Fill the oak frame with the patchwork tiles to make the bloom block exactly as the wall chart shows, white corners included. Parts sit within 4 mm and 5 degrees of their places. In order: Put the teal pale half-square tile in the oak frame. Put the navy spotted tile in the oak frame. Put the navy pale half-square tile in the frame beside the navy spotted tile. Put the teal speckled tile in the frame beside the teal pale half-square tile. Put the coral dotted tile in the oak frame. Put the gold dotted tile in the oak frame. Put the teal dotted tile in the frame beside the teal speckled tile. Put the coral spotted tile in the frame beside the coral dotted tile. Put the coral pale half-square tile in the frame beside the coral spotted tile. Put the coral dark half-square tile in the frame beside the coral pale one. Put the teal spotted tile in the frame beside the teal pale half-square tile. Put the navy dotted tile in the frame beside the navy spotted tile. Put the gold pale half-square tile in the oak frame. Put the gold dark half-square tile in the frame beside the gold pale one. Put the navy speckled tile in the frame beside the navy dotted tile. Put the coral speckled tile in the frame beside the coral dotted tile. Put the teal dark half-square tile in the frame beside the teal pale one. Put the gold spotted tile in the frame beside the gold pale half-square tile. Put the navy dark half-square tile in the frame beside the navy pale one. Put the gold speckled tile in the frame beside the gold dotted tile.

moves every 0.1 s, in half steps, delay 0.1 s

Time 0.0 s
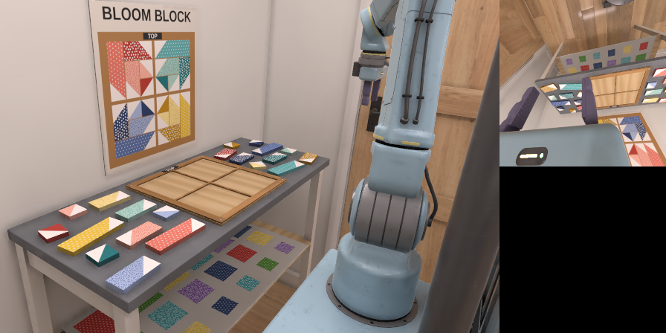C522 R582548498500600499445499416072e572475420

hold
B500500496
B500500485
B500500470
B500500455
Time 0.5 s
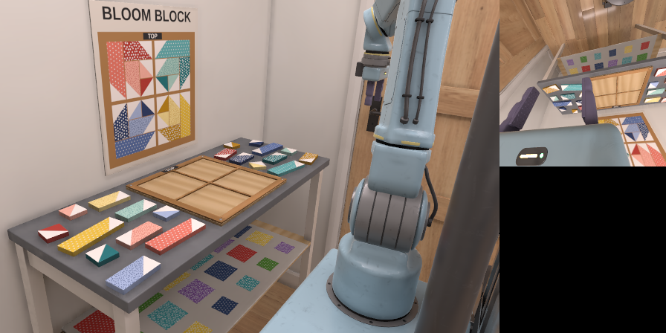C522 R587548498500600499442499419072e574475420

B500500444
B500500436
B500500431
B500500429
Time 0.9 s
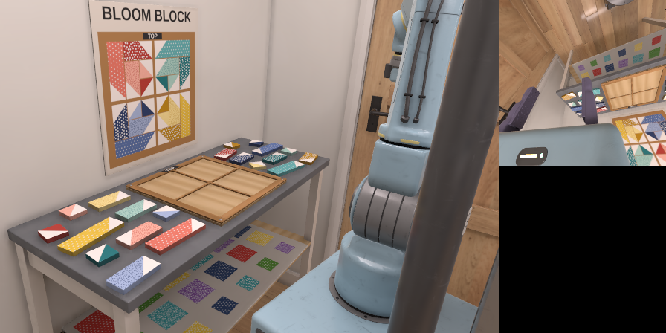C522 R607548494500600499427499431072e580475420

B500500432
B500500437
B500500444
B500500456
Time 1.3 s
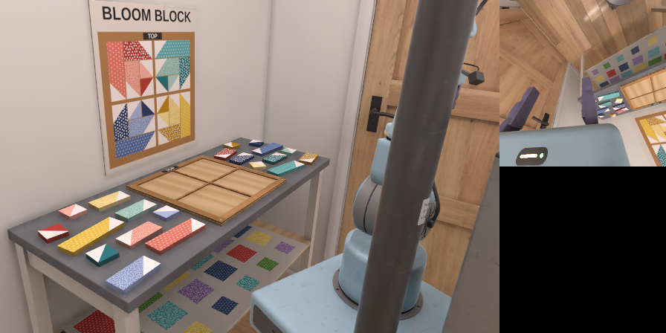C522 R627548487500600500415499447072e586475420

B500500470
B500500485
hold
hold
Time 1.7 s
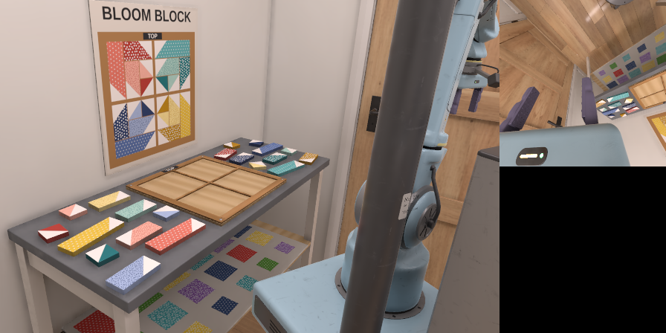C522 R633548483500600500412499452072e588475419

hold
hold
hold
R500506500
R500518500e500518500
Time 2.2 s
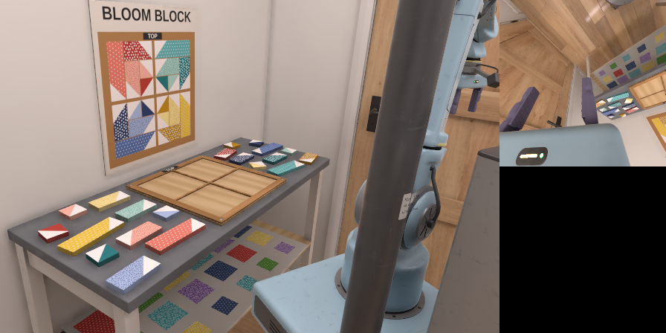C522 R633548484500600500413500452072e588475419

R500534500e500536500
R500546500e500544500
R500550500e501542502
R500546500e501540502
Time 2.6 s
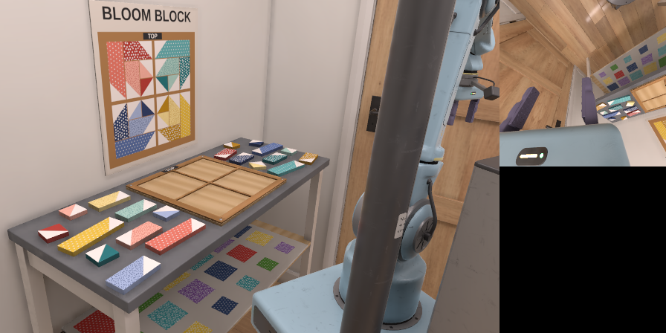C522 R633558484500600500413500452072e588483419

R500540500e500540500
R500538500e499540498
R500530500e499540496
R500514500e497526497
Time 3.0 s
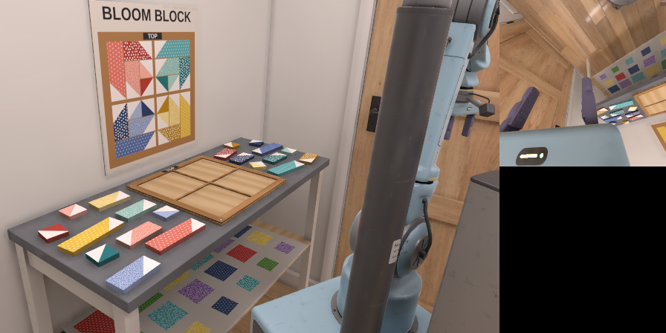C522 R633566484500600500412499452072e588492419

hold
hold
hold
hold
R481512513495486498488
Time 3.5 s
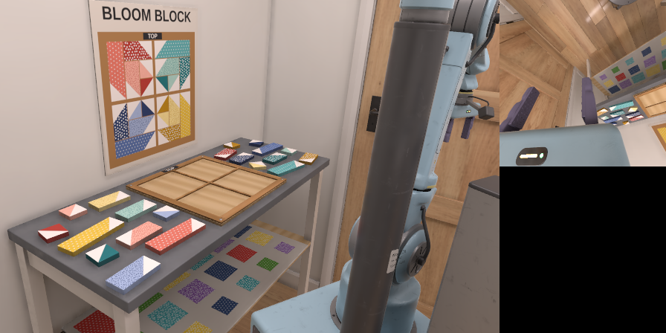C522 R633566484500600500412500452072e588493419

R463522528491470493500
R448534551487454488500
R440540564484442486500
R437546578486438484500
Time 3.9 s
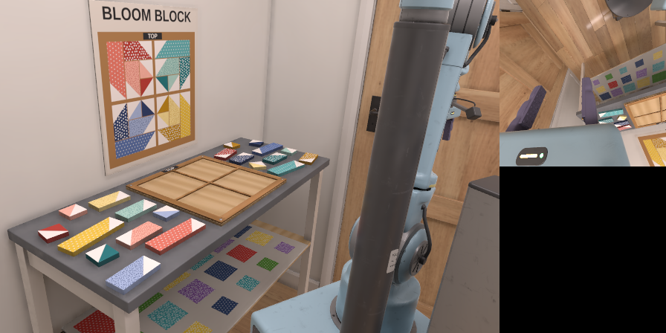C522 R624572492507599493428500430060e589495426

R439544586487438481500
R446542592490440478500
R450542597493442479500
R452538598495446481500
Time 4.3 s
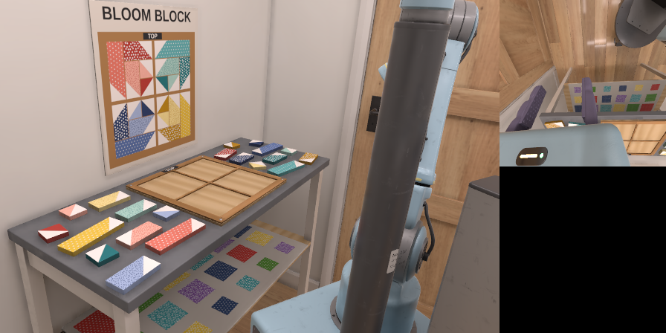C522 R611582511526596491468500405060e590501443

R453536600498450482500e496540578
R450536603500450483500e491542576
R451534605502452482500e484544574
R450532603505456483500
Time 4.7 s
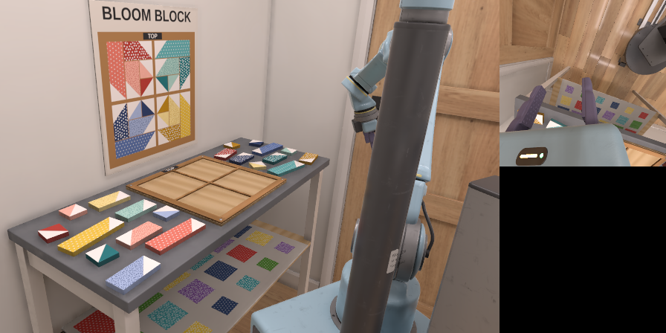C522 R601589533540592502506499400060e587510460

R450530603505458483500
R447528602505458485500
R444528603508458487500
R445528601508462487500
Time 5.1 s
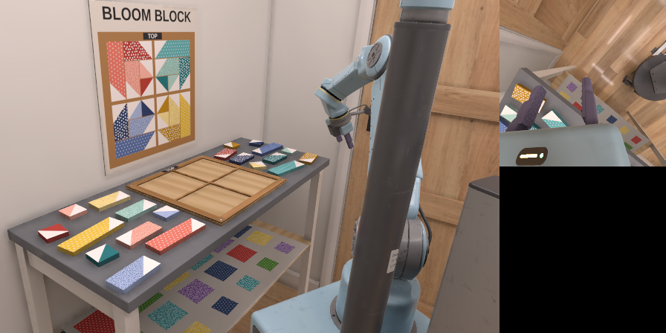C522 R589596556547586519538499407060e580521474

R440526600508462487500e469560556
R438526599509462488500
R436526600511462490500
R431526597511464490500
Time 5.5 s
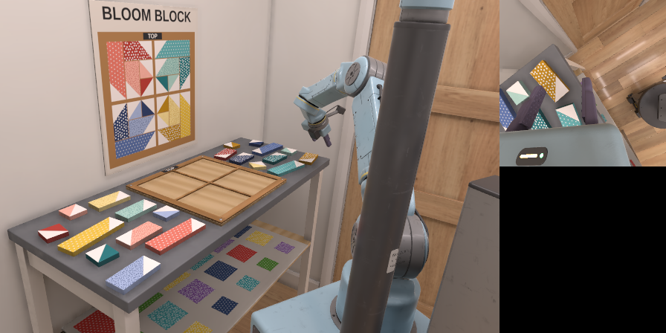C522 R575602578547580537563499422060e572536486

R430524593512466491500
R432522588512466491500
R436520581511468494500
R450514563509476495500
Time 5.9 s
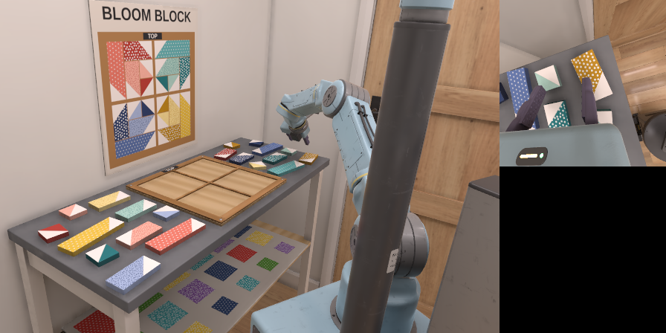C522 R559608597540574554581500441060e562552495

R466510542508484497500
R485506523
R496506508
hold
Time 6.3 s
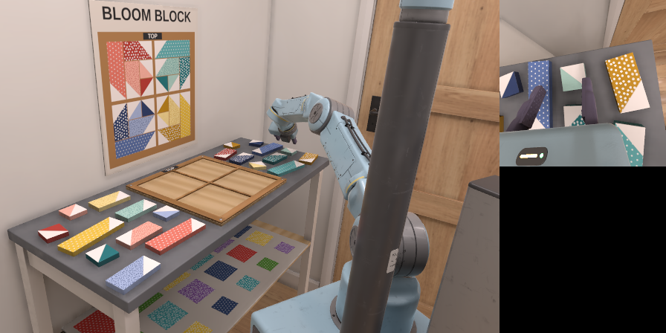C522 R552610605536571561586500449060e559559497

R503502501
hold
hold
hold
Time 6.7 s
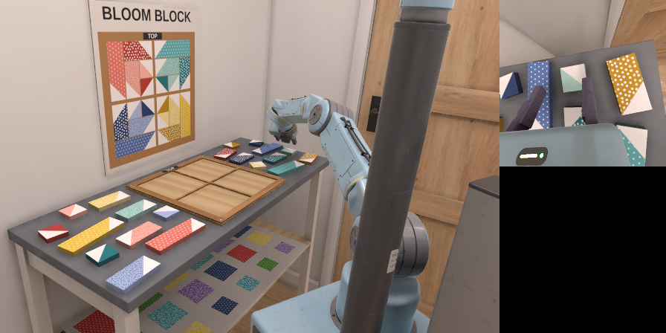C522 R552611605536571561586500449060e559560497

R508522504499500498500
R513542506
R510542505
R504526501e509516507
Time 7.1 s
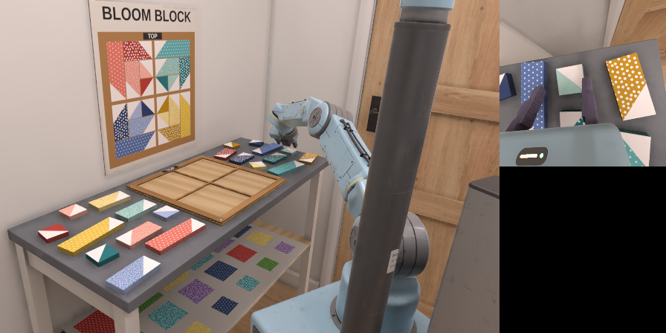C522 R554616606536571561586499449060e559563499

R500518500
R501516502
R498510501
hold
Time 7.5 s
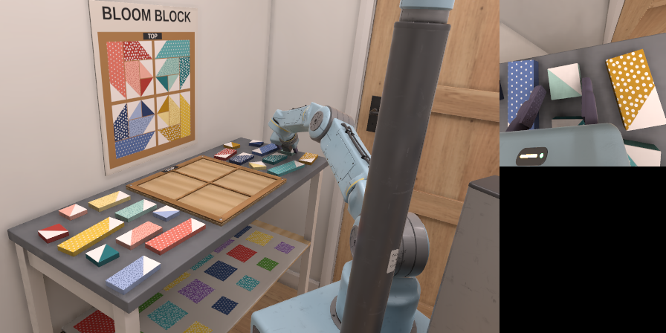C522 R554620606536571561586499449060e560565499

hold
R500498500500500500483
R500500500
hold
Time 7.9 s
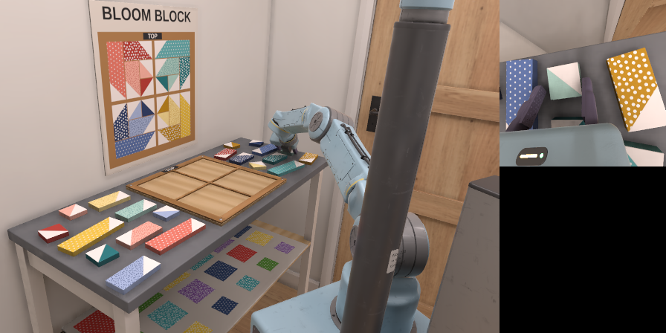C522 R554620606536571561586499449057e560565499

hold
hold
hold
R502480499499500498492
R499460496
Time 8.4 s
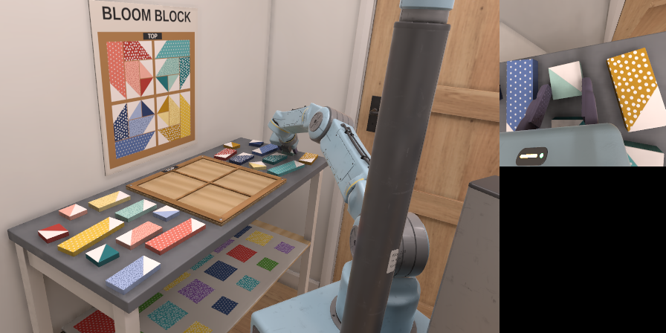C522 R554620606536571561586499449049e560565499

R483452483
R464460466
R445470448
R431482431500502500500
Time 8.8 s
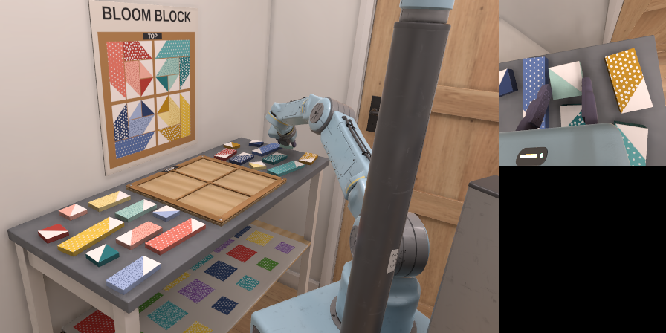C522 R549611601537570561586499449049e558553495

R422492426
R419496423498502501500e467450467
R421500422e468458469
R423502422e464464471
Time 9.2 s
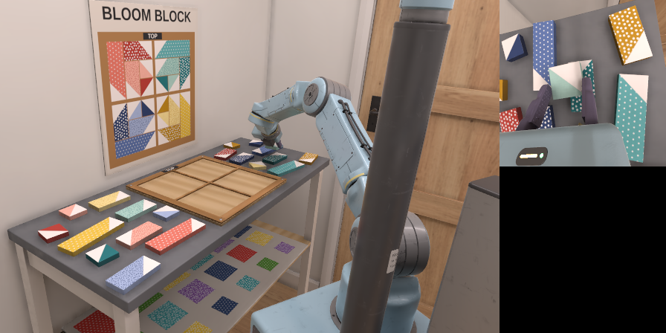C522 R532609584537571560586499448049e550541487

R419502423500502500500
R419500423
R421500422500502500500
R421500422
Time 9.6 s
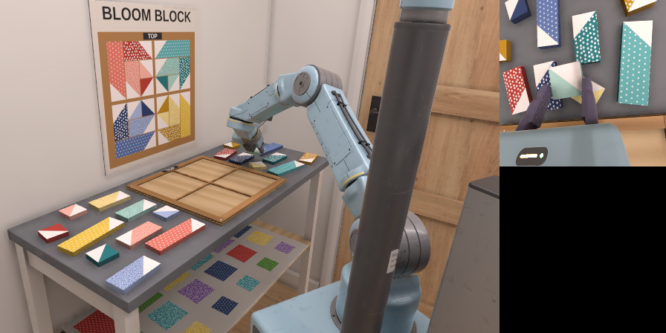C522 R515609567537570560585500448049e541534480

R422500424498502501500
R422500424e458490473
R425502427500502500500e460496476
R431506431
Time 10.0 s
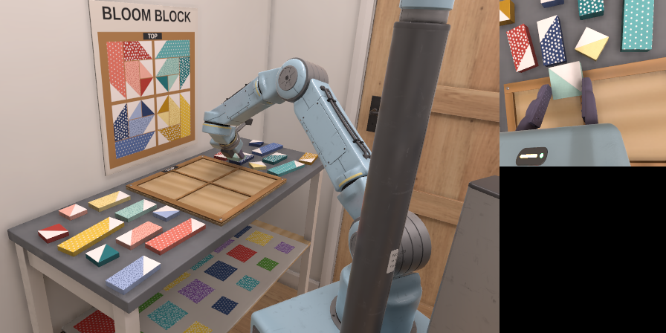C522 R498609550538571560585500447049e531532473

R446518445
R464526464
R481522483
R494512494
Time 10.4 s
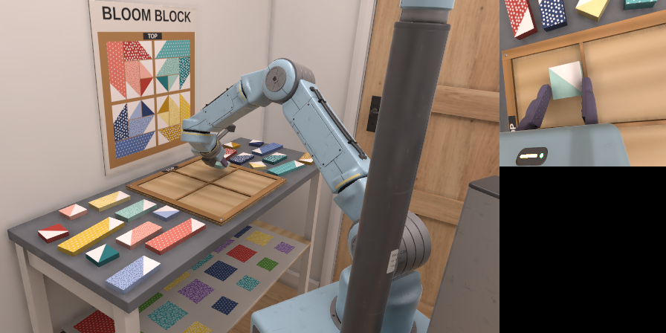C522 R487613540538571560584500446049e525533471

R500506500
hold
hold
hold
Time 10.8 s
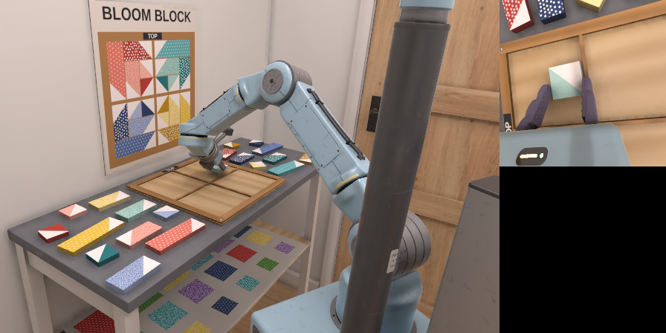C522 R487614540538571560584500446049e524534471

R501502502500504500500
R501504502500506500500
R499514503
R501520502500502500500
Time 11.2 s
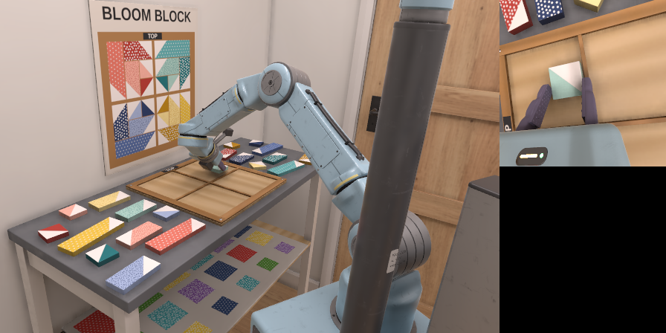C522 R487616540540571559583500444049e523535472

R502520499
R501512497500500500511
R502504499
hold
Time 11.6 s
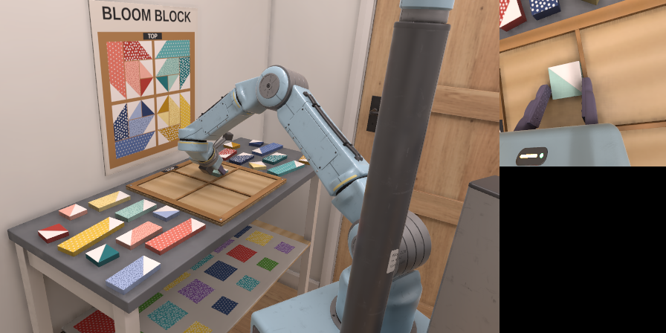C522 R487618540540571558583500444060e523537472

hold
R500500500
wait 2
R500482500
R501466502
R509464518495500504500
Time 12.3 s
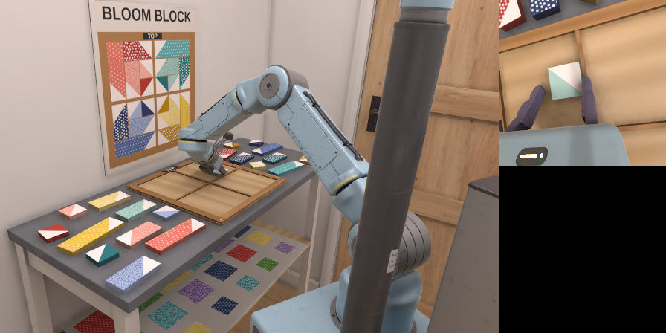C522 R487616540540571559583500444060e523535471

R518476538486498509500
R531488561478498514500
R536496576473496518500e560530555
R541500585470496522500
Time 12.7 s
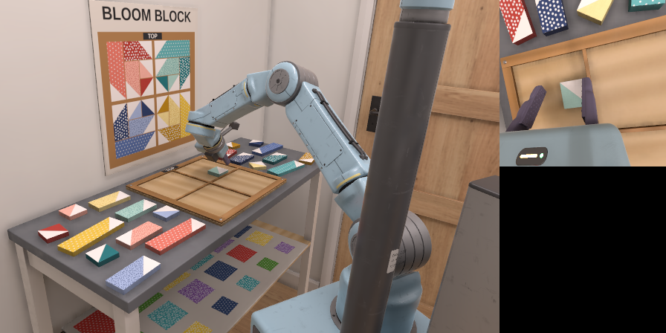C522 R492611550533580550583499445060e533537479

R543500584468496522500
R536500570471496519500
R532500559474496516500
R527502552478496514500
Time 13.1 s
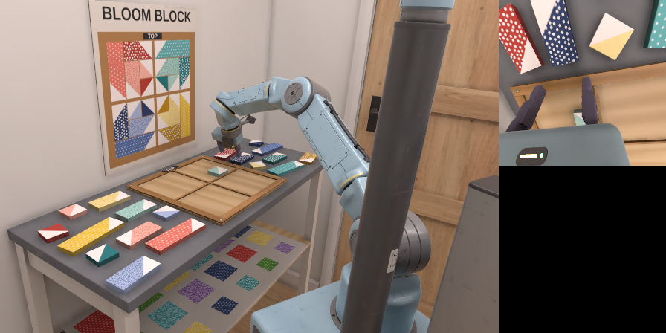C522 R500611566519593530585499448060e540550489

R523516545483496511500
R519524534486498507500
R511520517491500505500
R502512506
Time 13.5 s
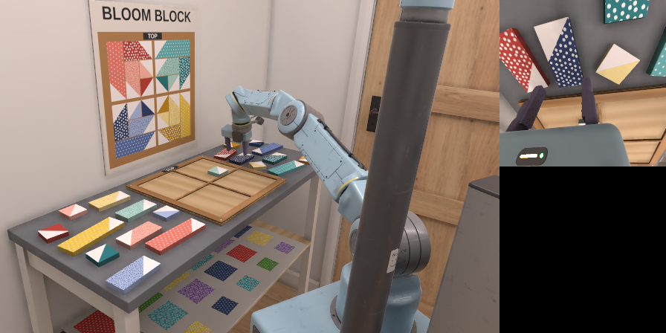C522 R504615575511598518586499449060e537565494

hold
hold
hold
R500502500
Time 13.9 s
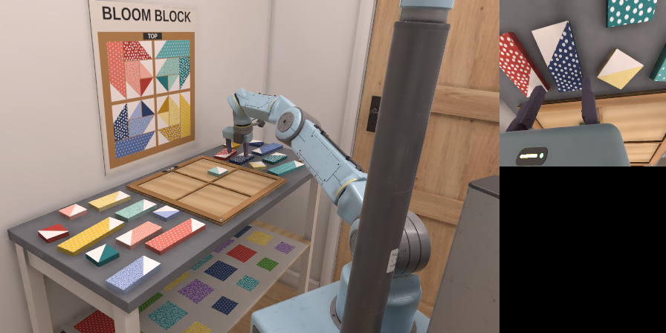C522 R504616575511598518586500449060e537566494

R499518498
R497532499
R497528499
R497518499
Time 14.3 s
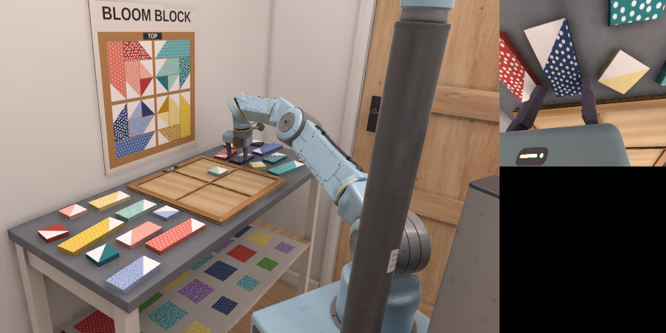C522 R504621575511598518586499449060e538566495

R500508500
hold
hold
R500500500500500500483
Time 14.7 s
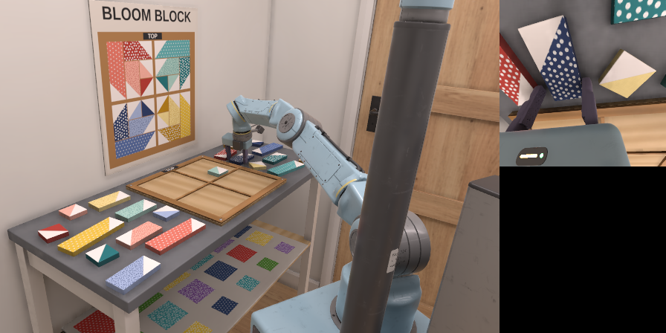C522 R504622575511598518586500449060e538567495

hold
hold
hold
hold
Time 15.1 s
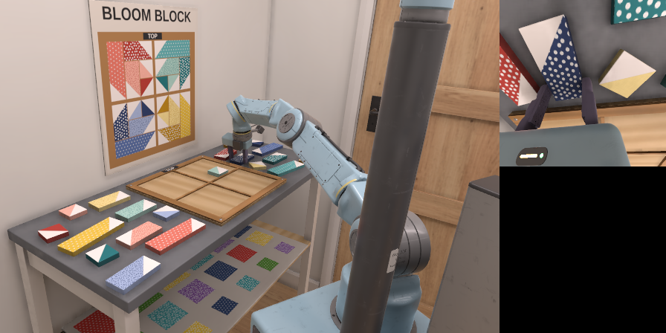C522 R504622575511598518586500449049e538567495

R500502500500500500492
hold
hold
R499480498
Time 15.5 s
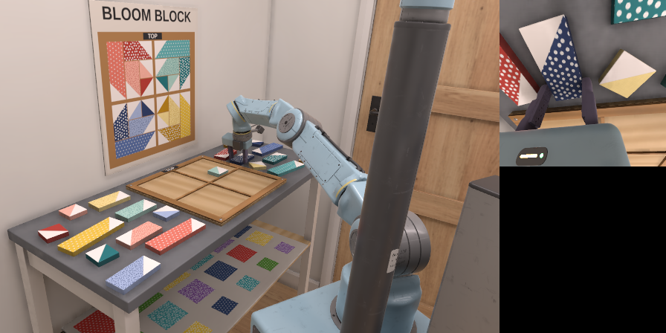C522 R504622575511598518586500449049e538567495

R501460496500502500500
R505452483502518499500
R508460469500538500500
R511462447498560501500
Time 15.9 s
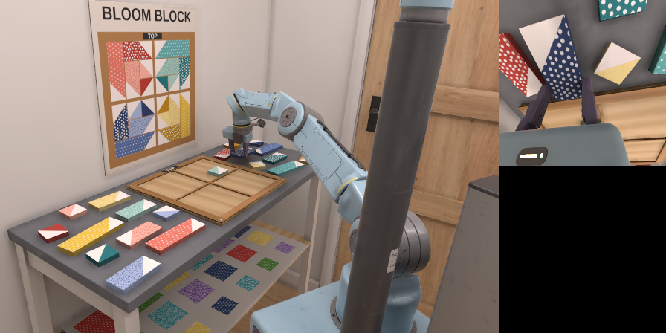C522 R505613571513598516578500437049e539559493

R511466430498578501500
R510478422500586500500e502422463
R507494419499586498500e495434462
R501500415497588499500
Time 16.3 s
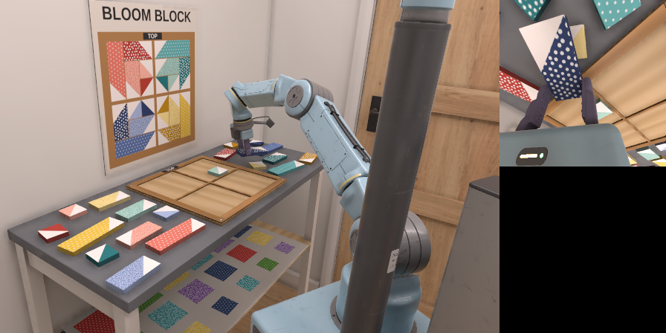C522 R507608555520598506527500404049e541543485

R496500412498590501500
R488500413498590501500
R483500412498592501500
R478500416498590501500
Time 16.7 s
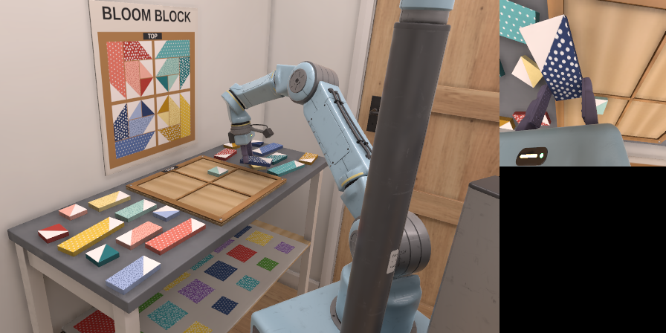C522 R505609536519598492460500408049e541532478

R473500418498592501500
R466500423498590501500
R463500426498590501500
R463500433498590501500
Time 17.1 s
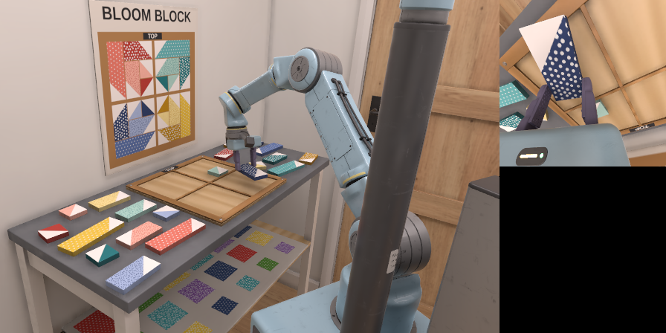C522 R499609519509598481410500455049e540524471

R461500440498590501500
R459500445498590501500
R458500449500590500500
R462498454500592500500
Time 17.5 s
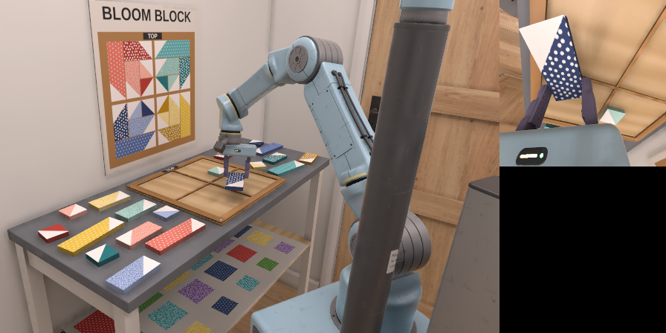C522 R490609507495598480402499522049e537518462

R464498460498592501500e488476462
R466500465498590501500e486478462
R470500470498590501500e483478457
R475500473500592500500e481478454
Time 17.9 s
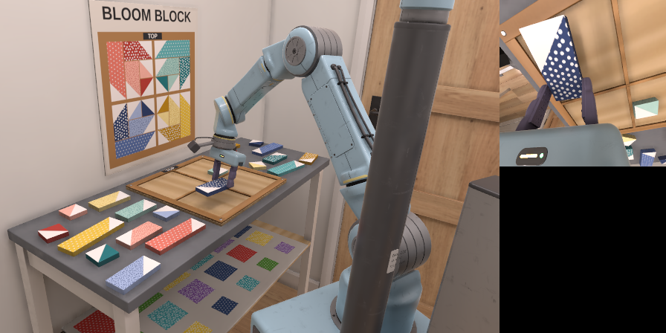C522 R483609499483598488440500580049e534512453

R481500477500588500500
R486500478498590501500
R490500478498590501500
R497508480500588500500
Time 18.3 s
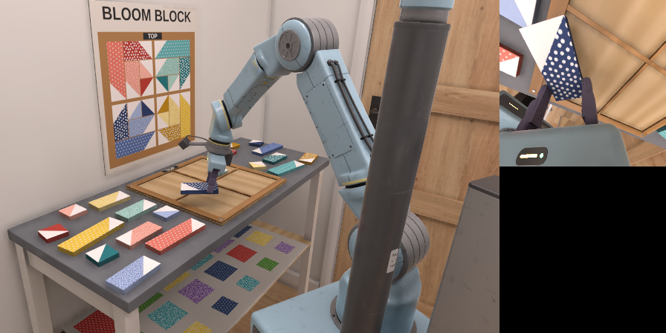C522 R479609494479598501504500600049e529508442

R501518480500582500500
R505524483500562500500
R504528488500544500500
R502524493500524500500
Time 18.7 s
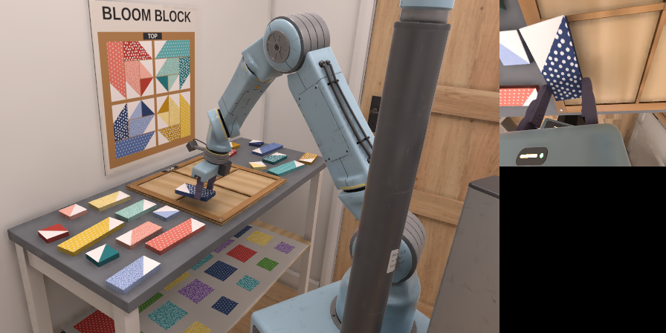C522 R480614490482598511551500586049e523509434

R501514497
hold
R500502500
hold
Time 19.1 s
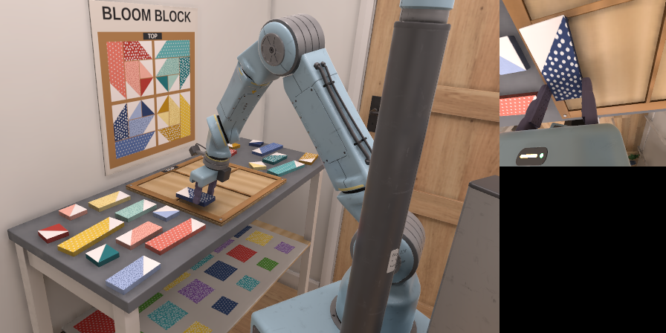C522 R480615490483598512554499584049e522509434

hold
hold
R500504500495502493500
R501508502493502488500
R498508501494502489500
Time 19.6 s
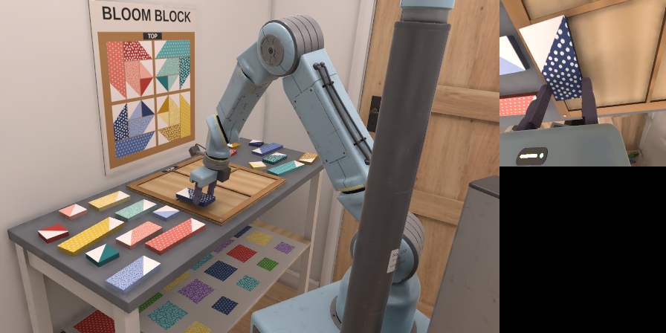C522 R480616490486599510554500584049e519511434

R500504500
R498502501500500500500
hold
hold
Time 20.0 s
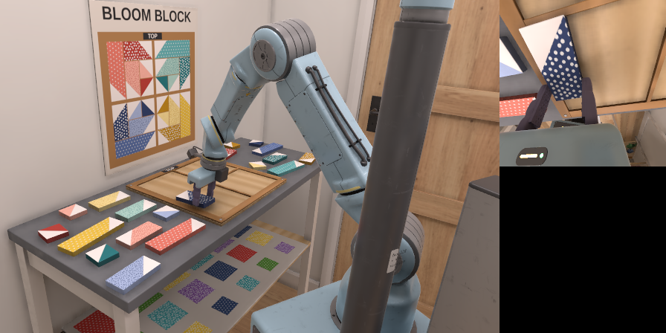C522 R480617490489599508554499584049e518512435

hold
R500504500
R500508500502500499500
R500512500
R500514500
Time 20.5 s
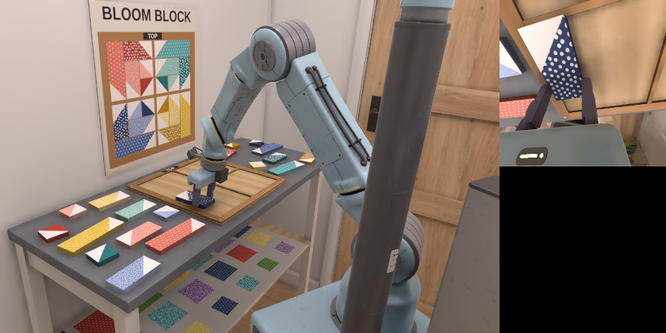C522 R480618490489599509554499584049e518512435

R498514501
R498514501
hold
hold
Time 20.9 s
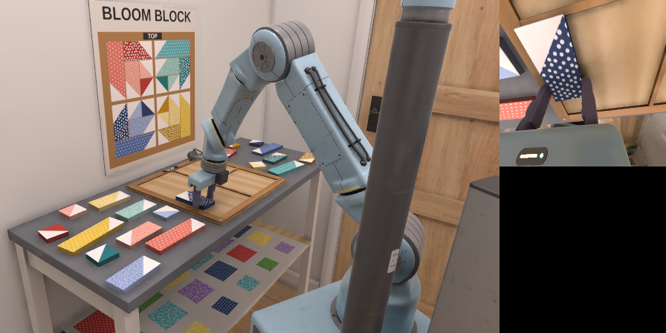C522 R480619491488599509554499584049e517513436

hold
R496498499
R497492499
R497490499502500495500
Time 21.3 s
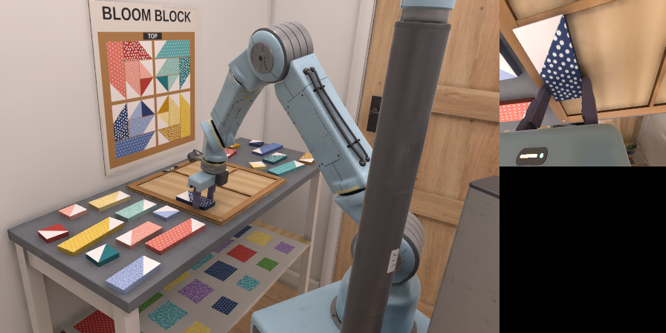C522 R480619491489599509555498584049e517512435

R501492497505500492500
R502498499504502492500
hold
R500502500500500500500
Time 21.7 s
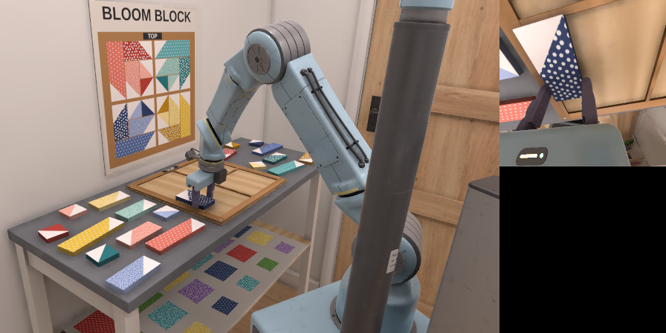C522 R480618491494599511555494583049e515513432

hold
R500500500
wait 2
R500502500
R500502500499500503500
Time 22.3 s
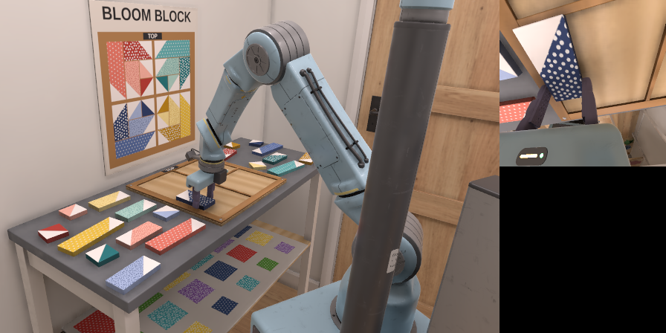C522 R480618491494599512555494583049e515513432

R500504500
R500504500
R499506498
R497506499
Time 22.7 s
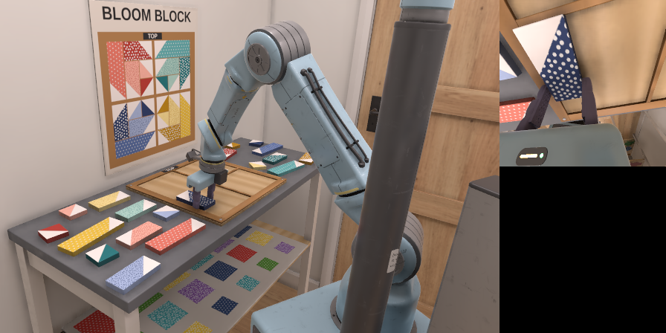C522 R480619491493599511555495583049e515513433

hold
hold
R498504501502500499510
hold
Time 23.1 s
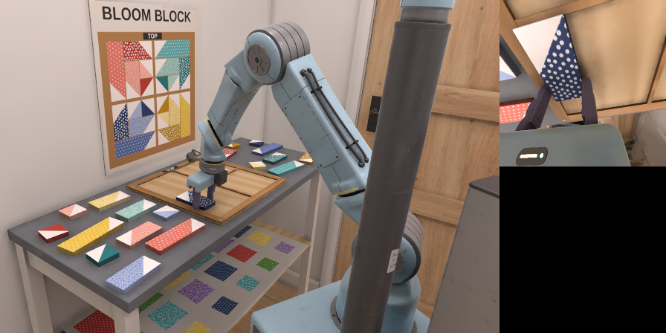C522 R480619491492599511555495584049e515513433

hold
hold
R499504496
R499504498500500500493
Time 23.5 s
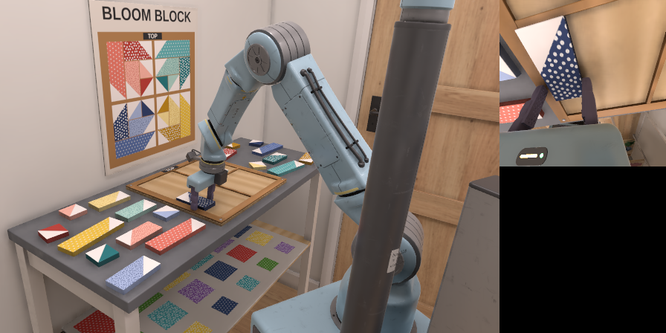C522 R480619491492599511555495584057e515513434

hold
hold
hold
R499486498
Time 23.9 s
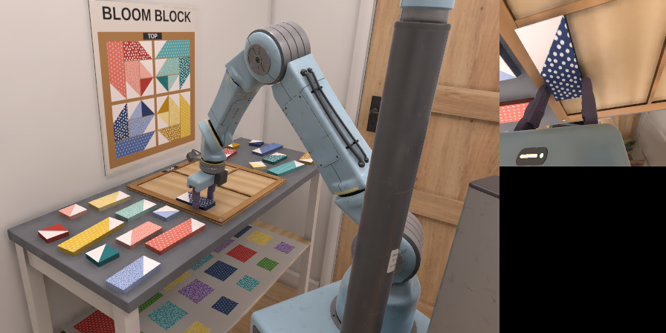C522 R480619491492599510555496584051e515513434

R497468497501500497500
R484460491499500498500
R467466484497502497510
R449480476492502495500
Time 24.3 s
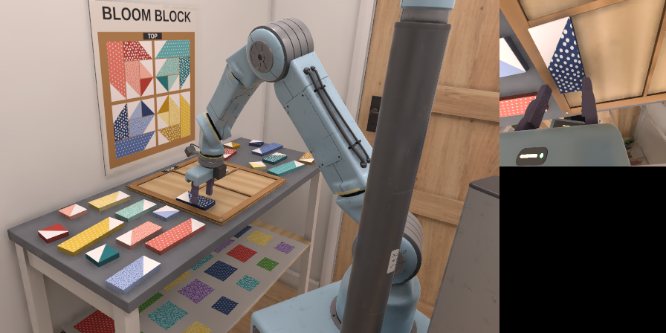C522 R478613489493599510555496584050e516511430

R437492467489502493500
R433502467491500493500
R435506466491500493500
R447518472492500495500e469528503
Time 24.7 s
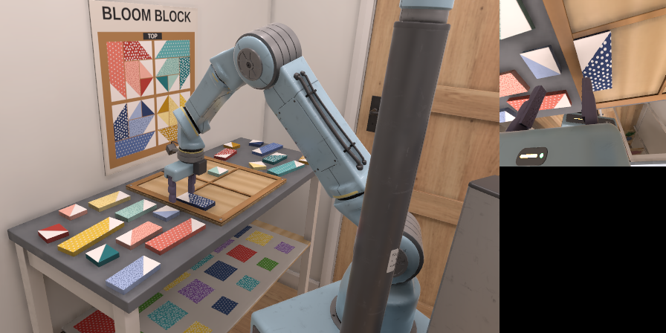C522 R464611482498600503555499583060e507517427

R466526482495502498500
R485522493
R495512498
R500504500
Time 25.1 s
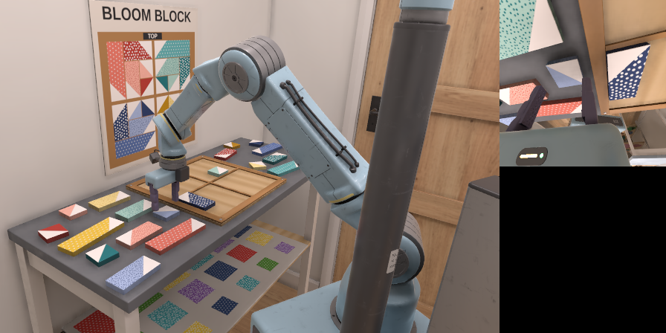C522 R458616479500600500556500583060e504520428

R500502500
hold
hold
R501516502
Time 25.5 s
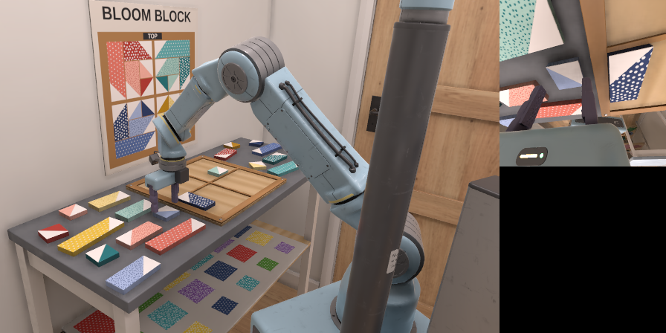C522 R458616479500600500556500583060e504520428

R501530502499500498500
R501530502
R500518500
hold
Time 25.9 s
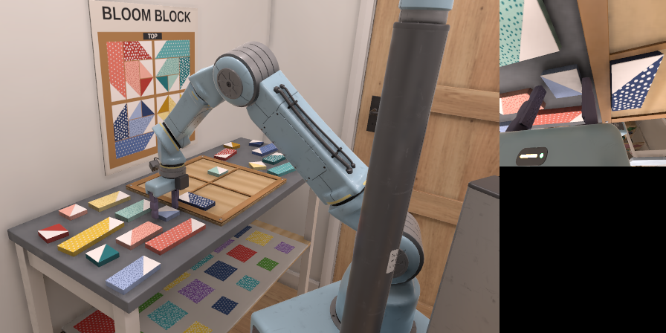C522 R458621479501600500556500583060e502523429

hold
R500500500500500500486
R500502500
hold
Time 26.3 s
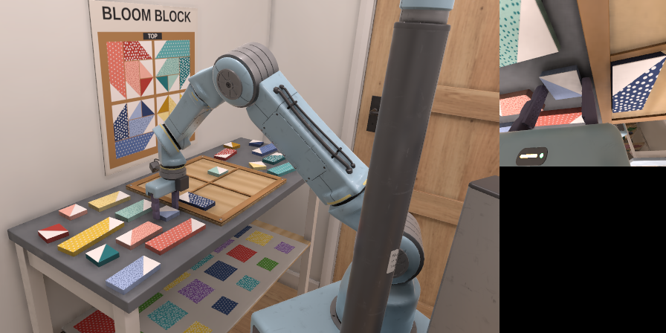C522 R458622479501600499556500583050e501523429

hold
hold
R500502500500500500496
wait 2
R500480500
R501460502500496500500
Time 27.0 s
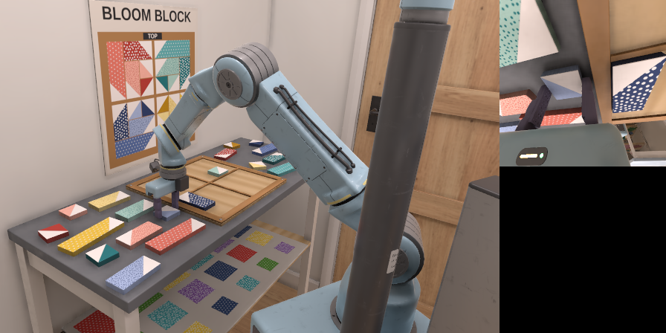C522 R458620479501600499556500583049e502522429

R504452511500480500500
R509458524500462500500
R513464536500442500500
R518470544500426500500
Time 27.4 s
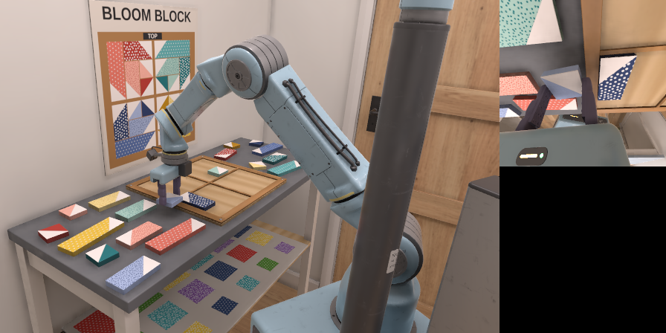C522 R459611484501600500531500595049e507519432

R518482551500416500500
R519494553501414502500
R518500551500414500500
R518502551500414500500
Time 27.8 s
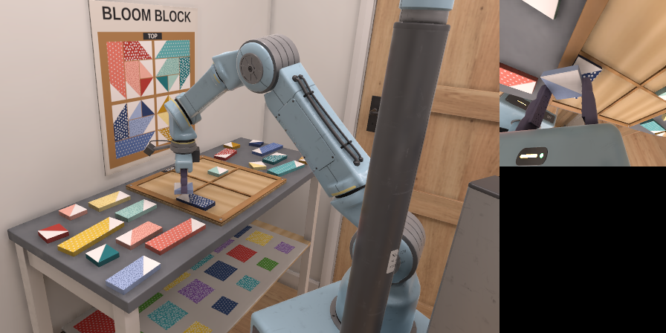C522 R464608495501600500467501594049e513519443

R518510549500416500500
R517518547503422501500
R513526536503438501500
R508528523500458500500
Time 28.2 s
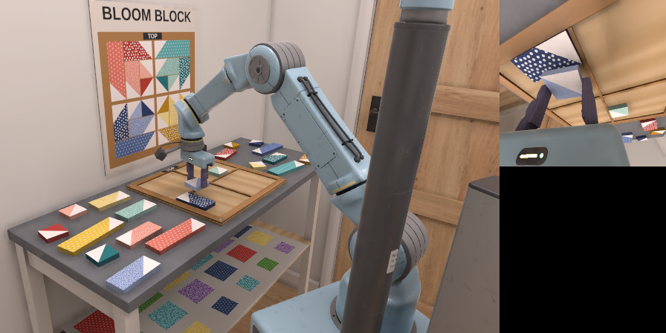C522 R467612505500600500422500562049e517522452

R504522511500480500500
R501512504500494500500
R500506500
hold
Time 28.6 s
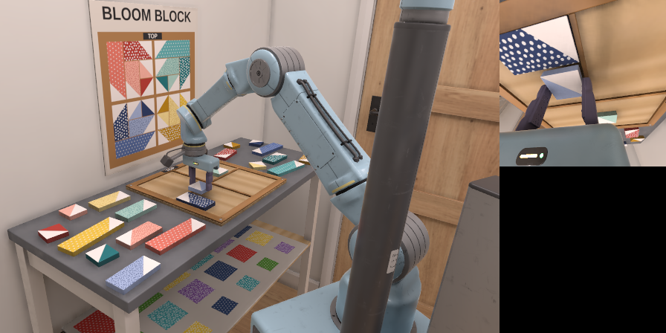C522 R468616506500600500416500554049e517524455

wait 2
R500502500
R501504502501500497500
R503514501
R500522500
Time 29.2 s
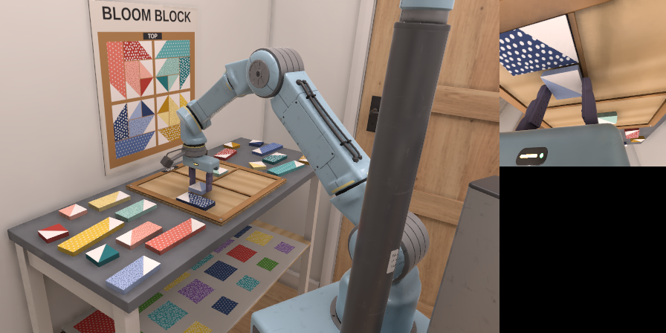C522 R468616507501600501416501554049e516525455

R498520501
R496512501500500500511
hold
hold
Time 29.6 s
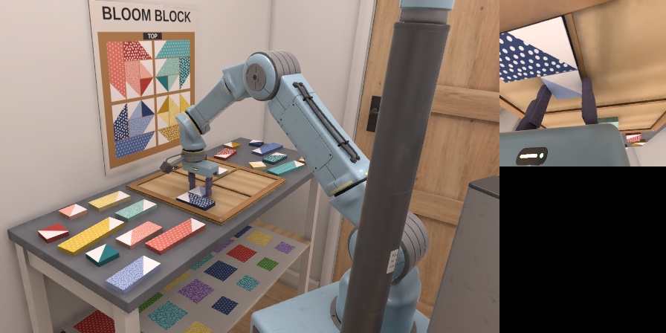C522 R468620507502600501416501554055e515526456

hold
hold
hold
R500482500
R497466497
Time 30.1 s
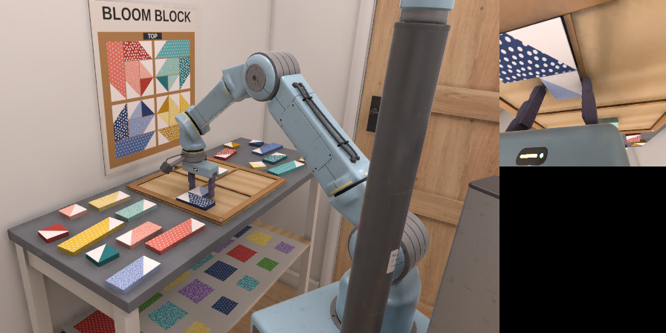C522 R468620507502600500416501554060e515526455

R480460486e505488490
R461464474
R437478461
R420492450498500501500
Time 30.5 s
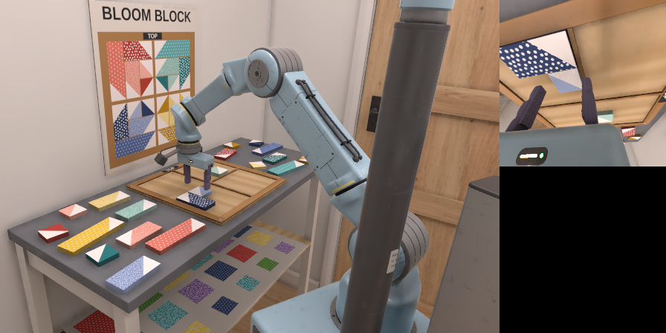C522 R462611503502600501416501554060e513525452

R412502445
R410500445
R413502446
R420506448
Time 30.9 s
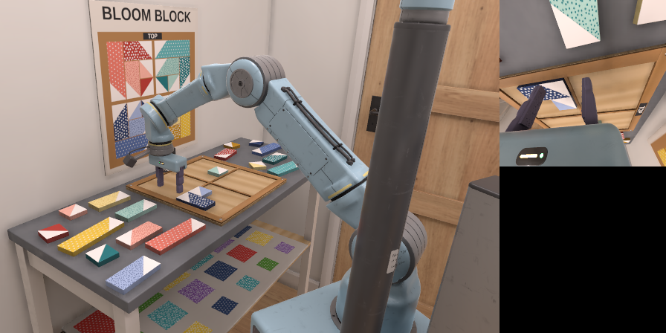C522 R442611491501600500416501554060e502531446

R437516461
R456524473
R481520488
R494512496
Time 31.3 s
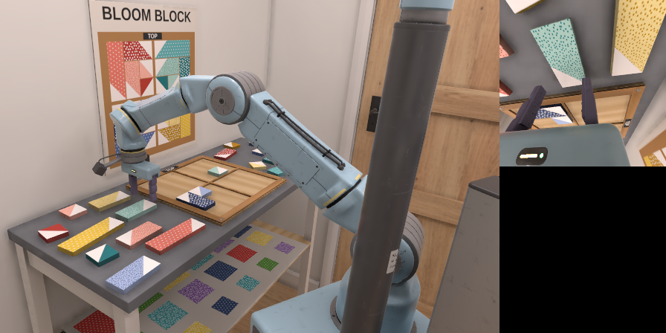C522 R430615483502600500416501554060e496538443

hold
hold
hold
R500516500
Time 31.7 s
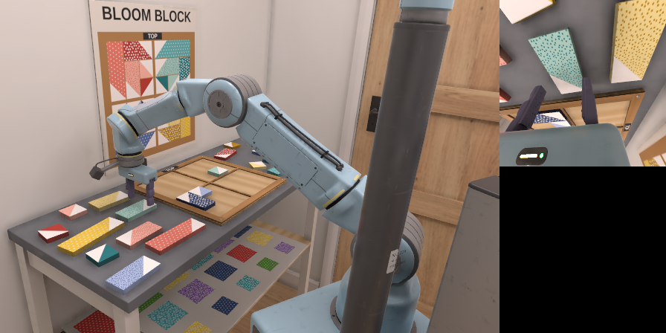C522 R430616483501600500416501554060e496538444

R500532500
R500530500
R500518500501498502500
R500508500
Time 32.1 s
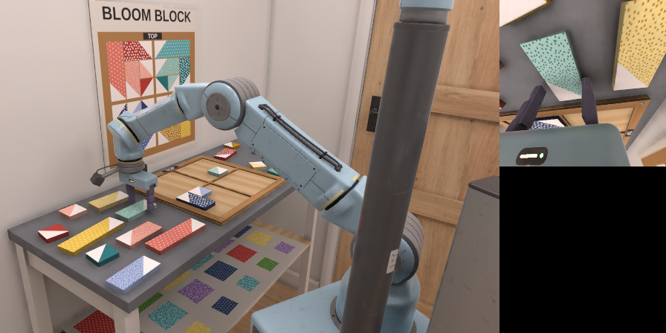C522 R430621483501600500416501554060e495540444

hold
hold
R500500500500500500486
hold
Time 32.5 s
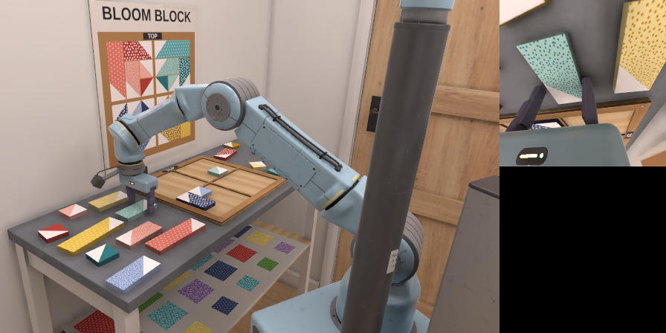C522 R430622483500600500415500553058e495540444

R500502500
hold
hold
R500502500500500500496
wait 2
R500480500
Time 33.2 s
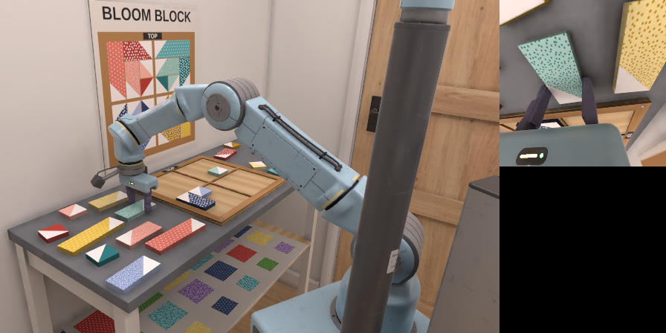C522 R430622483501600500415500553049e495540444

R501460502500498500500
R509452512500482500500
R517460524500464500500
R527464539500444500500
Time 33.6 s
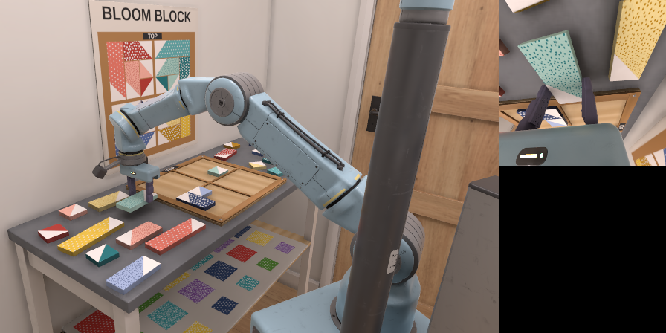C522 R432613486501600500409500541049e498536445

R534468547500428500500
R538480552500418500500
R537494550500418500500
R536500553500418500500
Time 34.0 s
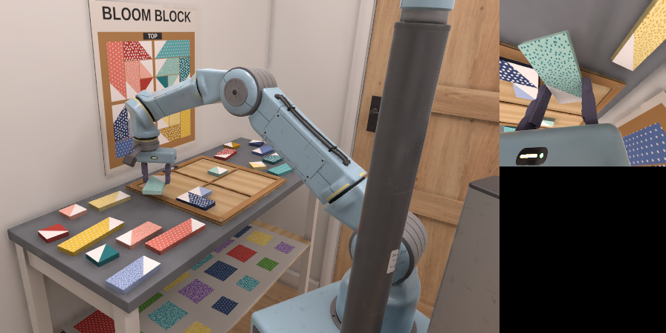C522 R439609496501600500401501484049e505535453

R539500554501416502500
R538500552501416502500
R538498552502414499500
R538500552502416499500
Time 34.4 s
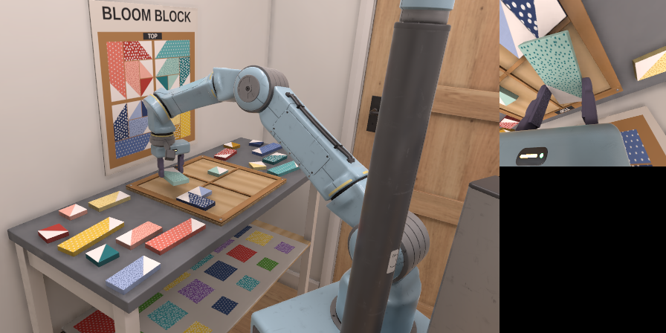C522 R448609508500600500431500428049e512536462

R538500552500416500500
R541500553500416500500
R541500553500416500500e536516542
R541498553500416500500
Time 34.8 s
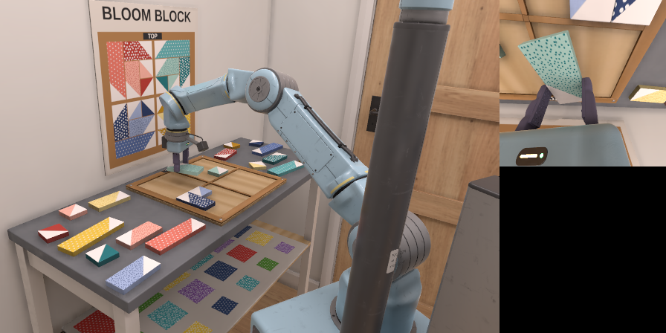C522 R456609519500600500487500401049e519539471

R541500553500416500500
R540500552500416500500
R540502552500416500500
R540512552500418500500
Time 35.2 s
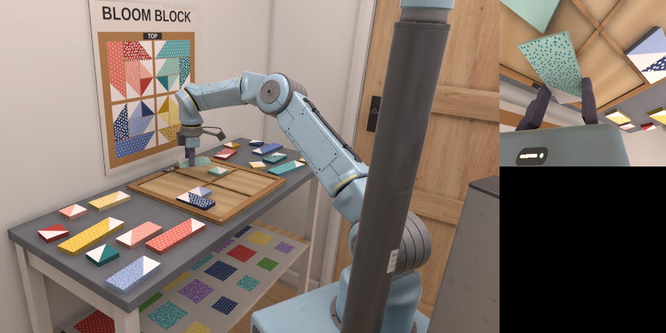C522 R465609531501600499550499413049e525543478

R534518547500426500500
R529526539501444502500
R520528525501460502500
R509522512502478499500
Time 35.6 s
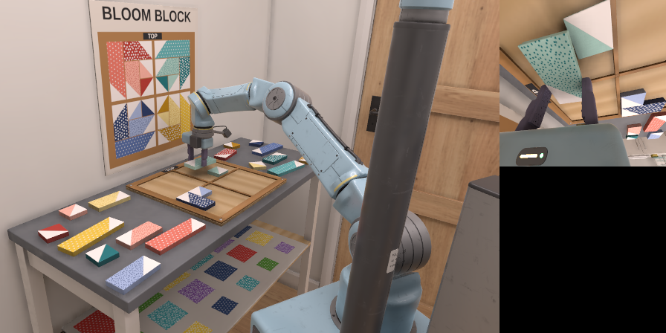C522 R471614539501600499582499443049e528548483

R502512506
hold
R502502499
hold
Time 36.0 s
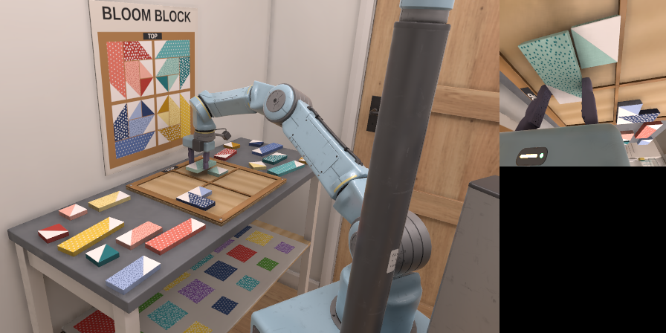C522 R472616540501600500584499446049e528549484

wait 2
R500502500
R500504500
R500514500
R499524498
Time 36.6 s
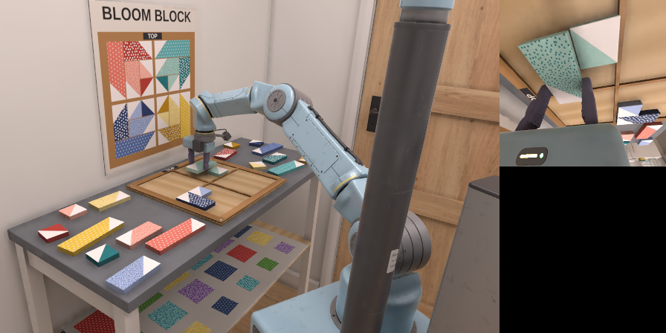C522 R472617540501600500584499445049e528550484

R499520498498500501500
R501510497498500501511
hold
hold
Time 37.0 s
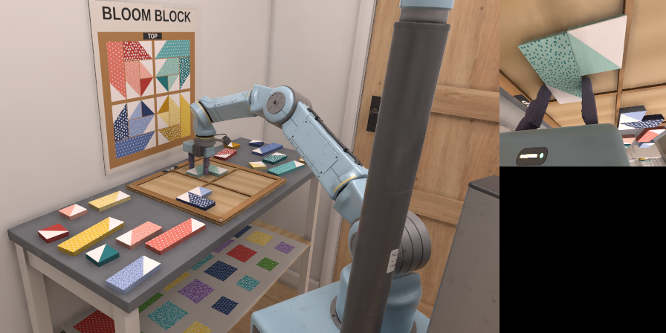C522 R472620539501600499584499445052e529550484

hold
hold
hold
R500484500
R501466496
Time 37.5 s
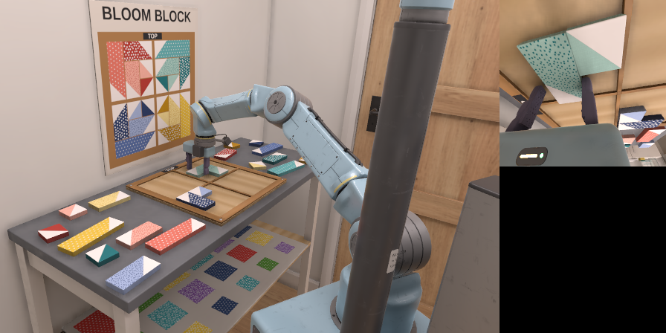C522 R472620539501600499584499445060e529550484

R501458472
R500466447
R501476419
R501490397500502500500
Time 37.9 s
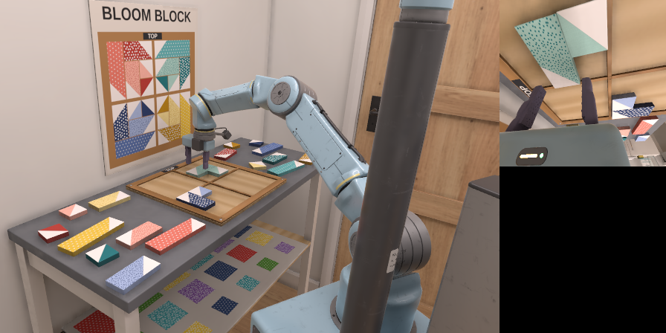C522 R472612531501600499584499445060e532538479

R505496383e530428459
R503498380500502500500e525436457
R503500378
R501500374
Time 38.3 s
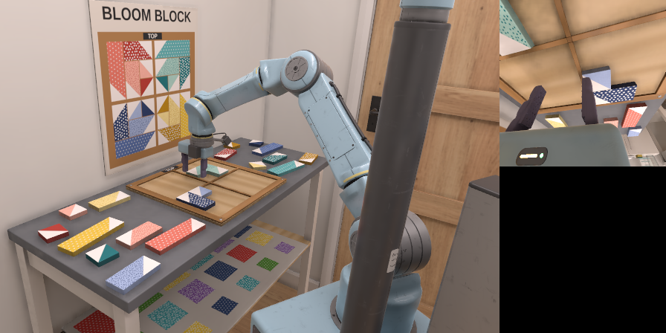C522 R473611506501600500583499444060e537523469

R503500378500502500500
R503500380
R505500377
R504500375498502501500
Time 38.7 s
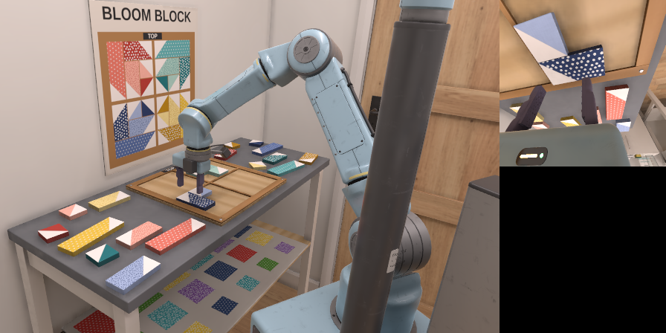C522 R474611479500600500582500443060e538513457

R504500382
R503502390
R501512415
R501524438
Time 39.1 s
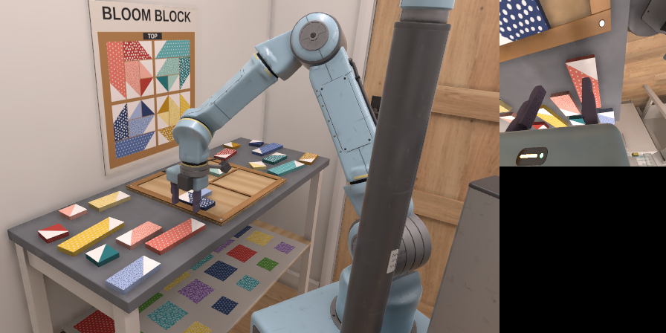C522 R474612454500600500582500443060e536508446

R500522470
R500514489
R500506500500502500500
hold
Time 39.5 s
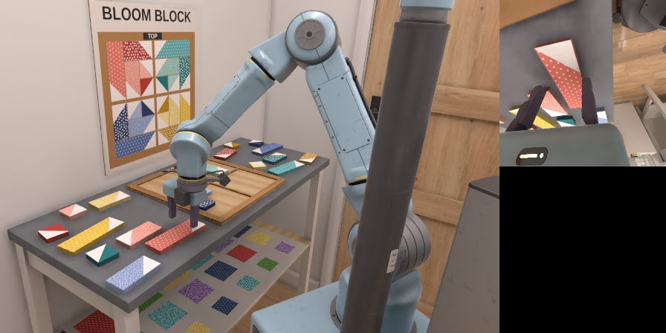C522 R475616448500600500582500442060e534508446

hold
R500500500
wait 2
R501516502
R499532503
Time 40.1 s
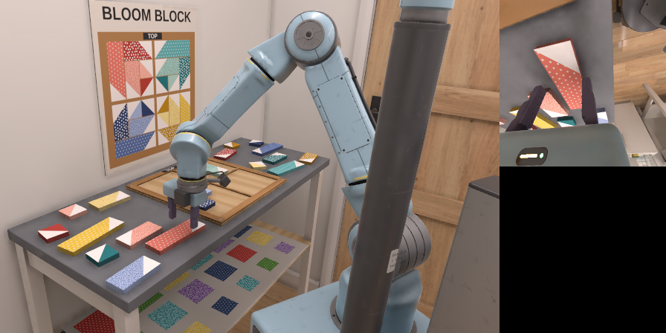C522 R475617449500600500581500442060e533509446

R499530503
R500518500
R500508500
hold
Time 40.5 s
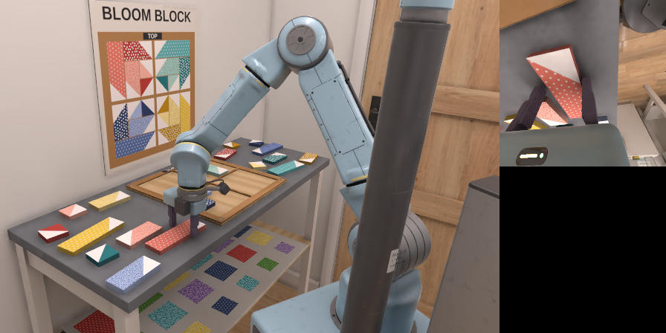C522 R474622449500600500581500442060e530511448

R500500500
R500500500500500500483
R500500500
hold
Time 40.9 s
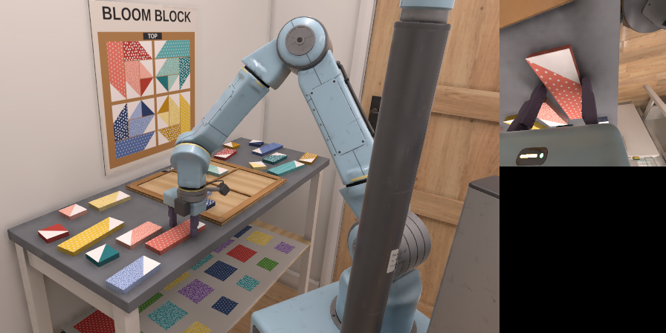C522 R474622449500600500581500442050e530511448

hold
hold
R500500500500500500492
hold
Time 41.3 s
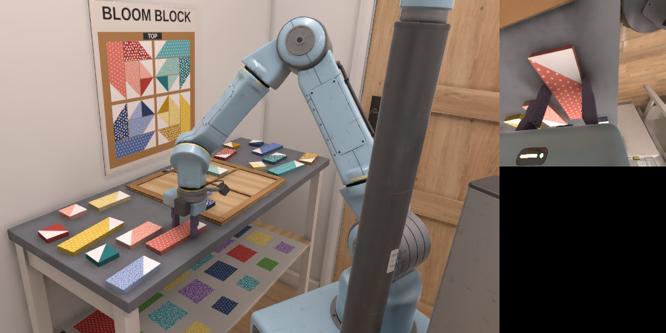C522 R474622449500600500581500442049e530511448

hold
R500480500
R499458503502502499500
R488454521502518499500
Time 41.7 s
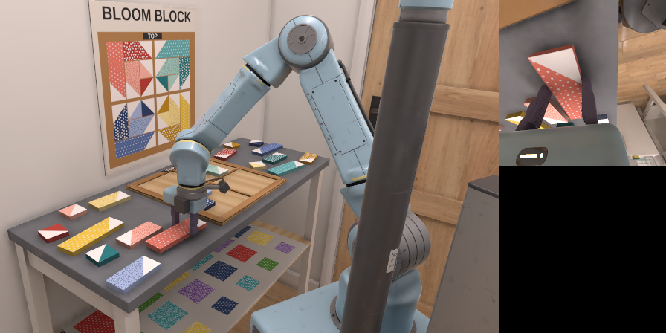C522 R474617449500600500581500441049e532509446

R475460543500536500500
R462466565498556501500
R451470583498572501500
R444484592500580500500
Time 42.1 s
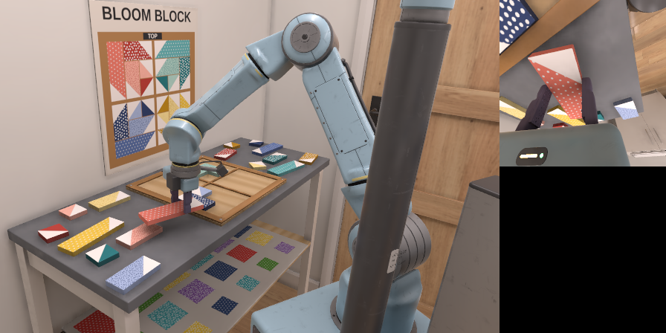C522 R466609462500600500551500414049e531511448

R443496595500582500500
R444500597500584500500e455548533
R445502596500584500500e453554534
R447510594503580501500
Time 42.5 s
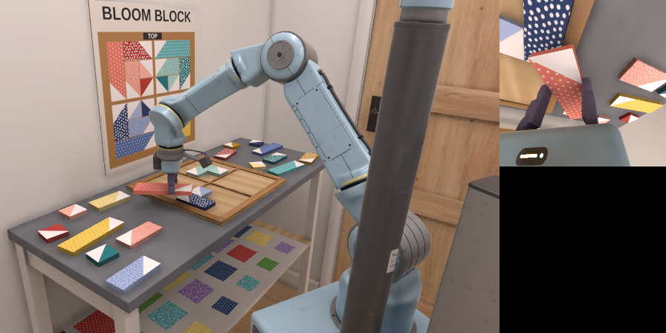C522 R454609483501600499490499400049e521521455

R450518584503574501500
R462528567500558500500
R474530546500540500500
R487522522501520502500
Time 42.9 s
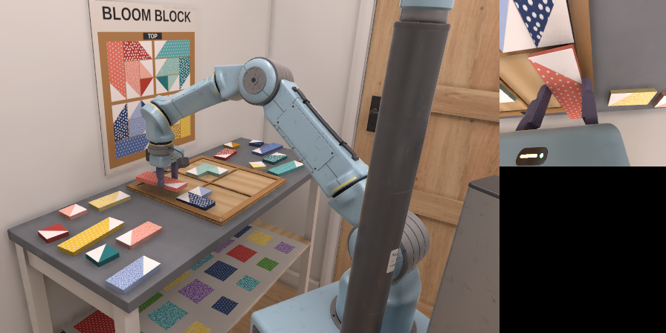C522 R446614498501600500448500415049e511533459

R496510506
R501504502
hold
hold
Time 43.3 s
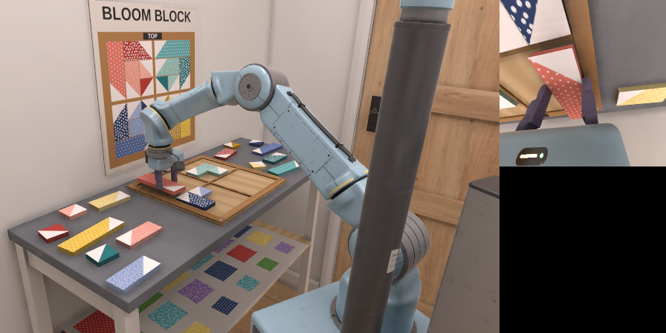C522 R445616499500600500446500416049e510535460

hold
R500500500501498497500
R500504500
R500514500502498499500
R500522500
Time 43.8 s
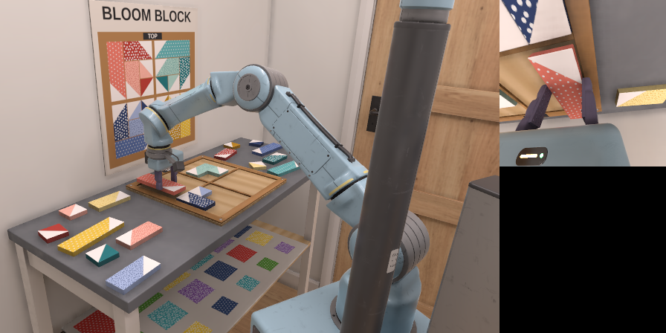C522 R445616499501600501446501416049e510535460

R499518498
R499512498500500500511
hold
hold
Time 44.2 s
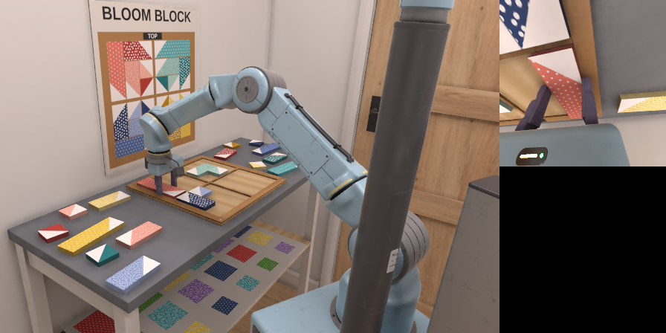C522 R445620499501600501447502415058e509536460

hold
hold
hold
R500482500
R497466497500502500500
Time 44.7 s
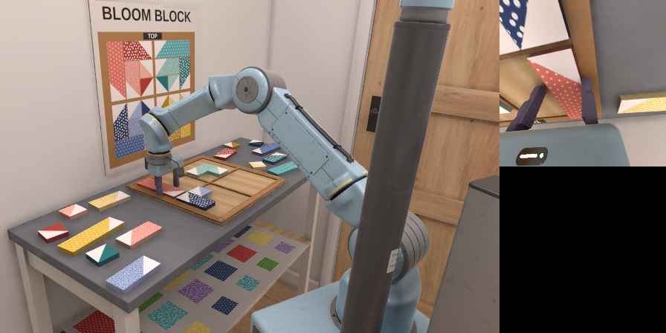C522 R445619499501600501447501415060e509536460

R487460481500518500500
R475466460500536500500
R458478436498554501500
R448494421498570501500
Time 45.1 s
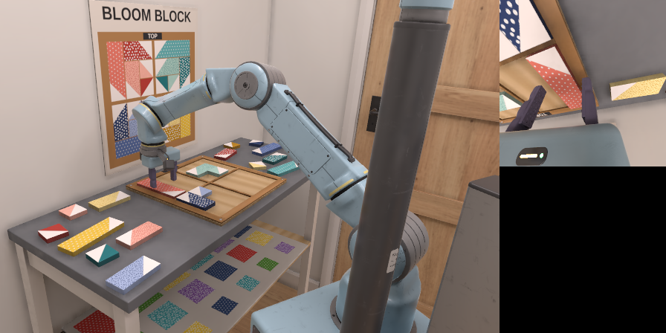C522 R440611491501600501427501431060e507532453

R442502415499578498500
R443500412499580498500
R440500411498582501500
R441500413498580501500
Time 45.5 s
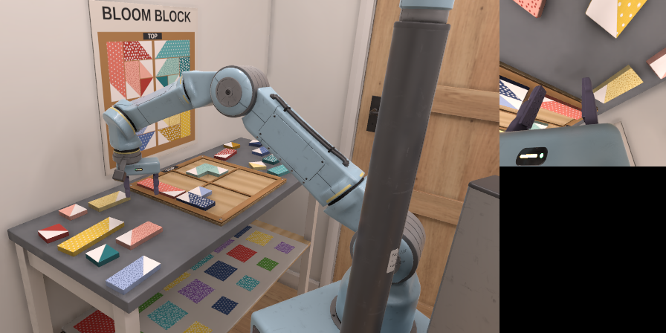C522 R427611472501600500401501485060e497534440

R442502417500578500500
R446504422500572500500
R459514438500556500500
R473524461500538500500
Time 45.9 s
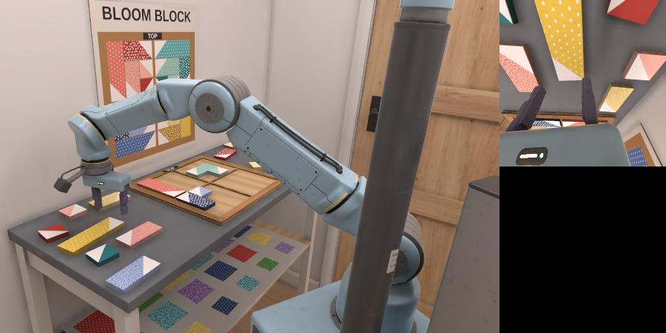C522 R416613455501600500407501537060e489538428

R487522481500520500500
R496512495
R500504500
R500502500
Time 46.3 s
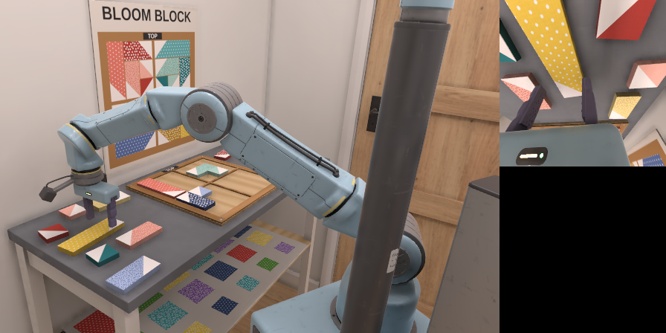C522 R414616453501600500411501545060e487540426

hold
hold
hold
R500516500501500502500
R501530502
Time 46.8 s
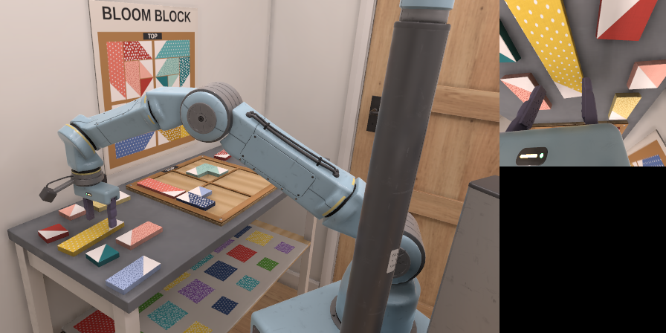C522 R414617453501600500411500545060e487540427

R500528500
R500518500
hold
hold
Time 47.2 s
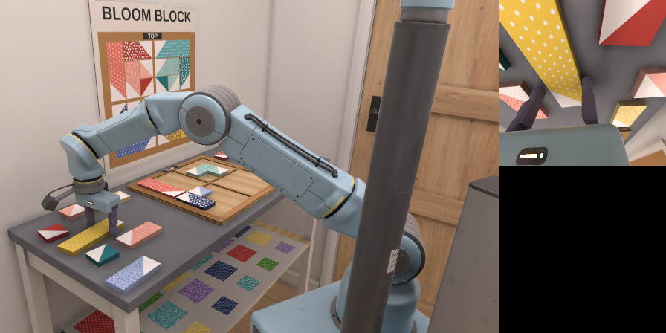C522 R414622453500600500411500545060e486542427

R500500500500500500483
hold
R500502500
hold
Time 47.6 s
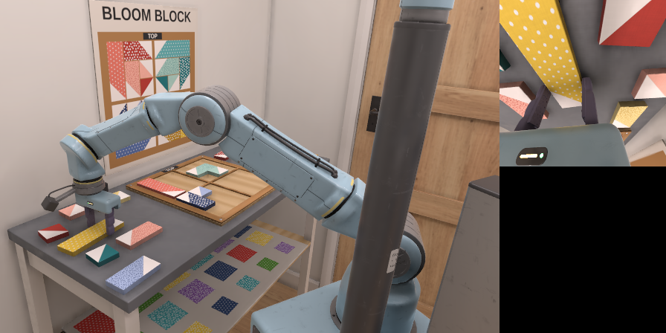C522 R414622453500600500411500545049e486542427

hold
hold
R500480500500500500492
R503460503
R519452517500492500500
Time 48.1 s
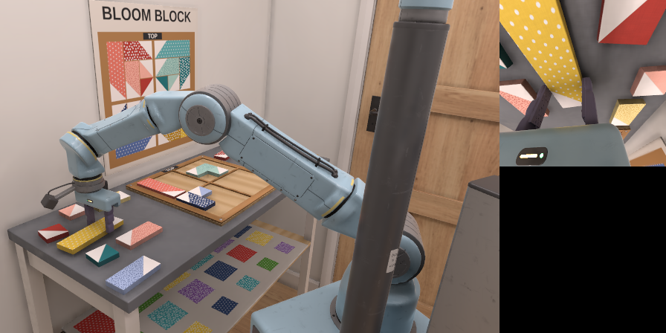C522 R414618453500600500411500545049e487540427

R536458536500482500500
R557464558500474500500e546454539
R572470570500466500500e556452548
R582482579500462500500
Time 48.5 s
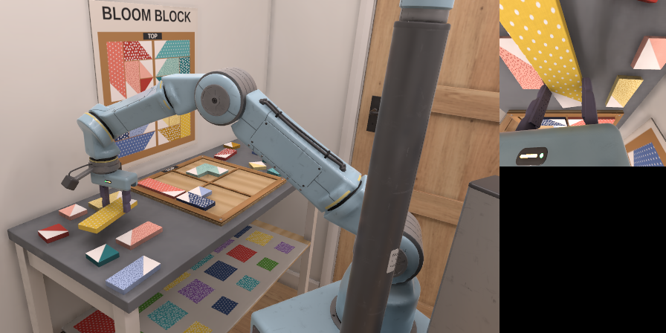C522 R426610464500600500404500527049e496531434

R584494580500460500500
R584500580500462500500
R584498580500462500500
R582498579500462500500
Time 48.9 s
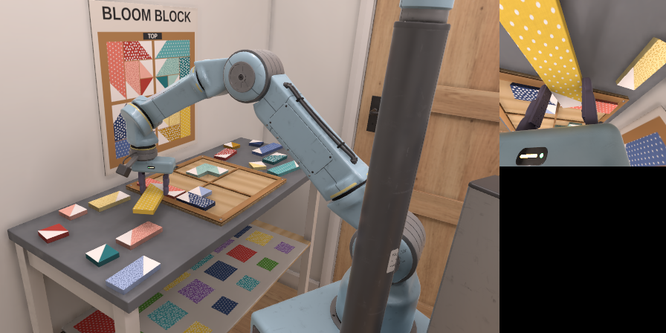C522 R444609482500600500400500497049e508524444

R582500581500460500500
R584500580499460498500
R584500580501462497500
R584500578502462499500
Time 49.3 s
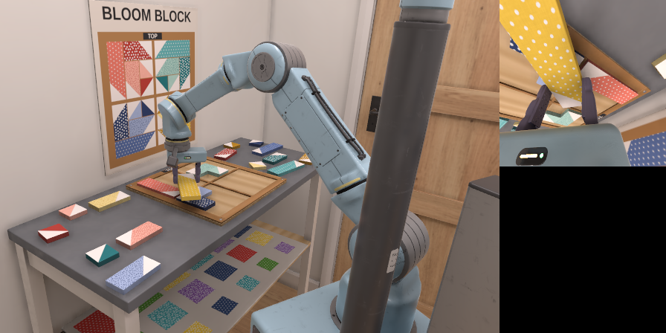C522 R462609500500600500405500468049e520522454

R585500582500462500500
R584500580500462500500
R584500580500462500500
R584498578500462500500
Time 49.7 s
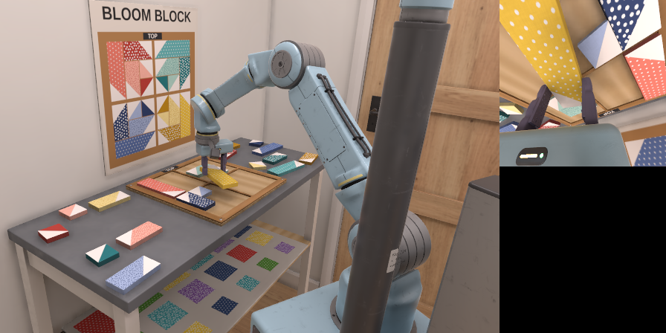C522 R481609517500600499419500442049e531522464

R582500581500462500500
R578508576500462500500
R574518571502466499500
R558524556502474499500
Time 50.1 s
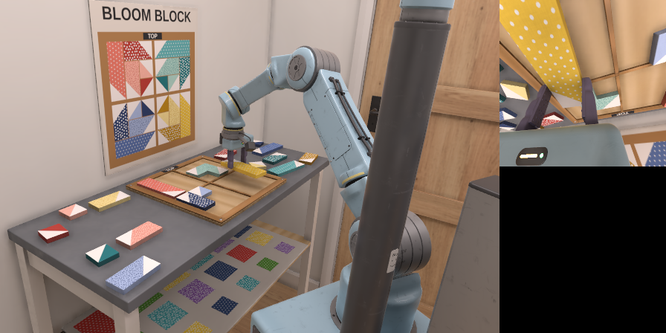C522 R499611534500600499438500421049e541526473

R538528535500482500500
R519522519500490500500
R506512506
hold
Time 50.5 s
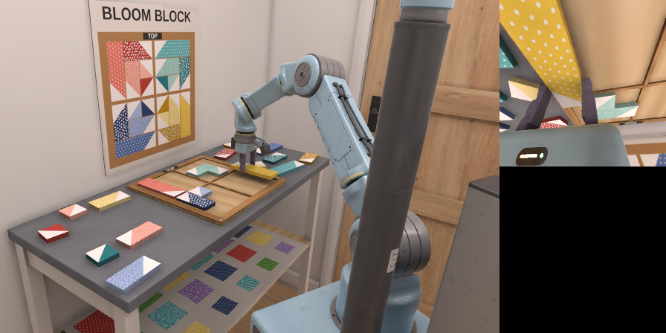C522 R504615539500600499446499416049e544530477

R500502500
hold
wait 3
R499502498
R501514497
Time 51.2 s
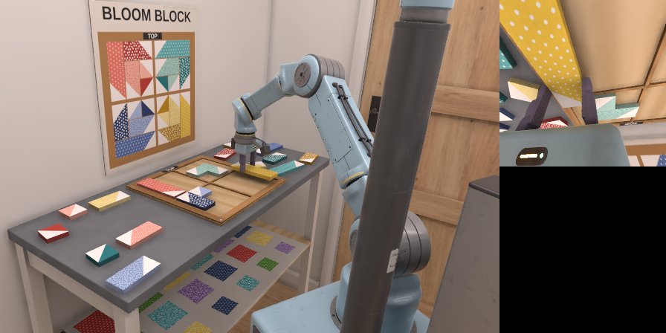C522 R504616539500600499445500416049e544530477

R500522500
R501520502
R501512502499500498511
hold
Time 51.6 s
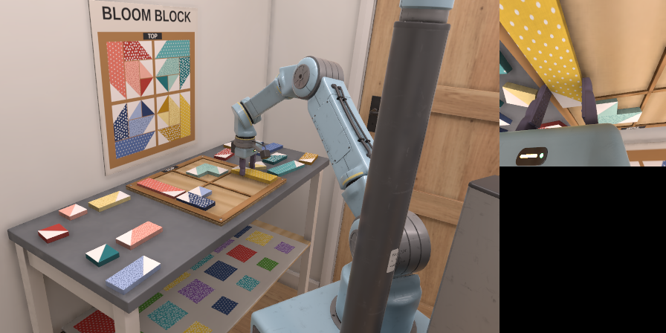C522 R504620539501600499445500416049e543531479

hold
R500500500
hold
hold
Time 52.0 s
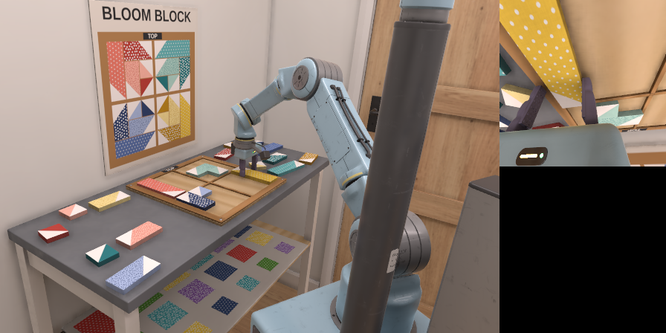C522 R504620539501600499445500416060e543531479

R500482500
R504466501500504500500
R524460506497518497500e512488493
R545466513492534490500e513498502
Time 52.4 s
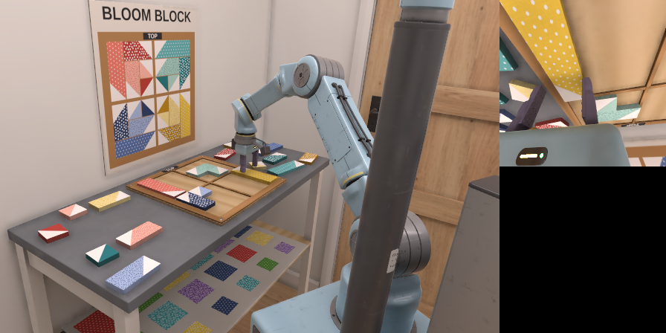C522 R506614539502600498441500420060e544529477

R566480517486554486500
R576494517482570485500
R576502515476578487500
R566502512474580488500
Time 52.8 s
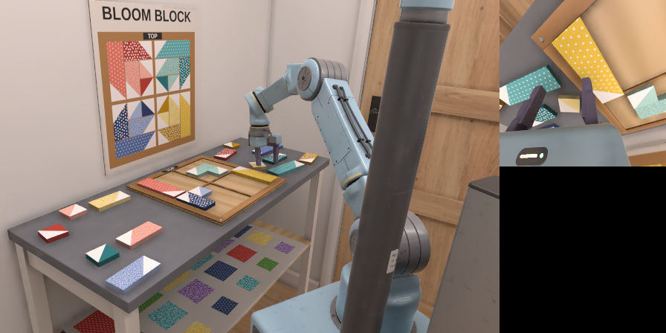C522 R521611543508598482409499458060e547533481

R547502513472578493500
R536502517471580498500
R522502526470580500500
R508500533472578504500
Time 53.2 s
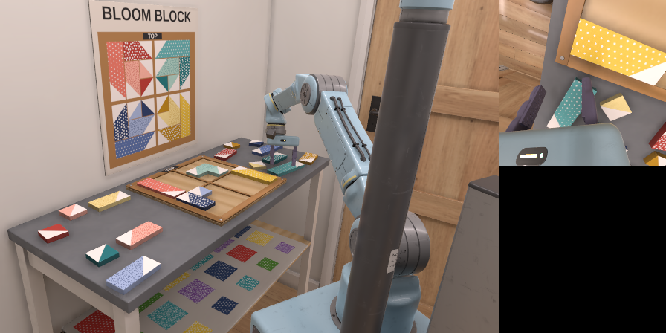C522 R529611547493592461402500518060e551545490

R497502544474574509500
R495502551479570512500
R494510547485556512500
R494516536489538510500
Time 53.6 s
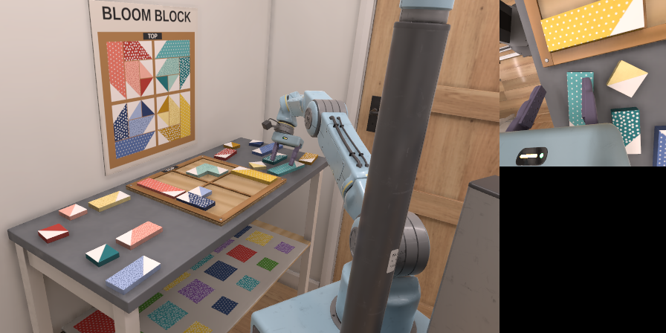C522 R528612557466584458423501564060e557562498

R495516521494520506500
R497512510
hold
hold
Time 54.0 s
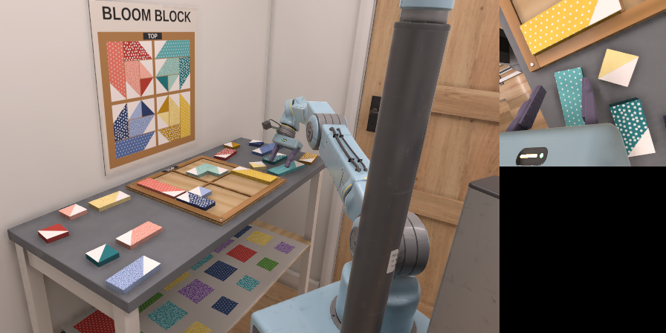C522 R528615560460582459429501570060e558568500

hold
hold
R499518498
R499532496502498499500
R497528497
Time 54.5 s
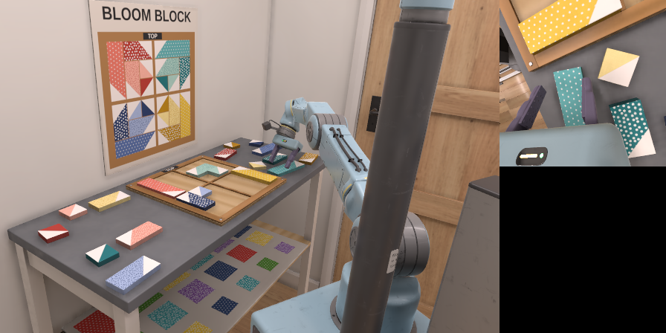C522 R528617559460582459429501570060e558568500

R497516499
R500508500
hold
hold
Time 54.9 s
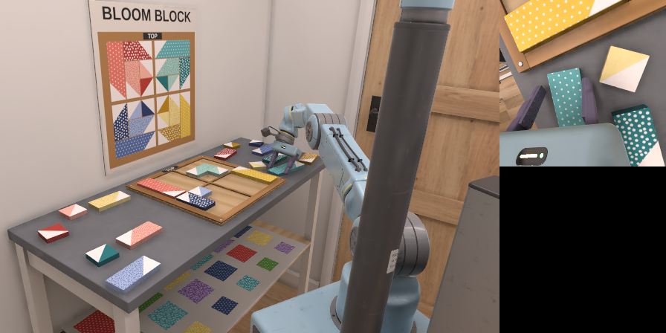C522 R527620559461582459428500569060e558568500

R500500500500500500483
hold
hold
hold
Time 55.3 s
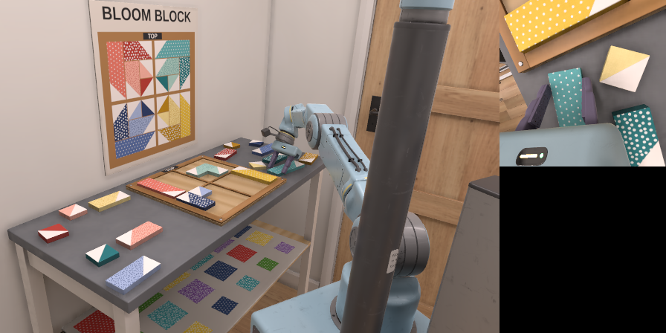C522 R527620559460582459428500569049e558568500

hold
R500502500500500500492
hold
hold
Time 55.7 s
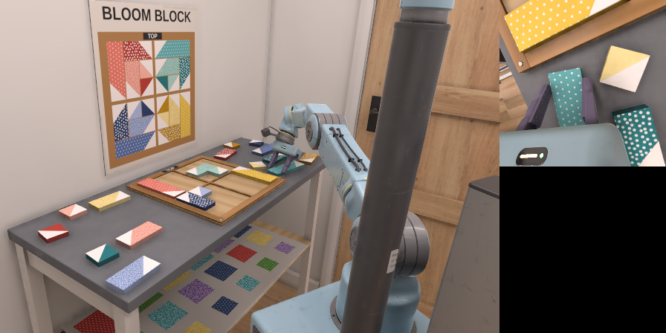C522 R527620559461582459428500569049e558568500

R500480500
R499460498500498500500
R498452482500482500500
R495460463500462500500
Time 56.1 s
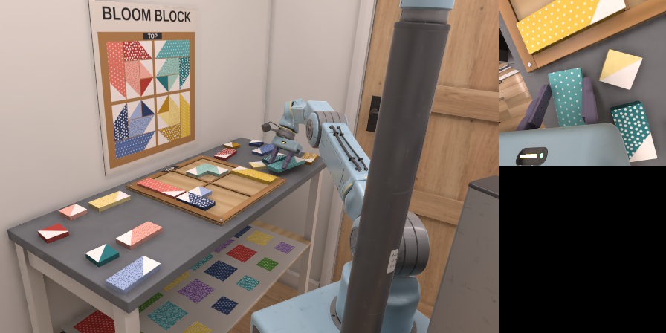C522 R527614558463582457424500565049e557565499

R494470447500444500500
R497478437500428500500
R500488441499418498500
R504496452499416498500
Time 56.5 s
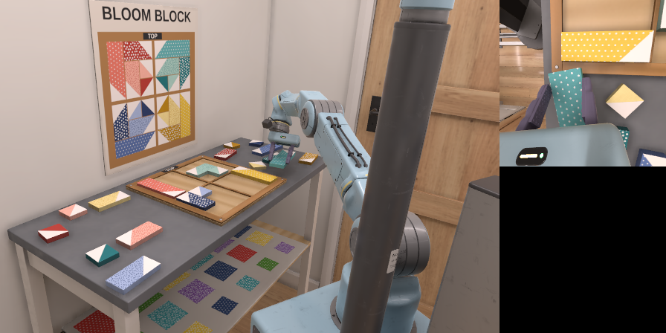C522 R527609546488582444402500521049e551557495

R504500464500414500500
R505500477500416500500
R501500491500416500500
R496502501500414500500
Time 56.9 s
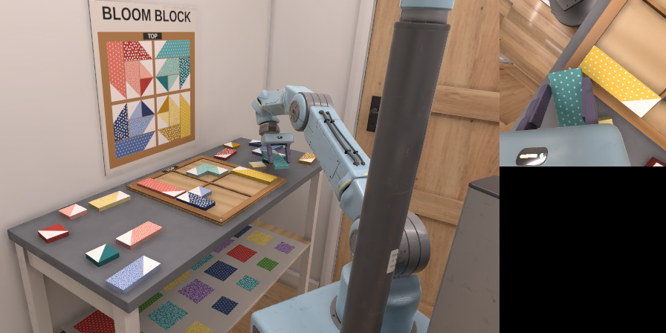C522 R528609540523582448409499459049e542553491

R488500515502414499500
R482500526502416499500
R470500534502416499500
R462500541502416499500
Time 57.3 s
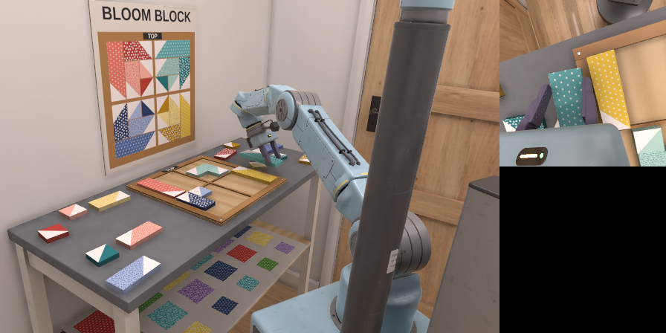C522 R524609545550582472452499412049e533552487

R447500547502416499500
R435500549500416500500
R419500553500414500500
R410500552503416501500
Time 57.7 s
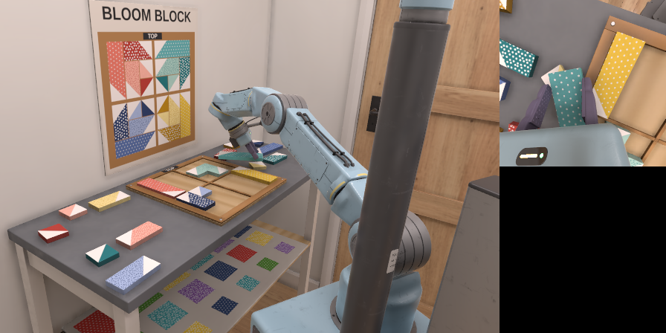C522 R510609555557582506513498401049e524555484

R398502547503418501500
R392502541501422502500
R387506534501426502500
R394510525503434501500
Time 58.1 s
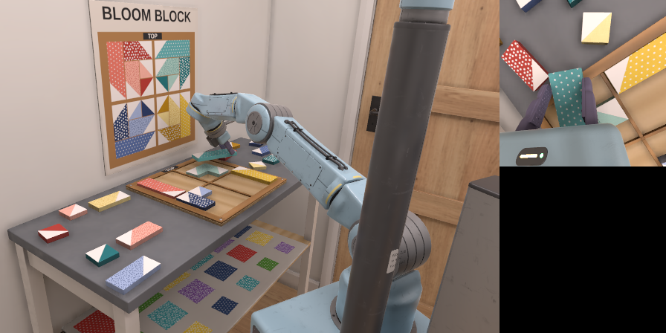C522 R487609564544582537566498425049e515562481

R417520517503450501500
R444528510501466502500
R472524506
R490512502501496502500
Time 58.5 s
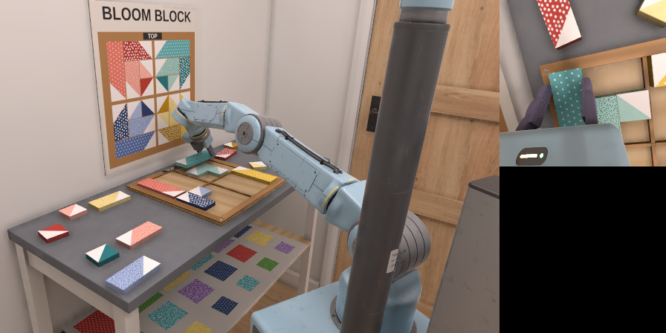C522 R474614566532582548584498446049e511568480

R498506501
hold
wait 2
R500502500
R498504501
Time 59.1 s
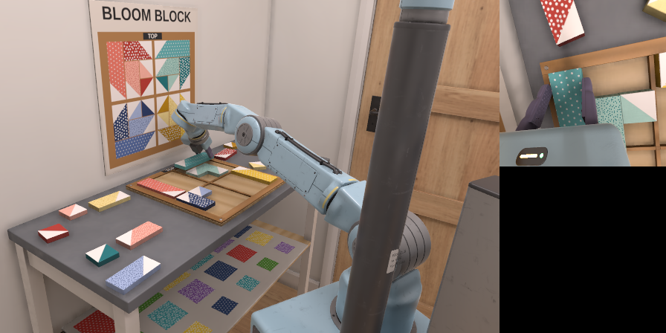C522 R474614567532582548584499446049e511568480

R498514501
R499522498
R500520500
R498510501500498500511
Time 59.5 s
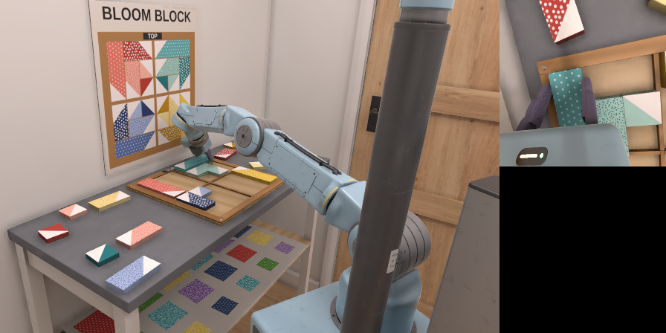C522 R474618566532582548584499446049e511569481

hold
hold
hold
hold
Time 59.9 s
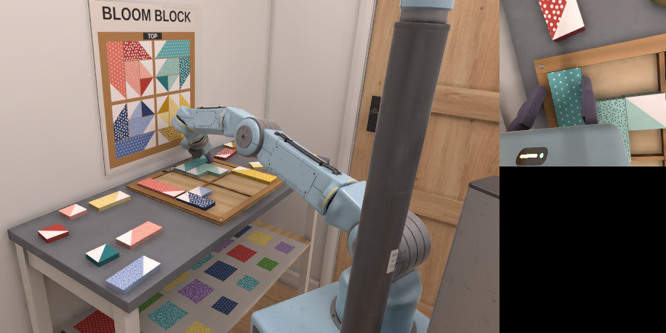C522 R473619567532582548585499447060e511569481

hold
R500484500
R503466503
R514462516504498499500
R527472533508494497500
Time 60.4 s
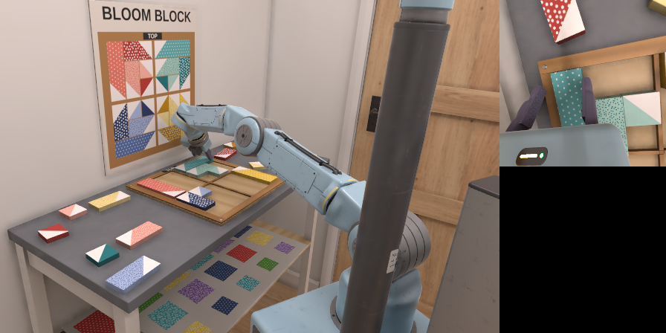C522 R474614567531582549585499447060e511568481

R542486551509490495500e531498521
R553494564512488493500e535504528
R556500571514486493500
R550502567514486493500
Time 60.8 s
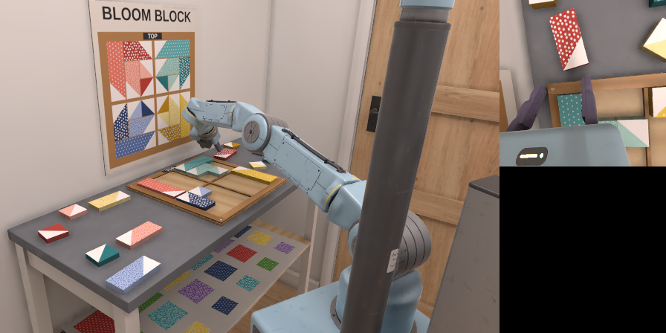C522 R484611579531576557589499454060e518568486

R538510552511490496500
R526518535508494497500
R513514519504496499500
R505510507
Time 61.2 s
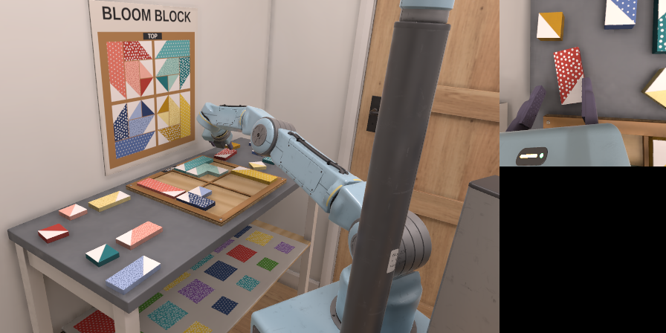C522 R491614589529571564592499460060e522572489

R500504500
hold
hold
R499516498
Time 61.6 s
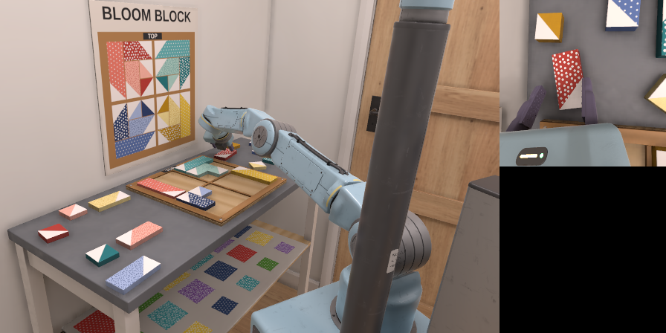C522 R491615589529571565592499460060e522572489

R497530497
R497530499
R500518500
R500508500
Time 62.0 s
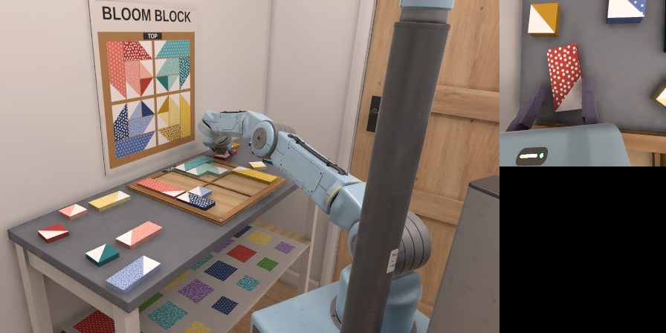C522 R491620589529571565592499460060e522573489

R500502500
hold
R500500500500500500483
hold
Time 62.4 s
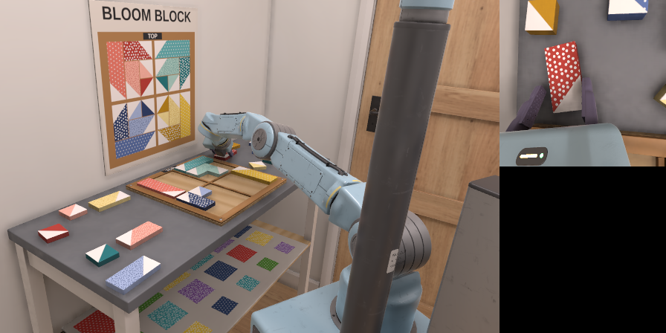C522 R491620589529571565592499460060e522574489

hold
hold
hold
R500502500500500500492
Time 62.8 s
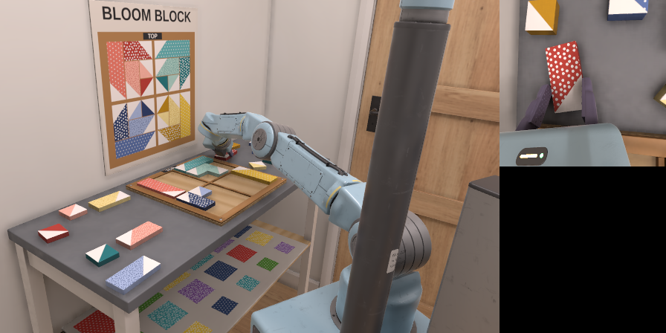C522 R491620589529571565592499460049e522574489

hold
hold
R500480500
R504460499
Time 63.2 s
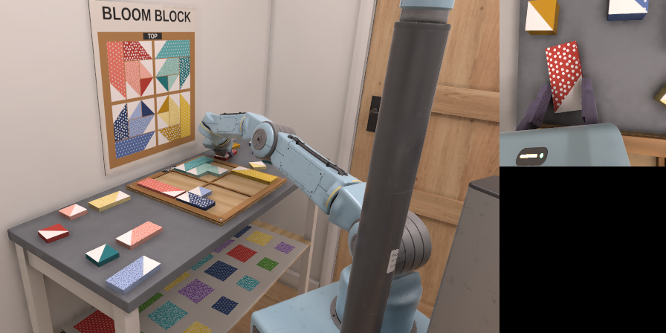C522 R491620589529571565592499460049e522573489

R521452486500506500500
R541460472500512500500
R560468459500518500500
R575478449500524500500e545408484
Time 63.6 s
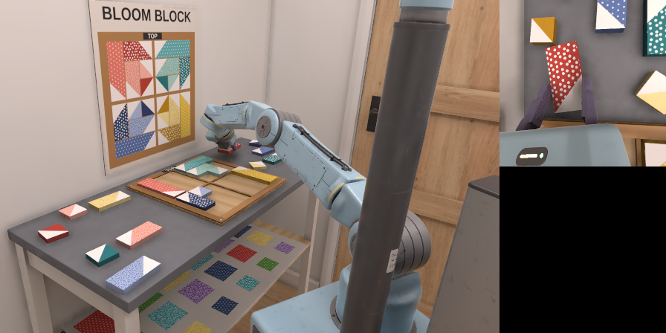C522 R497611585533570563589499455049e527556486

R585490442500528500500
R590496436500530500500
R588500432498530501500
R590506431498530501500
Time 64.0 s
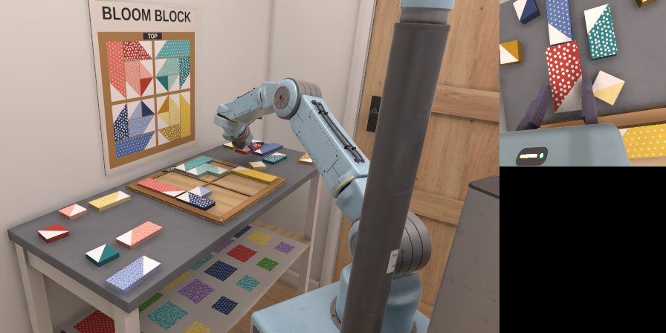C522 R516609572545570556578500438049e536539481

R586516431500530500500
R578528434500528500500e528468488
R562536448497524499500
R544536463497518499500
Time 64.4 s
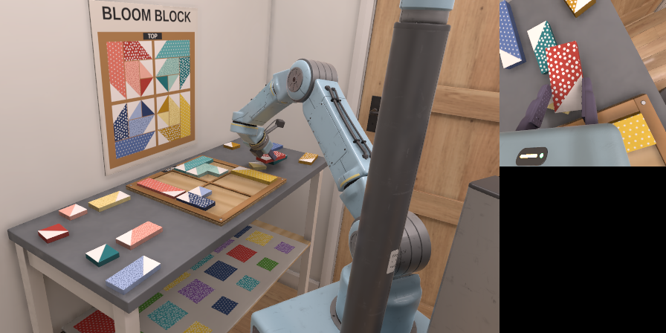C522 R534613558555570545563500423049e542531478

R522532479
R508526493500502500500
R502520499
R498512501500500500510
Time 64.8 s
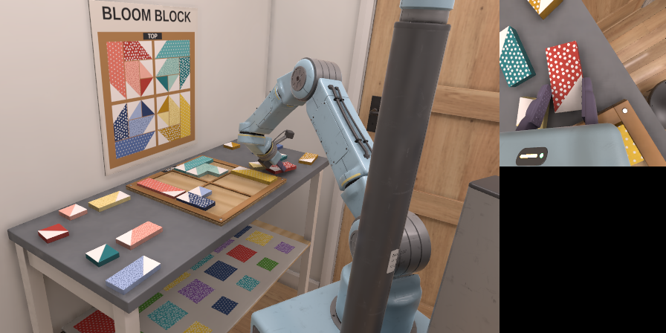C522 R538619554558571541559499419049e542532479

R500504500
R500502500
hold
hold
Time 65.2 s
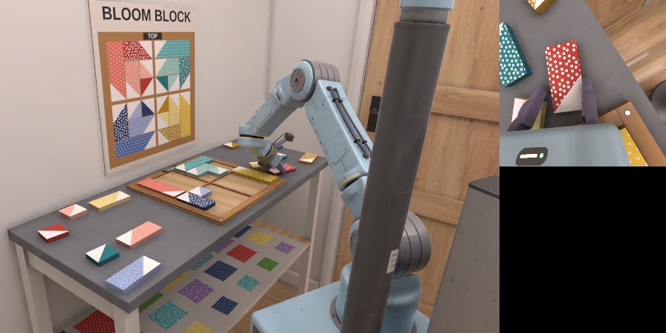C522 R538620554558570541559499419059e542533479

R500500500500500500492
hold
hold
hold
hold
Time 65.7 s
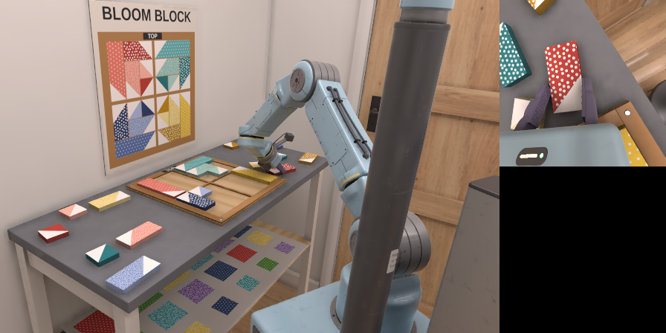C522 R538620554558570541559499419051e542533479

R500482500500500500510
R502466499500504500500
R514460486499518503500
R527466473496536506500
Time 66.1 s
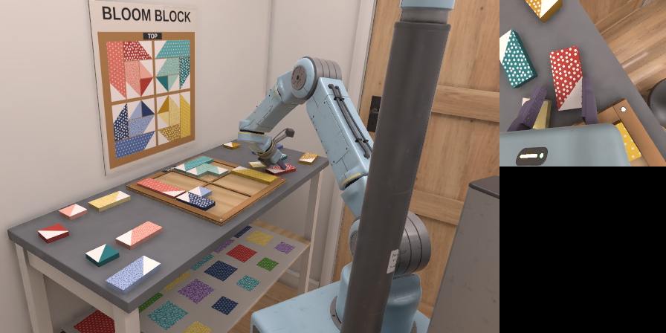C522 R539615553560571537554499416061e543530477

R536476457495558510500
R536490447497572514500
R526498442497580516500e519506512
R513500442499586515500e521510516
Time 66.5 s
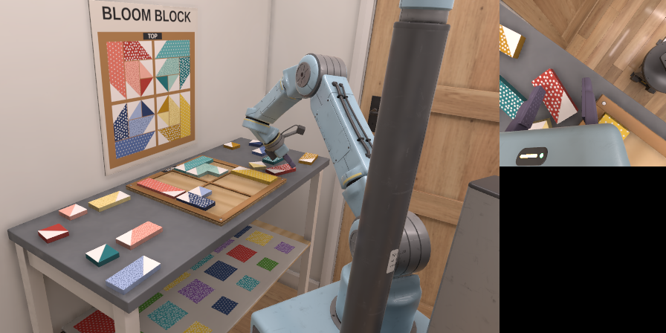C522 R546611542563578504506501400061e546529477

R498502452499586515500
R484502461504586516500
R473500473505586515500
R466500482507586512500
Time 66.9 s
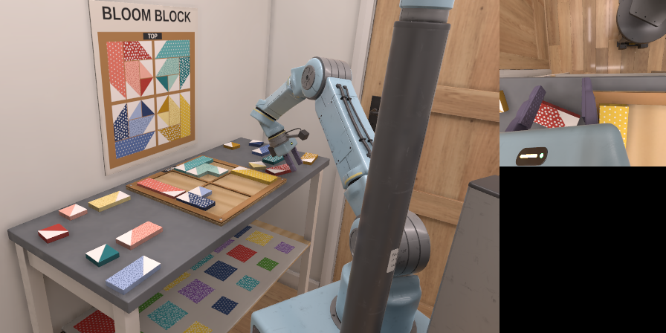C522 R544611533545585471445501416061e550531481

R461502499510586511500
R460500512512586510500
R460500529513586508500
R464502541513586506500
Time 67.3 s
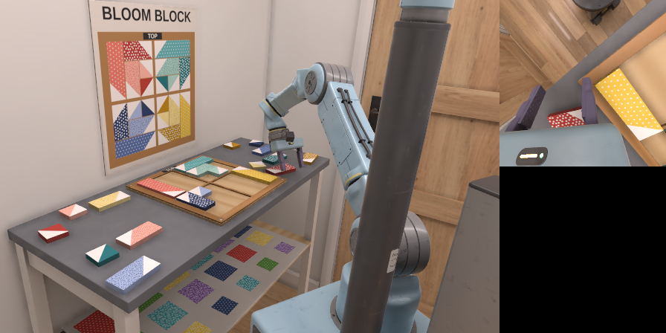C522 R535611536515590460406501466061e552535484

R470502551514586503500
R477500559515582501500
R485500569516584498500
R495500574515584495500
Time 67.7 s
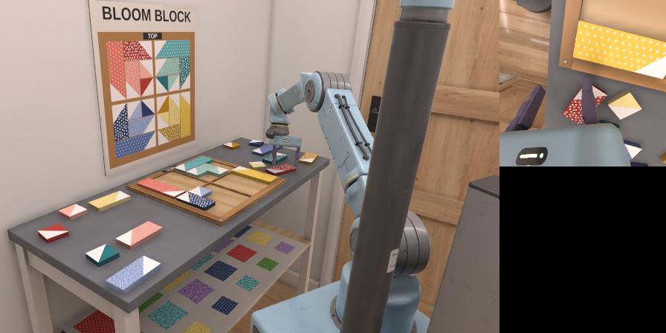C522 R529611548491595469405501530061e553541488

R504500575512580493500
R511504571512574493500
R514512557508558493500
R514520538504540494500
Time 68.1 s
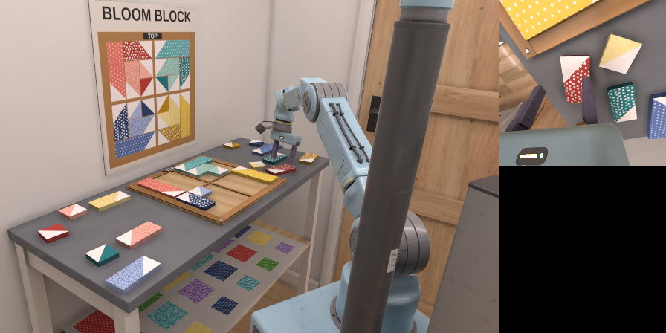C522 R531612563484597484434501575061e552548492

R507520519503520497500
R504510505
R500506500
R500504500500500500500
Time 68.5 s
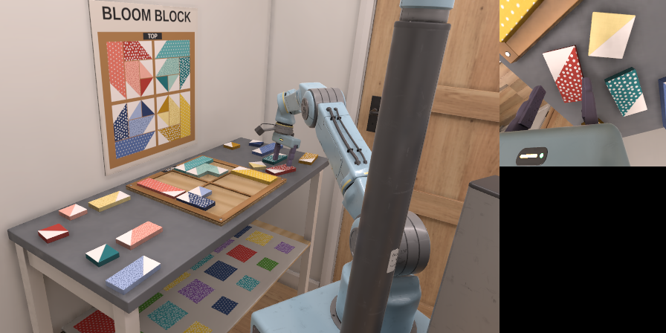C522 R532615565484598487441501581061e552550493

hold
hold
R500516500
R502532499
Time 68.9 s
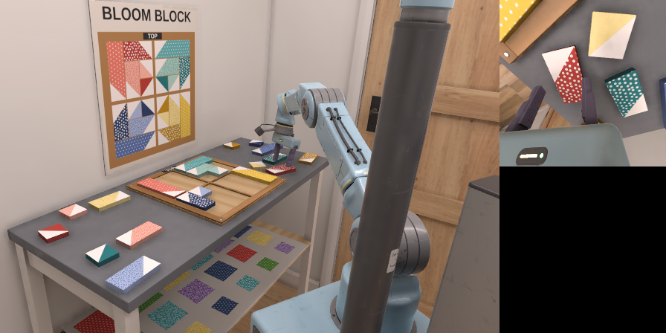C522 R532617565484598487441501581061e552550493

R500530500e508510505
R500516500
R502508499
hold
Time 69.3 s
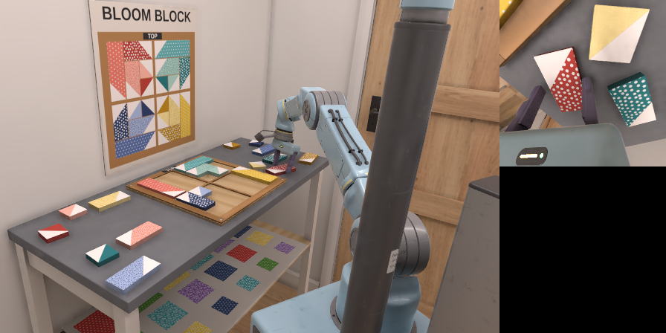C522 R532621565484598487441501581061e553552494

hold
R500500500500500500485
hold
hold
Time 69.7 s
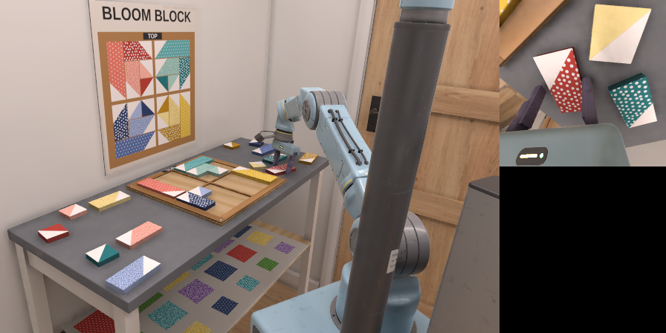C522 R532621565484598487441501581051e553552494

hold
hold
hold
R500478500500500500496
R497458499500496500500
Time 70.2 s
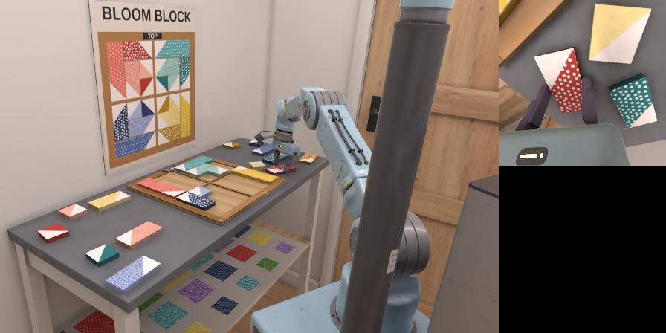C522 R532620565484598487441501581049e553551493

R486454486500482500500
R473462472500462500500
R458468455500442500500
R451474446500428500500
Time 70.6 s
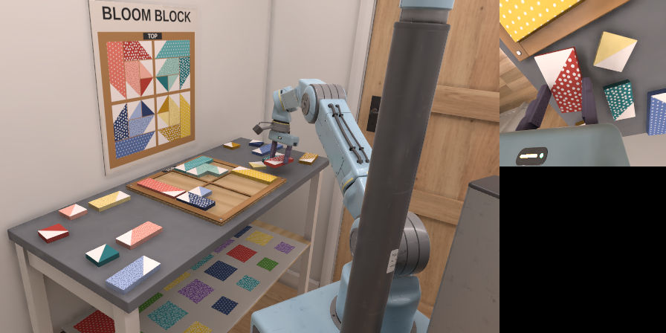C522 R527611559488598483422501562049e550545490

R444484444500418500500
R444494446500416500500
R445500448500414500500
R447500453500414500500
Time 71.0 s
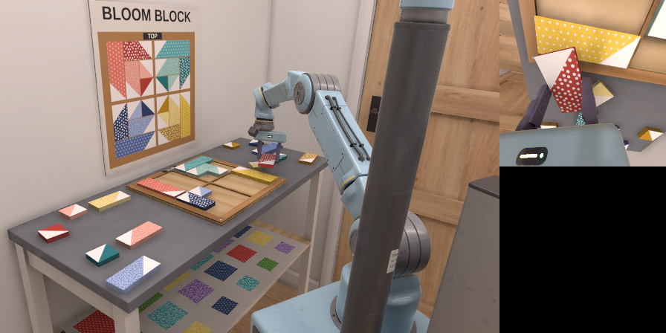C522 R515609548499598479400500503049e544539484

R447500460500414500500
R445500465500414500500
R444498469502416499500
R442500474502416499500
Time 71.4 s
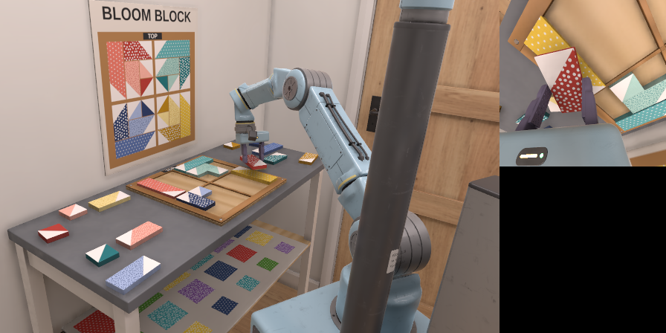C522 R503609540512598483419500442049e537537480

R439500477500416500500
R436500481500416500500
R430500483500416500500
R424500485500416500500
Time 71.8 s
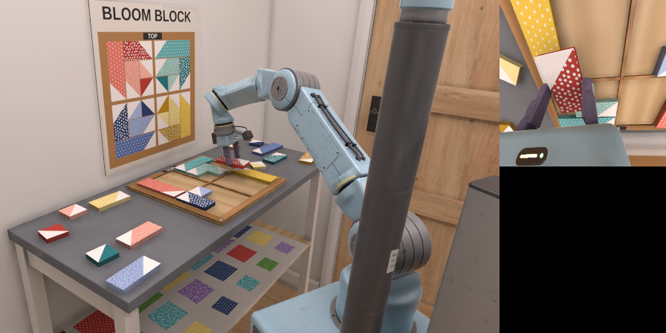C522 R489609535520598494470500405049e528539477

R420500484500414500500
R416500486501414502500
R412500485501416502500
R407502485502416499500
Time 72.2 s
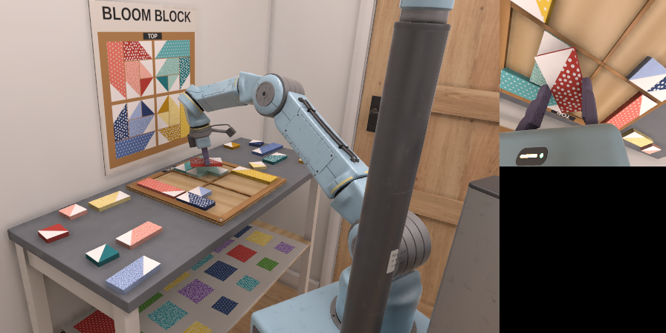C522 R470609532520598507535499406049e519543474

R405508483502420499500
R410516481500426500500
R429524485500440500500
R450528490501460502500
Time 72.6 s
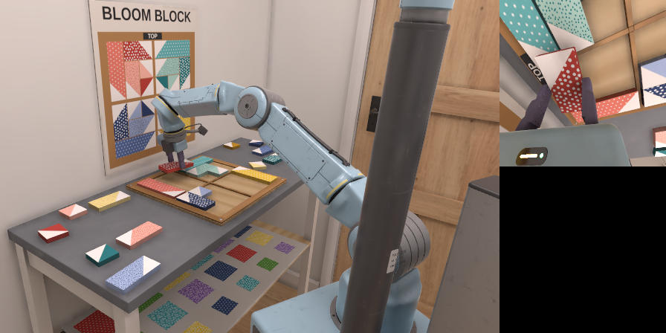C522 R451612528514598516579499438049e509550471

R475522496501480502500
R493512498
R499506498
hold
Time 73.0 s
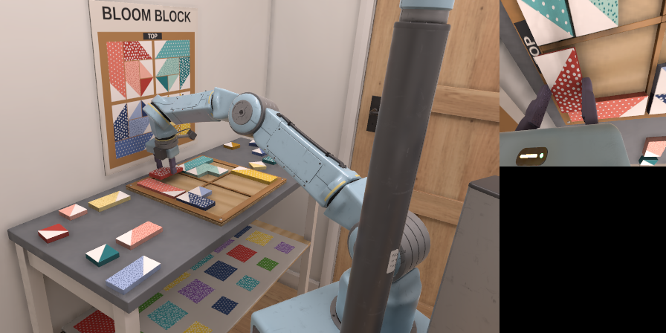C522 R448615527512598518584500445049e507553471

hold
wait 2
R503504501
R503514501498498501500
R500522500
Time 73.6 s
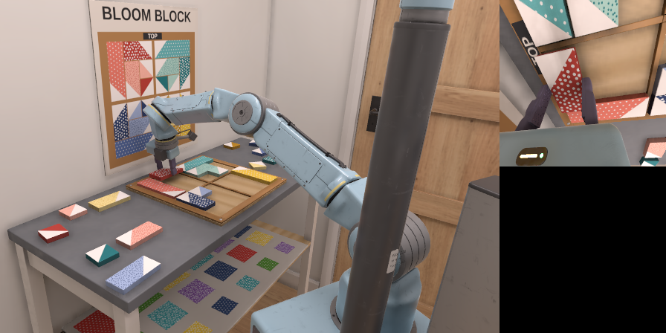C522 R448617527512598517584500446049e508553471

R498520501500500500500
R498512501502500499511e505508507
Re505504507
hold
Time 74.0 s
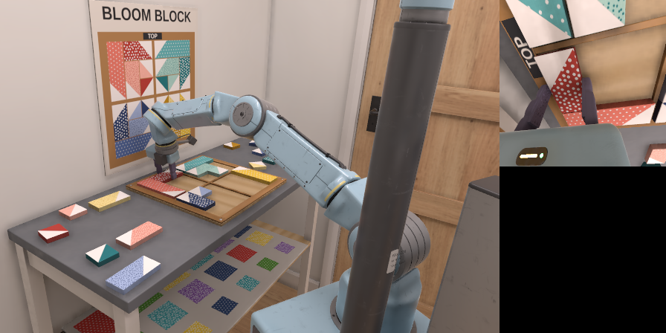C522 R448620528512598518584500446058e508555472

hold
hold
hold
R500482500500500500506
R499466496500498500500
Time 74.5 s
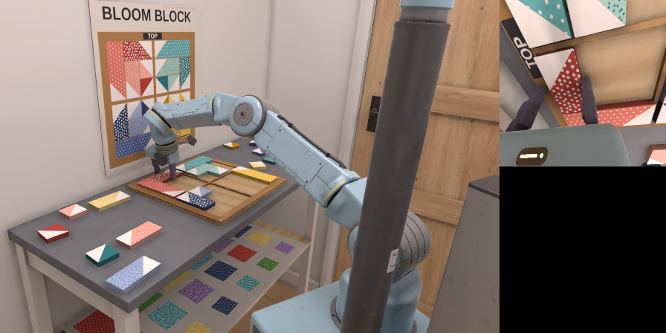C522 R448619528512598518584499446063e508554472

R491460480504484499500
R479464461509466497500
R461478438515446495500
R443492425519432493500
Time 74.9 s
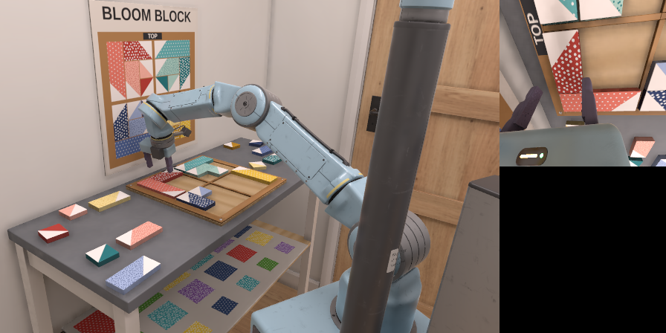C522 R444611519509596526595500468066e508545467

R431500421522430496500
R421500418521432499500
R420500418518438502500
R416500420517440505500
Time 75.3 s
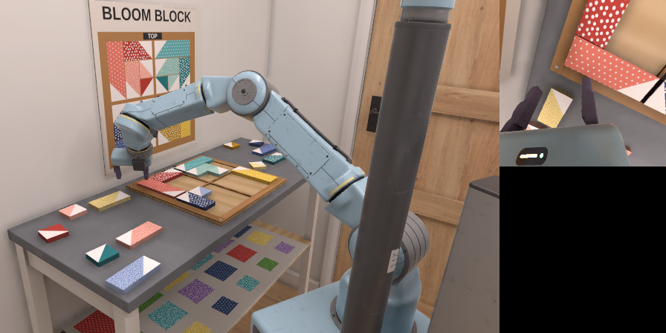C522 R427612502492591541598500519066e505538457

R418498421515446505500
R418500421515448505500e478504474
R420502420513452508500e477508478
R429502426510458509500
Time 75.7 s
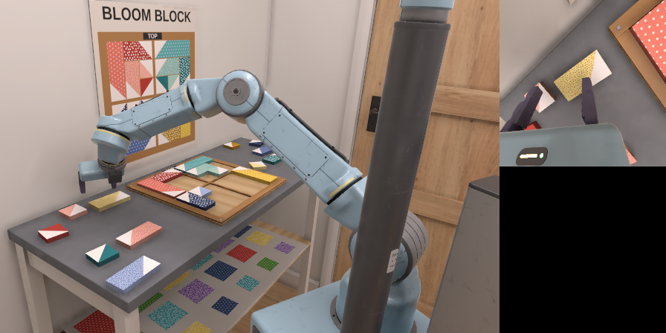C522 R409612484471585544583499556066e500539451

R445510443506468506500
R464518460506478504500
R482518481
R495510493
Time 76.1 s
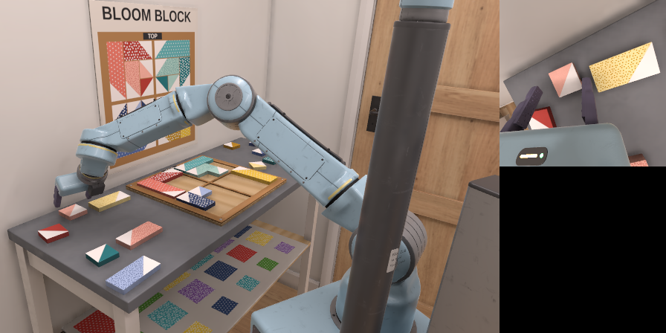C522 R401614475461582541572499569066e496541448

R500504500
R500502500
hold
hold
hold
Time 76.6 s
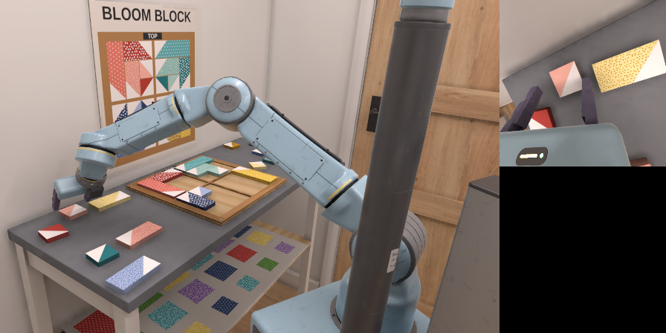C522 R401615475461582541572499569066e496541448

R501516504500498500500
R499530504
R499528504
R500518500
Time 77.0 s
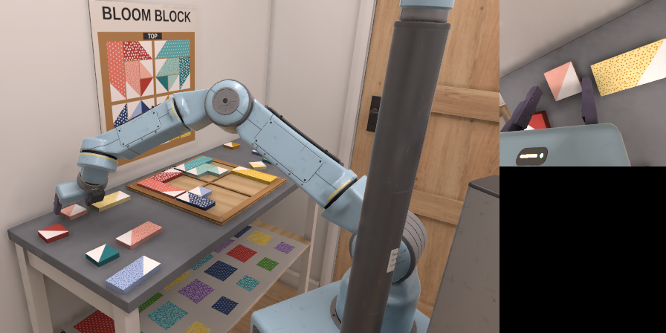C522 R400620475461582541571499570066e495544449

hold
hold
hold
R500500500500500500477
hold
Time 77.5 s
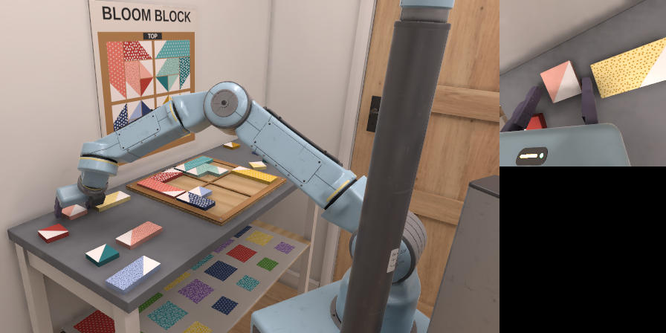C522 R401621475461582541571499570066e494544449

R500502500
hold
hold
hold
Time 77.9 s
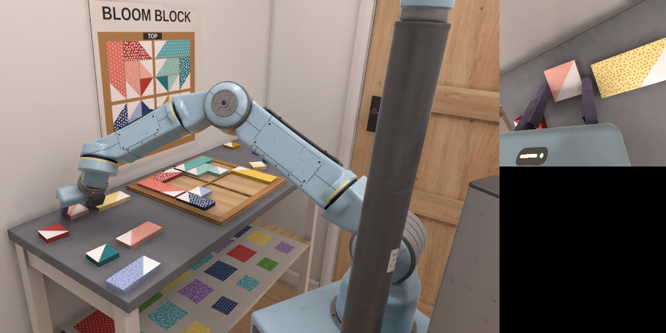C522 R401621475460582541571500570051e494544449

hold
R501502502502500499490
hold
hold
hold
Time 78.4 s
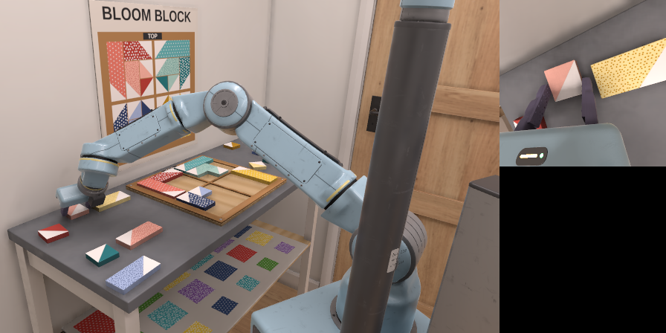C522 R401621475460582541571499570050e495544449

hold
hold
hold
R500480500
R503460501500504500500
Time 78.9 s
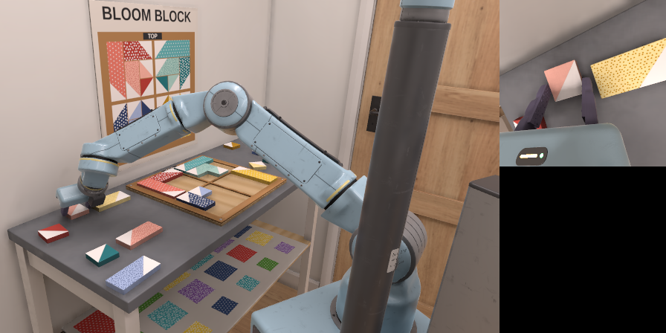C522 R401621476460582541571499570050e495543449

R517452507500514500500
R534462513500530500500
R555468516500546500500
R572476517499558498500e515466477
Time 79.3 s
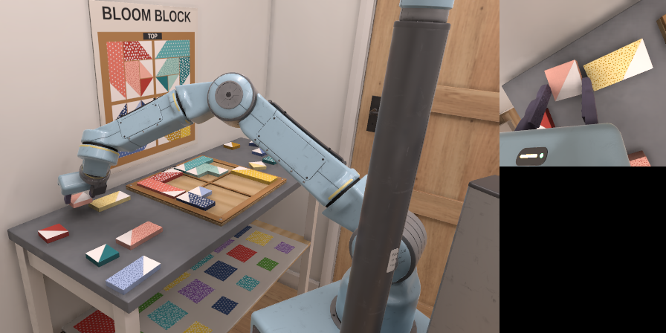C522 R406611478467582547582500557050e498536445

R583490513499564498500e514470480
R590506508500568500500
R589522498500566500500
R585532493499560498500
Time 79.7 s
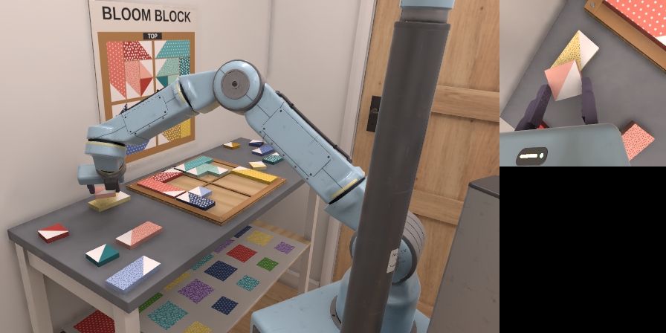C522 R424610480493582557599500513050e500530441

R566536489499546498500
R545536490499532498500
R523534494499518498500
R508528497
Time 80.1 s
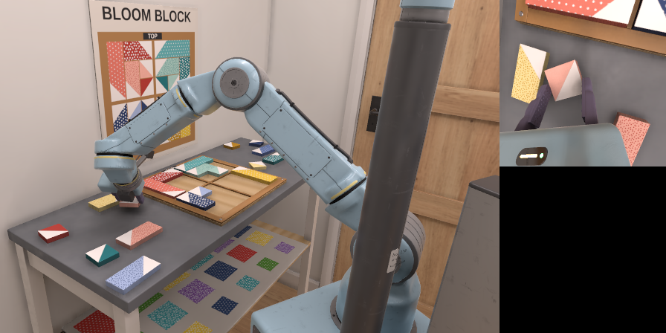C522 R437618478511582556598499482050e499531440

R499518498
R499510498500500500510
R500506500500500500500
hold
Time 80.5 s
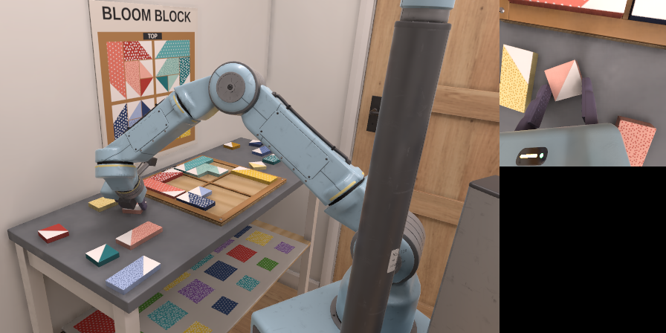C522 R437621478512582556598499481053e498532440

hold
hold
R500500500500500500492
hold
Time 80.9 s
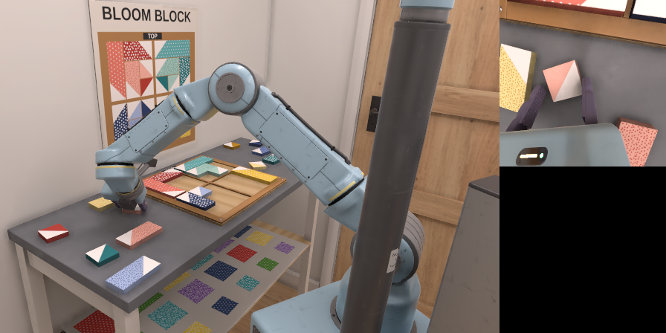C522 R437621478512582556598499481060e498532440

hold
hold
R500482500500500500510
R498464501496500501500
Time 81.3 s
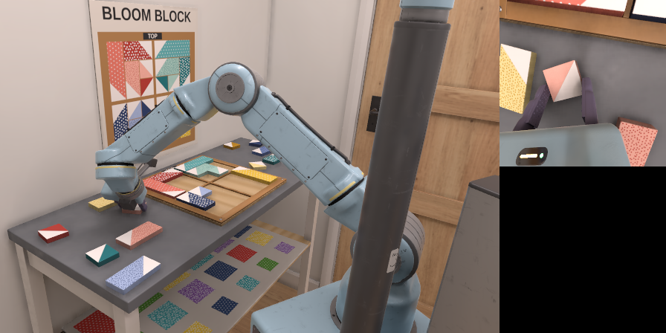C522 R438621478512582556598499481052e498532440

R498458505482496504500
R499464509463492505500
R502474510441490508500
R501488508429488511500
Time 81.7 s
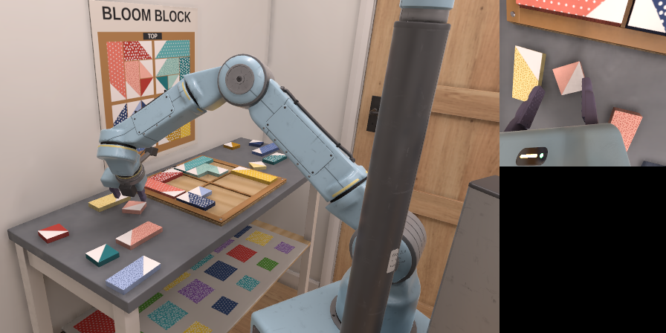C522 R437613479507591540599499485062e506529449

R503508508438490510500
R503524501455494506500
R501522497477496502497
R502512499
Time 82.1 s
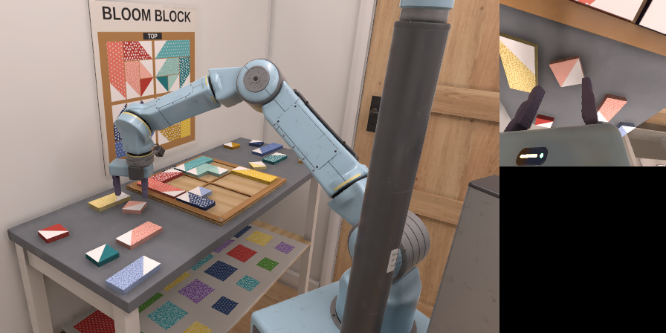C522 R438615480501600502600499492062e511535462

R502504499498500501500
hold
R501502502
hold
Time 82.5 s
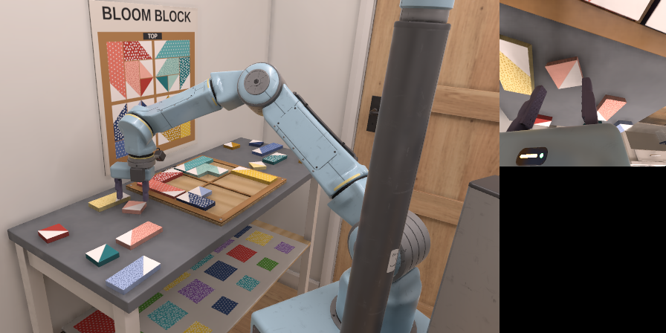C522 R438616480501600500600499492059e512535462

hold
hold
R500514500
R500528500e498516511
R498528501
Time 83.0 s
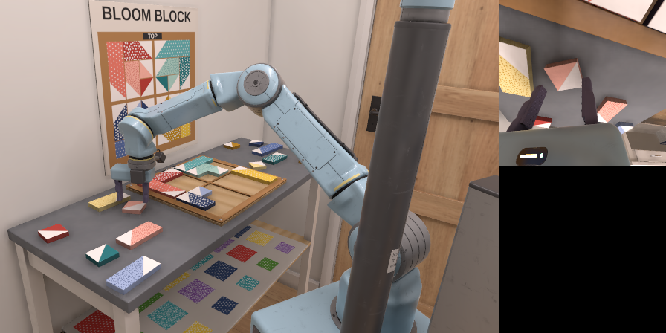C522 R438619480501600500600499492059e511537463

R500518500
hold
hold
R500500500
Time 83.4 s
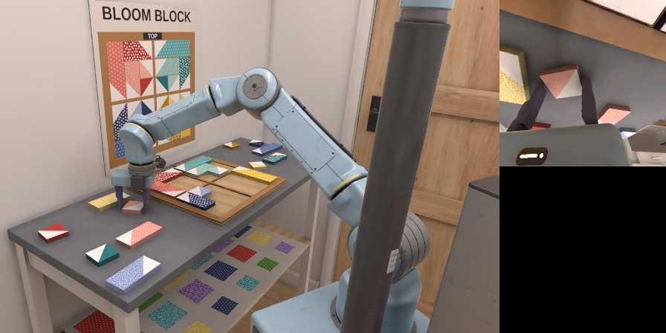C522 R438621480501600500600499492059e511538464

R500500500500500500487
hold
R500502500
hold
hold
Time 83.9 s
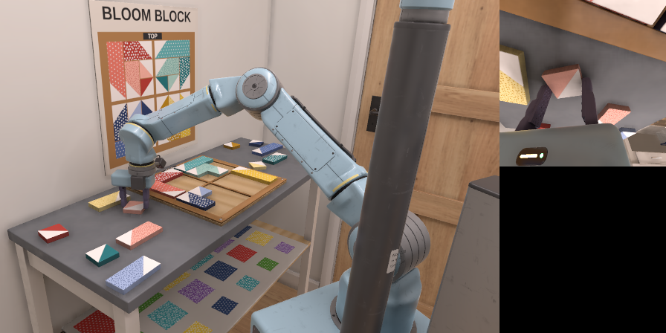C522 R438621480501600500600499492049e511538464

R500500500500500500496
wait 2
R500480500
R501460502500504500500
R503454508500520500500
R505460519500538500500
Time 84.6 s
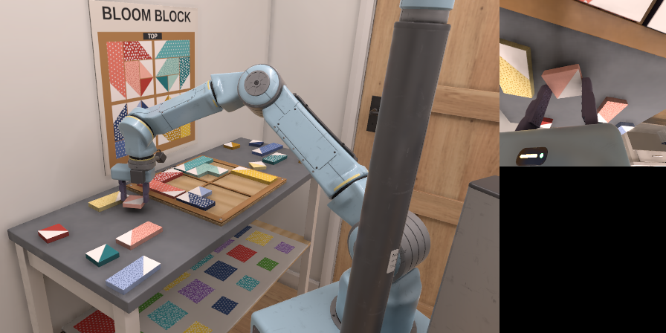C522 R438615480501600500599499486049e512535462

R507466531500560500500
R510474539500576500500
R510484541500584500500
R511494543500588500500
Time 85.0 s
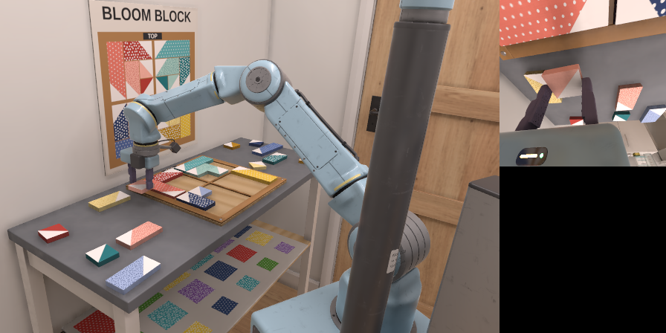C522 R440609488500600500578500437049e513533461

R510500545498588501500
R510502545498588501500
R512500545500588500500
R512500545502588499500
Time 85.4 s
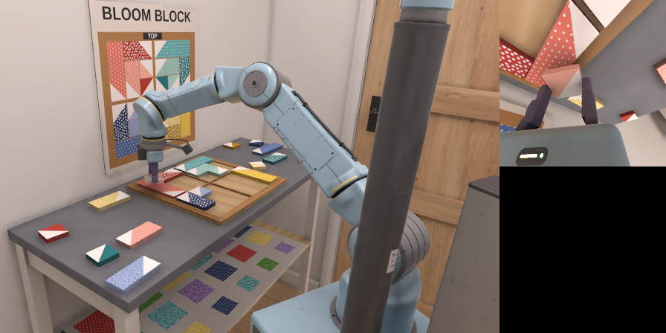C522 R442609498500600499521500402049e512535462

R513500547499588498500e495516510
R512502545500588500500
R513502547500588500500
R511500543500588500500
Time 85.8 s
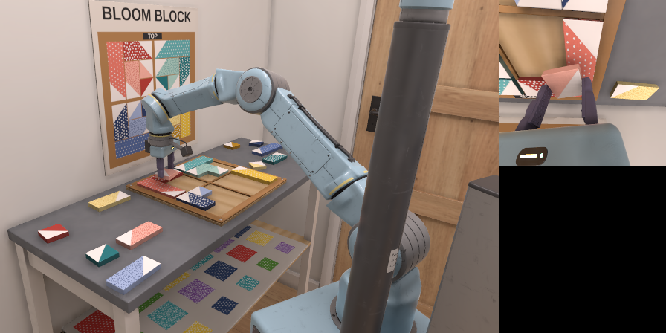C522 R445609508500600500455500411049e511538463

R512500545500586500500
R514500546500588500500
R513500547499588498500
R512500545499588498500
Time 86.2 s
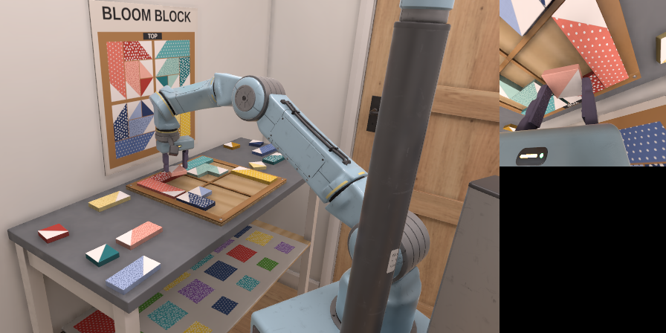C522 R448609518500600500409501458049e508543465

R512502545500588500500
R514502544500586500500
R514508544500586500500
R512516538500578500500
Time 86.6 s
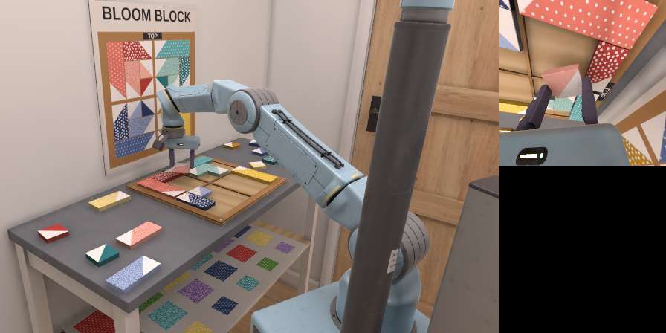C522 R450610527501600500403501523049e506550468

R509522531500560500500
R507528521500542500500
R503522509500522500500
R501510504
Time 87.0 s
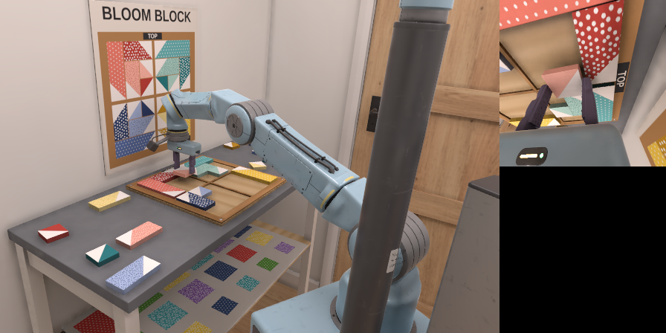C522 R452614532501600500416501554049e505556471

R500506500
hold
hold
hold
hold
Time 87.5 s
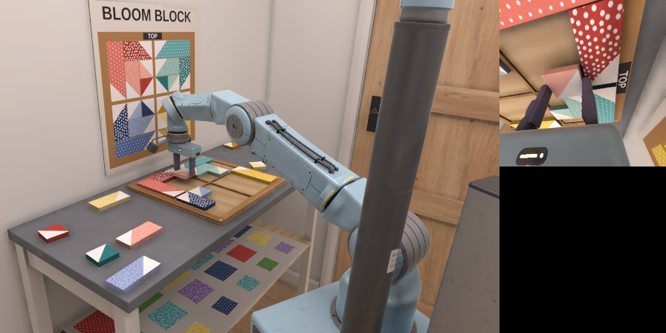C522 R452615532501600500416501554049e505556471

R498502501
R497504499
R497512499
R500516500
R499514503
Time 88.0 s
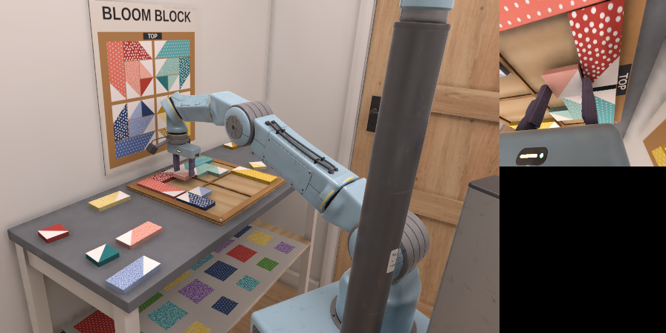C522 R452617532501600500416501554049e505557471

R499506503500502500510
R499502503
hold
hold
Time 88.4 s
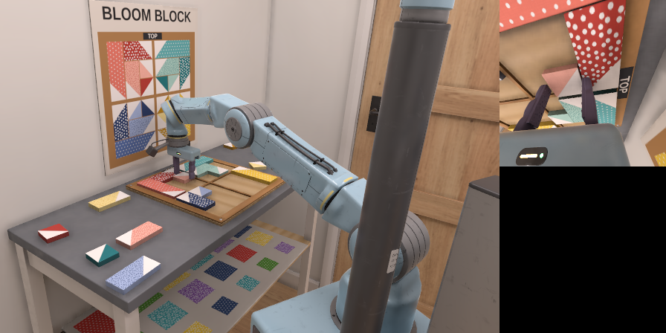C522 R451618532501600500416501554059e505559472

hold
R500502500500500500491
hold
hold
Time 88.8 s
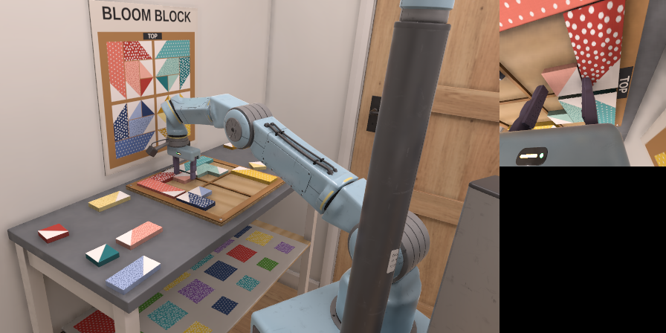C522 R451618532501600500416501554051e505559472

hold
R500484500
R497468497
R486466478497500503500
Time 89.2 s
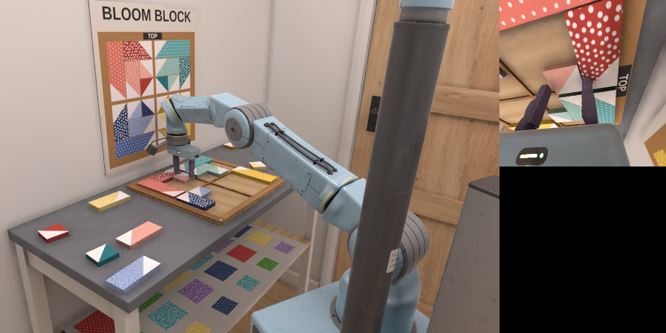C522 R451615532501600500416501554050e505558471

R470476458495502504510
R452486432491504505500
R437496414489504506500
R431500404488504509500
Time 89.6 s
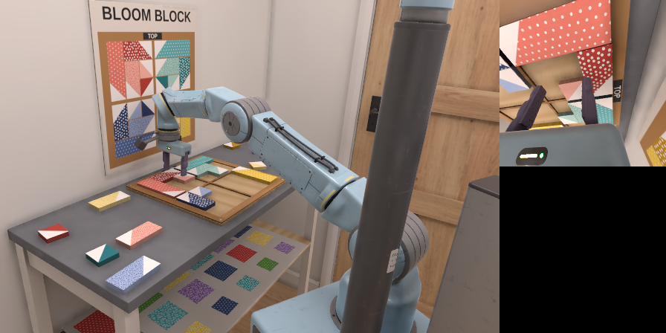C522 R441611519497600494417501556060e501553465

R431500402488504509500
R429498402488506509500
R429500402488506509500e478494468
R429502402488504509500
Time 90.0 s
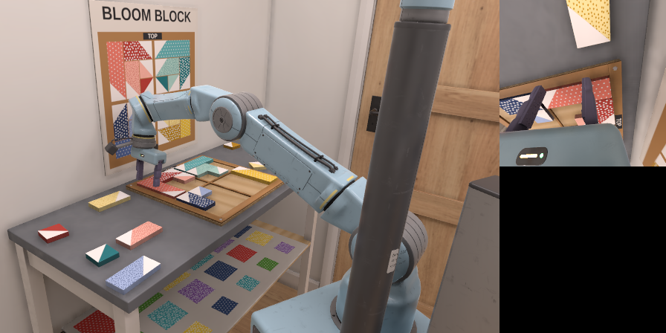C522 R426612497490599486420501560060e496550456

R429498404488504509500
R424500402488504509500
R426500406488506509500
R427500405489506510500
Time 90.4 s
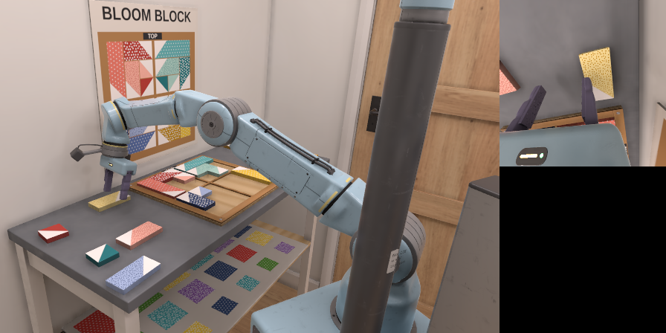C522 R410612476484596478422501563060e489552448

R428498407489504510500
R429500409488504509500
R434504417490504508500
R448512434492504507500
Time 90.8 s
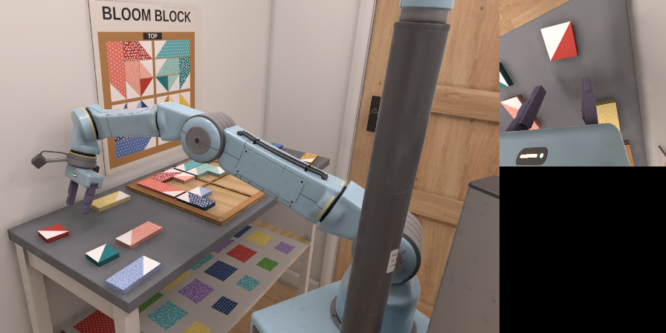C522 R395612456477593471424501565060e482560440

R465520457496504506500
R482518479
R494510494
hold
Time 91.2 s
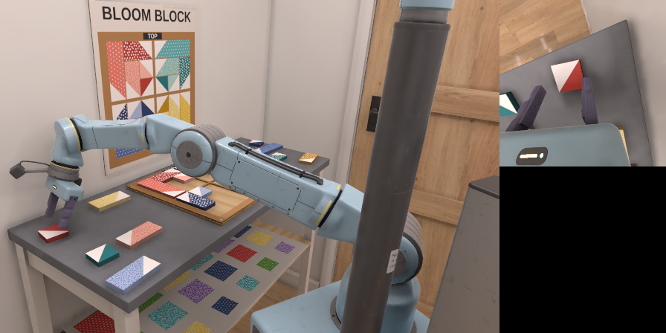C522 R390615450474592470425501566060e480564437

R501502502
hold
hold
hold
R500516500
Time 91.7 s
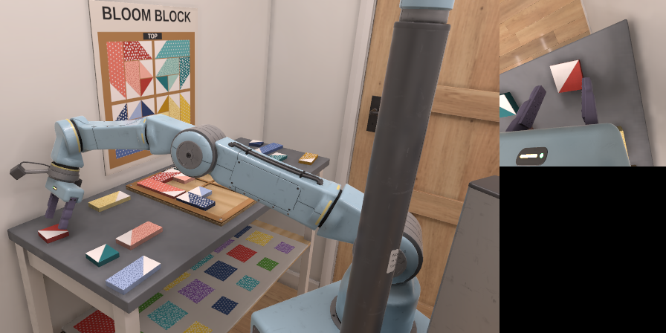C522 R390615450474592470425500566060e480564437

R502530499
R502528499498498501500
R500516500
R501510502500500500500
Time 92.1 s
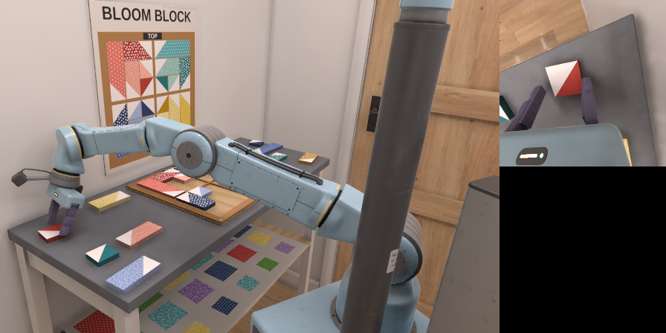C522 R390620450474591469425501566060e480565438

R500504500
hold
R500500500500500500486
hold
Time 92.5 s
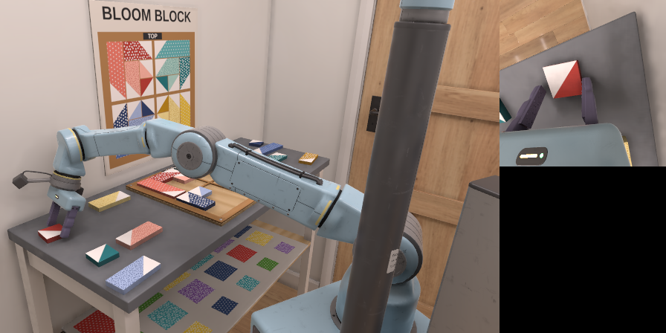C522 R390621450474591469425501566060e480565438

hold
hold
hold
hold
hold
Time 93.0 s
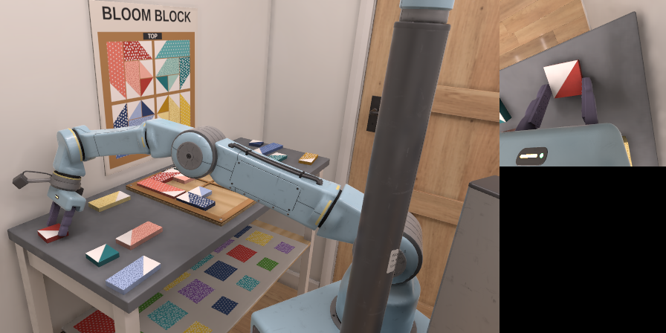C522 R390621450474591469425501566049e480565438

hold
R500480500500500500496
R503460501500498500500
R521452512500486500500
R544460527500470500500
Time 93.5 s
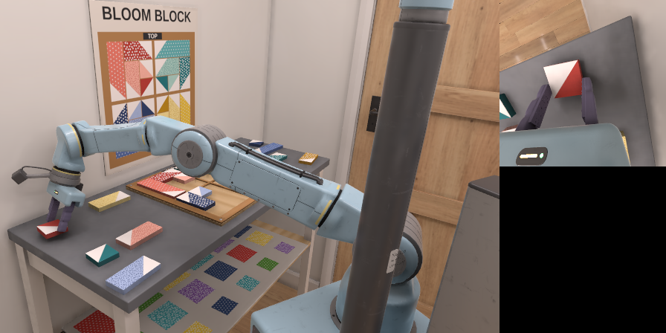C522 R391615450474591469423500564049e481562439

R569468543500452500500
R585476554500442500500
R595488563500438500500
R597496567499438498500
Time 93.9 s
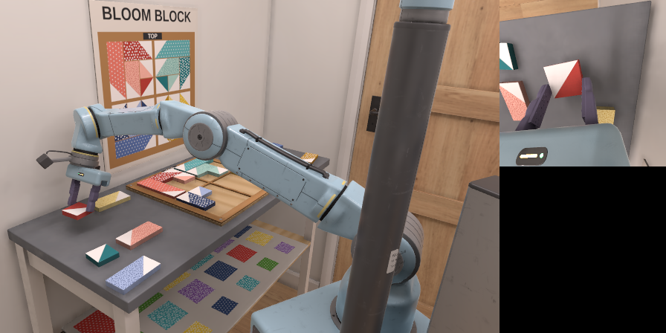C522 R406609460486591462405500533049e488554448

R595500570499438498500
R595502574499440498500
R592502577499440498500
R588502579499442498500
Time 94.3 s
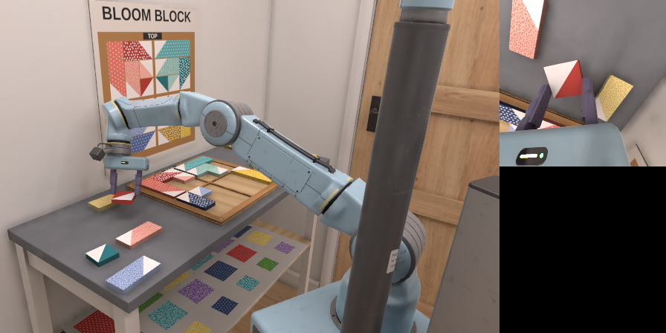C522 R427609476505591459401500488049e495553457

R587504583502444499500
R584502587502446499500
R581502588499446498500
R578504591499446498500
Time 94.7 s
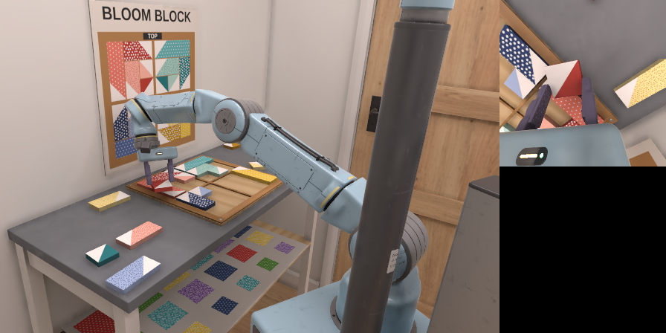C522 R445609494521591465414500448049e500555465

R573508591502448499500
R565512585502452499500
R548522568501462497500
R532528548499474498500
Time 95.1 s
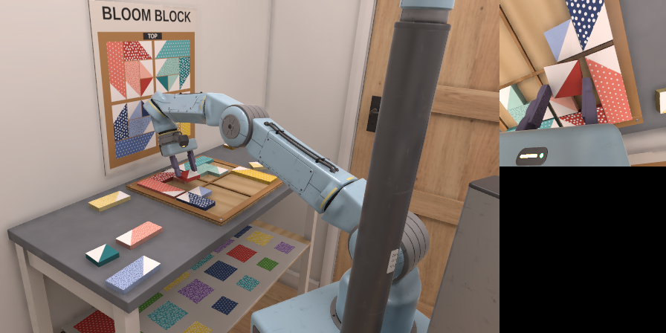C522 R460611513533591475439501421049e503561471

R515522524500488500500
R505512507
R500506500
hold
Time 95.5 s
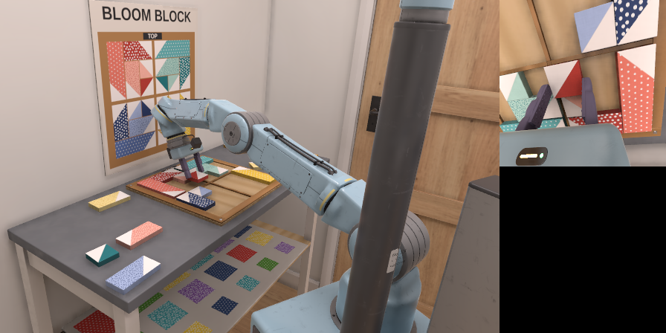C522 R463615517535591478445501416049e503563472

hold
hold
R497502499
R497504499502498499500
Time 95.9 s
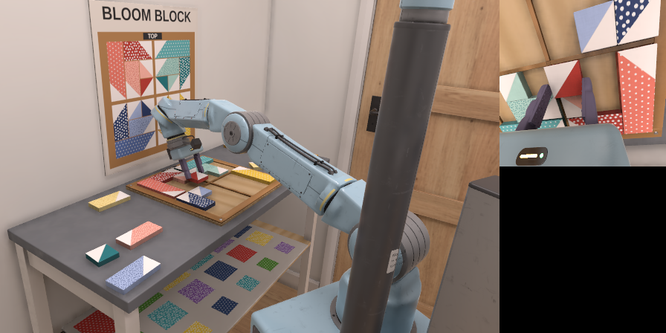C522 R463615518535591478445501416049e503563472

R497514499
R500522500
R500520500
R500510500500500500511
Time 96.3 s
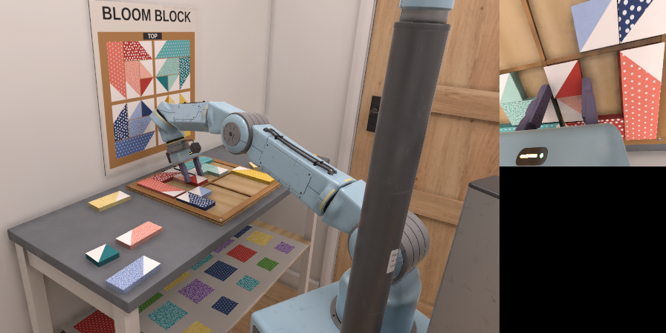C522 R463619518536591479446501416049e503563472

R500504500
hold
hold
hold
hold
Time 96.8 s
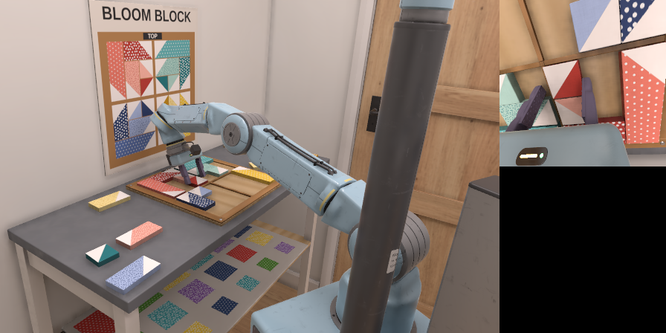C522 R463619518536591479446502416060e503564472

R500482500
R503466503
R523464515500490500500
R543472531499476498460
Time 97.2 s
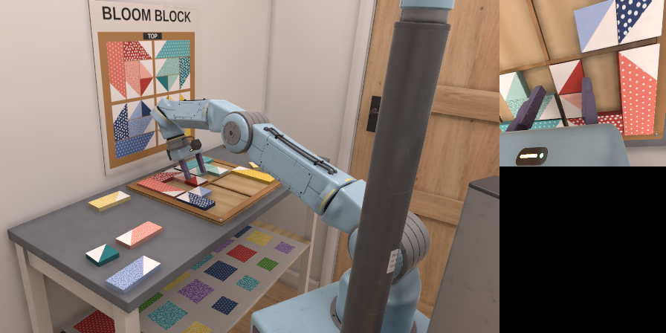C522 R465614519536591480449502414060e504561472

R569482550499464498460e543460519
R584494563499454498460
R592500573500448500460
R589500576500446500460
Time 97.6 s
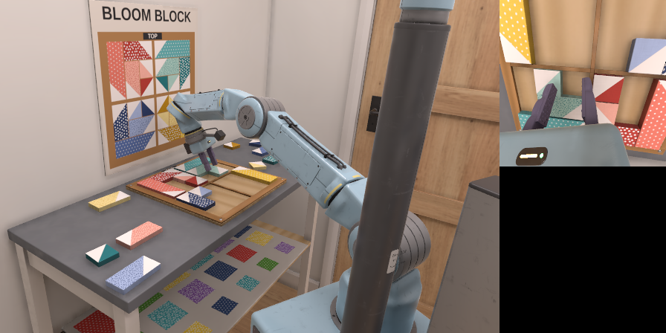C522 R482612532542590492479501402028e514552476

R591500582499444498500
R588500585499442498500
R584498587501440497500
R582498587502440499500
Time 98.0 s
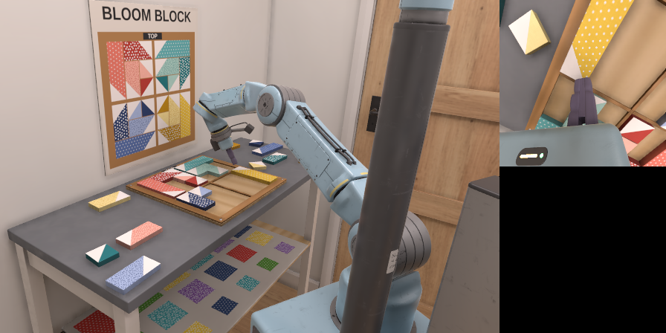C522 R501612550543590510523500403000e526547481

R581500590502438499500
R578500591504436499500
R574498594503432497500e576500528
R573498597501428497500
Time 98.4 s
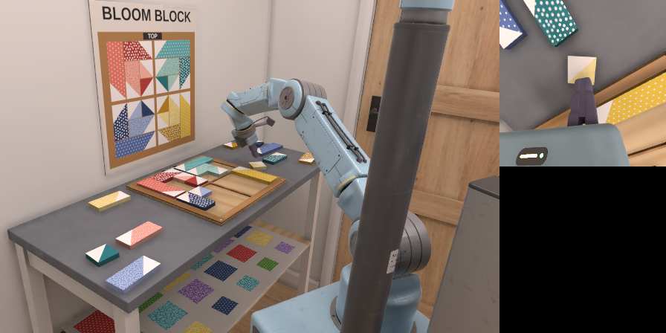C522 R518611570534589530566499425000e541545487

R570500594502426499500
R562500584504428501500
R549512565504442501500
R533522545502460499500
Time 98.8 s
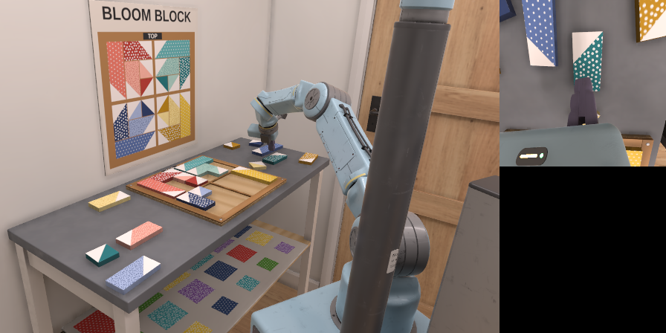C522 R532613588516588544595499467000e557550493

R514522521500478500500
R505512507
R500506500
hold
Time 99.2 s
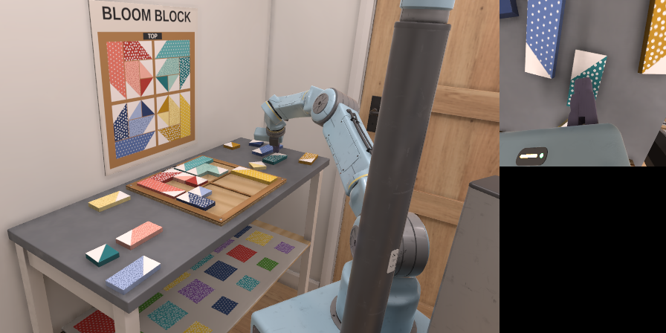C522 R534616591512588545597499477000e560552495

hold
hold
R500510500
R499520498
R499522498
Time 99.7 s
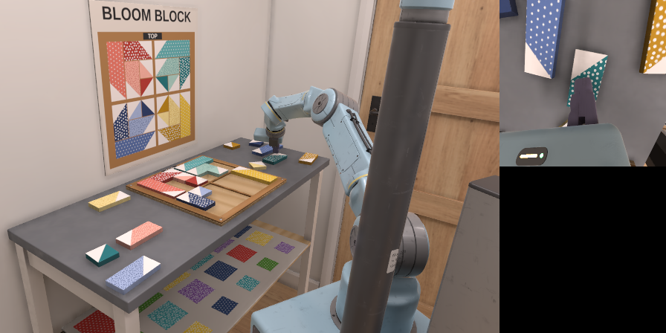C522 R534617591512588545597499477000e560553495

R501516497
R505510490
R511506477500502500500
R519506457
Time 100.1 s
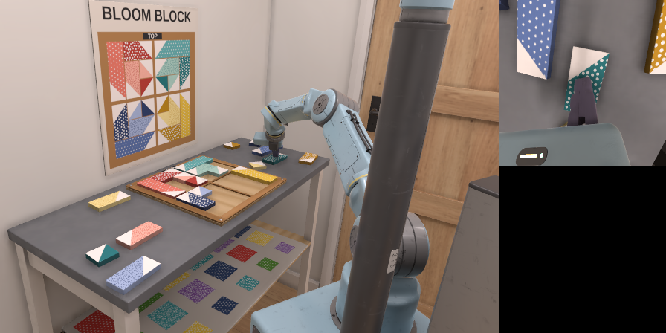C522 R534619589512588546597499477000e561550494

R526506442
R530506436
R528506437
R524506449e525460476
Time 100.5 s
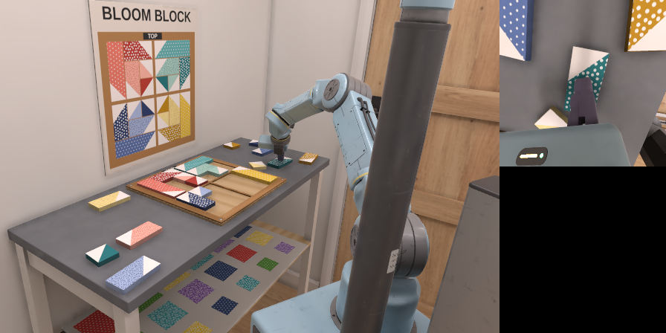C522 R540619577512588546597500476000e567537487

R519506463
R512500479
R503492490
R502478499
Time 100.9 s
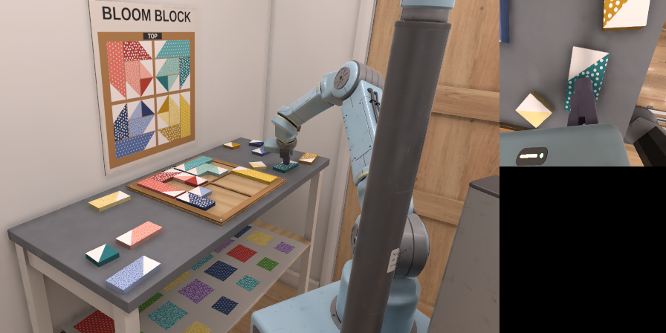C522 R543619570512588545597499476000e570533485

R501470502
R500478500500498500500
hold
hold
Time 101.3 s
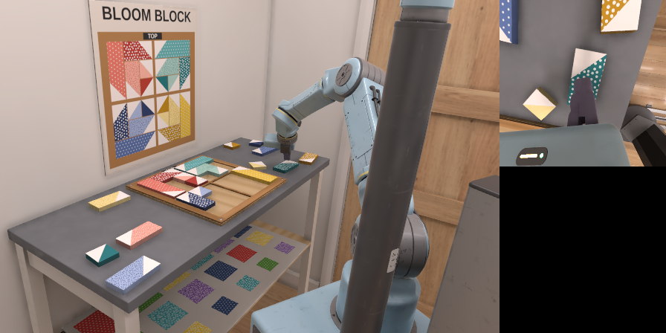C522 R543615571512588545597499476000e570531483

hold
R513488495486512503540
R526478489469526509540
R527482482456538518540
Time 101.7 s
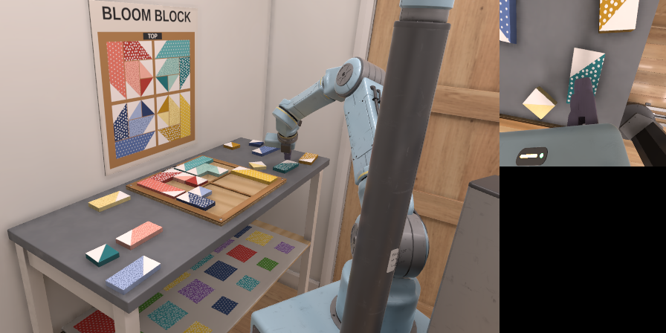C522 R545613570513592538595499470005e572532484

R519498476449544525540
R508514482458538524536
R500524489468528518500
R496522495484514510500
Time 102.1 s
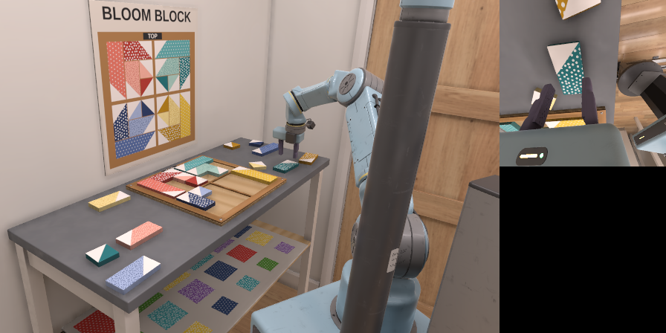C522 R548613566503600504583500445058e574542490

R497514499494504502500
hold
R500504500500500500500
hold
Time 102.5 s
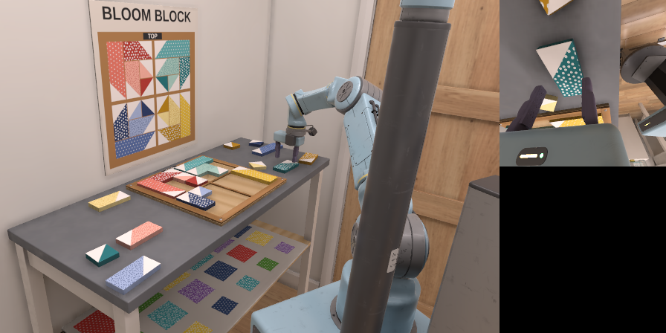C522 R547616565501600499581499441060e574544491

hold
hold
R502514499
R502528499
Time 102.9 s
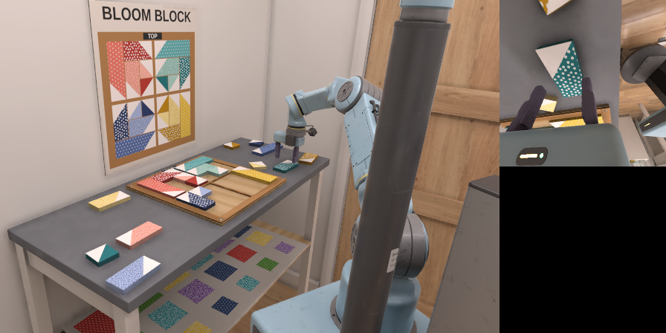C522 R547616565501600500581499441060e574544491

R502528499
R500516500
R500508500
hold
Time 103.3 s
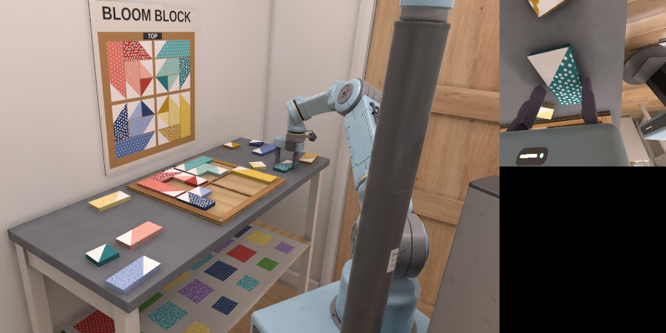C522 R548621565501600500581499441060e575546492

hold
R500498500500500500487
R500500500
hold
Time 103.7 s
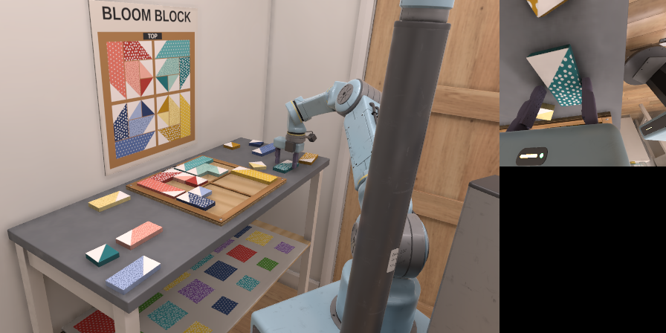C522 R548621565501600500581499441052e575546492

hold
hold
hold
R500480500500500500496
R497460499500502500500
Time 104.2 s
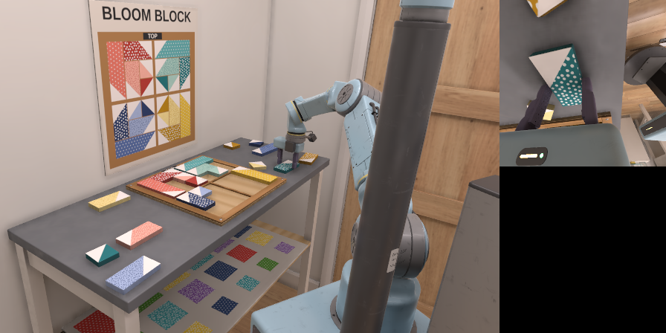C522 R548620565501600500581499441049e575545492

R477452495500514500500
R452460492500530500500
R426468489500546500500
R408474486500560500500
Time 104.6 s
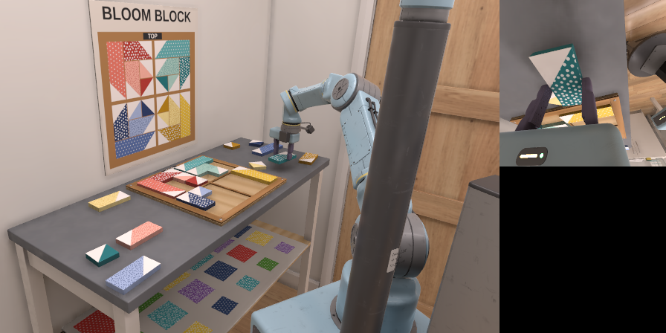C522 R538611563500600500567500426049e568541490

R396486484500566500500
R393496481500568500500e433510497
R396500482500568500500
R396500484500568500500
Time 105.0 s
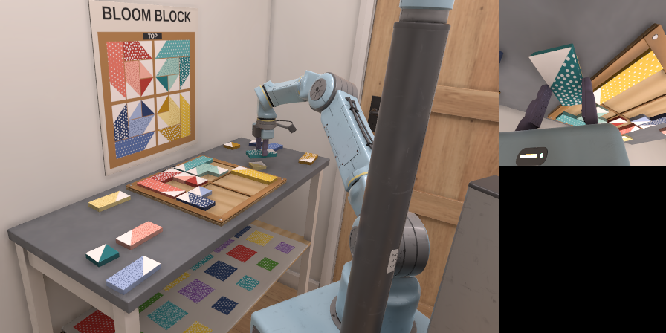C522 R515609560501600500521500402049e552543489

R392500484500568500500
R393502481500570500500
R398506482500568500500
R407512485500560500500
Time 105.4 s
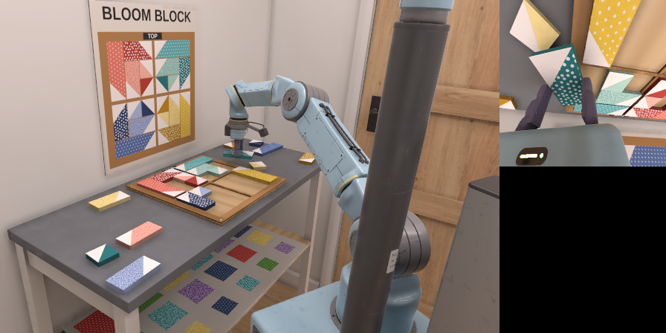C522 R492609556501600500470500405049e535550487

R428522488500546500500
R450528492500534500500
R475522496500518500500
R493514498
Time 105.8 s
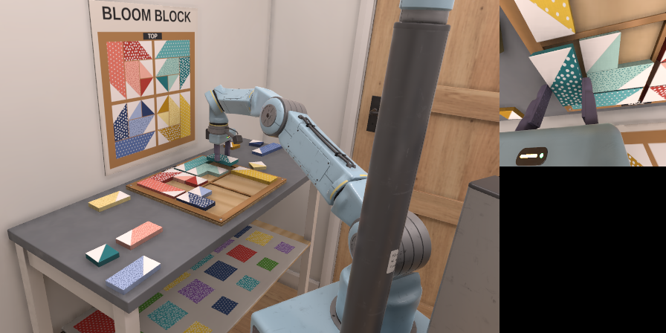C522 R480614554501600500446501416049e525558486

hold
R503502501
hold
R500500500
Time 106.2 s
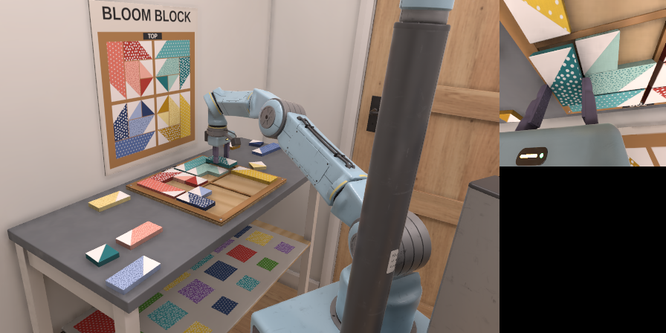C522 R481615554501600500446501416049e526558486

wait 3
R497504499502502499500
R497512499
R500518500
R500516500
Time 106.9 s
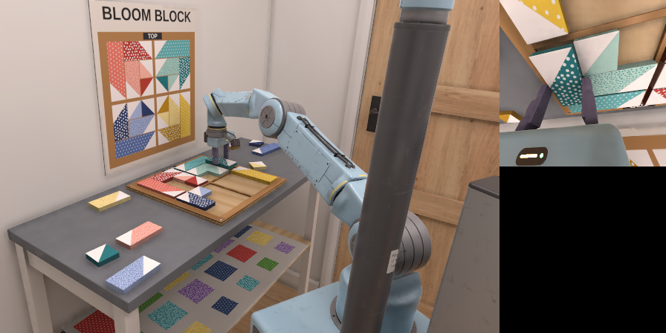C522 R480617554502600501445502416049e526558486

R499508498500500500510
hold
hold
hold
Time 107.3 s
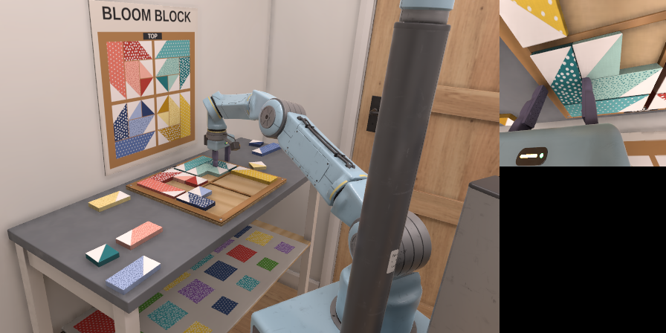C522 R480618553502600501445502416059e526558486

hold
R498502501500500500491
hold
hold
hold
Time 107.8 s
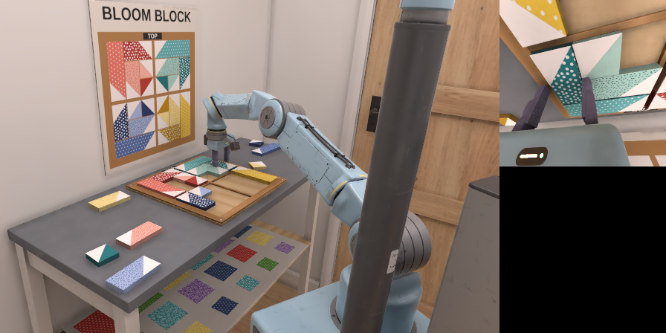C522 R480618554502600501445501416050e525558486

R500484500
R504468499498498501500
R522464496495486493500
R547476496491470482510
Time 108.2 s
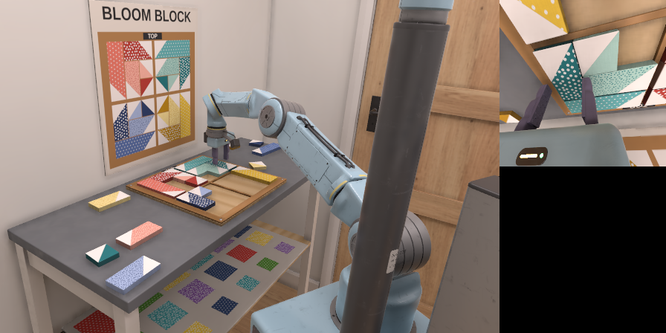C522 R481614553502600500447501415050e526557486

R574490499487454469500
R596498508485440459500
R606502530489434453500
R609500548495432451500
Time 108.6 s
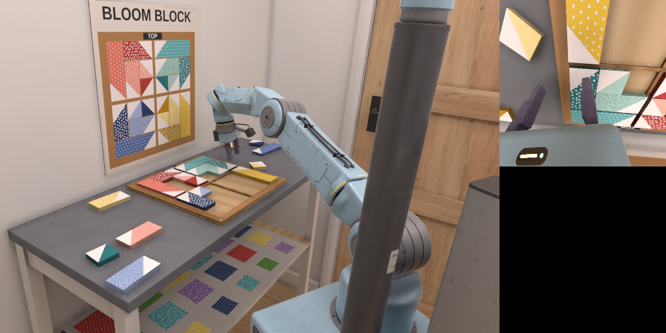C522 R498612554528596496482501402060e526558487

R601500568501432451500
R587500583506434453500
R570502600513432453500
R553502611520432455500
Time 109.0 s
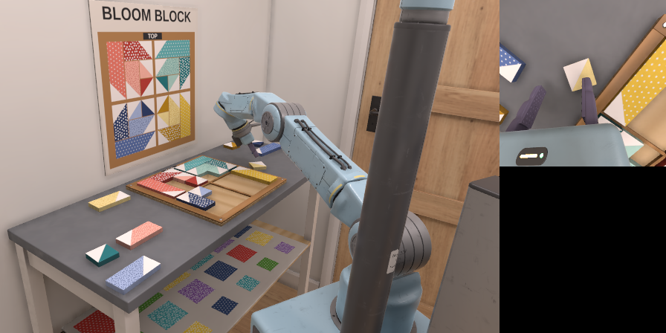C522 R519611570556580519532500405060e527562488

R533500614526434459500
R514502610526440467500e514526514
R500508587523452475500e513528512
R494514560518466485500
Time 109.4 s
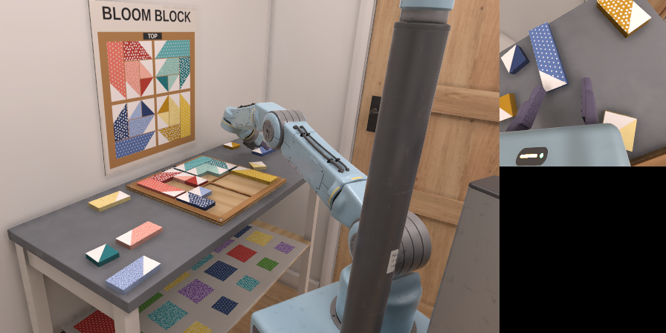C522 R525612594558557558571499430060e529568491

R492512531512480491500
R496510512
R496508501
hold
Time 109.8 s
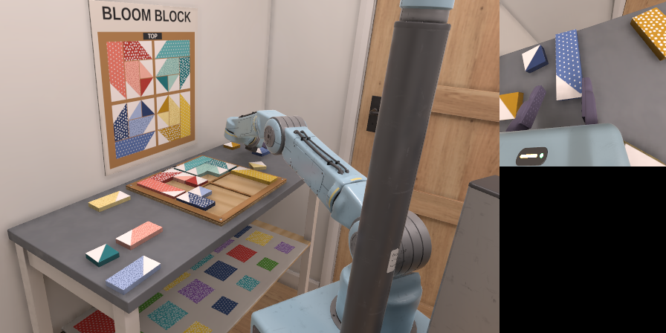C522 R524614599554550568579499438060e529570492

hold
hold
hold
R500516500
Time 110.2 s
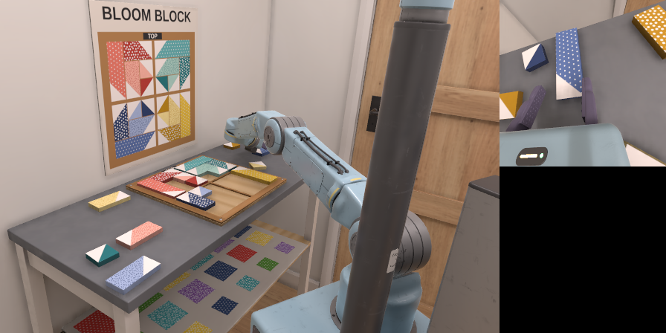C522 R524614599554550568579499439060e529569492

R499532503501500502500
R499532503
R500518500
hold
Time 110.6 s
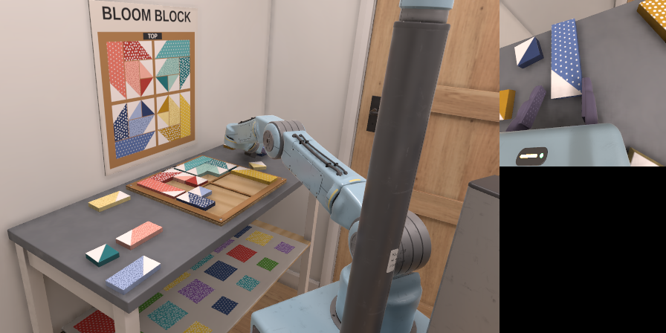C522 R524620599553550568579500439060e529573493

hold
R500500500
R500500500500500500483
hold
hold
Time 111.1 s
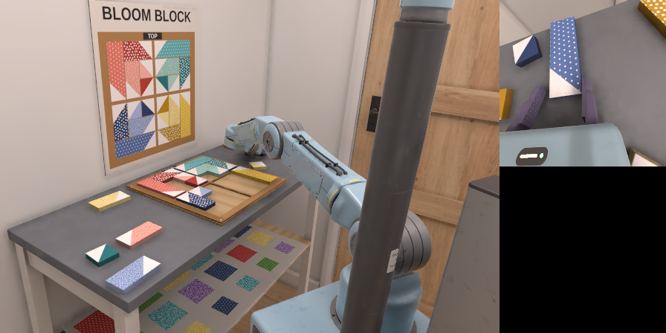C522 R524620599553550568579500439053e529573492

hold
hold
hold
R500502500500500500492
hold
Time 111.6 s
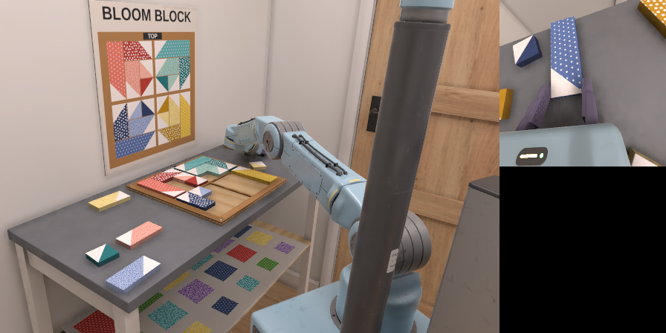C522 R524620599553550568579500439049e529573492

hold
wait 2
R500480500
R499458503499498498500
R492442513494484496500
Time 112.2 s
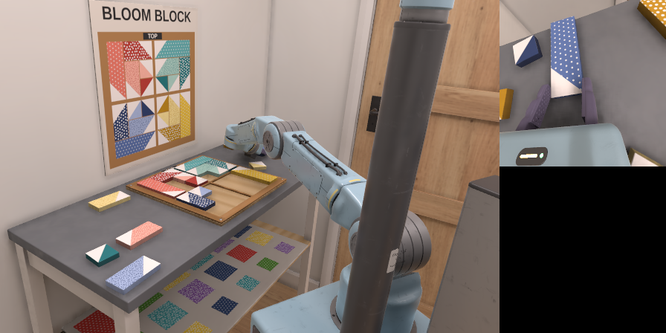C522 R524617599553550568579499439049e529571492

R482448526488468490500
R473462537483452483500
R466482542480442480500
R472492535485450482500
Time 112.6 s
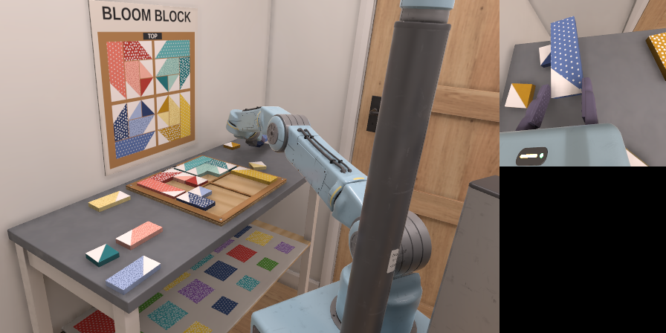C522 R519608605538553575592485464049e533569494

R480492522491466486500
R489496510495482493500
R497504503
R500506500
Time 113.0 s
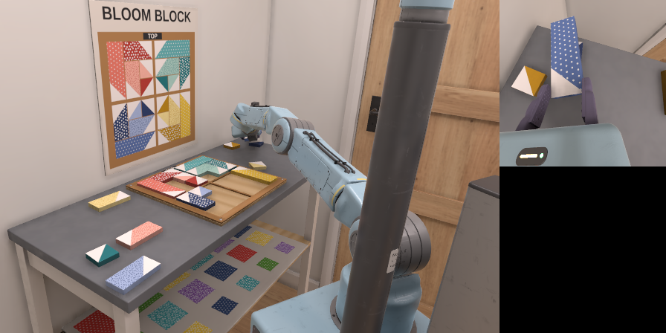C522 R516607610526556579596476486049e535571495

hold
R500502500
hold
hold
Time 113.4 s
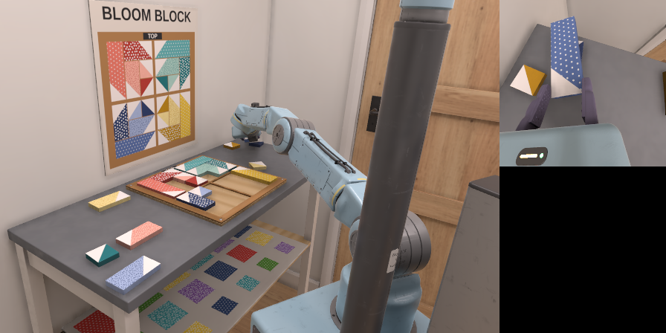C522 R516608610526556579596476486049e535571495

hold
R500504500
R500508500
R500514500
R500518500
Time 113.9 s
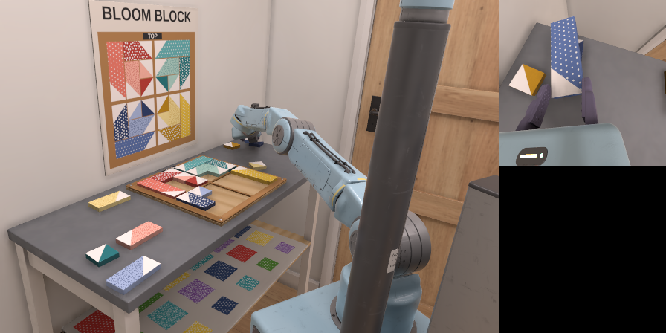C522 R516609610526556579596476486049e535572495

R498514501
R498508501
R500508500
R502512499
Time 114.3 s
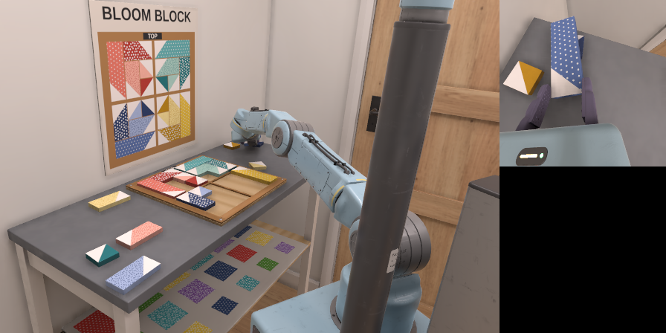C522 R515612610526556579596476486049e535573495

R502508493502504499500
R503504480500510500500
R504500464498518501500
R506502451497524499500
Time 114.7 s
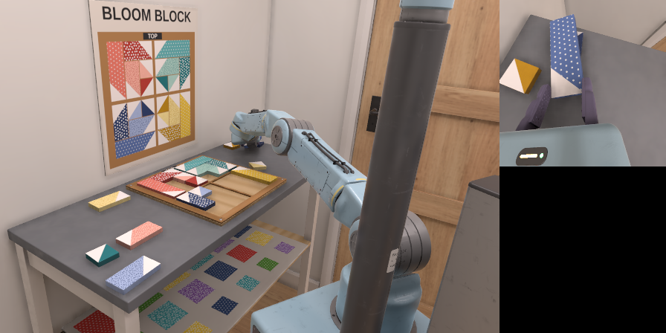C522 R516613607529556578595476481049e533568493

R504502446499528498500
R503502444500528500500e481468483
R501502444498528501500e481474481
R499502445498528501500e474482482
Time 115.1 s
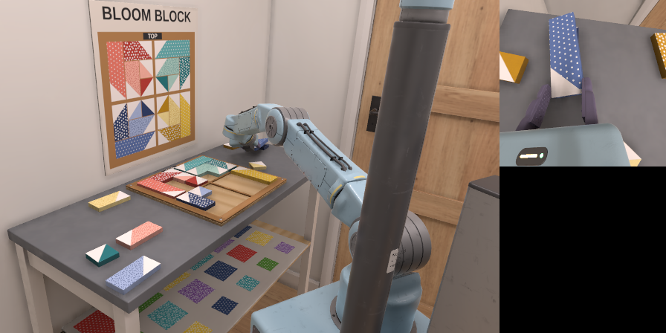C522 R517614595544555571589476462049e529560489

R497504444500524500500e474478480
R500504442499518498500e484468478
R508502440497510499500
R512502438
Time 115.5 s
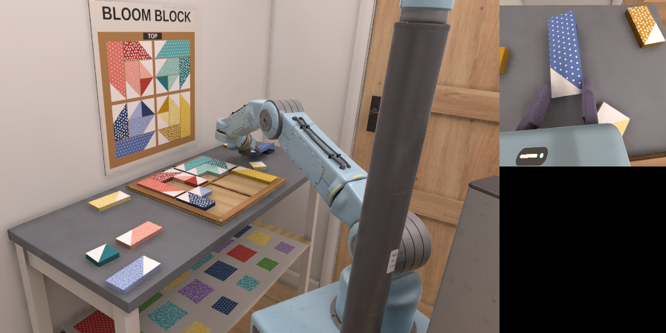C522 R517614583555555563582476449049e525552484

R512500451
R509500465
R505488483
R501476496501498502500
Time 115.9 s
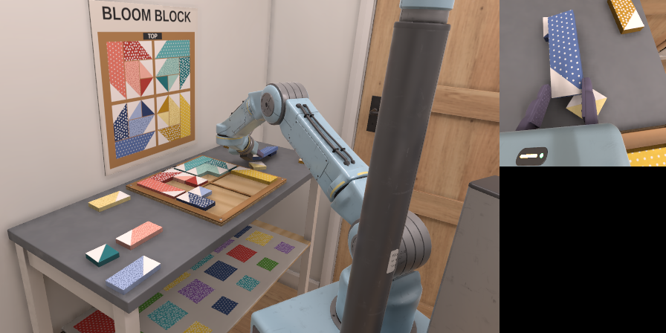C522 R520614573555555562582475449049e526544479

R495470504508490505500
R495470508514480510500
R493480509517476513500
R492490507515478512500
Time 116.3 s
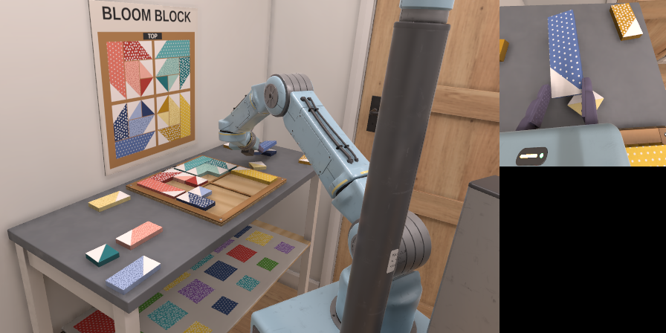C522 R519608574546553571588483456049e529537476

R492498503509486507500
hold
hold
hold
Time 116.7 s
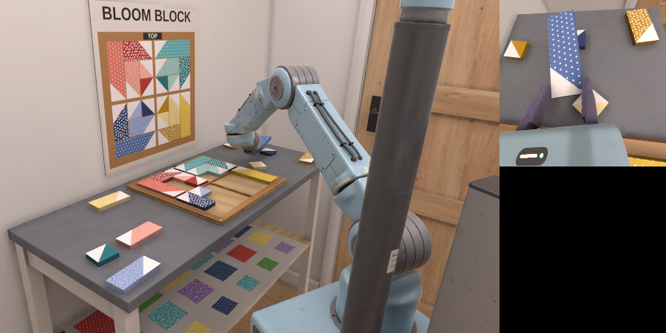C522 R518607575537551578592490463049e530535475

R493500517500498500500
R486500537500496500500
R477500555500494500500
R474500563500492500500
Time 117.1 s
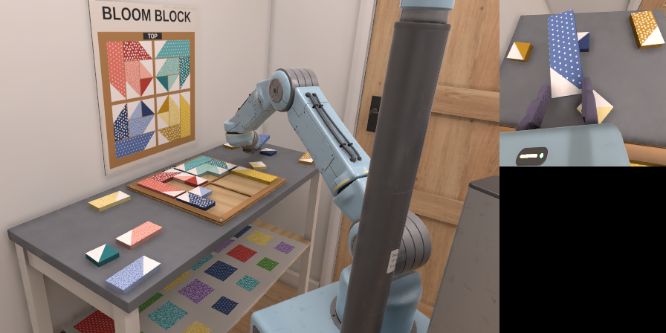C522 R515607580536551578593490464049e529540479

R479500554500492500500
R486500537
R492498518
hold
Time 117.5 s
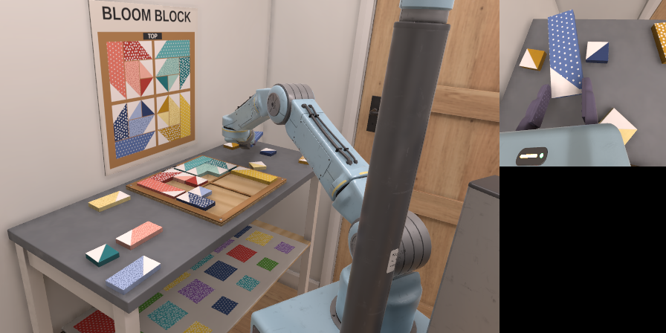C522 R511607590532551579594490468049e529548484

hold
hold
R487500517491488505500
R474498535483474511500
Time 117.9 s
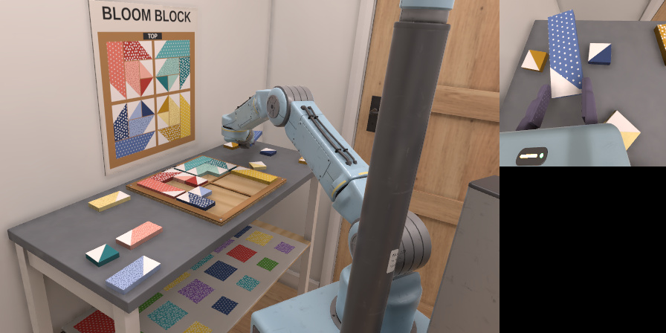C522 R510607592529554579595490472049e531549485

R474496539481470513500
R472496534481470511500
R472496529478470510500e541550536
R478496527478472510500
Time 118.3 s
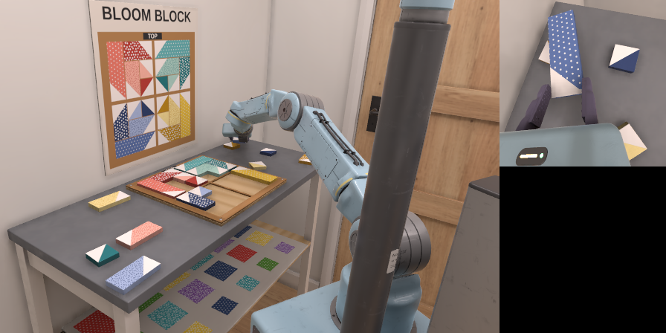C522 R503607599507568573600495495049e539557492

R485496523482474509500
R488502513487480505500
R496512506492490503500
R498516501
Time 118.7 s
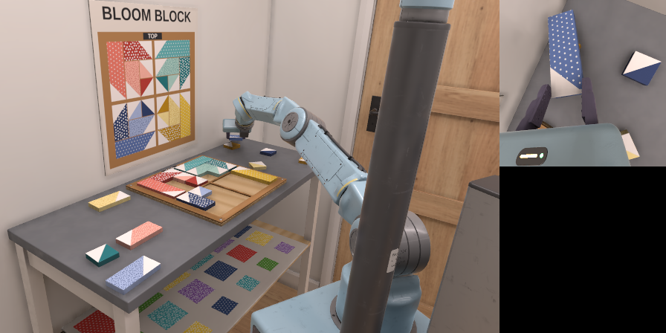C522 R501608602494575565600500509049e541567496

R498512501
R500510500
R500510500
R501508496
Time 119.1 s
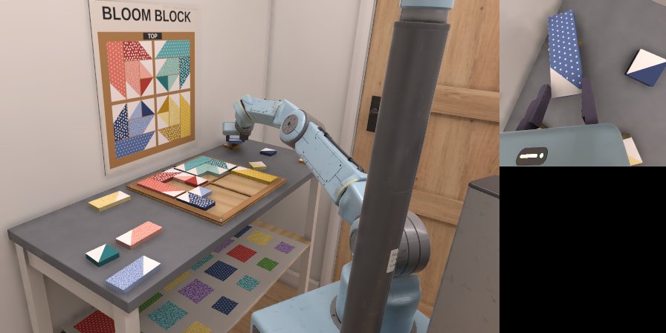C522 R501610602494575565600500509049e541568496

R500506483
R503500467
R504500452
R504502441
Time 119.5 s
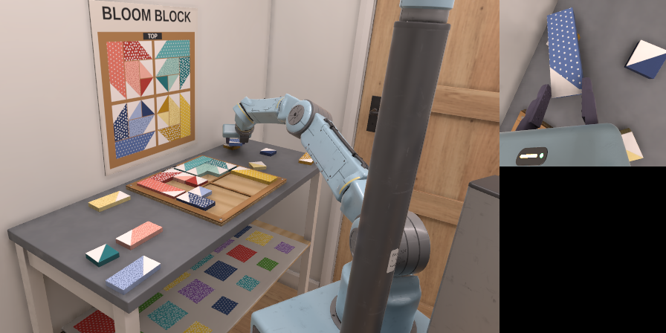C522 R501611596494575566600500509049e546556494

R506502434
R508502429
R503502425498504501500
R498504424498508501500e492442460
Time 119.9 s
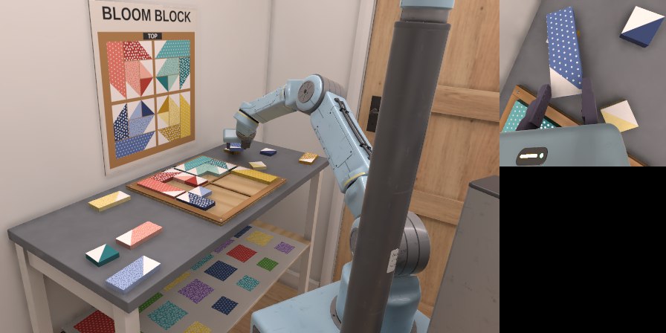C522 R503611581494575566600500508049e548539486

R495504421497512499500e483448459
R492502424497514499500
R491502439
R495500457500506500500
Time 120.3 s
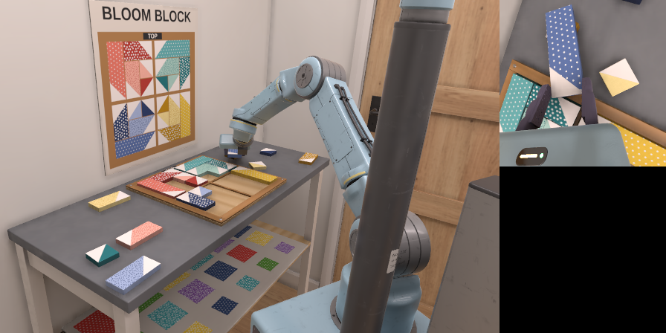C522 R501612565500575566600500500049e544529477

R499488479
R493476492
R468468488504500499500
R443468478508500499500
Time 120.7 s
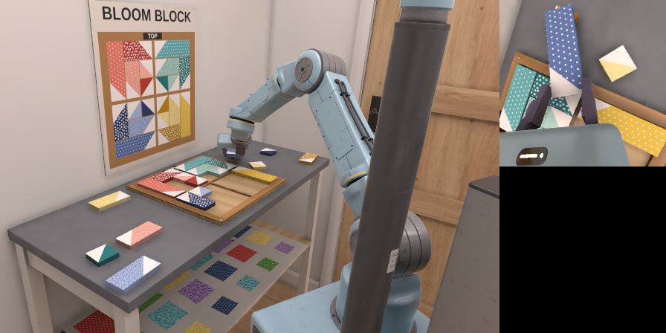C522 R499607561501575567600500499049e542526474

R434476475508500499500
R444488480508500499500
R466496489
R488498496
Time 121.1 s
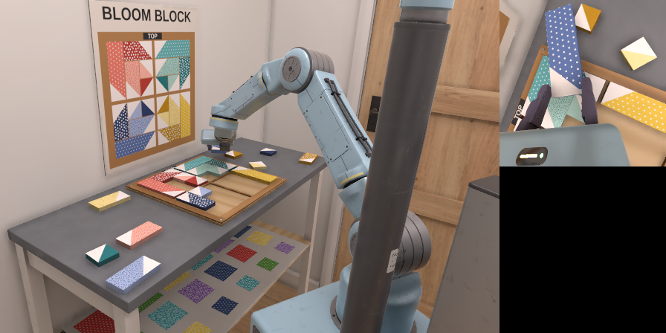C522 R487604557501571571600500499049e534526470

hold
hold
R528502501502518499500
R562504501502538499500
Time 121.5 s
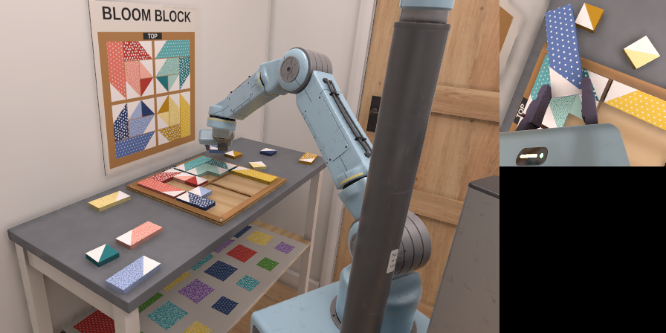C522 R489604557505570571600499493049e534526469

R592506495502560499500
R614508485502578499500e496502499
R620508467502586499500
R623508451502590499500
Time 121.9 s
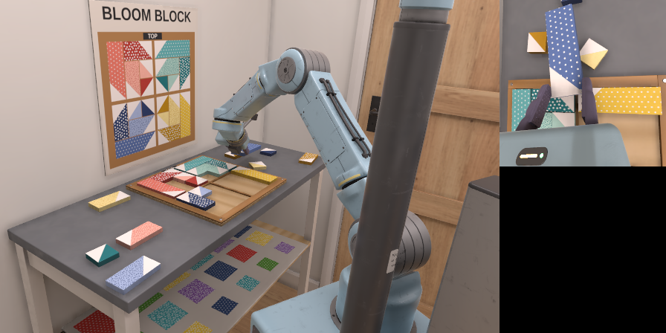C522 R512606554541570559582500443049e533525469

R608508433501592497500
R595508421501592497500
R578508410501592496500
R560508402499592496500
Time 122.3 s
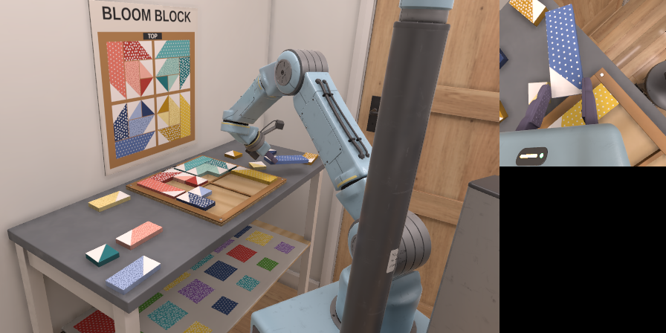C522 R534607537570568521527501404049e532526468

R537510397499592496500
R518508398499592496500
R496506401497592499500e509508514
R479504408497592499500e516506514
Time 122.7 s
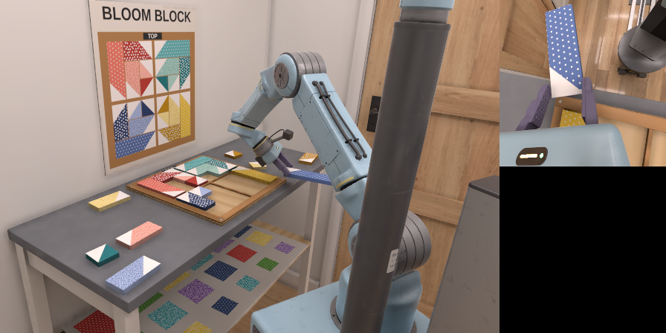C522 R538609515568567471460501409049e532527470

R461502416497592497500
R444500427495592498500
R429500445496594499500
R418500462496594499500
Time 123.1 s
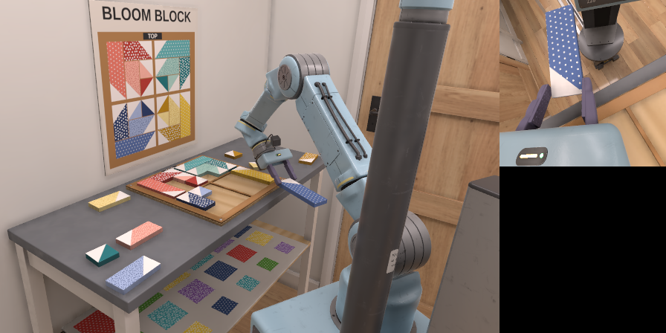C522 R527609499534565432410502456049e535528472

R410500481496592499500
R406498500496592501500
R408500521498588501500
R415504535498582501500
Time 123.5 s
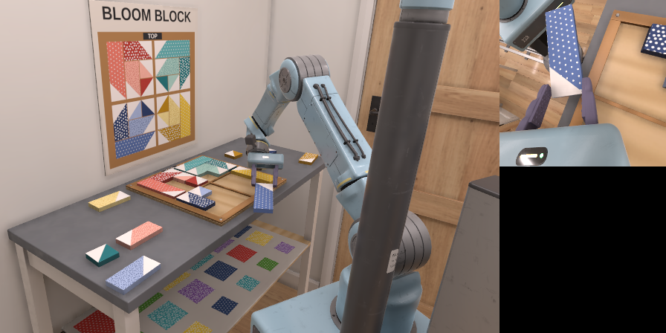C522 R507609499484564424402502522049e534529473

R435516538498564501500
R458526532499546503500
R479524518499524503500
R492514507
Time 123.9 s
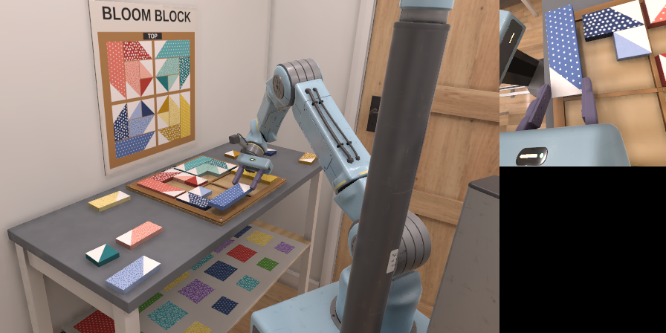C522 R498613505459562434416502554049e531533474

R498506501
hold
hold
hold
R500502500500502500500
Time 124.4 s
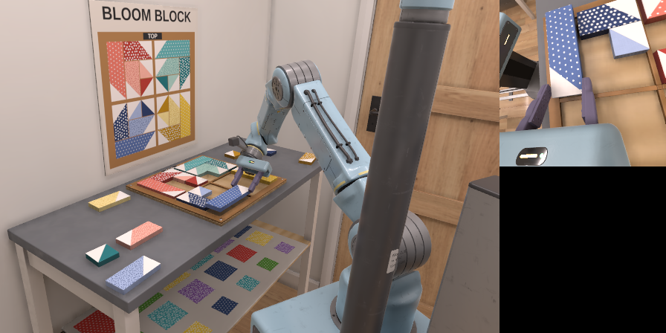C522 R497614505459562434416502554049e531533474

R500504500
R500512500
R500522500
R500520500
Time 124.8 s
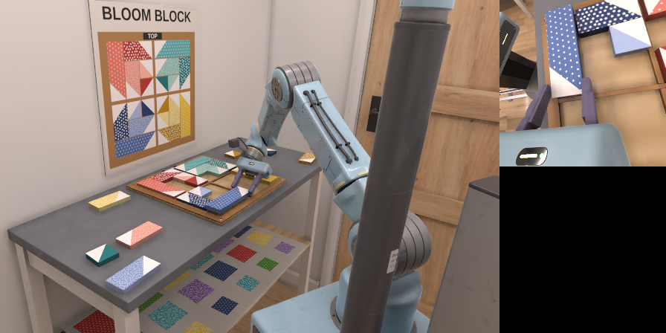C522 R497617505458563434416502555049e530534475

R500510500500500500511
R502504499
hold
hold
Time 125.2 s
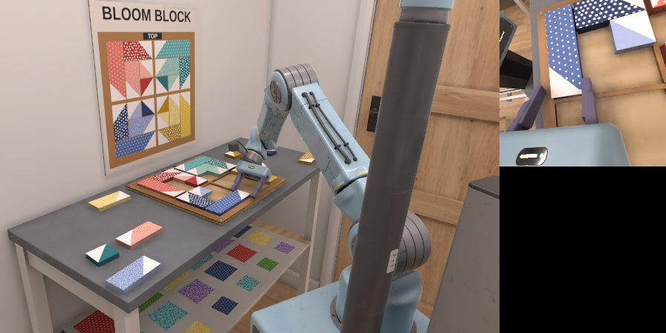C522 R497618505458563434416501555060e530535476

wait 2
R502482499
R505466502501498497500
R519466519511486494500
R535476538523472487500e501494496
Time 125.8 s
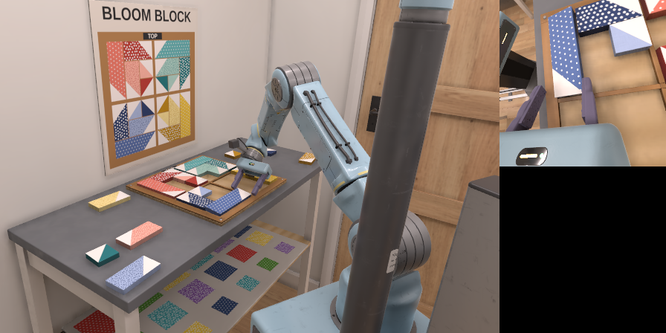C522 R498614505460564434416502554060e532533474

R550488567537460485500e496504501
R556496590545450484500
R553500611548446487500
R541500619550448491500
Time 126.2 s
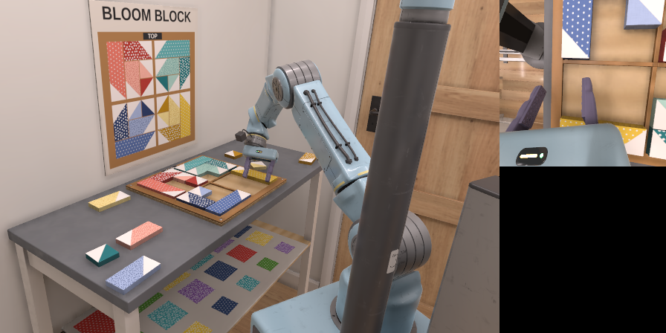C522 R509611522487584447403501524060e531536477

R524502625549450495500
R509502626549452499500
R495502623546456505500
R489502610541460507500
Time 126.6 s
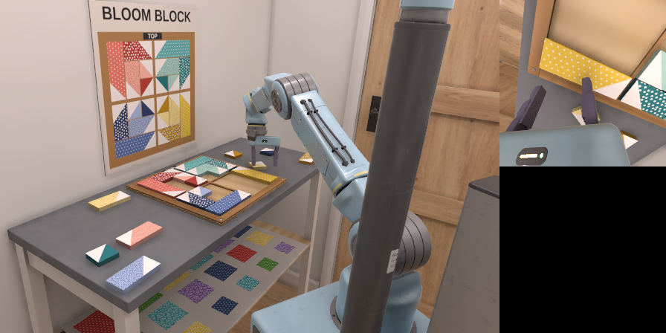C522 R513611548504598478401501487060e532545483

R484516586532468507500
R483526559522480507500
R490522531512490504500
R495514510
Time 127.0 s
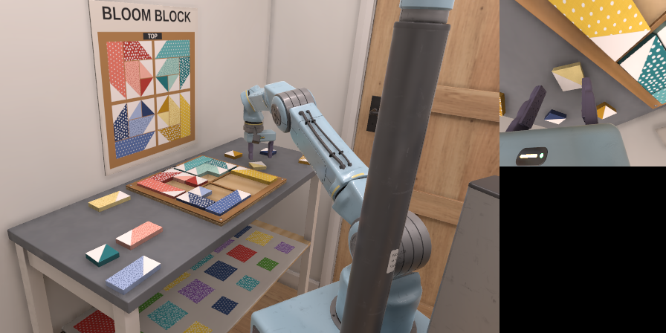C522 R510615565501600499406501467060e533553488

hold
R498504501
hold
hold
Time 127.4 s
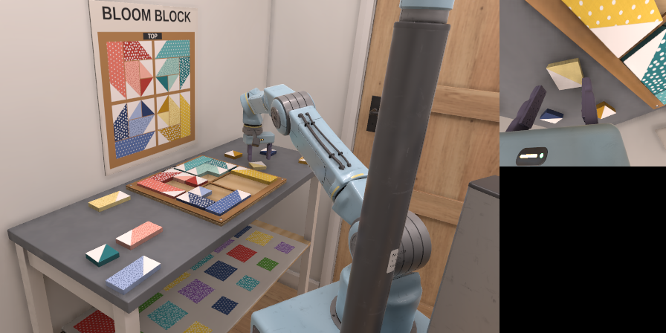C522 R510616565501600500406501466060e532553488

hold
R500516500
R500530500
R498530501
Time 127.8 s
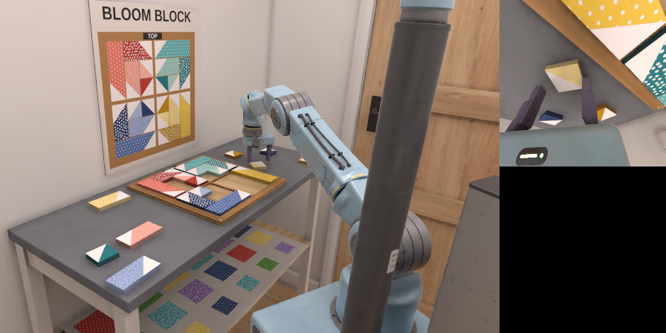C522 R510620565501600500406501466060e532555488

R498516501
R500506500
hold
R500500500
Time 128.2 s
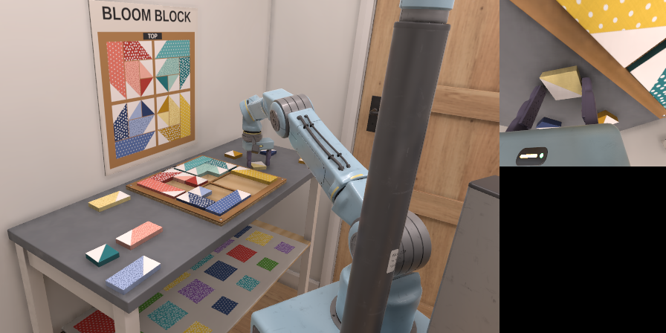C522 R510622565501600500406501466060e532555488

R500500500501500502486
R500502500
R500502500500500500500
R500502500
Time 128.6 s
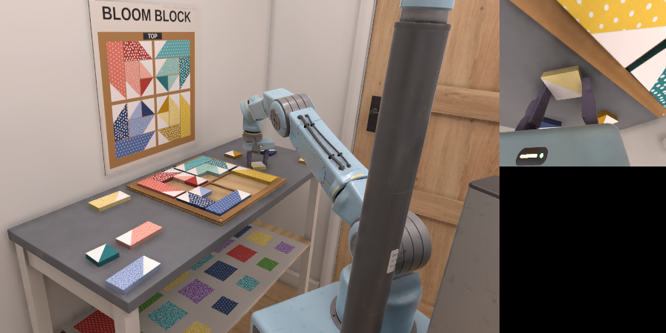C522 R510622565501600500406501466049e532555488

hold
R500502500500500500496
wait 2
R500480500
R499460498500504500500
R498452490500518500500
R494460479500536500500
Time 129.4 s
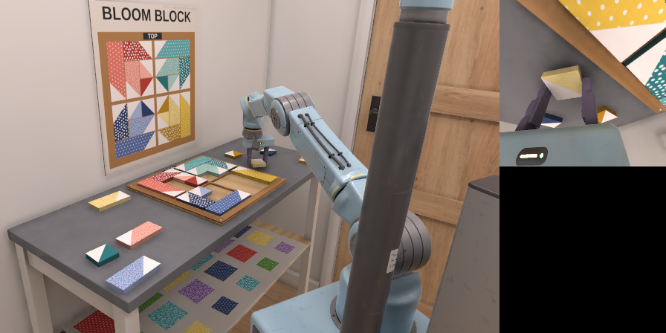C522 R510616565500600500405501469049e532552487

R492466467500556500500
R491470458498572501500
R489482453498580501500
R489494451500584500500
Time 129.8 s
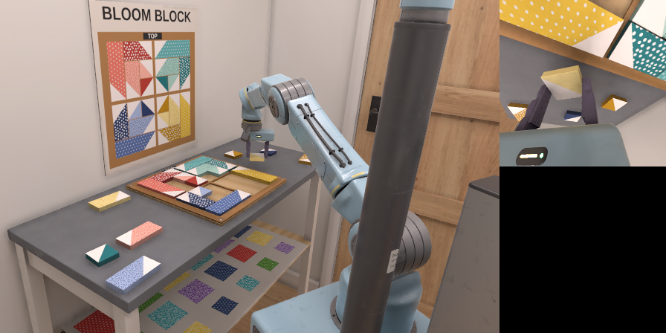C522 R508609557500600500401500515049e528541479

R491500452500584500500e462466452
R491500452497584499500
R489500453497584499500
R491500452500584500500
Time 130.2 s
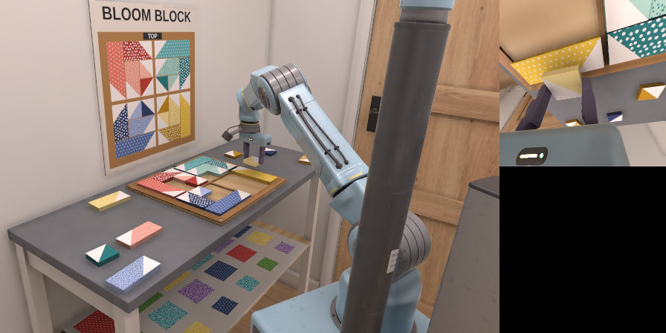C522 R506609547500600500430500571049e520534468

R491500452500584500500
R491500452500584500500
R491502452499582498500
R491502452499582498500
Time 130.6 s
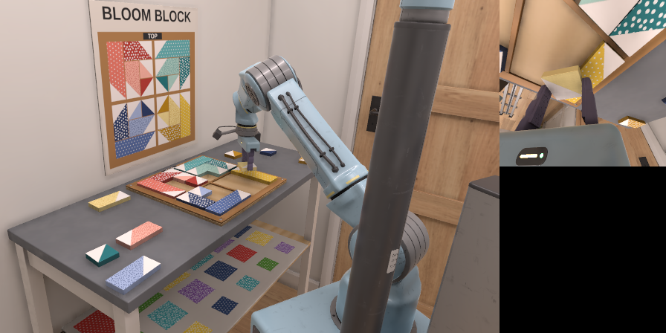C522 R504609536500600500486500599049e512531458

R492508454498580501500
R493518456498574501500
R494526466499558498500
R496528478499538498500
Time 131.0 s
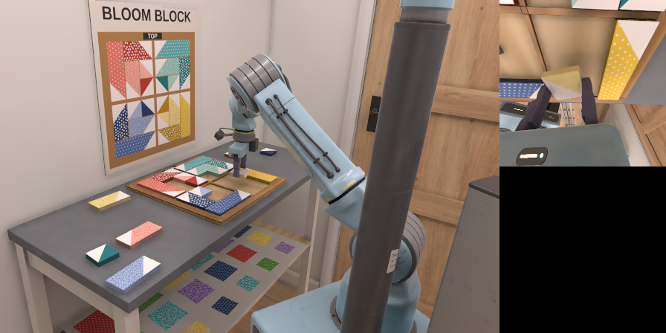C522 R502611526501600500543500590049e505531450

R498522490500520500500
R501512496
hold
R500502500
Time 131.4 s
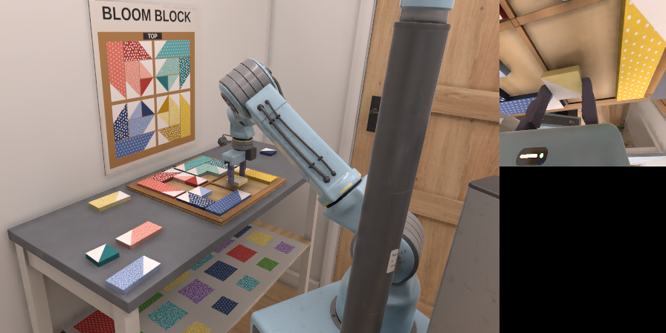C522 R502615524501600500554500584049e503533449

hold
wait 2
R498502501
R498504501
R498514501500502500500
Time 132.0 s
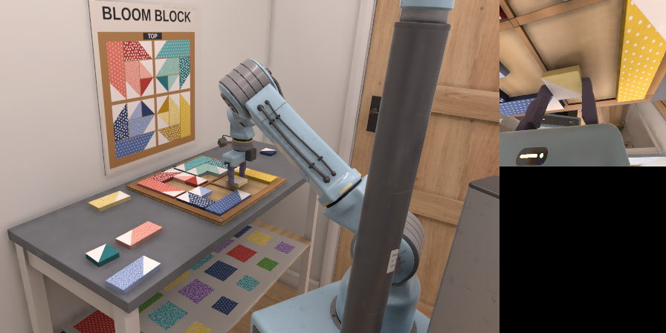C522 R502616524501600500554500584049e503533449

R500522500e489516504
R500520500
R500510500500500500511
hold
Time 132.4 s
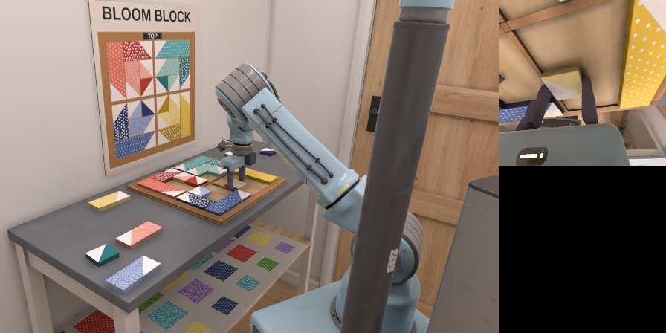C522 R502619524501600500555500584050e501535449

hold
hold
hold
hold
R500484500
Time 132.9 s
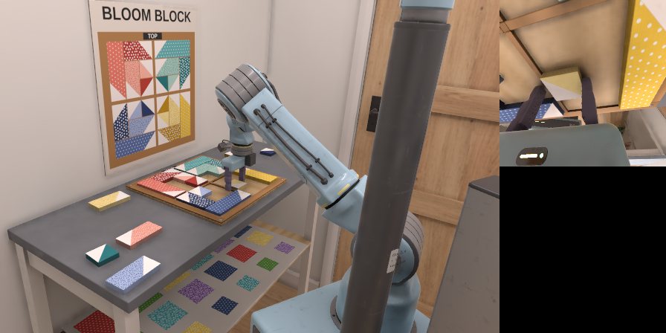C522 R502620524501600500555500584060e501536450

R499466504501500502500
R498458524505500507500
R497466550509500512500
R495482580514502521500
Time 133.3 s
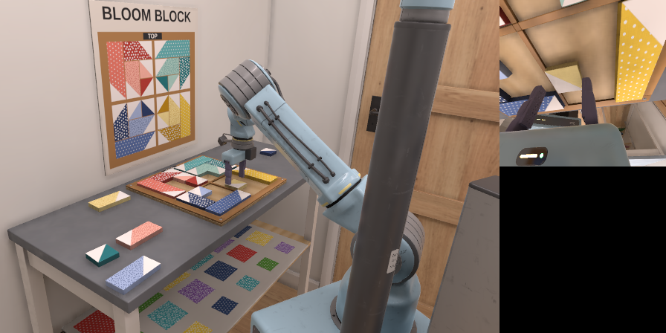C522 R501613528498600502555500584060e504533451

R492494601518504526500
R492498613519504529500
R491500616522502530500
R495500617522502530500
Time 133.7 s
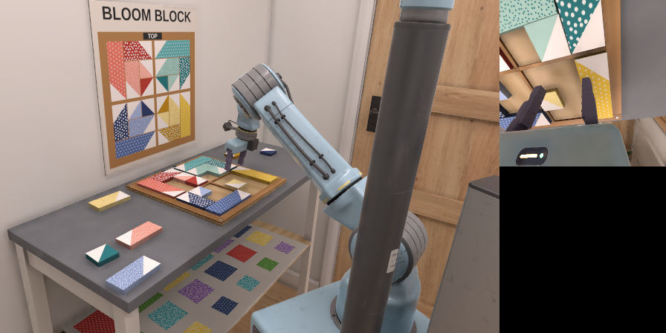C522 R500611550479597514557500582060e512539466

R496500618522504530500
R500500617522504530500
R501500614523504530500
R504498611523504530500
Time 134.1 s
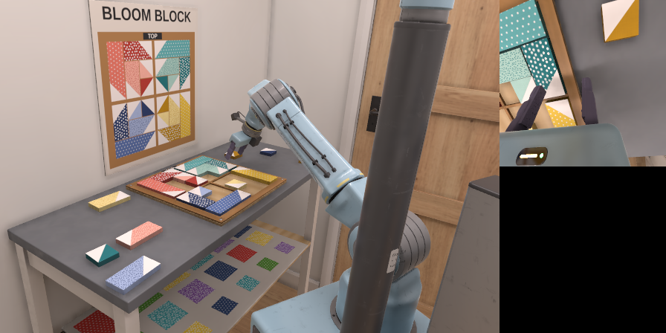C522 R499611575459587529559500581060e524551482

R503500603521502529500
R506508581516502522500
R504516558514502514500
R501512532510502509500
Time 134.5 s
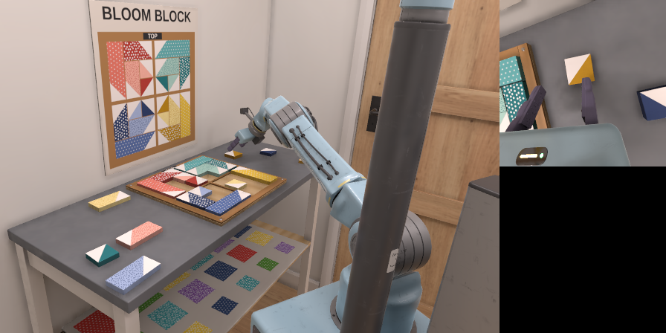C522 R500613595446574541560500580060e535567494

R500512511
hold
hold
hold
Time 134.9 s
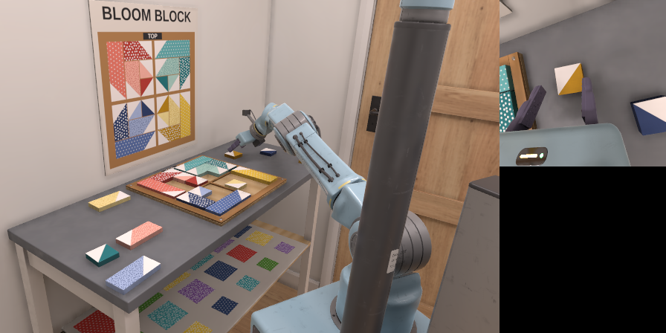C522 R500615597444571543561500579060e536568495

R500500500
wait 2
R500516500500498500500
R499530503
R499530503
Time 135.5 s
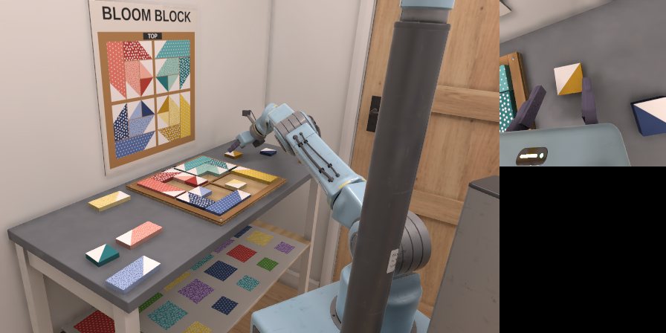C522 R500617597444571543560499580060e537571495

R500518500
R500508500
R500504500
hold
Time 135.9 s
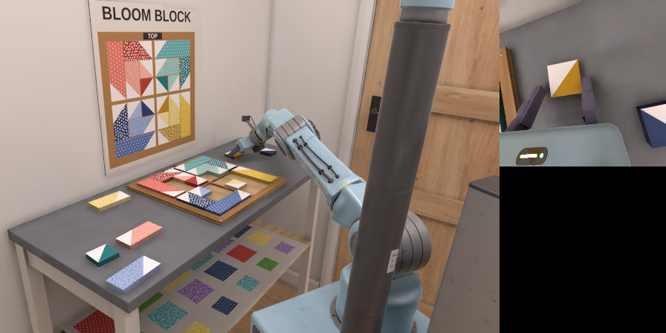C522 R499621598444571543560500580060e536572495

R500498500500500500483
R500500500
hold
R500502500
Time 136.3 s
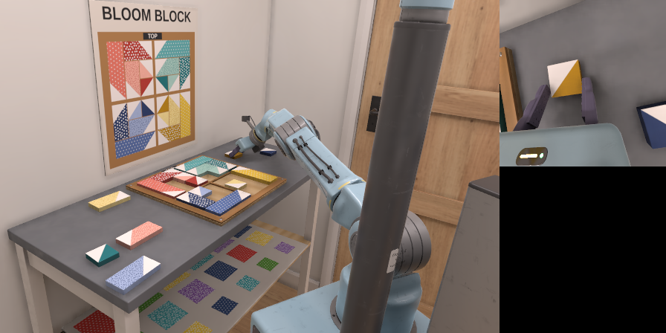C522 R499620598444571543560500580049e536572495

hold
R500502500500500500492
hold
hold
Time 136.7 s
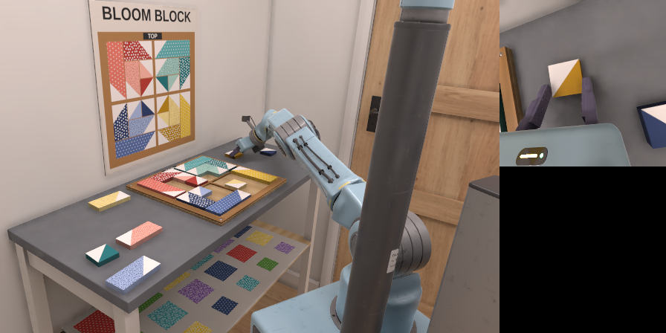C522 R499620598444571543560500580049e536572495

R500480500
R501460497
R512452485
R521464469e482430473
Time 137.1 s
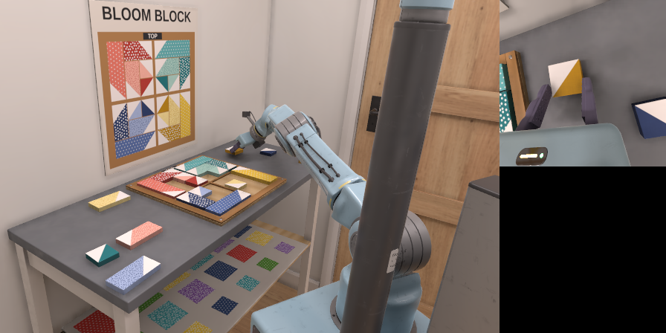C522 R501614596444571543560499580049e536566494

R529472456e478420463
R535480445
R540500439497502499500
R543522436
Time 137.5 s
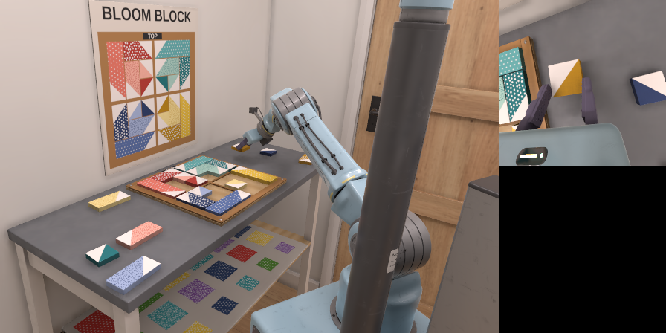C522 R508610585444571543561500579049e533548485

R537536444500502500500
R528536460
R517536477
R507530491
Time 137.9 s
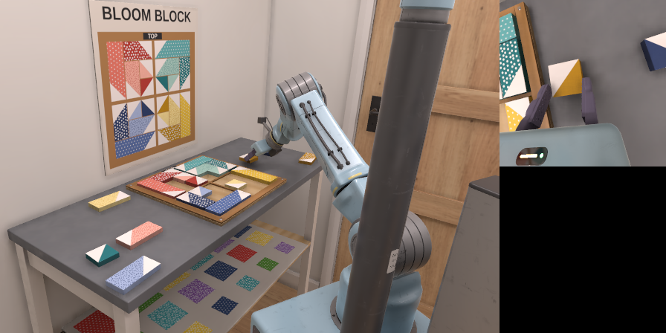C522 R514617576444570544562500579049e534542482

R501520497
R498512501500500500510
R500506500
hold
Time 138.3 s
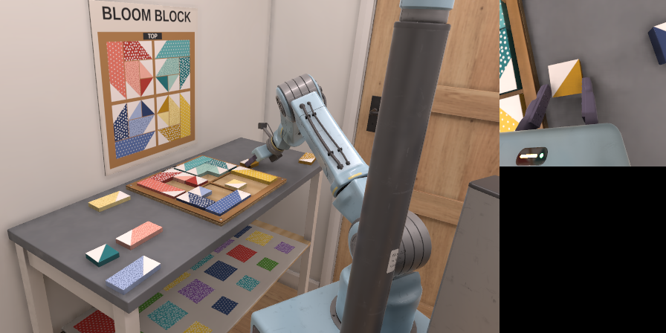C522 R515620576444571544561500579057e534543483

hold
hold
R500500500500500500492
hold
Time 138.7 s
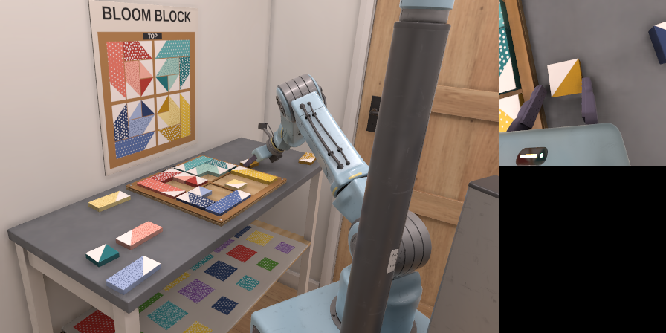C522 R515620576444571544562500579055e535543483

hold
hold
R500484500500500500510
R499466503497500497500
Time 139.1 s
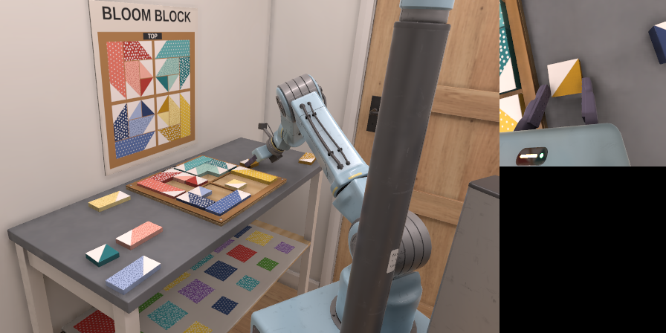C522 R515619576444571544562500579052e535542483

R495458504489498487500
R493462505480498473500
R497478503472500463500
R501492502469500460500
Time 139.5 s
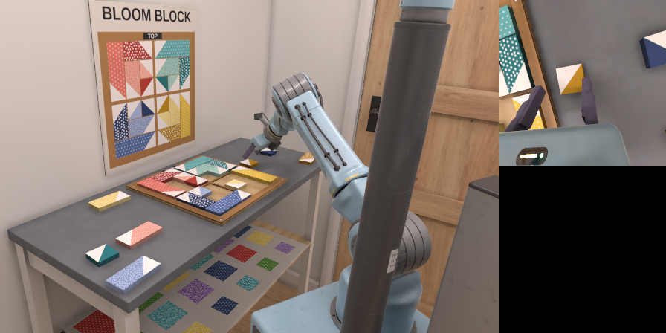C522 R514611576458585533561500579061e530544482

R503504501469500460500
R504514499472502463500
R504522499479502471500
R503520501488500485500
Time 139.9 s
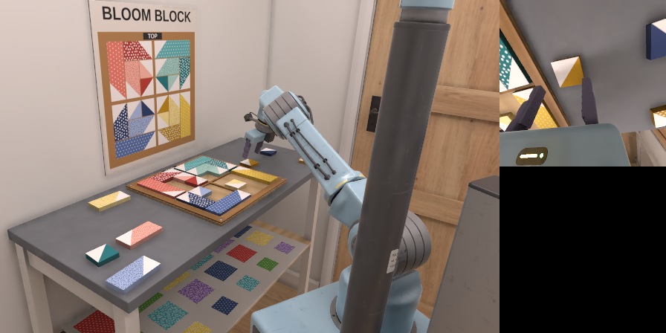C522 R514614576482597514561500579061e528558488

R502512499
R502506499
hold
hold
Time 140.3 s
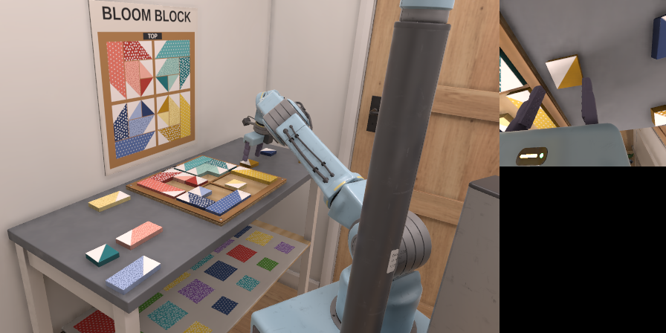C522 R514616576484598512561500579061e528560489

hold
R498516501
R498530501
R498528501
R500516500
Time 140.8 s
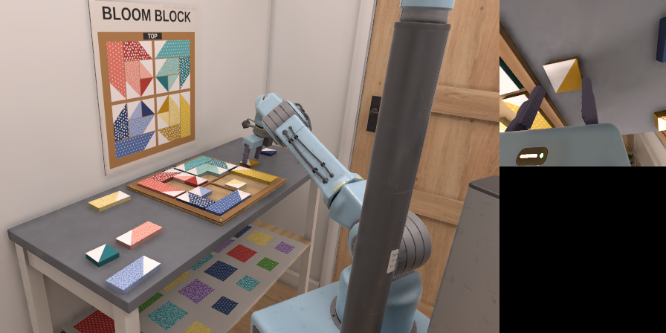C522 R514620576484598512561500579061e528562489

R500508500
hold
hold
R500500500502500499485
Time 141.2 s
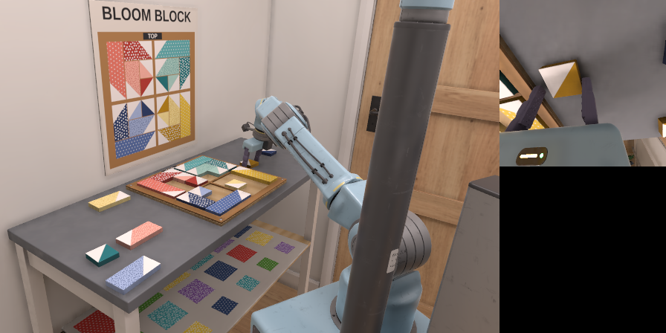C522 R514621576484598512561500579061e528562489

hold
hold
R500502500
hold
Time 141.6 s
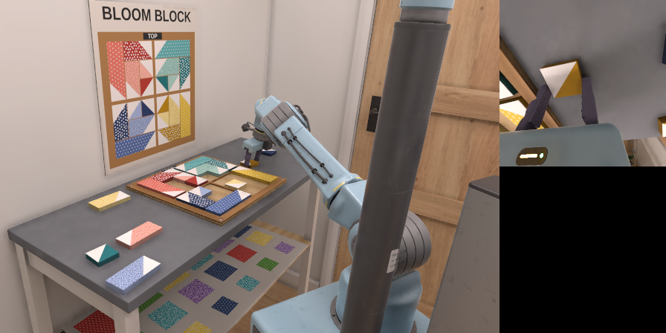C522 R514621576484598513561499579049e527562489

hold
R500480500500500500496
R499460496
R491452480500498500500
R480460463
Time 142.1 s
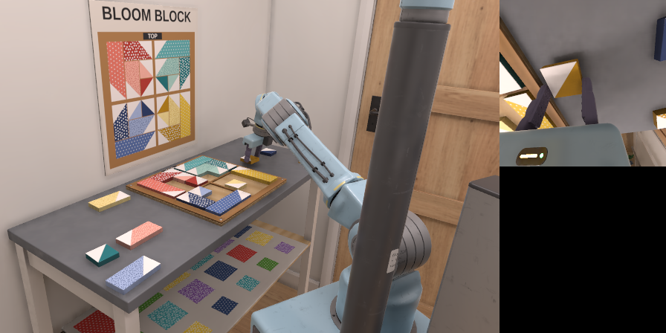C522 R513615575484598513561499579049e527557487

R470468441500496500500
R463474422500496500500e443432429
R458484413500496500500
R457496411499496498500
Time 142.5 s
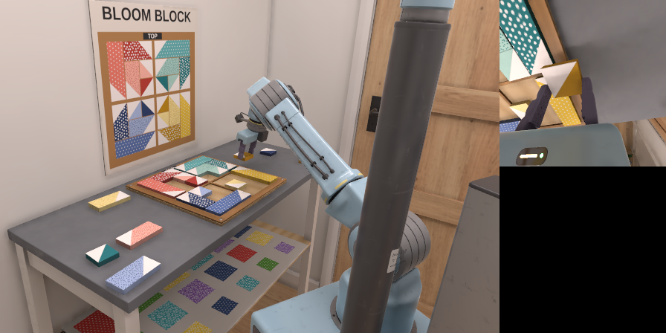C522 R506609559483598513558499581049e516543472

R459500411497496499500
R457500411497496499500
R459506417500496500500
R464514424500496500500
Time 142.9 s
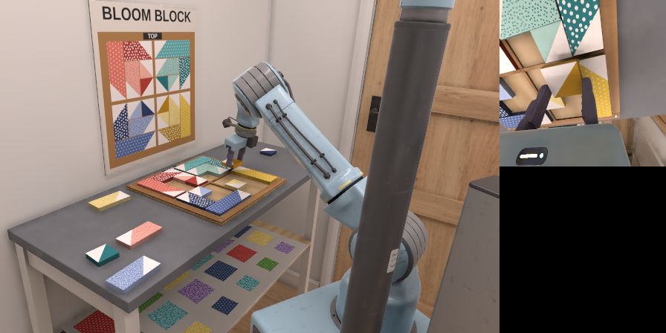C522 R497609540483598512556499583049e508533456

R471524438
R479528459
R491522480499498498500
R498512494
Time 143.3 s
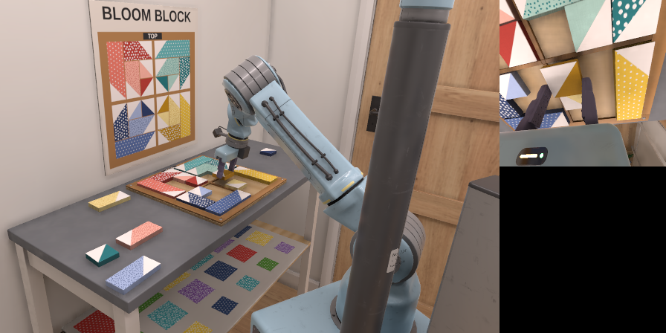C522 R492614530484598512555499584049e504531449

hold
R500502500
hold
hold
hold
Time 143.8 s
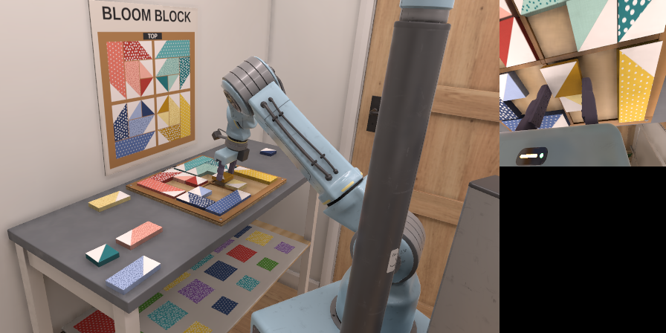C522 R492615530484598512554499584049e504532450

hold
R500502500499500503500
R500508500
R500512500
R500510500
R502506499
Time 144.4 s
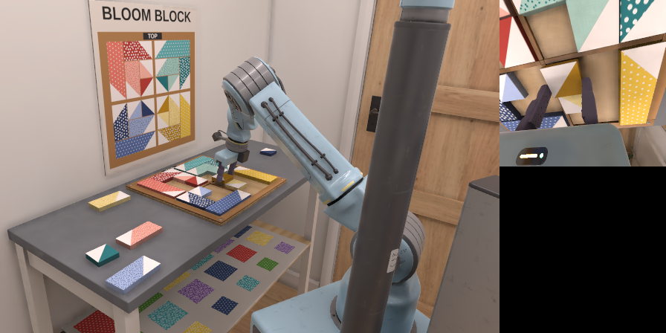C522 R492617530483598511554500584049e504532450

R504508499
R502512499500500500511
R500510500
hold
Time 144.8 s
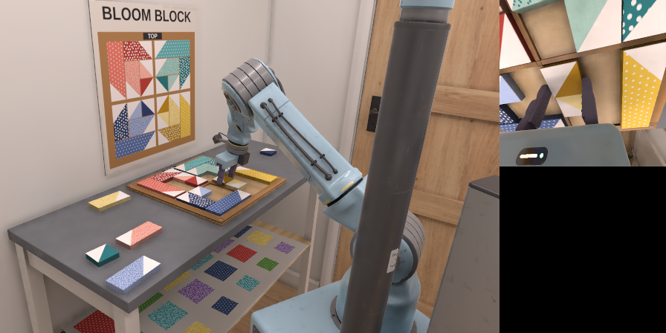C522 R493619530483598511554500584057e504533451

hold
hold
hold
R500482500
R499466496
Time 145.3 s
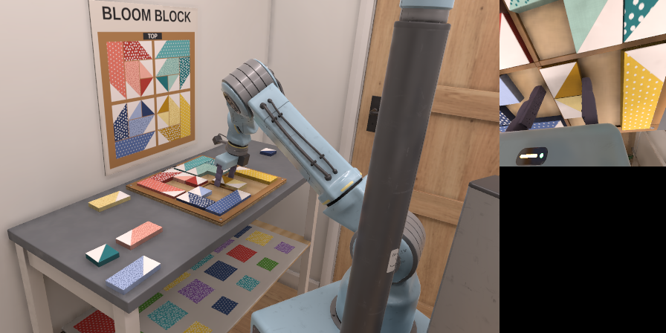C522 R493618530483598511554500584060e504532451

R489462476499492498500
R479470452499484496500
R466484423499474496500
R461494404499466496500
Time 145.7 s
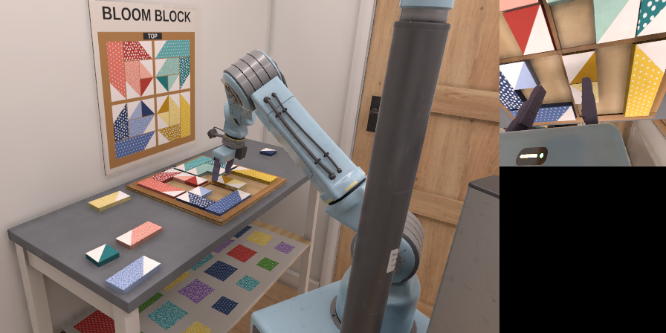C522 R488612520483598509544500590060e505526442

R456498395499462496500
R456500390498460494500
R456500388498460494500e498474430
R456500388498458494500
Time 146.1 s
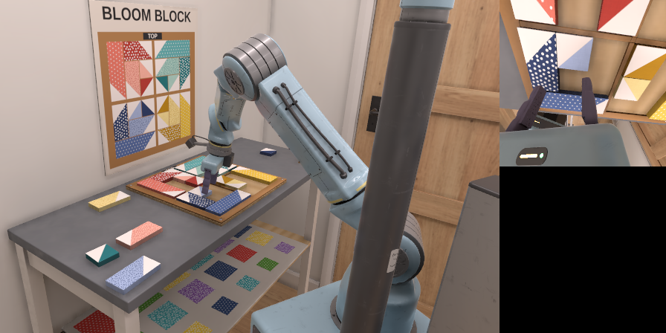C522 R479611496485599503515499599060e505519427

R458500390498458494500
R459500392500458494500
R458500390500458494500
R459500392500458494500
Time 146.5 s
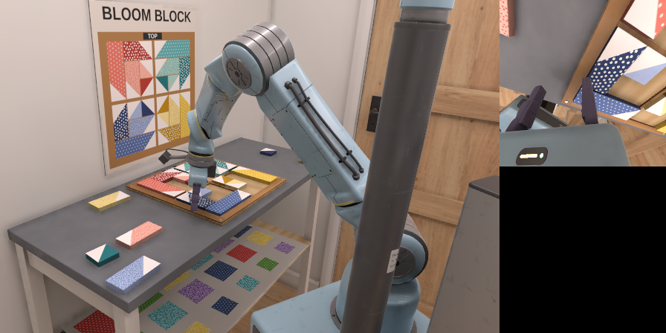C522 R470612472489599499483500599060e507514414

R458500390500456494500
R457500392501456496500
R456500390502456495500
R456500390502456495500
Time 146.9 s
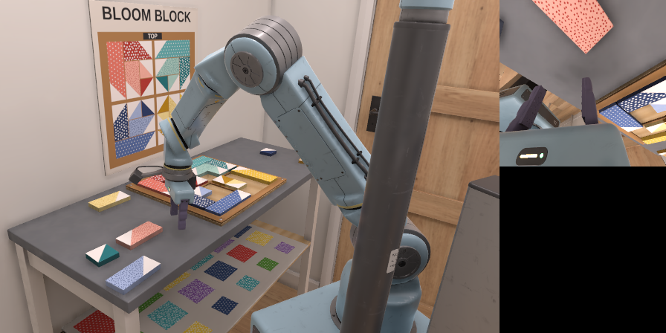C522 R461611448494600497452500587060e508512402

R454500391502454495500
R454500395502454495500
R454500397504456494500
R455502406505458496500
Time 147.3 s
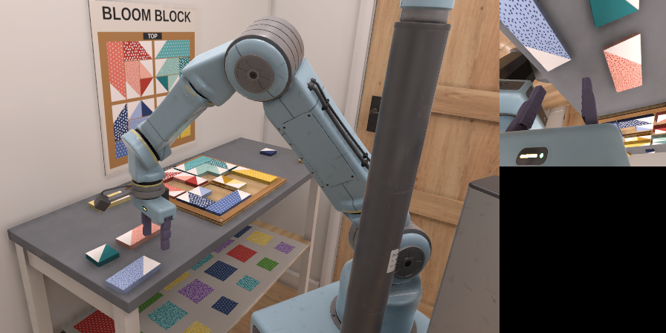C522 R450611425499600498425501566060e508513391

R465514427504468499500
R476524451502478499500
R487520477
R497512492500496500500
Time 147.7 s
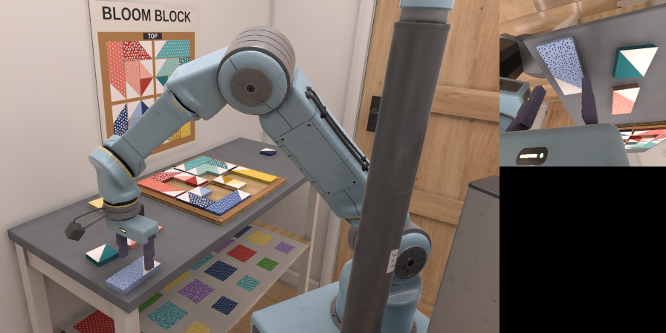C522 R445615413500600501414500551060e505516386

hold
hold
hold
R499514503
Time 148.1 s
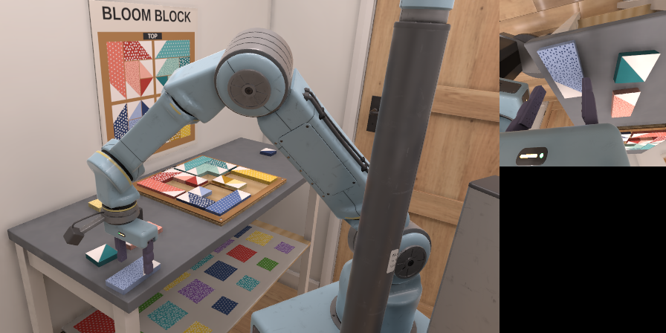C522 R445616413500600500414500551060e505516386

R499528504
R499528504
R500516500
R500508500
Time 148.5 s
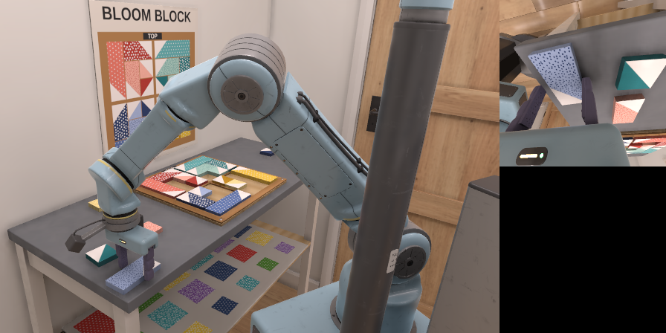C522 R445621414501600500414500551060e502518386

hold
R500500500
R499500498500500500486
R500500500
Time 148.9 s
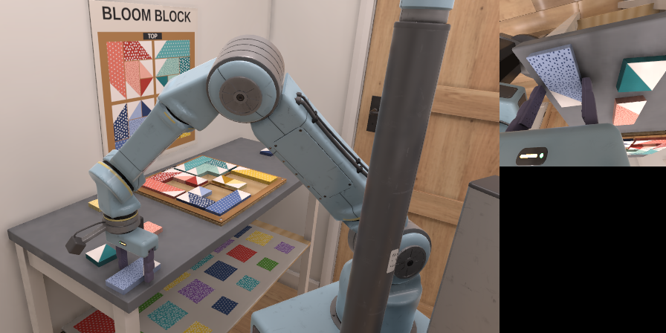C522 R445621414501600500414500551058e502519386

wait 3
R500500500500500500496
hold
hold
R500480500
R501458504
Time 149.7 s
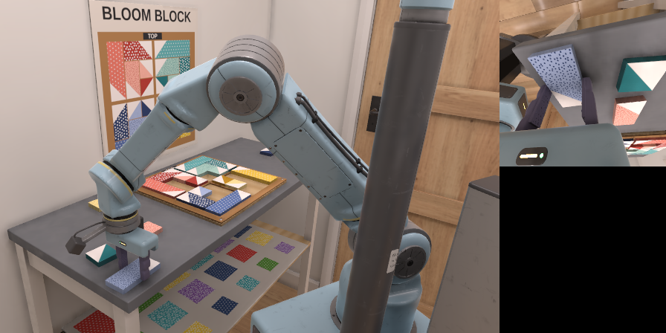C522 R445621414501600500414500551049e503518386

R510454522
R519462546
R529468575
R538474595500502500500
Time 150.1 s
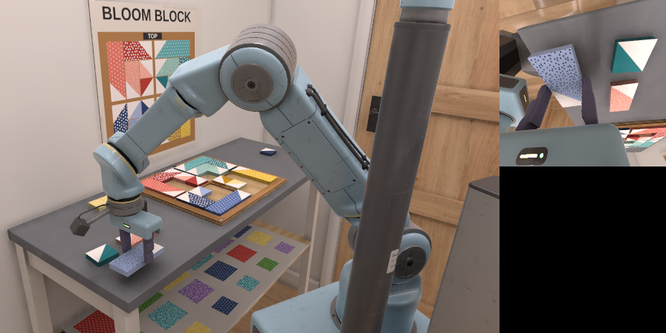C522 R448612421500600500414500551049e508513391

R542486604e509490548
R545496607
R542500606499502498500
R543500608
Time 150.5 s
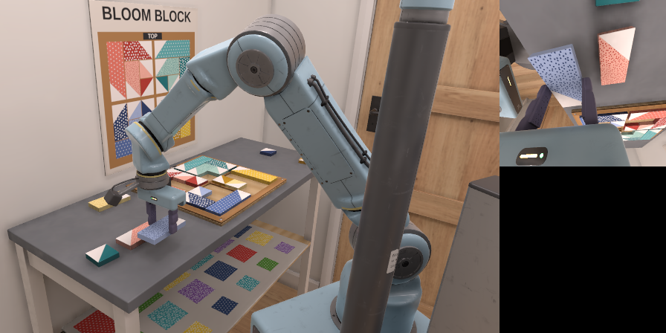C522 R457609444501600500414500552049e509511403

R543500608500502500500
R545500607
R544500605
R543500608502502499500
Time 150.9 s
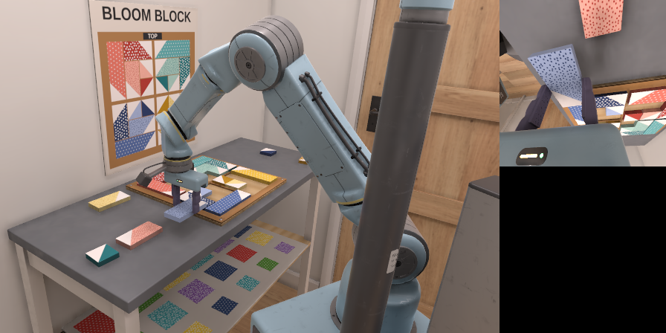C522 R467609467501600499415501553049e510512417

R542500606
R544502605500502500500
R543508601
R538514595
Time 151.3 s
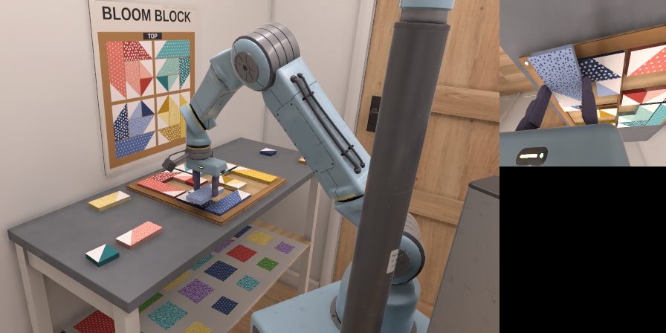C522 R476609490501600500416501554049e510516431

R529522575501502502500
R521526552
R511520524
R502512506
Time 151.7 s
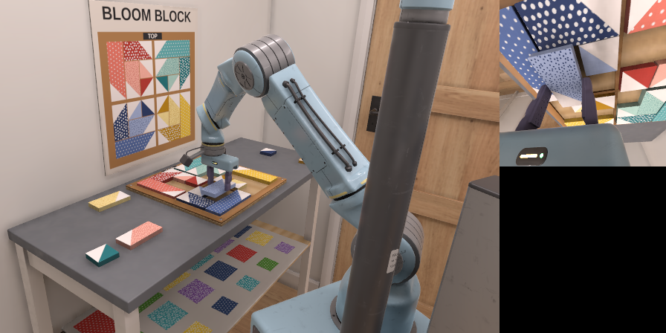C522 R482614505500600499416500555049e510521441

hold
R500502500
hold
hold
hold
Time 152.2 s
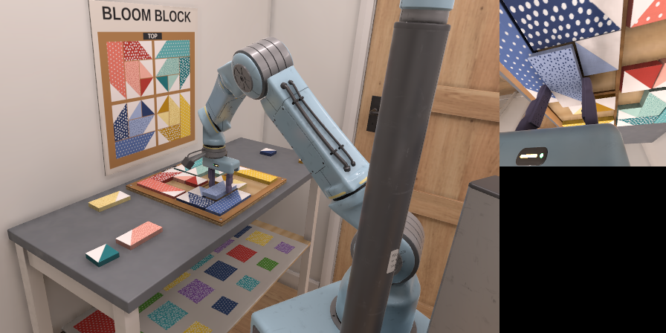C522 R482615505500600500416500554049e509521441

R500500500
R500504500
R500510500
R502516499
R501512502
R499508503501500497510
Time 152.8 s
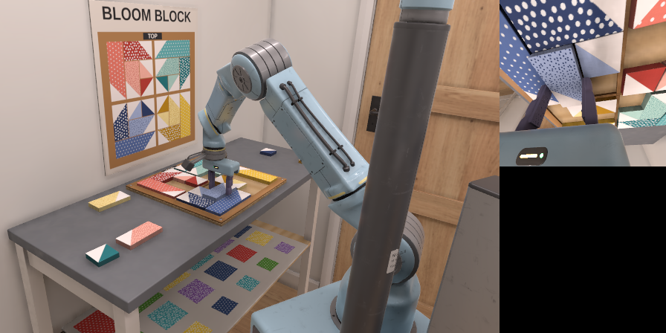C522 R482618505500600500416500555049e509522442

hold
R500504500500500500500
hold
hold
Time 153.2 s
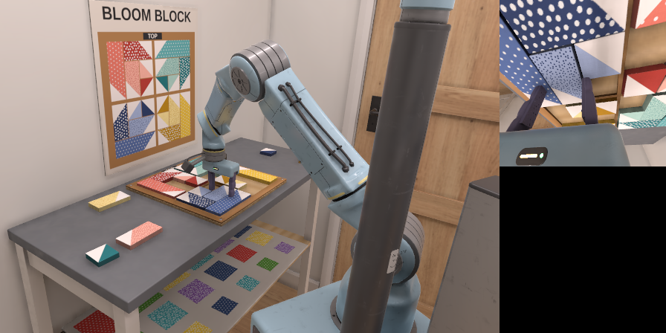C522 R482618505501600500416501555059e508522442

R500504500500500500491
hold
hold
hold
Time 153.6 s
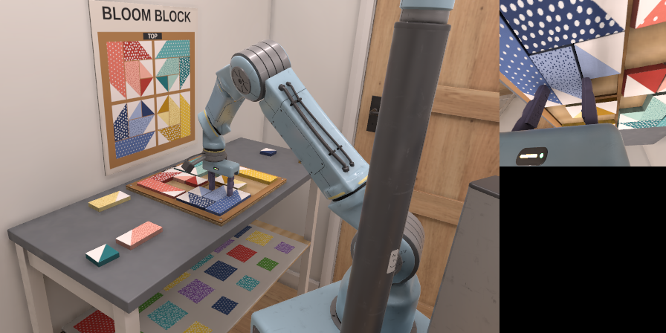C522 R482618505501600500416501555050e508522442

R500486500
R497470497
R485466482
R470478464500500500510
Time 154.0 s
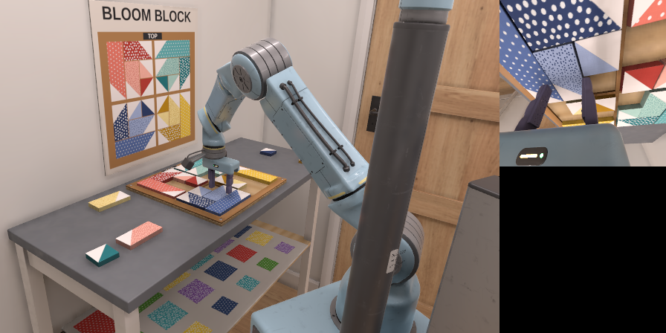C522 R482614504501600500416501555050e509520439

R454490442
R442496427
R435498419
R432500418e473502444
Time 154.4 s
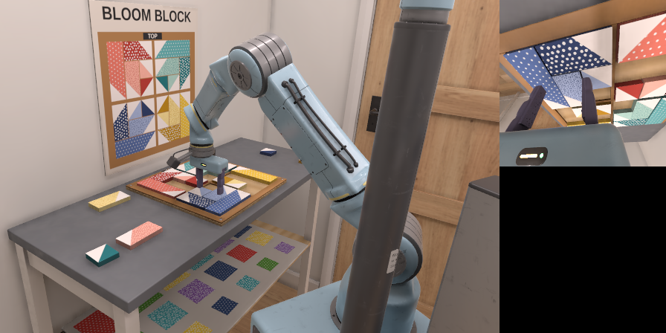C522 R471611491501600500416501555060e506519429

R434500417
R434502417500498500500
R432500416
R432500418
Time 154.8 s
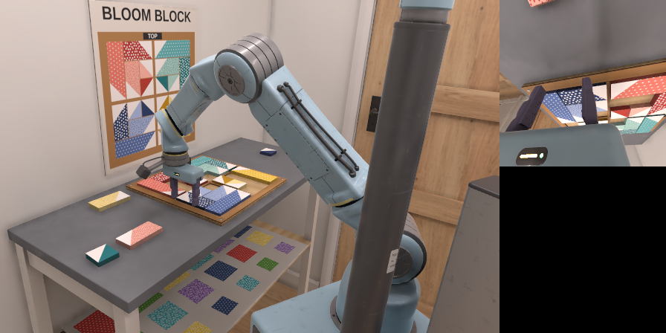C522 R456612473501600500416500554060e501520417

R437500421
R442502427
R454514442
R469524462
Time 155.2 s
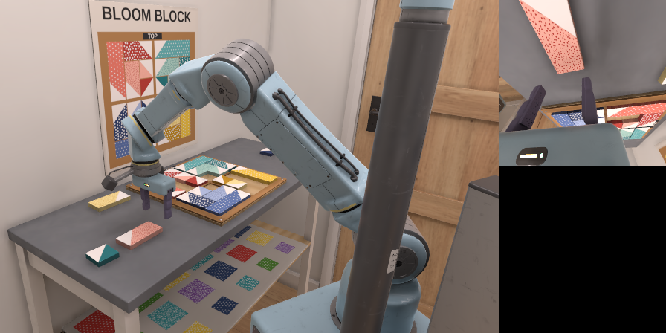C522 R443612456501600500416500554060e497523409

R485520482
R494510494
R500504500
hold
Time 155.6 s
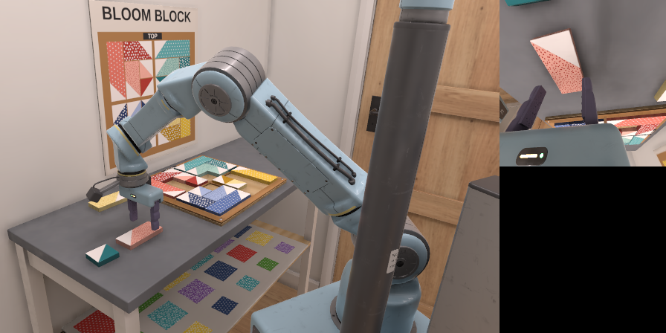C522 R440616453501600500416500554060e495525408

R501502502
hold
R500500500
hold
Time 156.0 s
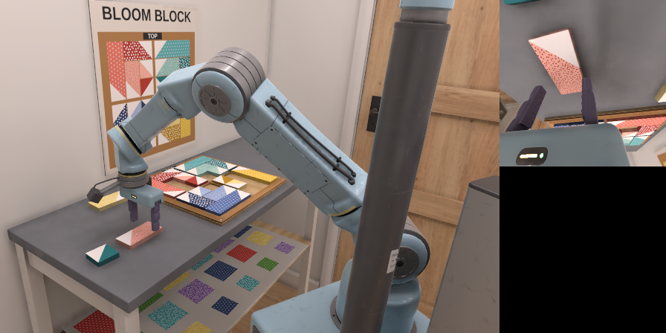C522 R440616453501600500416500554060e495525408

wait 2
R500514500
R501526502
R501526502
R500518500
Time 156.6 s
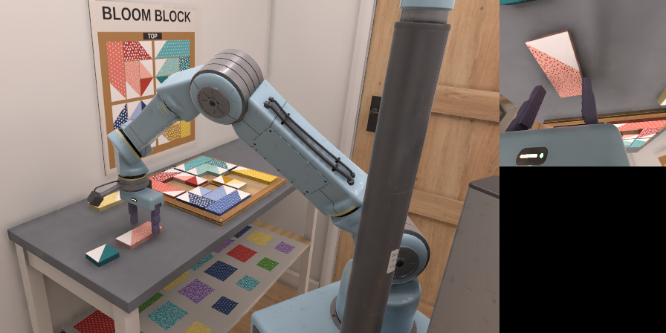C522 R440619453501600500416500554060e494526408

hold
hold
R500500500498500501486
hold
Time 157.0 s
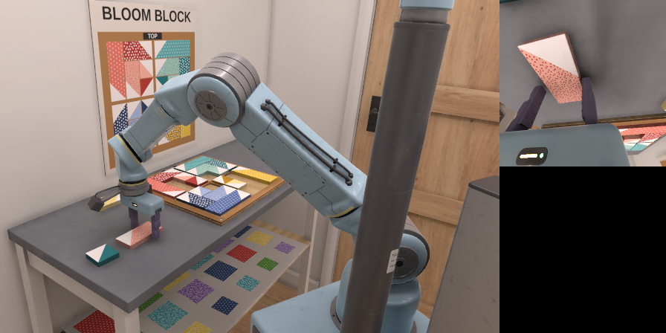C522 R440621453501600500416500554060e493527409

hold
hold
hold
hold
R500480500500500500496
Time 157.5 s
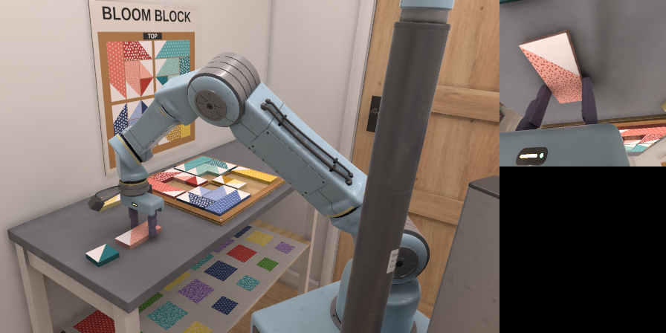C522 R440621453500600500416501554050e493527409

R501458504500496500500
R504454522501482502500
R507460549500464500500
R511468577500442500500
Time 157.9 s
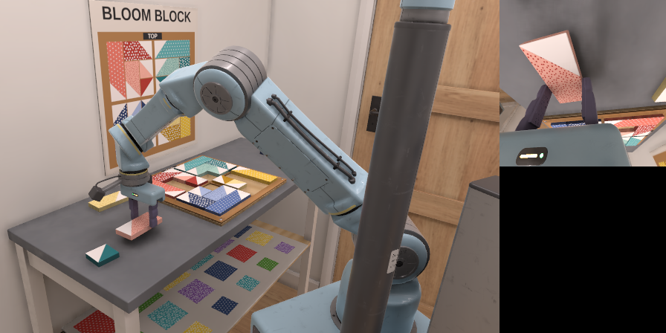C522 R440613456500600500411500545049e497523413

R516476596500426500500
R518488608500418500500
R517496611500416500500
R517500611500414500500
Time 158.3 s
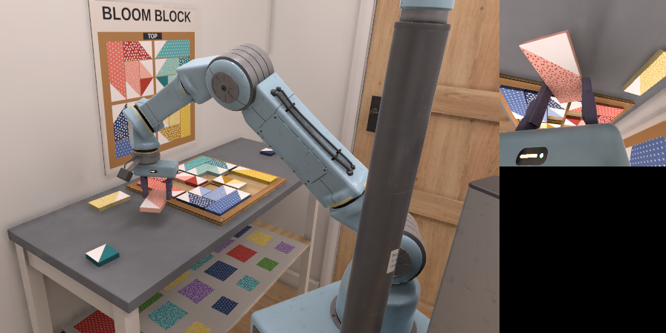C522 R444609478501600499400501490049e500525432

R518502610500414500500
R517508606500418500500
R517516600501424502500
R513524578503442501500
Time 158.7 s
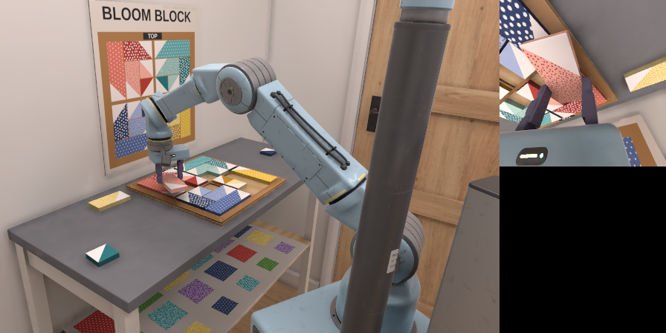C522 R447610501502600499426501433049e503534451

R508528552502460499500
R502520525500480500500
R501512508500494500500
R499504498
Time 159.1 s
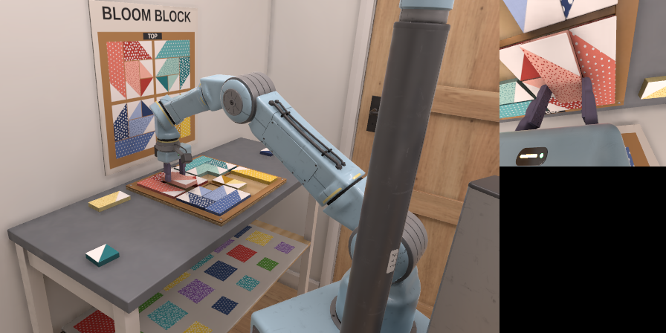C522 R449615512502600500445501417049e504539457

hold
R500502500
hold
hold
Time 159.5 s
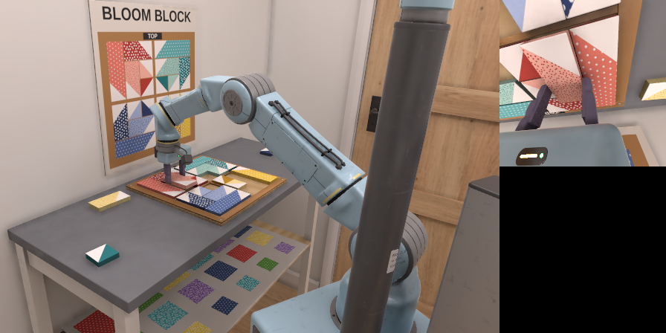C522 R449616511502600500445501417049e503539456

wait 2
R501502502503500501500
R501510502
R500516500500500500500
R497514499
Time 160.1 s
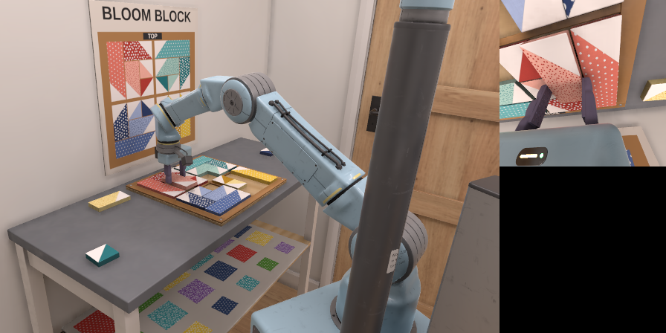C522 R449617511501600501445502417049e503540457

R497506499500500500510
R499504498
hold
hold
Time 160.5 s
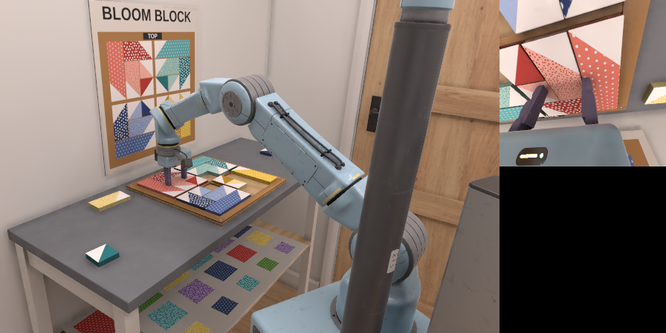C522 R449618511501600501445502416059e503540457

hold
R500504500500500500491
hold
hold
hold
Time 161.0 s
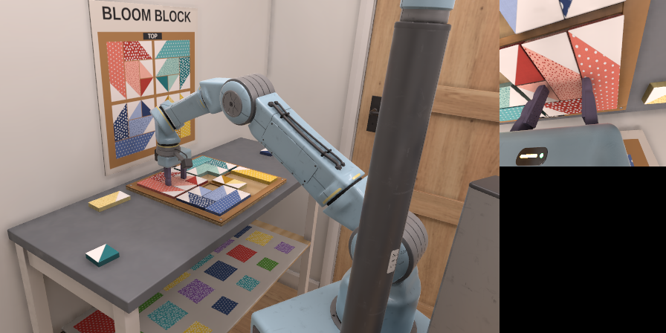C522 R449618511501600501445501416050e503540457

hold
R500486500
R498470494499502498500
R493466475500514500500e495480474
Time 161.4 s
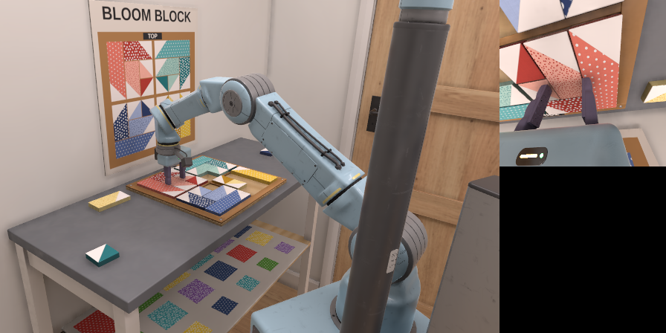C522 R449615511502600501445502417050e503539456

R485476452500528500510e489474457
R477486423500542500500
R472496404498554501500
R468500393500560500500
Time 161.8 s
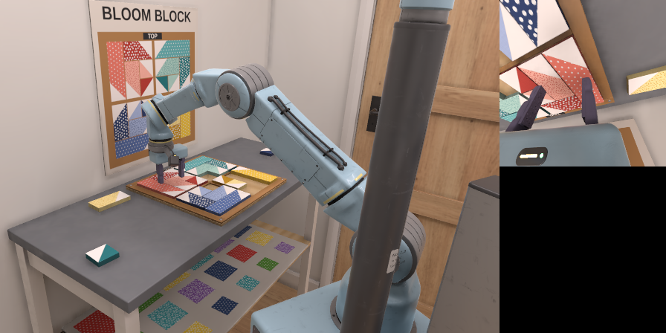C522 R444612495501600500422501438060e500532444

R466500389500564500500
R466500389500564500500
R466500389498564501500
R466500389498564501500
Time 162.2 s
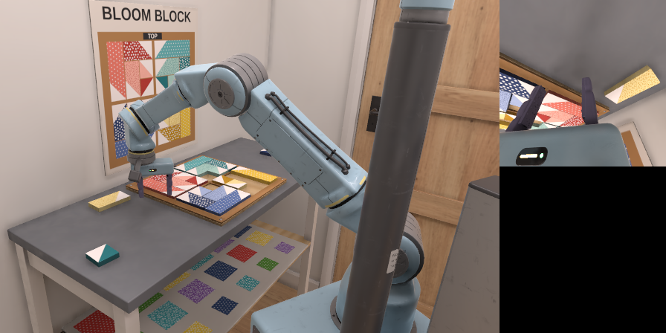C522 R437612471501600500402501481060e496527426

R466500389500564500500
R466500389499564498500
R468500393499564498500
R468500393500562500500
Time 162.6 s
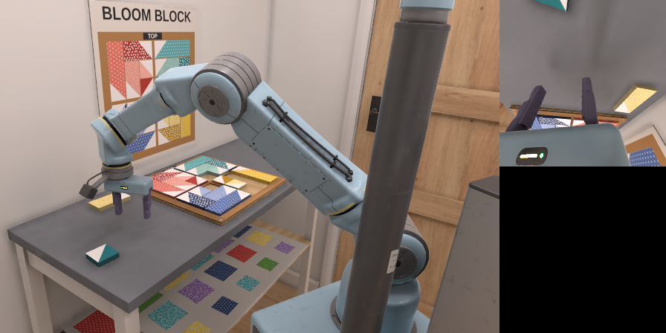C522 R429611447501600500405501530060e493527408

R471502402500556500500
R477514425500544500500
R484524449500530500500e486520456
R492522473500516500500
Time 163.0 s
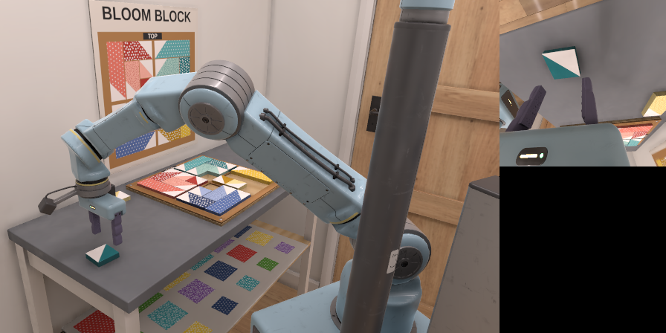C522 R424614430501600500420500560060e490530395

R497512492
hold
R500502500
hold
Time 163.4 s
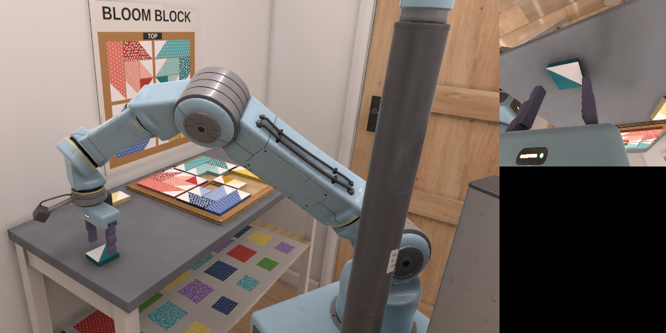C522 R424616429501600500422500562060e490531394

hold
hold
R501514502498500501500
R501526502
R501526502
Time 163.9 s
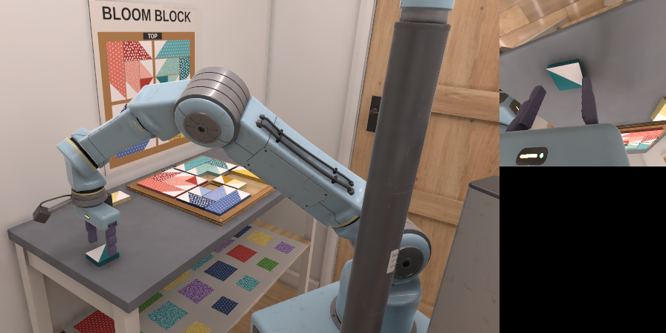C522 R424618429500600500421501562060e489532394

R500518500501500502500
hold
hold
hold
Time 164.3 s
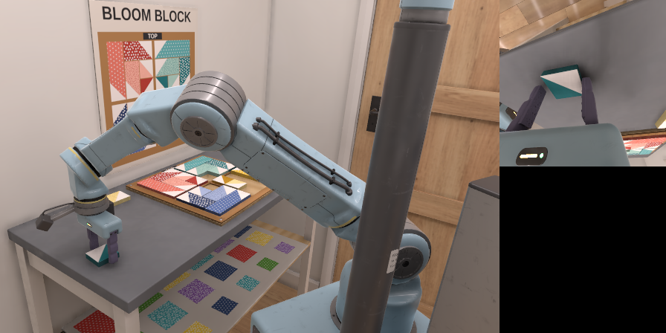C522 R424621429500600500421500562060e489533394

R500500500500500500486
R500502500
hold
hold
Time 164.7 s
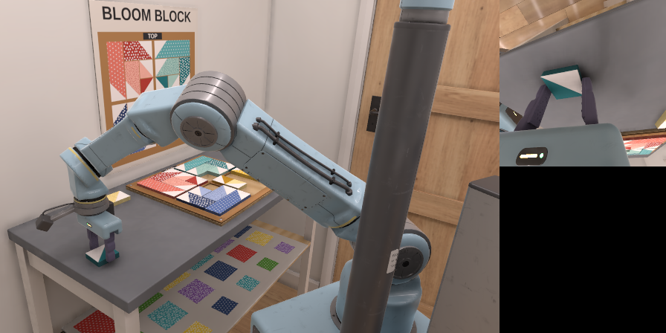C522 R424621429500600500421500562049e488533394

hold
hold
R500480500500500500496
R501458504500498500500
R510452522500490500500
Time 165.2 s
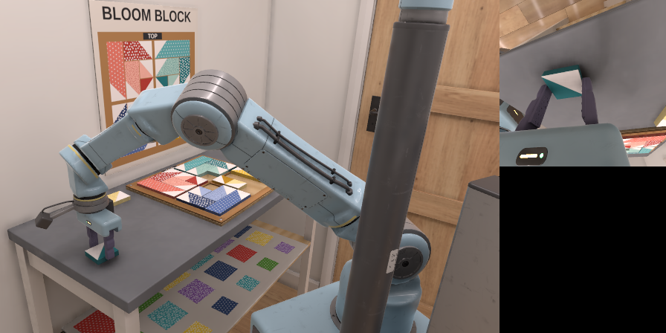C522 R424617429500600500421500561049e490531394

R523462545500478500500
R537470572500466500500
R543474591500458500500
R547486600500452500500
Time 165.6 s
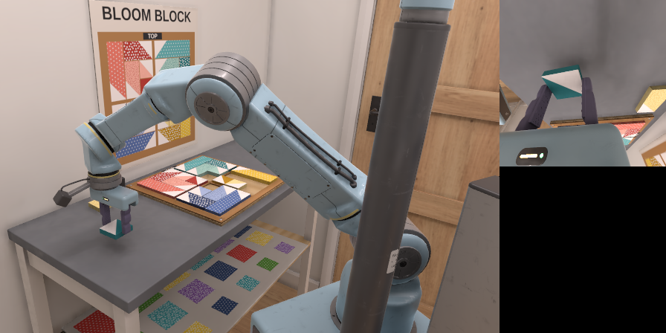C522 R431609444500600500409500541049e495525405

R549496601500450500500
R551498605500450500500
R553500604500450500500
R549500601502452499500
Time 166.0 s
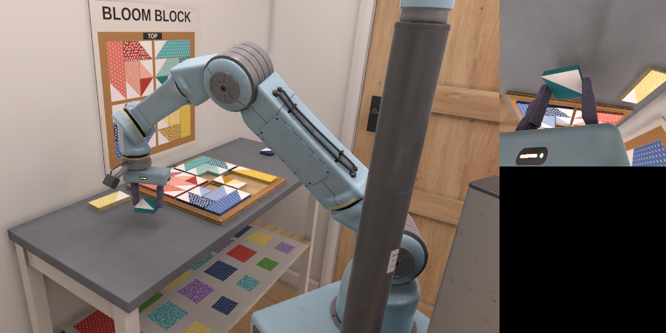C522 R442609467500600499400500504049e500522421

R550500603502452499500
R550500603500450500500
R550500603500450500500
R551498601500452500500
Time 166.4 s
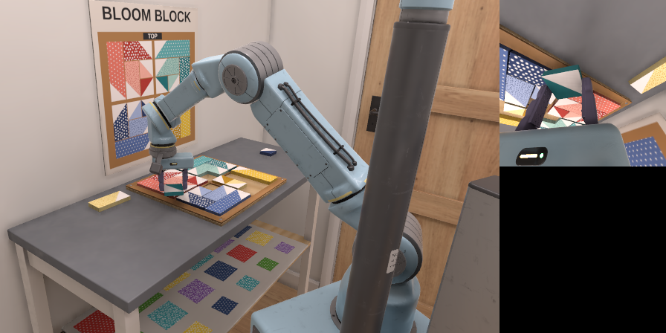C522 R453609489501600499406500466049e505523437

R552500602500450500500
R551500605501450502500
R550502603503450501500
R549506599502452499500
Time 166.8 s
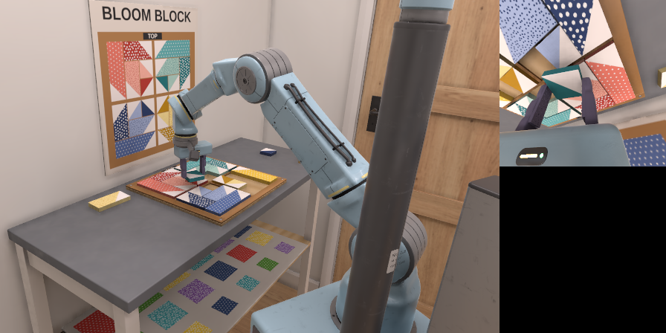C522 R465609512500600499425500434049e512527453

R546514592500456500500
R537524572500466500500
R523528547501478502500
R510522522500488500500
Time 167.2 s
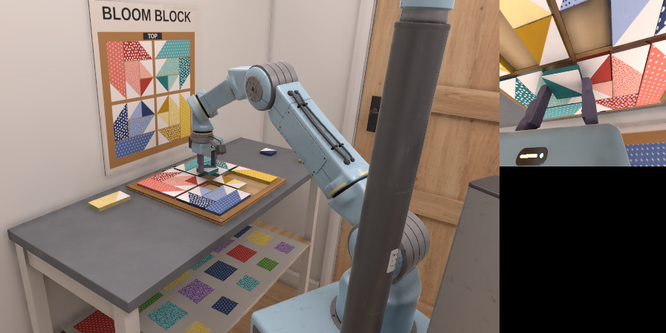C522 R472614528500600499445500417049e516534465

R503512508
R500504500502500499500
hold
hold
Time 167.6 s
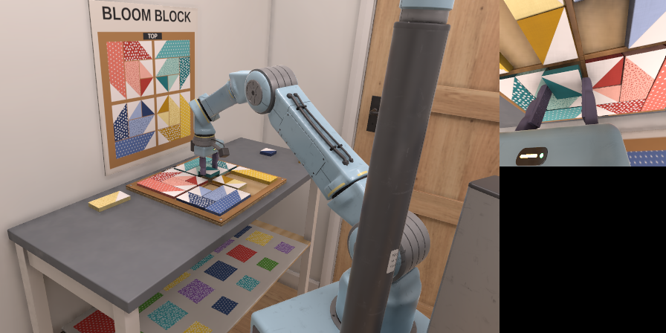C522 R473615529501600500446500416049e516535466

hold
R500502500
R500504500
R500508500503502501500
R500512500
R498510501500500500500
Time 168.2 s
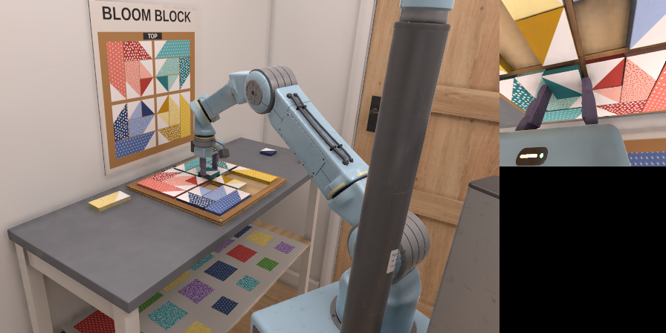C522 R473617529501600501446501416049e516535466

R496506501
R496504501
R498506501500500500510
hold
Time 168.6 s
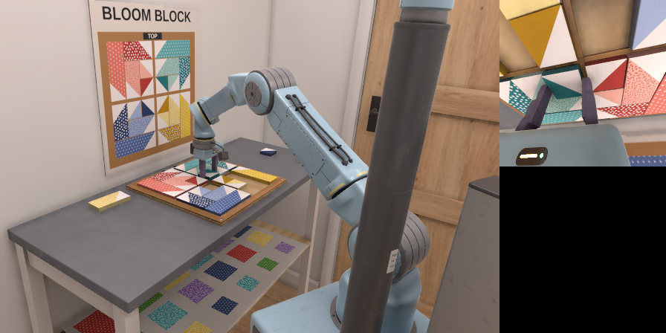C522 R472618529501600500446501416050e515536466

hold
hold
hold
R500504500500500500491
hold
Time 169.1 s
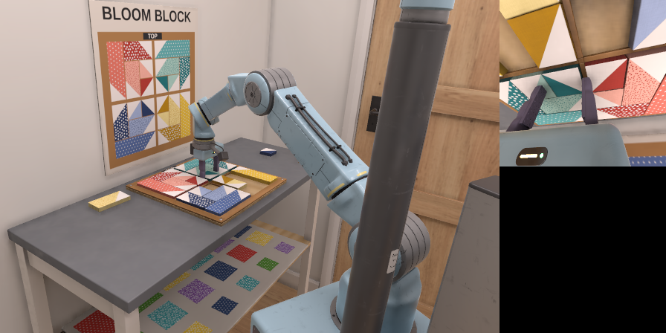C522 R472618529501600500446501416059e515536466

hold
hold
R500486500
R504470501500498500500
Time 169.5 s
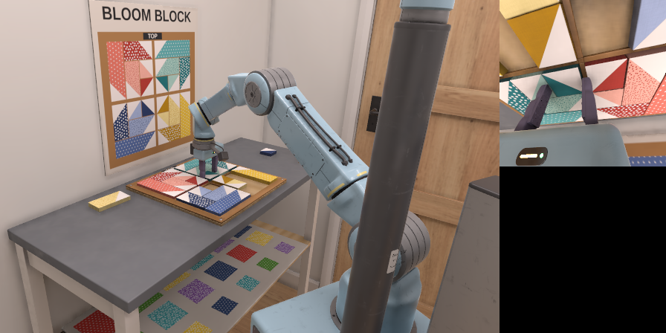C522 R472618529501600500446500416050e515536466

R525466506499490496500e511484494
R552476513495480493510e520484501
R578488521495468491500
R599496528495460487500
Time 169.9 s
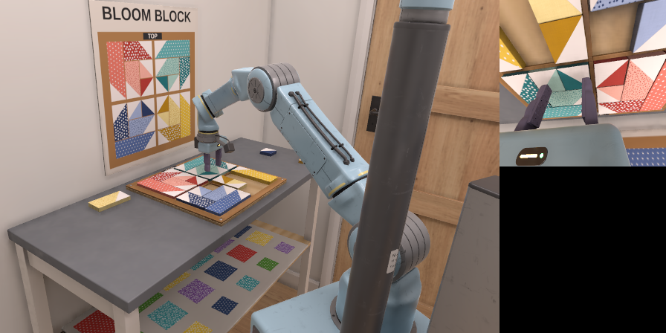C522 R480612531504600499455500410055e520532467

R608500533495456485500
R610500539496454484500
R609500544498456484500
R606500547498458484500
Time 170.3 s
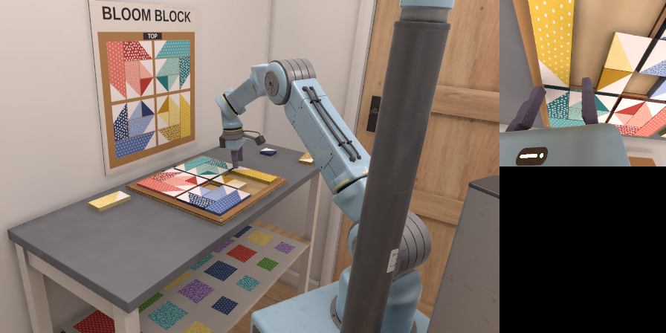C522 R504612539516599498487500401060e530530472

R606500553501456485500
R603500556503456484500
R602500559503458484500
R598500565503458486500
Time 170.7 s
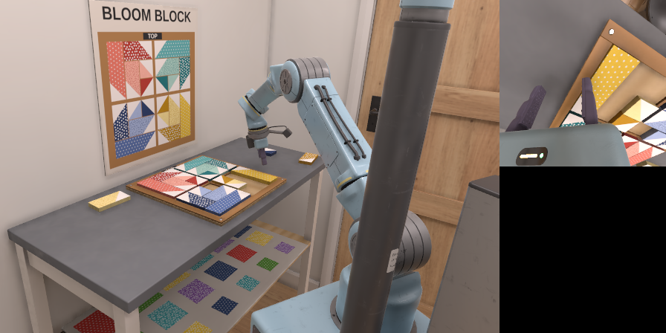C522 R527611550527596506521500402060e539531477

R595500570505456485500
R593500570507456485500
R588500574510456486500
R586498580510454488500
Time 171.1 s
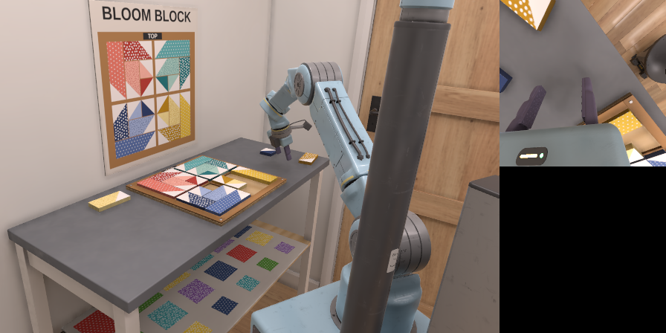C522 R548612566533592519552499414060e548534482

R583500583512454487500
R579500584514454486500
R574500586515452488500
R566500583514454491500
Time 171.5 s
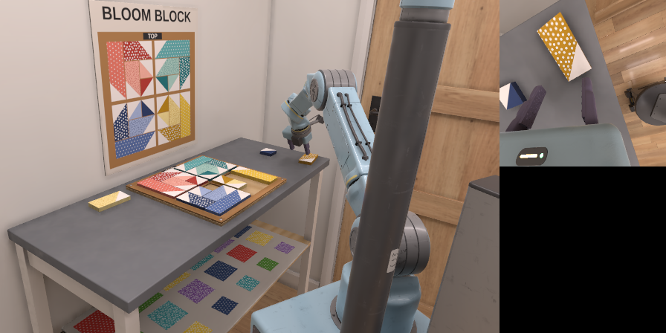C522 R566612584532587539578499438060e560540489

R547506566512464493500
R529512545509474497500
R513512523506486500500
R503510508
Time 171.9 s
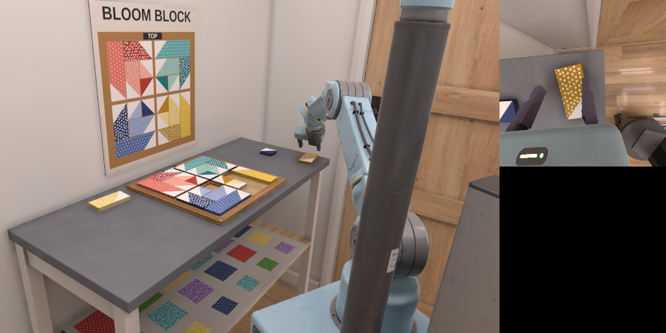C522 R575614596524582551591499459060e569546493

hold
R500504500
hold
hold
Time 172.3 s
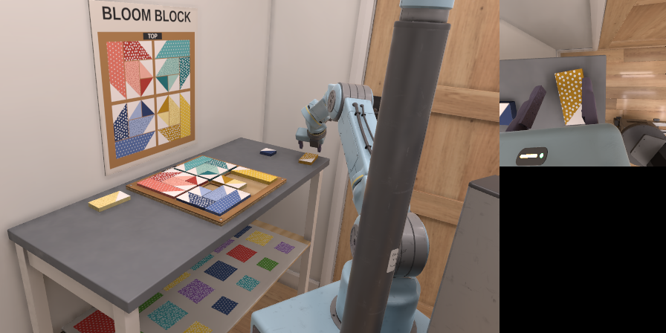C522 R575615597524582552591500459060e569546493

hold
R499516498499502498500
R501530497
R502530499
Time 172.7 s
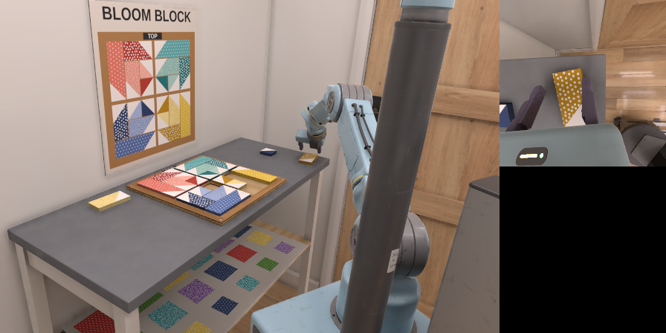C522 R575618596525582552591499459060e568548493

R502518499
R500508500
hold
hold
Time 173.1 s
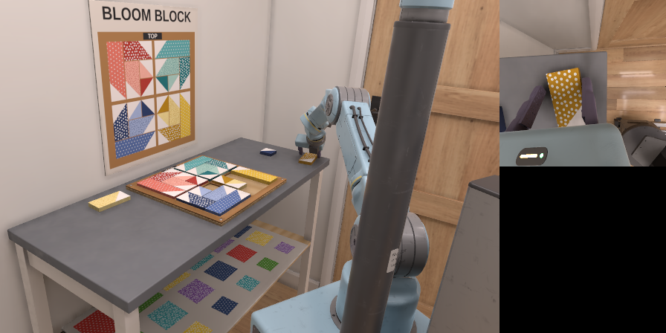C522 R575620596525582552591499459060e568549494

R500500500500500500483
hold
hold
hold
hold
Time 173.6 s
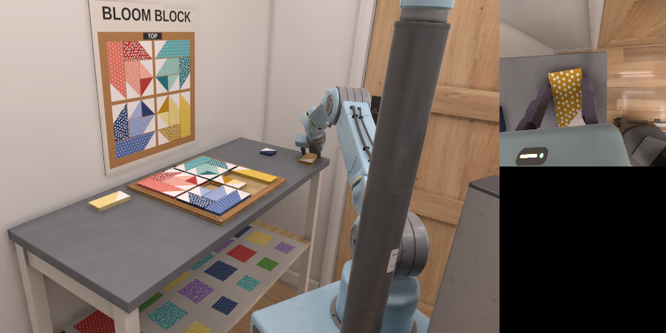C522 R575620596525582552591499459049e568549494

R500500500500500500492
hold
hold
R500480500
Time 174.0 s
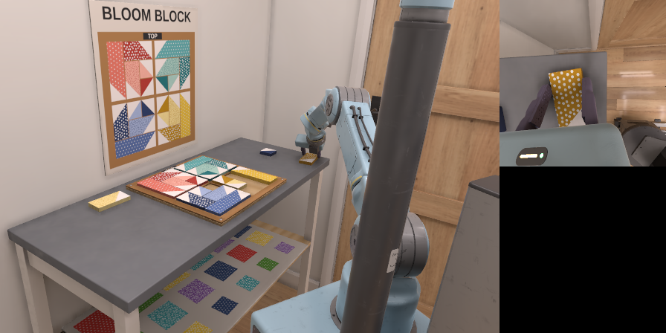C522 R575620596525582552591499459049e568549494

R497458497
R486452479
R473462461498502501500
R455470440500504500500
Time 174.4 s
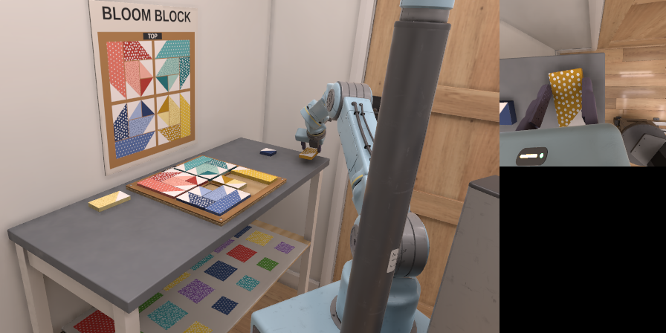C522 R573613594525582552591499458049e566541490

R442480421500506500500
R438490412
R438498410498506501500
R438502410498506501500
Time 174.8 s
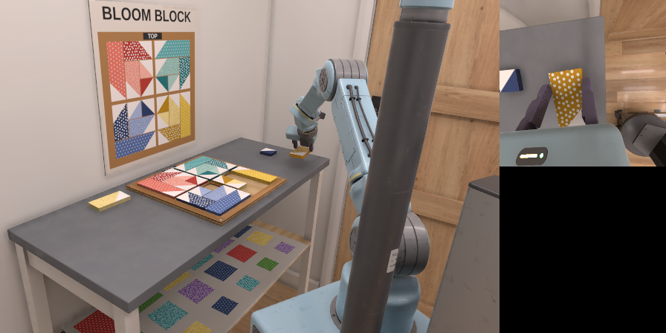C522 R561609577526582551590499456049e555526478

R436502410500506500500
R437502412499506498500
R436500410
R436500410498504501500
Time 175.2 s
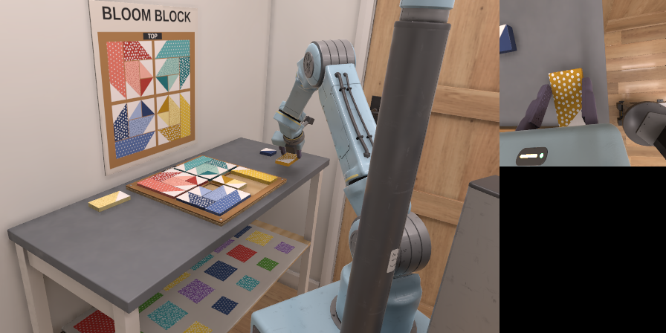C522 R547609557528582550588499452049e543517465

R438500410500506500500
R436502410500506500500e446478439
R436502410500506500500
R439504414500506500500
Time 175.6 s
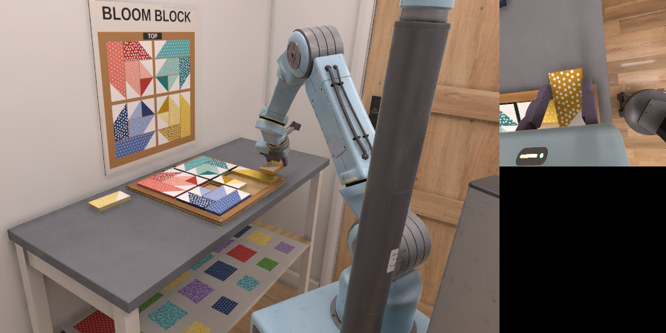C522 R534609537530582550586500449049e532512451

R444508422499504498500
R457516439497504499500
R470526458
R486522479
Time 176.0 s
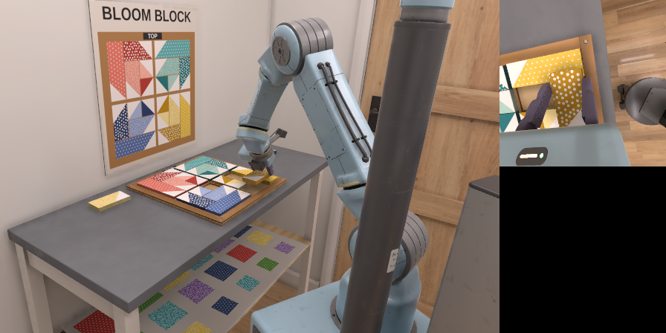C522 R523611522532582548584499446049e526511444

R495512493
R500504500
hold
R498502501
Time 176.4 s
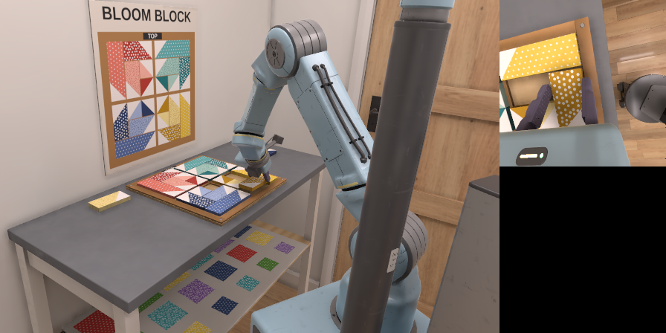C522 R522614520532582548584499446049e525512444

hold
R500500500
hold
hold
R501500504502498499500
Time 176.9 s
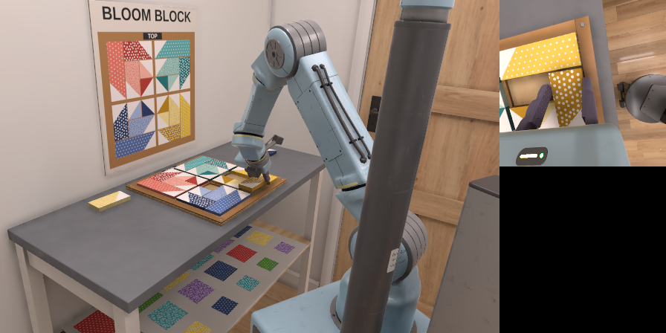C522 R522614520532582548584499446049e525512444

R502504506503496501500
R501514504
R503522501500498500500
R502520499
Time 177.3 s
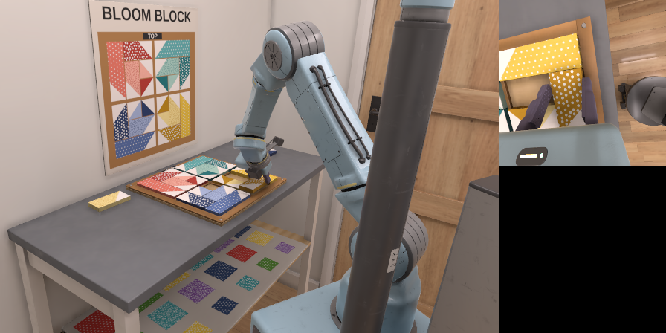C522 R522617521531581549585500448049e523513445

R501510497500500500511
R501504497
hold
hold
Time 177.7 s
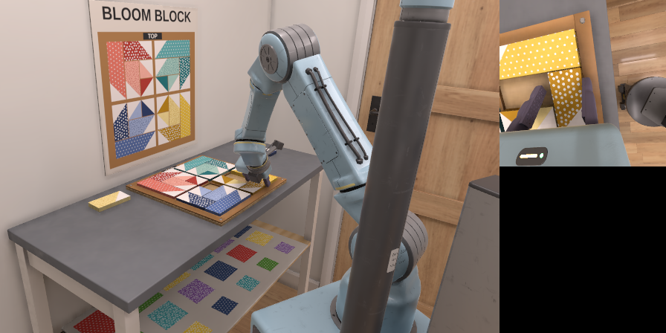C522 R522618521531581550585500448060e522514445

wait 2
R501482502
R501466504
R504466522502500499500
R504478547
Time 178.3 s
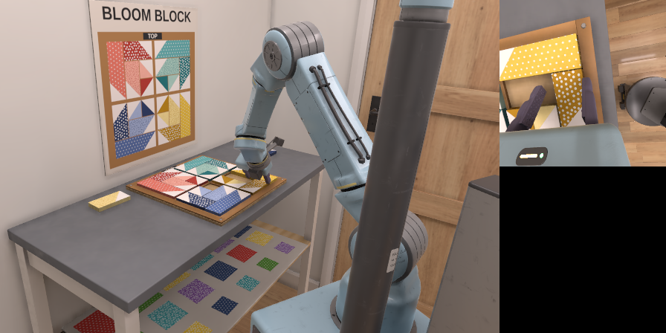C522 R523614521531581550585500448060e525512444

R508490576503500497500
R513496595505500496500
R512500604506500498500
R515500607506500498500
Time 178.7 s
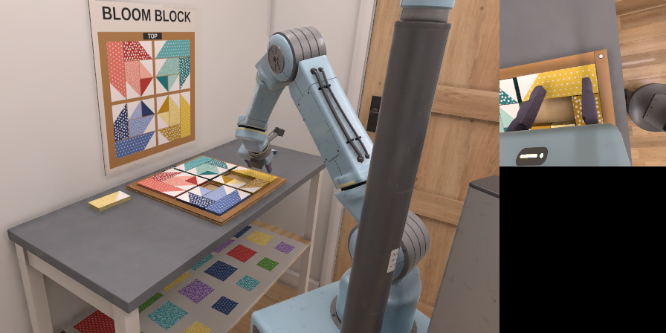C522 R525612539533579552585499447060e527518456

R514500610507498495500
R514500610507498495500
R513500608506500498500
R514498610506500498500
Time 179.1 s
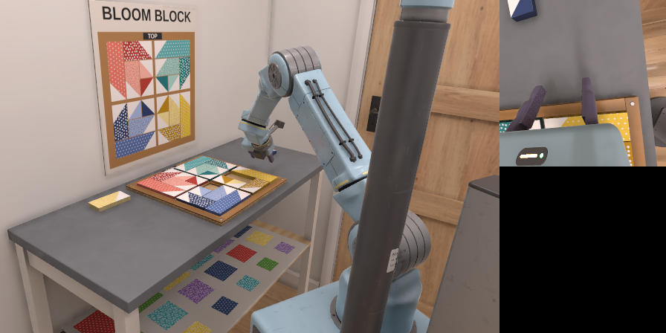C522 R528612562535576555585499448060e529529471

R515500612508500497500
R515500605508498497500
R511500596507498495500
R511498590
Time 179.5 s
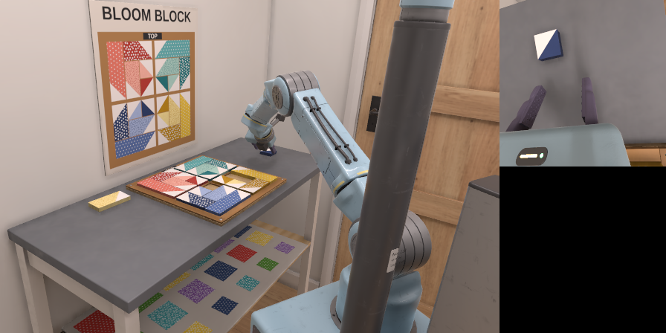C522 R531612586536573558585499448060e533546485

R507504574506500498500
R510512556
R503514533
R501512515
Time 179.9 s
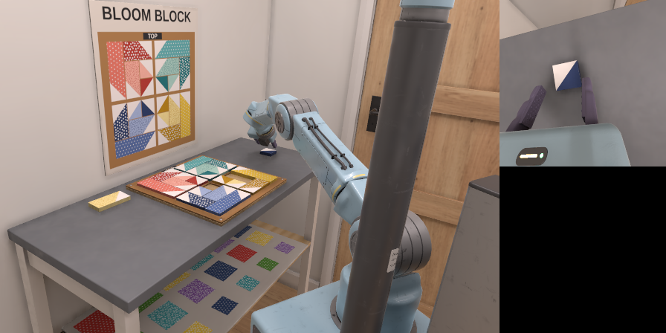C522 R533613600537571560585499447060e536563493

hold
R498502501
hold
hold
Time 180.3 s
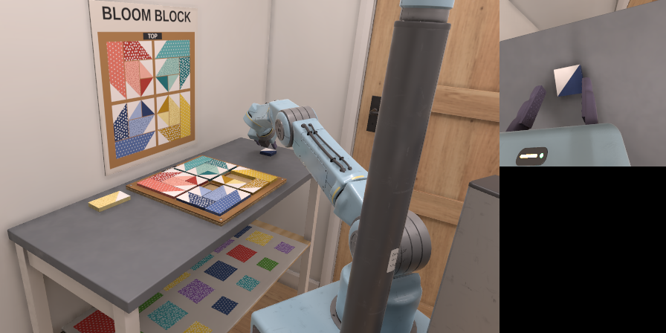C522 R533614601537571560585499448060e536564493

hold
R501514502
R501528502
R501528502
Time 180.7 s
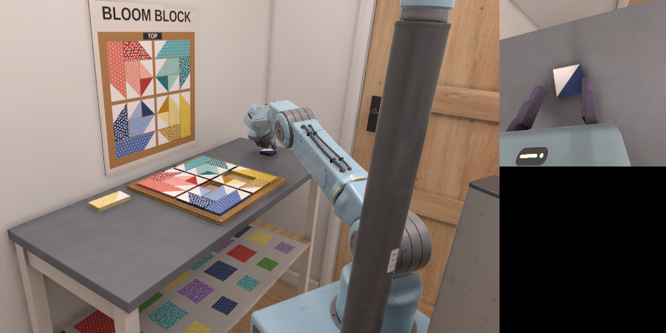C522 R533617601537571560585500448060e536565494

R500518500
R500508500
hold
hold
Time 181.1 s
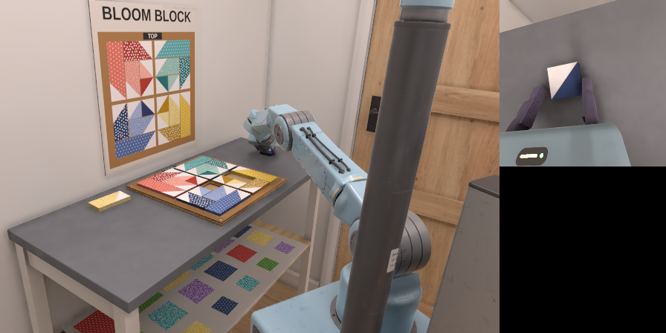C522 R533620601537571560585499448060e536566494

R500500500500500500483
hold
hold
hold
hold
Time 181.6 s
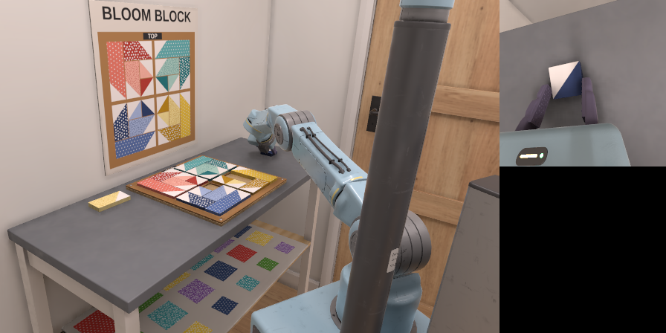C522 R533620601537571560585499448049e536566494

hold
R500500500500500500492
hold
hold
R500480500
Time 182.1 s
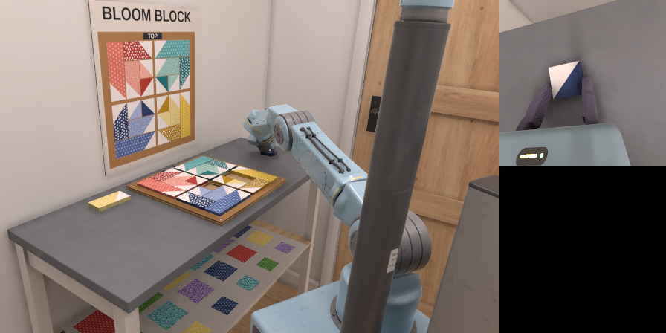C522 R533620601537571560585499448049e536567494

R497458497
R488452479
R476464458
R463474433
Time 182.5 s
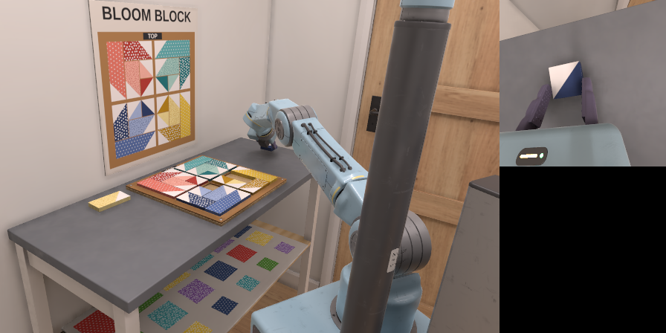C522 R531612598537571560585500448049e534557490

R457484416
R451492405
R450498403499502498500
R448500404
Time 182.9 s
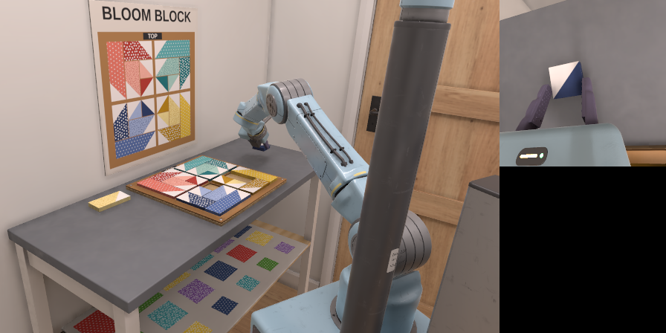C522 R521609580537571560585500448049e525539476

R448502402500502500500
R448500402
R448500404498502501500
R448502404
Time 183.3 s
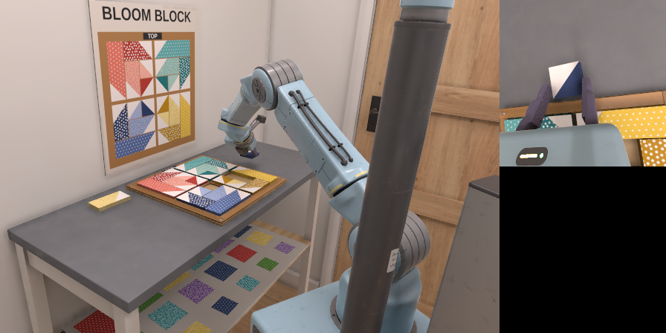C522 R510609559538570560585500447049e517530461

R448502404499502498500
R448500402
R448500404500502500500
R449500406
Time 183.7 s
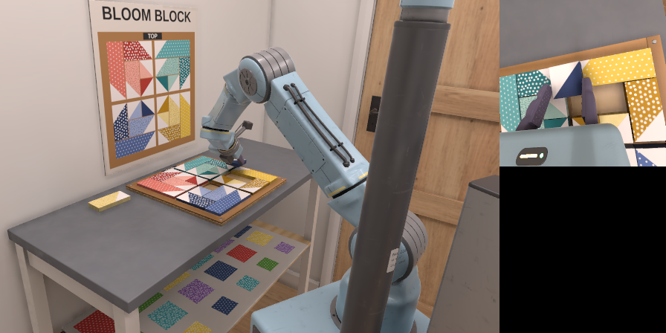C522 R499609537538570560584500446049e510524447

R449502406500502500500
R451502405
R457504416499502498500
R465516434
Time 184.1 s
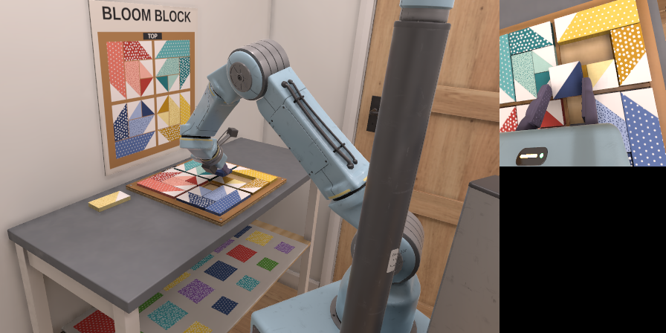C522 R488609517539570560584500445049e506521435

R476528456498502501500
R488524479
R495512493
hold
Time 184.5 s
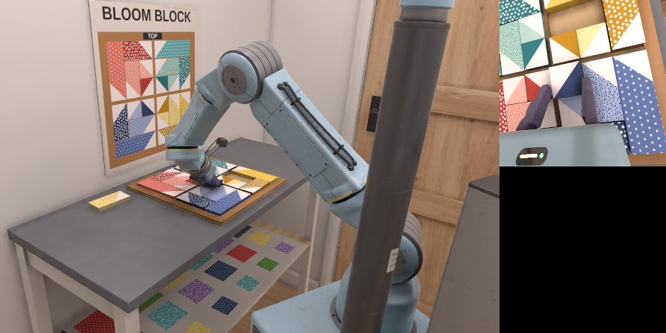C522 R484614508539571559583500445049e503522432

hold
hold
R501502502
R501504504
R501510504502500499500
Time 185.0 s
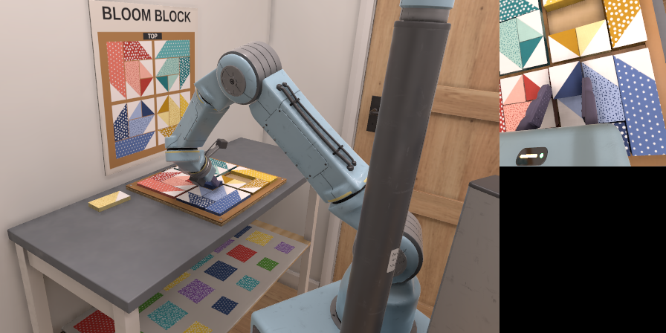C522 R484614509539571559583500445049e503523433

R501514502
R500514500
R502508499500500500510
hold
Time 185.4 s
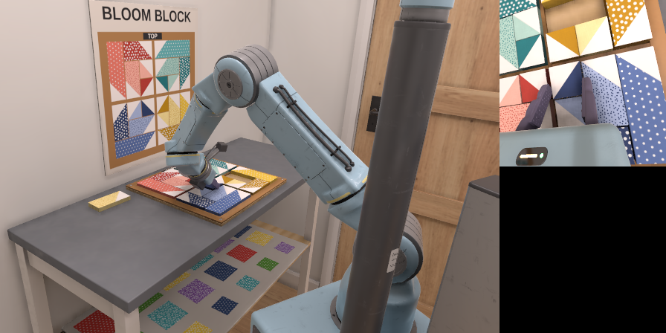C522 R484616509539570560583500445051e502524433

hold
hold
hold
R502504499498502501491
hold
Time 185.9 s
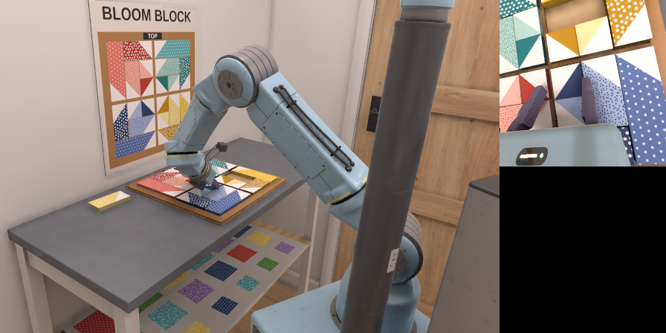C522 R484616509539570559583500444057e502524433

hold
R502504499500500500500
hold
hold
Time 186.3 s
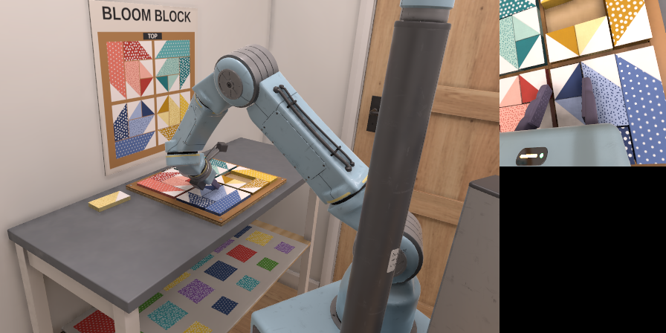C522 R484616509539570559583500444050e502524433

R478488493493500505500
R452474483484502510500
R427472475478502514500
R407482467473502518510
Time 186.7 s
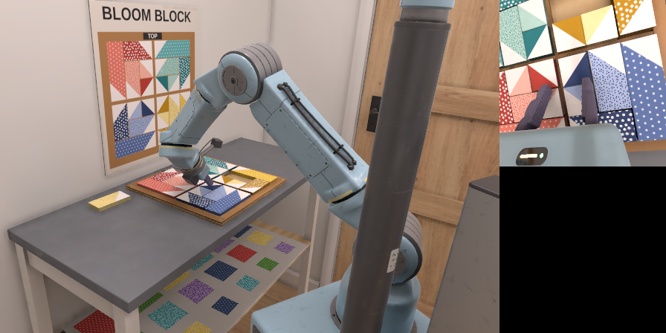C522 R475612506535578552583500444050e504523435

R397492463469502520500
R395498461469502520500
R395500461470502522500
R394500460470502522500
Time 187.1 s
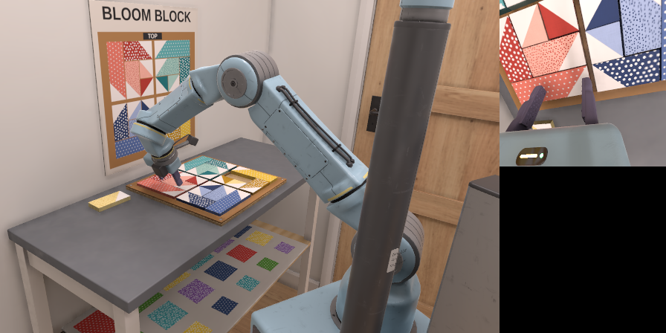C522 R452611497523592532582500442060e502528441

R394500460471502521500
R392500460471502521500
R399502462473502520500
R406506464474502518500
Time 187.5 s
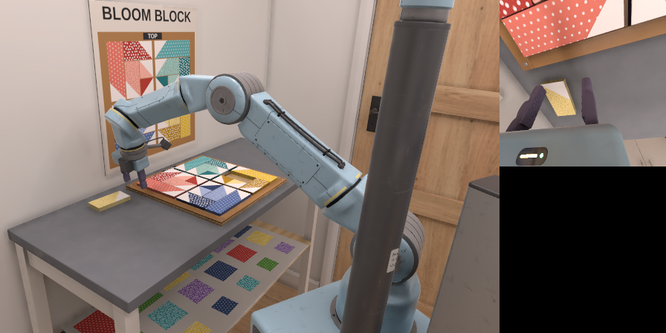C522 R429611488508599511581500441060e495540446

R428516471479502514500
R448526480487502511500
R473522491494502506500
R490514497
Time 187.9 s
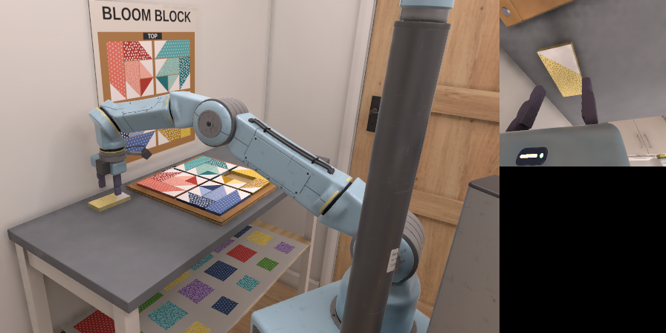C522 R417615484501600500580499441060e489552448

R500506500
hold
hold
hold
R501514502
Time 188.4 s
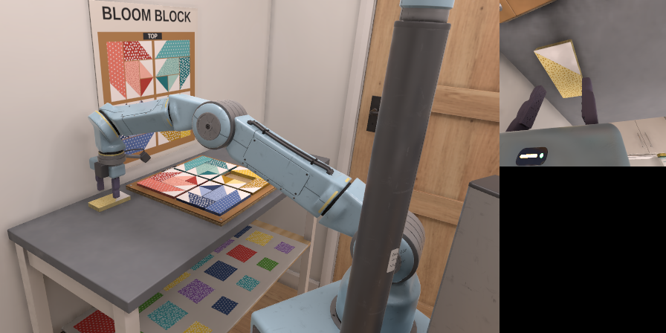C522 R417616484501600500580500440060e489552448

R501528502499500498500
R500528500
R499518498
hold
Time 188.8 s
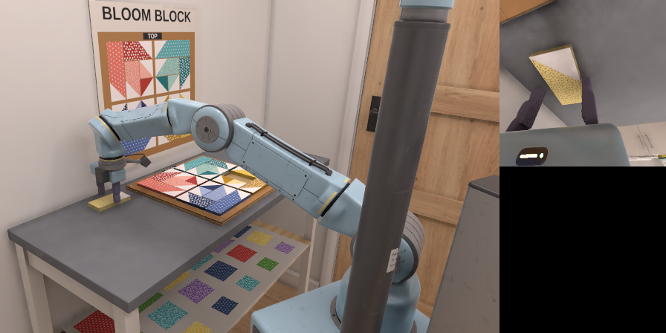C522 R417621484501600500580499440060e488554448

R500502500
hold
R500500500500500500486
R500502500
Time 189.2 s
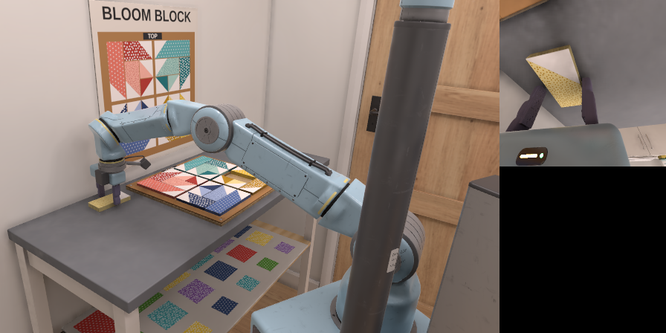C522 R417621484501600500580499440059e488554448

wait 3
R500500500500500500496
hold
hold
R500480500
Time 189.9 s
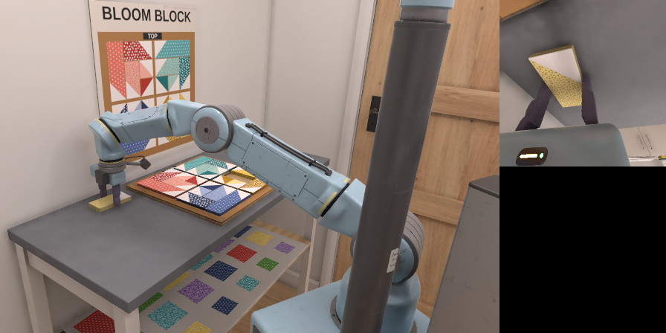C522 R417621484501600500580499440049e489554448

R503460501500502500500
R513454508500518500500
R525460516500538500500
R539466524500560500500
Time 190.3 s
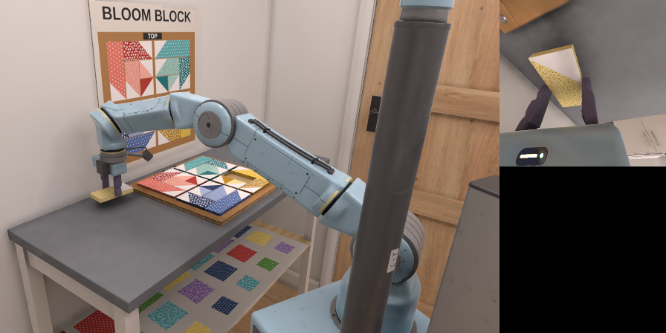C522 R420613486501600500571499430049e491549448

R549472529500576500500
R555484533500586500500e526456497
R555494535500586500500e524464496
R555500533498588501500e523468498
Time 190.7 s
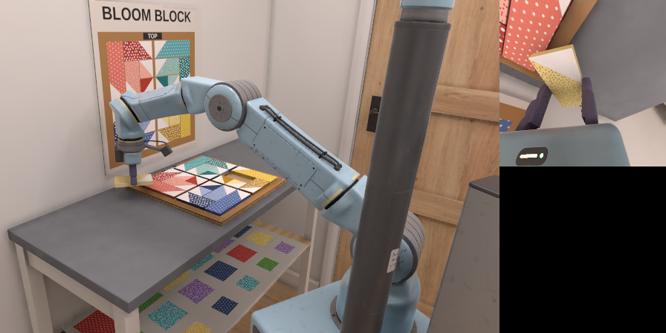C522 R431609492500600500516500401049e497539448

R555500535498588501500
R555500535499588498500
R555500535499588498500
R555500535500588500500
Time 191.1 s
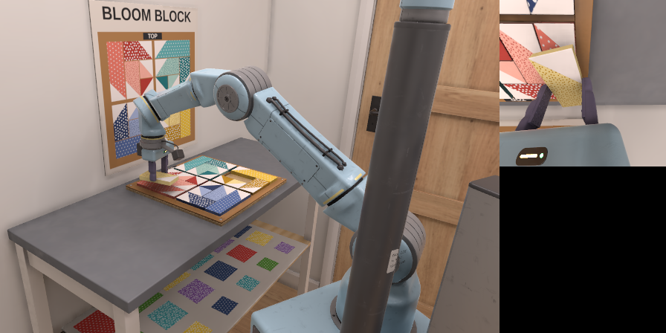C522 R444609500500600499451499413049e501534448

R558500537500588500500
R556500537499588498500
R556500537499588498500
R555500535499586498500
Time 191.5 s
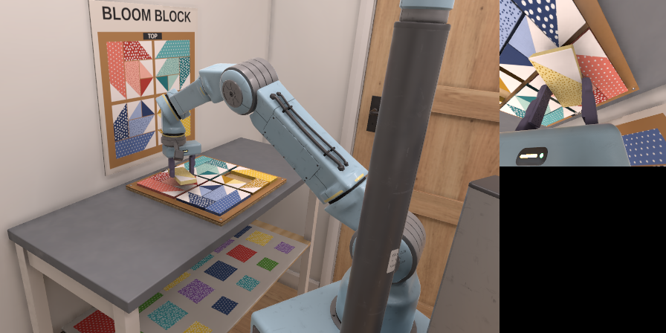C522 R456609509499600499407499463049e504531448

R558500537500588500500
R559500538500590500500
R558500537499588498500
R558502537499588498500e494508502
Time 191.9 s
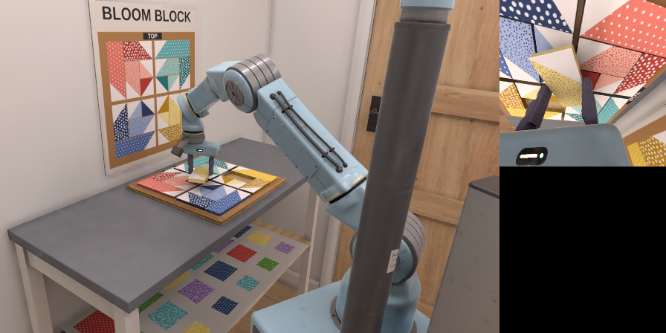C522 R469609517500600500404500529049e505530449

R558502537500588500500
R558500537500588500500
R560500536499588498500
R560502536499588498500
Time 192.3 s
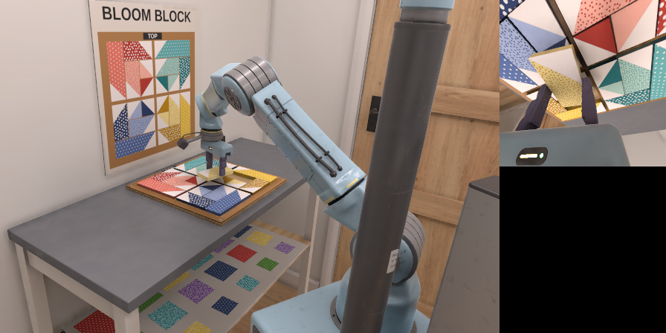C522 R481609524500600500443500582049e504532450

R558502537500588500500
R557500535500588500500
R557500535500586500500
R555506533500582500500
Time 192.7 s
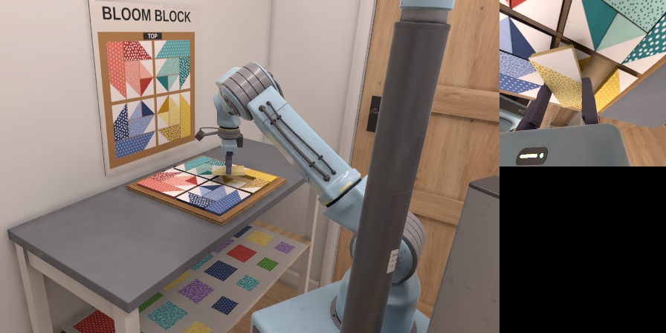C522 R494609532501600500507500600049e504536454

R552514532500578500500e491532522
R540524524500562500500
R527528516500542500500
R513522508500520500500
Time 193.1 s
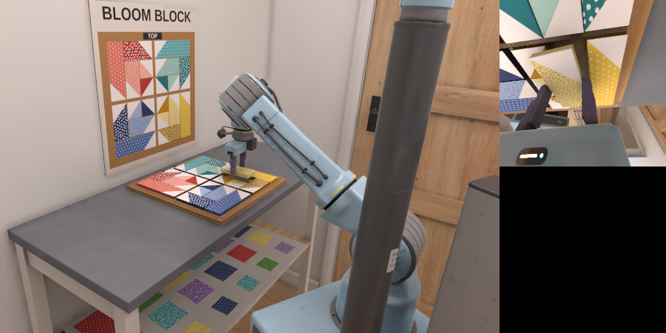C522 R503613538500600500552500586049e502542458

R505512502
hold
R499502498500500500500
hold
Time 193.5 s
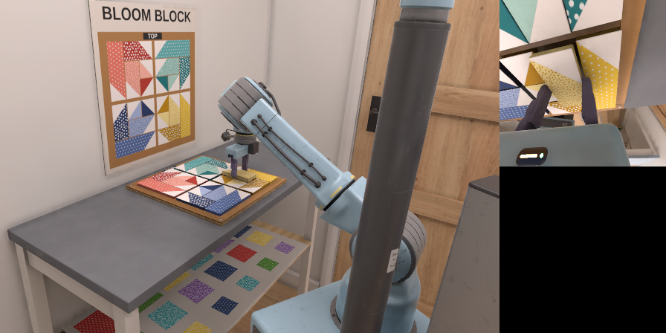C522 R504615538500600500554500584049e502543459

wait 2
R498502501
R499504503
R501510502500502500500
R500514500
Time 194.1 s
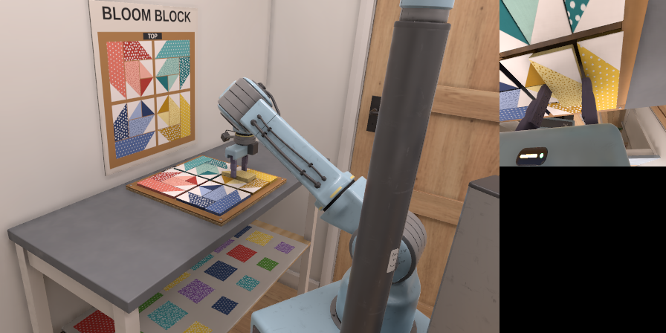C522 R503616538500600500554500584049e502544459

R500512500
R501508502500500500510
hold
hold
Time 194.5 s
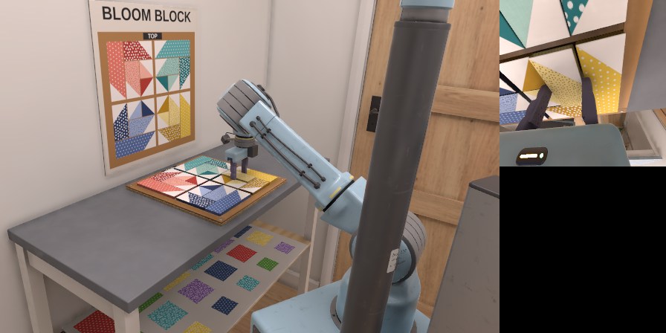C522 R503618538500600500555500584053e501545459

hold
hold
R501504502500500500491
hold
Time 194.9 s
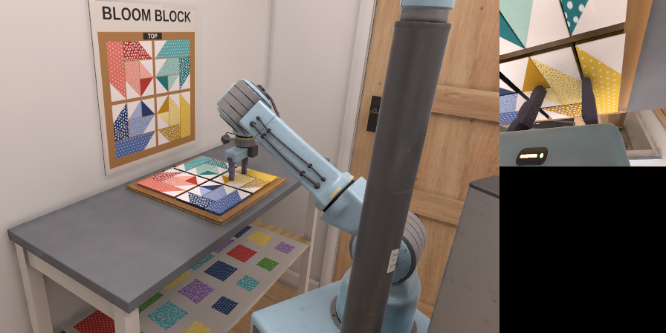C522 R503618538500600500555500584057e501545459

hold
hold
R501488502
R504470501
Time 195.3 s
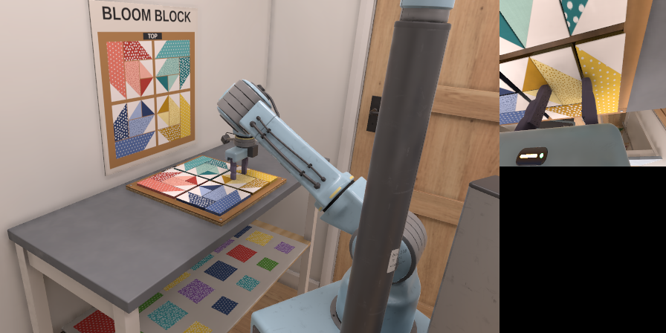C522 R503617538500600500555500584050e502545459

R520460503500502500500
R537462508500506500522
R558452513500512500500
R573440514500514500500
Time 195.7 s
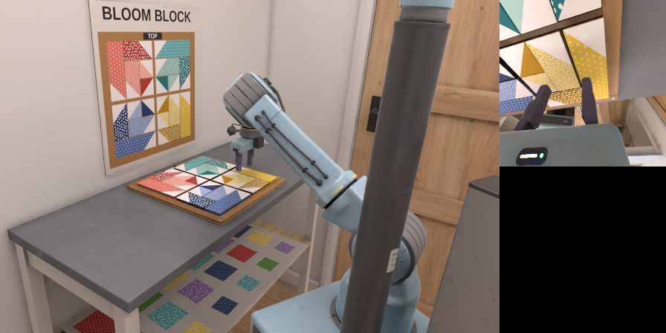C522 R511607540500600500559500581060e506539460

R580436516500516500500
R576440515500514500500
R560454512500510500500
R541468508500508500500
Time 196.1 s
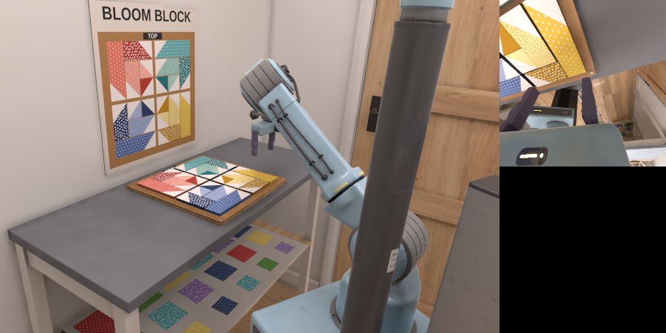C522 R527595543500600500567500575072e515533463

R518484504
hold
hold
R500500500
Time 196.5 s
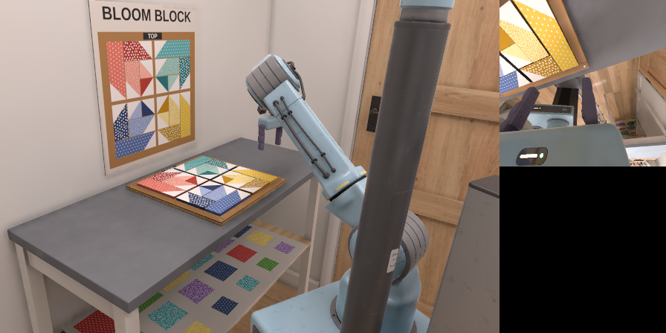C522 R529593543500600500568500573072e516532463

hold
hold
hold
hold
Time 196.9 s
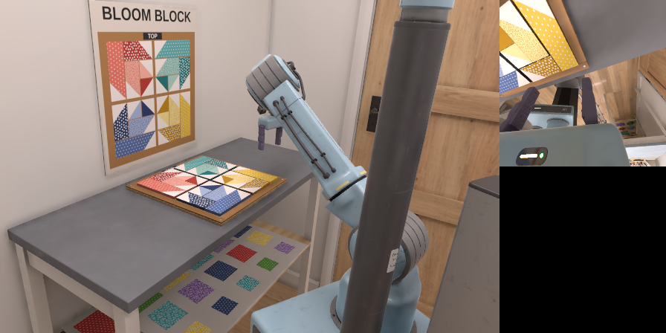C522 R529593543500600500568500573072e516532463

hold
hold
hold
hold
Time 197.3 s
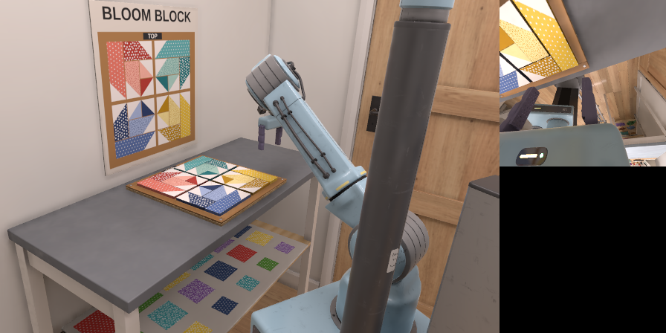C522 R529593543500600500568500573072e516532463

done
